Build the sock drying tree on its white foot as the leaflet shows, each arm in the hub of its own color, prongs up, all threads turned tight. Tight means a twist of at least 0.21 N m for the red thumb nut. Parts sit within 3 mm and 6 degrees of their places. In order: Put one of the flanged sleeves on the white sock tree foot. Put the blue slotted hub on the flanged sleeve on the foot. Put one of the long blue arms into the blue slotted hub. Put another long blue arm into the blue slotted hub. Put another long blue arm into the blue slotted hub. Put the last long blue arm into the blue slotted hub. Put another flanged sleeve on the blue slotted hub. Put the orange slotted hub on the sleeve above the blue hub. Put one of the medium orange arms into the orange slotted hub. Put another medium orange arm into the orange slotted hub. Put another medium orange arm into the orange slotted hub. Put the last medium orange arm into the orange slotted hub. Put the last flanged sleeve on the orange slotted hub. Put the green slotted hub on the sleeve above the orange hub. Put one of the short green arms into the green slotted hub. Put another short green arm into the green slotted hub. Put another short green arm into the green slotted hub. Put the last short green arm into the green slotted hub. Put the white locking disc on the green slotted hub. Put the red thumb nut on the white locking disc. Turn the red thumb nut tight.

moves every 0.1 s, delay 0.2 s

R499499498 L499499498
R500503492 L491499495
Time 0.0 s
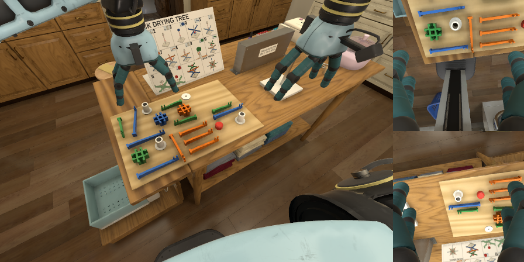C553 R560560330499600500406500465112t519434631i519566631m481566631r481434631e612520276 L470565331500600500594500535112t519566631i519434631m481434631r481566631e421522273 E479553

R501508482e508511492 L477499489
R502515469e511510479 L459500482
R502521458e512509468 L445499476
R503523453 L435499471
R503523454 L431499469
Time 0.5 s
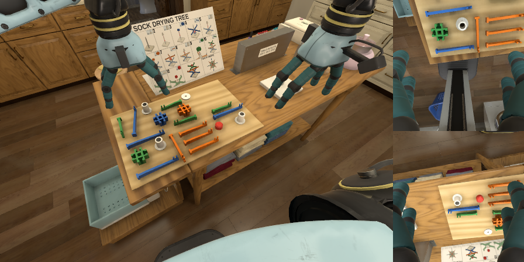C553 R560563324499600500406499465112t519434631i519566631m481566631r481434631e614523273 L462565327500600500594500535112t519566631i519434631m481434631r481566631e415522270 E479553

R503520461 L432500470
R503516469 L436500473
R502511479 L446500477
L457500481
L471500487
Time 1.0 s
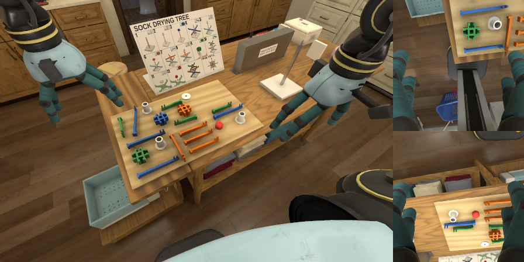C553 R561572308499600501406500465112t519434631i519566631m481566631r481434631e617524256 L435564316500600501594499535112t519566631i519434631m481434631r481566631e393525254 E479553

hold
hold
L498499498
hold
hold
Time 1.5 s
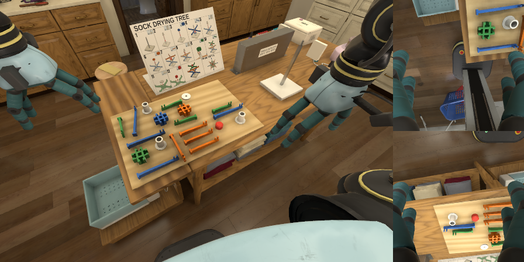C553 R562572307500600500406500465112t519434631i519566631m481566631r481434631e617523255 L427565313500600500594500535112t519566631i519434631m481434631r481566631e389527249 E479553

hold
hold
R500499498
R500499497 L500499498
hold
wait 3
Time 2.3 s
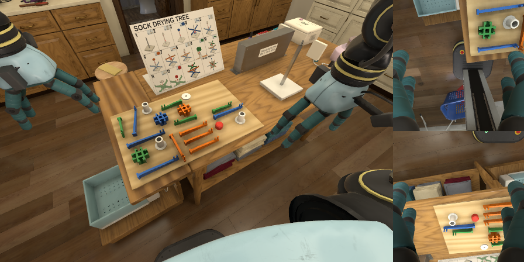C553 R562572307500600500406500465112t519434631i519566631m481566631r481434631e617523254 L427564313500600500594500535112t519566631i519434631m481434631r481566631e389527249 E479553

hold
B501496498
B504489495
B507482492
B509475490
B511468487
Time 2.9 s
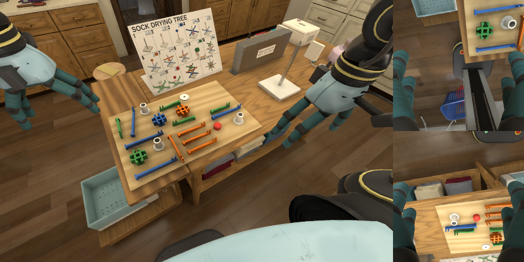C553 R562572307500600500406500465112t519434631i519566631m481566631r481434631e618524255 L427564313500600500594500535112t519566631i519434631m481434631r481566631e389527249 E480553

B514461484
B516455481
B517450478
B519445476
B520441475
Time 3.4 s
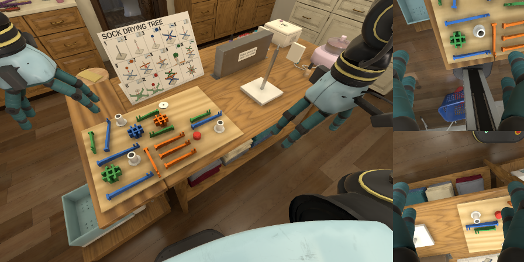C553 R562572307500600500406500465112t519434631i519566631m481566631r481434631e618523255 L427564313500600500594500535112t519566631i519434631m481434631r481566631e389527249 E480553

B522437474
B522434472
B523432471
B523431471
B524431471
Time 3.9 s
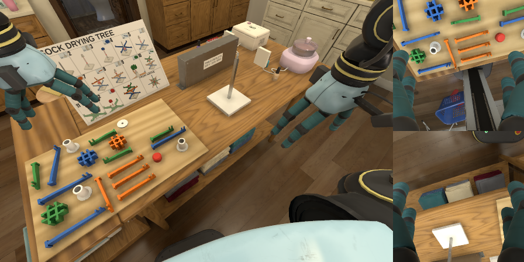C553 R562572307500600500406500465112t519434631i519566631m481566631r481434631e614523253 L427564313500600500594500535112t519566631i519434631m481434631r481566631e386527245 E480553

B523431470
B523432471
B522434472
B522438473
B520441475
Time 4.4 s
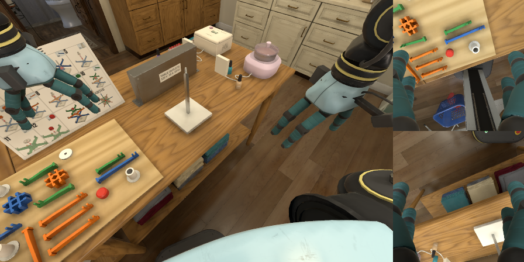C553 R562572307499600500406500465112t519434631i519566631m481566631r481434631e614523253 L427564313500600500594500535112t519566631i519434631m481434631r481566631e386527245 E479553

R498499498 B519445477
B517450479
B516456481
B514461483
B511467486
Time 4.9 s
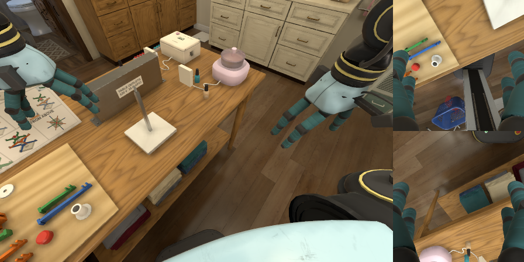C553 R561572307499600500406499465112t519434631i519566631m481566631r481434631e615523253 L427564313500600500594500535112t519566631i519434631m481434631r481566631e386527246 E479553

B509475489
B507482492
B504489495
hold
hold
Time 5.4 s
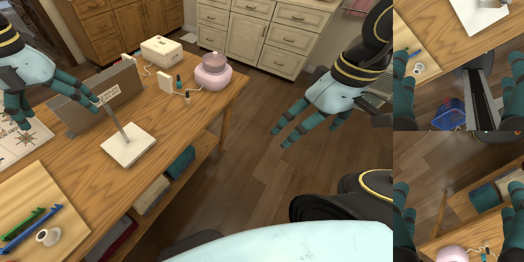C553 R561572307499600500406499465112t519434631i519566631m481566631r481434631e616523254 L427564313500600500594500535112t519566631i519434631m481434631r481566631e387527248 E479553

hold
hold
hold
hold
hold
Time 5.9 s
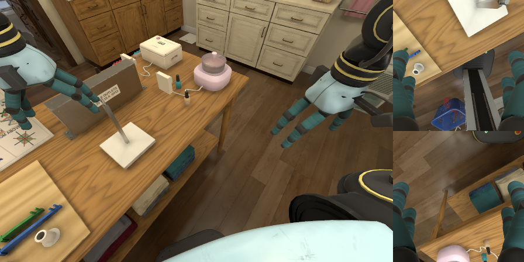C553 R562572307500600500406500465112t519434631i519566631m481566631r481434631e618523255 L427564313500600500594500535112t519566631i519434631m481434631r481566631e389527249 E480553

hold
hold
E510499
E531498
E563496
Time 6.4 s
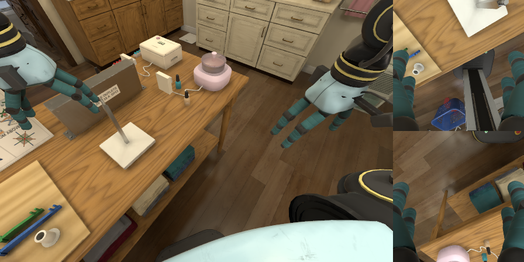C553 R562572307500600500406500465112t519434631i519566631m481566631r481434631e617523254 L427564313500600500594500535112t519566631i519434631m481434631r481566631e389527249 E480553

E596494
E625492
E645491
E655490
E655490
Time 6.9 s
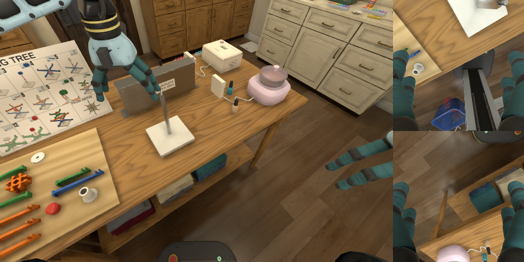C551 R587573275500600500400500506112t519434631i519566631m481566631r481434631e617524205 L467565335500600500600500494112t519566631i519434631m481434631r481566631e406527292 E503551

E644490
E623492
E593494
E557496
hold
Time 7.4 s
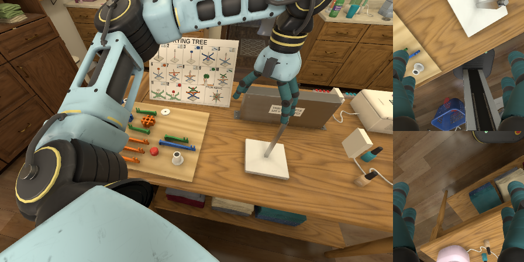C548 R594574203500600500431500573112t519434631i519566631m481566631r481434631e567525131 L548566329500600500568500427112t519566631i519434631m481434631r481566631e474528340 E547549

hold
hold
hold
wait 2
L492493503500498500500t500495500i500505500m500505500r500495500
L483489507499495501500t500488500i500512500m500512500r500488500
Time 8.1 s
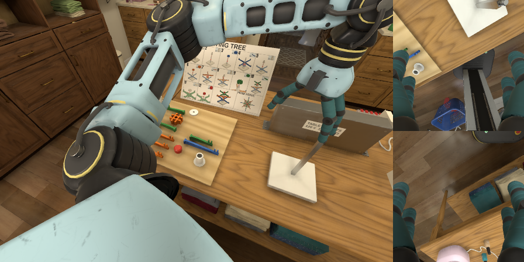C548 R589574190500600500443500582112t519434631i519566631m481566631r481434631e552525122 L561566321500600500557500418112t519566631i519434631m481434631r481566631e490528342 E555548

L465494516498488502500t500488500i500512500m500512500r500488500
L447506524497480503500t500489500i500511500m500511500r500489500
L433518531496474504500t500489500i500511500m500511500r500489500
L425525534495469505500t500489500i500511500m500511500r500489500
L422528535494467505500t500489500i500511500m500511500r500489500
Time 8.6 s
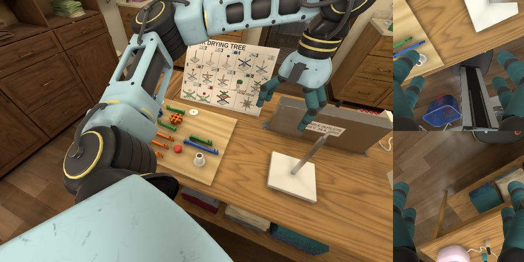C548 R589574190500600501443499582112t519434631i519566631m481566631r481434631e552525123 L547566328498600497571499430084t519549631i519449631m481449631r481551631e476531346 E555548

L422529535493465505500t500489500i500511500m500511500r500489500
L422529535492463505500t500489500i500511500m500511500r500489500
L421529535491462505500t500488500i500511500m500511500r500489500
L421529535491461504500t500495500i500512500m500512500r500488500
L420530535491461503500t500495500i500505500m500505500r500495500
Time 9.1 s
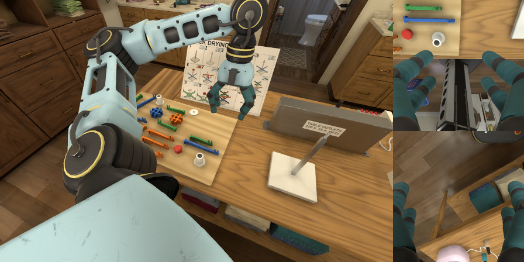C548 R589574190500600501443499582112t519434631i519566631m481566631r481434631e553525122 L520576340497599487594498466053t519533631i519464632m481464632r481536631e452542346 E555548

L420530535492460502500i500505500m500505500r500495500e440534459
L420530534492460501500t500493498i500508498m500508498r500492498e447530456
L421530534492460499500t500499499i500502499m500502499r500498499e453519454
L421531533492461498500r500499500e459502455
L420530534492461498500t500502501i500498501m500498501e465488458
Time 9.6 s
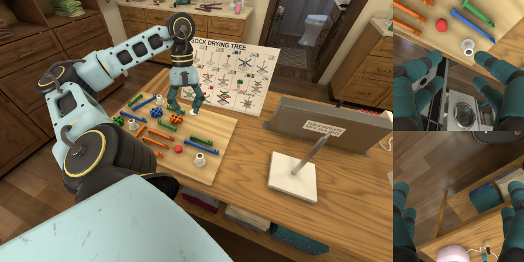C548 R589574190500600500443500582112t519434631i519566631m481566631r481434631e553525122 L487589356508596474597499526033t519524630i519476631m481476631r481525631e422558329 E555548

L419529535493461498500e473489463
L418528535495462497500
L419529535496464496500
L420531534496465496500
L422532533496467496500e498505495
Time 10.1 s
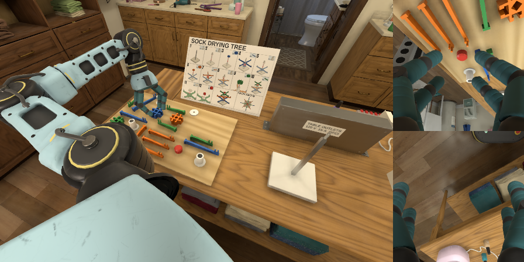C548 R589574190500600500443500582112t519434631i519566631m481566631r481434631e553525122 L456601370528592473570500571037t519526631i519473632m481473631r481526631e411556315 E555548

L430533529497471496500e502507502
L441533525499476497500e505509507
L459531517500484499500e506508509
L475527510e505506506
L489518504e503505504
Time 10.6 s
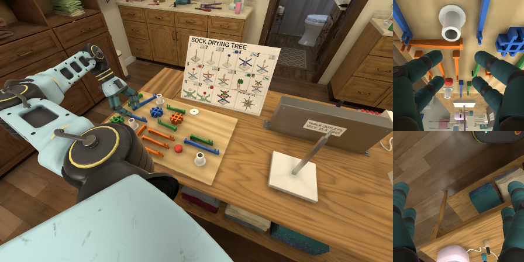C548 R589573190500600500443500582112t519434631i519566631m481566631r481434631e553525122 L431612381542589481541500591037t519526631i519473632m481473632r481526631e412557315 E555548

L495510501
L499503500
hold
hold
hold
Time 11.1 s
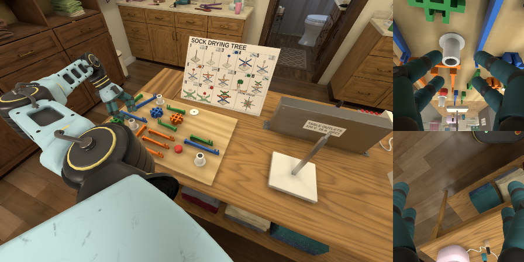C548 R589574190500600500443500582112t519434631i519566631m481566631r481434631e553525122 L427619383542589483536500593037t519526631i519473632m481473632r481526631e413559317 E555548

hold
L501499499
L502499499
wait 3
L496505495
L493511491
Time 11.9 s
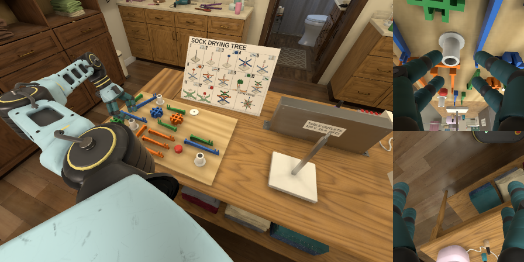C548 R589574190500600500443500582112t519434631i519566631m481566631r481434631e553525122 L427619383542589483536500593037t519526631i519473632m481473632r481526631e413559317 E555548

L493519491
L496525494
L499526497
L500523499
L501515500
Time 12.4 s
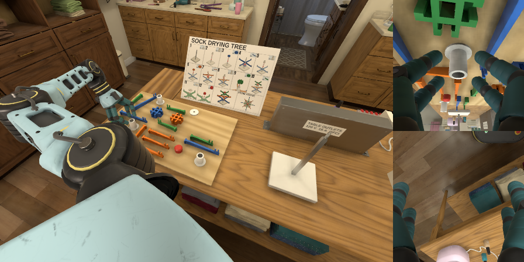C548 R589574190500600500443500582112t519434631i519566631m481566631r481434631e554525123 L425625381542589483536500593037t519526631i519473632m481473632r481526631e412560316 E555548

L500507499
hold
hold
hold
hold
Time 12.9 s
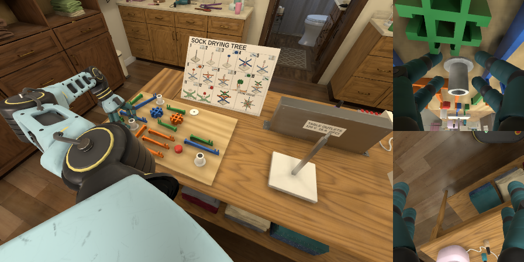C548 R589574190500600500443500582112t519434631i519566631m481566631r481434631e553525122 L425630380542589483536500593037t519526631i519473632m481473632r481526631e413562316 E555548

Lm500503501r500497501
hold
Lm500504501r500497501
Lm500505500r500496500
Lm500506500r500495500
Lm500506499r500495500
Lm500506499r500495500
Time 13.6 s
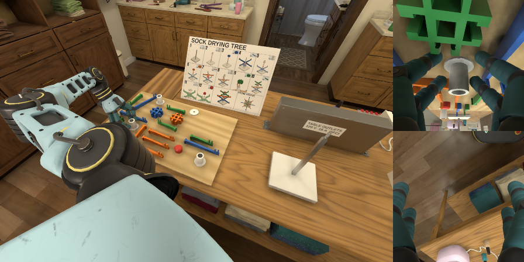C548 R589574190500600500443500582112t519434631i519566631m481566631r481434631e553525122 L425630380542589483536500593037t519526631i519473632m481478633r481522632e413562316 E555548

Lm500507498r500494498
Lr500494498
hold
hold
L501485500
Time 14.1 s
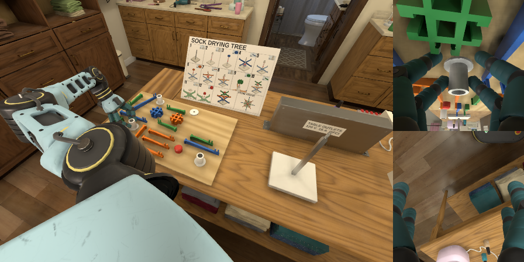C548 R589574190500600500443500582112t519434631i519566631m481566631r481434631e553525122 L425630380542589483536500593037t519526631i519473632m481481632r481520632e413562316 E555548

L502470499
L512454495e491490487
L525445490e489489481
L544445483e488491477
L558451477e489492478
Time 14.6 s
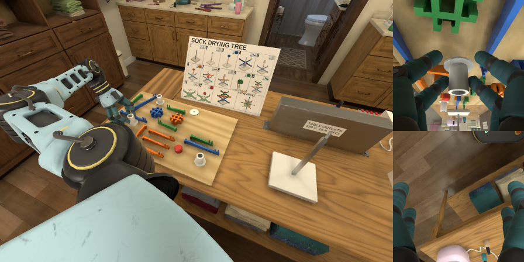C548 R589574190500600500443500582112t519434631i519566631m481566631r481434631e554525122 L427621380542589484536500593037t519526631i519473632m481481632r481520632e412559314 E555548

L570460472e492496483
L576468470
L579472469
L580474468499501498500e501499502
L580475468e503499508
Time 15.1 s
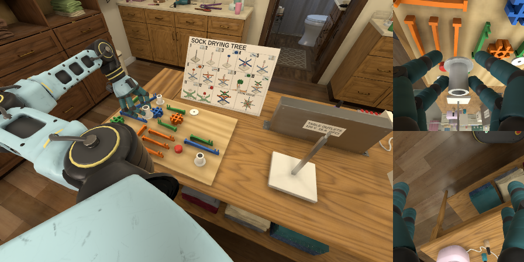C548 R589574190500600500443500582112t519434631i519566631m481566631r481434631e554525123 L451604371541590484536500593037t519526631i519473632m481481632r481520632e407557307 E555548

L580475468e507500516
L580476468
L580475468499501499500
L580476468
L580476468e528494543
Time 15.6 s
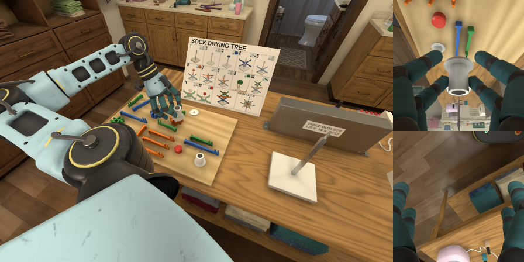C548 R589574190500600500443500582112t519434631i519566631m481566631r481434631e553525123 L483594359541590484537500593037t519526631i519473632m481481632r481520632e409556311 E555548

L580476468e535494547
L580475468e543494549
L580475468
L580475468500501498500
L580475467
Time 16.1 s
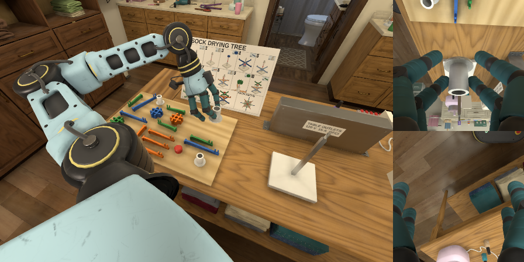C548 R589574190500600500443500582112t519434631i519566631m481566631r481434631e553525122 L514584347541590483537500593037t519526631i519473632m481481632r481520632e420553328 E555548

L580475467
L580475467
L580476467
L579476467e582484515
L578478468500501499500e582482506
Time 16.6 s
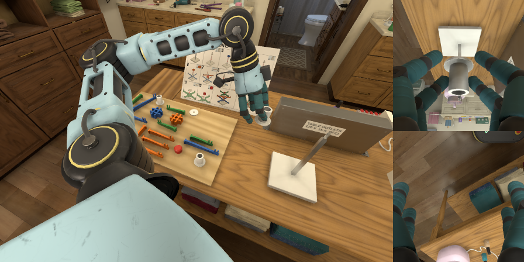C548 R589574190500600500443500582112t519434631i519566631m481566631r481434631e553525122 L549574334541590483538500592037t519526631i519473632m481481632r481520632e454547347 E555548

L572481470e576481498
L563487474
L545498480
L528507487
L513509494
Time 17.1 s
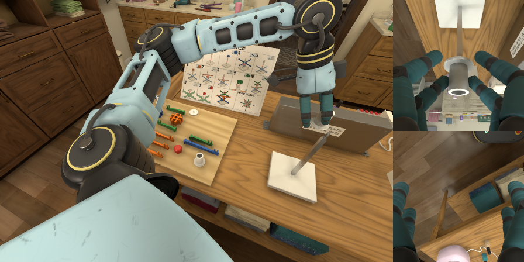C548 R589574190500600500443500582112t519434631i519566631m481566631r481434631e552525122 L576568323540590482540501592037t519526631i519473632m481481632r481520632e482541348 E555548

hold
hold
hold
hold
hold
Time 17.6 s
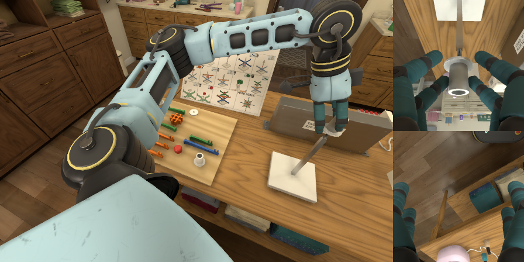C548 R589574190500600500443500582112t519434631i519566631m481566631r481434631e552525122 L580570321542589482539500592037t519526631i519473632m481481632r481520632e485541347 E555548

hold
L498499500
L497499500
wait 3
L500504500
L501508500501500500500
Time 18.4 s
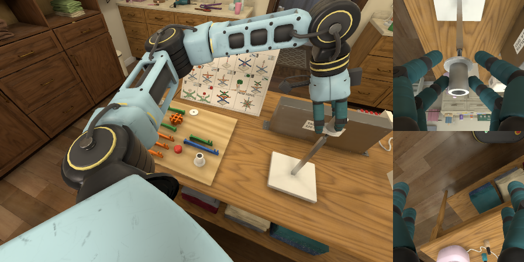C548 R589574190500600500443500582112t519434631i519566631m481566631r481434631e553525122 L580570321542589482539500592037t519526631i519473632m481481632r481520632e485541347 E555548

L501512500
L500514500
L499516500
L499518500
L499519500
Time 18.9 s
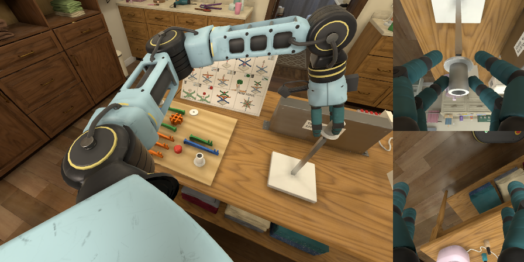C548 R589574190500600500443500582112t519434631i519566631m481566631r481434631e552525122 L580574321542589483539499592037t519526631i519473632m481481632r481520632e485542347 E555548

L499520500
L499522499
L499526499
L499533499
L499540500
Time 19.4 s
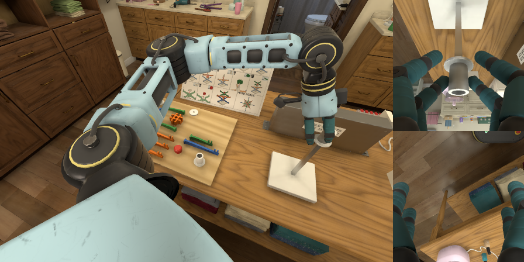C548 R589574190500600500443500582112t519434631i519566631m481566631r481434631e552525122 L581583321542589483539499592037t519526631i519473632m481481632r481520632e484546348 E555548

L498546500
L498549500
L498551500
L498551500
L499551500e502515499
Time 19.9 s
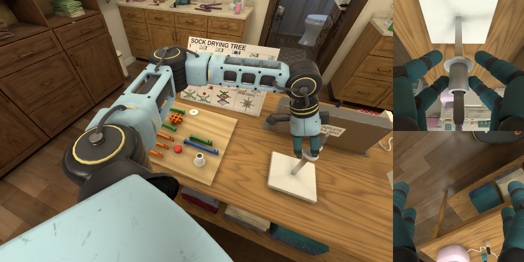C548 R589574190500600500443500582112t519434631i519566631m481566631r481434631e552525122 L581599321541589483539499592037t519526631i519473632m481481632r481520632e483552348 E555548

L498550499
L498546499
L498541500
L499531500
L499523500
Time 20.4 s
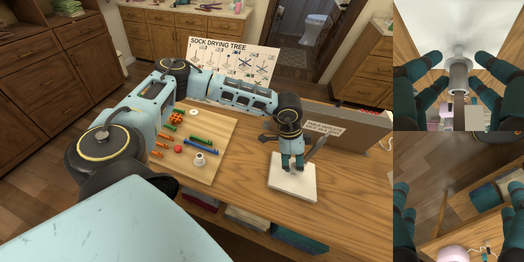C548 R589574190500600500443500582112t519434631i519566631m481566631r481434631e552525122 L581619321541589483539499592037t519526631i519473632m481481632r481520632e484558348 E555548

L499513499
L499506500
hold
hold
hold
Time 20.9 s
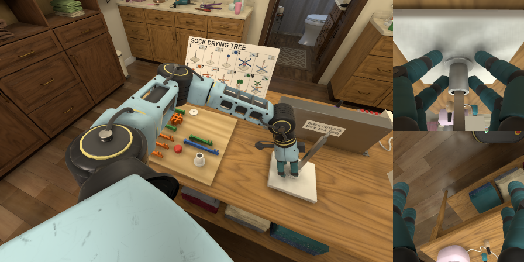C548 R589574190500600500443500582112t519434631i519566631m481566631r481434631e552525122 L581627321542589483539499592037t519526631i519473632m481481632r481520632e485562347 E555548

Lm500505499r500496499
Lm500502500r500499500
L499498500t500501500i500499500m500499500r500501500
L498496500t500503500i500497500m500497500r500503500
L494489502t500501500i500499500
L489480504t500499500
L480468508500500501500i500501500m500494499r500506499
L469459514i500502500m500495499r500504499
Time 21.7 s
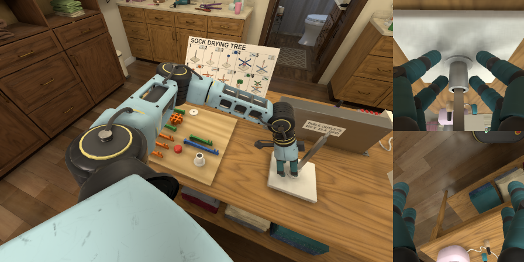C548 R589574190500600500443500582112t519434631i519566631m481566631r481434631e552525122 L579624322542589483539499592039t519528631i519472632m481478632r481523632e483561348 E555548

L454460524501500502500
L440466533501501502500
L430478540501501503500
L425486544501501504500m500500499
L423494545501501505500
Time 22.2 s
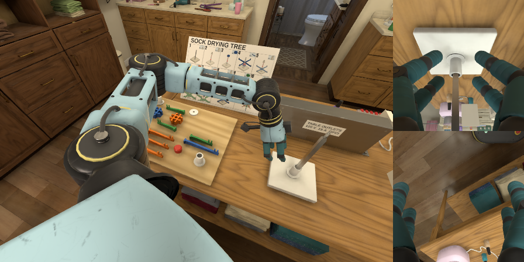C548 R589574190500600501443499582112t519434631i519566631m481566631r481434631e552525122 L564611330540590484539499592037t519526631i519474632m481473632r481526632e469556349 E555548

L423498546501501505500
L423501546501501505500
L422501546501501505500
L422501546501501505500
L422501546502501505500
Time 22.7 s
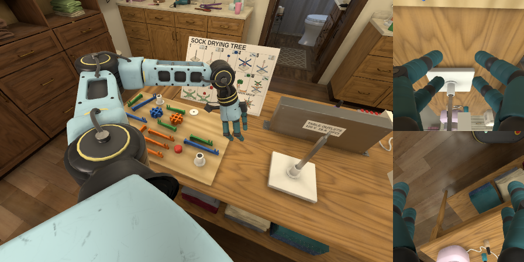C548 R589574190500600500443500582112t519434631i519566631m481566631r481434631e553525122 L531609350535592486540499592036t519526631i519474632m481473631r481527631e438553341 E555548

L422501546502500505500e464497474
L423502546502500505500e470499477
L423502546502500505500e477501479
L422502547502501505500
L422502547502501505500
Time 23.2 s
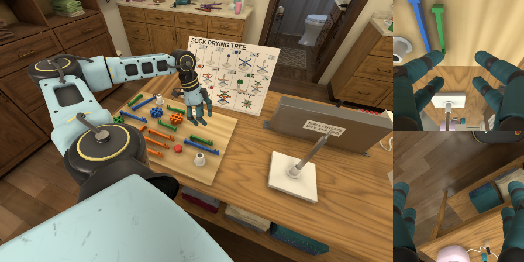C548 R589574190500600500443500582112t519434631i519566631m481566631r481434631e553525122 L504609367530594487540499592036t519526631i519474632m481473631r481527631e425551332 E555548

L422501547
L422501546502500504500
L422502546502500505500e501500502
L423504546502500505500e507503508
L425508545502501505500
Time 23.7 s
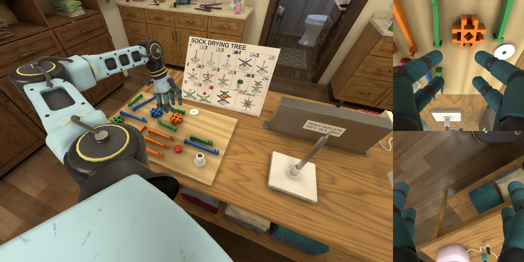C548 R589574190500600500443500582112t519434631i519566631m481566631r481434631e553525122 L473610386526596489541500591036t519526631i519474632m481473631r481527631e420550327 E555548

L433515540
L444522532
L463526521502500503500
L479525511
L491518504
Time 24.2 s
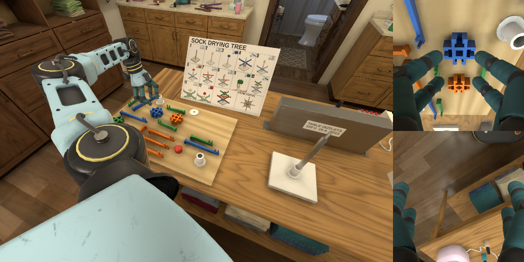C548 R589574190500600500443500582112t519434631i519566631m481566631r481434631e553525122 L446616403522597489542501591036t519526631i519474632m481473631r481527631e426552332 E555548

hold
hold
hold
hold
hold
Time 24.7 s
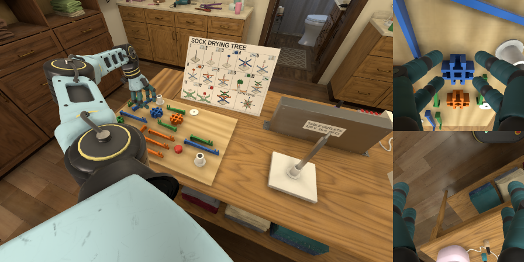C548 R589574190500600500443500582112t519434631i519566631m481566631r481434631e553525122 L443622405520597491542500591036t519526631i519474632m481473631r481527631e429553335 E555548

hold
hold
L502499499
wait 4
L499505498
L499512498
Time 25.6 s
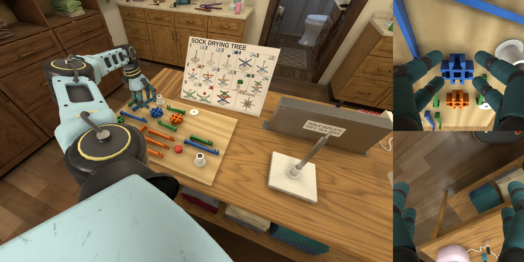C548 R589574190500600500443500582112t519434631i519566631m481566631r481434631e553525122 L443622405520598491542500591036t519526631i519474632m481473631r481527631e429553335 E555548

L499518498500499500500
L499521499
L500520499
L500516499
L500510499
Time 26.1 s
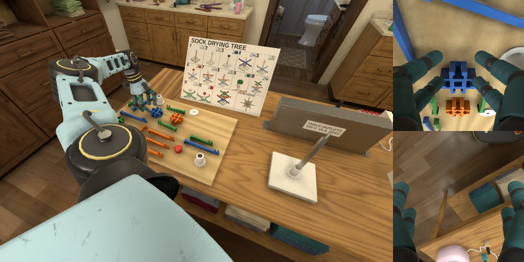C548 R589574190500600500443500582112t519434631i519566631m481566631r481434631e553525122 L443628404520597491541500591036t519526631i519474632m481473631r481527631e430553336 E555548

hold
hold
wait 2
Lm500508502r500490501
Lm500510501r500488500
Lm500511500r500488499
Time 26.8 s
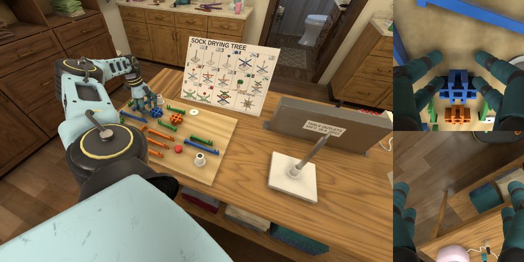C548 R589574190500600500443500582112t519434631i519566631m481566631r481434631e553525122 L443631404520597491541500591036t519526631i519474632m481473631r481527631e431554337 E555548

Lm500513498r500486497
Lm500514497r500485496
hold
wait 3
L500485499
L502470498
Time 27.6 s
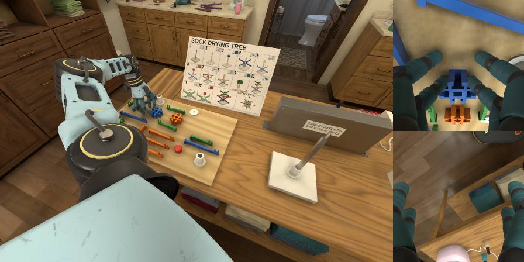C548 R589574190500600500443500582112t519434631i519566631m481566631r481434631e553525122 L443631404520597491541500591036t519526631i519474632m481481633r481518633e431554337 E555548

L511451493
L522442485e477493482
L539441475e476495479
L553447466
L564457460
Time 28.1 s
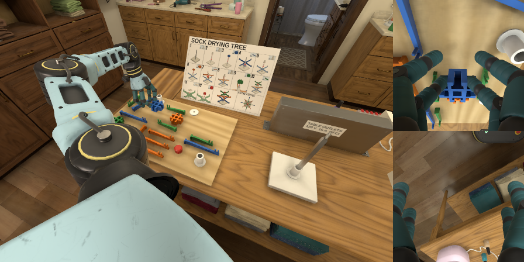C548 R589574190500600500443500582112t519434631i519566631m481566631r481434631e553525122 L449614401520598491541500591036t519526631i519474632m481480633r481517633e424551331 E555548

L569465456
L573470454
L574473453e503501504
L575474453
L575474453
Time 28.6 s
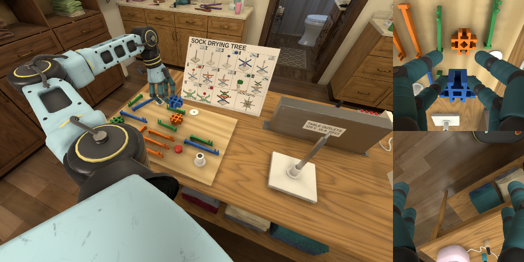C548 R589574190500600500443500582112t519434631i519566631m481566631r481434631e553525122 L473601387519598492541499591036t519526631i519474632m481480633r481517633e420550327 E555548

L574474453498499499500
L574474453
L575474453
L575474453
L575474452
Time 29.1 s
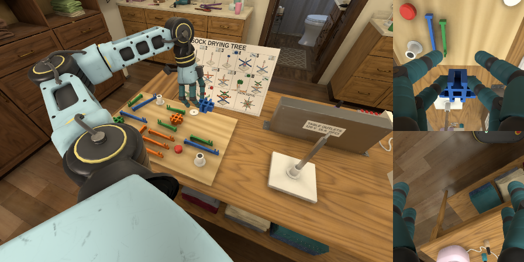C548 R589574190500600500443500582112t519434631i519566631m481566631r481434631e553525122 L505590367520598492540500592036t519526631i519474632m481480633r481517633e429550335 E555548

L574474452
L574474452e563495526
L574474453500499499500e569492522
L573474453e573488516
L573475453e577485509
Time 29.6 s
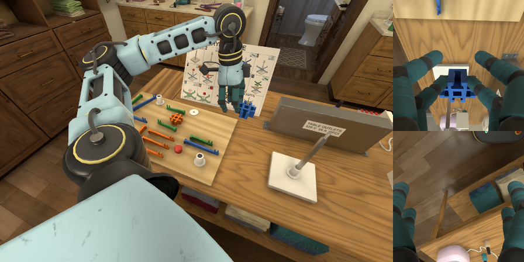C548 R589574190500600500443500582112t519434631i519566631m481566631r481434631e553525122 L532581350520598491540500592036t519526631i519474632m481480633r481517633e446550345 E555548

L573475453
L572476454
L567480457
L559487462
L543497472
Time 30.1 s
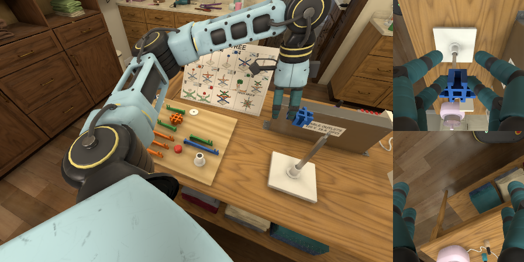C548 R589574190500600500443500582112t519434631i519566631m481566631r481434631e553525122 L564570331519598492539500592036t519526631i519474632m481480633r481517633e483543348 E555548

L527507482
L512509492
hold
hold
hold
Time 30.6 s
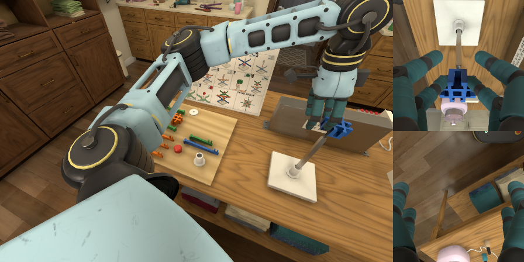C548 R589574190500600500443500582112t519434631i519566631m481566631r481434631e552525122 L576571323520598492539500592036t519526631i519474632m481480633r481517633e494542344 E555548

hold
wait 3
L498500501
hold
hold
L498499500
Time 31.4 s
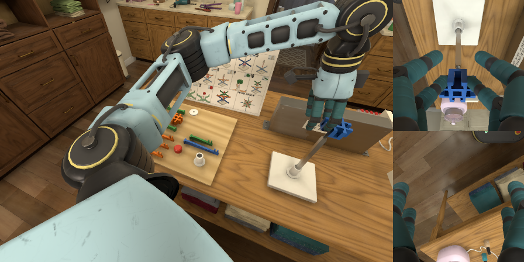C548 R589574190500600500443500582112t519434631i519566631m481566631r481434631e552525122 L576571324520598492539500592036t519526631i519474632m481480633r481517633e494542344 E555548

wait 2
L498504501498500498500
L498508501496501497500
L498512502
L498514501
L498516500
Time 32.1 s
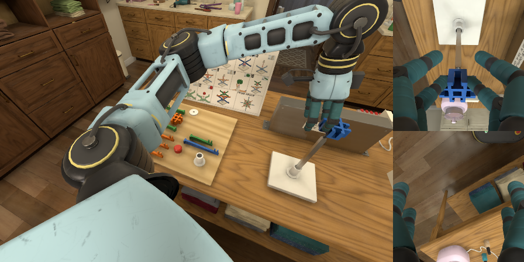C548 R589574190500600500443500582112t519434631i519566631m481566631r481434631e552525122 L576573324522597489539502592036t519526631i519474632m481480633r481517633e492543345 E555548

L499517500
L499517500
L499517500
L499517500
L499518499
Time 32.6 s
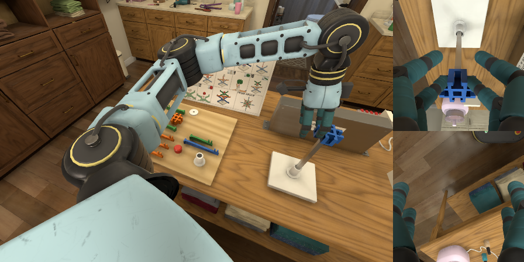C548 R589574190500600500443500582112t519434631i519566631m481566631r481434631e552525122 L576579324523597488540502592036t519526631i519474632m481480633r481517633e491546346 E555548

L499521499
L499525499
L499531499
L499535500
L499539500
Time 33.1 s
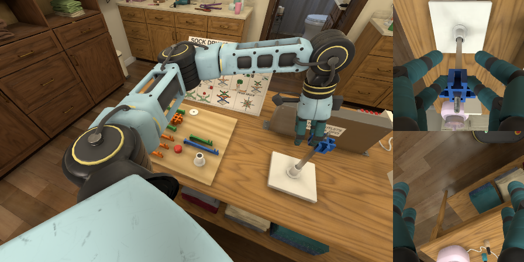C548 R589574190500600500443500582112t519434631i519566631m481566631r481434631e552525122 L576589324523597488540502592036t519526631i519474632m481480633r481517633e490550347 E555548

L499541500
L499541500
L499541500
L499540499
L499536499e499512499
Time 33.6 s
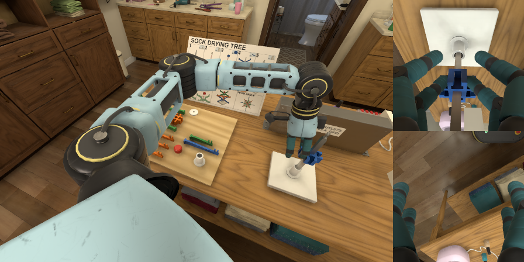C548 R589574190500600500443500582112t519434631i519566631m481566631r481434631e553525122 L576604324523597488540502592036t519526631i519474632m481480633r481517633e489555347 E555548

L498530500e497507500
L497522500
hold
L498505500
hold
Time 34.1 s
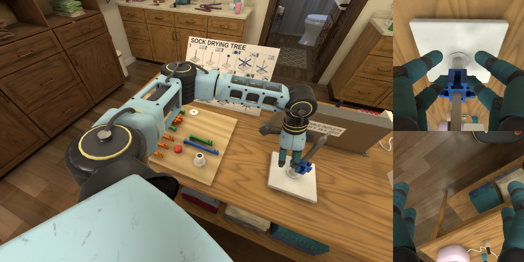C548 R589574190500600500443500582112t519434631i519566631m481566631r481434631e552525122 L576617324523597488540502592036t519526631i519474632m481480633r481517633e488560347 E555548

hold
hold
Lm500510497r500490497
Lm500504499r500497499
Lt500501500i500499500m500499500r500501500
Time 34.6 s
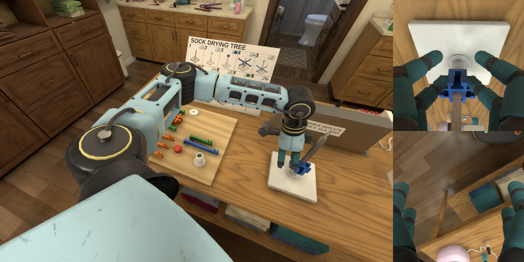C548 R589574190500600500443500582112t519434631i519566631m481566631r481434631e552525122 L576617324523597488540502592036t519526631i519474632m481480633r481517633e488560347 E555548

Lt500503500i500497500m500497500r500503500
Lt500499500i500499500
Li500501500
Lm500494499r500506499
L499498500i500502500m500496499r500506499
L498496500t500499500m500498498
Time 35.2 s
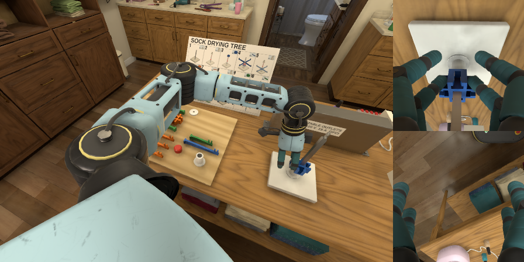C548 R589574190500600500443500582112t519434631i519566631m481566631r481434631e553525122 L576617324523597488540502592037t519526631i519473632m481477633r481521633e488560347 E555548

L496488501r500502499
L491480503500499500500m500501499r500500499
L479472509500492500500
L464469515500484501500
L445473521501474502500
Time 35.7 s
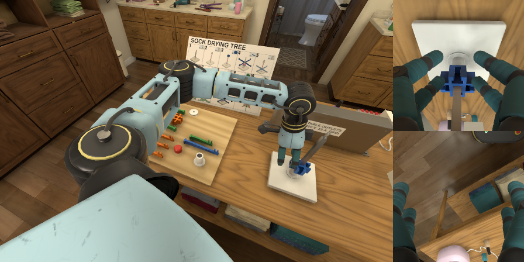C548 R589574190500600500443500582112t519434631i519566631m481566631r481434631e552525122 L574613325523597488539502592034t519525631i519474632m481474631r481526631e487559347 E555548

L430480525501466503500
L420489525500460504500
L416494523499457504500
L414499521499455505500
L413501519499453505500
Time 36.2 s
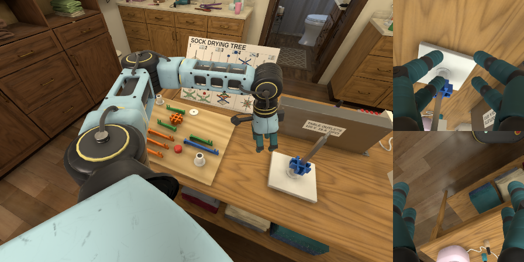C548 R589574190500600500443499582112t519434631i519566631m481566631r481434631e553525122 L551605334524597499500502600034t519525631i519474632m481474631r481525631e466555349 E555548

L413503518498451506500
L412504517497450505500
L412504517497449505500
L413504517497449505500e438491447
L413504517496448504500e445492441
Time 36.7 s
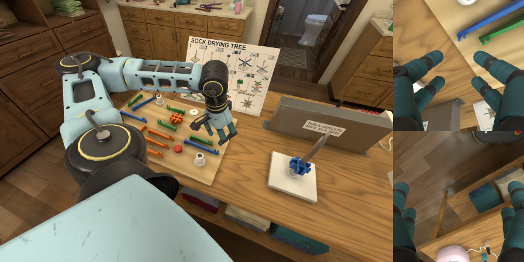C548 R589574190500600500443500582112t519434631i519566631m481566631r481434631e553525122 L517605342516598510438502579034t519525631i519474632m481474631r481525631e434551339 E555548

L413504517495447504500e451494438
L413505518495447503500
L412505518495447502500
L412505518496448502500
L412504518496449501500e481495445
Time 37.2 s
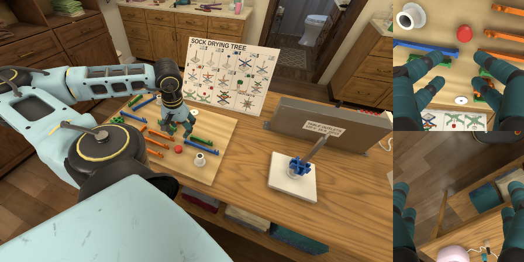C548 R589574190500600500443500582112t519434631i519566631m481566631r481434631e553525123 L479608350503599510401502512034t519525631i519474632m481474631r481525631e409548311 E555548

L412504518496450501500e488498455
L412504519496451500500e491499461
L412505518496452499500e495499471
L412505518496454499500e497500480
L412508518497456499500e498503487
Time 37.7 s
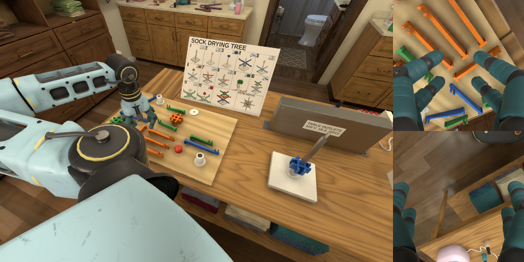C548 R589574190500600500443500582112t519434631i519566631m481566631r481434631e553525123 L447609357499600505413502451034t519525631i519474632m481474631r481525631e404546294 E555548

L415513518498459499500e499505495
L426522515499467500500e500507502
L441529512499476500500e500510505
L462532507500485501500
L480529503
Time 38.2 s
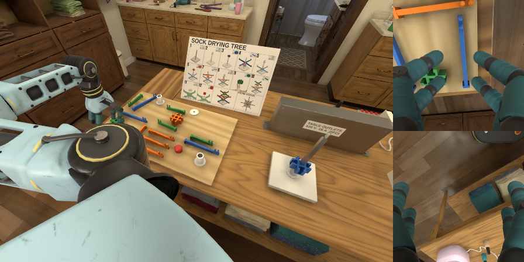C548 R589574190500600501443500582112t519434631i519566631m481566631r481434631e554525123 L415614364501600500451500413034t519525631i519474632m481474631r481525631e403547289 E555548

L493520501
hold
hold
hold
hold
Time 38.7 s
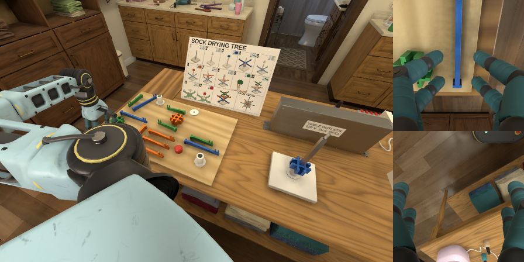C548 R589574190500600500443500582112t519434631i519566631m481566631r481434631e553525123 L408623365500600500460500408034t519525631i519474632m481474631r481525631e403551291 E555548

hold
hold
L501500500
L502500500
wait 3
L500504500500501500500t500495500i500506500m500506500r500494500
L500508500m500511500r500490500
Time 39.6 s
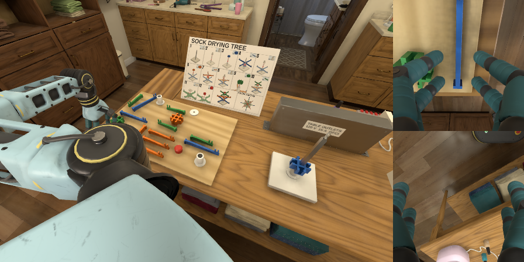C548 R589574190500600500443500582112t519434631i519566631m481566631r481434631e553525123 L408624366500600500460500408034t519525631i519474632m481474631r481525631e403551291 E555548

L500512500t500495500i500506500m500505500r500495500
L500513500t500495500i500506500m500506500r500495500
L500514500t500499500i500502500m500502500r500499500
L500513500t500496499i500507498m500508498r500493498
L500513499t500499500i500502500m500501500r500499500
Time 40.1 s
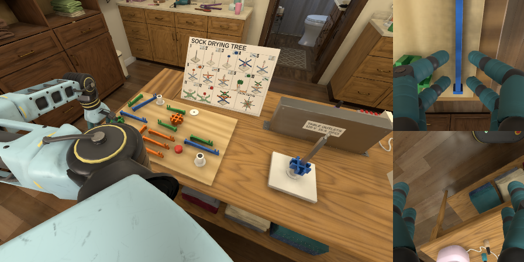C548 R589574190500600500443500582112t519434631i519566631m481566631r481434631e553525123 L408627366500600500459500409020t519518631i519482632m481483631r481518631e403552292 E555548

L500512500t500495499i500507498m500506498r500494498e500506501
Re500500500 L500509500t500501500i500499500m500499500r500501500e500506501
Lt500497499i500506498m500505498r500495499
Lt500500501i500498501m500497501r500502501
hold
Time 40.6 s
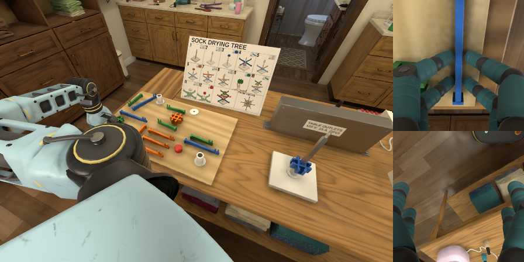C548 R589573190500600500443500582112t519434631i519566631m481566631r481434631e554525123 L408632366500600500459500409013t519515631i519487630m481487630r481513630e403553293 E555548

hold
hold
Lt500495499i500504500m500504500r500496500
Lt500495500
Lt500496500m500504500r500496500
Lt500497499i500505499m500504499r500496499
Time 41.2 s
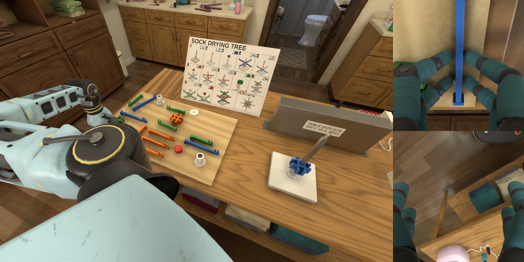C548 R589574190500600500443500582112t519434631i519566631m481566631r481434631e553525123 L408633366500600500459500409009t519512631i519487631m481487631r481513631e403554293 E555548

Lt500494497i500510496m500509496r500491496
Lt500491496i500514493m500513494r500487494
L501492499t500493497i500512494m500511495r500489495
L501479499t500493497i500513494m500512495r500489495
L507463499500506500500t500492496i500513494m500513494r500488495
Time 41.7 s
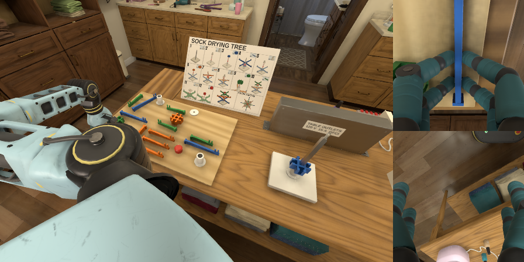C548 R589574190500600500443500582112t519434631i519566631m481566631r481434631e553525123 L408633366500600500459500409003t519510630i519490631m481490630r481510630e403554293 E555548

L517449499500515500500t500491496i500514493r500488494e499486493
L534447499499527500500r500487494
L554454498499539500500m500513494
L571467497499548500500e502493511
L581479497500554500500
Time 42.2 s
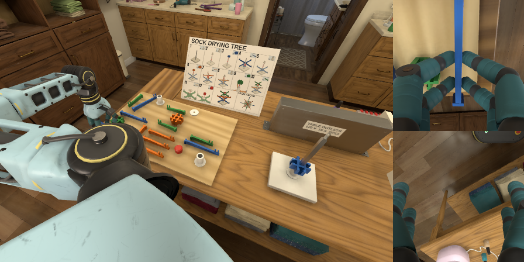C548 R589574190500600500443500582112t519434631i519566631m481566631r481434631e554525123 L414617366500600500444500417003t519509630i519490630m481490630r481510630e403549291 E555548

L586487497499557499500
L587492496499560499500e509501536
L588493496499562499500e513502543
L587494496500563499500e517505547
L586494496500564499500e524505553
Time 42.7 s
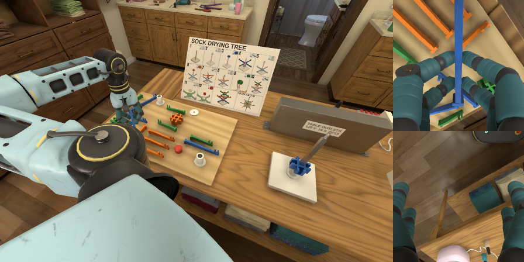C548 R589574190500600500443500582112t519434631i519566631m481566631r481434631e553525123 L443609365499600500405499470003t519509630i519490630m481490630r481510630e405547299 E555548

L584495495500564499500e528506554
L583495494499564499500e534506555
L582495493500564499500e541507555
L581495492500564499500
L580494490500563499500
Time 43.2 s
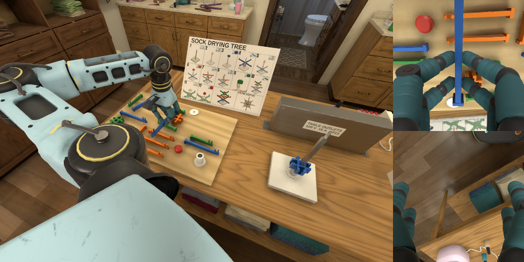C548 R589574190500600500443500582112t519434631i519566631m481566631r481434631e553525122 L480607363499600500421500562003t519509630i519490630m481490630r481510630e417549324 E555548

L580494488500563499500
L579494485500563499500
L579494483500563499500
L579494481500563499500
L580494479500564498500
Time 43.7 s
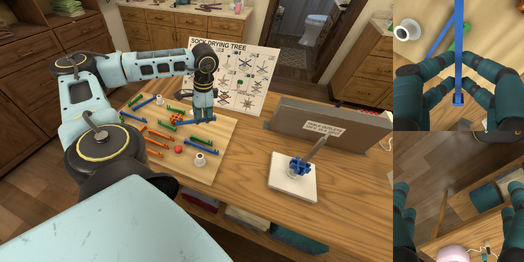C548 R589574190500600500443500582112t519434631i519566631m481566631r481434631e553525122 L509605359499600499489500599003t519509630i519490630m481490630r481510630e435551340 E555548

L580494476500564498500e575502517
L581494475500563498500e578500510
L581494474501562499500e579497503
L582494474501561499500
L582493474501560499500
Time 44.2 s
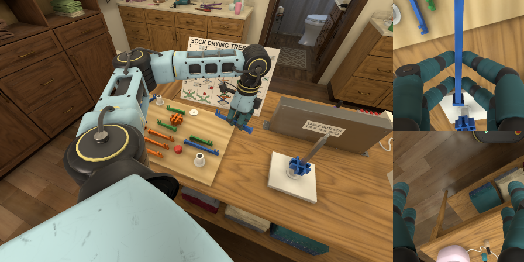C548 R589574190500600500443500582112t519434631i519566631m481566631r481434631e553525122 L544603350499600499576501565003t519509630i519490630m481490630r481510630e471553349 E555548

L583495474500557498500
L582498474500555498500
L576506475500548498500
L565515479501538498500
L546522485501526498500
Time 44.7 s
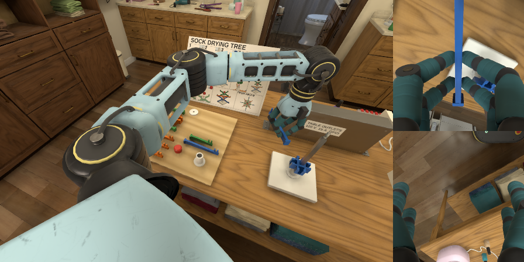C548 R589574190500600500443500582112t519434631i519566631m481566631r481434631e552525122 L574601341498600499600502497003t519509630i519490630m481490630r481510630e498552344 E555548

L526526492
L511522497
L502514501
hold
hold
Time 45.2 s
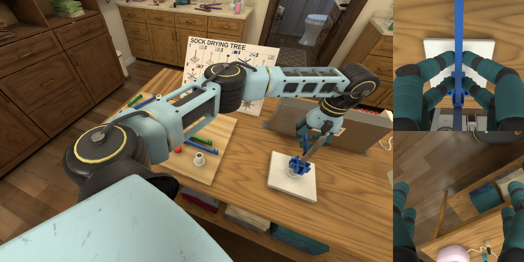C548 R589574190500600500443500582112t519434631i519566631m481566631r481434631e552525122 L592609335499600499592501461003t519509630i519490630m481490630r481510630e516555332 E555548

hold
L499500500
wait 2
L498499500
L497499500
hold
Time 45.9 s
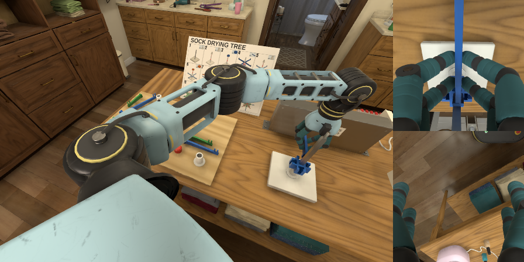C548 R589574190500600500443500582112t519434631i519566631m481566631r481434631e552525122 L592610335500600500592500461003t519509630i519490630m481490630r481510630e516555332 E555548

hold
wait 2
L499501500
L498503500501500500500
L498506500
L498507500501501500500
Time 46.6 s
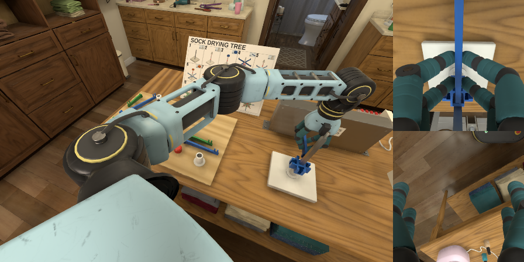C548 R589574190500600500443500582112t519434631i519566631m481566631r481434631e552525122 L592610335500600500592500461003t519509630i519490630m481490630r481510630e515555332 E555548

L498506500
L499505500
L498503499
L498502499
L498502499
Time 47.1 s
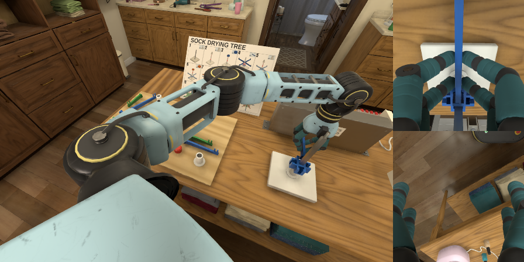C548 R589574190500600500443500582112t519434631i519566631m481566631r481434631e552525122 L592613335499600501592501461003t519509630i519490630m481490630r481510630e515556332 E555548

L499503500
L499505500
L499506500
L499507500
L499507500
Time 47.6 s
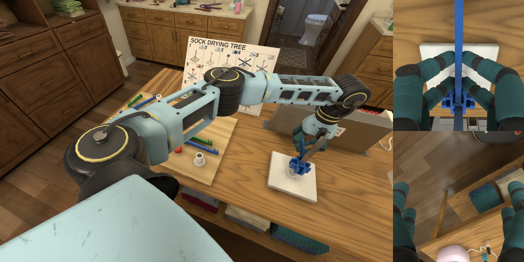C548 R589574190500600500443500582112t519434631i519566631m481566631r481434631e552525122 L592614335499600501592501461003t519509630i519490630m481490630r481510630e515557332 E555548

L499507500
L498507500
hold
hold
L499500500
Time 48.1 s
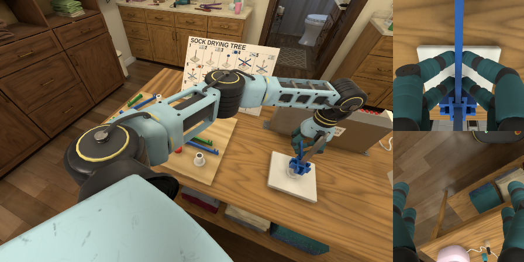C548 R589574190500600500443500582112t519434631i519566631m481566631r481434631e552525122 L592617335499600501592501461003t519509630i519490630m481490630r481510630e515558332 E555548

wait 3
Lt500495498i500508497m500508497r500493497
L499498500t500499500i500501500m500501500r500499500
Lt500502500i500498500m500498500r500502500
L499495500t500504500i500496500m500496500r500504500
L498489500
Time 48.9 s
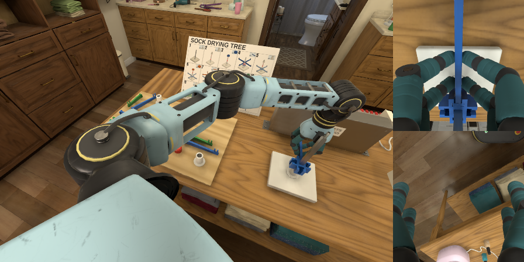C548 R589574190500600500443500582112t519434631i519566631m481566631r481434631e552525122 L592618335499600501592501461004t519510630i519490631m481490631r481510630e515558332 E555548

L496481500t500503500i500497500
L486474502t500502500m500498500r500502500
L472472505500501500500t500502500i500498500m500498500r500502500
L451477509500506500500m500498500
L434486512500513500500r500502500
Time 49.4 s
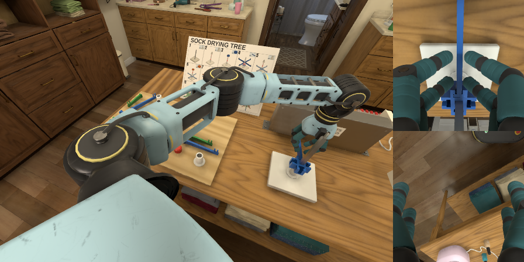C548 R589574190500600500443500582112t519434631i519566631m481566631r481434631e552525122 L591613335500600501592501461013t519514631i519485631m481486631r481514630e514556333 E555548

L421495514500524501500t500501500i500499500r500501500
L416500514499535501500r500501500
L415503514499545502500r500501500
L415504514499550502500r500500501
L415505514499553502500r500500501
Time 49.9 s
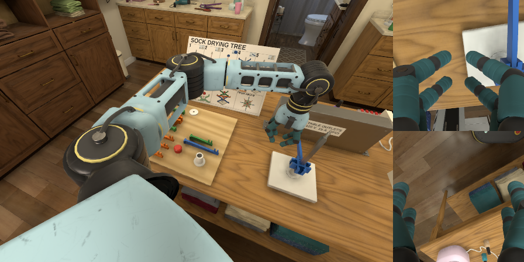C548 R589574190500600501443499582112t519434631i519566631m481566631r481434631e552525122 L567607339501600502581500442016t519516631i519484631m481484631r481516630e490555346 E555548

L415505514499554502500
L415506514499555502500
L415506514499554501500
L417510513499552502500
L420515512499547502500
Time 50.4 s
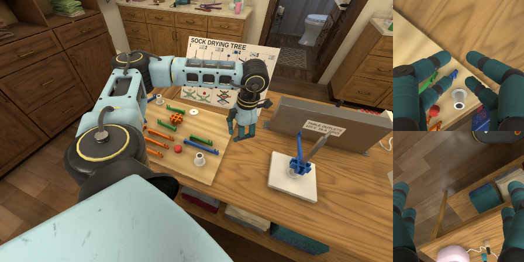C548 R589574190500600500443499582112t519434631i519566631m481566631r481434631e553525122 L530609346501600501515501401017t519516631i519484631m481484631r481517631e450554346 E555548

L432523510499537502500
L447529508499526501500
L467531505500515501500
L484527502
L494518501
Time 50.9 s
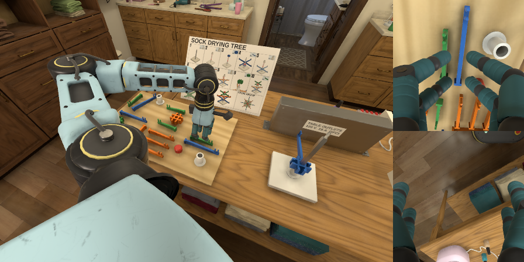C548 R589574190500600500443500582112t519434631i519566631m481566631r481434631e553525123 L505616350501600500464500407017t519516631i519484631m481484631r481516631e430551336 E555548

hold
hold
hold
hold
hold
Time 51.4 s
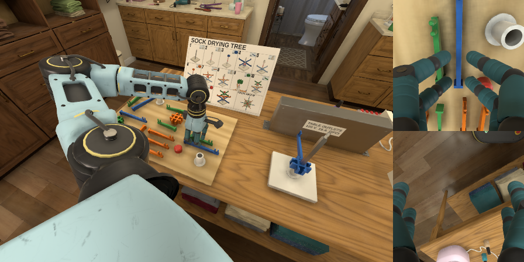C548 R589574190500600500443500582112t519434631i519566631m481566631r481434631e553525122 L501623351500600500458500409017t519516631i519484631m481484631r481516631e428551335 E555548

hold
L501499499
hold
hold
L500500499
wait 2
L499505499t500499500i500503499m500502500r500496499
L498511499t500496499i500508497m500507498r500491497
L498518500t500499500i500503500m500502500r500497499
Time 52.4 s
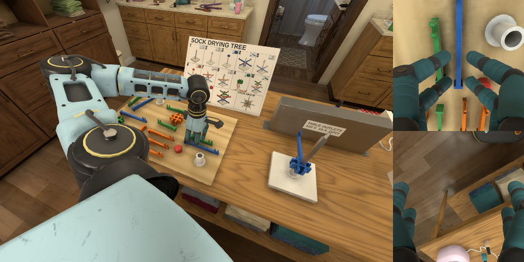C548 R589574190500600500443500582112t519434631i519566631m481566631r481434631e553525122 L501623351500600500458500409017t519516631i519484631m481484631r481516631e428551335 E555548

L499521500t500496499i500507498m500507498r500493498
L499519500t500500501i500499500m500500501r500500501
L499516499t500496499i500505498m500506498r500494498
L499510499t500501501i500496502m500496502r500505502
Li500496502r500505501
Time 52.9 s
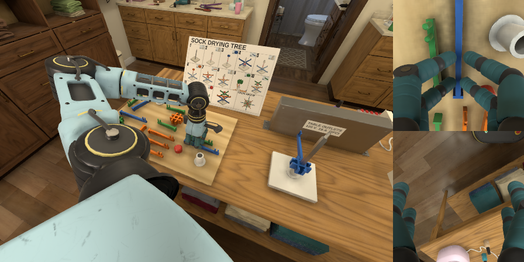C548 R589574190500600500443500582112t519434631i519566631m481566631r481434631e553525122 L501629351500600500458500409007t519513630i519490629m481490630r481510629e430551336 E555548

Lt500502501i500495502m500496501
Li500498501r500502501
Lm500499500
Lr500499500
Lm500501500
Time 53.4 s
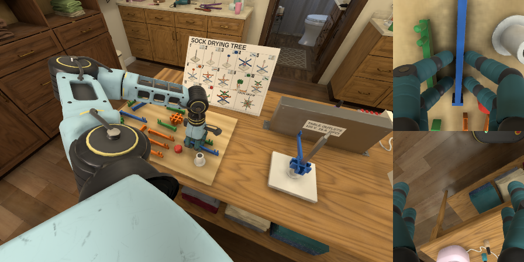C548 R589574190500600500443500582112t519434631i519566631m481566631r481434631e553525122 L501632351500600500458500409012t519514631i519486631m481485631r481515631e430552336 E555548

Lt500498499i500503499m500503499r500497499
Lt500495498i500508497m500508497r500492497
Lt500499499i500503499m500502499r500498499
Lt500496499i500506498m500506498r500493498
Lt500493497i500511495m500511495r500489495
Lt500491497i500513494m500514494r500486494
L500492499
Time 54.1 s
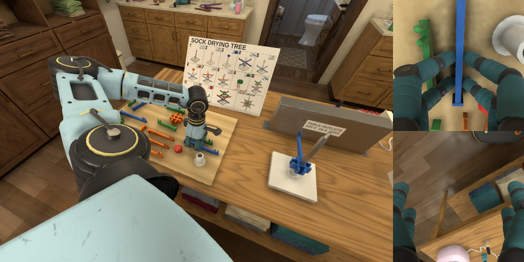C548 R589574190500600500443500582112t519434631i519566631m481566631r481434631e553525122 L501632351500600500458500409006t519512630i519490630m481489630r481511630e430552336 E555548

L500478499
L500459500m500512495
L501441500
L506429499
L516422498
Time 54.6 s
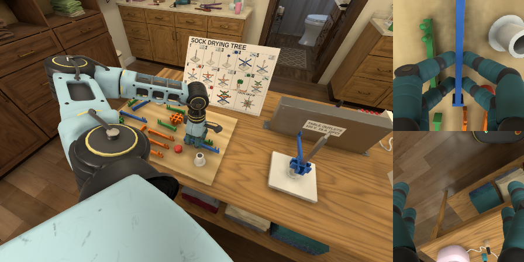C548 R589574190500600500443500582112t519434631i519566631m481566631r481434631e553525122 L501624351500600500458500409003t519510630i519491629m481490630r481509630e428550335 E555548

L530424498
L547431497
Re501500500 L562443496e564500535
L573455495499499500500
L580464495
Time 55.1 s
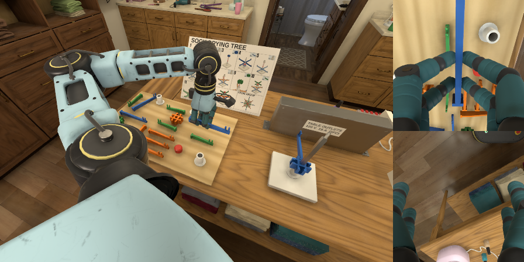C548 R589574190500600500443500582112t519434631i519566631m481566631r481434631e553525123 L509598351500600501458501409003t519510630i519491629m481490630r481509630e434550339 E555548

L583471494500498500500
L585474492501498500500
L585475489
L585475485501498499500e586480490
L583473480e581474481
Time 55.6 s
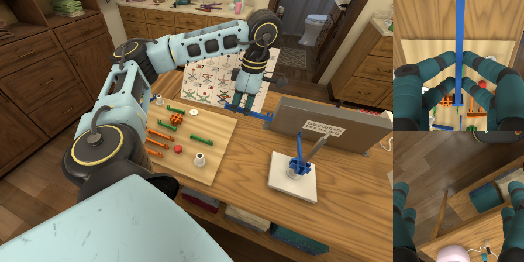C548 R589574190500600500443500582112t519434631i519566631m481566631r481434631e553526122 L543582349499600499460499408003t519510630i519491629m481490630r481509630e473548349 E555548

L580471474501498499500e579470471
L576468466502498498500
L570468457
L564467449e564472449
L558478443501499499500e557477444
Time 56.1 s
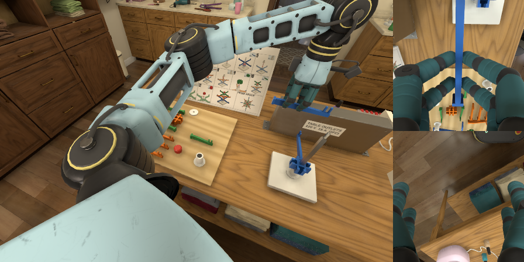C548 R589574190500600500443500582112t519434631i519566631m481566631r481434631e553526122 L572573341498600499462498408003t519510630i519491629m481490630r481509630e499539342 E555548

L552497441501499499500
L544524446
L533551459
L521571473
L511582485
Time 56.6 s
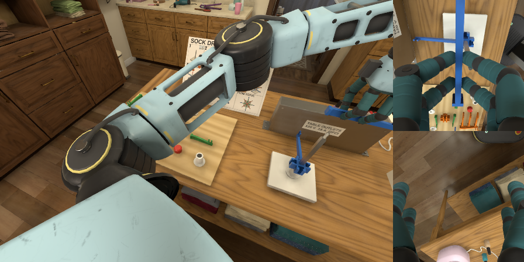C548 R589574190500600500443500582112t519434631i519566631m481566631r481434631e552526123 L595567320499600500463499407003t519510630i519491629m481490630r481509630e522532322 E555548

L504582492
L500576497
L499563498
L498548499
L498532500
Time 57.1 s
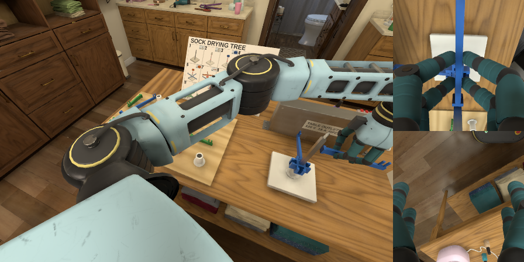C548 R589574190500600500443500582112t519434631i519566631m481566631r481434631e552526122 L601597313499600500463500407003t519510630i519491629m481490630r481509630e526546321 E555548

hold
hold
hold
hold
hold
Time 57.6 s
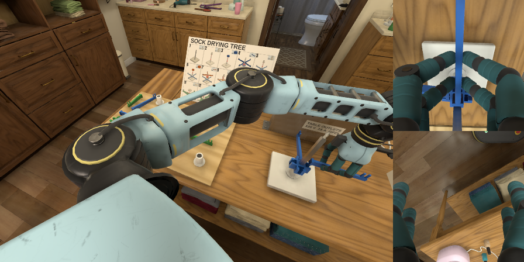C548 R589574190500600500443500582112t519434631i519566631m481566631r481434631e552526122 L601610313500600500463500407003t519510630i519491629m481490630r481509630e525552322 E555548

hold
hold
L498499501
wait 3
L498500500
L498502500
L497504500499501499500
L497506500499502499500
L497506500
L498506500
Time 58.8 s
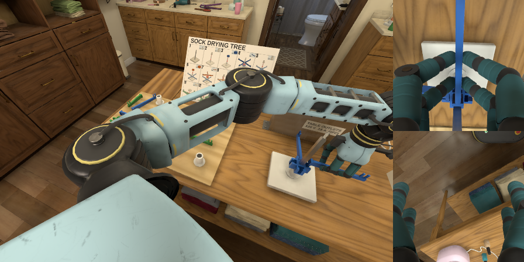C548 R589574190500600500443500582112t519434631i519566631m481566631r481434631e552526122 L601611313500600500463500407003t519510630i519491629m481490630r481509630e524553323 E555548

L498504501499501500500
L497503501
L497502501
L497503500
L498504500
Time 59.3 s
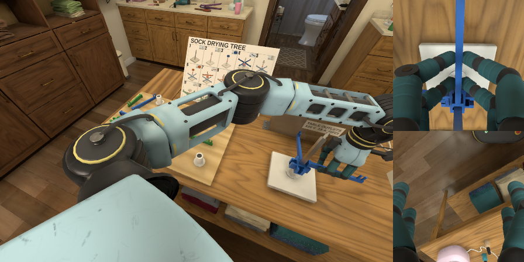C548 R589574190500600500443500582112t519434631i519566631m481566631r481434631e552526122 L600613313500600499461499408003t519510630i519491629m481490630r481509630e524554323 E555548

L499505500
L499506500
L499507500
L499507500
L499507500500499500500
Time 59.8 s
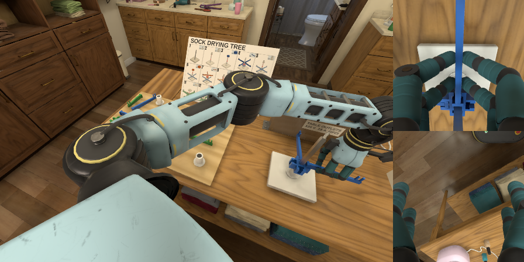C548 R589574190500600500443500582112t519434631i519566631m481566631r481434631e552526122 L600615313500600498461499408003t519510630i519491629m481490630r481509630e524555323 E555548

L498505501
L498503501
hold
hold
hold
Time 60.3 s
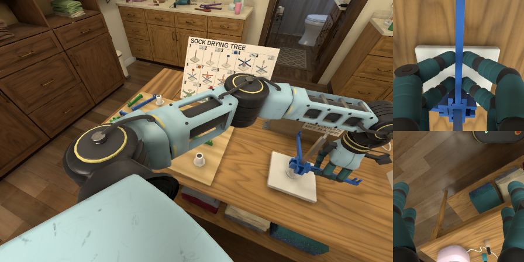C548 R589574190500600500443500582112t519434631i519566631m481566631r481434631e552526122 L600618313500600498462499408003t519510630i519491629m481490630r481509630e524556323 E555548

Lt500496499i500506498m500507498r500494498
L498499500t500499500i500499500m500501500r500501500
L498498500t500502500i500498500m500498500r500502500
L499495500t500503500i500497500m500497500r500503500
L499488500
L499478500
L498462500500499499500t500502500i500498500m500498500r500502500
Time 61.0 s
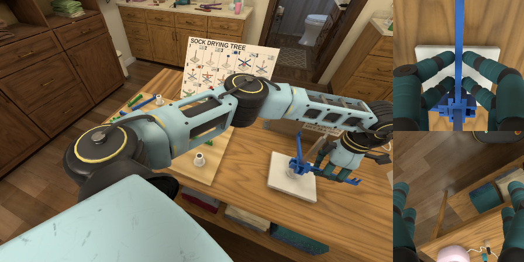C548 R589574190500600500443500582112t519434631i519566631m481566631r481434631e552526122 L600617313500600498462499408008t519512630i519488630m481488630r481512630e524556323 E555548

L498448500500497499500t500502501i500497501m500497501r500503501
L497433501500494500500t500502501
L496423503500491500500t500502501i500498501r500502501
L490419510500489501500
L483422519500487501500t500501500i500499500m500499500r500501500
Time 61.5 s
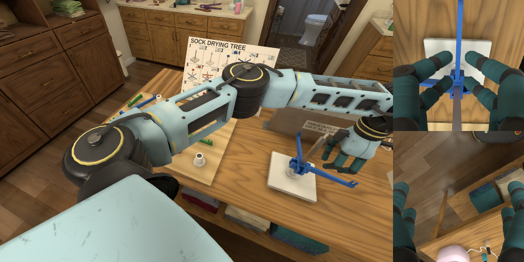C548 R589574190500600500443500582112t519434631i519566631m481566631r481434631e552526122 L600599313501600499466499406014t519515631i519485631m481485631r481515631e524546323 E555548

L470436534500486501500
L459454548500486500500
L451478559500486500500
L447498564500485501500
L445512566500484501500
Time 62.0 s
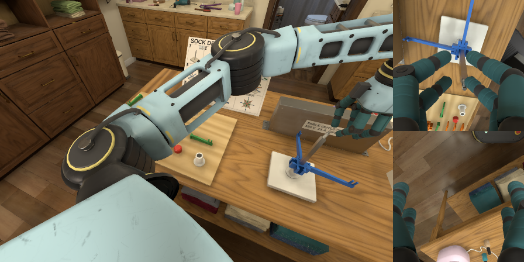C548 R589574190500600501443499582112t519434631i519566631m481566631r481434631e552526123 L593574322501600499481499402017t519517631i519484631m481484631r481516631e518536328 E555548

L444519566500484501500
L444522566500484501500
L444522565500484501500
L443522563500484501500e453510518
L441522561500483501500e453509514
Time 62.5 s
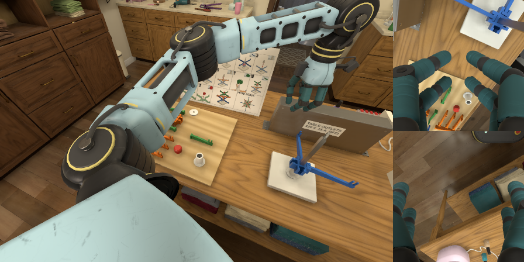C548 R589574190500600501443499582112t519434631i519566631m481566631r481434631e552526122 L572577348502600499502499400017t519517631i519484631m481484631r481516631e497539343 E555548

L438522557501483501500
L434522553501483501500
L431522548501484501500
L428522543500484501500
L425522538500484501500
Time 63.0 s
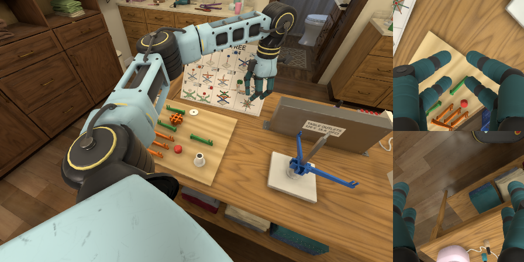C548 R589574190500600501443499582112t519434631i519566631m481566631r481434631e553526122 L549586372501600499525499403017t519517631i519484631m481484631r481516631e477544349 E555548

L423521533500484500500
L421521529501484500500
L419521525500484501500
L418520522500485501500
L418520521500485501500
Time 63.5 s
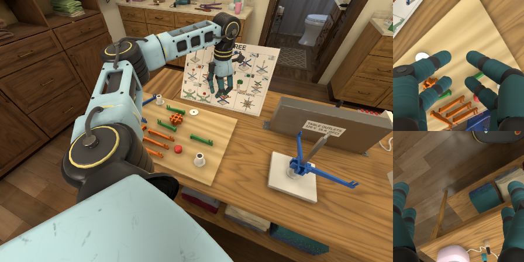C548 R589574190500600500443500582112t519434631i519566631m481566631r481434631e553526122 L519595388501600499546499411017t519517631i519484631m481484631r481516631e455549347 E555548

L418520521500485501500
L419521521500486501500
L419522521500487501500
L421523520501487501500
L428524518501489501500
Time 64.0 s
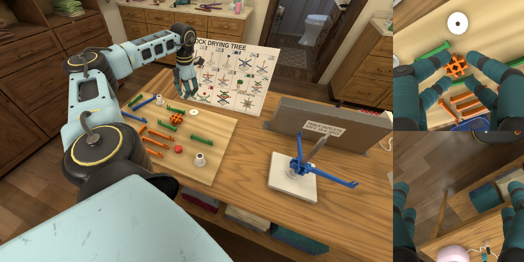C548 R589574190500600500443500582112t519434631i519566631m481566631r481434631e553526122 L487604398501600499564499423017t519517631i519484631m481484631r481516631e436552340 E555548

L439525515501490501500e488504491
Re499498501 L458525510e493505495
L476523505
L490516502
hold
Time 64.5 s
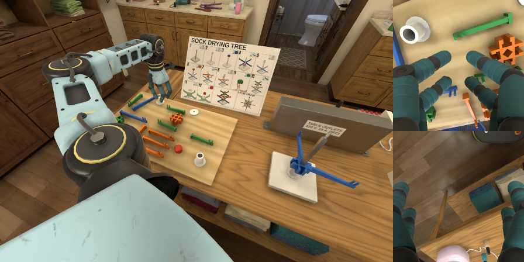C548 R589574190500600500443500582112t519434631i519566631m481566631r481434631e553525122 L459614405500600499575499433017t519517631i519484631m481484631r481516631e429553335 E555548

L499502499
hold
hold
hold
hold
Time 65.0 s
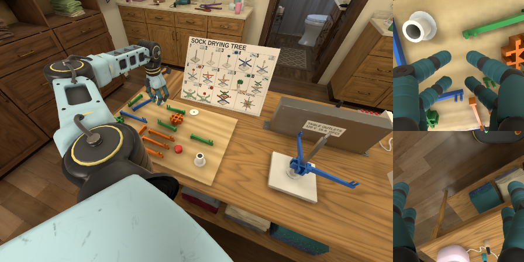C548 R589574190500600500443500582112t519434631i519566631m481566631r481434631e553525122 L457618406500600500575500434017t519517631i519484631m481484631r481516631e429553335 E555548

L501499498
L502499498
hold
hold
hold
hold
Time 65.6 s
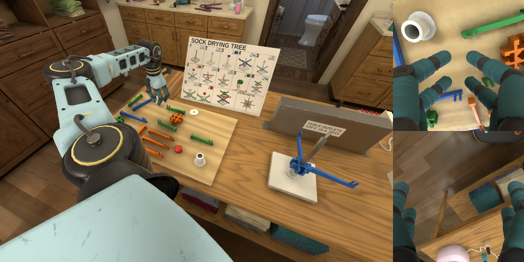C548 R589574190500600500443500582112t519434631i519566631m481566631r481434631e553525122 L458618405500600500575500434017t519517631i519484631m481484631r481516631e429553335 E555548

B498504500
B491514500
B483527500
B476538500
B472544500
B473543500
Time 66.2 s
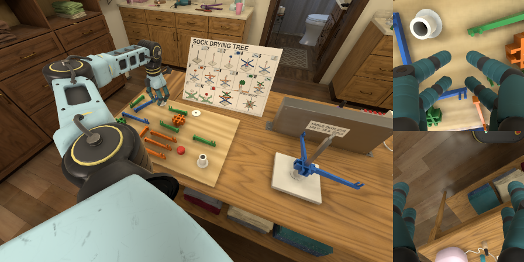C548 R589575190499600501443499582112t519434631i519566631m481566631r481434631e548525124 L457617406499600500575501434017t519517631i519484631m481484631r481516631e424553337 E555548

B478534499
B487520499
hold
hold
hold
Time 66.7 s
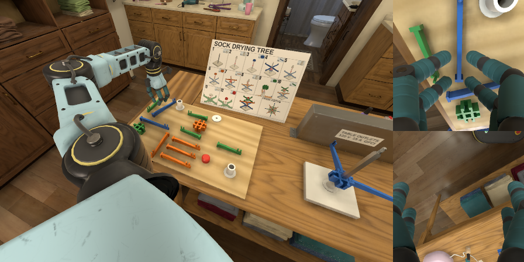C548 R590573189501600500443500582112t519434631i519566631m481566631r481434631e555525121 L459619405500600500575499434017t519517631i519484631m481484631r481516631e431553334 E555548

hold
hold
hold
hold
hold
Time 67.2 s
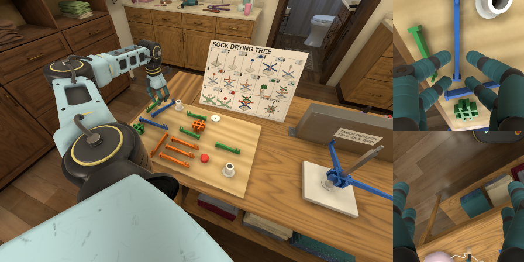C548 R589574190500600500443500582112t519434631i519566631m481566631r481434631e553525122 L458618406500600500575500434017t519517631i519484631m481484631r481516631e429553335 E555548

L500505498t500499500
L499512498t500496498i500505498m500506498r500495498
L498520498t500499500i500500501m500501500r500499500
L498523498t500497499i500505499m500505499r500495499
L498525498t500495498i500509497m500508497r500491497
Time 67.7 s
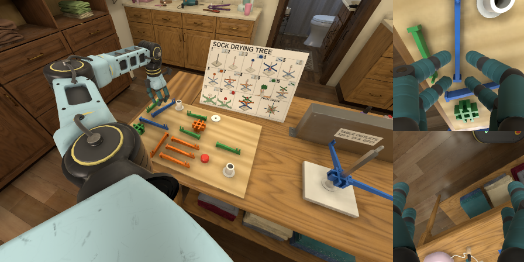C548 R589574190500600500443500582112t519434631i519566631m481566631r481434631e553525122 L458619405500600500575500434015t519515631i519485631m481484631r481515631e429553335 E555548

L499525498t500501501i500499501m500499501r500501501
L499522499i500496501
L499517499
L499510499
hold
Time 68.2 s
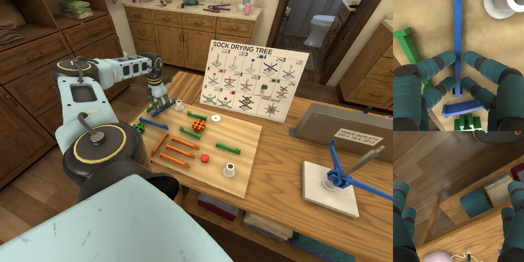C548 R589574190500600500443500582112t519434631i519566631m481566631r481434631e553525122 L457629405500600500575500434010t519514631i519488630m481488630r481512630e431554336 E555548

L500501499m500499500r500501500
hold
hold
Lt500495500i500504500m500505500r500495500
hold
Li500504500
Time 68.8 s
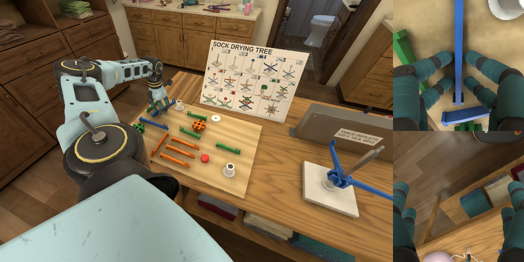C548 R589574190500600500443500582112t519434631i519566631m481566631r481434631e553525122 L457632405500600500575500434014t519515631i519485631m481485631r481515631e431554337 E555548

Lt500497499i500503499m500504499r500496499
Lt500494497i500507497m500508496r500492496
Lt500493497i500509496m500511495r500490495
L500497499t500495498i500508497m500509496r500492496
L500485499t500494498i500510496m500510496r500490496
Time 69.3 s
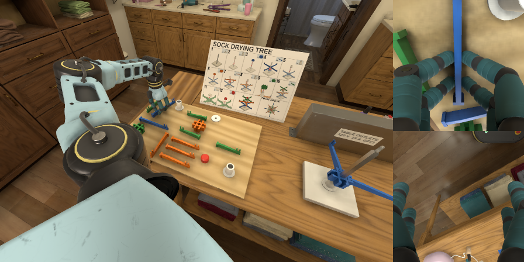C548 R589574190500600500443500582112t519434631i519566631m481566631r481434631e553525122 L457632405500600500575500434004t519509631i519489630m481490631r481510631e431554337 E555548

L502471498500499500500t500494497i500511495m500511495r500489495
L509454492500495500500t500493497m500512495
L519445485500489500500i500510496m500511495
L536448474500482500500i500511495m500512494r500488495
L551457465500477500500
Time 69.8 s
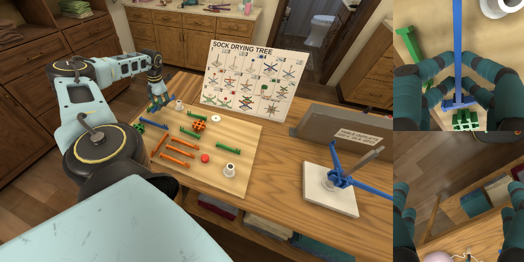C548 R589574190500600500443500582112t519434631i519566631m481566631r481434631e553525122 L459621403500600500578500437003t519509630i519490630m481490631r481510630e428553334 E555548

L563470457500473500500t500493497i500512495e501500500
L569479453499470500500m500513494r500487494e506501505
L572486451499468500500e513501510
L572489450499467500500t500492497
L572490449499466499500
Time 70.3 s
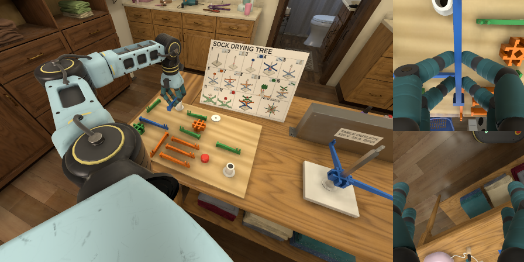C548 R589574190500600500443500582112t519434631i519566631m481566631r481434631e553525122 L480608390500600501594501465003t519509630i519490630m481491630r481510630e427552334 E555548

L572491449499465499500
L572491449499465499500
L573491449499465499500e544495523
Re498496500 L573491449499465499500t500493497i500511495m500512495r500488495e550493522
L572491449499464499500m500511495e556491520
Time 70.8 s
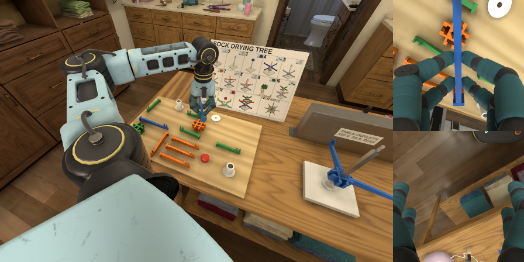C548 R589574190500600500443500582112t519434631i519566631m481566631r481434631e553525122 L509604370500600501599500511003t519509630i519490630m481491630r481510630e437552340 E555548

L571491450500465500500t500494497r500489495
L571490450500465500500
L572491450500466499500
L572491450500467499500t500493497i500512495m500512495r500487495
L572492450500468499500t500492496i500513494m500514493r500486493
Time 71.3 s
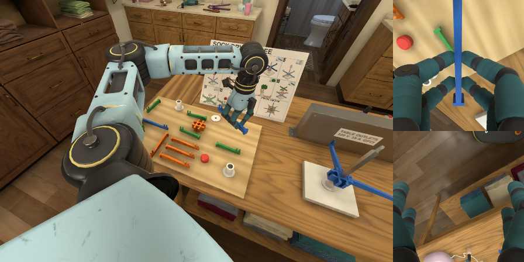C548 R589574190500600500443500582112t519434631i519566631m481566631r481434631e552525123 L538601351499600501582501557003t519509630i519490630m481490630r481510630e459549348 E555548

L572492450500469499500t500491496e575492489
Re502502500 L572494450500471499500e576492481
L573496452500474498500i500514494e575494474
L574501454500481498500e574498466
L573506458
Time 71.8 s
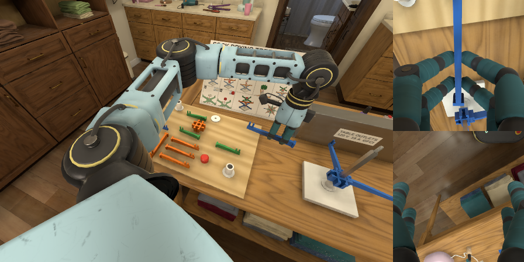C548 R589574190500600500443500582112t519434631i519566631m481566631r481434631e552525122 L570598330499600500548500588003t519509630i519490630m481490630r481509630e495546345 E555548

L563518466
L550527474
L531531485
L516529493
L505520498
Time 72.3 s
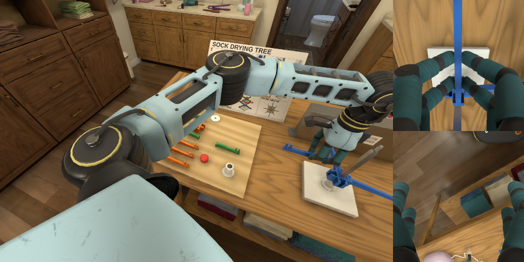C548 R589574190500600500443500582112t519434631i519566631m481566631r481434631e552525123 L592604317499600500539501592003t519509630i519490630m481491630r481509630e516548332 E555548

L500511500500500499500
hold
hold
hold
hold
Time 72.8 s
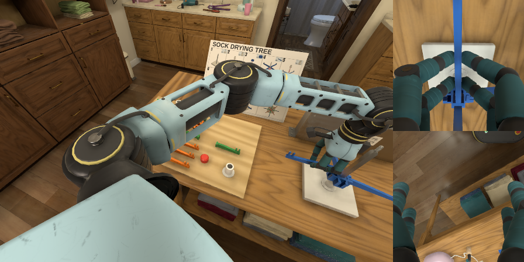C548 R589574190500600500443500582112t519434631i519566631m481566631r481434631e552525123 L595610316500600500539500592003t519509630i519490630m481491630r481509630e520551329 E555548

hold
L498499501
L497499502
hold
hold
L498500501
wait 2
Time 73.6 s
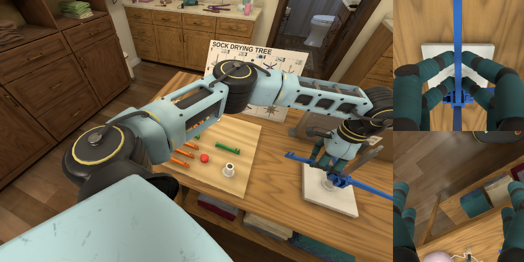C548 R589574190500600500443500582112t519434631i519566631m481566631r481434631e552525123 L595610316500600500539500592003t519509630i519490630m481491630r481509630e519551329 E555548

L499500500
L501501499500501501500
L502503499500502501500
L502504499
L501504499
L499504500500500500500
L499504500
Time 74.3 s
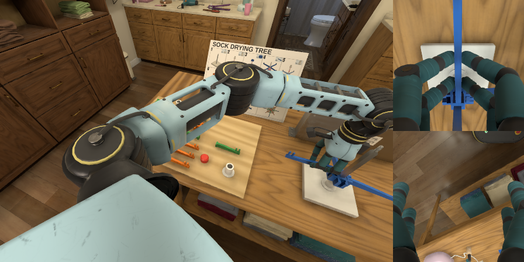C548 R589574190500600500443500582112t519434631i519566631m481566631r481434631e552525123 L595611316499600500540501591003t519509630i519490630m481491630r481509630e520552328 E555548

L499503500
L500502500
L500502500
L499503500
L498505500t500492497i500514493m500515493
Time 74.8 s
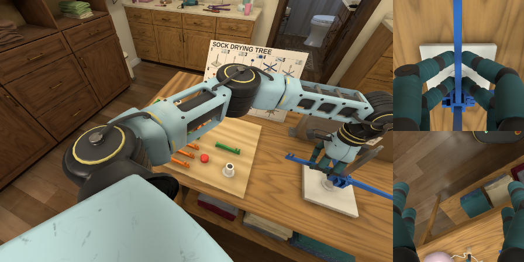C548 R589574190500600500443500582112t519434631i519566631m481566631r481434631e552525123 L596613316499600500540501591003t519509630i519490630m481490630r481509630e521553327 E555548

L498506500
L498507500
L498507500
L498507500
L498507500
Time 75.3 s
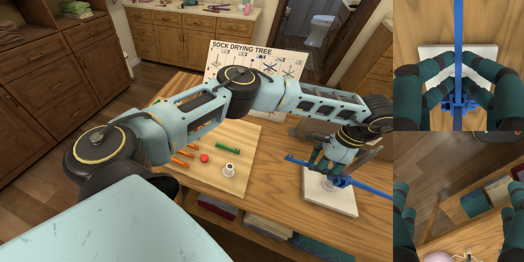C548 R589574190500600500443500582112t519434631i519566631m481566631r481434631e552525123 L596615316499600500540501591003t519509630i519490630m481490630r481509630e521554327 E555548

L498506500
hold
hold
hold
Lt500492497m500514494r500487494
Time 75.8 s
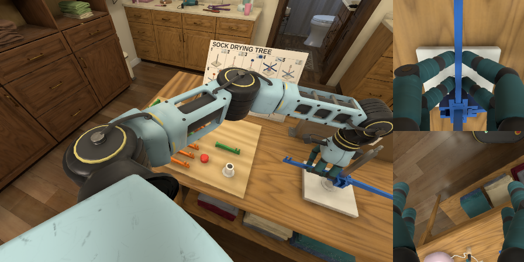C548 R589574190500600500443500582112t519434631i519566631m481566631r481434631e552525123 L596618316499600500540501591003t519509630i519490630m481490630r481509630e521555327 E555548

Lt500496498i500507497m500507497r500494497
L499498500t500501500i500499500m500499500r500501500
Lt500502500i500498500m500497500r500502500
L499495500t500504500i500496500m500496500r500504500
L498488500
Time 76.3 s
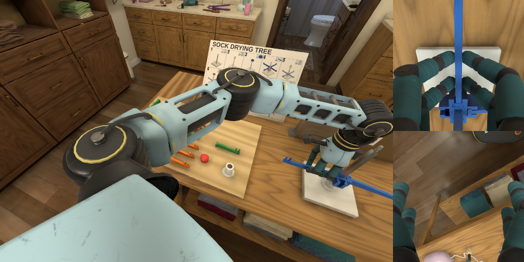C548 R589574190500600500443500582112t519434631i519566631m481566631r481434631e552525123 L596618316499600500540501591006t519511631i519488630m481489631r481511630e521555327 E555548

L497478501t500503500m500497500
L488466505t500502500r500502500
L475459511t500502501i500498501m500498501
L455463520500501500500r500502501
L437473528500505501500
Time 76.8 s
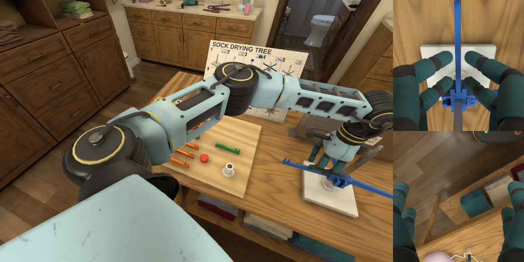C548 R589574190500600501443499582112t519434631i519566631m481566631r481434631e552525123 L593609317499600500540500592014t519515631i519485630m481485631r481515630e518550330 E555548

L424485534499518501500t500501500m500499500
L418493536499533501500
L416500537499546501500i500499500
L416503537500553501500
L416506537500558501500
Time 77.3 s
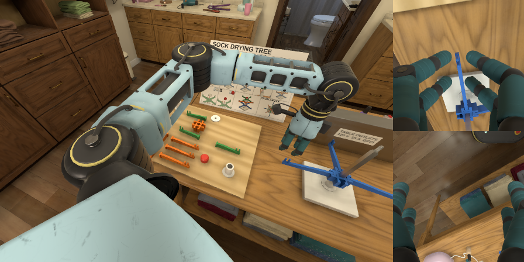C548 R589574190500600501443499582112t519434631i519566631m481566631r481434631e552525122 L569602328500600500559500581016t519517631i519484631m481484631r481516631e498548344 E555548

L417506537500561502500
L417507537500563502500
L417507537500564502500
L418507536500565501500
L418507536500566501500
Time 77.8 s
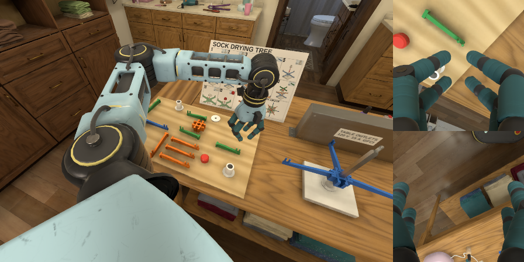C548 R589574190500600501443499582112t519434631i519566631m481566631r481434631e552525122 L537604343500600501599500513017t519517631i519483631m481483631r481516631e464550349 E555548

L418507536500566501500
L418507536500566501500e436504462
Re502503500 L417507537500566501500e443506459
L417507537500565501500e452507459
L417507537500563501500e460506461
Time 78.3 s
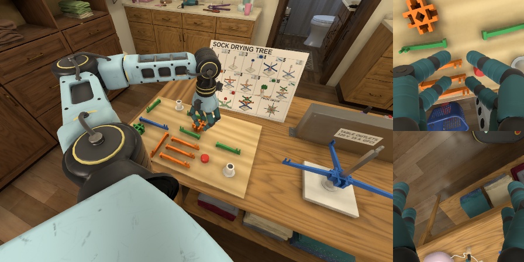C548 R589574190500600500443500582112t519434631i519566631m481566631r481434631e553525122 L505607358501600501571500430017t519517631i519483631m481483631r481516631e433552338 E555548

L417509536500561501500e466503463
L417512536500558501500e473502467
L420515535501554501500e480502473
L430523531501545501500e486502480
L444530525501533501500
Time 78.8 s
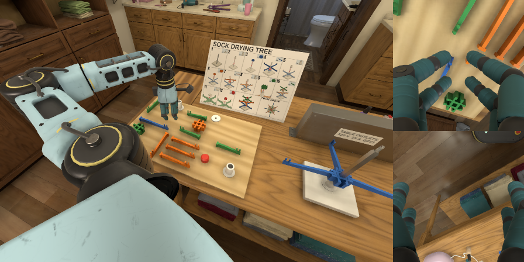C548 R589574190500600500443500582112t519434631i519566631m481566631r481434631e553525122 L469611375501600500487500401017t519517631i519483631m481483631r481516631e415554321 E555548

L464533515501520502500
L480530508
L492521502501504501500
hold
hold
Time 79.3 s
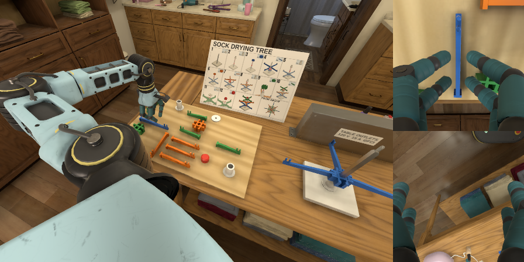C548 R589574190500600500443500582112t519434631i519566631m481566631r481434631e553525122 L455622381500600500459500409017t519517631i519483631m481483631r481516631e413554318 E555548

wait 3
L500499500
L500502500t500497499i500503499m500504499r500496499
L501508500500499500500t500494498i500508497m500509497r500491497
L501514500t500498499i500502499m500503499r500497499
L501519500t500501501i500499501m500498501r500502501
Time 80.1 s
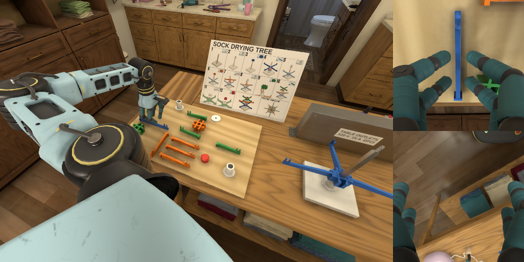C548 R589574190500600500443500582112t519434631i519566631m481566631r481434631e553525122 L454623381500600500458500409016t519516631i519484631m481484631r481516631e413554318 E555548

L500520500
L500518499r500503501
L500513499
Le501504501
hold
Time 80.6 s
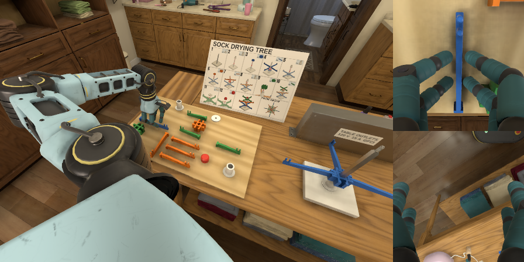C548 R589574190500600500443500582112t519434631i519566631m481566631r481434631e553525122 L455630381500600500459500409014t519515631i519485631m481485631r481514631e414554320 E555548

hold
hold
hold
hold
hold
hold
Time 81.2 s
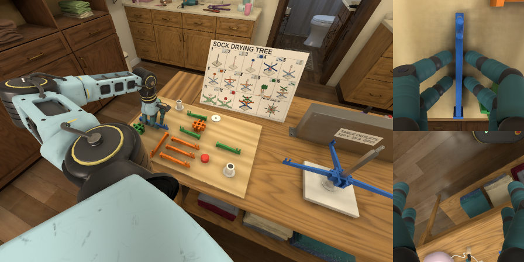C548 R589574190500600500443500582112t519434631i519566631m481566631r481434631e553525122 L455632381500600500459500409014t519515631i519485631m481485631r481515631e415555320 E555548

L501499498
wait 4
Lt500495500i500505500m500505500r500495500
hold
Lt500499500i500501500m500501500r500499500
Lt500495498i500506498m500507498r500494498
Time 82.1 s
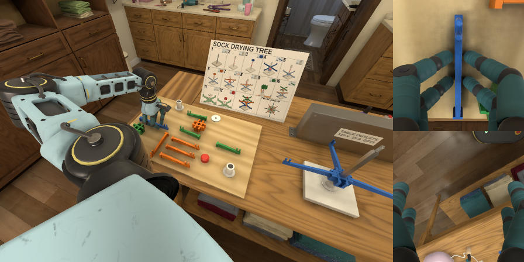C548 R589574190500600500443500582112t519434631i519566631m481566631r481434631e553525122 L455632381500600500459500409009t519513631i519487631m481487631r481513631e414555320 E555548

L500492499t500492496i500511495m500511495r500489495
L500479499t500490496i500514494m500515494r500485494
L505463496500494500500i500514494m500514494r500486494
L513449489500485500500t500491496i500514493m500514493r500486493e494498491
L528446478500473500500e496499494
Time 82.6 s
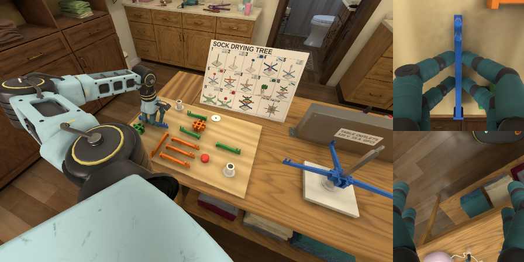C548 R589574190500600500443500582112t519434631i519566631m481566631r481434631e553525122 L455629381500600500459500409003t519509630i519490630m481490631r481510630e414555319 E555548

L543453465500461500500i500513494r500487494e499500498
L556465455499452501500e503501505
L563477448499447500500e508500512
L567485446499443500500i500514493m500514493r500486493e512498519
L567490444499441500500e519498526
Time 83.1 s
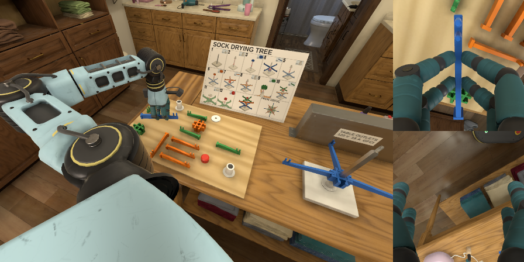C548 R589574190500600500443500582112t519434631i519566631m481566631r481434631e554526123 L469611370500600501503501400003t519509630i519490630m481491630r481509630e413555318 E555548

L568492444499439500500e527498533
L568493443499437499500e535498538
L568493444500436499500
L567493444500436499500
L566493445500436499500
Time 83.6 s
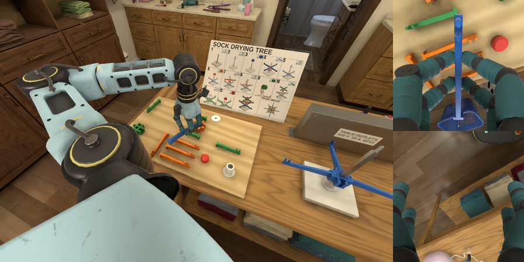C548 R589574190500600500443500582112t519434631i519566631m481566631r481434631e553525122 L496607348499600501575501434003t519509630i519490630m481491630r481509630e421554328 E555548

L565493445499436499500
L564493446499435499500
L564493446499435499500
L564493446500435499500e589490518
L564493445500435499500e590488509
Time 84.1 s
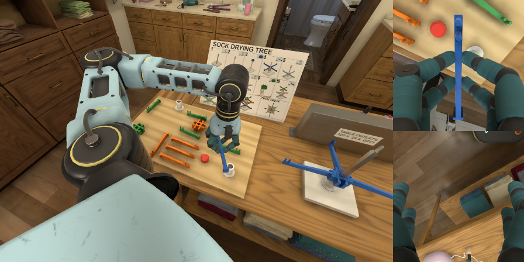C548 R589574190500600500443500582112t519434631i519566631m481566631r481434631e553525122 L522604327499600501599501517003t519509630i519490630m481491630r481509630e445551345 E555548

L564493445500435499500e590486499
L564493445500435499500
L565493445500436499500
L566493445500436499500
L567493444500436498500
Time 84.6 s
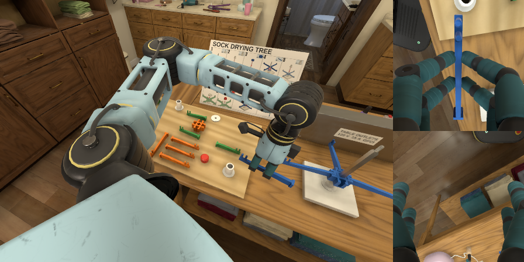C548 R589574190500600500443500582112t519434631i519566631m481566631r481434631e553525122 L548601306499600501548500588003t519509630i519490630m481491630r481509630e481546348 E555548

L568493443500436498500
L569493445500438498500
L570494447500440498500
L565497457500447499500e549468437
L556501476500455498500e534449437
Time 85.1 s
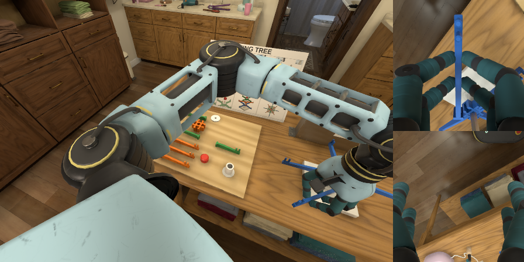C548 R589574190500600500443500582112t519434631i519566631m481566631r481434631e553525123 L575599285498600500464499593003t519509630i519490630m481491630r481509630e513543334 E555548

L548503496500462497500e521442439
L543505511501465496500e515457443
L535514524501468496500e512475453
L527522531501471496500e511491464
L517527526500480497500e508502479
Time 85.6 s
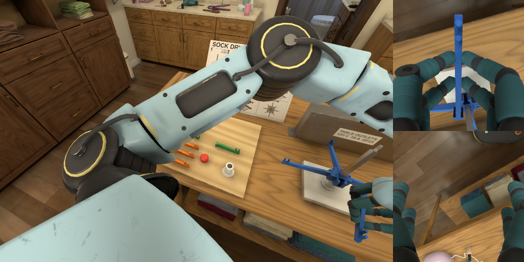C548 R589574190500600500443500582112t519434631i519566631m481566631r481434631e553525123 L597602279497600500416498554003t519509630i519490630m481491630r481509630e529527306 E555548

L509525517
L503516507
hold
hold
L499501500501500499500
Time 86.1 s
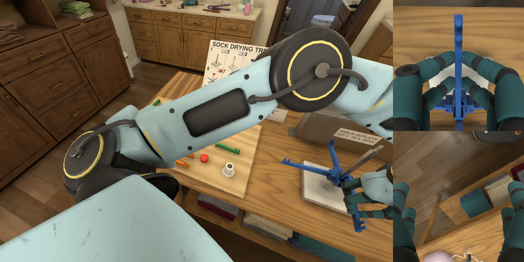C548 R589574190500600500443500582112t519434631i519566631m481566631r481434631e552525123 L602610285499600499408500539003t519509630i519490630m481491630r481509630e531528300 E555548

hold
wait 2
L498499500
hold
L497501501499500500500
L497503501499501499500
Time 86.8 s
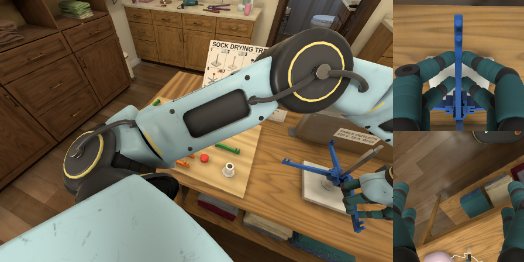C548 R589574190500600500443500582112t519434631i519566631m481566631r481434631e552525123 L602611285500600500408500539003t519509630i519490630m481491630r481509630e531528300 E555548

L497504501
L498503501
L499503501
L499503501
L499503501
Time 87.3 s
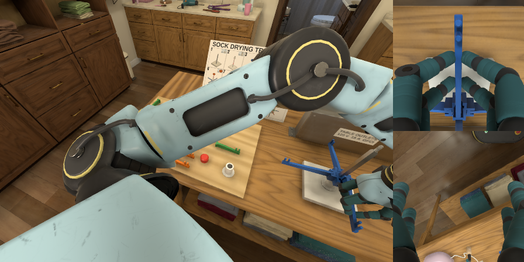C548 R589574190500600500443500582112t519434631i519566631m481566631r481434631e552525123 L601612285501600499408501540003t519509630i519490630m481491630r481509630e531528301 E555548

L499502502
L499502502
L499503501
L498505500
L498506500
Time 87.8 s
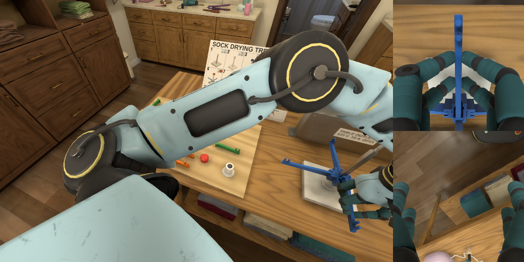C548 R589574190500600500443500582112t519434631i519566631m481566631r481434631e552525123 L602613286501600499408501540003t519509630i519490630m481491630r481509630e531529301 E555548

L498507500
L499508500
L499509500
L499509500
L499508500
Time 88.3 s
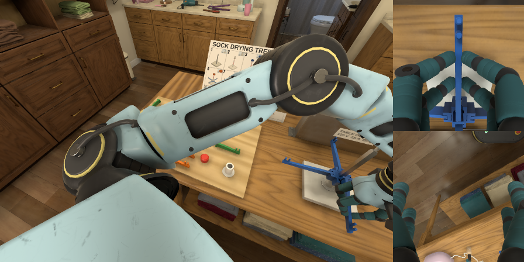C548 R589574190500600501443500582112t519434631i519566631m481566631r481434631e553525123 L602615286501600500408501540003t519509630i519490630m481491630r481509630e532530301 E555548

L499499501500500500500
L498497501499500500500
hold
L498499500
hold
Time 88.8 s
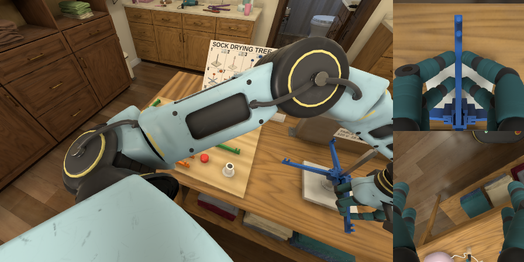C548 R589574190500600500443500582112t519434631i519566631m481566631r481434631e553525123 L602616286502600500408501540003t519509630i519490630m481491630r481509630e532530301 E555548

hold
hold
L498501500499500501500
L498502500
L498503500
L499504500
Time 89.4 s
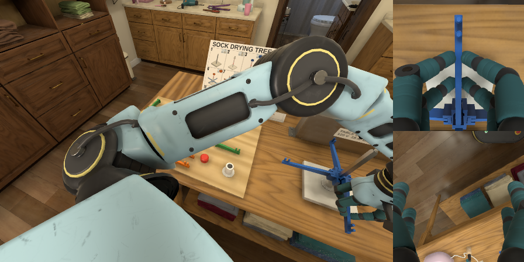C548 R589574190500600500443500582112t519434631i519566631m481566631r481434631e552525123 L602616286501600499408501540003t519509630i519490630m481491630r481509630e532530301 E555548

L499504501
L499504501
hold
hold
hold
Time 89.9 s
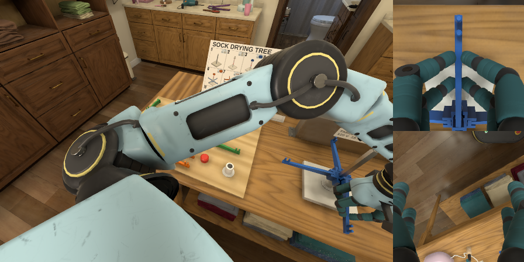C548 R589574190500600501443500582112t519434631i519566631m481566631r481434631e553525123 L602617286501600499408501540003t519509630i519490630m481491630r481509630e533531301 E555548

L499497500496500502500
L499493501493500503500
L499489501491500505500e500512510
L499487501490500506500e501515510
L499486501490500506500e501515508
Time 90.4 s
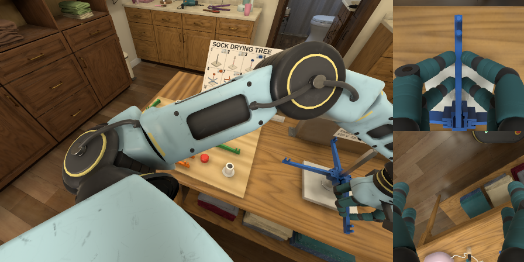C548 R589574190500600500443500582112t519434631i519566631m481566631r481434631e553525123 L602617286500600497408501540003t519509630i519490630m481491630r481509630e533532302 E555548

L498487501491500505500
L498490501493500503500
hold
L499497500498500501500i500515493m500514494r500486494
L499499500
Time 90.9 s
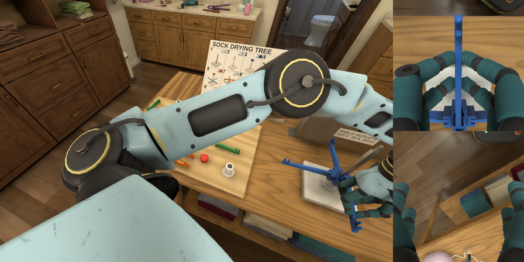C548 R589574190500600501443500582112t519434631i519566631m481566631r481434631e552525123 L601612286492599485408499540003t519509630i519490630m481490630r481509630e532536305 E555548

hold
hold
L498501501501500500500
L498503501502499499500
L498505501503499499500
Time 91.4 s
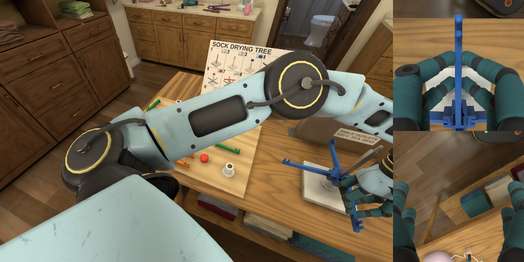C548 R589574190500600500443500582112t519434631i519566631m481566631r481434631e552525123 L602611286491598483408499540003t519509630i519490630m481490630r481509630e533537305 E555548

L498505501
L499505501
hold
L499502502
L499502502
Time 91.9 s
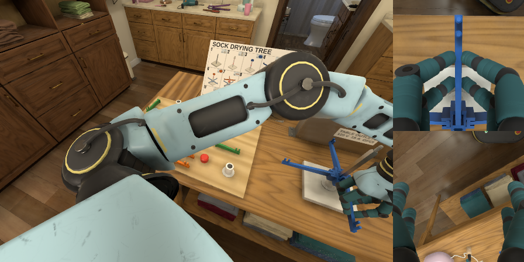C548 R589574190500600500443500582112t519434631i519566631m481566631r481434631e552525123 L601614286492599486408498539003t519509630i519490630m481490630r481509630e533537304 E555548

L499503501
L498505500
L498506500
L498507500
L498507500
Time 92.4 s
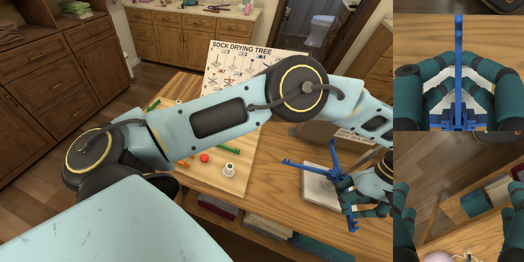C548 R589574190500600500443500582112t519434631i519566631m481566631r481434631e552525123 L602615286492599486408498539003t519509630i519490630m481490630r481509630e533538304 E555548

L499507500e501509501
L499507500e501510502
Le501509502
hold
hold
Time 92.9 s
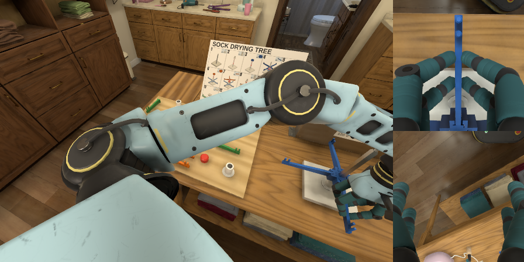C548 R589574190500600500443500582112t519434631i519566631m481566631r481434631e552525123 L602618286492599486408498539003t519509630i519490630m481490630r481509630e533540305 E555548

L498500501
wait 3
Lt500492497i500513494m500512495r500488495
L498499500t500497499i500506498m500505498r500495498
L499498501500500500500t500501500i500499500m500499500r500501500
L499495501t500503500i500497500m500497500r500503500
L500487502t500504500i500495500m500496500r500505500
L498478504500502500500t500515500i500485500m500485500r500515500
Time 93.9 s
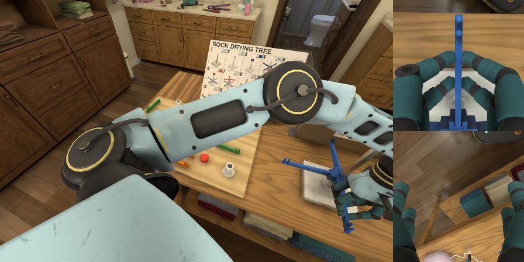C548 R589574190500600500443500582112t519434631i519566631m481566631r481434631e552525123 L602618286492599486408498539006t519511631i519489631m481489630r481511630e533541305 E555548

L486472511502511499500i500487500m500487500
L470470519504522498500m500490500
L449476529507537495500t500503500i500496500r500504500
L433483535508550493500
L424490538508559491500
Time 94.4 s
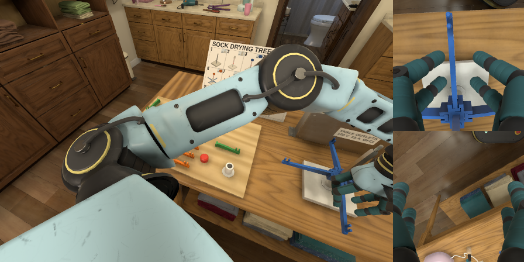C548 R589574190500600501443499582112t519434631i519566631m481566631r481434631e552525123 L598611289492599489412498547033t519525631i519476631m481476631r481524631e530534309 E555548

L421495538507564490500
L422497536505565489500e420491559
L424499535502566489500e409514563
L426499534500566488500e398537561
L428500535498566487500e388552549
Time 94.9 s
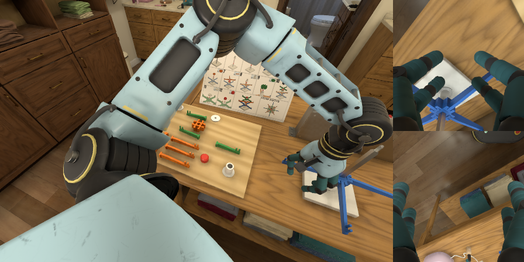C548 R589574190500600501443499582112t519434631i519566631m481566631r481434631e552525123 L572606304503600502469499595035t519526631i519474631m481474631r481525631e506518329 E555548

L428500536495565487500e384564531
L428500537494565489500
L427501538492565491500
L426501538490565492500
L425502538488565494500
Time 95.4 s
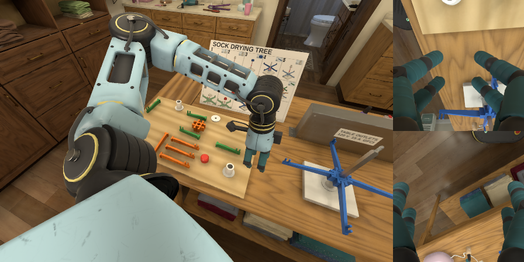C548 R589574190500600501443499582112t519434631i519566631m481566631r481434631e553526122 L544606318519597488556500583035t519526631i519474631m481474631r481525631e462538347 E555548

L424503539486564496500
L428506536487558499500
L437509532489549500500
L454514522493533501500
L471517513496518502500
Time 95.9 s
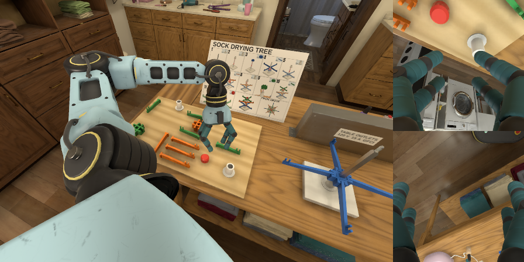C548 R589574190500600501443499582112t519434631i519566631m481566631r481434631e553526122 L512607335502592460600499503035t519526631i519474631m481474631r481526631e436553340 E555548

L485514506
L493509502
hold
hold
hold
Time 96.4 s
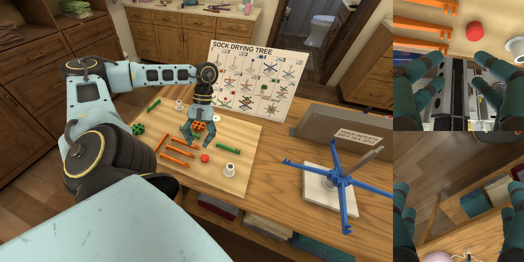C548 R589574190500600500443500582112t519434631i519566631m481566631r481434631e553526122 L502612340491589456598500481035t519526631i519474631m481474631r481526631e435554339 E555548

hold
B502496500
B509486500
B517473500
B525462500
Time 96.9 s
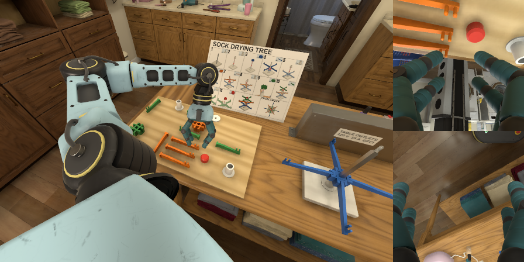C548 R590573190501600500443500582112t519434631i519566631m481566631r481434631e555526122 L502613339491589456598500481035t519526631i519474631m481474631r481526631e437554339 E555548

B528455500
B528455500
B524462500
B517474500
B507488500
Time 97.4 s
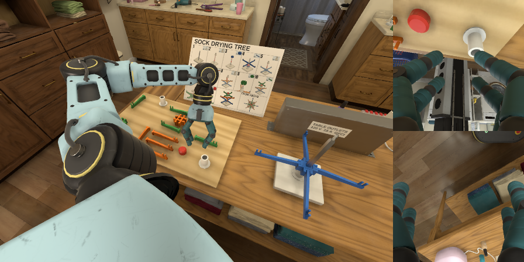C548 R589575190500600501443499582112t519434631i519566631m481566631r481434631e549526124 L501612340491589456598501481035t519526631i519474631m481474631r481526631e431554341 E555548

hold
hold
hold
hold
hold
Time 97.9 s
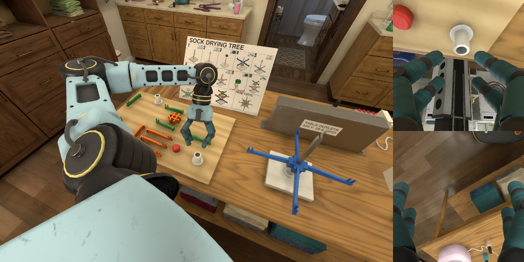C548 R589574190500600500443500582112t519434631i519566631m481566631r481434631e554526122 L502612339491589456598500481035t519526631i519474631m481474631r481526631e436554339 E555548

hold
hold
hold
L499508500
L501516500
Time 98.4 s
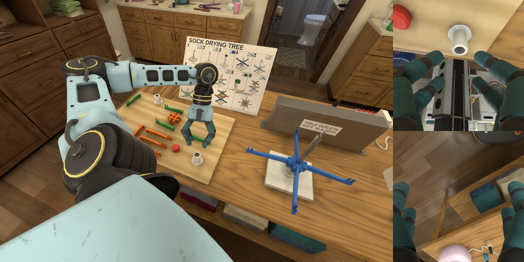C548 R589574190500600500443500582112t519434631i519566631m481566631r481434631e553526122 L502612340491589456598501481035t519526631i519474631m481474631r481526631e435554340 E555548

L501525500499500499500
L501529500
L500531499
L499531499
L499528499
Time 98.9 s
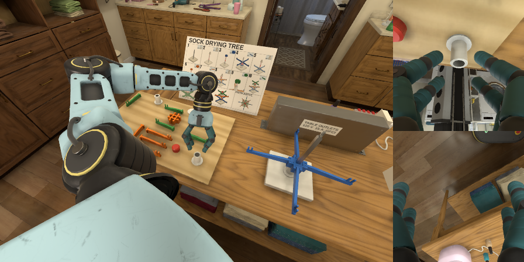C548 R589574190500600500443500582112t519434631i519566631m481566631r481434631e553526122 L502621340491589455598500481035t519526631i519474631m481474631r481526631e437554341 E555548

L499522500
L499514500501500500500
hold
L499502499
hold
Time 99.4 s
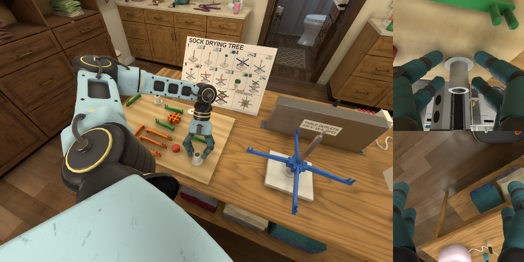C548 R589574190500600500443500582112t519434631i519566631m481566631r481434631e553526122 L502630340491589455598500481035t519526631i519474631m481474631r481526631e439554342 E555548

hold
hold
Lm500503501r500497501
hold
hold
Lm500503501r500497501
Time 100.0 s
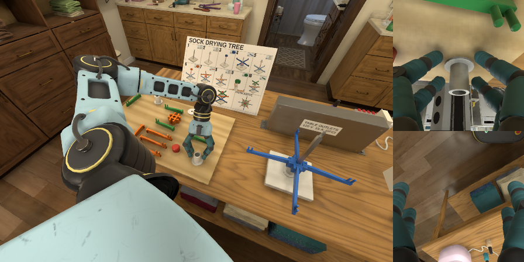C548 R589574190500600500443500582112t519434631i519566631m481566631r481434631e553526122 L502630340491589456598500481035t519526631i519474631m481476631r481524631e439554342 E555548

Lm500503500r500497500
Lm500504500r500496500
Lm500504500r500496500
Lm500504500r500496500
Lm500505499r500496499
Lm500505499r500495499
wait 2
L500485499
L502469499
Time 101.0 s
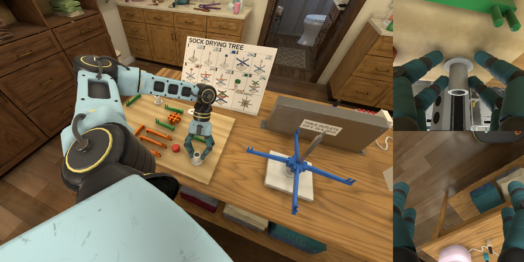C548 R589574190500600500443500582112t519434631i519566631m481566631r481434631e553526122 L502630340491589455598500481035t519526631i519474631m481480632r481519632e439554342 E555548

L511450497
L522439494
L539435490500495500500
L553437487499488500500
L564442484499477500500
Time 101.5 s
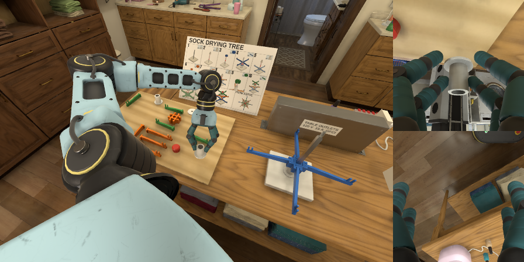C548 R589574190500600500443500582112t519434631i519566631m481566631r481434631e554526122 L506615339492589456598500481035t519526631i519474631m481480632r481519632e438553341 E555548

L569446483499466500500
L572449482499457500500
L573451481499451499500
L573451481499449499500
L574452480499448499500
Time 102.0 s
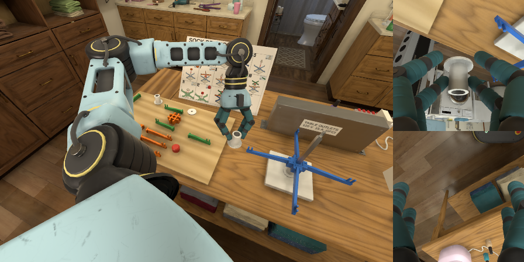C548 R589574190500600500443500582112t519434631i519566631m481566631r481434631e553525122 L532593333508590456598500520035t519526631i519474631m481480632r481519632e451546346 E555548

L575452480499449499500e540467499
L574454480499451498500
L570458481500456498500
L561466483500464498500
L546482487500476498500
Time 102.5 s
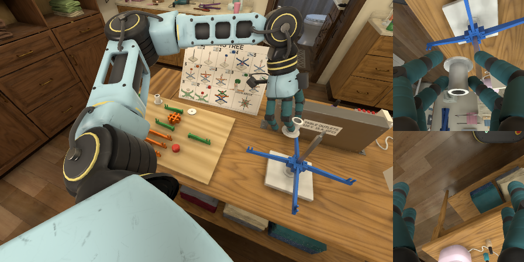C548 R589574190500600500443500582112t519434631i519566631m481566631r481434631e553525122 L565573326536590474558501581035t519526631i519474631m481480632r481519632e470531346 E555548

L529497492500486498500
L515504496
hold
hold
hold
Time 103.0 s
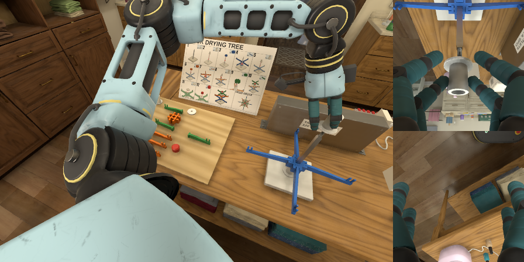C548 R589574190500600500443500582112t519434631i519566631m481566631r481434631e553526122 L578569323542589482539500592035t519526631i519474631m481480632r481519632e479526344 E555548

hold
L499504501
L499508501500500500500
L499512501
L499514501
L499516500
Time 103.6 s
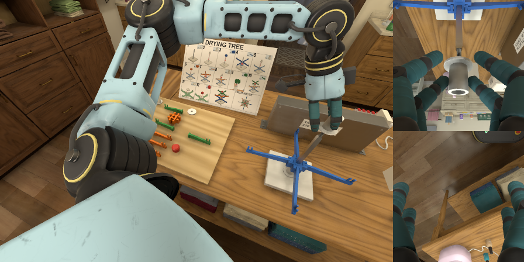C548 R589574190500600500443500582112t519434631i519566631m481566631r481434631e553526122 L578570323542589482539500592035t519526631i519474631m481480632r481519632e480527344 E555548

L499518500
L499519499
L498520500500500501500
L499522500
L499526500
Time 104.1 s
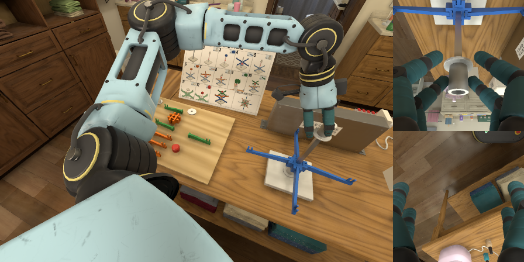C548 R589574190500600500443500582112t519434631i519566631m481566631r481434631e553526122 L578578323542589482539500592035t519526631i519474631m481480632r481519632e480529345 E555548

L499534500
L499540499
L498547499e504512503
L498548499
L498546500
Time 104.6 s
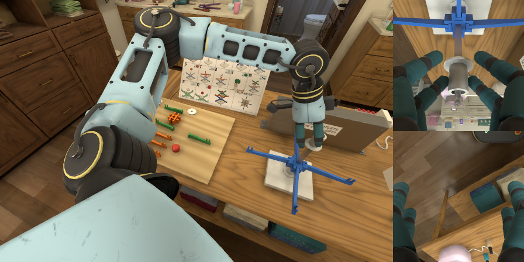C548 R589574190500600500443500582112t519434631i519566631m481566631r481434631e553526122 L578589323541589482539500592035t519526631i519474631m481480632r481519632e481533346 E555548

L498541500
L499532500
L499523499
L499513499
hold
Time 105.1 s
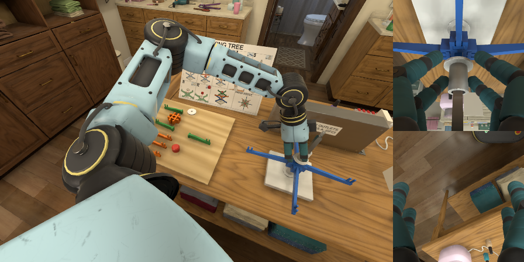C548 R589574190500600500443500582112t519434631i519566631m481566631r481434631e553526122 L578608323541589482539500592035t519526631i519474631m481480632r481519632e483539347 E555548

hold
hold
hold
hold
hold
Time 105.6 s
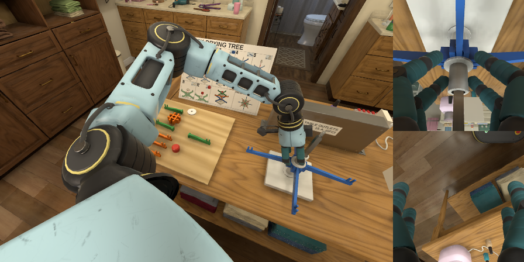C548 R589574190500600500443500582112t519434631i519566631m481566631r481434631e553526122 L578610323541589482539500592035t519526631i519474631m481480632r481519632e484539347 E555548

L498500501
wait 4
Lm500502499r500498499
L499499500m500499500r500500501
L499498500t500502500i500498500m500498500r500502500
L498496500t500501500i500499500m500498500r500502500
L494489502t500499500i500501500
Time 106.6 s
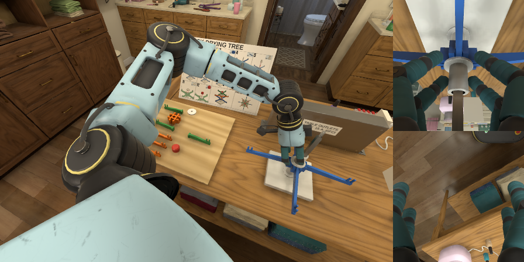C548 R589574190500600500443500582112t519434631i519566631m481566631r481434631e553526122 L578610323541589482539500592035t519526631i519474631m481479632r481520633e483540347 E555548

L488482504500502500500t500499500m500497500r500503500
L476475510500512500500i500501500m500494499r500506499
L463472516501524501500m500496499r500505499
L449476525502540502500r500503499
L439483531503551503500
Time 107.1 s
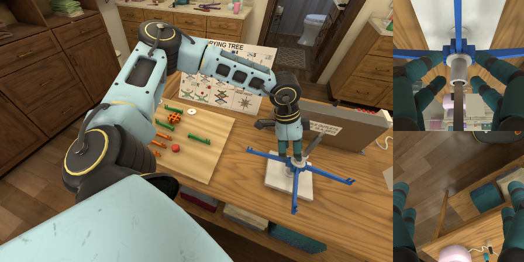C548 R589574190500600500443499582112t519434631i519566631m481566631r481434631e553526122 L574605325540589480544500590035t519526631i519475631m481475632r481525632e479539348 E555548

L435492537503559503500e474508501
L435498539503563503500
L439503540504564503500r500499500
L441505539504564502500
L443507540505564501500
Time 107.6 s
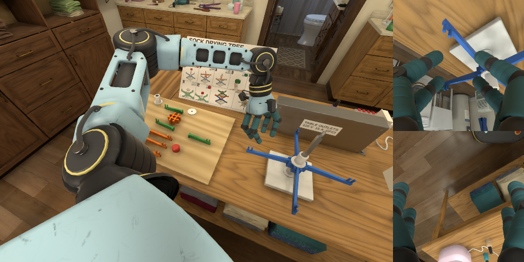C548 R589574190500600500443500582112t519434631i519566631m481566631r481434631e553526122 L550600338516592464592498538035t519526631i519475631m481474631r481527631e466542349 E555548

L444508540505564501500
L445510539505564500500e491501499
L445510539505564499500
L444510539504564498500
L443510540504564498500
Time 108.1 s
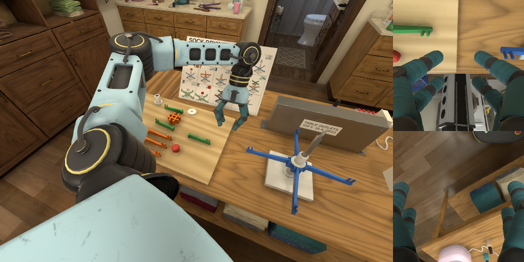C548 R589574190500600500443500582112t519434631i519566631m481566631r481434631e553526122 L527603354486594470588498453035t519526631i519475631m481474631r481526631e462544348 E555548

L441511541504564497500
L440512543503564496500
L438515544502564496500
L437518544501561497500
L443525539501552498500
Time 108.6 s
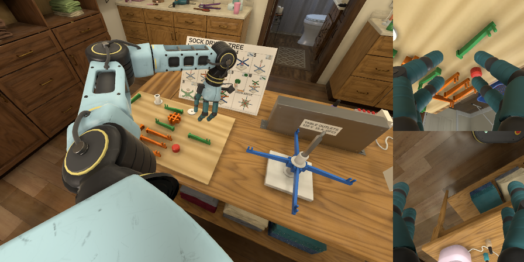C548 R589574190500600500443500582112t519434631i519566631m481566631r481434631e553526122 L504608371475597494520499402035t519526631i519475631m481474631r481526631e449548346 E555548

L453530532501540498500
L469531521501525499500
L483527511
L493518504
hold
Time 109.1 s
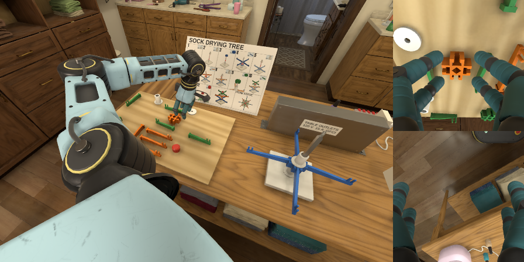C548 R589574190500600500443500582112t519434631i519566631m481566631r481434631e554526122 L485619385480598508460500408035t519526631i519475631m481474631r481526631e434554339 E555548

hold
hold
L499500499
hold
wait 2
L500500499
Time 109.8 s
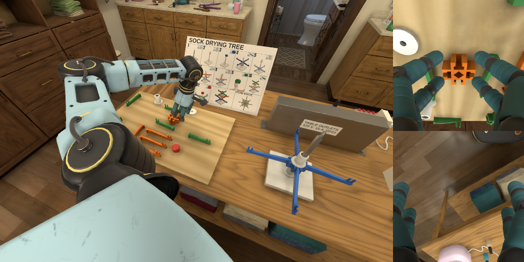C548 R589574190500600500443500582112t519434631i519566631m481566631r481434631e553526122 L484622386480598509459500409035t519526631i519475631m481474631r481526631e433554339 E555548

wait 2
L500505498
L500511498
L500518498
L500521499
L499520499
L499516499
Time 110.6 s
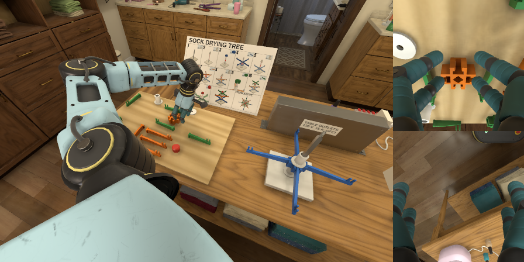C548 R589574190500600500443500582112t519434631i519566631m481566631r481434631e553526122 L485625386480597509459500409035t519526631i519475631m481474631r481526631e434554339 E555548

L499510499
hold
hold
hold
hold
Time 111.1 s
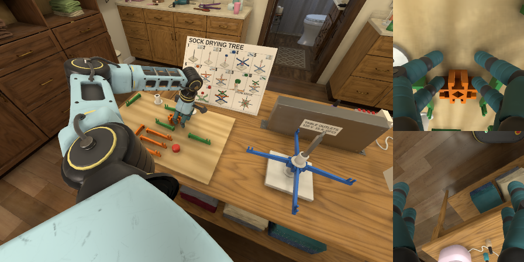C548 R589574190500600500443500582112t519434631i519566631m481566631r481434631e553526122 L485631385480597509459500409035t519526631i519475631m481474631r481526631e435554340 E555548

Lm500509501r500491501
Lm500511500r500489500
Lm500512499r500488499
Lm500513498r500487498
Lm500514497r500486496
Lr500486496
hold
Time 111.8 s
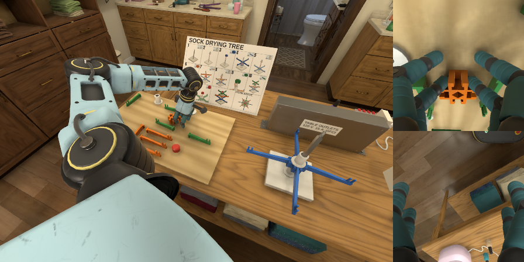C548 R589574190500600500443500582112t519434631i519566631m481566631r481434631e553526122 L485631386480597509459500409035t519526631i519475631m481481633r481518633e435554340 E555548

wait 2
L500486499
L501471498
L507453494
L516442487
L530440477
L544443467500501501500
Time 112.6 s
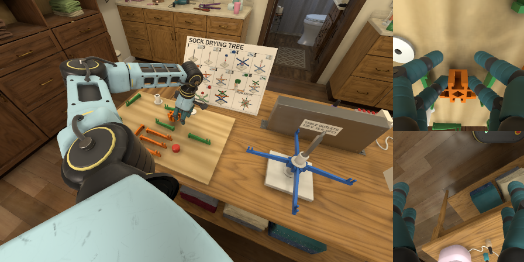C548 R589574190500600500443500582112t519434631i519566631m481566631r481434631e553526122 L485624385480598509459500409035t519526631i519475631m481481633r481518633e434554339 E555548

L554451460500504501500
Re500500500 L560458455499508501500e536480518
L563462453499511500500e541475517
L563464452499514500500
L563465452500515500500
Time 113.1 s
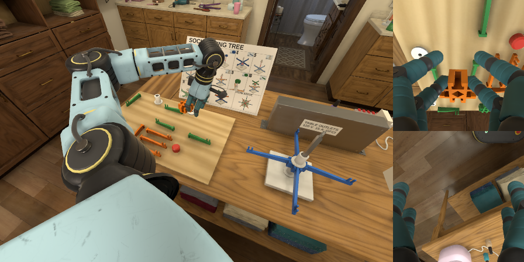C548 R589574190500600500443500582112t519434631i519566631m481566631r481434631e553526122 L502603373480597510456501410035t519526631i519475631m481481633r481518633e441551343 E555548

L564466451500516500500
L564466451499517500500
L565467450499518500500
L565467450499518500500e565471494
L565467450499518499500e566471488
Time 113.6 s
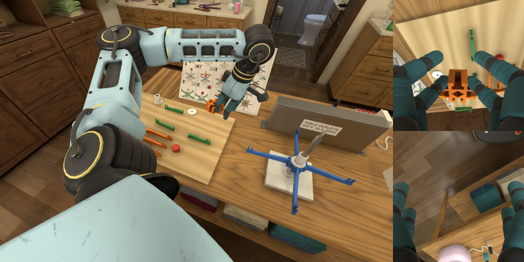C548 R589574190500600500443500582112t519434631i519566631m481566631r481434631e553526122 L530588353482597515437500423035t519526631i519475631m481481633r481518633e466537348 E555548

L564466450499518499500
L564466451500518499500
L564467451500518499500
L565468450500517499500e564477462
L565470450499516499500e562476454
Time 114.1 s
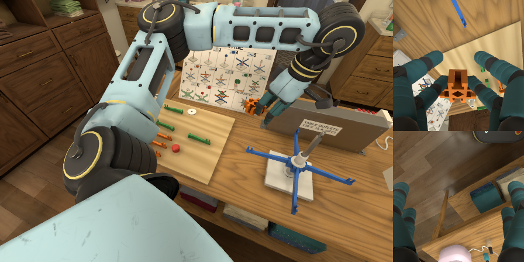C548 R589574190500600500443500582112t519434631i519566631m481566631r481434631e553526122 L553576336486597518421500439035t519526631i519475631m481481633r481518633e487528343 E555548

L564475451500515499500e559481449
L557489456500512499500e552494453
L547504464500509498500e543503461
L530516476
L515521488
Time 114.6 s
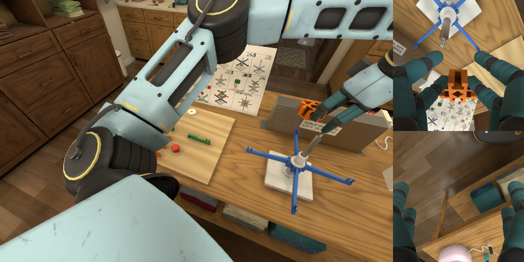C548 R589574190500600500443500582112t519434631i519566631m481566631r481434631e553526123 L579565317489597520410499457035t519526631i519475631m481481633r481518633e512521326 E555548

L504517496
L500509499500501499500
L499503500
hold
hold
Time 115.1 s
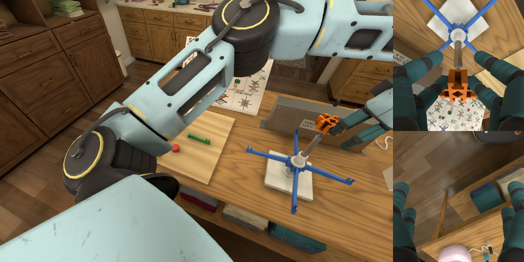C548 R589574190500600500443500582112t519434631i519566631m481566631r481434631e553526122 L587571311491597520408500461035t519526631i519475631m481481633r481518633e518524321 E555548

hold
hold
hold
L497500501
hold
hold
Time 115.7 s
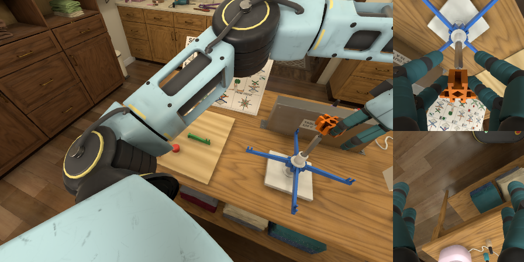C548 R589574190500600500443500582112t519434631i519566631m481566631r481434631e552526122 L587571311491598520408500461035t519526631i519475631m481481633r481518633e518524321 E555548

L498499501
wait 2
L497504500503501500500
L496509500505502499500
L496513500
L497514500
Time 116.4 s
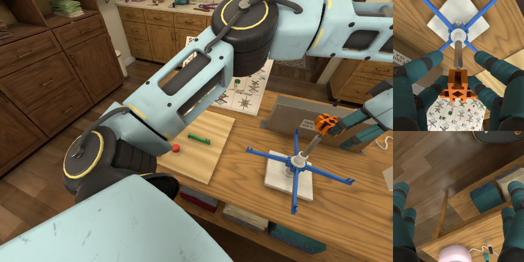C548 R589574190500600500443500582112t519434631i519566631m481566631r481434631e552526122 L587571311491597521408500461035t519526631i519475631m481481633r481518633e518524321 E555548

L498515500
L499516500
L499517500
L499517500
L498517500
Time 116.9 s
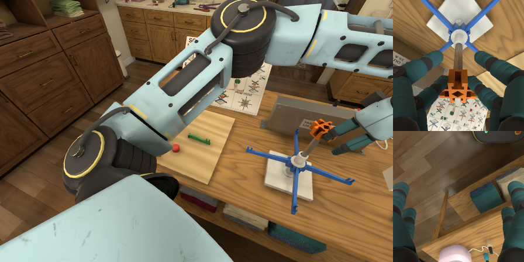C548 R589574190500600500443500582112t519434631i519566631m481566631r481434631e553526122 L586578311492597525407502463035t519526631i519475631m481481633r481518633e518526323 E555548

L498518501
L498519501
L498522501
L498527501
L498531501
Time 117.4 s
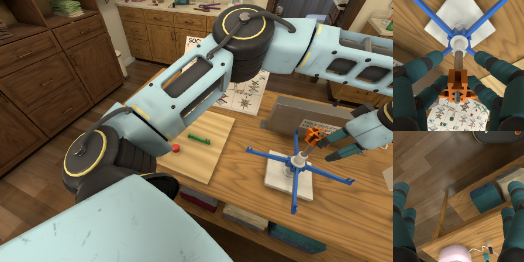C548 R589574190500600501443499582112t519434631i519566631m481566631r481434631e552526123 L586584311493597525407502463035t519526631i519475631m481481633r481518633e518528324 E555548

L498533501
L498531501
L498525500
L499518500500499500500
L499510500
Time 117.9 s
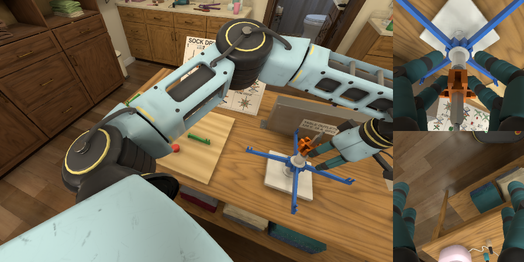C548 R589574190500600501443500582112t519434631i519566631m481566631r481434631e552526123 L586596311492597525407502463035t519526631i519475631m481481633r481518633e519533325 E555548

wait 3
Lm500510497r500490497
Lm500504499r500497499
Lt500501500i500499500m500499500r500501500
Lt500502500i500498500m500497500r500503500
Lt500499500i500501500
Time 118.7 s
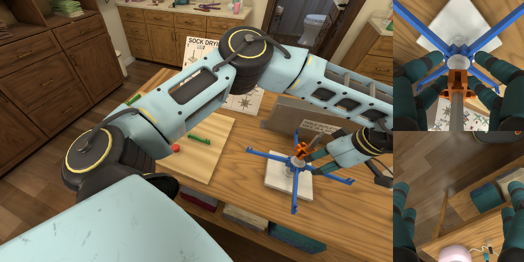C548 R589574190500600500443500582112t519434631i519566631m481566631r481434631e552526122 L586601311492597525407502462035t519526631i519475631m481480633r481518633e520535325 E555548

Lt500498500i500502500
Li500502500m500494499r500506499
L499499500m500495498
L499496499m500497498
L499489497m500500499r500501499
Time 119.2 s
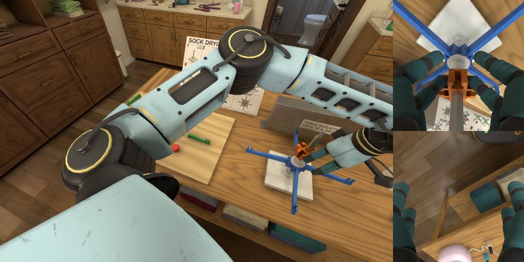C548 R589574190500600500443500582112t519434631i519566631m481566631r481434631e552526122 L586601311492597525408502462034t519525631i519475631m481476633r481522633e520535325 E555548

L501479493
L505468483499498500500i500499500
L509459472499496499500m500501500
L511451459498493499500
L506450455497491499500e512479470
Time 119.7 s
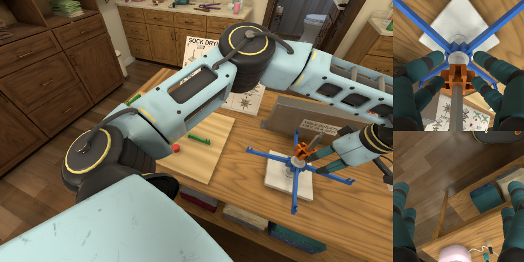C548 R589574190500600500443500582112t519434631i519566631m481566631r481434631e553526122 L587596309492597525408502462033t519525631i519475631m481474631r481525631e521533323 E555548

L482462474497490499500
L455479501496489498500
L436497528496488498500
L428508544496488498500
L427514550496487499500
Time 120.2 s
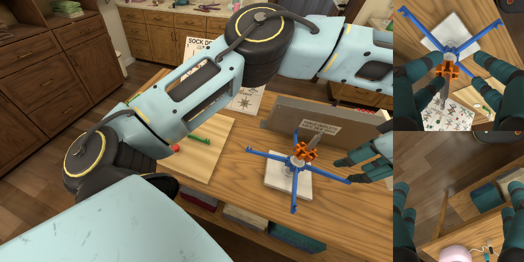C548 R589574190500600501443499582112t519434631i519566631m481566631r481434631e552526123 L585579297491597521413502451034t519525631i519475631m481475631r481525631e520526320 E555548

L428517550496487499500e426510548
L428518549496487499500e422514541
L427519549495487499500e418518533
L425519547495487499500
L424520545496487498500
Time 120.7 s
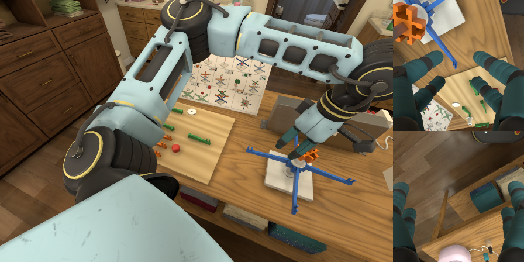C548 R589574190500600501443499582112t519434631i519566631m481566631r481434631e552526122 L555585317492599513424503436034t519525631i519475631m481475631r481525631e486528343 E555548

L422521540496487498500
L420521536497487498500
L418521530497487498500
L417521525497487498500
L416521520497487498500
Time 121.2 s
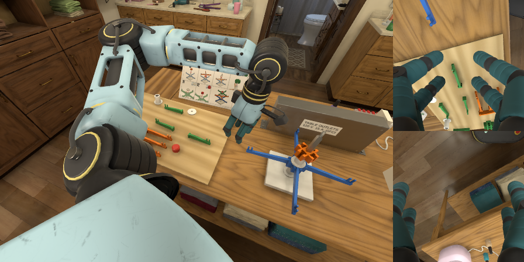C548 R589574190500600501443499582112t519434631i519566631m481566631r481434631e553526122 L529592333495600507435502424034t519525631i519475631m481475631r481525631e457539347 E555548

L415521516497488498500
L415521512498489499500
L414521509498489499500e434527421
L414522508498490499500e442505415
L413522509499491500500e451491413
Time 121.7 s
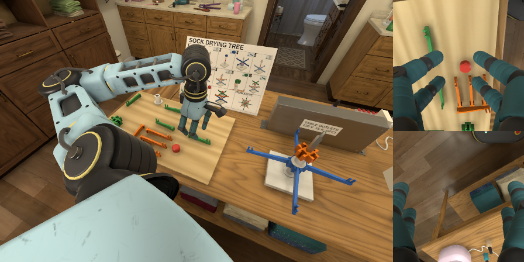C548 R589574190500600500443500582112t519434631i519566631m481566631r481434631e554526122 L493601342499600501450501413034t519525631i519475631m481475631r481525631e418563323 E555548

L414524509500494500500e464482417
L417528509e477482428
L430534507e486483444
L445538505e493478464
L465537503e496474483
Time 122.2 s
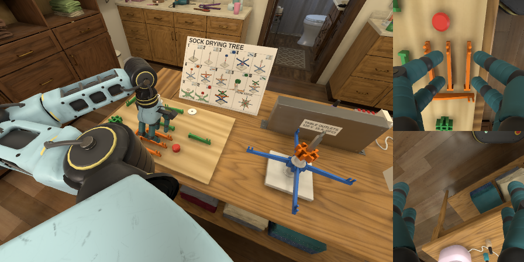C548 R589574190500600500443500582112t519434631i519566631m481566631r481434631e554526123 L460611346502600499459500409034t519525631i519475631m481475631r481525631e403559293 E555548

L481531501501500502500e499475497
L492520500e500483502
hold
hold
L500501499
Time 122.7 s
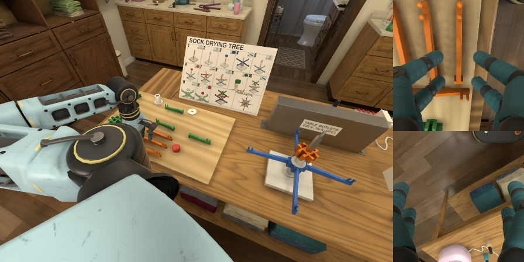C548 R589574190500600500443500582112t519434631i519566631m481566631r481434631e554526122 L449623347500600500459500409034t519525631i519475631m481475631r481525631e402552289 E555548

hold
hold
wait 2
L502500500
hold
hold
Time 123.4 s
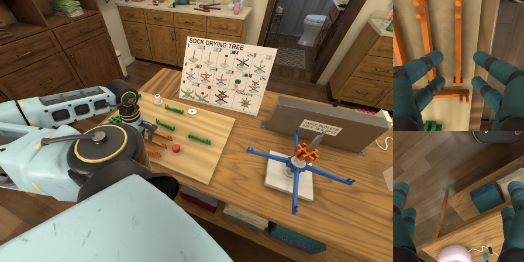C548 R589574190500600500443500582112t519434631i519566631m481566631r481434631e554526123 L449624347500600500459500409034t519525631i519475631m481475631r481525631e402551289 E555548

hold
hold
L500504499t500490501i500510501m500506500r500495500
L500509499e501495504
L501512500t500495500i500505500m500506500r500495500e501491507
L501513500t500497500i500504500m500506500r500495500e502489509
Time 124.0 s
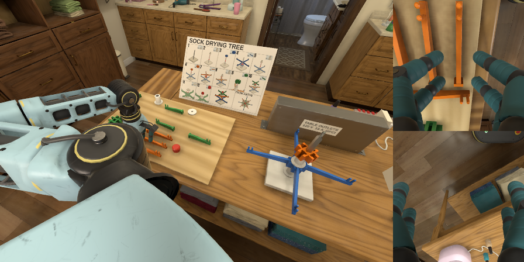C548 R589574190500600500443500582112t519434631i519566631m481566631r481434631e554526123 L449624347500600500459500409030t519523631i519476631m481476631r481524631e403551289 E555548

L501513500m500505500r500495500e502490509
L500514500t500497499i500503499m500503499r500498499e502490509
L500513500t500500499i500501500m500502500r500497500e502490509
L500513500m500501500e503492510
L500509500t500501500
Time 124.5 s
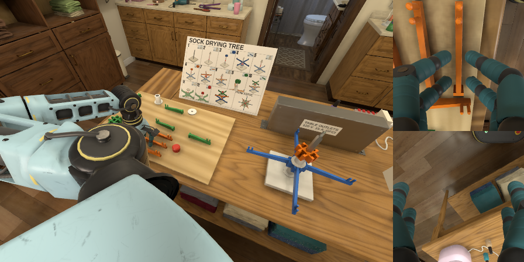C548 R589574190500600500443500582112t519434631i519566631m481566631r481434631e554526122 L449630347500600500459500409013t519514631i519485631m481484631r481517631e403546293 E555548

hold
hold
L500500499
hold
hold
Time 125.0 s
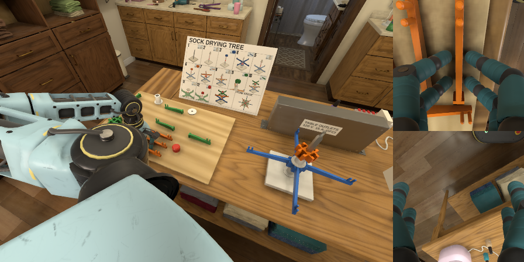C548 R589574190500600500443500582112t519434631i519566631m481566631r481434631e554526122 L449632347500600500459500409015t519515631i519485631m481485631r481515631e404545295 E555548

Lt500496500i500506500m500505500r500495500
hold
Lt500496500
Lt500497499i500505498m500505498r500495498
Lt500494497i500510495m500510495r500490495
Lt500491496i500516493m500516493r500485493
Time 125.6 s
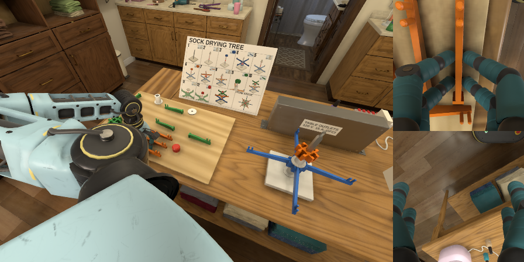C548 R589574190500600500443500582112t519434631i519566631m481566631r481434631e554526123 L449632347500600500459500409006t519511631i519489631m481489631r481511631e404545295 E555548

L500493500m500515493e501493500
L500479500i500514493e502483497
L501461500r500486493e501480490
L501444500e501482484
L507432498e498492480
L514426495e498499485
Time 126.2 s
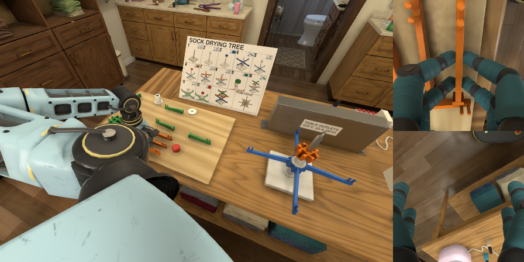C548 R589574190500600500443500582112t519434631i519566631m481566631r481434631e554526122 L449625347500600500459500409003t519510630i519491630m481491630r481510630e404540292 E555548

L528427491
L543434487
L558446483499503500500
L569459480499507500500
L575471478499511500500
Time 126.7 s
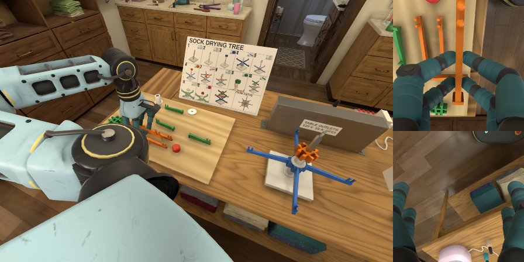C548 R589574190500600500443500582112t519434631i519566631m481566631r481434631e554526123 L456599345500600501459501409003t519510630i519491630m481491630r481510630e404539290 E555548

L579478476499514499500
L581482475499515499500
L582483475499516499500
L582484475499517499500
L582484475499518499500
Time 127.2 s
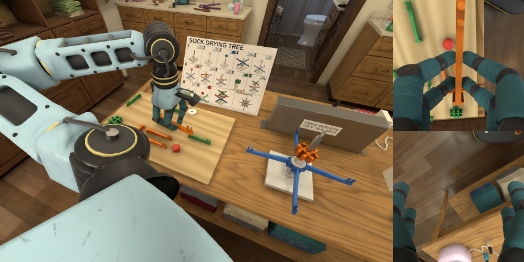C548 R589574190500600500443500582112t519434631i519566631m481566631r481434631e554526122 L485586337499600501446500416003t519510630i519491630m481491630r481510630e413539316 E555548

L582484475499518498500e610546565
L582484474499518498500e613533545
Re500500500 L582483473500518499500e607510527
Re500500500 L582483473500518499500e598487513
L582482473501517499500e587470501
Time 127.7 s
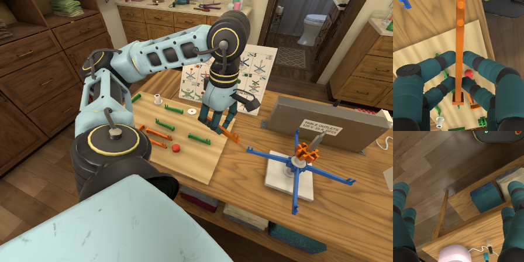C548 R589574190500600500443500582112t519434631i519566631m481566631r481434631e553526122 L518580327500600499428499431003t519510630i519491630m481491630r481510630e450554346 E555548

L581482474501517499500e579459491
L581483475501516499500e572450482
L580483475501515498500e566449474
L580487476501513498500e565458467
L581493477502510497500
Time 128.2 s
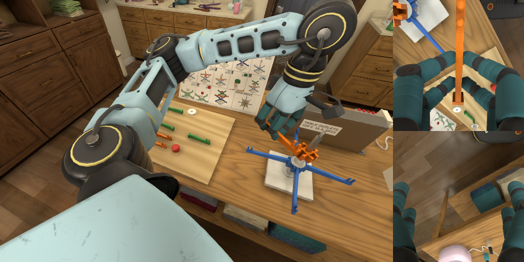C548 R589574190500600500443500582112t519434631i519566631m481566631r481434631e553526122 L550573317498600499413498450003t519510630i519491630m481491630r481510630e486544347 E555548

L576508478
L567529480501503498500
L550546485
L530556491
L513553496
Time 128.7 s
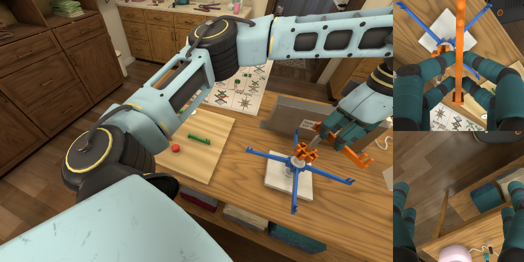C548 R589574190500600500443500582112t519434631i519566631m481566631r481434631e553526123 L582573308498600499408498461003t519510630i519491630m481491630r481510630e511535333 E555548

L503543499
L500529500
L499516500
L499507500
hold
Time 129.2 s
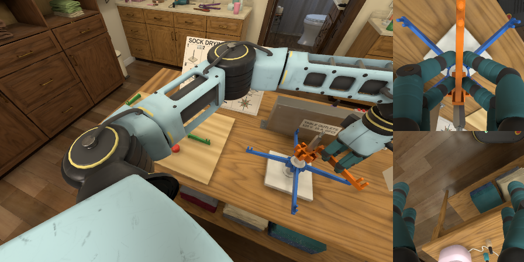C548 R589574190500600500443500582112t519434631i519566631m481566631r481434631e553526122 L590593306499600500408499462003t519510630i519491630m481491630r481510630e517543330 E555548

L498500501500500499500
hold
hold
L499499500
hold
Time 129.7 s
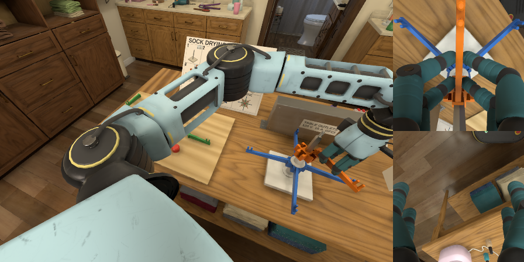C548 R589574190500600500443500582112t519434631i519566631m481566631r481434631e552526122 L589594306500600500408500462003t519510630i519491630m481491630r481510630e517544331 E555548

hold
L498499500
hold
Lt500491496i500513494r500486494
L498499500
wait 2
L498500500
L498503501
L498505501500499499500
L498506501
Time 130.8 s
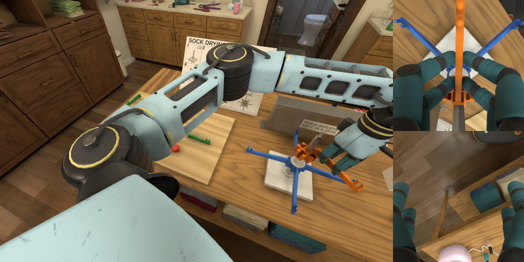C548 R589574190500600500443500582112t519434631i519566631m481566631r481434631e553526122 L589594306500600500408500462003t519510630i519491630m481491630r481510630e517544331 E555548

L498506500
L498505500
L497504501
hold
L498502501
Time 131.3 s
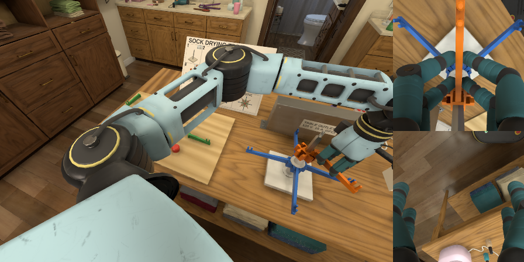C548 R589574190500600500443500582112t519434631i519566631m481566631r481434631e553526122 L589597306501600500408501461003t519510630i519491630m481491630r481510630e516545331 E555548

L499503501
L499505500
L499506500
L499507500
L499507500
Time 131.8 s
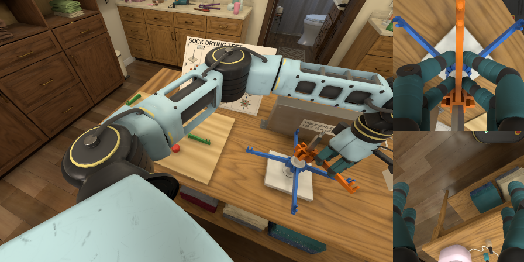C548 R589574190500600500443500582112t519434631i519566631m481566631r481434631e553526122 L589598306501600500408501461003t519510630i519491630m481491630r481510630e516545332 E555548

L499507500500499500500
L499507500
hold
L498503501
hold
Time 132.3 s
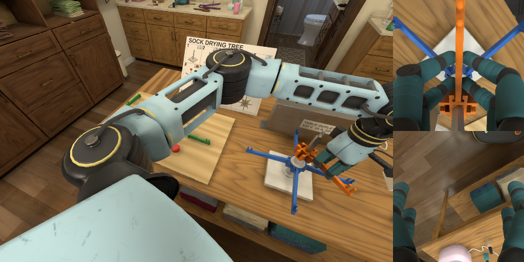C548 R589574190500600500443500582112t519434631i519566631m481566631r481434631e553526122 L589601306501600500408501461003t519510630i519491630m481491630r481510630e516547331 E555548

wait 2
L499499500
Lt500495498i500507497m500508497r500492497
Lt500499500i500501500m500501500r500499500
L499498500t500502500i500498500m500498500r500502500
L498497500t500504500i500496500m500496500r500504500
L498493500
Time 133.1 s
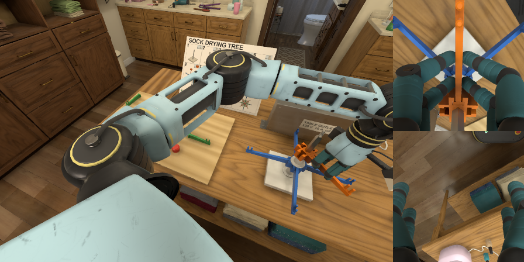C548 R589574190500600500443500582112t519434631i519566631m481566631r481434631e553526122 L589602306501600500408501460004t519510630i519490631m481490631r481510631e516547332 E555548

L498485500i500497500m500497500r500503500
L498473500t500502500i500497500m500497500
L498458501500499500500t500502501r500502500
L491448503500496500500i500498500m500498500
L477442508500493500500
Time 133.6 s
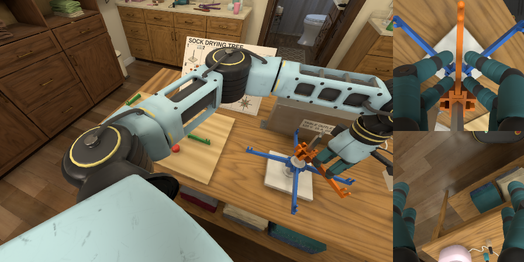C548 R589574190500600500443500582112t519434631i519566631m481566631r481434631e552526122 L589598306501600500408501460013t519515630i519486631m481486631r481515631e516545331 E555548

L459449515500491500500r500501500e467477520
L441467522500489500500e450486531
L428488527499488501500e438495535
L422506529499487501500e430508535
L421516529499486502500e425513530
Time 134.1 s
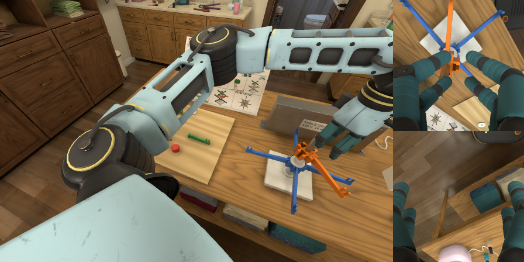C548 R589574190500600501443499582112t519434631i519566631m481566631r481434631e552526123 L579578310502600500412502452016t519516631i519484631m481484631r481516631e507537337 E555548

L421520528500486502500
L421522528500486502500
L420523528500485502500
L420523528499485502500
L421523528499485502500
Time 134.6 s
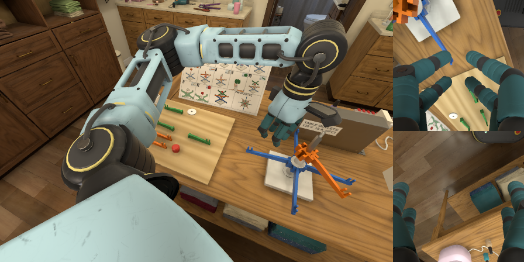C548 R589574190500600501443499582112t519434631i519566631m481566631r481434631e553526122 L549583322502600500422502437016t519516631i519484631m481484631r481516631e477541348 E555548

L421523527499485501500
L421524527500485501500
L421523527500486502500
L421523527500486502500e426519449
L422523527500487502500e433518443
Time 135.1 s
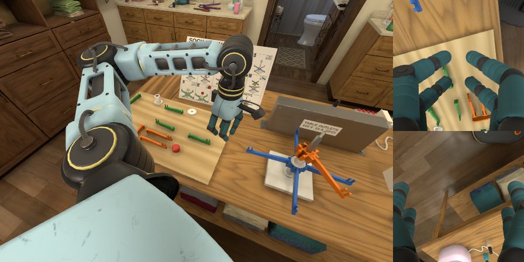C548 R589574190500600501443499582112t519434631i519566631m481566631r481434631e553526122 L518592333502600500437501422016t519516631i519484631m481484631r481516631e442549343 E555548

L422523527500487501500
L422523527500488501500
L421524527500489502500e459509437
L422526527500491502500e468507441
L424529527e477504449
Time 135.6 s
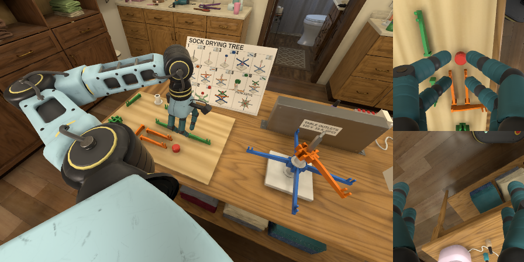C548 R589574190500600500443500582112t519434631i519566631m481566631r481434631e554526122 L487601345502600500452500412016t519516631i519484631m481484631r481516631e415556321 E555548

L431534524e483502457
L443539519e490501470
L459540513e494500481
L477536507e497500491
L489527503e500502498
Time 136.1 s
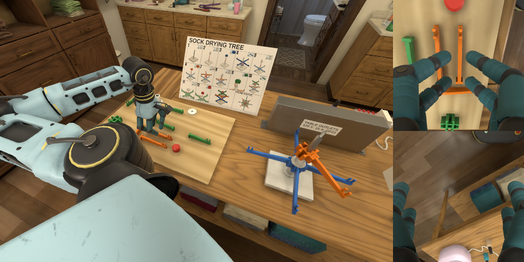C548 R589574190500600500443500582112t519434631i519566631m481566631r481434631e554526122 L459613355501600499459499409016t519516631i519484631m481484631r481516631e405558301 E555548

hold
L499507500
hold
hold
hold
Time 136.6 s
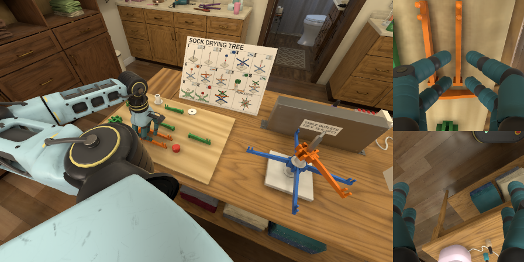C548 R589574190500600500443500582112t519434631i519566631m481566631r481434631e554526122 L453623357500600499459499409016t519516631i519484631m481484631r481516631e405558299 E555548

hold
hold
hold
L501500500
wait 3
L500505500t500498499i500503499m500503499r500498499
L500512500t500495498i500508497m500508497r500493497
L500518500t500498499i500502499m500502499r500498499
L500521499t500496499i500506498m500506498r500494498
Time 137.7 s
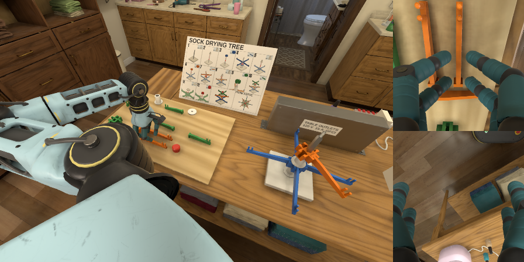C548 R589574190500600500443500582112t519434631i519566631m481566631r481434631e554526122 L454624357500600500459500409015t519516631i519484631m481484631r481516631e405558300 E555548

L500519499t500494498i500509497m500509497r500490497
L500516499t500494498e501503502
Lt500505502i500494503m500494503r500506503e501504501
L500509500t500507503i500490504m500492504r500507504
Lt500508503i500489504m500492503r500508503
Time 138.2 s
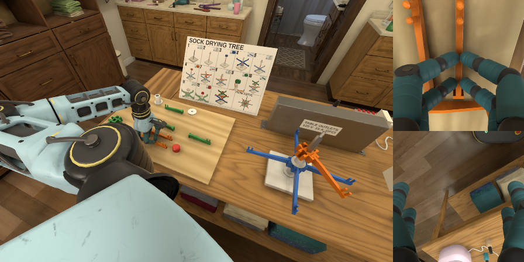C548 R589574190500600501443499582112t519434631i519566631m481566631r481434631e554526123 L453631358500600500459500409000t519509628i519493628m481491628r481509628e405559302 E555548

Lt500503501i500494502m500497501r500503501
Lt500501500i500499500
Lt500499500
Lt500494500i500506500m500505500r500494500
hold
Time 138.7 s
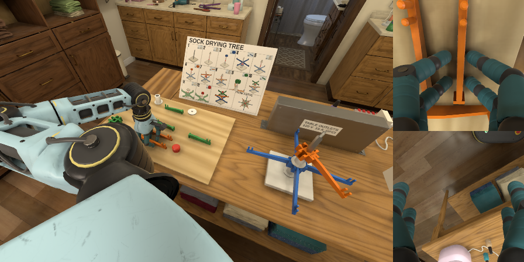C548 R589574190500600500443500582112t519434631i519566631m481566631r481434631e554526122 L454633357500600500459500409016t519516631i519484631m481485631r481516631e405559301 E555548

Lm500505500
Lt500495498i500507497m500507497r500493497
Lt500492497i500512495m500512495r500488495
Lt500494497i500509496m500509496r500491496
L500492500t500496499i500506498m500506498r500494498
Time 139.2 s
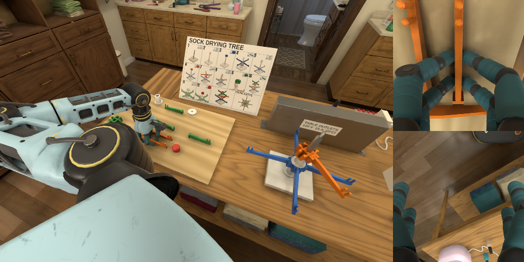C548 R589574190500600500443500582112t519434631i519566631m481566631r481434631e554526122 L454633357500600500459500409005t519510631i519489631m481489631r481510631e405559301 E555548

L500478500t500496498m500507497r500494497
L506461500t500495498i500508497m500508497r500492497e499497498
L516446500e500497503
L533441501e506499519
L552445503500498500500e515498539
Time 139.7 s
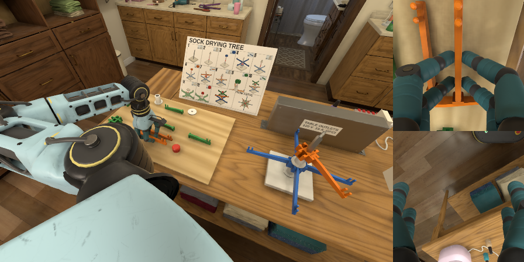C548 R589574190500600500443500582112t519434631i519566631m481566631r481434631e554526122 L455623357500600500459500409004t519510631i519490631m481490631r481510631e405558300 E555548

L568455504500495500500e525495556
L579464505500491500500e535493566
L585471505500487500500e544491569
L587475505500485500500
L587477504500484500500
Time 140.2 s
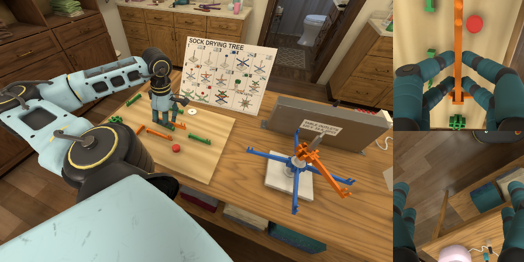C548 R589574190500600500443500582112t519434631i519566631m481566631r481434631e554526122 L477606359500600500465500406004t519510631i519490631m481490631r481510631e411557315 E555548

L588477504500483499500
L588477503500482499500
L588476501500481499500
L587476497501481499500
L587475492501481499500
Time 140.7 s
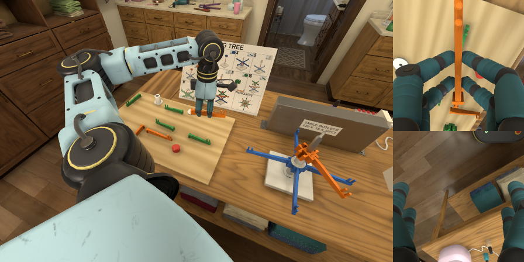C548 R589574190500600500443500582112t519434631i519566631m481566631r481434631e553526122 L515596361499600499490499401004t519510631i519490631m481490631r481510631e442550343 E555548

L585474486501481498500e579480513
L584472480501481498500e580481505
L582471474501482499500e579478496
L579470468501482499500e578480489
L577470463501483499500
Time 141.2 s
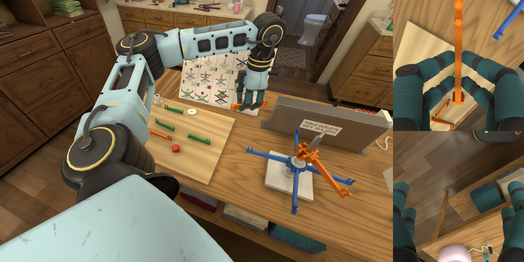C548 R589574190500600500443500582112t519434631i519566631m481566631r481434631e553526122 L549585356499600499516499401004t519510631i519490631m481490631r481510631e474543349 E555548

L574470459501484499500
L573472455501486499500
L572475452501488498500
L570490453501492498500
L564512456
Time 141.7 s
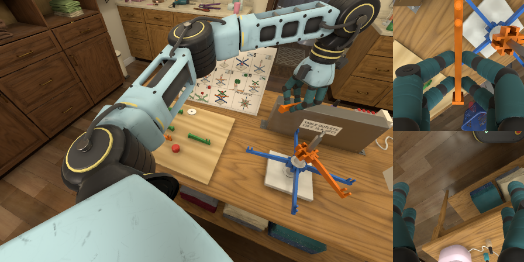C548 R589574190500600500443500582112t519434631i519566631m481566631r481434631e553526122 L579574341499600499536500407004t519510631i519490631m481490631r481510631e504535338 E555548

L550535465
L532551478
L515553489
L505545497
L500531499
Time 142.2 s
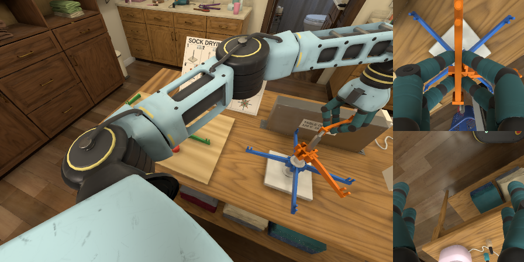C548 R589574190500600500443500582112t519434631i519566631m481566631r481434631e552526123 L597584328499600500540500408004t519510631i519490631m481490631r481510631e521538325 E555548

L499517500
hold
hold
hold
hold
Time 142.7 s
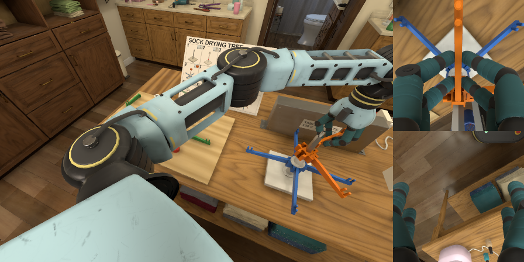C548 R589574190500600500443500582112t519434631i519566631m481566631r481434631e552526122 L598594328500600500540500408004t519510631i519490631m481490631r481510631e521544326 E555548

hold
L498499500
L497499500
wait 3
L498499500
hold
hold
L499500500
L499502498502501498500
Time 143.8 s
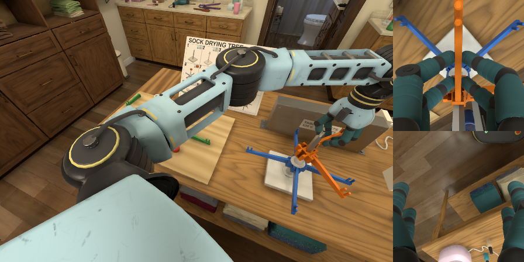C548 R589574190500600500443500582112t519434631i519566631m481566631r481434631e552526122 L598594328500600500540500408004t519510631i519490631m481490631r481510631e521544326 E555548

L499504497502502497500
L499505497502502497500
L498505499
L498504499
L497502499
L497502500
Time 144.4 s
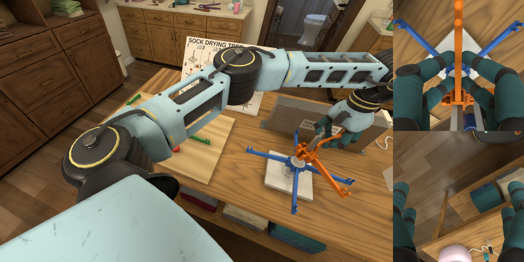C548 R589574190500600500443500582112t519434631i519566631m481566631r481434631e553526122 L598595327503600502538501408004t519510631i519490631m481490631r481510631e520544328 E555548

L498503500
L499505501
L499506501
L499507501
L498507500
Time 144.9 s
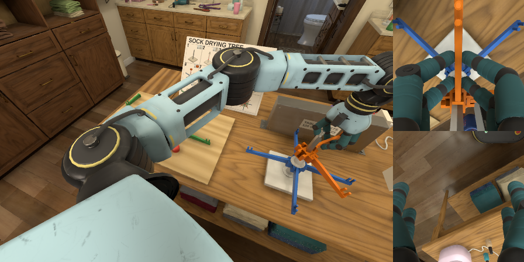C548 R589574190500600500443500582112t519434631i519566631m481566631r481434631e553526122 L598597327503600502538501408004t519510631i519490631m481490631r481510631e519545328 E555548

L498507500
L498507501
L499507501
hold
hold
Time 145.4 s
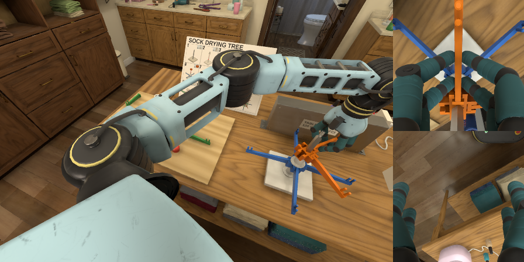C548 R589574190500600500443500582112t519434631i519566631m481566631r481434631e553526122 L598600327503600502538501408004t519510631i519490631m481490631r481510631e519547329 E555548

hold
hold
L498500500
Lt500498499i500504498m500504498r500496498
L498499500t499500500i500499500m500499500r500499500
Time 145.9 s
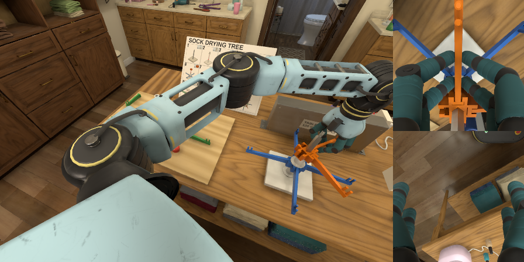C548 R589574190500600500443500582112t519434631i519566631m481566631r481434631e553526122 L598601327503600502538501408004t519510631i519490631m481490631r481510631e519547329 E555548

L498498500t500502500i500498500m500498500r500502500
L499497500t500504500i500496500m500496500r500504500
L499492500t500506500i500495500m500495500r500506500
L499484500i500496500m500496500
L498471500
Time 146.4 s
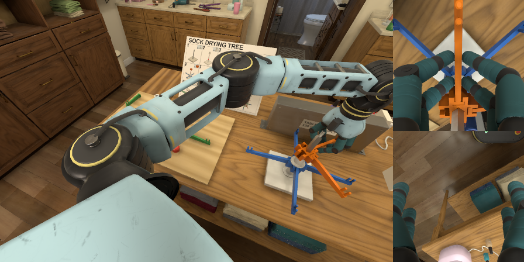C548 R589574190500600500443500582112t519434631i519566631m481566631r481434631e553526122 L598601327503600502538501408009t518512631i519487631m481487631r481512631e519547329 E555548

L498457501
L489447505
L475441511
L456452520
L439471528500502500500
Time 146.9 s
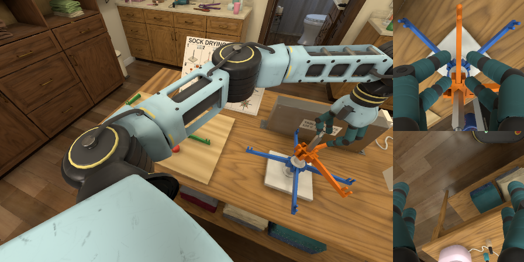C548 R589574190500600500443500582112t519434631i519566631m481566631r481434631e552526122 L597589327504600502538501408017t518517631i519483631m481484631r481516631e519541328 E555548

L428493534500505501500e435497541
L424509536499509502500
L423518535499512502500
L423523534499515502500
L422524532499516502500
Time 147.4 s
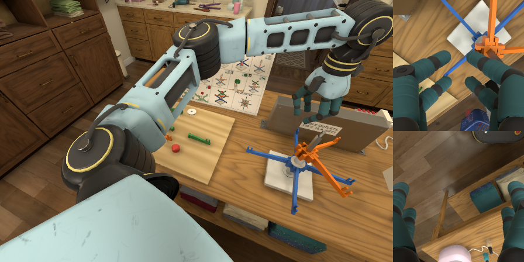C548 R589574190500600501443499582112t519434631i519566631m481566631r481434631e553526122 L576578338504600503534501406017t518517631i519483631m481483631r481516631e498537342 E555548

L421524531499517502500
L420524528499517502500
L419524526499518502500
L419524523500518502500
L418524520500519502500
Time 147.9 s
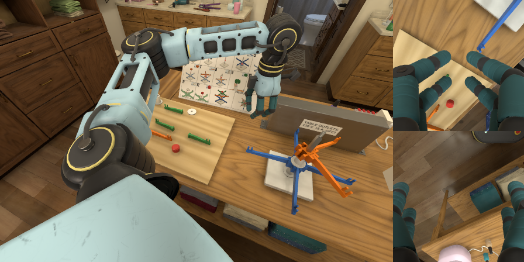C548 R589574190500600501443499582112t519434631i519566631m481566631r481434631e553526122 L542588352504600501510501401017t518517631i519483631m481483631r481516631e461546349 E555548

L418523517500518502500
L417522515499518502500
L416522513499518502500
L416522511499517502500e441514456
L416522510500517502500e446515452
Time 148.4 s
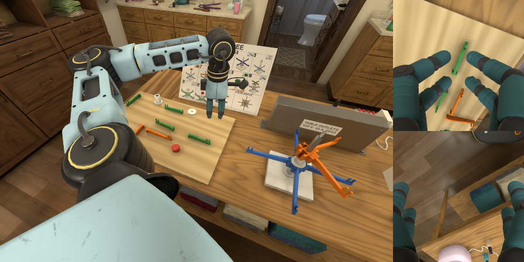C548 R589574190500600500443500582112t519434631i519566631m481566631r481434631e553526122 L513596359503600501488501401017t518517631i519483631m481483631r481516631e438551341 E555548

L416522510500516502500
L417525509500514502500
L419529509500511502500
L427533508500507502500
L441538507e481504466
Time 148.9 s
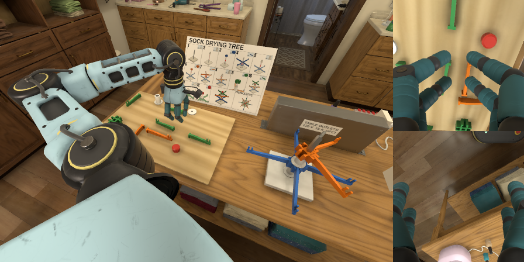C548 R589574190500600500443500582112t519434631i519566631m481566631r481434631e554526122 L481605364502600500466501406017t518517631i519483631m481483631r481516631e416556322 E555548

L459538504e489505478
L476535502
L490525500
L496515500
hold
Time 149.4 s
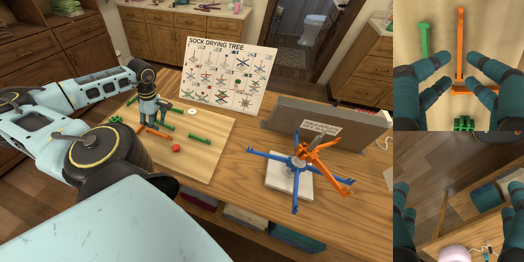C548 R589574190500600500443500582112t519434631i519566631m481566631r481434631e554526122 L459620367501600500460500408017t518517631i519483631m481483631r481516631e409558310 E555548

hold
hold
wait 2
L501499499
L502500499
hold
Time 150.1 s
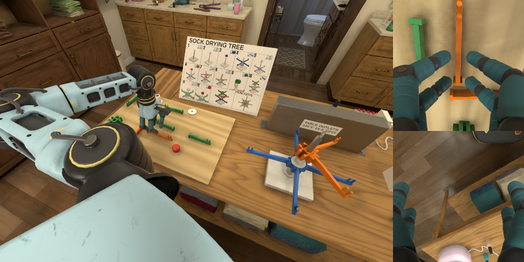C548 R589574190500600500443500582112t519434631i519566631m481566631r481434631e554526122 L457624367500600500460500408017t518517631i519483631m481483631r481516631e409558310 E555548

hold
hold
hold
L500505499500501500500t500498499i500504499m500503499r500496499
L500511499t500494498i500509497m500509497r500491497
L500517499t500498500i500503499m500503499r500497499
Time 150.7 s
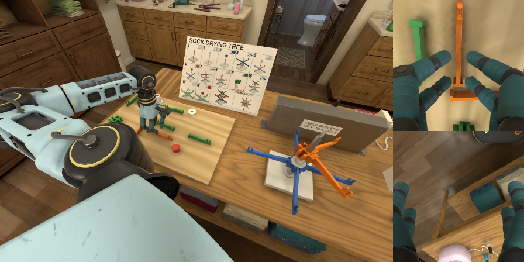C548 R589574190500600500443500582112t519434631i519566631m481566631r481434631e554526122 L458624367500600500460500408017t518517631i519483631m481483631r481516631e409558310 E555548

L500521500t500496499i500507498m500507498r500493498
L500519500t500502502i500496502m500496502r500504502
L500516499t500502501m500496502
L500510499m500495502
hold
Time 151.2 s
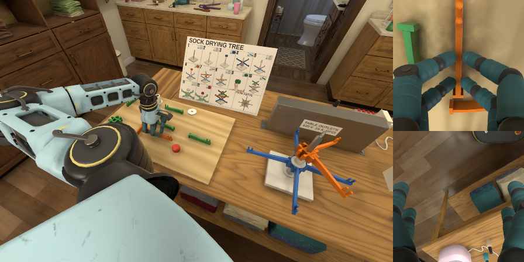C548 R589574190500600500443500582112t519434631i519566631m481566631r481434631e554526122 L458631367500600500459500409011t518514631i519487631m481487630r481513631e409557312 E555548

Li500499500m500499500r500501500
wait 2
Lt500495500i500505500m500505500r500495500
hold
Lt500498500i500502500m500502500r500498500
Lt500496499i500506498m500506498r500494498
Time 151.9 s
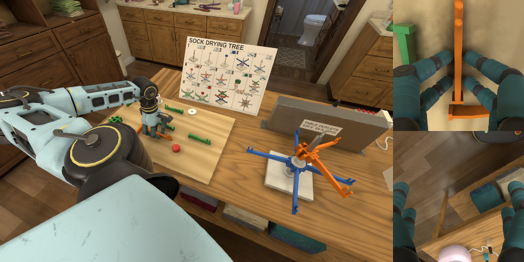C548 R589574190500600500443500582112t519434631i519566631m481566631r481434631e554526122 L458633367500600500459500409012t518514631i519486631m481486631r481514631e410557312 E555548

L500492500t500493497i500511495m500511495r500489495e499502498
L500478500t500491496i500515494m500514494r500485494e497503494
L506461498500495500500i500513494r500487494e497503494
L515447495500486500500m500512495r500488495
L531443491500474500500
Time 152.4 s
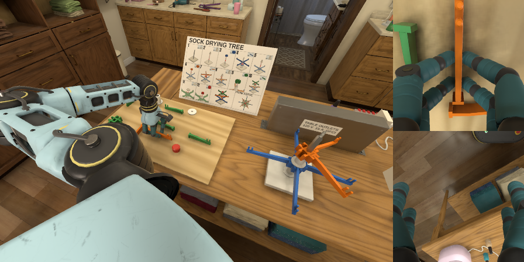C548 R589574190500600500443500582112t519434631i519566631m481566631r481434631e554526122 L458630367500600500459500409003t518510630i519490631m481490630r481509630e409557311 E555548

L550446487500463500500
L566456483499454500500e521496537
L576465480499448500500e531495547
L581473479499444500500e539493552
L583477478500442500500e547490553
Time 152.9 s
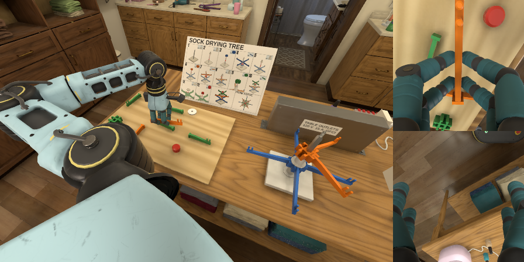C548 R589574190500600500443500582112t519434631i519566631m481566631r481434631e554526122 L471610364500600501493501400003t518509630i519490631m481490630r481509631e412557316 E555548

L584479477500440500500
L584479476500439499500
L584479476500439499500
L585480476500440499500
L585480477500441499500
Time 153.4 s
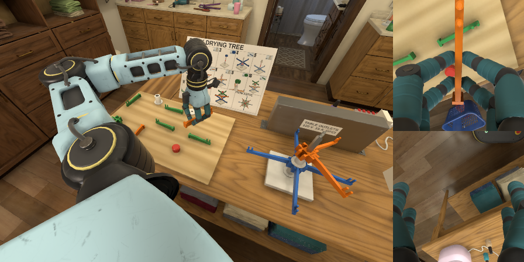C548 R589574190500600500443500582112t519434631i519566631m481566631r481434631e554526122 L504600356499600500567501426003t518509630i519490631m481490630r481509631e431553337 E555548

L585480476500442499500e581481522
L584479476500445498500e582480513
L584479475501448499500e583480504
L584481476501457499500e584481495
L584484476501469499500
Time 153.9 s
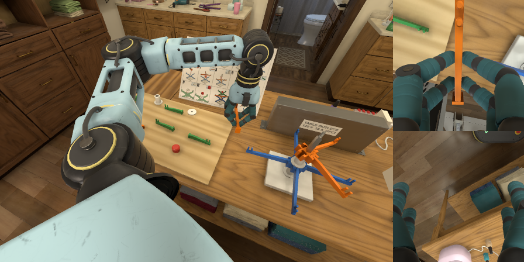C548 R589575190500600500443500582112t519434631i519566631m481566631r481434631e553526122 L541592346499600500600501504003t518509630i519490631m481490630r481509631e468544349 E555548

L579492478501482498500
L569503480500491498500
L551514485
L530521490
L513520495
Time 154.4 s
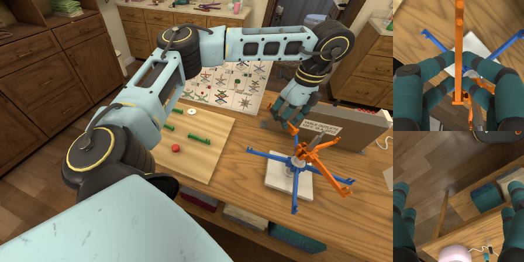C548 R589574190500600500443500582112t519434631i519566631m481566631r481434631e553526122 L569587338499600500593501537003t518509630i519490631m481490630r481509631e494540344 E555548

L504514498
hold
hold
hold
L499500500
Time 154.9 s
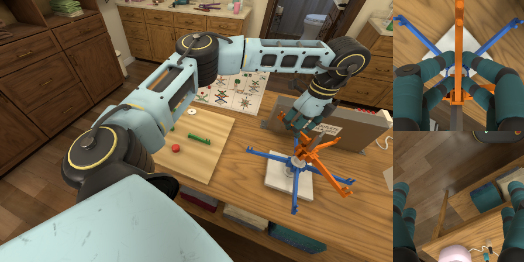C548 R589574190500600500443500582112t519434631i519566631m481566631r481434631e553526122 L577594336500600500592500539003t518509630i519490631m481490630r481509631e501542341 E555548

hold
hold
L498500500
L497500500
hold
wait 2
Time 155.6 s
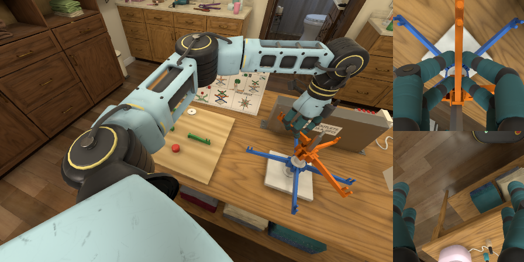C548 R589574190500600500443500582112t519434631i519566631m481566631r481434631e553526122 L577594336501600500592500539003t518509630i519490631m481490630r481509631e500542342 E555548

hold
L499500500
L499503499501500501500
L498505499
L498506499501499501500
L498506499
L499505499
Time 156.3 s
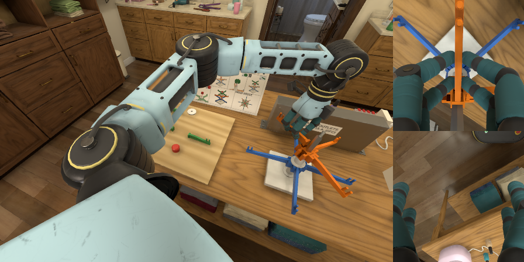C548 R589574190500600500443500582112t519434631i519566631m481566631r481434631e553526122 L577595336500600501592500539003t518509630i519490631m481490630r481509631e501543342 E555548

hold
L500502498
L499502499
L499504500
L499505500
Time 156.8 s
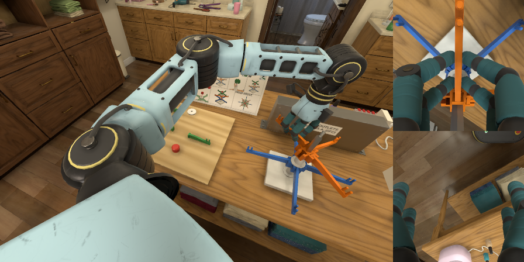C548 R589574190500600500443500582112t519434631i519566631m481566631r481434631e553526122 L577597335499600501592500539003t518509630i519490631m481490630r481509631e501543342 E555548

L499506500
L499507500
L498507500
L498508500
L498507500
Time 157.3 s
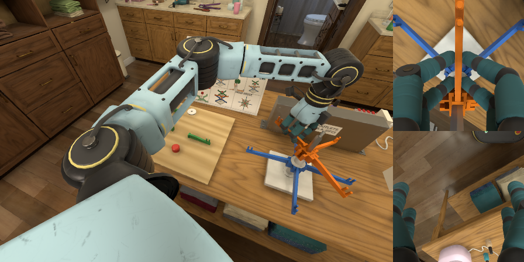C548 R589574190500600500443500582112t519434631i519566631m481566631r481434631e553526122 L577599335499600501592500539003t518509630i519490631m481490630r481509631e501544342 E555548

hold
L499502500
hold
hold
L499499500t500495498i500508496m500509496r500492496
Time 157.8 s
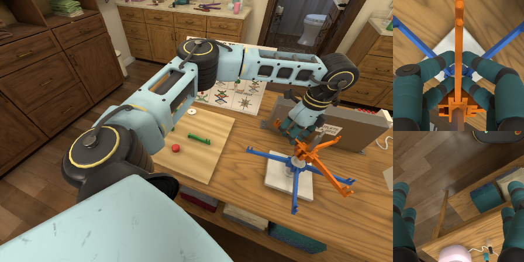C548 R589574190500600500443500582112t519434631i519566631m481566631r481434631e553526122 L577601336499600501592500539003t518509630i519490631m481490630r481509631e501545342 E555548

Lt500499499i500502499m500502499r500498499
L499498500t500501500i500499500m500499500r500501500
L499495500t500503500i500497500m500497500r500503500
L499487500t500504500i500496500m500496500r500504500
L496479500500499500500
L482474503500493500500t500503500i500497500r500503500
L464475507500485500500m500498500r500503500
L443484513500475500500i500498500
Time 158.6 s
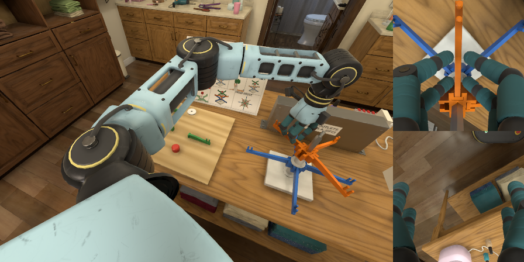C548 R589574190500600500443500582112t519434631i519566631m481566631r481434631e553526122 L577598336499600501592500540012t518514630i519486631m481486631r481513631e501544342 E555548

L426495517500466500500t500501500
L416505519499458501500
L411510519499453501500
L411512519499450501500
L411513519499449501500
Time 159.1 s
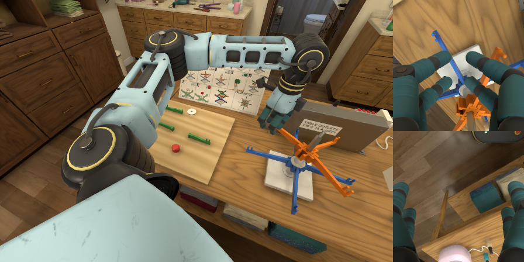C548 R589574190500600501443499582112t519434631i519566631m481566631r481434631e553526122 L556593341500600501573499568016t518516631i519484631m481484631r481516631e480543348 E555548

L411513518499448501500
L410514518499447501500
L410514518499446501500
L411514518499446501500e425520453
L411513518499447501500e432521447
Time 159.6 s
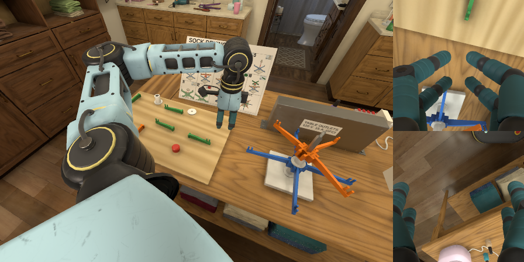C548 R589574190500600500443499582112t519434631i519566631m481566631r481434631e553526122 L521598348501600500512500599017t518516631i519484631m481484631r481516631e444549344 E555548

L411513518500448501500e440521442
L411514518500449501500e448519439
L411514518500451501500e458514440
L411514518500454502500e466512442
L411514518500458502500e474509447
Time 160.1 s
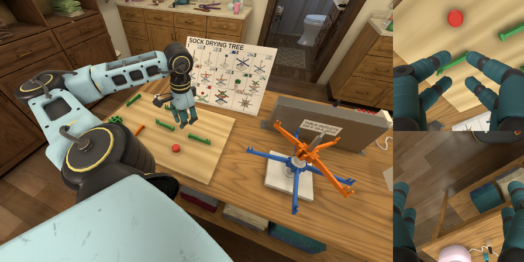C548 R589574190500600500443500582112t519434631i519566631m481566631r481434631e554526122 L483604357502600500437501578017t518516631i519484631m481484631r481516631e414559319 E555548

L412517518500469502500e480507452
L414522517500481501500e486505460
L425529515e491504470
L440535512e495504480
L462536507
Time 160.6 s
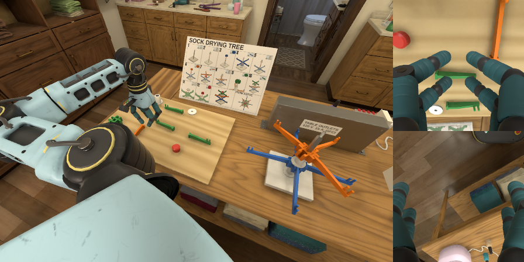C548 R589574190500600500443500582112t519434631i519566631m481566631r481434631e554526122 L452610364501600500410501543017t518516631i519483631m481484631r481516631e406562303 E555548

L480532503
L492521501
hold
hold
hold
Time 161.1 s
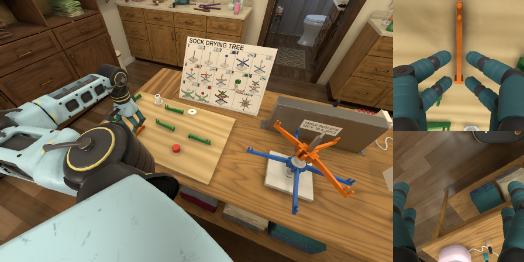C548 R589574190500600500443500582112t519434631i519566631m481566631r481434631e554526122 L436623367501600500409501540017t518516631i519483631m481484631r481516631e405563297 E555548

hold
hold
hold
L501500499
L502500499
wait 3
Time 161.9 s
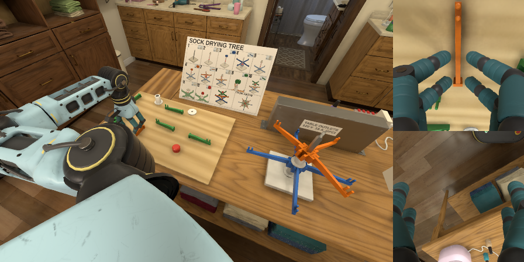C548 R589574190500600500443500582112t519434631i519566631m481566631r481434631e554526122 L436624367500600500409500540017t518516631i519483631m481484631r481516631e405563297 E555548

L501505500t500501500
L501512500t500497499i500505498m500505498r500495498
L501518500t500499500i500501500m500501500r500499500
L500521500t500498500i500505499m500504499r500496499e501505501
L500519500t500494498i500510497m500509497r500491497e501505501
L500516500t500501501i500498501m500498501r500502501e501505501
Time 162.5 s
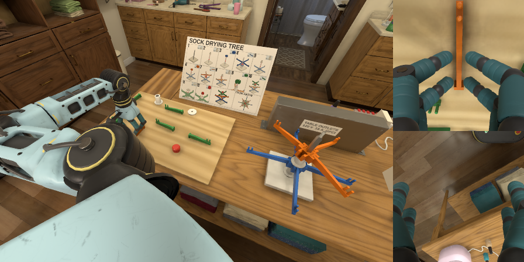C548 R589574190500600500443500582112t519434631i519566631m481566631r481434631e554526122 L436627367500600500409500540013t518515630i519486630m481486630r481514630e405563298 E555548

Lt500502501i500496502m500496502r500503502e501503501
Li500494502m500495502r500505502
Lr500502501
Li500499500
L500500499
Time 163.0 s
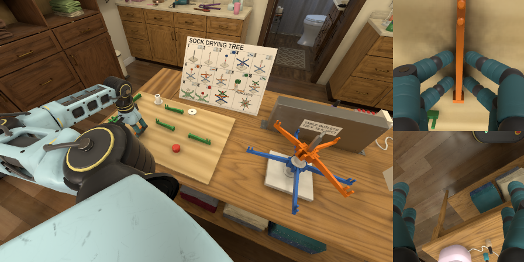C548 R589574190500600500443500582112t519434631i519566631m481566631r481434631e554526122 L436633367500600500409500540014t518515631i519485631m481485631r481515631e406565298 E555548

hold
Lt500496500i500505500m500505500r500495500
hold
Lt500496500r500495500
Lt500497499i500504498m500504498r500495498
Lt500494498i500510496m500510496r500490496
Lt500491496i500515493m500515493r500485493
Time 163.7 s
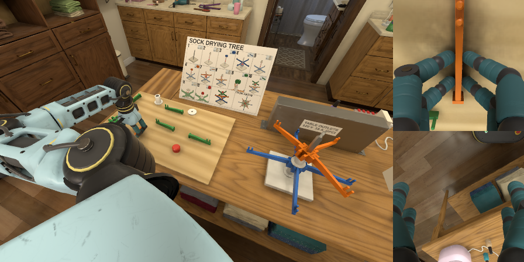C548 R589574190500600500443500582112t519434631i519566631m481566631r481434631e554526122 L436633367500600500409500540007t518511631i519489631m481489631r481511631e406565298 E555548

L500492500t500491496m500515493r500485493
L500478500
L506460498e498494498
L517446493500503500500e498491499
L534442486500506500500e500493504
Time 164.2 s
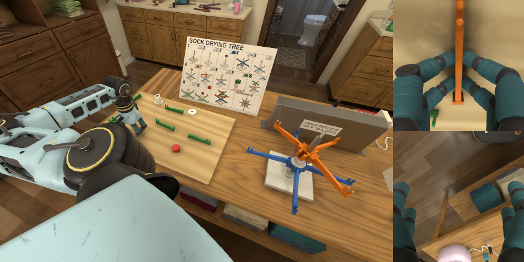C548 R589574190500600500443500582112t519434631i519566631m481566631r481434631e554526122 L436629367500600500409500540003t518510630i519491630m481490630r481509631e405564298 E555548

L552447479499509500500e503494513
L567458473499511500500e505495520
L576469470499512500500e509496530
L580476467499513500500e515496539
L582480466499514500500e521494548
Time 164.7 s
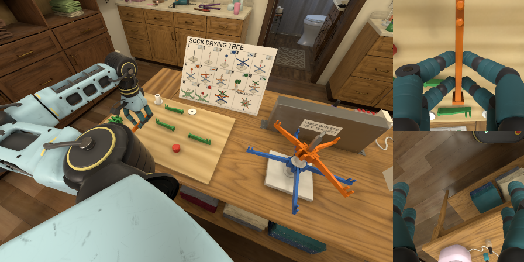C548 R589574190500600500443500582112t519434631i519566631m481566631r481434631e554526123 L450610362500600501412500547003t518510630i519491630m481490630r481509631e406562300 E555548

L583481466499515500500e527492555
L583482466499515499500
L583482466499515499500
L583482466499515499500
L584482465499515499500
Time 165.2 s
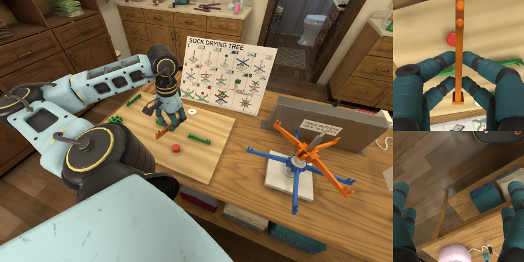C548 R589574190500600500443500582112t519434631i519566631m481566631r481434631e554526122 L482601349499600501422499563003t518510630i519491630m481490630r481509631e414559319 E555548

L584482465499515499500
L583482465499515498500
L583482465499514498500e587474534
L583482465499514498500
L583482465500514499500
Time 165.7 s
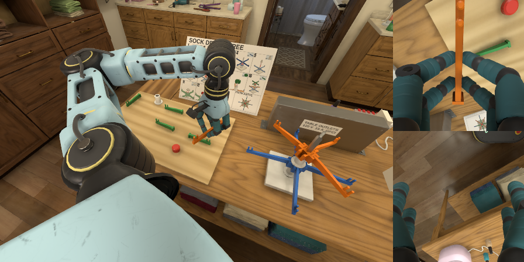C548 R589574190500600500443500582112t519434631i519566631m481566631r481434631e553526122 L516594336499600500437499578003t518510630i519491630m481490630r481509631e441550343 E555548

L583483465500513499500
L583485464500513498500
L578493466500511498500
L569504470500509498500
L551515477500506498500e550499484
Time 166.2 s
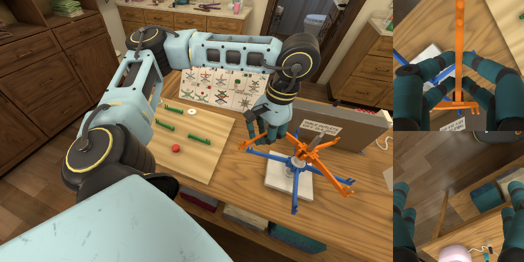C548 R589574190500600500443500582112t519434631i519566631m481566631r481434631e553526122 L549587323499600500452499588003t518510630i519491630m481490630r481509631e478540348 E555548

L530522486
L513521494
L503514498
hold
L500502500
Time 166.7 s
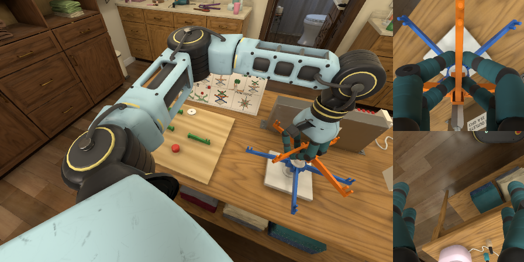C548 R589574190500600500443500582112t519434631i519566631m481566631r481434631e552526122 L568592315499600500460500592003t518510630i519491630m481490630r481509631e497540343 E555548

hold
hold
hold
hold
L497499500
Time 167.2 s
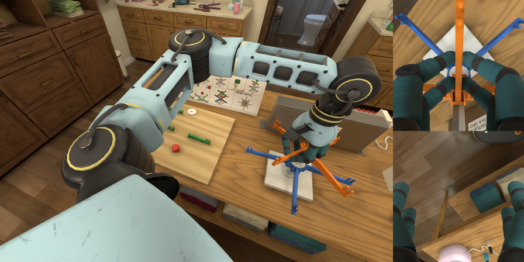C548 R589574190500600500443500582112t519434631i519566631m481566631r481434631e553526122 L569594314500600500460500592003t518510630i519491630m481490630r481509631e497541343 E555548

hold
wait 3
L498501501
L498503501500501501500
L498506501
L498506501
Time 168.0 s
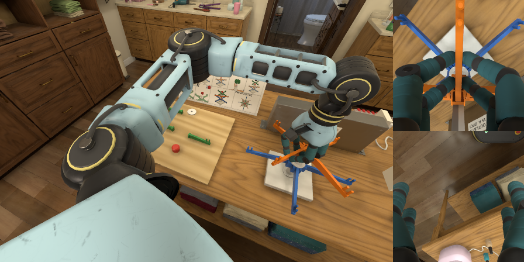C548 R589574190500600500443500582112t519434631i519566631m481566631r481434631e553526122 L568594315500600500460500592003t518510630i519491630m481490630r481509631e497541343 E555548

L499506500
L499505500
L500503500
L500502501
L500502501
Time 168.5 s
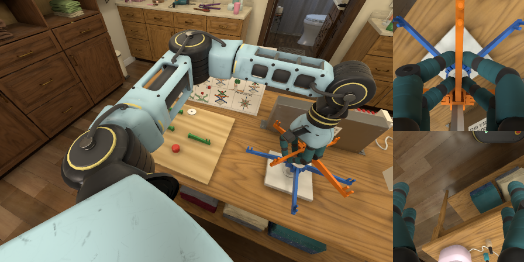C548 R589574190500600500443500582112t519434631i519566631m481566631r481434631e553526122 L568597315499600500461500592003t518510630i519491630m481490630r481509631e497542343 E555548

L499504500
L498505500
L498506500
L498507500
L499507500
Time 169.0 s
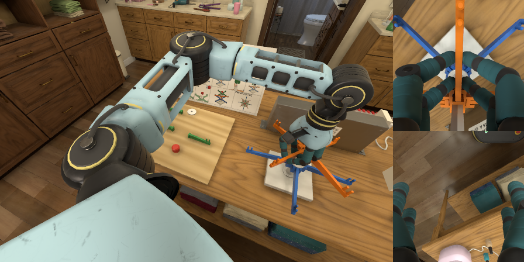C548 R589574190500600500443500582112t519434631i519566631m481566631r481434631e553526122 L568598315499600500461500592003t518510630i519491630m481490630r481509631e497542343 E555548

L499507500
L499507500
hold
hold
hold
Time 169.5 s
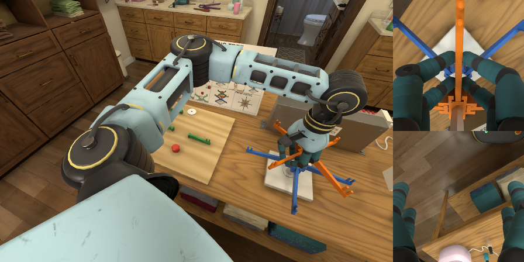C548 R589574190500600500443500582112t519434631i519566631m481566631r481434631e553526122 L568601315499600500461500592003t518510630i519491630m481490630r481509631e497543343 E555548

hold
Lt500495498i500507497m500508497r500492496
L499499500t500499500i500501500m500501500r500499500
L499498500t500502500i500498500m500498500r500502500
L499496500t500504500i500496500m500496500r500504500
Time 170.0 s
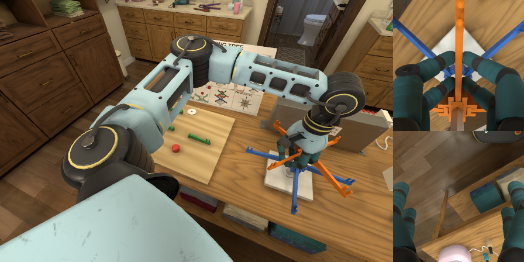C548 R589574190500600500443500582112t519434631i519566631m481566631r481434631e553526122 L568602315499600500461500592004t518510630i519490630m481490630r481510631e497544343 E555548

L499488500t500510500i500491500m500491500r500510500
L497479501t500514500i500486500m500486500r500515500
L486474510501499499500r500512500
L473474521501499498500t500506500
L456483537502498497500i500497500m500497500
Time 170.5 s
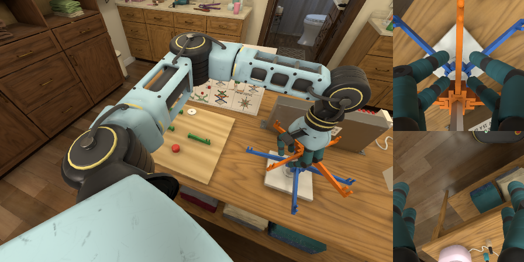C548 R589574190500600500443500582112t519434631i519566631m481566631r481434631e553526122 L568597315500600500461500592027t518522631i519479631m481479631r481522631e497543343 E555548

L443494548502497496500
L434503555502496495500
L431508557503496494500
L430511557503496494500
L431512557504496494500
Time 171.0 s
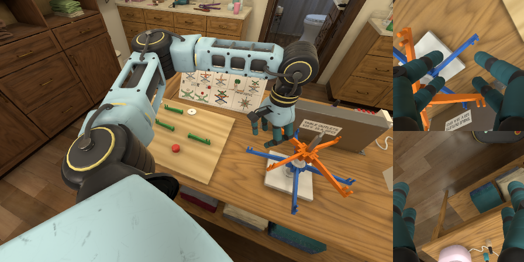C548 R589574190500600501443499582112t519434631i519566631m481566631r481434631e553526122 L550593331506600502457500590035t518526631i519475631m481474631r481526631e476543349 E555548

L430512557504495494500
L430512557504495494500
L430512557505495494500
L430512557505495494500e440516461
L430512558505495494500e449516461
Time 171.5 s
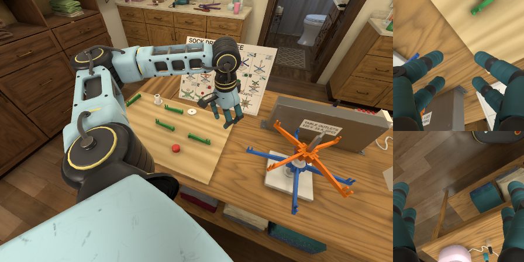C548 R589574190500600501443499582112t519434631i519566631m481566631r481434631e553526122 L523598355515599507452501588035t518526631i519475631m481474631r481526631e442550343 E555548

L430512557505495493500e457516462
L431513557505495493500e465513465
L431513557505495493500e473510470
L430513558506495494500e480510475
L430512558506495494500
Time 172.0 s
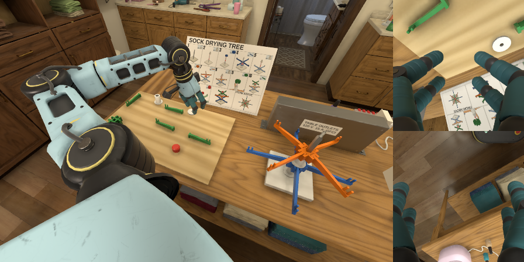C548 R589574190500600500443500582112t519434631i519566631m481566631r481434631e554526122 L496602378525596514447501585035t518526631i519475631m481474631r481526631e421556328 E555548

L430512557506495495500
L430513557505495495500
L430514557505495495500e503504503
L432515556505495495500e509503511
L438517551505495496500e514504517
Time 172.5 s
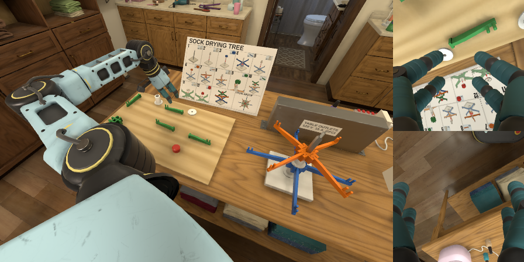C548 R589575190500600501443500582112t519434631i519566631m481566631r481434631e554526122 L469608401532592521442502581035t518526631i519475631m481474631r481526631e416559322 E555548

L447519544505496497500
L463522531
L477522518
L489516508
L495508503
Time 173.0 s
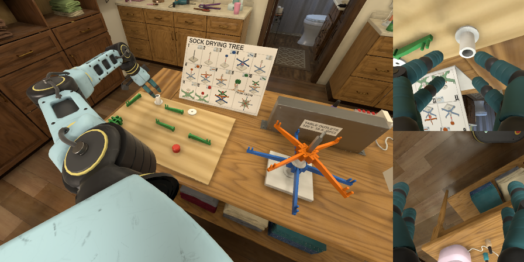C548 R589574190500600500443500582112t519434631i519566631m481566631r481434631e554526122 L448615419537589527438502579035t518526631i519475631m481474631r481526631e422560328 E555548

hold
hold
hold
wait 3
L502499498
hold
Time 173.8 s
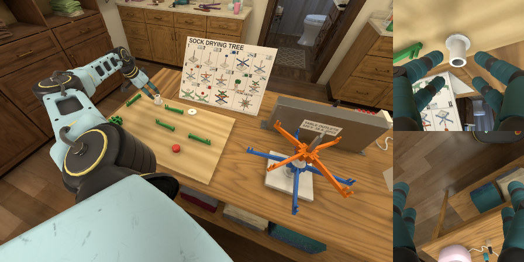C548 R589574190500600500443500582112t519434631i519566631m481566631r481434631e554526122 L446618421536589528438500578035t518526631i519475631m481474631r481526631e423559330 E555548

hold
hold
hold
L500507499
L500515500
L501523500
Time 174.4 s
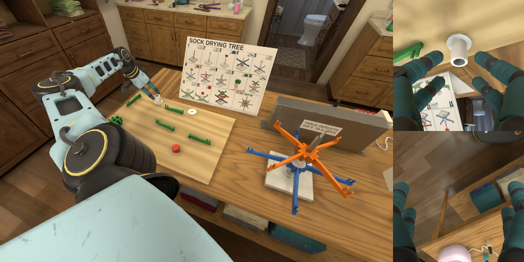C548 R589574190500600500443500582112t519434631i519566631m481566631r481434631e554526122 L447619421536589528438500578035t518526631i519475631m481474631r481526631e423559329 E555548

L501526500
L500525499
L499520499
L500513499
hold
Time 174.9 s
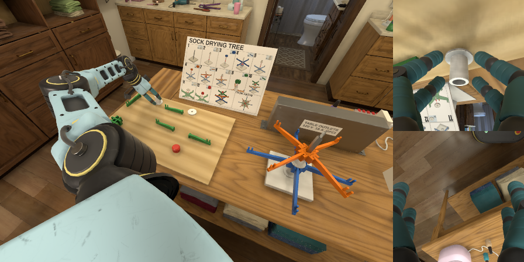C548 R589574190500600500443500582112t519434631i519566631m481566631r481434631e554526122 L447628421536589528438500578035t518526631i519475631m481474631r481526631e425560331 E555548

hold
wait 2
Lm500503501r500497501
hold
hold
Lm500503500r500496500
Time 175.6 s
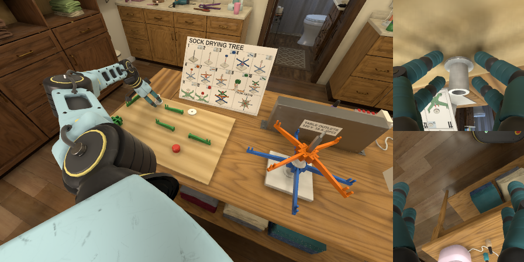C548 R589574190500600500443500582112t519434631i519566631m481566631r481434631e554526122 L447630421536589528438500578035t518526631i519475631m481476631r481525631e426560332 E555548

Lm500504500r500496500
Lm500504500r500496500
Lm500504500r500496500
Lm500504500r500496500
Lm500504500r500495500
Lm500505499r500495499
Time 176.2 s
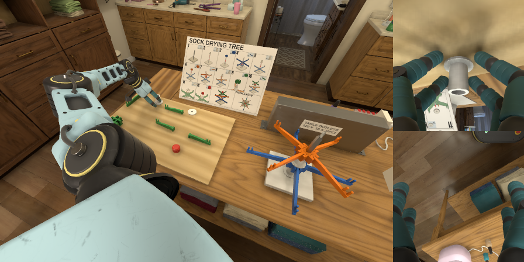C548 R589574190500600500443500582112t519434631i519566631m481566631r481434631e554526122 L447630421536589528438500578035t518526631i519475631m481480632r481521632e426560332 E555548

hold
hold
L500485499e495502494
L502471498
L510454491
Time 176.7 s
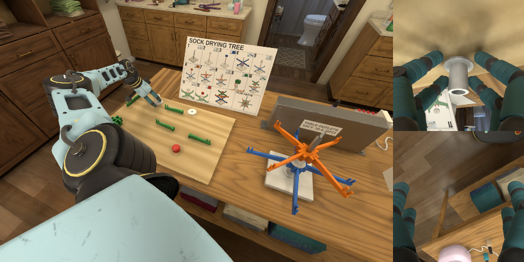C548 R589574190500600500443500582112t519434631i519566631m481566631r481434631e554526122 L447630421536589528438500578035t518526631i519475631m481480632r481520632e426560332 E555548

L521445483
L535444472e479499477
L548450463e481500478
L558459456500504500500e485501481
L564467452500508500500e490501487
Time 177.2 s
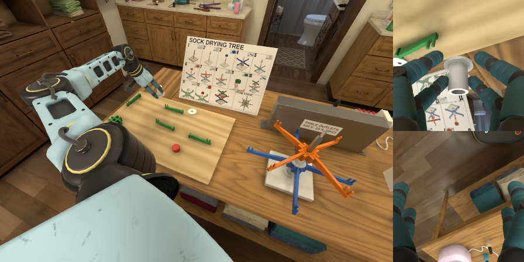C548 R589574190500600500443500582112t519434631i519566631m481566631r481434631e554526122 L456610414535589529437500578035t518526631i519475631m481480632r481520632e418559324 E555548

L567472450500512499500
L568474449499515499500
L568475449499517499500
L568476448499518499500e508496511
L568476448499519499500e513498516
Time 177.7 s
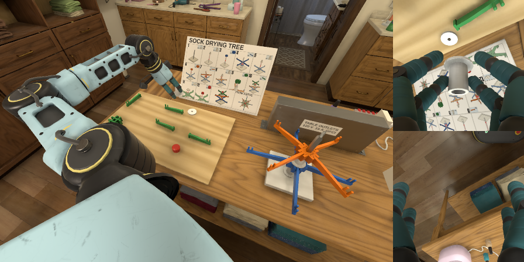C548 R589574190500600500443500582112t519434631i519566631m481566631r481434631e554526122 L480599397538589525447499585035t518526631i519475631m481480632r481520632e415559321 E555548

L568476449499520499500
L568476449499521500500
L568476449499521500500
L568476448499522500500
L568476448499522499500
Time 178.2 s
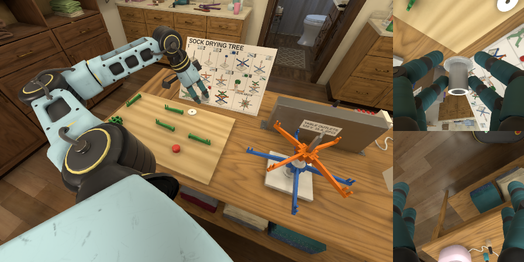C548 R589575190500600500443500582112t519434631i519566631m481566631r481434631e554526122 L507590377543589514471499596035t518526631i519475631m481480632r481520632e420558327 E555548

L568476448499522499500
L568476449499521499500
L568476449499521499500
L568476448499520499500
L568476448499520499500
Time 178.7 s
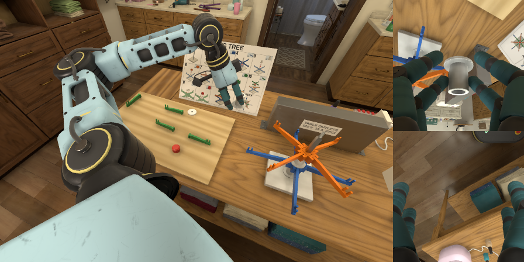C548 R589575190500600500443500582112t519434631i519566631m481566631r481434631e553526122 L534581357545590501499500600035t518526631i519475631m481480632r481520632e435551339 E555548

L567475448499519499500e568476516
L567476448500519499500e570476510
L566477449500517499500e571475503
L561482452500515499500e567480498
L554488458500513499500e559484494
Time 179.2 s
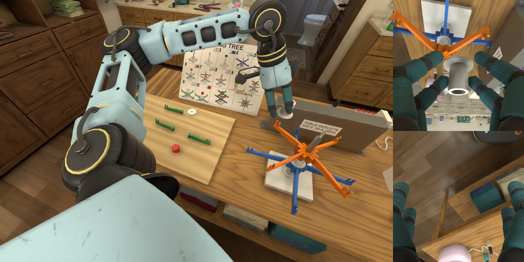C548 R589574190500600500443500582112t519434631i519566631m481566631r481434631e553526122 L561571337543590488525500597035t518526631i519475631m481480632r481520632e460542348 E555548

L539498469
L524507480
L511509490
L503506496
hold
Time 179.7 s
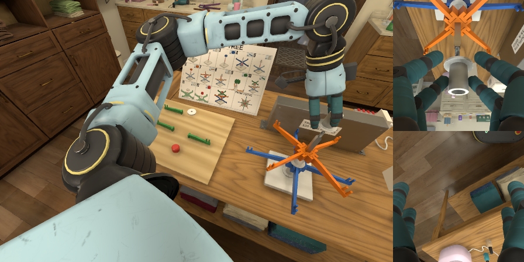C548 R589574190500600500443500582112t519434631i519566631m481566631r481434631e553526122 L578569323541590483538500592035t518526631i519475631m481480632r481520632e481536347 E555548

hold
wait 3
L498500500
L497500500
hold
hold
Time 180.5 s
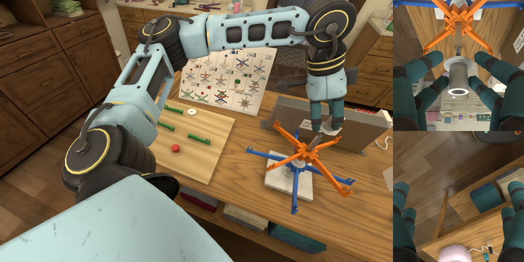C548 R589574190500600500443500582112t519434631i519566631m481566631r481434631e553526122 L579570323542589483538500592035t518526631i519475631m481480632r481520632e482536347 E555548

L499499500
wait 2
L498503500
L498507500501500501500
L498511500
L498514500
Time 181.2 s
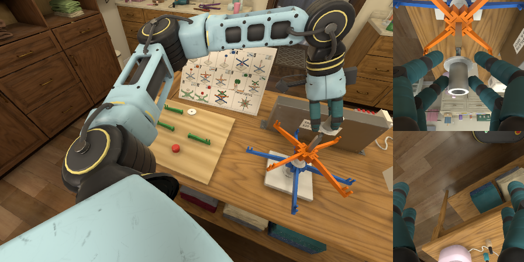C548 R589574190500600500443500582112t519434631i519566631m481566631r481434631e553526122 L579570323542589483538500592035t518526631i519475631m481480632r481520632e482537347 E555548

L498516500
L499518500
L499519499
L499520499
L499522500
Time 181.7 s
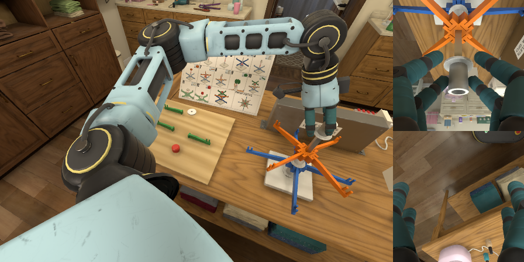C548 R589574190500600500443500582112t519434631i519566631m481566631r481434631e553526122 L578576323541590483538500592035t518526631i519475631m481480632r481520632e482538347 E555548

L499525500
L498529500
L498532499
L498528499
L499522500
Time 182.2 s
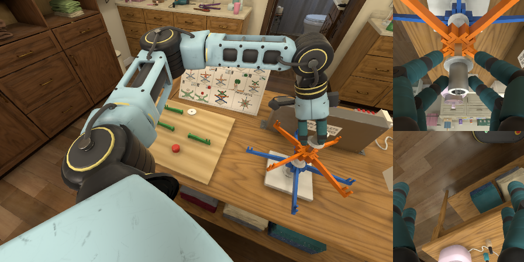C548 R589574190500600500443500582112t519434631i519566631m481566631r481434631e553526122 L578586323541590483538500592035t518526631i519475631m481480632r481520632e481542348 E555548

L499512500
hold
hold
hold
Lm500503499r500497499
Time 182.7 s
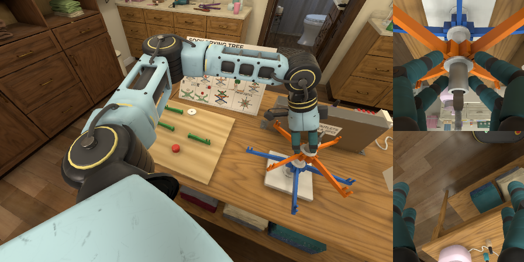C548 R589574190500600500443500582112t519434631i519566631m481566631r481434631e553526122 L578594323541590483538500592035t518526631i519475631m481480632r481520632e481545348 E555548

Lm500501500r500499500
Lt500501500i500499500m500499500r500501500
L497497500t500502500i500498500m500497500r500502500
L494490502t500499500i500501500m500498500r500502500
L489482504i500501500
L476475509i500501500m500494499r500506499
L463472515500501500500m500495499r500505499
L446476522500505501500t500501500i500499500r500503499
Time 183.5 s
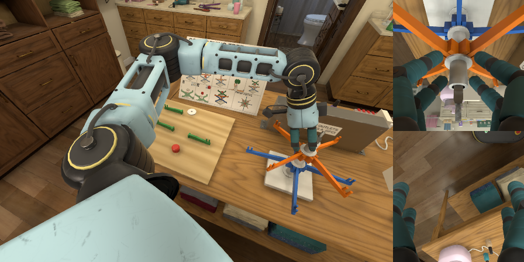C548 R589574190500600500443500582112t519434631i519566631m481566631r481434631e553526122 L576591324541590483538500592035t518525631i519475631m481478632r481522633e479544348 E555548

L433483528500510502500m500499499
L425493531501516502500
L422501533501521503500
L421507533501524503500
L421511534502526504500
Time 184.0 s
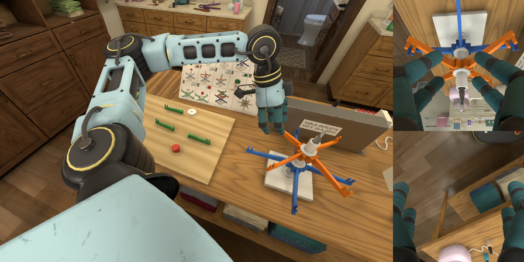C548 R589574190500600501443499582112t519434631i519566631m481566631r481434631e553526122 L554583333538590480548499588036t518526631i519474631m481474631r481526632e460545348 E555548

L421513533502527504500
L422514533503528504500
L422515533503529504500
L422516533503529504500e468509480
Re499499500 L422516533503530503500e472510480
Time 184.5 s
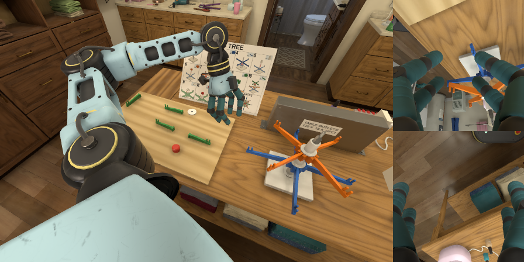C548 R589574190500600500443500582112t519434631i519566631m481566631r481434631e553526122 L523588347526592471576499565036t518526631i519474631m481474631r481526631e438550341 E555548

L421516532504530503500e475510481
L422516532504530503500e478507482
L422517532504530503500e480506482
L421516532504530503500e483507483
L421516532504530502500e484500485
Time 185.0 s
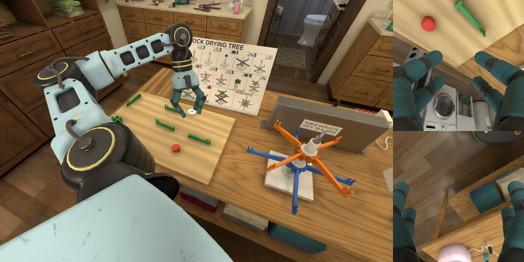C548 R589574190500600500443500582112t519434631i519566631m481566631r481434631e553526122 L492595360511594468595499530036t518526631i519474631m481474631r481526631e426554333 E555548

L422516532505530501500e484492485
L422517532505529501500e487489487
Re500500500 L421516532505528501500e489485488
L421515533505527501500
L421515533505526501500
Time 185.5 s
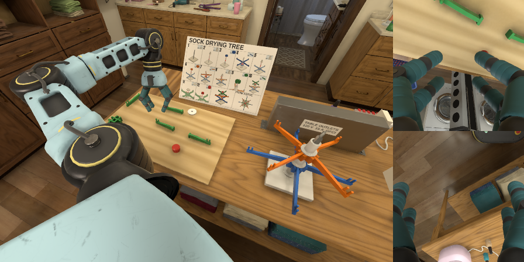C548 R589574190500600500443500582112t519434631i519566631m481566631r481434631e554526122 L461601374499596472599498490036t518526631i519474631m481474631r481526631e419553326 E555548

L421516533504525500500
L422519532504521500500
L425522530503516500500
L434528526503510501500
L447531521
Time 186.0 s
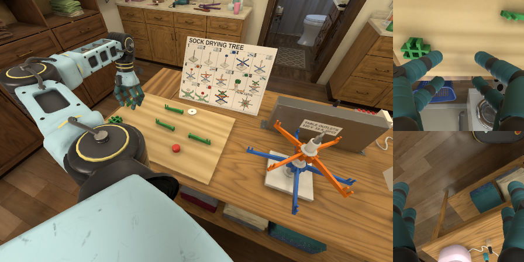C548 R589574190500600500443500582112t519434631i519566631m481566631r481434631e554526122 L430609387492597478591498458036t518526631i519474631m481474631r481526631e418550325 E555548

L465531514
L482527507
L492518503
hold
hold
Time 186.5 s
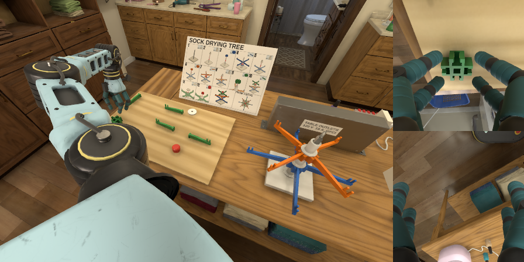C548 R589574190500600500443500582112t519434631i519566631m481566631r481434631e554526122 L413620394490597480588499453036t518526631i519474631m481474631r481526631e423551330 E555548

L500500499
hold
hold
L500505499t500499500i500503500m500503500r500496499
L500512499t500495499i500508498m500509498r500490497
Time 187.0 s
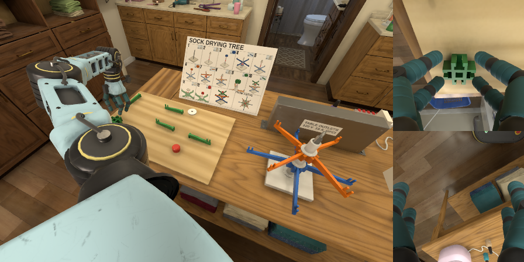C548 R589574190500600500443500582112t519434631i519566631m481566631r481434631e554526122 L412622394490598480588500452036t518526631i519474631m481474631r481526631e423552331 E555548

L500518499t500499500i500502500m500503500r500497499
L500521499t500501501i500498501m500498501r500503501
L500519499m500496501r500505501
L501516499
hold
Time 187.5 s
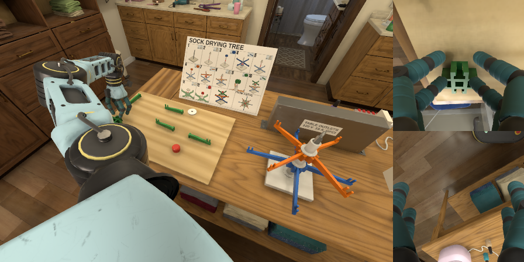C548 R589574190500600500443500582112t519434631i519566631m481566631r481434631e554526122 L412628394490597480588500452033t518525631i519476631m481477631r481523631e425552332 E555548

L500504499
hold
L500500499
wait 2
Lm500508502r500492502
Lm500511500r500490500
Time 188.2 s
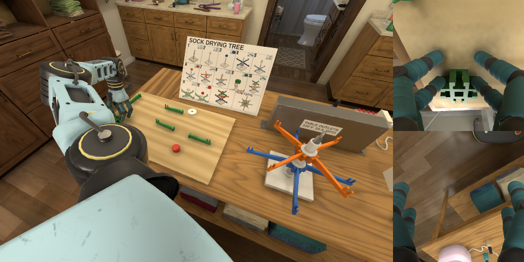C548 R589574190500600500443500582112t519434631i519566631m481566631r481434631e554526122 L412631394490598480588500452035t518526631i519475631m481475631r481525631e426553333 E555548

Lm500512499r500489499
Lm500514497r500487498
Lm500515496r500486497
hold
Lm500515495
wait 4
L501500499
L502500499
Le499504498
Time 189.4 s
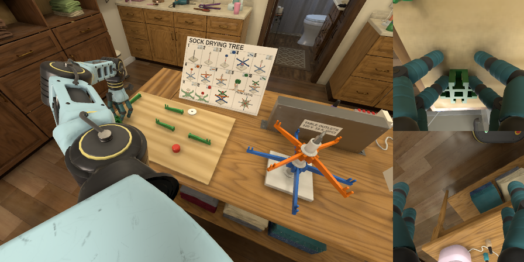C548 R589574190500600500443500582112t519434631i519566631m481566631r481434631e554526122 L412631394490597480588500452035t518526631i519475631m481482633r481519633e426553333 E555548

hold
hold
hold
hold
L500486499
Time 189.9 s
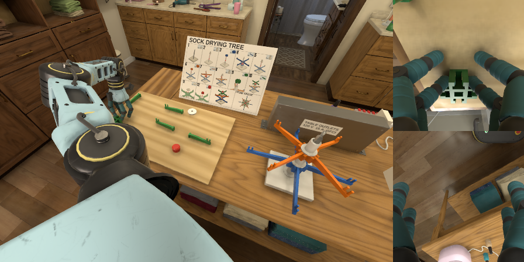C548 R589574190500600500443500582112t519434631i519566631m481566631r481434631e554526122 L413631394489597480588500452035t518526631i519475631m481482633r481519633e426554333 E555548

L501472499500499500500
L509454495500496500500
L521445490500492500500
L538444482500486500500
L553450476500482500500e483495482
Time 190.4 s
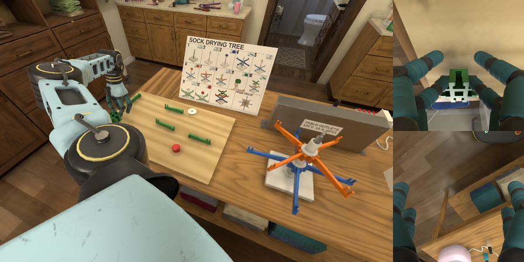C548 R589574190500600500443500582112t519434631i519566631m481566631r481434631e554526122 L415620393490598480589500455035t518526631i519475631m481482633r481519633e422551329 E555548

L565459471499478500500e487498484
L571467468499476500500e491500489
L575473466498474500500e495502494
L576476465498473500500
L577477465499472499500
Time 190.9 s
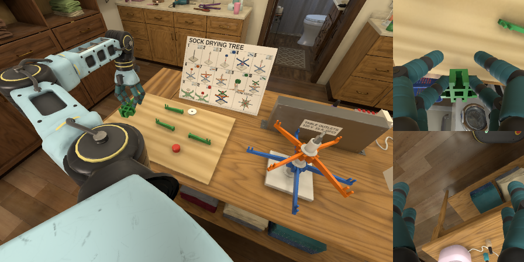C548 R589574190500600500443500582112t519434631i519566631m481566631r481434631e554526122 L440604383496598479599501483035t518526631i519475631m481482633r481519633e416550322 E555548

L577477465499472499500
L577477465499471499500
L577477465499471499500
L577478464499471499500e515502518
L577478464499471499500
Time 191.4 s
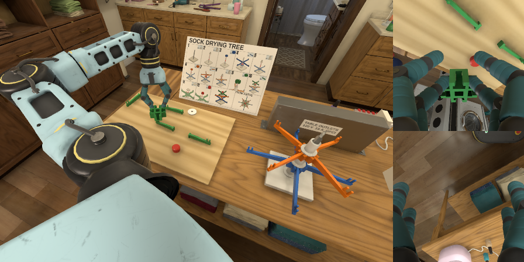C548 R589574190500600500443500582112t519434631i519566631m481566631r481434631e554526122 L467596371503598479598501517035t518526631i519475631m481482633r481519633e417550323 E555548

L576477464499471499500
L576477465499471498500
L577477465499471498500
L577478465499471499500
L577478464499472499500
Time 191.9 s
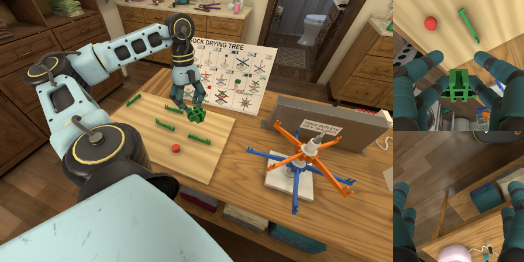C548 R589574190500600500443500582112t519434631i519566631m481566631r481434631e553526122 L501586356512598483582500558035t518526631i519475631m481482633r481519633e427550334 E555548

L577478464499473499500
L577478464499474498500
L577478464499475498500e568490523
L577478464499476499500
L577477464500478499500
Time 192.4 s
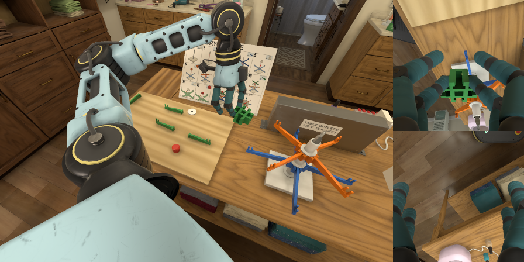C548 R589574190500600500443500582112t519434631i519566631m481566631r481434631e553526122 L529578344517598488558500582035t518526631i519475631m481482633r481519633e444549344 E555548

L576478464500483499500
L575480464
L569484467500495499500
L560490471
L543499479
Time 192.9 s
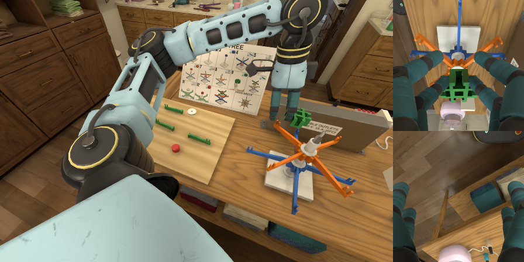C548 R589574190500600500443500582112t519434631i519566631m481566631r481434631e553526122 L559570331519598492536501593035t518526631i519475631m481482633r481519633e475544349 E555548

L526508487
L512509494
L504506497
hold
hold
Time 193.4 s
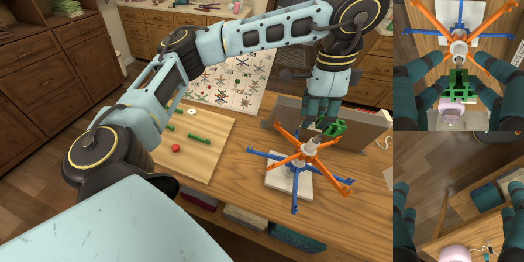C548 R589574190500600500443500582112t519434631i519566631m481566631r481434631e553526122 L573571324520598492535500594035t518526631i519475631m481482633r481519633e492542345 E555548

L499500499500500499500
L499500500
hold
L499502501500501498500
L499505501501504496500
L498510501501505495500
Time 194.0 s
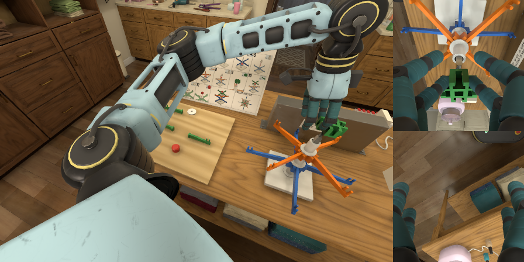C548 R589574190500600500443500582112t519434631i519566631m481566631r481434631e553526122 L574571324521598492535500594035t518526631i519475631m481482633r481519633e492542345 E555548

L498513501
L498515501
L499517501
L499518500
L499519500
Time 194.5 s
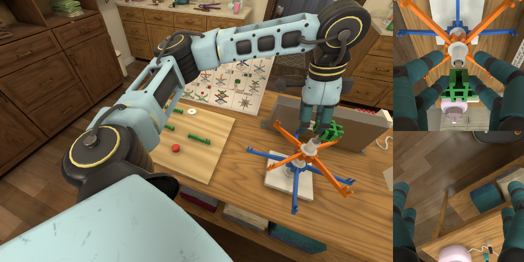C548 R589574190500600500443500582112t519434631i519566631m481566631r481434631e553526122 L574576325525597492539498592035t518526631i519475631m481482633r481519633e489544346 E555548

L499518499
L499516500
L500514499
L499510498500497501500
L499508498500496501500
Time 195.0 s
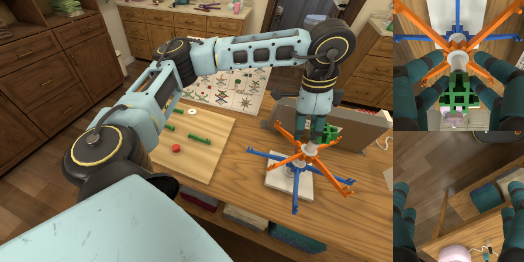C548 R589574190500600500443500582112t519434631i519566631m481566631r481434631e553526122 L574582325525596492539497592035t518526631i519475631m481483632r481520633e488548347 E555548

hold
hold
hold
hold
L500507499
L500510499
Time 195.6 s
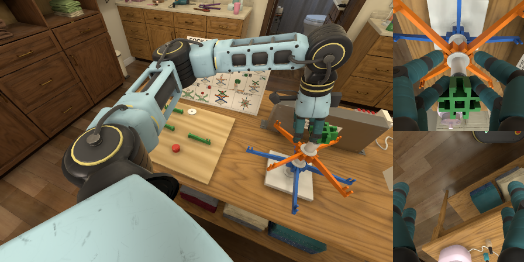C548 R589574190500600500443500582112t519434631i519566631m481566631r481434631e553526123 L574584324526596493536497593035t518526631i519475631m481483632r481520633e488548347 E555548

L500514499
L499515499
L499514499
L498511499m500507497r500494498
Lm500508497r500494498
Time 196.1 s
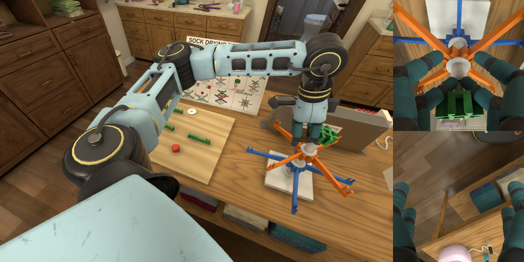C548 R589574190500600500443500582112t519434631i519566631m481566631r481434631e553526122 L574588324525597493536498593035t518526631i519475631m481493629r481510631e487549347 E555548

L499504500r500493498
hold
hold
hold
hold
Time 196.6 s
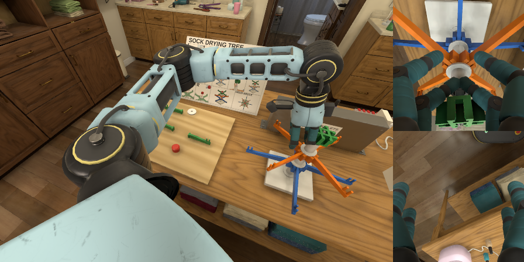C548 R589574190500600500443500582112t519434631i519566631m481566631r481434631e553526122 L574591324525597493536498593035t518526631i519475631m481495629r481508630e487551347 E555548

Lm500481503r500517501
Lm500479503r500518501
hold
L498499500m500491500
L492499502500499500500
L485496505500498501500
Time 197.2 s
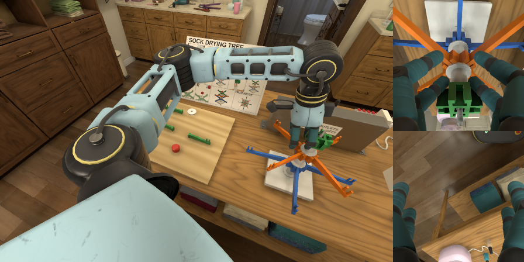C548 R589574190500600500443500582112t519434631i519566631m481566631r481434631e553526122 L574591324525597493536498593035t518526631i519475631m481477632r481524631e487551347 E555548

L484488506500497501500m500499500
L486479504499497502500
L493473501499496502500
L500471498499496503500
L508478496
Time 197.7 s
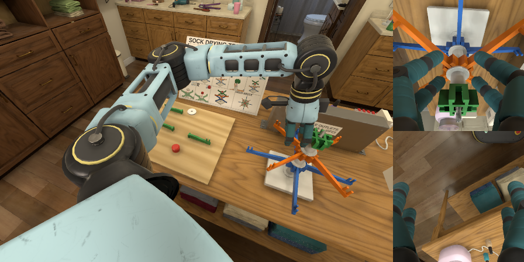C548 R589574190500600500443500582112t519434631i519566631m481566631r481434631e553526122 L569587326524597493533499594035t518526631i519475631m481475631r481525631e484549348 E555548

L513487494500497502500
L512494495
hold
hold
hold
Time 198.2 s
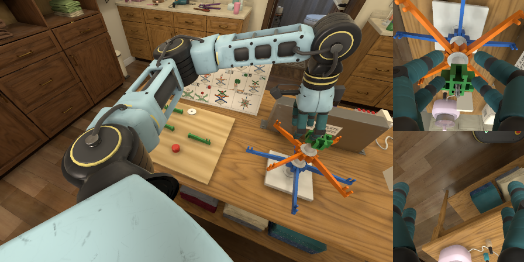C548 R589574190500600500443500582112t519434631i519566631m481566631r481434631e553526122 L572580324521597493529500596035t518526631i519475631m481475631r481525631e489546347 E555548

hold
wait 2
L498500501
L497500501
hold
hold
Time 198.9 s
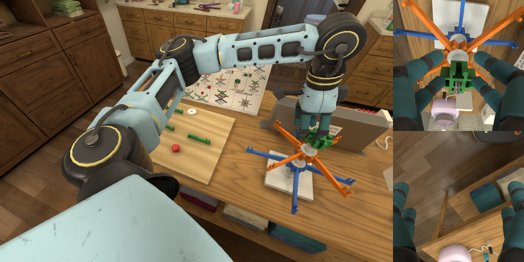C548 R589574190500600500443500582112t519434631i519566631m481566631r481434631e553526122 L573580324521597494529500596035t518526631i519475631m481475631r481525631e490546346 E555548

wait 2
Lt500499500
hold
L499499500
L499497500
L497492500
L495484500
L486480505
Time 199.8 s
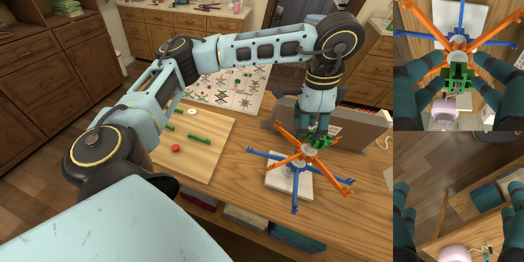C548 R589574190500600500443500582112t519434631i519566631m481566631r481434631e553526122 L573579324521597494529500596034t518525631i519475631m481475631r481525631e489546347 E555548

L471480513
L454489522500501501500
L439502530500502502500
L430514535500503503500
L426523537501504504500
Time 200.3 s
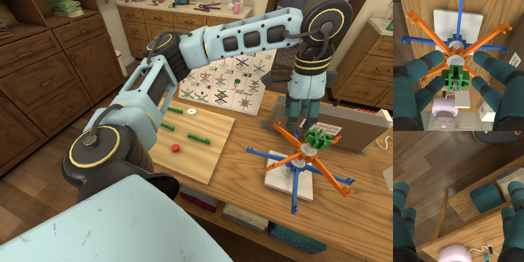C548 R589574190500600501443499582112t519434631i519566631m481566631r481434631e552526122 L563573329522597494529499596034t518525631i519475631m481475631r481525631e483545348 E555548

L426527537501505505500
L426529537502506506500
L426529537502506507500
L426529537502506507500
L426530536503506507500
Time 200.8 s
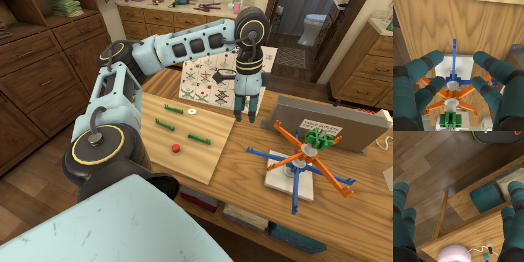C548 R589574190500600501443499582112t519434631i519566631m481566631r481434631e553526122 L535583344517598494535500594034t518525631i519475631m481475631r481525631e455549348 E555548

L425530536503506507500
L425530536503506507500
L425529537503506507500e457499469
L426529537503506506500e462499469
L426530537503506506500e467501470
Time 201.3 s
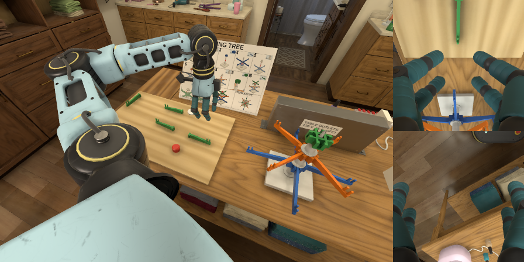C548 R589574190500600500443500582112t519434631i519566631m481566631r481434631e553526122 L506595359508600496543500590034t518525631i519475631m481475631r481525631e432550337 E555548

L427532536503505505500
L429536535502504505500
L436540531502503504500
L448543525
L463542517
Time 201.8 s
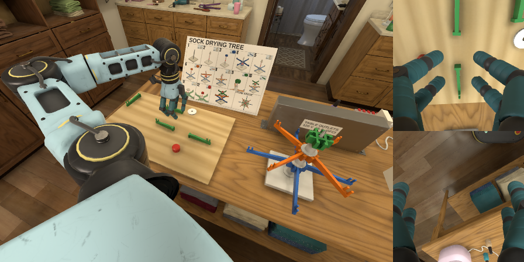C548 R589574190500600500443500582112t519434631i519566631m481566631r481434631e554526122 L477608374502600499549500587034t518525631i519475631m481475631r481525631e419550326 E555548

L479537509
L490527504
hold
hold
hold
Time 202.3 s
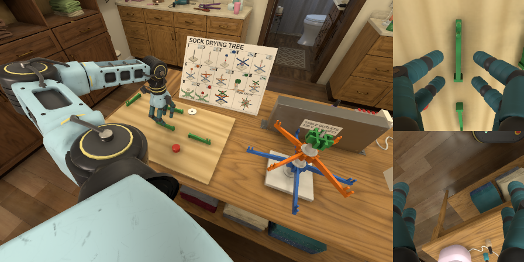C548 R589574190500600500443500582112t519434631i519566631m481566631r481434631e553526122 L465623380500600499550500587034t518525631i519475631m481475631r481525631e417549324 E555548

hold
L500500499
hold
hold
L501500498
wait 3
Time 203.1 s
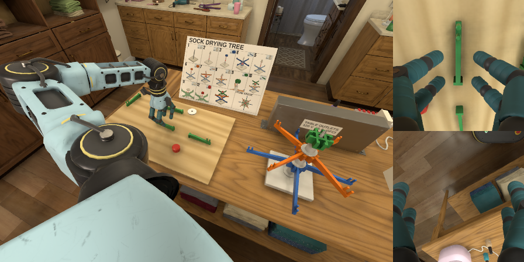C548 R589574190500600500443500582112t519434631i519566631m481566631r481434631e554526122 L465623379500600500550500587034t518525631i519475631m481475631r481525631e417549324 E555548

L500504499t500495500i500506500m500506500r500494500e500505501
L500508499m500510500
L500511499t500494500i500506500m500505500r500494500
L500513499t500494500i500506500m500505500r500494500
L500514499t500498499i500503499m500502499r500497499
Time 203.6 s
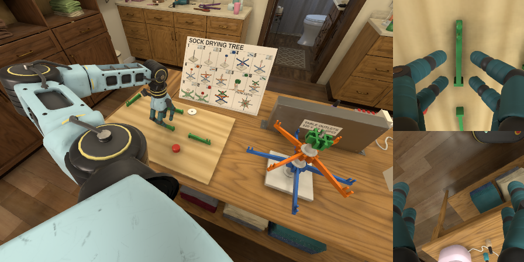C548 R589574190500600500443500582112t519434631i519566631m481566631r481434631e553526122 L466626379500600500550500587024t518520631i519480631m481481631r481520631e417550324 E555548

L500514499t500495498i500508497m500509497r500491497
L500513499t500498499i500503499m500503499r500496499
L500512499t500494499i500508498m500507498r500492498
L500508500t500492498i500512496m500511496r500489496
Lt500502501i500497501m500497501r500503501
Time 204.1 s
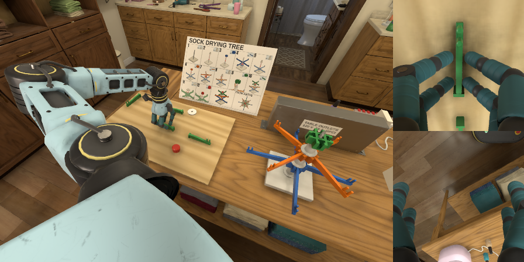C548 R589574190500600500443500582112t519434631i519566631m481566631r481434631e553526122 L466631379500600500550500587012t518514630i519486630m481487630r481513630e418550325 E555548

Li500494502m500495502r500506502
Lt501505502i500494503m500494503
Lt500502501m500497502
Li500499500r500501500
Lm500501500
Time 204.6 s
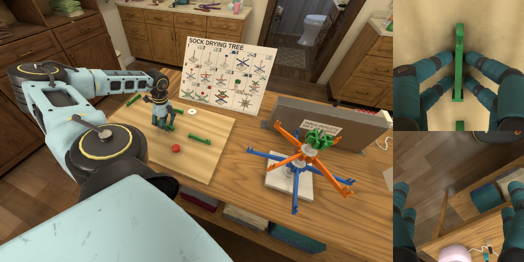C548 R589574190500600500443500582112t519434631i519566631m481566631r481434631e553526122 L466633379500600500550500587014t519515631i519485631m481485631r481515631e419550326 E555548

Lt500494500i500506500m500506500r500495500
Li500505500r500496500
Li500505500r500496500
Lt500497499i500504499m500505498r500496499
Lt500493497i500510496m500510496r500491497
Lt500492496i500513494m500513494r500488495
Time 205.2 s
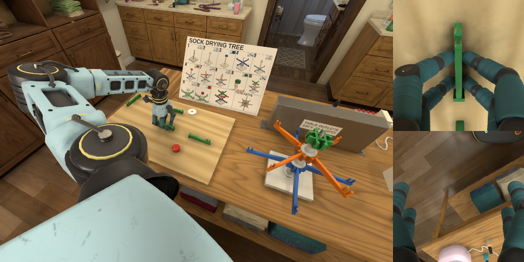C548 R589574190500600500443500582112t519434631i519566631m481566631r481434631e553526122 L466633379500600500550500587005t518510631i519489631m481490631r481511631e419550326 E555548

L500497499t500496498i500506497m500506497r500495497
L500485499i500506497m500506497r500494497
L501470499500501500500t500495498i500508497m500508497r500492497
L508453496500505500500t500492497i500512495m500512495r500488495
L519442492500510500500t500491496i500514493m500514493r500486494
L537440486500516500500e504502505
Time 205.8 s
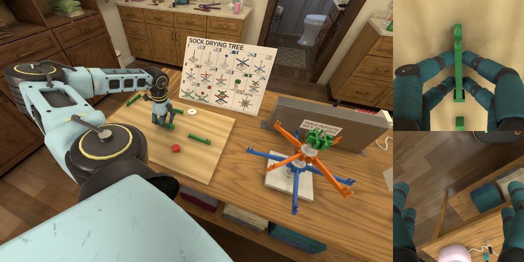C548 R589574190500600500443500582112t519434631i519566631m481566631r481434631e554526122 L466627379500600500550500586004t518510631i519490631m481491631r481511630e417550324 E555548

L552444481500521500500i500513494m500513494r500487494
L565453476499526500500
L572460473499528500500
L576466472499530500500
L578469471500531500500
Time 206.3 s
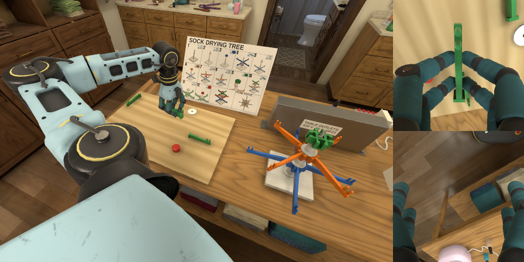C548 R589574190500600500443500582112t519434631i519566631m481566631r481434631e554526122 L480607374500600501567499574003t518509630i519490630m481491630r481510630e420550327 E555548

L578470471500532500500
L578471471500532500500
L578471471500532500500
L578471471499532499500e572496525
L577470470500531499500e574492518
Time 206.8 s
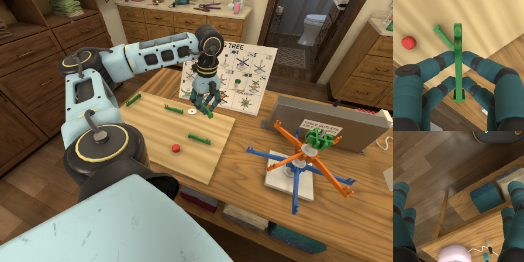C548 R589574190500600500443500582112t519434631i519566631m481566631r481434631e553526122 L514593362499600501594501535003t518509630i519490630m481491630r481510630e445551344 E555548

L577470470500530499500e576488511
Re500502500 L577470470500529499500e579487504
L577470471500528499500e581483496
L577471471500527499500e577477488
L577472471501524499500e576467478
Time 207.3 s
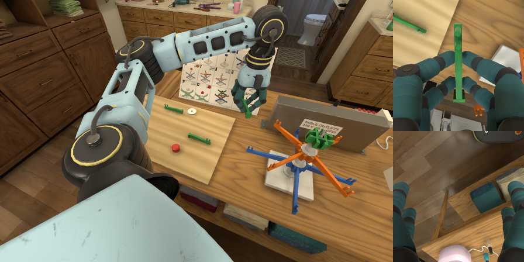C548 R589573190500600500443500582112t519434631i519566631m481566631r481434631e553526122 L542582352499600500600501497003t518509630i519490630m481491630r481510630e469548349 E555548

L577474471501517499500e576467469
L576478472
L568491475501504498500
L555506479
L535517487
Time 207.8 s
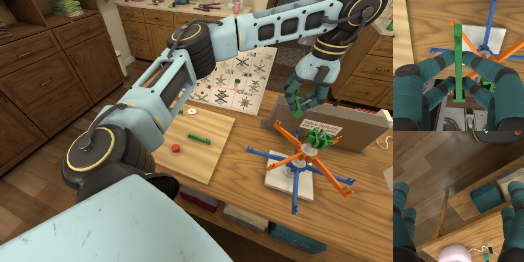C548 R589574190500600500443500582112t519434631i519566631m481566631r481434631e553525122 L577571339498600500594501467003t518509630i519490630m481491630r481510630e506536337 E555548

L518522494
L505517500
hold
hold
hold
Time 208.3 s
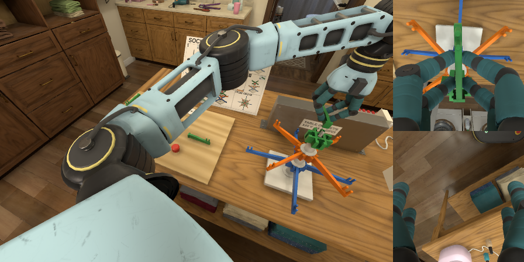C548 R589574190500600500443500582112t519434631i519566631m481566631r481434631e552526122 L589577335500600500594501466003t518509630i519490630m481491630r481510630e514538332 E555548

hold
L499500500
hold
L498500501
L497500501
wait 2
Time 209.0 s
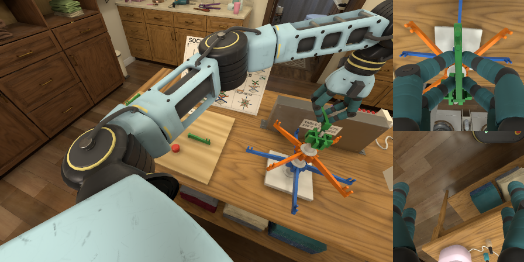C548 R589574190500600500443500582112t519434631i519566631m481566631r481434631e552526122 L589577335500600500594500466003t518509630i519490630m481491630r481510630e514538332 E555548

hold
hold
L498502500499503500500
L498504500499506501500
L498505500
L498505500
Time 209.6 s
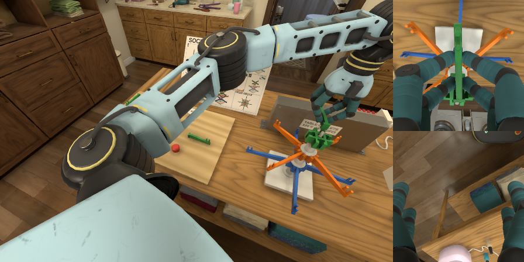C548 R589574190500600500443500582112t519434631i519566631m481566631r481434631e552526122 L588578335500600500594500465003t518509630i519490630m481491630r481510630e513538332 E555548

L498505500
L498504500
L498503499
L498502498
L498502499
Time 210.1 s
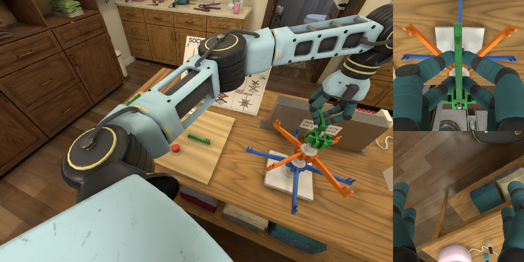C548 R589574190500600500443500582112t519434631i519566631m481566631r481434631e552526122 L588580335499600499592501461003t518509630i519490630m481491630r481510630e513539333 E555548

L498503500
L498505500
L498506500
L498507500
L498507500
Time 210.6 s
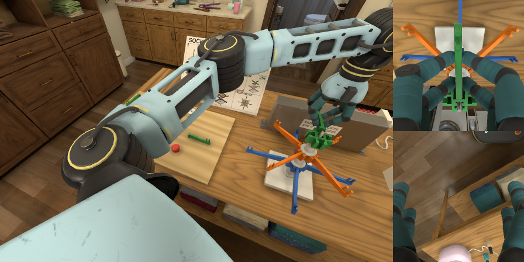C548 R589574190500600500443500582112t519434631i519566631m481566631r481434631e552526122 L588581335499600500592501461003t518509630i519490630m481491630r481510630e513540333 E555548

L499507500
L499507500500499499500
L499505500
L498503500
hold
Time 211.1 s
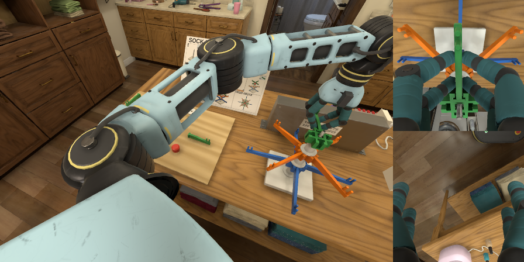C548 R589574190500600500443500582112t519434631i519566631m481566631r481434631e552526122 L588585335500600500593500462003t518509630i519490630m481491630r481510630e512542334 E555548

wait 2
Lt500494498i500510496m500509496r500490496
L499499501t500498499i500503499m500503499r500497499
L499498501t500501500i500499500m500499500r500501500
L499495500t500503500i500497500m500497500r500504500
L498488500t500504500i500496500m500496500r500504500
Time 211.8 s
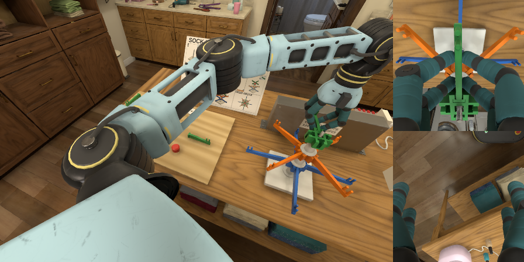C548 R589574190500600500443500582112t519434631i519566631m481566631r481434631e552526122 L588585335500600499593500462004t518510631i519489631m481490631r481511630e512542334 E555548

L496481500500501500500
L484479504500507500500t500503500m500496500
L469483509500515500500t500502500i500498500
L449497515500526500500t500502500r500501500
L434511520500537500500
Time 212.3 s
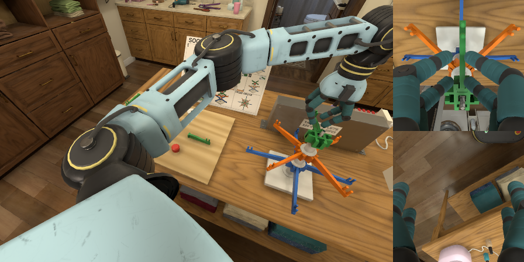C548 R589574190500600501443499582112t519434631i519566631m481566631r481434631e552526123 L584579336500600500590500457014t518515631i519485631m481485631r481515630e509540336 E555548

L424524522500545501500i500499500m500499500
L421530522499550501500
L420533522499553501500
L421534522499554501500
L421534522500555501500
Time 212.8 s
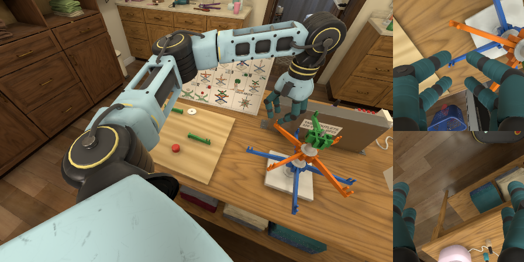C548 R589574190500600501443499582112t519434631i519566631m481566631r481434631e553526122 L560585343501600501557500418016t518516631i519484631m481484631r481516631e488544347 E555548

L421535521500554501500
L421535521499551501500
L422536521499547501500
L424538521499537501500
L428541519500526501500
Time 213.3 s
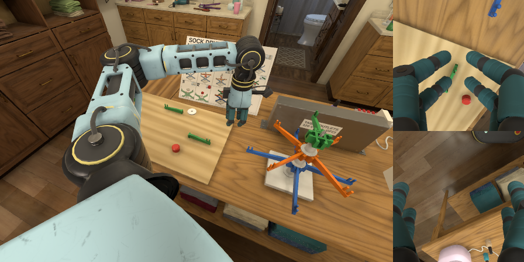C548 R589574190500600501443499582112t519434631i519566631m481566631r481434631e553526122 L529599352501600501487501401016t518516631i519484631m481484631r481516631e456551348 E555548

L439544516500515501500
L454545512
L472540507
L486532503
L494520500
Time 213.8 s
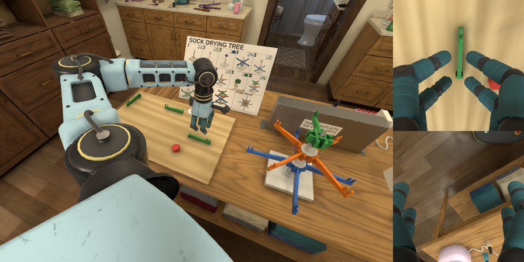C548 R589574190500600500443500582112t519434631i519566631m481566631r481434631e554526122 L505617359500600500458500409016t518516631i519484631m481484631r481516631e433552338 E555548

hold
hold
hold
hold
hold
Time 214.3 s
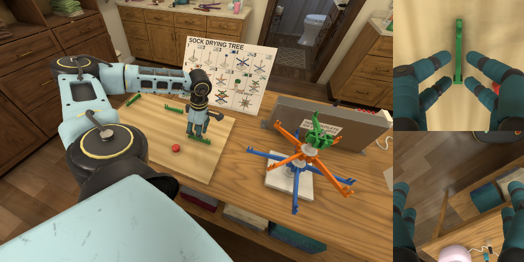C548 R589574190500600500443500582112t519434631i519566631m481566631r481434631e553526122 L502623360500600500458500409016t518516631i519484631m481484631r481516631e431552337 E555548

hold
L501499499
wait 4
L500505499t500499499i500503499m500503499r500498499
L500511499500501500500t500495498i500508497m500508497r500492497
L500518499t500499500i500503499m500503499r500498500
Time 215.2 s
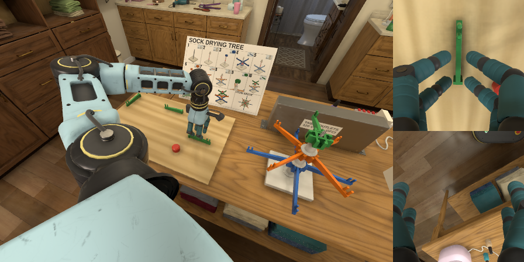C548 R589574190500600500443500582112t519434631i519566631m481566631r481434631e553526122 L503623360500600500458500409016t518516631i519484631m481484631r481516630e432552337 E555548

L499521499t500496499i500506498m500506498r500494498
L499519499t500493498i500511496m500511496r500490496
L499515500t500501501i500499501m500499501r500501501
L499510499t500504502i500493503m500493503r500507503
Lm500491504r500508504
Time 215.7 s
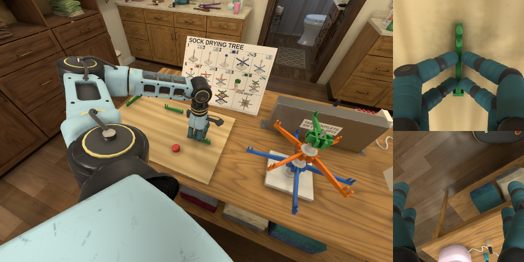C548 R589574190500600500443500582112t519434631i519566631m481566631r481434631e553526122 L503630360500600500457500410000t518509629i519494627m481492628r481509628e433553338 E555548

Li500492503m500495502
Li500497501m500498501r500502501
Lm500501500r500499500
Lm500501500
Lt500496501i500505500m500506500r500494500
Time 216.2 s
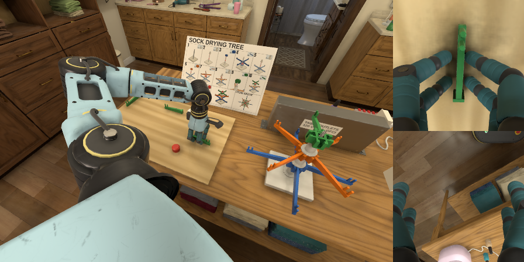C548 R589574190500600500443500582112t519434631i519566631m481566631r481434631e553526122 L503632360500600500457500410014t518515631i519484631m481484631r481516632e433553339 E555548

hold
Lt500499499i500502499m500502499r500497499
Lt500495498i500508497m500508497r500492497
L500492500t500498500i500502500m500502500r500498500
L500478500t500497499i500504499m500505498r500495498
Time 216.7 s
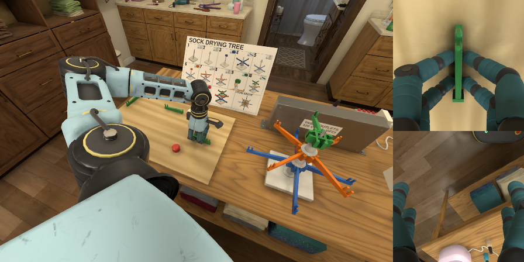C548 R589574190500600500443500582112t519434631i519566631m481566631r481434631e553526122 L503632360500600500457500410007t518512631i519488631m481488631r481511631e433553339 E555548

L504461499t500494497i500509496m500510495r500489495
L512445496t500492496i500513494m500514493r500485493
L526438492t500493497i500512495m500512495r500487494
L543437488t500492497i500513494m500514494r500486493
Re500500500 L557443485i500514493m500515493r500485493e547498525
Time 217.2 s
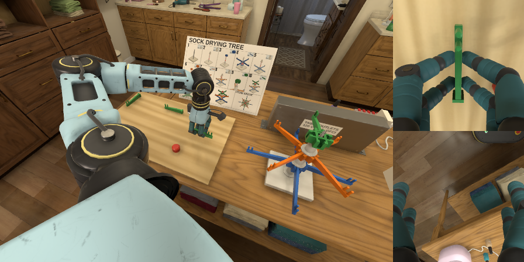C548 R589574190500600500443500582112t519434631i519566631m481566631r481434631e554526122 L506617359500600500457500410003t518509630i519490630m481490630r481509631e433552339 E555548

L568450482t500491496e561495527
L573455480500499500500e570491524
L575458478500498500500e576489519
L575459476500497500500e578487512
L575460474500497500500e579483504
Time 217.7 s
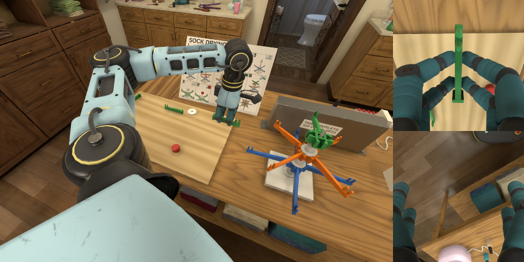C548 R589574190500600500443500582112t519434631i519566631m481566631r481434631e553526122 L532597352500600500458499409003t518509630i519490630m481490630r481509631e456550348 E555548

L573459471501497499500e577483497
L571459468501497499500e576480489
L569458465501497499500
L567457462500497499500
L565457459500497499500e569470465
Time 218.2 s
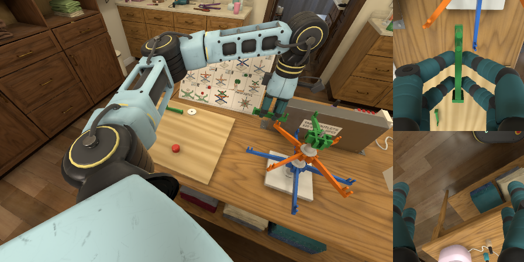C548 R589574190500600500443500582112t519434631i519566631m481566631r481434631e553526122 L558583343499600500462499408003t518509630i519490630m481490630r481509631e481545348 E555548

L563457456500497499500e565467456
L562463453501497499500e562471448
L562474451e563479439
L554495456501498498500
L539521468501498498500
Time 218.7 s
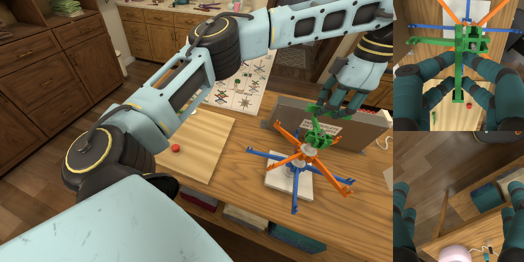C548 R589574190500600500443500582112t519434631i519566631m481566631r481434631e553526122 L585566326498600499466499406003t518509630i519490630m481490630r481509631e509533334 E555548

L522536482
L508538494
L501529499
hold
L499507500
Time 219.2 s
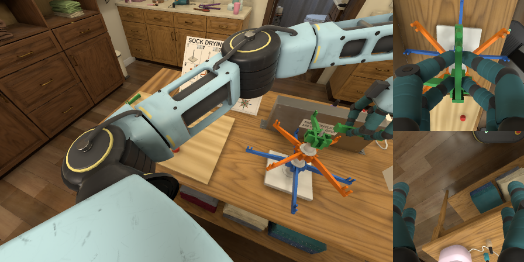C548 R589574190500600500443500582112t519434631i519566631m481566631r481434631e552526122 L598575315499600500467500405003t518509630i519490630m481490630r481509631e523536321 E555548

hold
hold
hold
hold
hold
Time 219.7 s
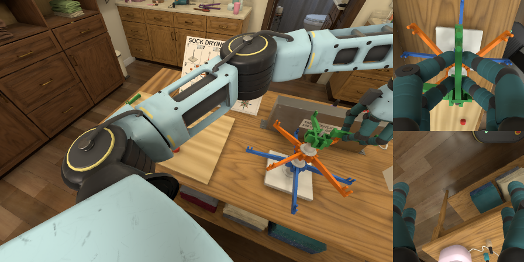C548 R589574190500600501443499582112t519434631i519566631m481566631r481434631e552526122 L598577315500600500467500405003t518509630i519490630m481490630r481509631e523536322 E555548

L497499501
hold
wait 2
L498500501
hold
hold
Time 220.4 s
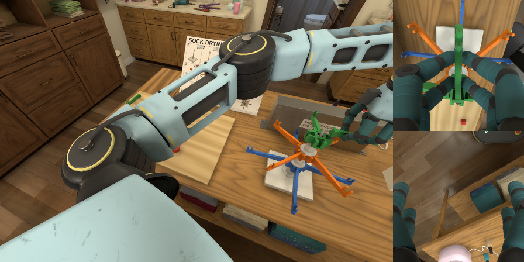C548 R589574190500600500443500582112t519434631i519566631m481566631r481434631e552526122 L598577316500600500467500405003t518509630i519490630m481490630r481509631e522536323 E555548

L497501500500501500500
L497503499500503500500
L496505499500504500500
L496506499500504500500
L497505499500503500500
L497504500
L497503500
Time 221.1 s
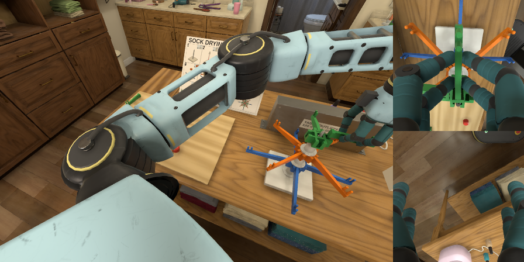C548 R589574190500600500443500582112t519434631i519566631m481566631r481434631e552526122 L597579316500600500464500407003t518509630i519490630m481490630r481509631e522537324 E555548

L497502501
L497502501
L498503500
L498505500
L498506500
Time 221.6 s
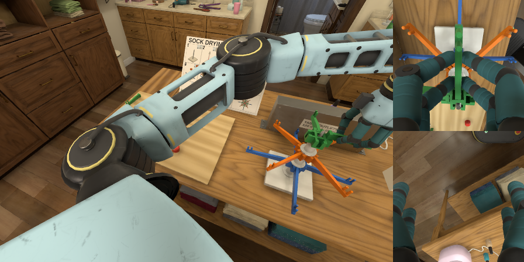C548 R589574190500600500443500582112t519434631i519566631m481566631r481434631e552526122 L596580316500600500463500407003t518509630i519490630m481490630r481509631e521538324 E555548

L499507500500499500500
L499507500
L499507501500498500500
L498507501
L498506501
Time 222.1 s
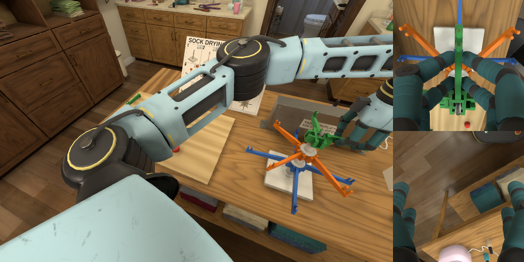C548 R589574190500600500443500582112t519434631i519566631m481566631r481434631e552526122 L596583316499600500463500407003t518509630i519490630m481490630r481509631e521539325 E555548

hold
hold
hold
Lt500492497
L498499500t500496498i500507497m500507497r500493497
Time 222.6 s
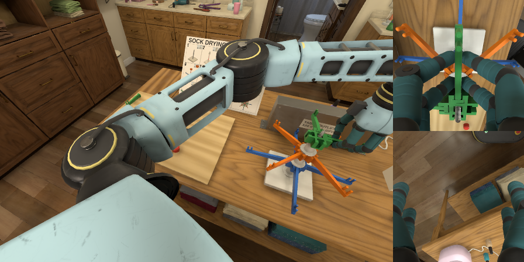C548 R589574190500600500443500582112t519434631i519566631m481566631r481434631e552526122 L596585316499600500464500407003t518509630i519490630m481490630r481509631e521540325 E555548

L498498500t500501500i500499500m500499500r500501500
Lt500502500i500498500m500498500r500502500
L499495500t500504500i500496500m500496500r500504500
L499488500
L499477500500499500500m500497500r500504500
L498461501500495500500t500502500i500498500
L494448503500490500500i500498500m500498500
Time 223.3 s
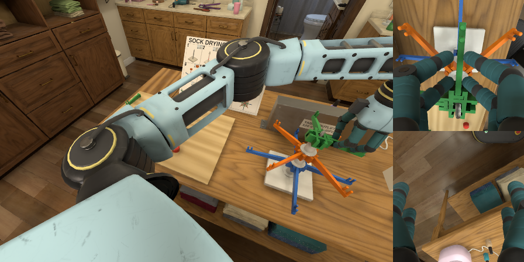C548 R589574190500600500443500582112t519434631i519566631m481566631r481434631e552526122 L597582316499600500465500406012t518514630i519486630m481486631r481514631e522539324 E555548

L479444514500480499500t500502500r500502500
L461451527500470500500
L444472540500463500500t500501500e451484540
L434495548500458500500t500501501i500499501e438493547
L430515550500455501500t500500501e431502546
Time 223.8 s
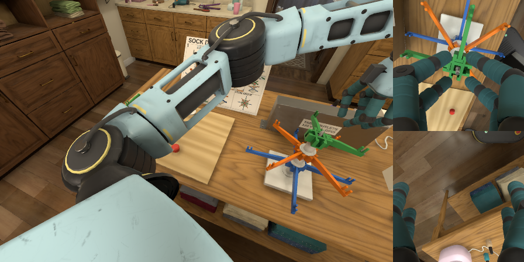C548 R589574190500600501443499582112t519434631i519566631m481566631r481434631e552526123 L588563323500600500493500400016t518516630i519484630m481484631r481517631e514530329 E555548

L429525550499453501500e428511541
L429530549499451501500e429516534
L429531549499450501500e429517526
L429532549499449501500e430520519
L429532550500449501500
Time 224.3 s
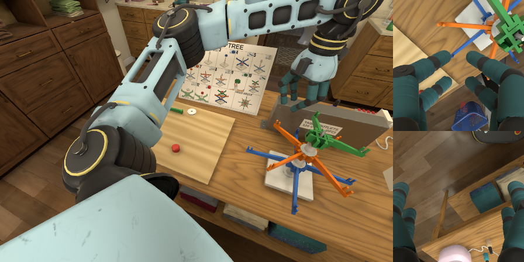C548 R589574190500600501443499582112t519434631i519566631m481566631r481434631e553526122 L561571342501600500554500416017t518516631i519483631m481484631r481517631e486533345 E555548

L429532550500448501500
L429532549500447501500
L429531549500447501500
L430532549500447501500
L430532549500448501500
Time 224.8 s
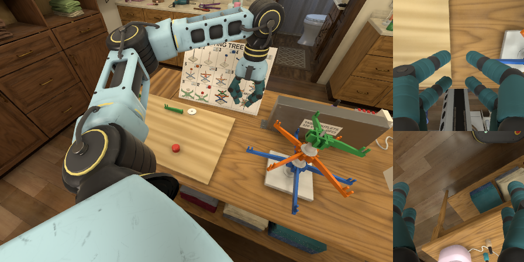C548 R589574190500600501443499582112t519434631i519566631m481566631r481434631e553526122 L536582360501600500594499466017t518516631i519483631m481484631r481517631e464540348 E555548

L430532549500449501500
L429531549500450501500
L429531549500450501500
L429532549500452501500
L430533549501453501500
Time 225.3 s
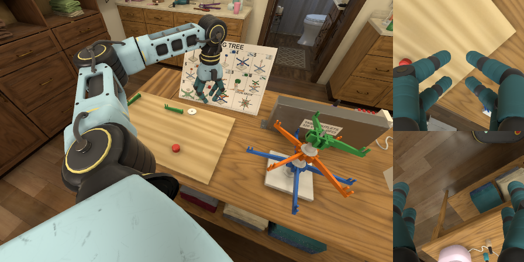C548 R589574190500600500443500582112t519434631i519566631m481566631r481434631e553526122 L506596382501600499591500541017t518516631i519483631m481484631r481517631e441550343 E555548

L431535548501456501500
L434538546501459501500
L443542539501466501500
L455545530502474501500
L471541519502484501500
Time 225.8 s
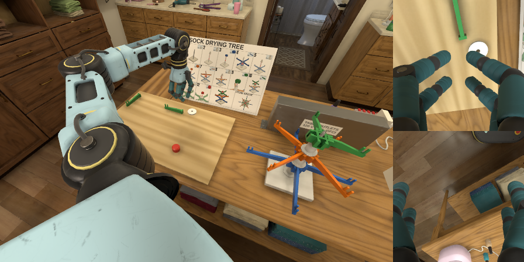C548 R589574190500600500443500582112t519434631i519566631m481566631r481434631e553526122 L480610401501600498552501585017t518516631i519483631m481484631r481517631e436552340 E555548

L484534509
L493522503
L497511500501499501500
hold
hold
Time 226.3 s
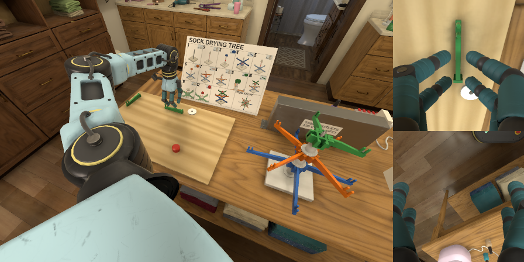C548 R589574190500600500443500582112t519434631i519566631m481566631r481434631e553526122 L473623406501600499540500592017t518516631i519483631m481484631r481517631e437553340 E555548

hold
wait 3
L501499498
L501499497
hold
hold
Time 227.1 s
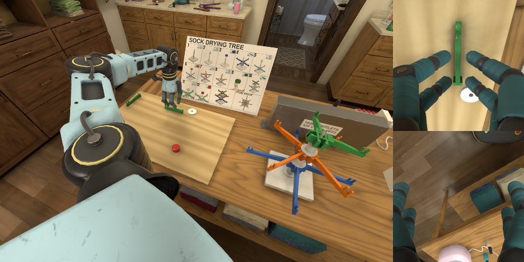C548 R589574190500600500443500582112t519434631i519566631m481566631r481434631e553526122 L473623406500600500539500592017t518516631i519483631m481484631r481517631e437553341 E555548

hold
L500505499t500499500i500501500
L500511499t500496499i500506498m500505499r500495499
L500518499t500499500i500501500m500499500r500500501
L500520499m500500501r500499500
L499519499
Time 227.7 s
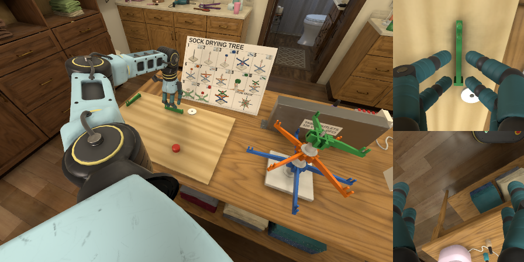C548 R589574190500600500443500582112t519434631i519566631m481566631r481434631e553526122 L473625406500600500539500592014t518515631i519485631m481485631r481516631e437554341 E555548

L499515498
L499509498
L500504499
hold
hold
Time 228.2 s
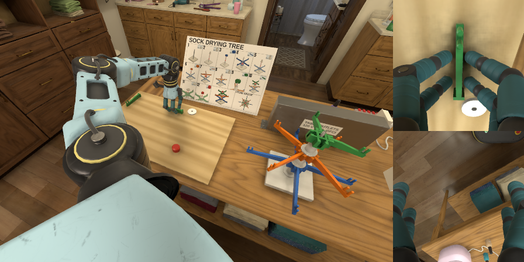C548 R589574190500600500443500582112t519434631i519566631m481566631r481434631e553526122 L473632406500600500539500592014t518515631i519485631m481484632r481515631e439554341 E555548

hold
Lt500495500i500505500m500506500r500496501
hold
Lr500495500
Lt500496499i500506498m500507498r500494498
L499497499t500499499i500502499m500501499r500498499
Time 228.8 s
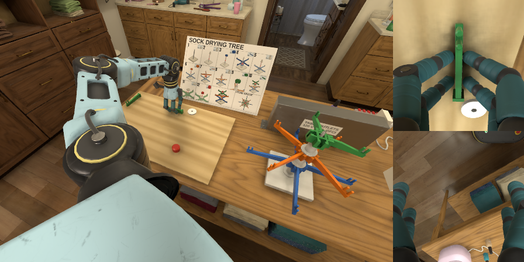C548 R589574190500600500443500582112t519434631i519566631m481566631r481434631e553526122 L473632406500600500539500592008t518511631i519488631m481488632r481513631e439554342 E555548

L499486499m500501499
L501472498t500499500i500502500r500498500
L506454494
L513443487t500498499i500505498m500505498r500495498
L527440476t500494497i500509496m500510496r500491496
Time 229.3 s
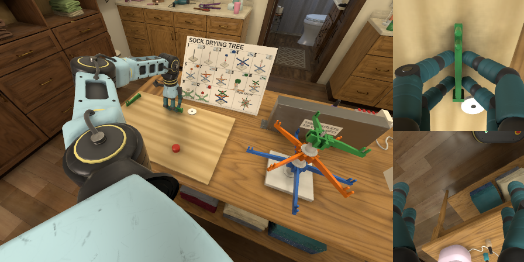C548 R589574190500600500443500582112t519434631i519566631m481566631r481434631e553526122 L473629406500600500539500592006t518511631i519489631m481489631r481511631e438554341 E555548

L539444466t500495497i500508496m500509496r500492496
L549452457t500496498i500506497m500508497r500493497
L555459452t500495498i500508496m500509496r500492496
L559464450499499500500t500493497i500512495m500513495r500488495
L560467448t500491497i500514494m500515494r500486494
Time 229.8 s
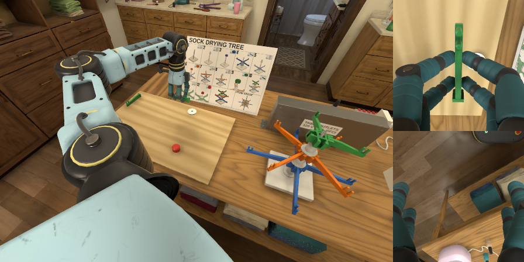C548 R589574190500600500443500582112t519434631i519566631m481566631r481434631e554526122 L484607397500600501539499592004t518510630i519490631m481490631r481510631e434552339 E555548

L561469448t500491496m500515493r500485493
L561470447499499500500
L561471447t500492497m500513494r500486494e535490514
L561471447499499500500t500493497i500512495r500487494e541486515
L561470447m500512494
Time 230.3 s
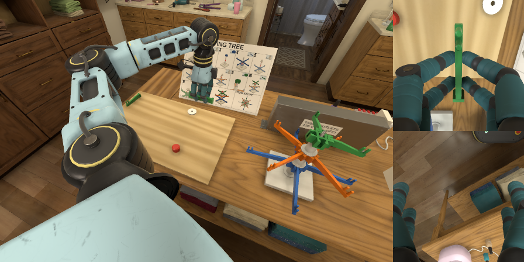C548 R589574190500600500443500582112t519434631i519566631m481566631r481434631e553526122 L508594377500600501538499592003t518509630i519490630m481491631r481510631e441550343 E555548

L561470446499499500500i500511495r500488494
L561470447m500512495r500488495
L561470447499499499500
L561470447499499499500
L561471446e564478495
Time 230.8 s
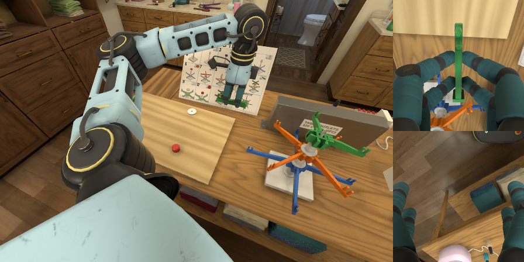C548 R589574190500600500443500582112t519434631i519566631m481566631r481434631e553526122 L535581355499600501537500593003t518510630i519490631m481491631r481510631e464543349 E555548

L561474446
L560480447
L553493453
L543506461
L527517475500499499500
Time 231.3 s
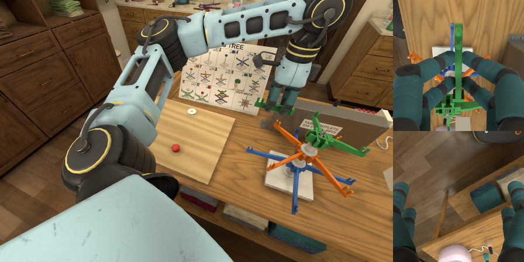C548 R589574190500600500443500582112t519434631i519566631m481566631r481434631e553526122 L557571336499600500536500593003t518510630i519490631m481491631r481510631e484536346 E555548

L513521487
L504517496
hold
hold
hold
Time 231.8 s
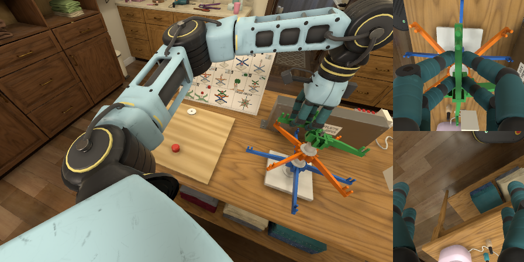C548 R589574190500600500443500582112t519434631i519566631m481566631r481434631e553526122 L569576326499600500535500594003t518509630i519490631m481491631r481510631e496537343 E555548

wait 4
L498500500t500494498m500511495r500489495
hold
hold
Li500510496
hold
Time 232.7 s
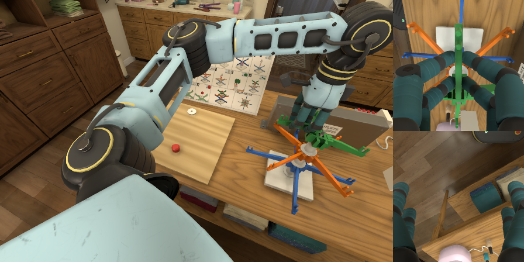C548 R589574190500600500443500582112t519434631i519566631m481566631r481434631e553526122 L569577326500600500535500594003t518510631i519490631m481491631r481510631e496537343 E555548

Li500509496m500510495
Lt500495498m500510496r500490496
L500501501499502500500
L502502502499503501500
L502504502
L501504501500502501500
L500505501
L499504500
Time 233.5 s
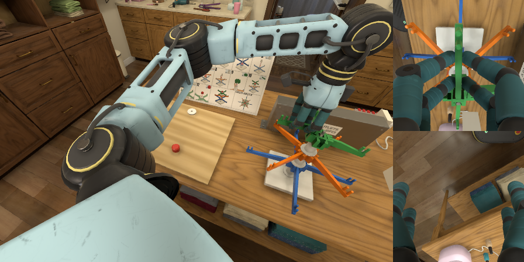C548 R589574190500600500443500582112t519434631i519566631m481566631r481434631e553526122 L569578326499600499538501593003t518510631i519490631m481490631r481510631e496538343 E555548

L499504500
L500503499r500491496
hold
L500503499
L499504500
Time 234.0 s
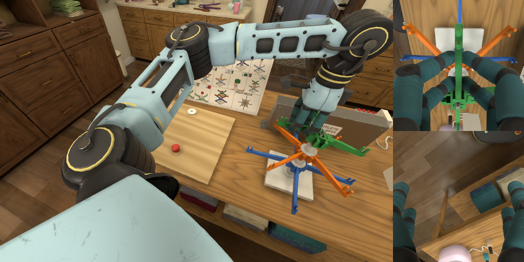C548 R589574190500600500443500582112t519434631i519566631m481566631r481434631e553526122 L570580326499600500538501592004t518510631i519490631m481490631r481510631e497538343 E555548

L498506500
L498506499500499500500
L498507499
L498507499500498500500
L498507499
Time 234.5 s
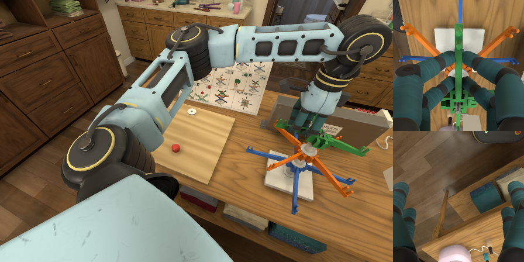C548 R589574190500600500443500582112t519434631i519566631m481566631r481434631e553526122 L570582326499600500538501593004t518510631i519490631m481490631r481510631e497539343 E555548

L499506499500498500500
L499504499
hold
hold
hold
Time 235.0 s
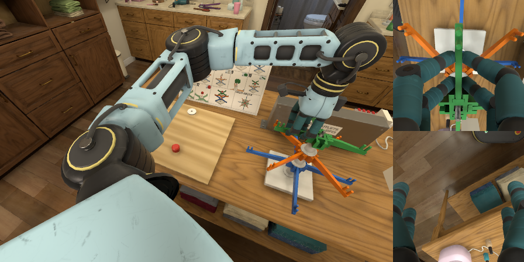C548 R589574190500600500443500582112t519434631i519566631m481566631r481434631e553526122 L569584326498600499536501593004t518510631i519490631m481490631r481510631e496540343 E555548

Lt500496498i500506497m500507497r500493497
L499499500t500499499i500502499m500502499r500498499
L499498500t500501500i500499500m500499500r500501500
L499496500t500503500i500497500m500497500r500503500
L499488500t500505500i500495500m500495500r500505500
L497479500
L490468503m500496500
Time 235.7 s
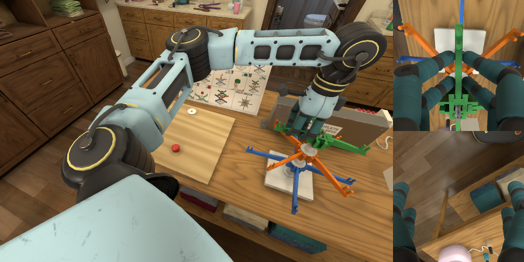C548 R589574190500600500443500582112t519434631i519566631m481566631r481434631e553526122 L569583326498600499536501593010t518513631i519487631m481487631r481513631e496540343 E555548

L479461507
L460465517500496500500i500499500r500501500
L443475526500493500500
L432491535500487500500
L428504541500483500500e428509511
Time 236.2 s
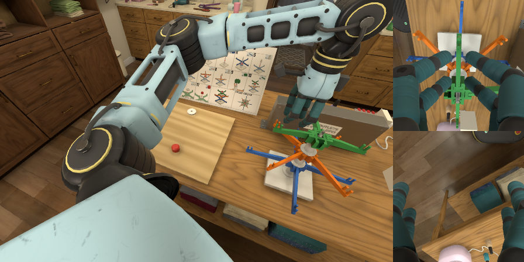C548 R589574190500600501443499582112t519434631i519566631m481566631r481434631e552526122 L562572329499600500534501594016t518516631i519484631m481484631r481516631e492536344 E555548

L428513545500479501500e427515506
L430519547500477501500e428517500
L431522547499475501500t500501500
L432524548500474501500
L432526548500474501500
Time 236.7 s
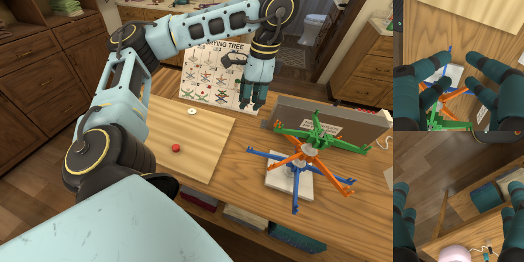C548 R589574190500600501443499582112t519434631i519566631m481566631r481434631e553526122 L535574346500600500509500600016t518516631i519484631m481483631r481516631e465540348 E555548

L432526548500473501500
L433526549500473501500
L433526548501472501500
L433526549501472501500
L432526548501472501500
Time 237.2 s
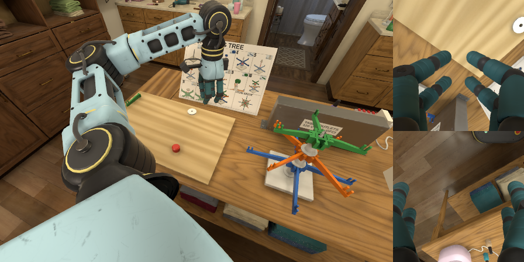C548 R589574190500600500443500582112t519434631i519566631m481566631r481434631e553526122 L509584366501600498473502596017t518517631i519484631m481483631r481516631e441549343 E555548

L432525548501473501500
L432525548501473501500
L432525548501474501500e486506488
L432526549502474501500e492506492
L432526549502475501500
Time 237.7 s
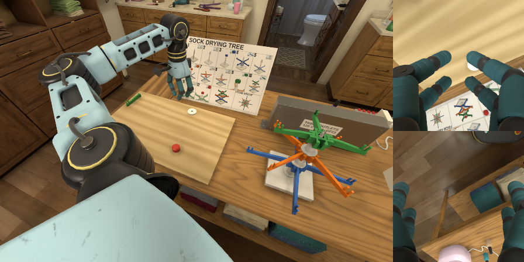C548 R589574190500600500443500582112t519434631i519566631m481566631r481434631e554526122 L483594385501600498440502580017t518517631i519484631m481483631r481516631e428552335 E555548

L433526548502476501500
L434527547501479501500
L436528546501482502500
L442529541502487502500
L451529535502493502500
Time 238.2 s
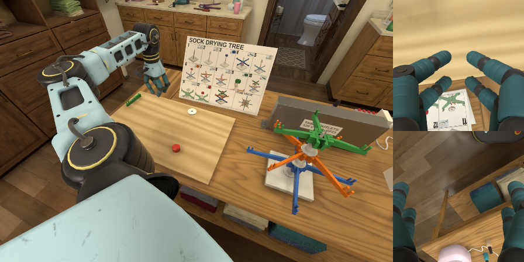C548 R589574190500600501443500582112t519434631i519566631m481566631r481434631e554526122 L457605405502600498417502556017t518517631i519484631m481483631r481516631e427553334 E555548

L465527523
L479524514
L490516506
L495508502
hold
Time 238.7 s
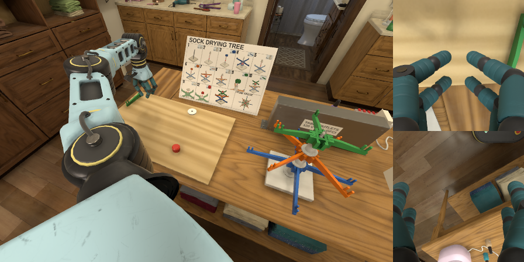C548 R589574190500600500443500582112t519434631i519566631m481566631r481434631e554526122 L441617416501600499413501549017t518517631i519484631m481483631r481516631e438553341 E555548

hold
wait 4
L501499498
L502499498
hold
hold
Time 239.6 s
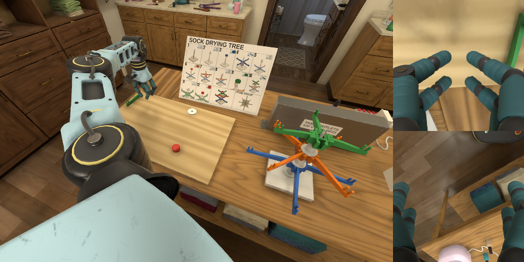C548 R589574190500600500443500582112t519434631i519566631m481566631r481434631e554526122 L440618416500600500413500549017t518517631i519484631m481483631r481516631e437553341 E555548

hold
hold
B498504500
B492514500
B483528500
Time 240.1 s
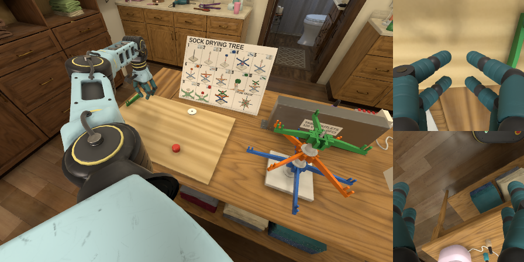C548 R589574190500600500443500582112t519434631i519566631m481566631r481434631e554526122 L441618416500600500413500549017t518517631i519484631m481483631r481516631e437553341 E555548

B477539500
B475542499
B478537499
B485526500
B494512500
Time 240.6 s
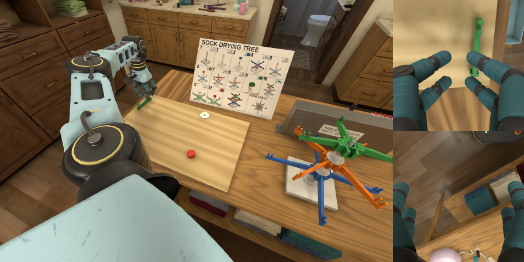C548 R589573189500600500443500582112t519434631i519566631m481566631r481434631e557526121 L441618416500600500413500549017t518517631i519484631m481483631r481516631e440553339 E555548

hold
hold
hold
hold
hold
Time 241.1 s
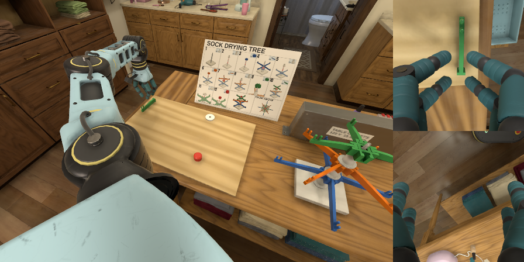C548 R589574190500600501443499582112t519434631i519566631m481566631r481434631e553526123 L441617416500600500413500549017t518517631i519484631m481483631r481516631e436553341 E555548

hold
hold
L501499498m500502500r500499500
L499505498t500499500i500503499m500504499r500496499
L498512499t500495499i500508497m500509497r500491497
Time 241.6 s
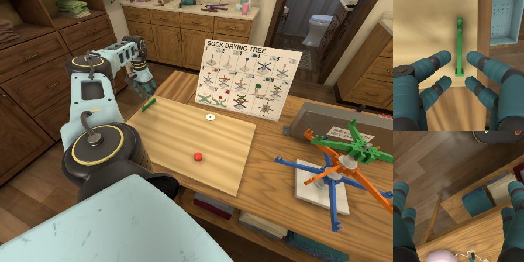C548 R589574190500600500443500582112t519434631i519566631m481566631r481434631e554526122 L441618416500600500413500549017t518517631i519484631m481483631r481516631e437553341 E555548

L498519499501499500500t500499500i500502499m500503499r500497499
L498523498t500496499i500507498m500507498r500493498
L498524498t500501501i500497502m500496502r500504502
L498524498i500496502
L499521499
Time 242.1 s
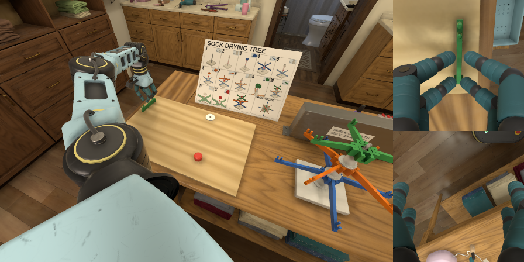C548 R589574190500600500443500582112t519434631i519566631m481566631r481434631e554526122 L440624416500600500412500548007t518513630i519490629m481491629r481509629e438554341 E555548

L500517499
L500510499
Lm500499500r500501500
hold
hold
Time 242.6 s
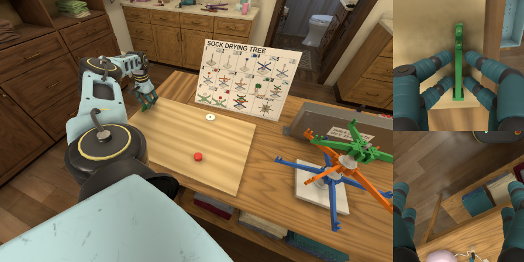C548 R589574190500600500443500582112t519434631i519566631m481566631r481434631e554526122 L440632416500600500412500548013t518515631i519485631m481486631r481514631e440556342 E555548

Lt500495500i500505500m500505500r500495500
hold
Lt500499500i500501500m500502500r500499500
Lt500496499i500506498m500507498r500493498
Lt500493497i500511495m500511495r500489495
Lt500490496i500514494m500515493r500485493
L500497499t500492497i500512495m500513494r500487494
L500485499t500493497r500488495
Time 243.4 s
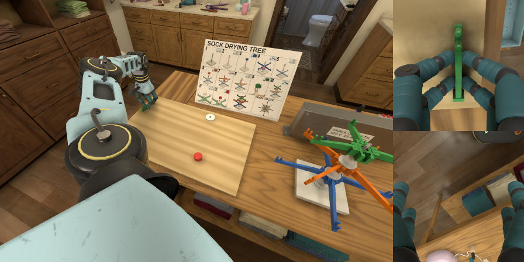C548 R589574190500600500443500582112t519434631i519566631m481566631r481434631e554526122 L440632416500600500412500548004t518510631i519490630m481490631r481510631e440556342 E555548

L502470498i500511495
L509452492t500494497m500511495r500489495
L518442485
L533440473500500500500
L547446463t500493497i500512495m500513494r500487494
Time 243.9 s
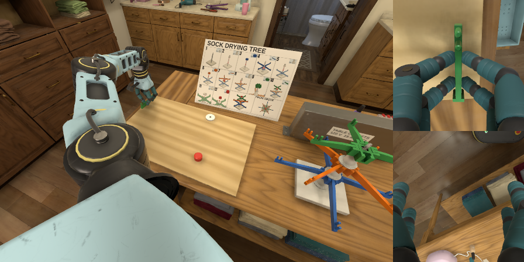C548 R589574190500600500443500582112t519434631i519566631m481566631r481434631e554526122 L441625415500600500412500548003t518509630i519490630m481490631r481510631e437554340 E555548

L558456455500499500500t500492496i500513494m500515493r500486493
L564464451t500491496i500514494r500485493e486501488
L567470448499498500500e492502493
L568473447e499502498
L568475446498498499500e505500504
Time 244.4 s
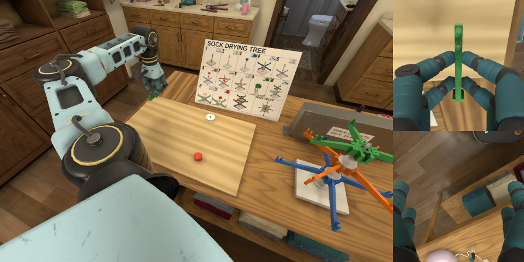C548 R589574190500600500443500582112t519434631i519566631m481566631r481434631e554526122 L459605402500600502412499548003t518509630i519490630m481490631r481509630e426552333 E555548

L569476446498498499500e512498509
L569476446498498499500
L569475447499498499500
L569475447499498499500
L569475446499498500500
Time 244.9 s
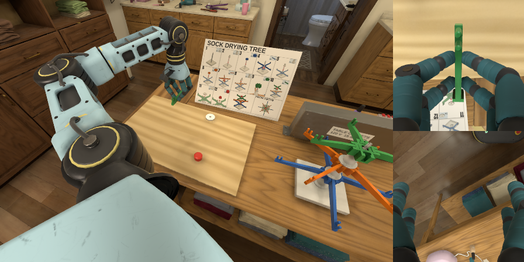C548 R589573190500600500443500582112t519434631i519566631m481566631r481434631e554526122 L489593380500600501411499545003t518509630i519490630m481490631r481509630e430552336 E555548

L569476446498498500500
L569476446499497500500e552486523
L569476446499497499500
L569475446
L568475446499498499500
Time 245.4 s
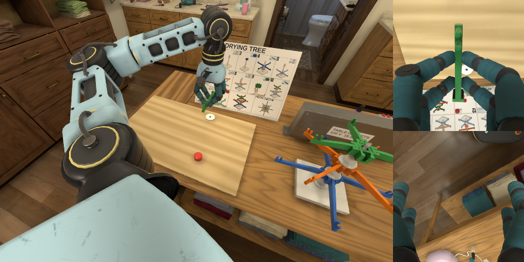C548 R589574190500600500443500582112t519434631i519566631m481566631r481434631e553526122 L514585361499600501409499542003t518509630i519490630m481490631r481509630e443549344 E555548

L567476447499498499500
L562479450e563471500
L555481455e551449489
L550482459499498499500e543432478
L552480459500497499500e545423465
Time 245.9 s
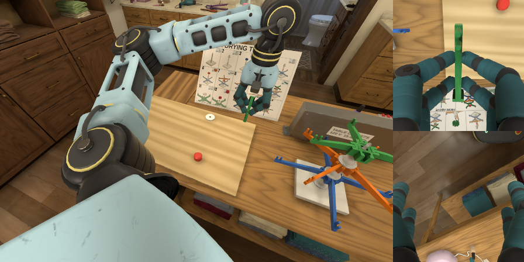C548 R589574190500600500443500582112t519434631i519566631m481566631r481434631e553526122 L543575339499600501408499539003t518509630i519490630m481490631r481509630e473537348 E555548

L558477456e552430455
L564475453501497499500e560443448
L568475451500497498500e564460445
L569476449500497498500e566476443
L569480447
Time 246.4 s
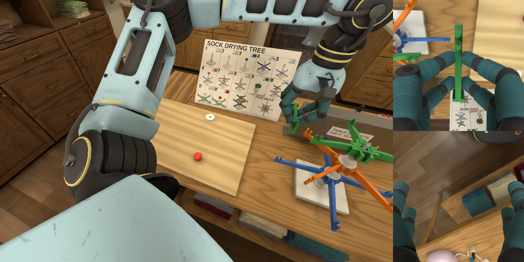C548 R589574190500600500443500582112t519434631i519566631m481566631r481434631e553526122 L566566321498600501407498537003t518509630i519490630m481490631r481509630e495512331 E555548

L568491447
L565505449
L550525460
L533541473
L516544486
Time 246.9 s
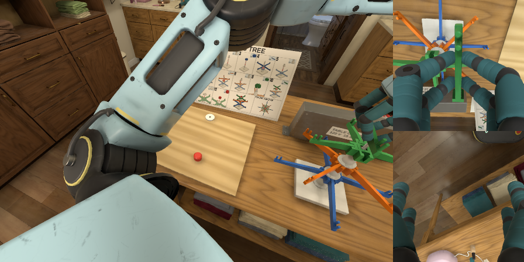C548 R589574190500600500443500582112t519434631i519566631m481566631r481434631e553526123 L591561303498600501406498535003t518509630i519490630m481490631r481509630e516512313 E555548

L505537495
L500523498e503504500
hold
L499504499
hold
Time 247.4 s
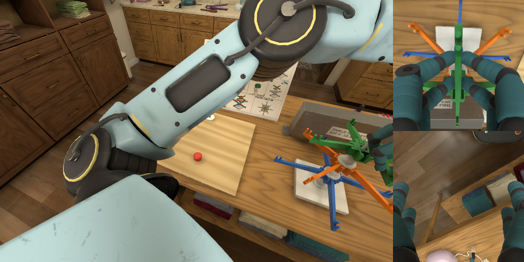C548 R589574190500600500443500582112t519434631i519566631m481566631r481434631e553526122 L600576296499600500406499535003t518509630i519490630m481490631r481509630e524519308 E555548

hold
hold
hold
Lt500492497i500514493m500516492
L497499501
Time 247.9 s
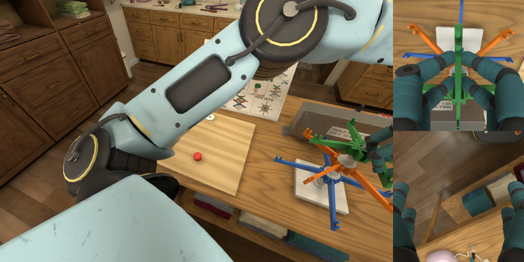C548 R589574190500600500443500582112t519434631i519566631m481566631r481434631e553526122 L600577296500600500406500535003t518509630i519490630m481490631r481509630e524519308 E555548

hold
hold
hold
hold
L498500500
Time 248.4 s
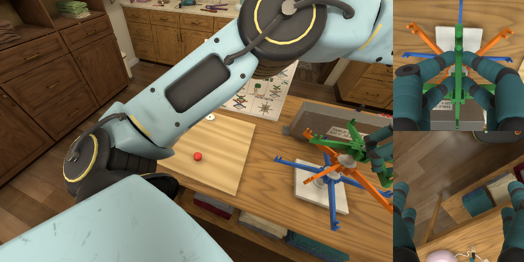C548 R589574190500600500443500582112t519434631i519566631m481566631r481434631e553526122 L599577297500600500406500535003t518510630i519491630m481491631r481509630e524519308 E555548

L498502500
L498504501500500499500
L498506501500500498500
L498506501e498497501
L498506500
L498504500
L499503501
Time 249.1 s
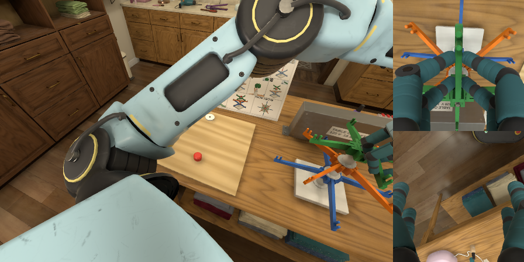C548 R589574190500600500443500582112t519434631i519566631m481566631r481434631e553526122 L599579297501600500406501535003t518510630i519491630m481491631r481509630e523518309 E555548

L499502502
L499503502
L499504501
L499506500
L498506499
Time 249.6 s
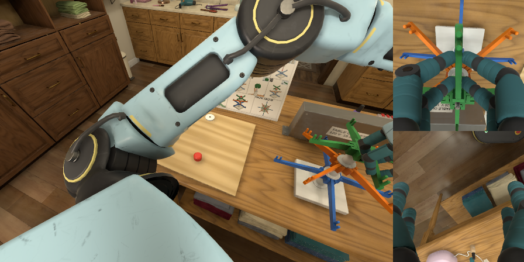C548 R589574190500600500443500582112t519434631i519566631m481566631r481434631e553526123 L599581297501600500406501535003t518510630i519491630m481491631r481510630e523519309 E555548

L498507499
L498507500e501500498
L498507501e501500497
L499506501e501500497
L499504500
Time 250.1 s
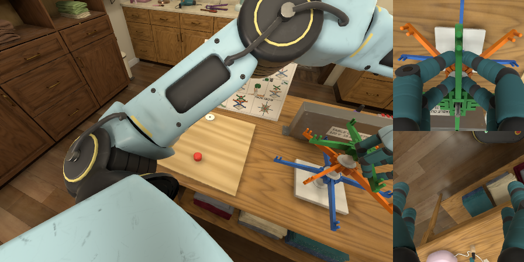C548 R589574190500600500443500582112t519434631i519566631m481566631r481434631e553526122 L599584297501600500406501535003t518510630i519491630m481491631r481510630e523519309 E555548

hold
hold
hold
Lt500493497i500513494m500515493r500486494
Lt500502502i500503500m500504499r500497500
Lt500519505i500483505m500480505r500518505
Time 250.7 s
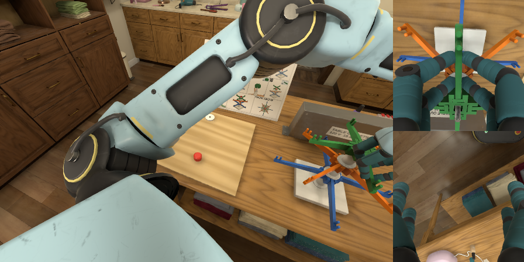C548 R589574190500600500443500582112t519434631i519566631m481566631r481434631e553526123 L600585297501600500406501535003t518510630i519491630m481491631r481510630e524519309 E555548

Lt500544504i500459505m500463505r500541504
Lt500544501i500450501m500453502r500545502
Lt500531497i500464498m500461497r500536498
Lt500518495i500476495m500474495r500525495
hold
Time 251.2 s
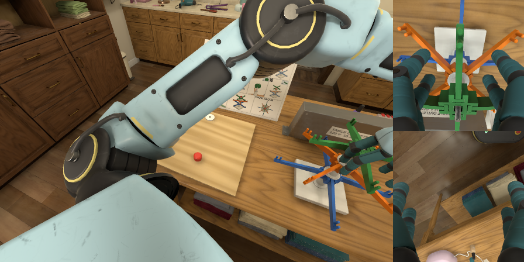C548 R589574190500600500443500582112t519434631i519566631m481566631r481434631e553526123 L599585297501600500406501535086t518553635i519451636m481453636r481547636e523519309 E555548

hold
L498486500t500494500i500504499m500504499r500496499
L497472502t500488500i500510499m500511499r500489499
L489458511i500511499
L478455523t500490499i500510499m500510499r500490499
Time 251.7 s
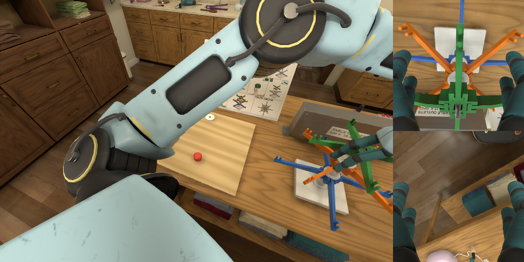C548 R589574190500600500443500582112t519434631i519566631m481566631r481434631e552526122 L599583297501600500406501535107t518561632i519438632m481438632r481562632e523519309 E555548

L464466539t500489499i500511500m500511500r500489500
L453483552500502500500t500489494i500512494m500512496r500488496
L446499561500511500500t500487487i500512489m500512490r500488490
L444510563499522501500t500484483i500518483m500516484r500484484
L443515564500534501500t500487486i500515485m500515484r500485484
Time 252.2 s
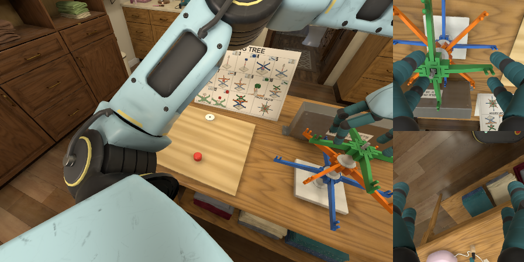C548 R589574190500600501443499582112t519434631i519566631m481566631r481434631e553526123 L589570309502600500407502536070t518542628i519456629m481456630r481544630e513511316 E555548

L443518563500542501500t500492491i500511489m500512488r500488488e448519546
L443518563500547501500i500504495m500504494r500496494e447525542
L443519563500551501500i500502497m500502496r500498496e448533539
L443519564501553502500t500499499i500501499m500501499r500499499e449537534
L443520564501555501500t500497498i500505498m500505498r500495498e451535527
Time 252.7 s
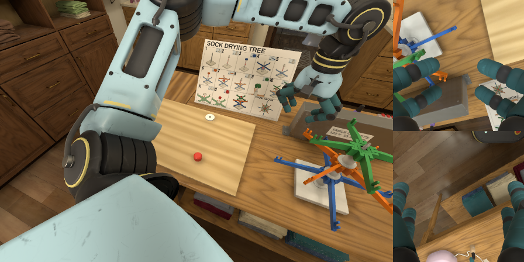C548 R589574190500600501443499582112t519434631i519566631m481566631r481434631e553526122 L567576335502600499435502576037t519526610i519473612m481473612r481527612e491514334 E555548

L443520564502556501500t500500501i500500499m500501499r500499499
L443520564501557501500t500501501
L443520564502557501500i500498500
L444520563502557501500m500499500r500501500
L444523562502557501500
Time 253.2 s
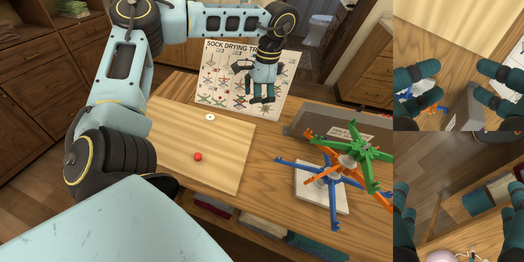C548 R589574190500600501443499582112t519434631i519566631m481566631r481434631e553526122 L545583360501600498506502600035t519526610i519475610m481475610r481525610e471528345 E555548

L446528560502556501500
L449539556501554501500
L455550550501552500500
L464563539501549500500
L473571528502546500500
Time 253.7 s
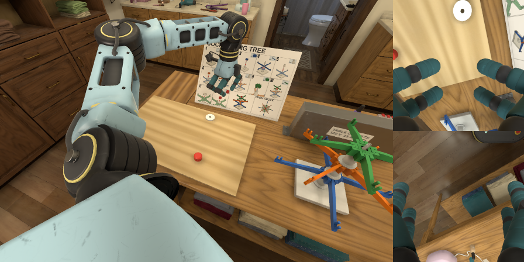C548 R589574190500600500443500582112t519434631i519566631m481566631r481434631e553526122 L524594384500600499574501567035t519526610i519474610m481474610r481526610e459538347 E555548

L483571516502537500500
L491565508502527500500
L496551502502516500500
L498538500
L499522499
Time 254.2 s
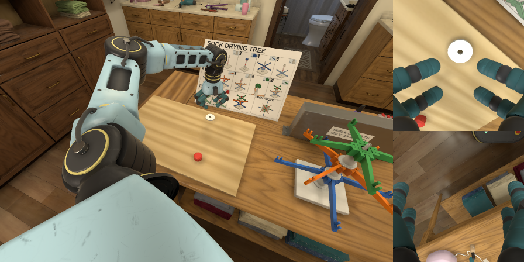C548 R589574190500600500443500582112t519434631i519566631m481566631r481434631e553526122 L516621394500600499598501520035t519526610i519474610m481474610r481526610e458546348 E555548

L499511499
hold
hold
hold
hold
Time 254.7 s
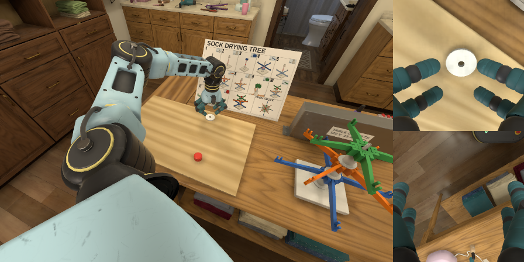C548 R589574190500600500443500582112t519434631i519566631m481566631r481434631e553526122 L516629394500600500599500515035t519526610i519474610m481474610r481526610e460549348 E555548

hold
hold
L500499499
L501499498
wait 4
L500505500
L502511500
L502518500
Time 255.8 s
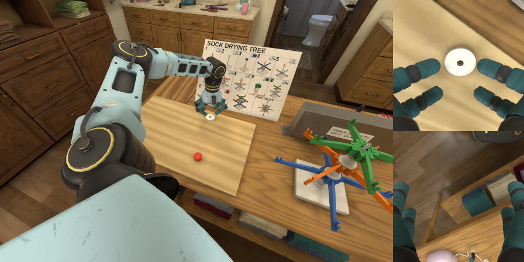C548 R589574190500600500443500582112t519434631i519566631m481566631r481434631e553526122 L516629393500600500599500515035t519526610i519474610m481474610r481526610e460549348 E555548

L502520499
L500519499
L499515499
L499510499
L499504500500500499500
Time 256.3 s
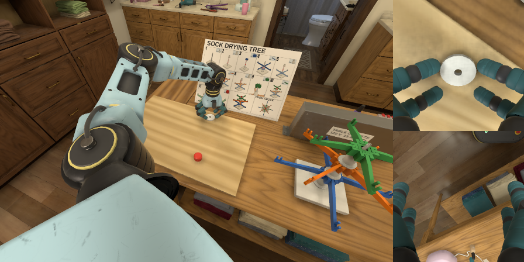C548 R589574190500600500443500582112t519434631i519566631m481566631r481434631e553526122 L517635394499600500599501516035t519526610i519474610m481474610r481526610e462551349 E555548

hold
L499500499
hold
hold
Lt500496499i500504499m500504499r500496499
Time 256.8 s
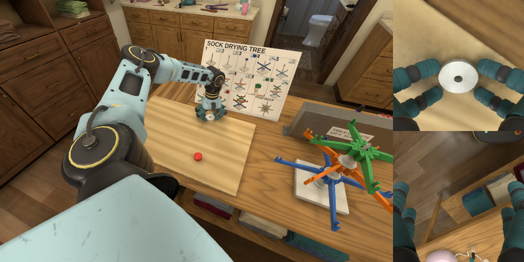C548 R589574190500600500443500582112t519434631i519566631m481566631r481434631e553526122 L517638394500600500599500515035t519526610i519474610m481474610r481526610e463552349 E555548

hold
hold
Lt500495500i500505500m500505500r500495500
Lt500495500i500505500m500505500r500495500
Lt500499500i500505500m500505500r500495500
L500500499t500499499i500502499m500502499r500499499
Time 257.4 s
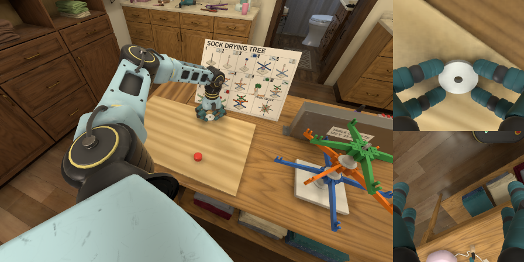C548 R589574190500600500443500582112t519434631i519566631m481566631r481434631e553526122 L517638394500600500599500515025t519520610i519479609m481479609r481521609e463552349 E555548

Lt500497497i500504497m500503497r500497497
L500501500t500497498i500503497
Lt500497499i500504498m500504498r500496498
Lt500497499i500505498m500505498r500495498
Lt500496499i500506497m500506497
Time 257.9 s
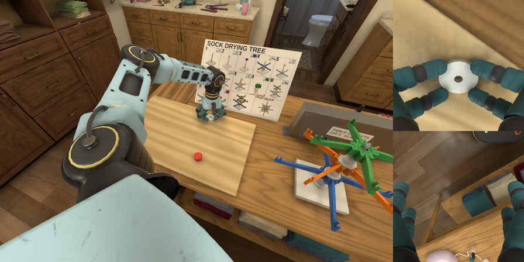C548 R589574190500600500443500582112t519434631i519566631m481566631r481434631e553526122 L517638394500600500599500515022t519519608i519481609m481481608r481519608e463552349 E555548

Lr500494498
hold
L499498499
L499486499
L500470499e489496499
L503449496
L508434490
L519428479
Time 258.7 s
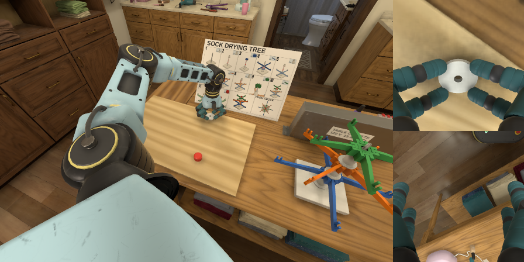C548 R589574190500600500443500582112t519434631i519566631m481566631r481434631e553526122 L517634393500600500599500515021t519518609i519481609m481481609r481518609e461551349 E555548

L530429468
L540436457
L547443450
L552450444t500496497i500507496m500507496r500494495e530478501
L554454441e535475499
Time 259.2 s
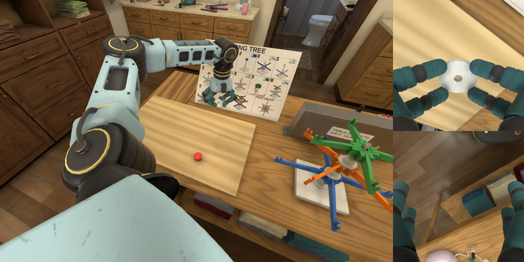C548 R589574190500600500443500582112t519434631i519566631m481566631r481434631e553526122 L525608385501600501599499516021t519518609i519481609m481481609r481518609e458545348 E555548

L555456440
L555457439
L556458439
L556458439e553472486
L556459439e555472481
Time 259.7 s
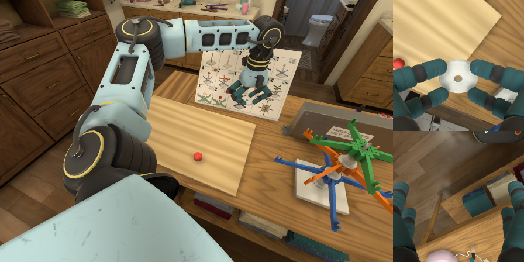C548 R589574190500600500443500582112t519434631i519566631m481566631r481434631e553526122 L547589363500600501599500516021t519518609i519481609m481481609r481518609e471536348 E555548

L555460441e556473476
L551465444e553480474
L545472450e547484473
L532487463
L520500477
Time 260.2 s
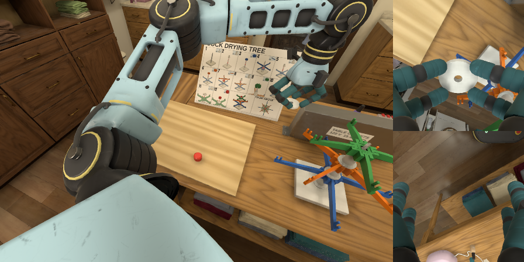C548 R589574190500600500443500582112t519434631i519566631m481566631r481434631e553526122 L569573340500600500599500516021t519518609i519481609m481481609r481518609e493526340 E555548

L509506489
hold
hold
hold
hold
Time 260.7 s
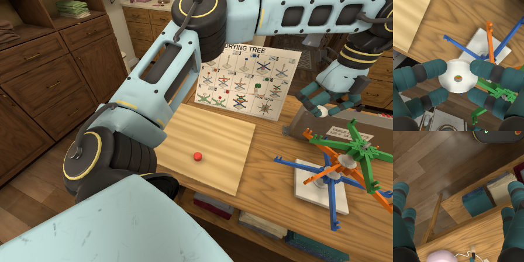C548 R589574190500600500443500582112t519434631i519566631m481566631r481434631e553526122 L578571330500600500599500515021t519518609i519481609m481481609r481518609e502524335 E555548

hold
hold
L498500501
L497500501
hold
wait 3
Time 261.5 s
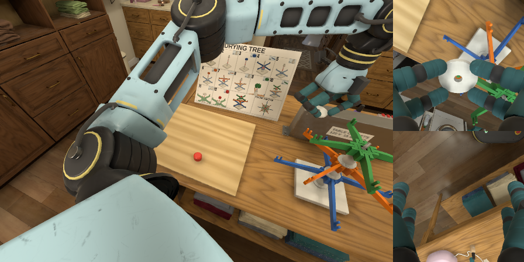C548 R589574190500600500443500582112t519434631i519566631m481566631r481434631e553526122 L578571330500600500599500515021t519518609i519481609m481481609r481518609e502524335 E555548

B502496500
B508486500
B517472500
B523461500
B525458500
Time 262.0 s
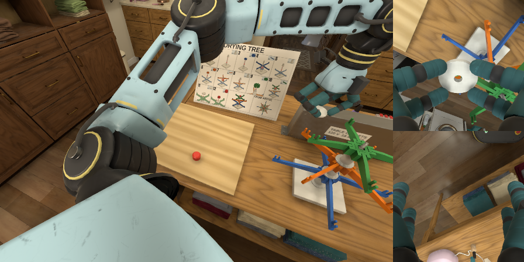C548 R590573189501600500443500582112t519434631i519566631m481566631r481434631e556526121 L579571330501600500599499515021t519518609i519481609m481481609r481518609e504524334 E555548

B522463500
B515475500
hold
hold
hold
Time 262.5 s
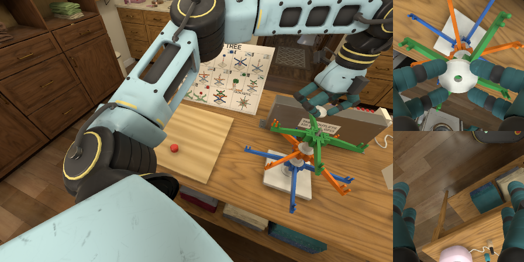C548 R588575190499600501443499582112t519434631i519566631m481566631r481434631e549526124 L577572330499600500599501516021t519518609i519481609m481481609r481518609e498524337 E555548

hold
hold
Lt500496499r500494497
hold
hold
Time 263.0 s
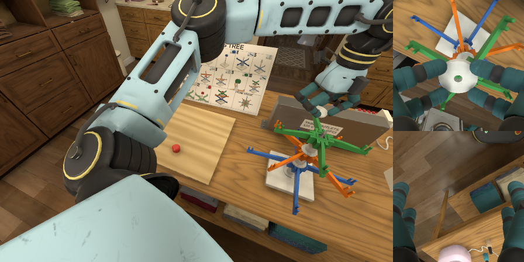C548 R589574190500600500443500582112t519434631i519566631m481566631r481434631e553526122 L578572330500600500599500515021t519518609i519481609m481481609r481518609e501524335 E555548

hold
hold
hold
L501489496500505500500
L503481492500513500500
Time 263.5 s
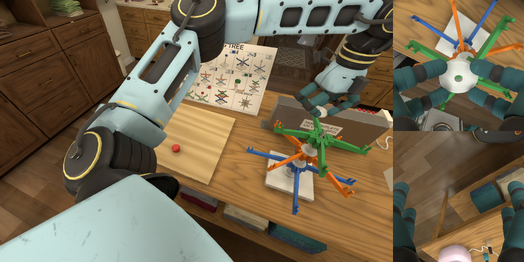C548 R589574190500600500443500582112t519434631i519566631m481566631r481434631e553526122 L578571330500600500599500515021t519519609i519481609m481481608r481519609e502524335 E555548

L508481482500527500500
L513492474500538500500
L514512475500540500500
L511529481500535500500
L505534490500522499500
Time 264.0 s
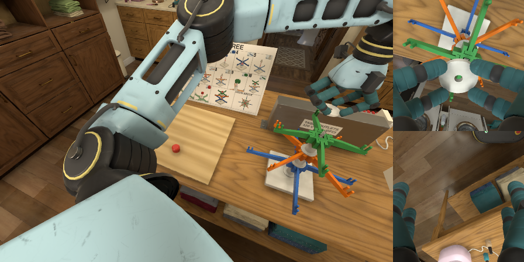C548 R589574190500600500443500582112t519434631i519566631m481566631r481434631e553526122 L581567324500600500599500486021t519519609i519481609m481481608r481519609e505523333 E555548

L501530496500512499500
L498519499
Lm500506498r500493496
hold
hold
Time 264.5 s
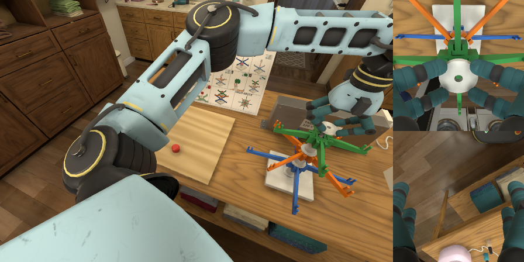C548 R589574190500600500443500582112t519434631i519566631m481566631r481434631e553526122 L583578320500600500592500461021t519519609i519481609m481481608r481519609e508528333 E555548

hold
L499500500
L499501500500500499500
L499503500501500498500
L499505500
L499506500
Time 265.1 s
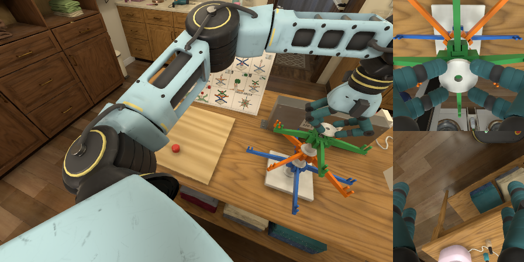C548 R589574190500600500443500582112t519434631i519566631m481566631r481434631e553526122 L583579320501600500592500461021t519519609i519481609m481481609r481519609e507528333 E555548

L498506500
L498507500
L498507500
L499507500
L499507500
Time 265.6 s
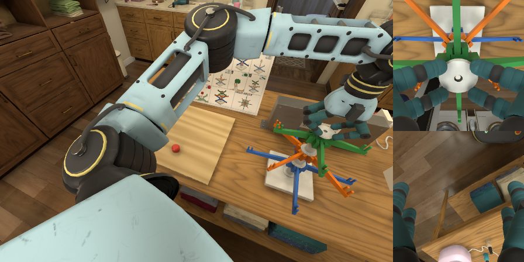C548 R589574190500600500443500582112t519434631i519566631m481566631r481434631e553526122 L583581320502600501592499461021t519519609i519481609m481481609r481519609e507529334 E555548

L499507500
L499506500
L498505500
hold
hold
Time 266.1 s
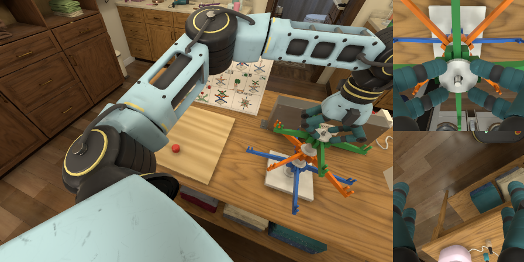C548 R589574190500600500443500582112t519434631i519566631m481566631r481434631e553526122 L583584320502600501592499461021t519519609i519481609m481481609r481519609e507530335 E555548

L499501500
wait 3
Lt500498499i500504498m500503499r500497498
Lt500500501i500501500m500500499r500500501
Lt500502500i500498500m500498500r500502500
Lt500505500i500495500m500495500r500505500
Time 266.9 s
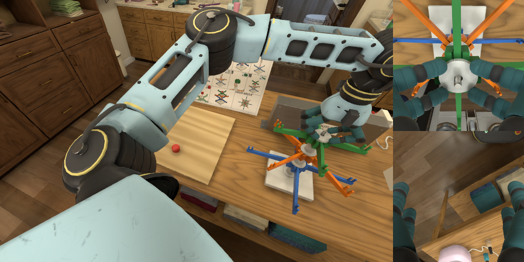C548 R589574190500600500443500582112t519434631i519566631m481566631r481434631e553526122 L583585321502600501592499461021t519519610i519481609m481481609r481519609e507531335 E555548

Lt500507500i500493501m500493501r500507500
Li500494501
Li500497500
Li500499500m500499500r500501500
L498499500
L498498500
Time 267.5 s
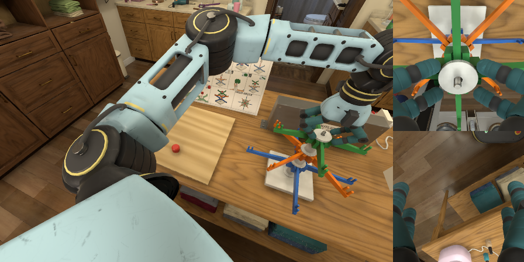C548 R589574190500600500443500582112t519434631i519566631m481566631r481434631e553526122 L583585320502600501592499461035t519525610i519475610m481475609r481525609e507531335 E555548

L498492500
L498483500
L491476508
L479475521e479489508
L463483537500499500500
L449496550500498500500
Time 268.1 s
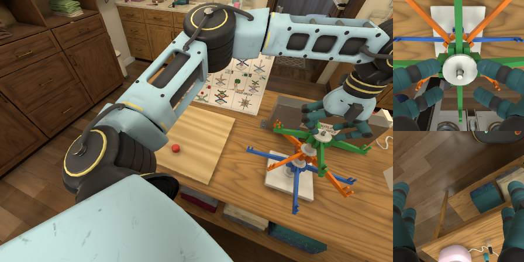C548 R589574190500600501443499582112t519434631i519566631m481566631r481434631e552526123 L581579323502600501592499461035t519525610i519475610m481475609r481525609e504528336 E555548

L439507555500496501500
L431515554500495501500
L425518547500494501500
L419518537499494501500
L415517526499494502500
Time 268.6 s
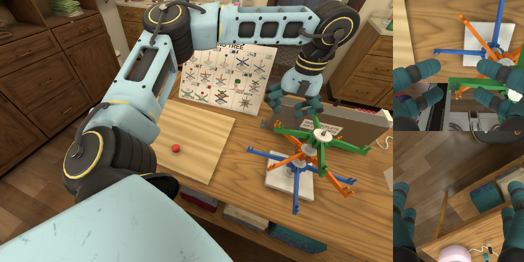C548 R589574190500600501443499582112t519434631i519566631m481566631r481434631e553526122 L561580341502600501594498465035t519525610i519475610m481475609r481525609e487530344 E555548

L412516517499493502500
L410515508499493502500
L409514501499493502500
L409515496499494502500
L410516494499494502500
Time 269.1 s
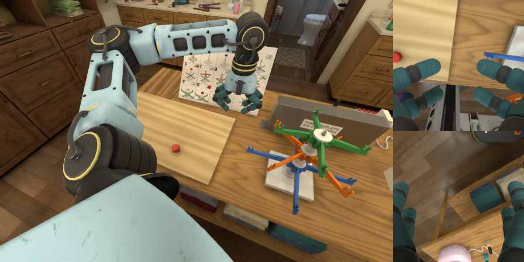C548 R589574190500600500443499582112t519434631i519566631m481566631r481434631e553526122 L524587350502600501597498474035t519525610i519475610m481475609r481525609e447544345 E555548

L413522493499495502500e434551452
L417532493499496502500e438543442
L428547493499497502500e443526437
L442562494e453508441
L458569496e468497455
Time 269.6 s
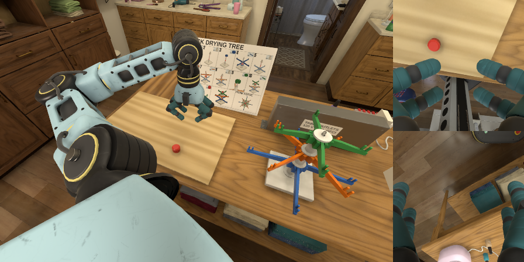C548 R589574190500600500443500582112t519434631i519566631m481566631r481434631e554526122 L493595348502600500598498480035t519525610i519475610m481475609r481525609e424560331 E555548

L475569498501500502500e483496474
L488561499e493497489
L495548499
L498532499
L499517499
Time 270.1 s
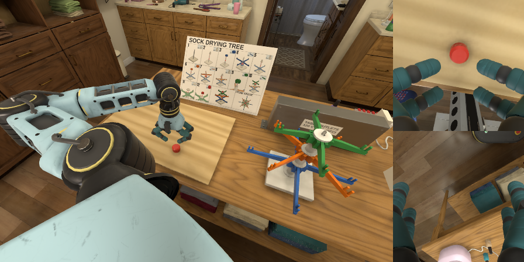C548 R589574190500600500443500582112t519434631i519566631m481566631r481434631e554526122 L480623347500600499598500481035t519525610i519475610m481475609r481525609e411562314 E555548

L500507499
hold
hold
hold
hold
hold
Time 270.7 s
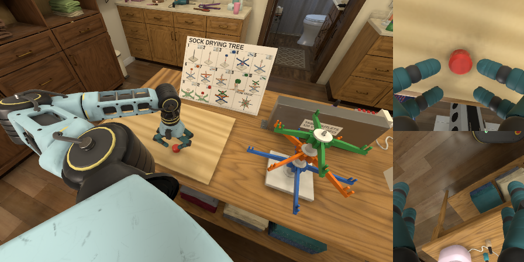C548 R589574190500600500443500582112t519434631i519566631m481566631r481434631e554526122 L480628347500600500598500481035t519525610i519475610m481475609r481525609e412561315 E555548

hold
L501500499
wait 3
L500499500
hold
L500500500t500496500i500504500m500505500r500495500
L501506500
L502512500t500496500i500504500m500504500
L501518500t500498498i500504498m500503498r500497498
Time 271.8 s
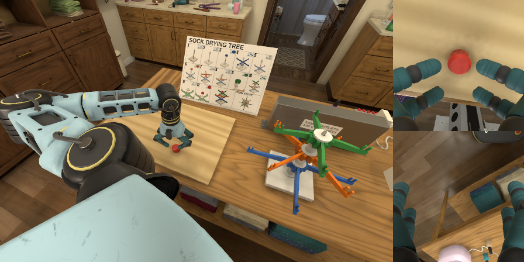C548 R589574190500600500443500582112t519434631i519566631m481566631r481434631e554526122 L480628347500600500598500481031t519524610i519476610m481477609r481523609e412561315 E555548

L501521500t500499500i500501500m500501500r500499500
L500520500
L500517500e503502504
L500511500m500499500r500501500
hold
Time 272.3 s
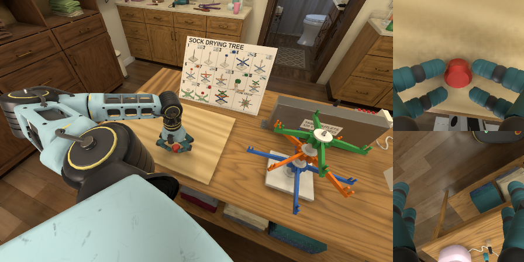C548 R589574190500600500443500582112t519434631i519566631m481566631r481434631e554526122 L481635347500600500598500481025t519521610i519479609m481480609r481520609e413560317 E555548

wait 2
Lt500500499
hold
Lt500495500i500505500m500505500r500495500
Lt500495500
Lt500495500i500505500m500505500r500495500
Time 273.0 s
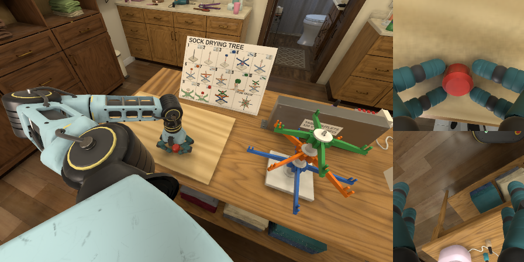C548 R589574190500600500443500582112t519434631i519566631m481566631r481434631e554526122 L481637347500600500598500481023t519520609i519480609m481480609r481520609e413561318 E555548

Lt500495500i500505500m500505500r500495500
Lt500495500i500505500m500505500r500495500
Lt500495500i500505500m500505500r500495500
Lt500501500i500500499m500499500r500497500
Lt500499498i500503497m500503498r500498498
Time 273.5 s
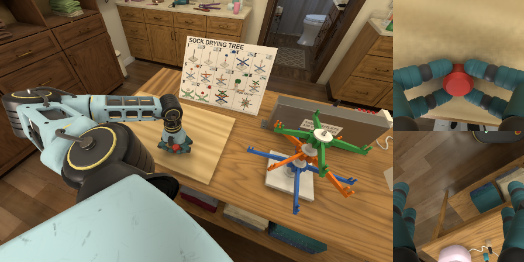C548 R589574190500600500443500582112t519434631i519566631m481566631r481434631e554526122 L480637347500600500598500481010t519513609i519487610m481486609r481513609e413561318 E555548

Lt500497497i500506496m500506496r500495496
Li500506496
L500492499
L500479499m500503498
L502462499
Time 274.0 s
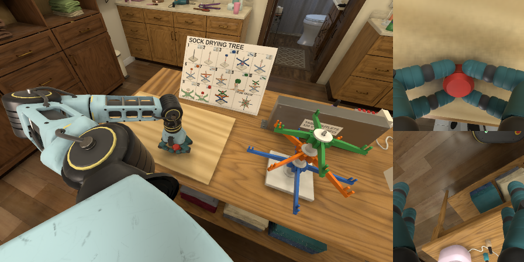C548 R589574190500600500443500582112t519434631i519566631m481566631r481434631e554526122 L480637347500600500598500481006t519511608i519489608m481489608r481511608e413561318 E555548

L505446498e498503495
L515437493t500497498i500505497m500504497r500495497e504503505
L528433487m500505497r500495496e514502520
L542437481499497501500i500506496r500494496
L553443476499490501500t500497498
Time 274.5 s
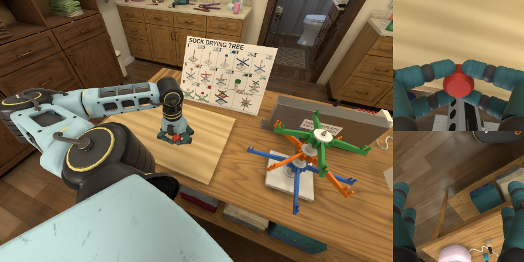C548 R589574190500600500443500582112t519434631i519566631m481566631r481434631e554526122 L483619346501600501598500481005t519511608i519489608m481489608r481511608e412561316 E555548

L561451472499478501500
L566457469499465500500
L569461468500453500500
L570462467500445500500
L570463467500441499500
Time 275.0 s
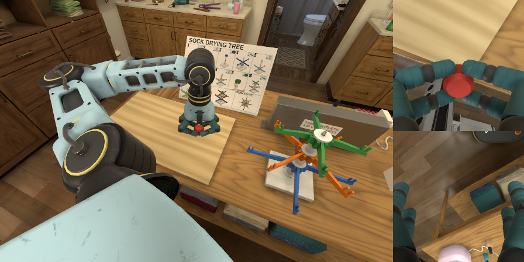C548 R589574190500600500443500582112t519434631i519566631m481566631r481434631e554526122 L508597335499600501599500514005t519511607i519489608m481489608r481511608e433553338 E555548

L569464467500439499500e580459522
L568465467499438499500
L567465468500438499500
L566465469500437499500
L567466469500437499500
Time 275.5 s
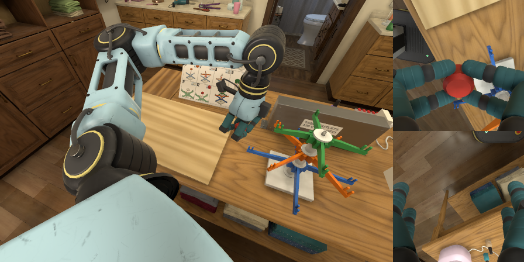C548 R589574190500600500443500582112t519434631i519566631m481566631r481434631e553526122 L533584324499600500564500577005t519511607i519489608m481489608r481511608e458540347 E555548

L569466472500438498500e570464478
L572468475500438498500
L574474485501440498500
L573484501501442499500
L565499515501448498500
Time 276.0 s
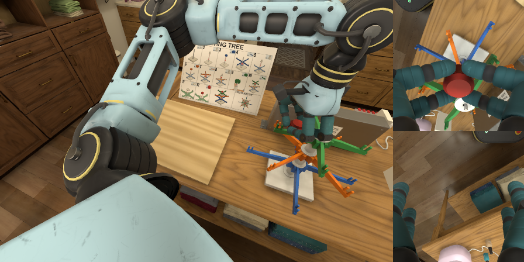C548 R589574190500600500443500582112t519434631i519566631m481566631r481434631e553526122 L560570314499600500483500599005t519511607i519489608m481489608r481511608e487526342 E555548

L550516524501458498500
L533526523501470498500
L516529517
L506523509
L501514503
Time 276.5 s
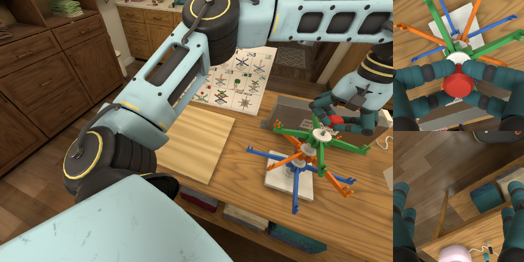C548 R589574190500600500443500582112t519434631i519566631m481566631r481434631e553526122 L582573319498600499429499571005t519511607i519489608m481489608r481511608e506524332 E555548

Li500505497m500504498r500496498
L499502500500499499500t500498499i500503498m500502498r500497498
hold
Lm500503498
hold
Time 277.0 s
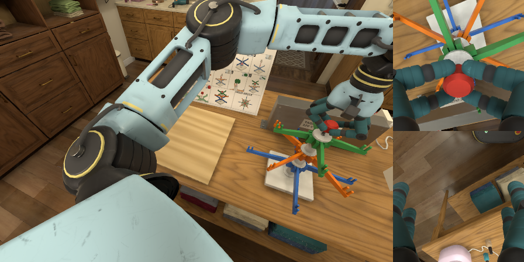C548 R589574190500600500443500582112t519434631i519566631m481566631r481434631e553526122 L583578320499600500427500568005t519511608i519489608m481489608r481511608e508526332 E555548

L499501500
L500504500
L500506500
L499507500
L499506500
L498506500
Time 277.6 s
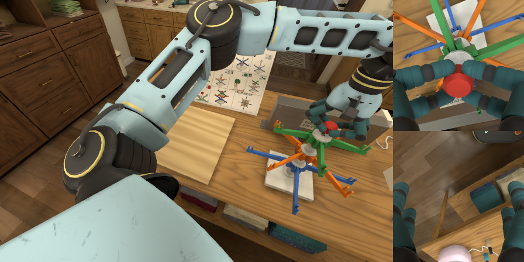C548 R589574190500600500443500582112t519434631i519566631m481566631r481434631e553526122 L583579321500600500426500568006t519511608i519489608m481489608r481511608e508527333 E555548

L498506500
L498507500
L499499500i500505496m500505497r500496497
L499499500t500497499i500506496r500495498
hold
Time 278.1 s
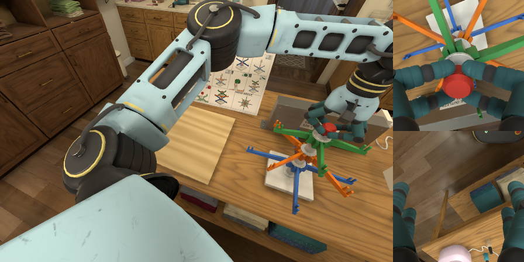C548 R589574190500600501443500582112t519434631i519566631m481566631r481434631e553526123 L584581321500600500426500568005t519511607i519489608m481489607r481511607e508528333 E555548

Lt500497498i500505497
hold
hold
L498500500t500498499i500504498m500503498r500496498
Lm500503499r500497498
L499501501
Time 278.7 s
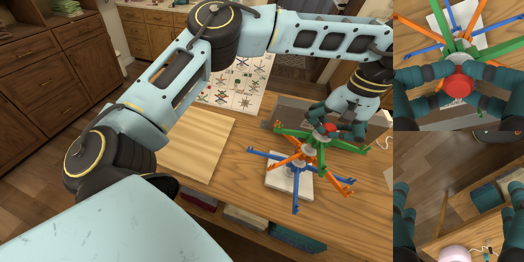C548 R589574190500600500443500582112t519434631i519566631m481566631r481434631e553526122 L584580320500600500426500568005t519511608i519489607m481489607r481511608e508527333 E555548

hold
L498501501m500504498r500496498
Lt500497498i500505496m500505497r500495497
L497501501i500506496
L497501500
L497501499
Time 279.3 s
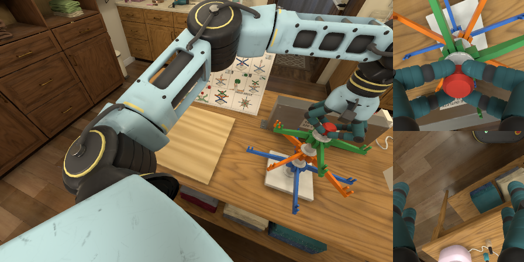C548 R589574190500600500443500582112t519434631i519566631m481566631r481434631e553526123 L584580321500600500426500568005t519511607i519489608m481489608r481511608e508527333 E555548

L498501499
L500501499
hold
L501501499
L501501500
L500501500
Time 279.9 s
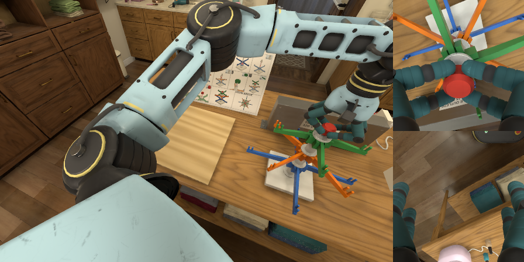C548 R589574190500600500443500582112t519434631i519566631m481566631r481434631e553526122 L584581320500600500426500568005t519511608i519489607m481489607r481511608e508528333 E555548

hold
L499502500
hold
hold
hold
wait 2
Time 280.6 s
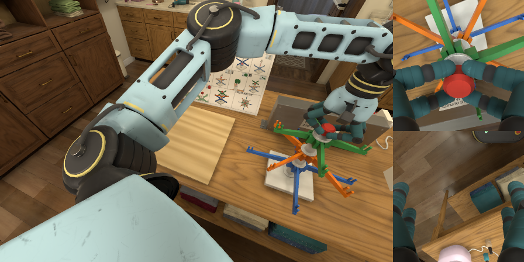C548 R589574190500600500443500582112t519434631i519566631m481566631r481434631e553526122 L583581321500600500426500568005t519511608i519489607m481489607r481511608e508528333 E555548

hold
L499501499
L499502499
L499503500
hold
Li500504498m500504498r500496498
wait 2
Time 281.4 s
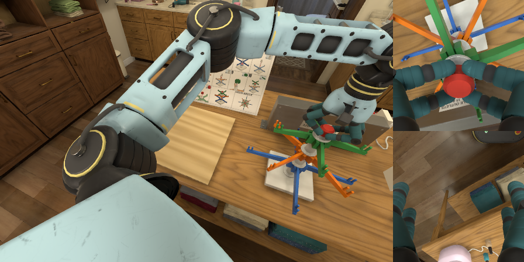C548 R589574190500600500443500582112t519434631i519566631m481566631r481434631e553526122 L583582321500600500426500568005t519511608i519489607m481489607r481511608e508528333 E555548

Lt500496497i500505496m500505496r500494496
L500500500
L500501500m500505497
Li500505497
L500501500
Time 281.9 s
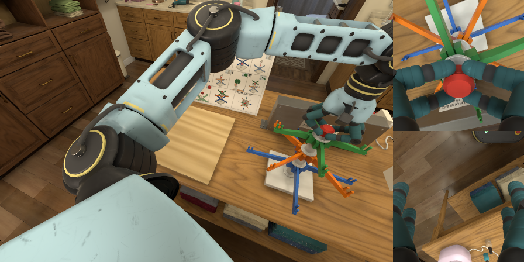C548 R589574190500600500443500582112t519434631i519566631m481566631r481434631e553526122 L583582321500600500426500568005t519511608i519489608m481490607r481511608e508528333 E555548

hold
hold
L500501499500522500500
L500501499500544500500
L500501500500562500500
L500501500500569500500
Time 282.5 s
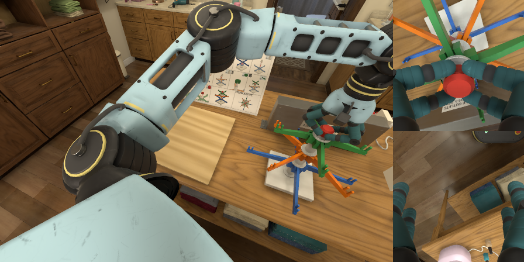C548 R589574190500600500443500582112t519434631i519566631m481566631r481434631e553526122 L584582321500600500433500575005t519511608i519489608m481490607r481511608e508528333 E555548

L500501500500571500500
L500501500500571500500
L500501500500571500500
L500501500500571500500
L500501499500572500500
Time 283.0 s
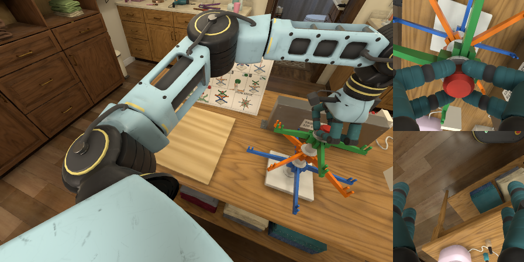C548 R589574190500600500443500582112t519434631i519566631m481566631r481434631e553526122 L584582321500600500530500595005t519511608i519489608m481490607r481511608e508532335 E555548

L500501499500572500500e502504500
L500501499500572500500
L500501499500571500500
L500501499500571500500
L500501499500571499500
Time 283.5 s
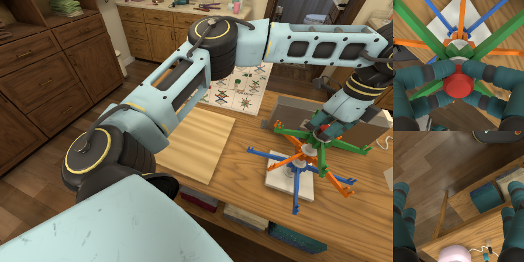C548 R589574190500600500443500582112t519434631i519566631m481566631r481434631e553526122 L583582321500600499596500527005t519511607i519489608m481489607r481511608e509534335 E555548

L500501499500572499500
L500501499500572499500
L500501499500572500500
L500501499500571500500
L500501499500571500500e503502499
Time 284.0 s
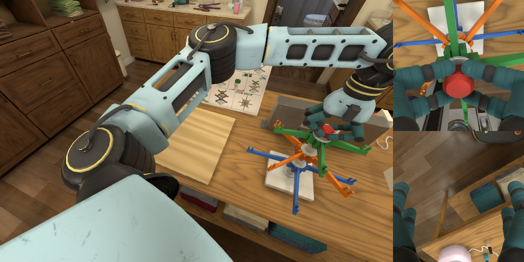C548 R589574190500600500443500582112t519434631i519566631m481566631r481434631e553526122 L583582321500600499582500442005t519510607i519489608m481489607r481511608e509536336 E555548

L500501499500571500500
L500501499500572500500
L500501499500572500500
L500501499500572500500
L500501499500572500500
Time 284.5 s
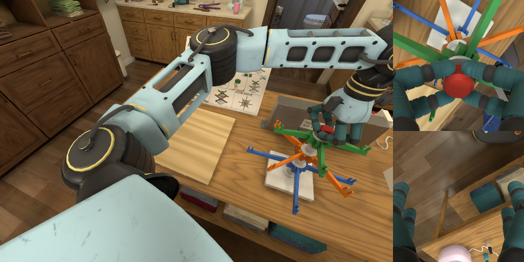C548 R589574190500600500443500582112t519434631i519566631m481566631r481434631e553526122 L583583321500600500498500400005t519510607i519489608m481489607r481511608e509537336 E555548

L500501499499571500500
L500501499499571500500
L500501499499571500500
L500501499500568500500
L500501499500550500500
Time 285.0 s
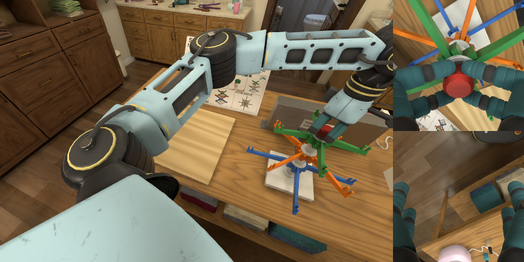C548 R589574190500600500443500582112t519434631i519566631m481566631r481434631e553526122 L583583321500600500415500447005t519511607i519489608m481489607r481511608e510539336 E555548

L500501499500529500500
hold
hold
hold
hold
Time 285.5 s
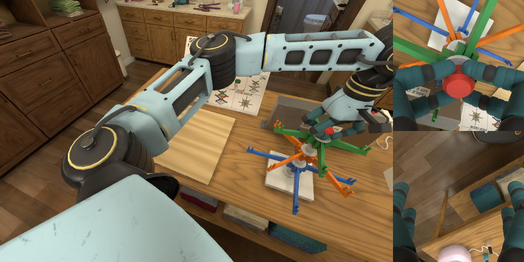C548 R589574190500600500443500582112t519434631i519566631m481566631r481434631e553526122 L583583321500600500400500498005t519511607i519489608m481489607r481511608e510540336 E555548

L499500500500500500500
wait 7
Lt500498499i500504498m500503498r500496498
L500500499500499500500t500499499i500501499m500501499r500499499
L500500499500497500500t500501500i500499500m500499500r500501500
L500499499500491500500t500504500i500496500m500497500r500504500
L500498499500471501500t500506500i500494500m500494500r500505500
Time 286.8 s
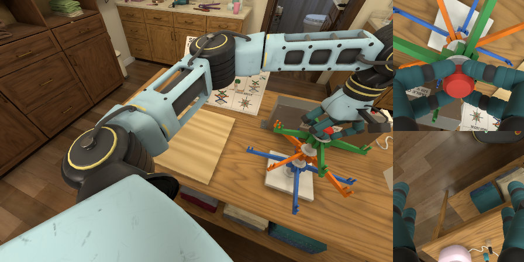C548 R589574190500600500443500582112t519434631i519566631m481566631r481434631e553526122 L583583321500600500400500497005t519511608i519489608m481489607r481511608e509540336 E555548

L500497499500450501500t500506501i500493501m500493501r500507501
L499496499500433500500t500505501m500494501r500506501
L498496500500426500500t500502501i500498501m500497501r500505501
L498496500501423500500m500499501
L498496501500423500500r500500501
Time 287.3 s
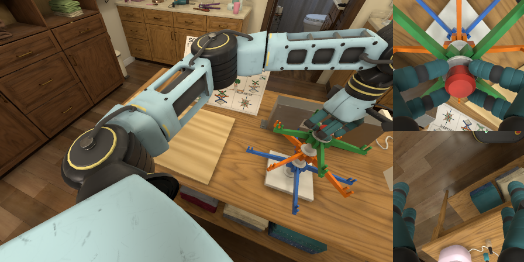C548 R589574190500600500443500582112t519434631i519566631m481566631r481434631e553526122 L583582320499600500411499455020t519518608i519482608m481482608r481518608e510540336 E555548

L499497500501423500500r500498500
L499498500500422500500e499494499
L499499500500422500500
L498500500500422500500r500499500
L498499501501422500500
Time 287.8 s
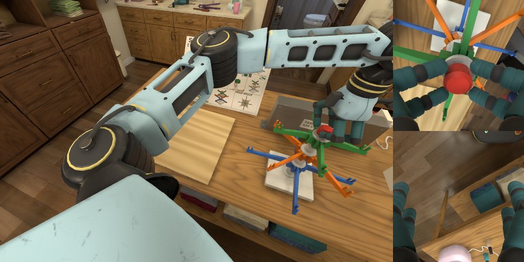C548 R589574190500600500443500582112t519434631i519566631m481566631r481434631e553526122 L584581320499600500497500400021t519519609i519482609m481481609r481519609e510538335 E555548

L498500500501422500500
L499499500501423500500
L499499500500423500500
L499499500500423500500
L498500500500422500500e499493499
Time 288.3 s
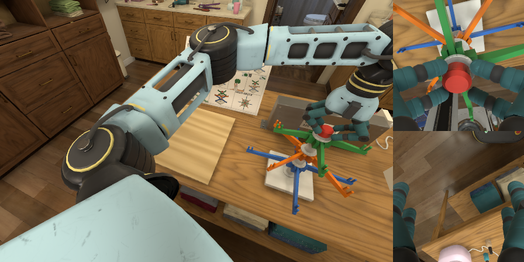C548 R589574190500600500443500582112t519434631i519566631m481566631r481434631e553526122 L583581320500600500587500451021t519519609i519482609m481481609r481518609e509536335 E555548

L498500500500422500500
L498500500500422500500
L499499500500422500500
L499499500500422500500
L499500500500423500500
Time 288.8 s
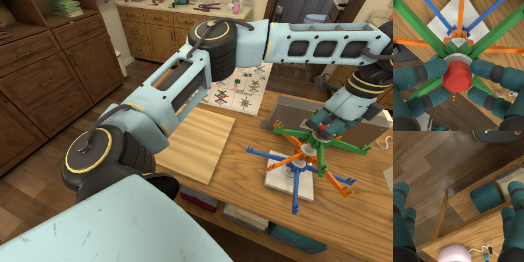C548 R589574190500600500443500582112t519434631i519566631m481566631r481434631e553526122 L583581321500600500584500554021t519519609i519482609m481481609r481518609e508534335 E555548

L499499500500423500500
L498500500500423500500
L498499500500422500500e500492497
L498500500500422500500
L499499500500426500500
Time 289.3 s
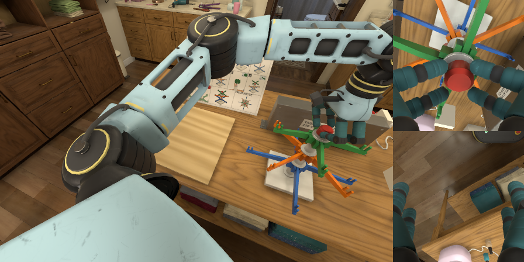C548 R589574190500600500443500582112t519434631i519566631m481566631r481434631e553526122 L584581321501600500493500600021t519519609i519482609m481481609r481518609e508532335 E555548

L499499500500446500500
hold
hold
hold
hold
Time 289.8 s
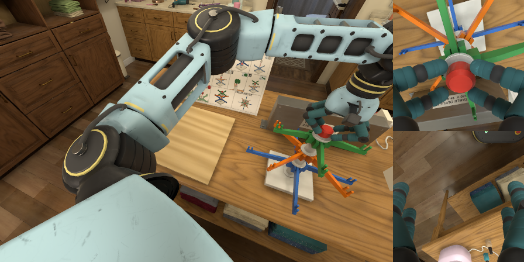C548 R589574190500600500443500582112t519434631i519566631m481566631r481434631e553526122 L584581320500600501418500558021t519519609i519482609m481481609r481518609e508530334 E555548

hold
Lt500495500i500505500m500505500r500495500
L498500500500502500500
L498500500500504500500t500495500i500505500m500505500r500495500
L498500500500508500500t500501500i500505500m500505500r500501500
L499500500500514500500i500505500m500505500
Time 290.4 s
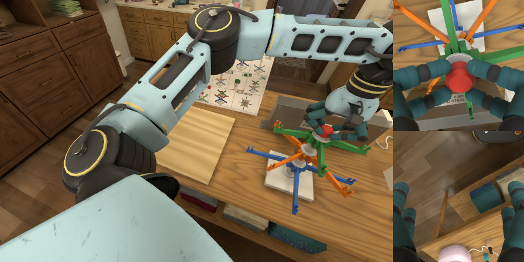C548 R589574190500600500443500582112t519434631i519566631m481566631r481434631e553526122 L583581320500600501417500556013t519515609i519486609m481485609r481515609e508529334 E555548

L499500500500521500500i500505500m500505500
L499499500500536500500t500498499i500501499m500501499r500497499
L498499501499551500500t500496498i500503497m500502497r500494497
L498499501499563500500t500495498i500504496m500503497r500492496
L499500501499568500500t500495497i500505495m500504496
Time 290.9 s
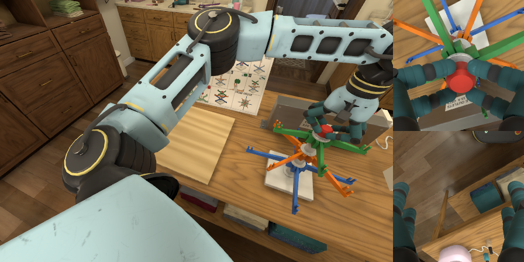C548 R589574190500600501443499582112t519434631i519566631m481566631r481434631e553526123 L583581320500600501437499578010t519515609i519490609m481490609r481515609e508530334 E555548

L499499500500570499500i500506495m500505496r500494496
L499499500500570499500r500494496e500503501
L500499500500570500500
L500499501500570500500
L500499500500570500500
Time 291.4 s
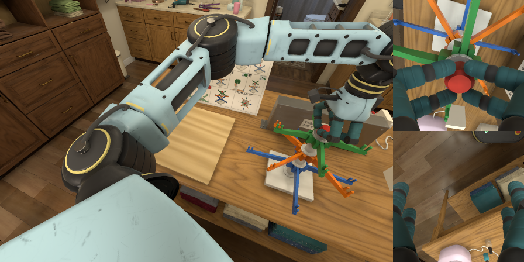C548 R589574190500600500443500582112t519434631i519566631m481566631r481434631e553526122 L583581320500600500526500597007t519513608i519490608m481491607r481512608e508533335 E555548

L500499500500571499500
L500499500500571499500
L500499500500571500500
L501499500500570500500
L501499500500570500500
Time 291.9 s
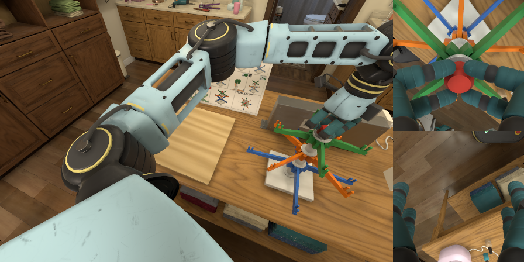C548 R589574190500600500443500582112t519434631i519566631m481566631r481434631e553526122 L583581320500600499595500532007t519512608i519489608m481491607r481511607e509535335 E555548

L501499500500570499500
L501499500500570499500
L501499499500570500500e501501499
L501499499500570500500
L501499499500571500500
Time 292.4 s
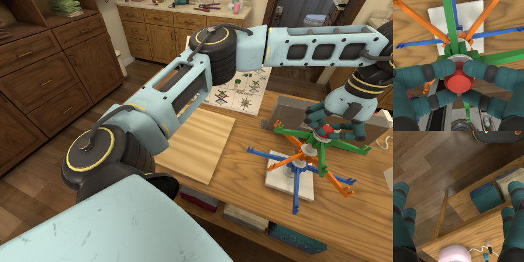C548 R589574190500600500443500582112t519434631i519566631m481566631r481434631e553526122 L583581321500600500580500440007t519512607i519489608m481490607r481511607e509537336 E555548

L501499499499571500500
L501499499499571500500
L501499499500570500500
L501499499500570499500
L500499498500570500500
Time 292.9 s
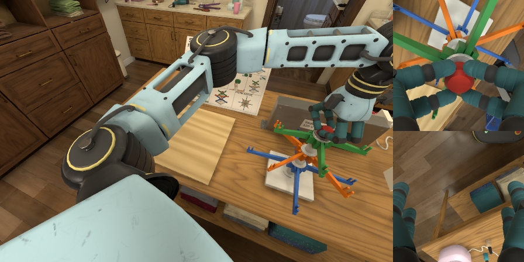C548 R589574190500600500443500582112t519434631i519566631m481566631r481434631e553526122 L583581321499600500495500400007t519512607i519489608m481490607r481511607e510538335 E555548

L500499498500570500500
L500499498500571500500
L500499498499571500500
L500499498500567500500
L500499498500549500500
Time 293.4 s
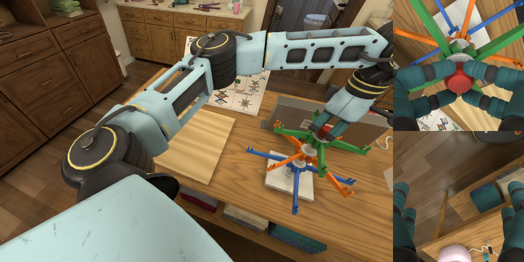C548 R589574190500600500443500582112t519434631i519566631m481566631r481434631e553526122 L583581321500600500410500457006t519512607i519490608m481491607r481511608e510540336 E555548

hold
hold
L499499499
hold
hold
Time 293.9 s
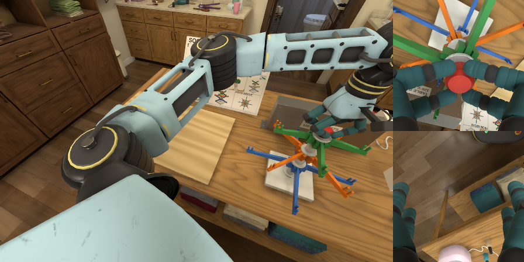C548 R589574190500600500443500582112t519434631i519566631m481566631r481434631e553526122 L583581321500600500400500498006t519512607i519490608m481491607r481512608e510541336 E555548

Lt500499499i500503498m500502498r500497498
L499499499500499500500t500501500i500500501m500501500r500501500
L499499499500497500500t500502500i500498500m500498500r500502500
L499500499500491500500t500504500i500496500m500496500r500504500
L498501499500471500500t500504500i500495500m500495500r500504500e501496499
L498501499500450500500i500496500
L498501500500433500500t500501500
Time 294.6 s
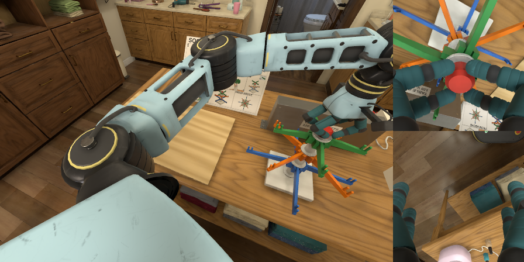C548 R589574190500600500443500582112t519434631i519566631m481566631r481434631e553526122 L583581321500600500400500495011t519515608i519488609m481489607r481514608e510541336 E555548

L498501500500426500500t500499500
L498501500500423500500
L498501500500422500500
L498500500501422500500m500500499
L499500500501422500500
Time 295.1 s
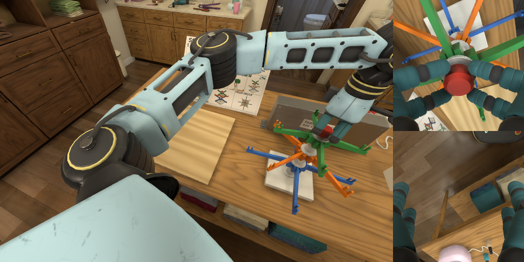C548 R589574190500600500443500582112t519434631i519566631m481566631r481434631e553526122 L583582321499600500437499422017t519517608i519484609m481485608r481517608e509539336 E555548

L499500500501422500500e499494499
L499500500500422500500
L499499500500422500500m500501500
L498499500500422500500
L498499500500423500500
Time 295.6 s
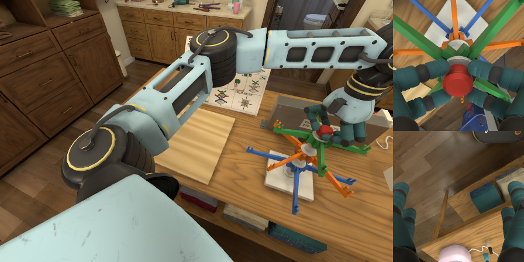C548 R589574190500600500443500582112t519434631i519566631m481566631r481434631e553526122 L583582321499600500539500408017t519517608i519484609m481484607r481517608e509538336 E555548

L499499500500423500500
L499499500501422500500
L499499500501422500500i500498500m500498501
L499499500500422500500e501493498
L499500500500422500500
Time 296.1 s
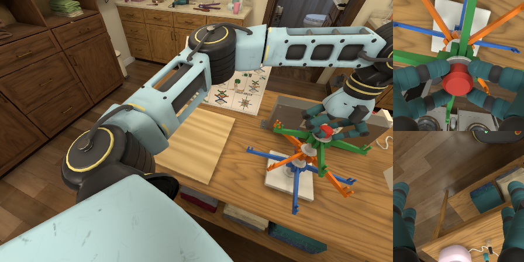C548 R589574190500600500443500582112t519434631i519566631m481566631r481434631e553526122 L583582321500600499600500491017t519517608i519484609m481485607r481517608e508537336 E555548

L498500500500422500500t500501501m500498501r500501500
L498499500500422500500r500501501
L498499500500422500500t500502501m500498501
L499500500500422500500
L499500500500423500500
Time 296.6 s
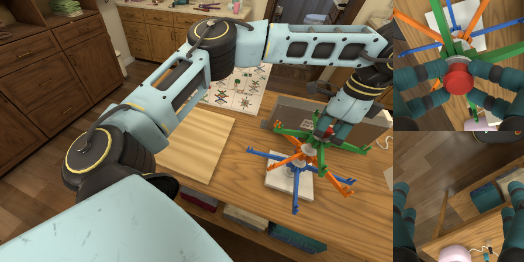C548 R589574190500600500443500582112t519434631i519566631m481566631r481434631e553526122 L583582321501600500554500584019t519517608i519482609m481483608r481518608e508534335 E555548

L499500500500423500500i500499500e501493497
L499499500500422500500
L498499500499426500500
L498499500500446500500
L498499500500470500500
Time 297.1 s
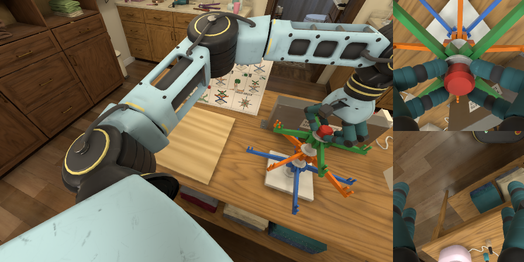C548 R589574190500600500443500582112t519434631i519566631m481566631r481434631e553526122 L583582321500600501451500587021t519519609i519482609m481482609r481518609e508532335 E555548

L499500500500488500500
hold
hold
hold
L498499500500501500500t500495500i500505500m500505500r500495500
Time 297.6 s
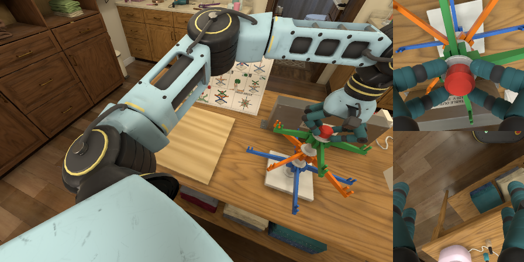C548 R589574190500600500443500582112t519434631i519566631m481566631r481434631e553526122 L583582320500600501416500555021t519519609i519481609m481482609r481518609e508531334 E555548

L498499500500503500500
L498499500500505500500t500495500i500505500m500505500r500495500
L499499500500508500500t500495500i500505500m500505500r500500499
L499500500500513500500t500499500i500505500m500505500r500501500
L499500500500521500500t500501500i500505500m500499500
L499500500500536500500t500499500i500501500m500500499
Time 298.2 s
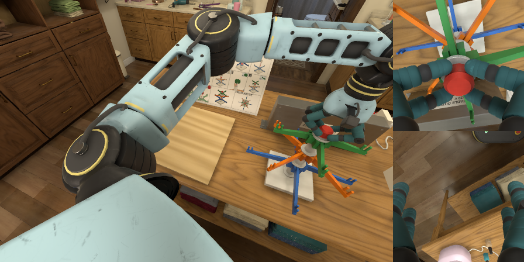C548 R589574190500600500443500582112t519434631i519566631m481566631r481434631e553526122 L583582320500600500420499560009t519512609i519487609m481487609r481515609e508531334 E555548

L498500501499552500500t500497498i500502498m500503498r500496498
L498500501499563500500t500495497i500504496m500507496r500493496
L499500501500568499500t500494496i500507494m500508495r500491494
L499499500500570499500e500503501
L499499500500570499500m500507496r500493496
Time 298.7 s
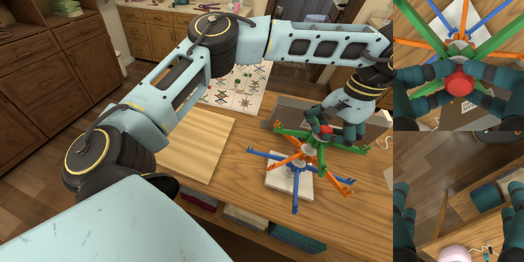C548 R589574190500600500443500582112t519434631i519566631m481566631r481434631e553526122 L583582321500600500468500595005t519511608i519490608m481489608r481513608e508533335 E555548

L500499500500570500500
L500499500500570500500
L500499500500571500500
L500499500500571500500
L500499500500571500500
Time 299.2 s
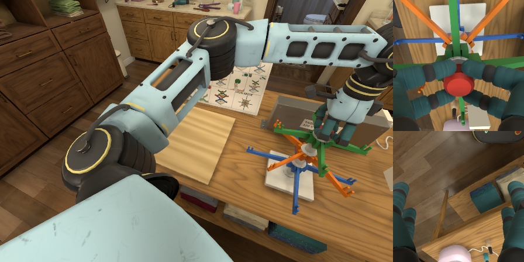C548 R589574190500600500443500582112t519434631i519566631m481566631r481434631e553526122 L583582321500600500560500580004t519510608i519490608m481489608r481512608e508535335 E555548

L500499500500570500500
L500499499500570500500
L500499499500570500500
L500499499500571499500
L500499499500571499500e500501500
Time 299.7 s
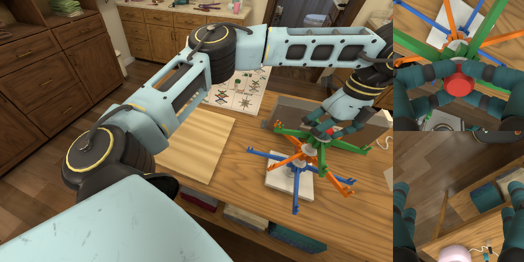C548 R589574190500600500443500582112t519434631i519566631m481566631r481434631e553526122 L583582321500600499600500504004t519510608i519490608m481489608r481512608e509537336 E555548

L500499499500571500500
L499499499500570500500
L499499499500570500500
L499499499500570500500
L499499499500571500500
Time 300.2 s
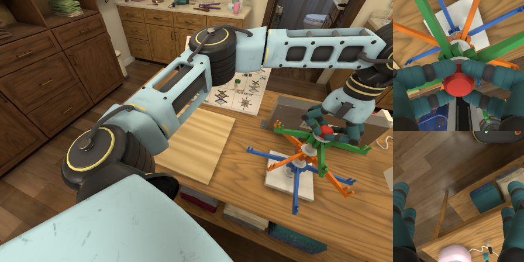C548 R589574190500600500443500582112t519434631i519566631m481566631r481434631e553526122 L583583321500600500551500414004t519510608i519490608m481489608r481512608e509538336 E555548

L499499499500571500500
L499499499499571500500
L499499499499570500500
L499499499499570500500
L499499499500570499500
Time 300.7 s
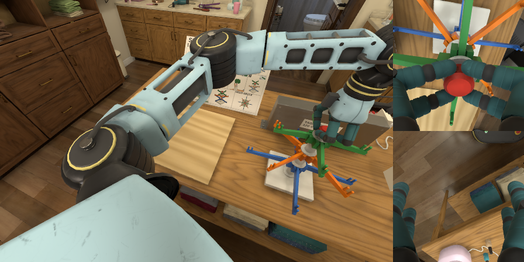C548 R589574190500600500443500582112t519434631i519566631m481566631r481434631e553526122 L583583321499600500465500406004t519510608i519490608m481489608r481512608e509539336 E555548

L499499499500570499500
L499499499500567499500
L499499499500549500500
hold
hold
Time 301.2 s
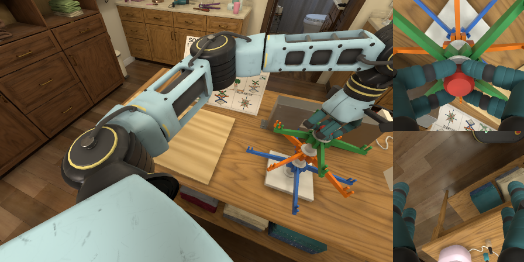C548 R589574190500600500443500582112t519434631i519566631m481566631r481434631e553526122 L583583320500600500403500475004t519510608i519490608m481489608r481512608e509541336 E555548

hold
L499499500500501500500t500497498i500505497m500506496r500495497
Lt500496497i500506496m500507495r500494496
Lt500497498i500505497m500506496r500495497
Li500504497m500505497r500496497
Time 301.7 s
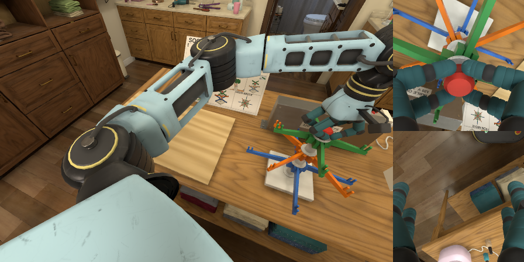C548 R589574190500600500443500582112t519434631i519566631m481566631r481434631e553526122 L583583320500600500400500500004t519510608i519490608m481489608r481512608e510541336 E555548

Lt500498499i500503498m500504498r500497498
L499499500500499500500t500502500i500498500m500499499r500501499
L499499500500498500500t500506501i500493501m500494500r500505500
L498499500500496500500t500507501i500492501m500492501r500505501
L498499500500482500500t500507501i500493501m500493501r500505501e498496500
L498499500500460500500t500504500
L498500500500440500500t500501500r500501500
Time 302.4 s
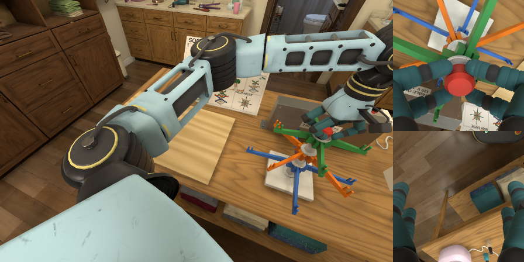C548 R589574190500600500443500582112t519434631i519566631m481566631r481434631e553526122 L583583321500600500400500498015t519516609i519485609m481485609r481516609e510541336 E555548

L499500500500428500500
L499500500500424500500m500501500
L499499500500423500500m500501500
L498499500500423500500
L498499500500422500500
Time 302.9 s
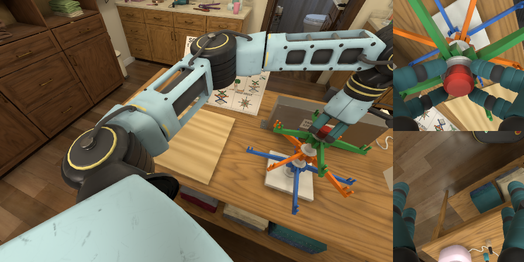C548 R589574190500600500443500582112t519434631i519566631m481566631r481434631e553526122 L583583321499600500429499430022t519519609i519481609m481481609r481519609e510540336 E555548

L498500500500422500500e498494500
L498500500501422500500
L498500500501422500500
L499499500501422500500
L499499500500422500500
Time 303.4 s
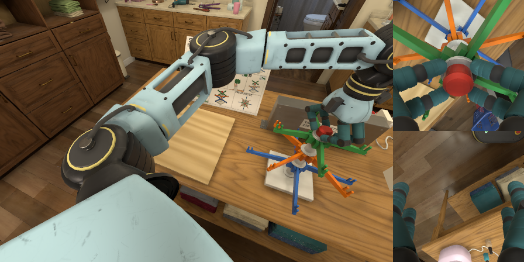C548 R589574190500600500443500582112t519434631i519566631m481566631r481434631e553526122 L583583320499600499538500408022t519519609i519481609m481482609r481519609e509538336 E555548

L499499500500422500500
L498500500500422500500
L498500500500422500500
L498499500500422500500
L499499500500422500500e500493498
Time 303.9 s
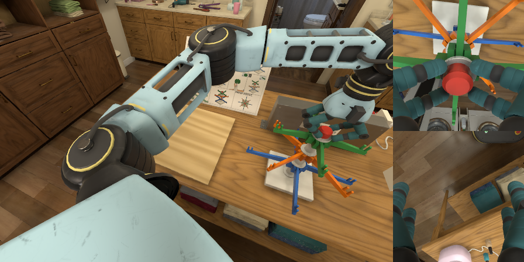C548 R589574190500600500443500582112t519434631i519566631m481566631r481434631e553526122 L583583321500600499598500480022t519519609i519481609m481482609r481519609e508537336 E555548

L499499500500422500500
L499500500500423500500
L499499500500423500500
L498499500500422501500
L498499500500422501500
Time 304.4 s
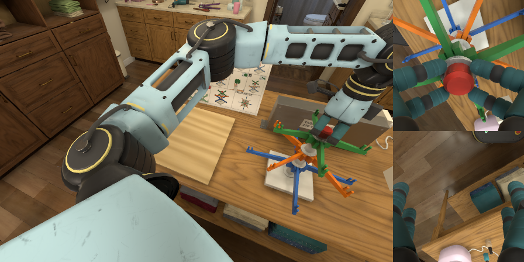C548 R589574190500600500443500582112t519434631i519566631m481566631r481434631e553526122 L583583320501600500563500577022t519519609i519481609m481482609r481519609e508535336 E555548

L498500500500422500500
L499500500500422500500
L499499500500422500500e499492497
L499499500500435500500
L499499500500458500500
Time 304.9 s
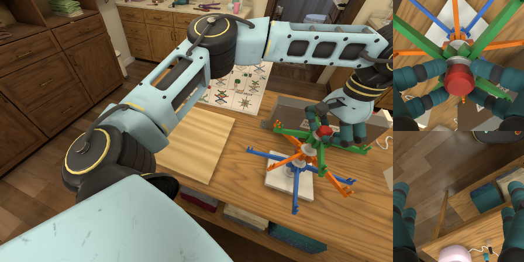C548 R589574190500600500443500582112t519434631i519566631m481566631r481434631e553526122 L583583321500600500451500587022t519519609i519481609m481482609r481519609e508532335 E555548

hold
hold
hold
hold
L498500501500501500500t500495500i500505500m500505500r500495500
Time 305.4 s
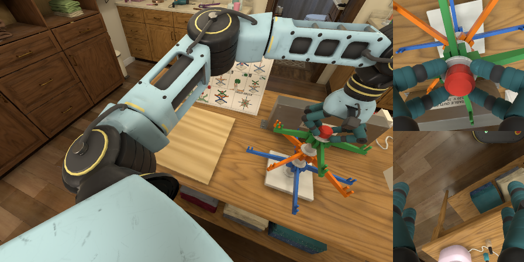C548 R589574190500600500443500582112t519434631i519566631m481566631r481434631e553526122 L583583320500600500417500555022t519519609i519481609m481482609r481519609e508531334 E555548

L498500501500503500500
L498500500500505500500t500495500i500505500m500505500r500495500
L499499500500508500500t500495500i500505500m500505500r500495500
L499499500500513500500t500495500i500505500m500505500r500499500
L499499500500521500500t500500499i500505500m500500499r500501500
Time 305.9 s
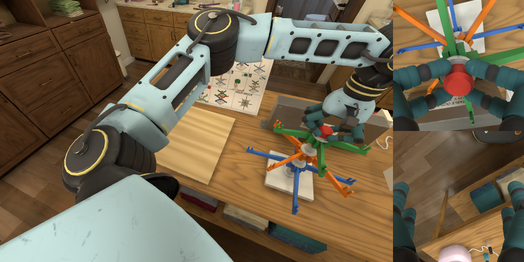C548 R589574190500600500443500582112t519434631i519566631m481566631r481434631e553526122 L583583321500600500419500558012t519514609i519486609m481487609r481514609e508531334 E555548

L499500500500536499500t500499498i500502498m500502498r500497498
L499500500500552500500t500497497i500504496m500505496r500493496
L499499500500563500500t500494496i500506494m500508495r500490494
L499499500500568500500
L499499500500570500500
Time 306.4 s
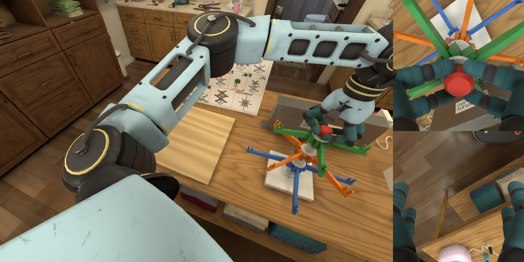C548 R589574190500600500443500582112t519434631i519566631m481566631r481434631e553526122 L583583321500600500451500587006t519511608i519489609m481489608r481512609e508532335 E555548

L499499500500570500500i500506496r500494496
L499499500500570500500
L499499500500570500500e501503500
L499499500500571500500
L499499500500571500500
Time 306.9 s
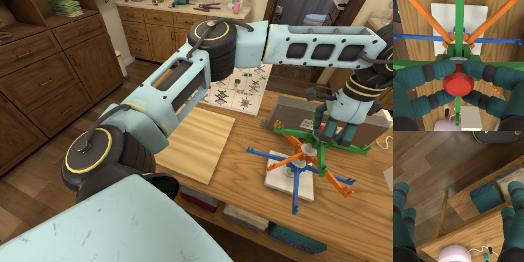C548 R589574190500600500443500582112t519434631i519566631m481566631r481434631e553526122 L583583321500600500544500590005t519511608i519489608m481490608r481511608e508535335 E555548

L499499500500570500500
L499499500500570500500
L499499500499570500500
L499499500499571500500
L499499500500571499500
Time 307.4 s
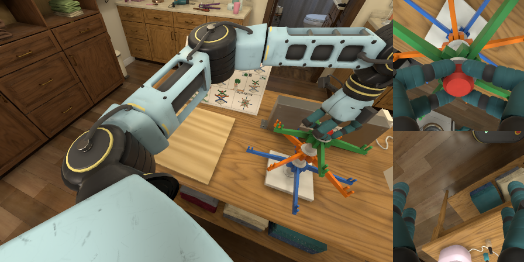C548 R589574190500600500443500582112t519434631i519566631m481566631r481434631e553526122 L583583321500600500599500513005t519511608i519489608m481490608r481511608e508536336 E555548

L499499500500570499500
L499499500500570499500
L499499500500570500500e502501499
L499499500500571500500
L499499499500571500500
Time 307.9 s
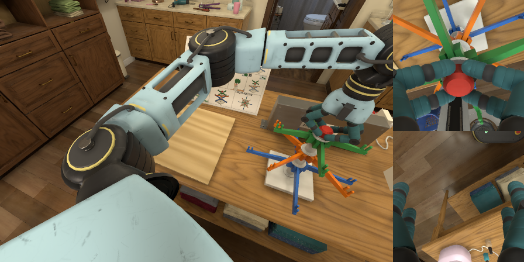C548 R589574190500600500443500582112t519434631i519566631m481566631r481434631e553526122 L583583321500600500566500425005t519511608i519489608m481489609r481511608e509538336 E555548

L499499499500570500500
L499499499499570500500
L499499499499570500500
L499499500499571500500
L499499500500571500500
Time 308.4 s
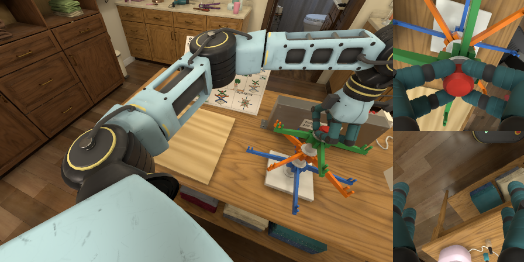C548 R589574190500600500443500582112t519434631i519566631m481566631r481434631e553526122 L583583320499600500475500403005t519511608i519489608m481489609r481511608e509539336 E555548

L499499499500570499500
L499499499500570499500
L499499499500567500500
L499499499500549500500
hold
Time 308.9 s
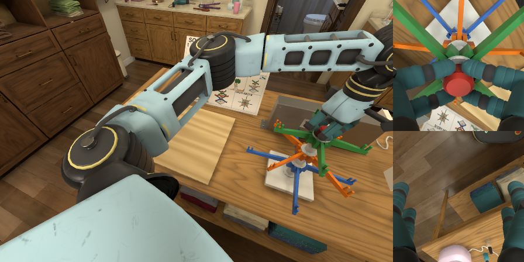C548 R589574190500600500443500582112t519434631i519566631m481566631r481434631e553526122 L583583320500600500403500476005t519511608i519489608m481490608r481511608e509541336 E555548

hold
L499499499500503500500
Lt500497498i500505496m500505496r500495496
Li500506496m500506496r500494496
Lt500496498i500506495m500507495r500494495
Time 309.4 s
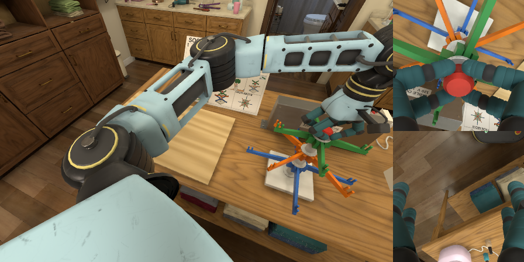C548 R589574190500600500443500582112t519434631i519566631m481566631r481434631e553526122 L583583320500600500400500500005t519511608i519489608m481490608r481511608e509542336 E555548

Lt500498499i500503498m500503498r500497498
Lt500500499i500499500m500499500r500500501
L499498500500498500500t500502500i500498500m500498500r500502500
L499499500500496500500t500504500i500496500m500496500r500504500e501496499
L499499500500482500500t500507500i500494500m500493500r500506499
L499499500500460500500t500507500i500493500m500493500r500507500
L498500500500440500500t500504500i500496500
L498500500500428500500m500498500
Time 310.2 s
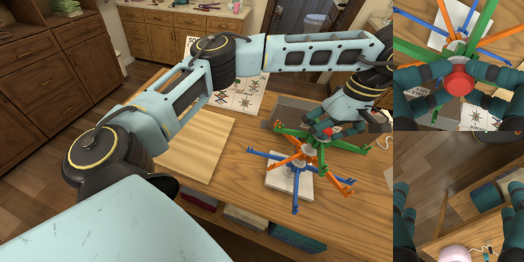C548 R589574190500600500443500582112t519434631i519566631m481566631r481434631e553526122 L583583321500600500400500494014t519515609i519485609m481485609r481515609e509541336 E555548

L498500500500424500500t500499500r500499500
L498499500500423500500m500501500r500499500
L499499500500422500500
L499499500500422500500
L499499500500422500500e499494499
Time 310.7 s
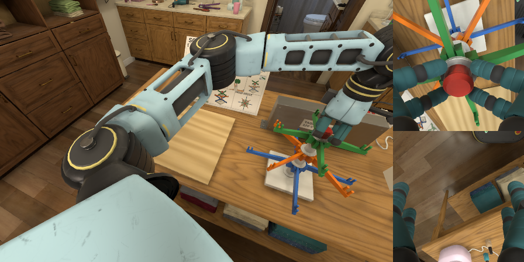C548 R589574190500600500443500582112t519434631i519566631m481566631r481434631e553526122 L583583321499600500454499411021t519518609i519481609m481481609r481519609e509540336 E555548

L498500500501422500500
L498500500501422500500
L498499500500422500500
L499499501500422500500
L499499500500422500500
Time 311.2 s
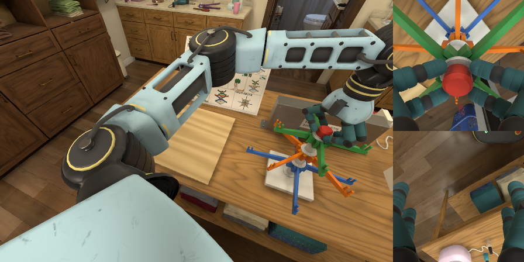C548 R589574190500600500443500582112t519434631i519566631m481566631r481434631e553526122 L583583320500600500548500412021t519518609i519481609m481482609r481519609e509538336 E555548

L499500500500422500500
L498500500500423500500
L498500500500423500500
L498499500500422500500e501492498
L499499500500422500500
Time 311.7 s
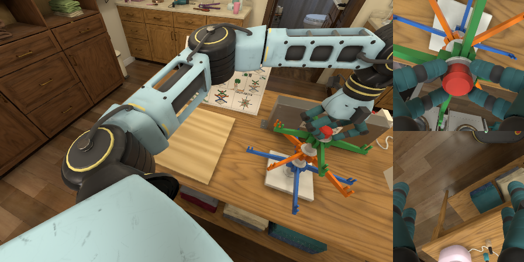C548 R589574190500600500443500582112t519434631i519566631m481566631r481434631e553526122 L583583321500600499600500502021t519518609i519481609m481482609r481519609e508537336 E555548

L499499500500422500500
L499499500500422500500
L498499500500422501500
L498500500500422500500
L498500500500422500500
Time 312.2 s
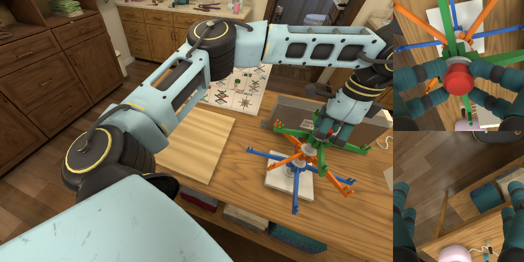C548 R589574190500600500443500582112t519434631i519566631m481566631r481434631e553526122 L583583321501600500545499589021t519518609i519481609m481482609r481519609e508534336 E555548

L499499500500422500500
L499499500500423500500e502491496
L499500500500435500500
L499500500500458500500
hold
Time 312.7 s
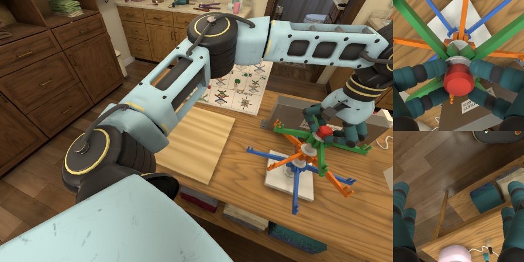C548 R589574190500600500443500582112t519434631i519566631m481566631r481434631e553526122 L583583320500600501434499575021t519518609i519481609m481482609r481519609e508531334 E555548

hold
hold
hold
L498499500500501500500t500496500i500505500m500505500r500495500
L498499500500502500500
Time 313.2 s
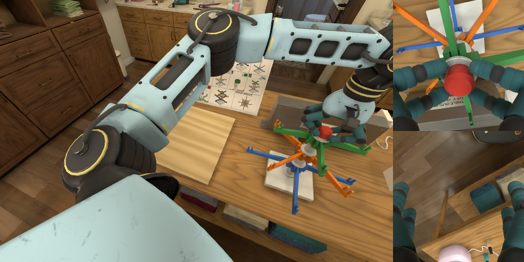C548 R589574190500600500443500582112t519434631i519566631m481566631r481434631e553526122 L583583321500600501417499556021t519518609i519481609m481482609r481519609e508531334 E555548

L498499500500505500500t500496500i500505500m500505500r500495500
L499499500500508499500t500496500i500505500m500505500r500495500
L499500500500514499500t500496500i500505500m500505500r500501500
L499500500500521500500t500500501i500501500m500501500r500499499
L499500500500536500500t500499499i500502498m500502498r500496497
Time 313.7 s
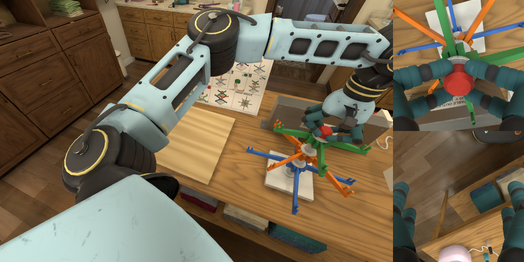C548 R589574190500600500443500582112t519434631i519566631m481566631r481434631e553526122 L583583321500600501422500562009t519513609i519488609m481488609r481514610e508531334 E555548

L499500500500552500500t500498497i500504496m500505496r500492495
L498500500499563500500r500493496
L498499500500568500500t500497498i500505497
L499499500500570500500i500505497m500505497r500495497
L499499500500570500500i500505496m500505496
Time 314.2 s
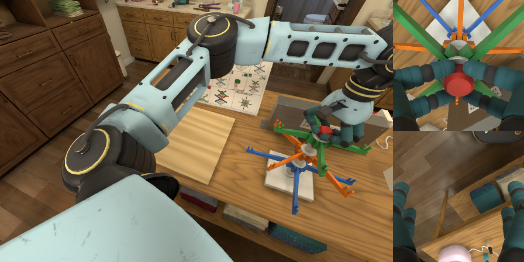C548 R589574190500600500443500582112t519434631i519566631m481566631r481434631e553526122 L583583321500600500478500598006t519512607i519489608m481490608r481511608e508533335 E555548

L499499500500570499500
L499499500500570500500r500495497
L499499500500571500500
L499499500500571500500
L499499500500570500500
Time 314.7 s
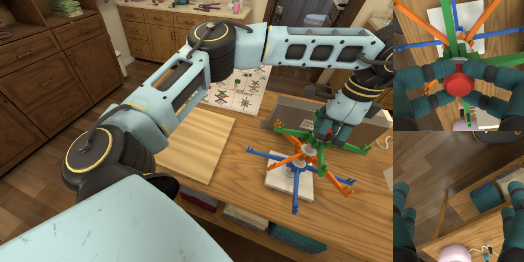C548 R589574190500600500443500582112t519434631i519566631m481566631r481434631e553526122 L583583321500600500569500573006t519511607i519489608m481490608r481511608e508536336 E555548

L499499500500568499500e501501500
L499499500500556499500
L499499500500542500500
L499499500500531500500
L499499500500526500500
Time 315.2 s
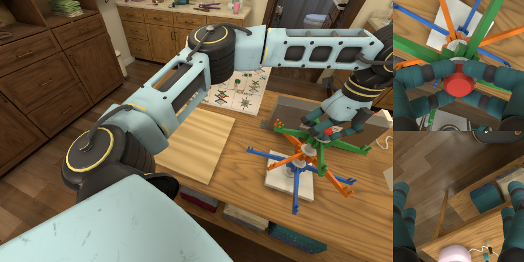C548 R589574190500600500443500582112t519434631i519566631m481566631r481434631e553526122 L583583321500600500600500496006t519511607i519489607m481490608r481511608e508537336 E555548

L499499500500525500500
L499499500500524500500
L499499500500524500500
L499499500500524500500
L499499500500524500500
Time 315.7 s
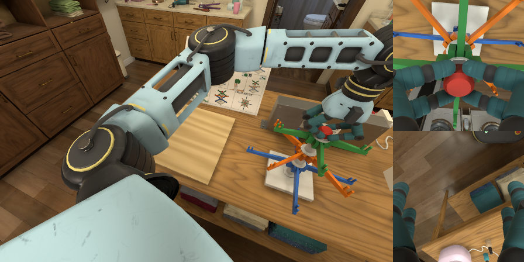C548 R589574190500600500443500582112t519434631i519566631m481566631r481434631e553526122 L583583321500600500592500461006t519511607i519489607m481490608r481511608e508537336 E555548

L499499500500524500500
L499499499500524500500
L499499499500524500500
L499499499500524500500
L499499499500524500500
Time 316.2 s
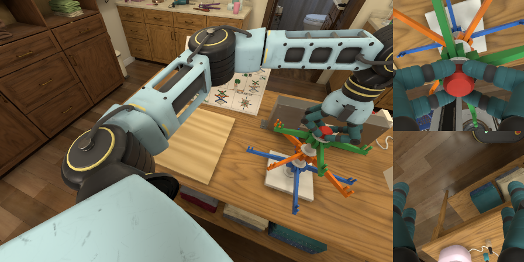C548 R589574190500600500443500582112t519434631i519566631m481566631r481434631e553526122 L583583321500600500574500433006t519511607i519489607m481490608r481511608e509538336 E555548

L499499500500524500500i500504498m500504497r500496498
L499499500500524500500i500505497m500505496
L499499500500524500500t500497498r500495497
L499499499500525500500
L499499499500525500500
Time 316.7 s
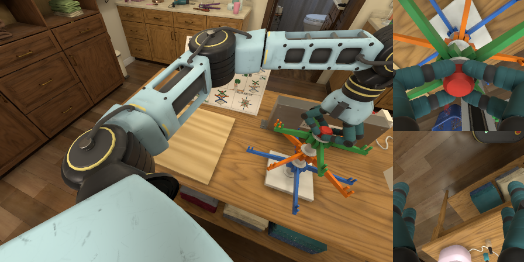C548 R589574190500600500443500582112t519434631i519566631m481566631r481434631e553526122 L583583321500600500548500412006t519511607i519489608m481490608r481511608e509539336 E555548

L499499499500524500500
L499499499500524500500
L499499499500524500500
L499499499500525500500
L499499499500525500500
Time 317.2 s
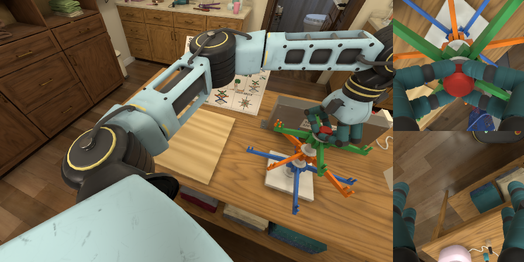C548 R589574190500600500443500582112t519434631i519566631m481566631r481434631e553526122 L583583321499600500519500402006t519511607i519489608m481490608r481511608e509539336 E555548

L499499499500524500500
L499499499500523500500
L499499499500519500500
L499499499500515499500
L499498499500511499500
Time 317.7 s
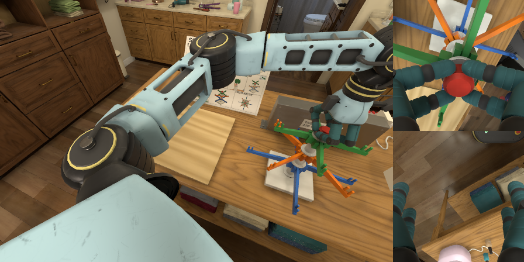C548 R589574190500600500443500582112t519434631i519566631m481566631r481434631e553526122 L583583320499600500487500401005t519511607i519489608m481490608r481511608e509540336 E555548

L499498499500510500500
L499499499500498500500
hold
hold
hold
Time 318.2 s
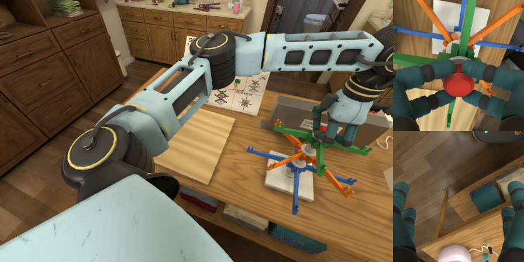C548 R589574190500600500443500582112t519434631i519566631m481566631r481434631e553526122 L583583320500600500478499402005t519511607i519489608m481489608r481511608e509540336 E555548

hold
L499499500500502500500
L499499500500505500500
L499499500500507500500
L499499499500507500500
L499499499500505500500
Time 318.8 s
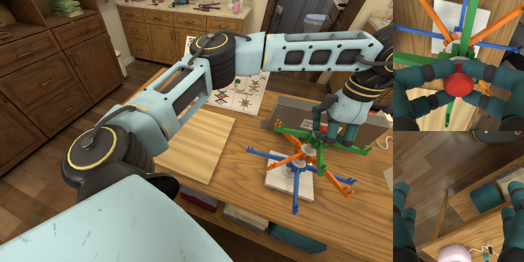C548 R589574190500600500443500582112t519434631i519566631m481566631r481434631e553526122 L583583321500600499477499403005t519511607i519489608m481489608r481511608e509540336 E555548

hold
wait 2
Lt500499499i500504497m500504497r500496498
Li500501499m500501499r500499499
Lt500501500i500499500m500499500r500501500
Lt500503500i500497500m500497500r500503500
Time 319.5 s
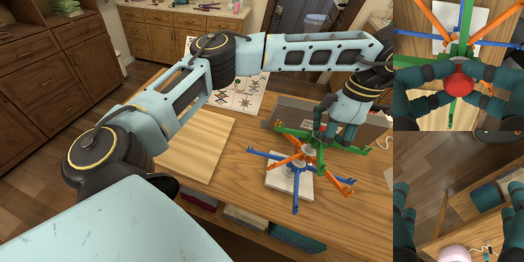C548 R589574190500600500443500582112t519434631i519566631m481566631r481434631e553526122 L583583321499600499472499404005t519511607i519489608m481490608r481511608e509540336 E555548

Lt500506500i500495500m500495500r500505500
L499500500t500516503i500485502m500484502r500515502
Lt500515503i500484502m500482502
Lt500509502i500490502m500486502r500509502
Lt500502501i500497501m500496501
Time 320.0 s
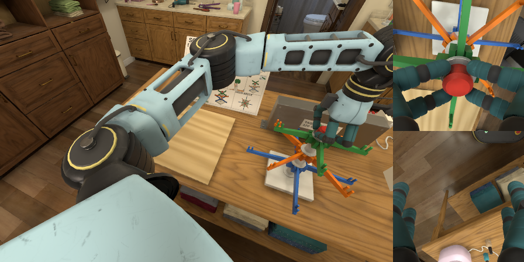C548 R589574190500600500443500582112t519434631i519566631m481566631r481434631e553526122 L583583320500600499471499404020t519518608i519482609m481483608r481518609e509540336 E555548

Lm500499501
hold
L498498500
L499495500
L498487500
L496477501
L483467503
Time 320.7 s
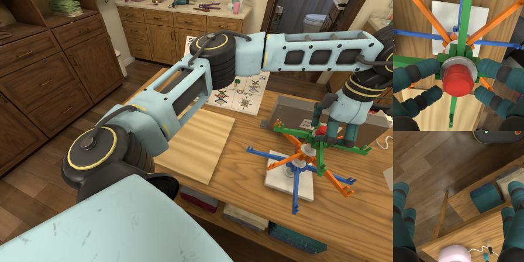C548 R589574190500600500443500582112t519434631i519566631m481566631r481434631e553526122 L583583321499600499471499404037t519526611i519474611m481474611r481527611e509540336 E555548

L467462506
L447462511e455482520
L432465515e442482523
L422471517500500500500e432487523
L418476517e428490518
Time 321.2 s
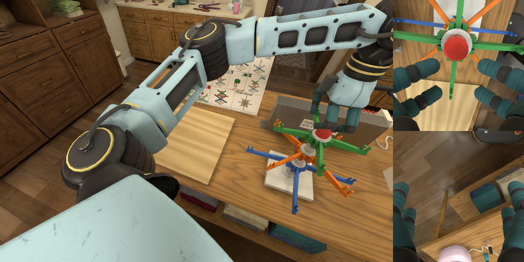C548 R589574190500600501443499582112t519434631i519566631m481566631r481434631e552526122 L575571322500600500471500404037t519526611i519474611m481474611r481527611e502535339 E555548

L423482515e431496513
L433489513e441501508
L452500509
L470508505
L485510502
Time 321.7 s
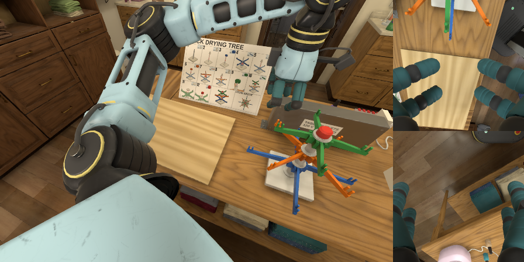C548 R589574190500600501443499582112t519434631i519566631m481566631r481434631e553526122 L546562329502600500471501404037t519526611i519474611m481474611r481527611e475532346 E555548

hold
hold
hold
hold
hold
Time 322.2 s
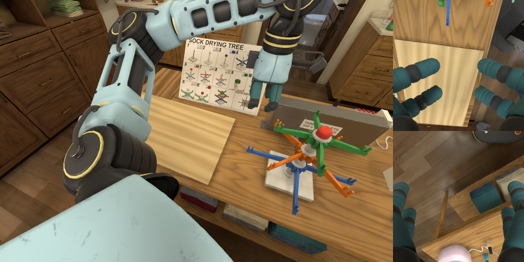C548 R589574190500600500443500582112t519434631i519566631m481566631r481434631e553526122 L538565330500600500471500404037t519526611i519474611m481474611r481527611e468534347 E555548

hold
L498500500
hold
hold
hold
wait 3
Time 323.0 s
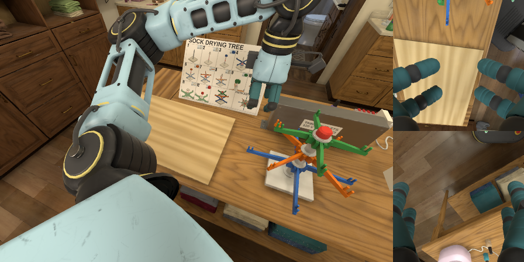C548 R589574190500600500443500582112t519434631i519566631m481566631r481434631e553526122 L538565330500600500471500404037t519526611i519474611m481474611r481527611e468534347 E555548

hold
hold
hold
hold
hold
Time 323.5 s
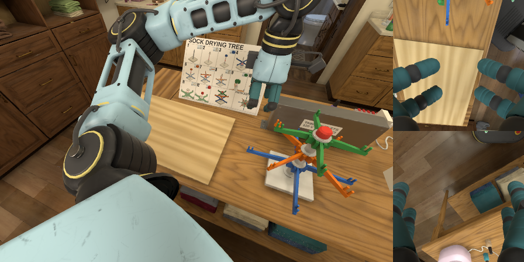C548 R589574190500600500443500582112t519434631i519566631m481566631r481434631e553526122 L538565330500600500471500404037t519526611i519474611m481474611r481527611e468534347 E555548

done
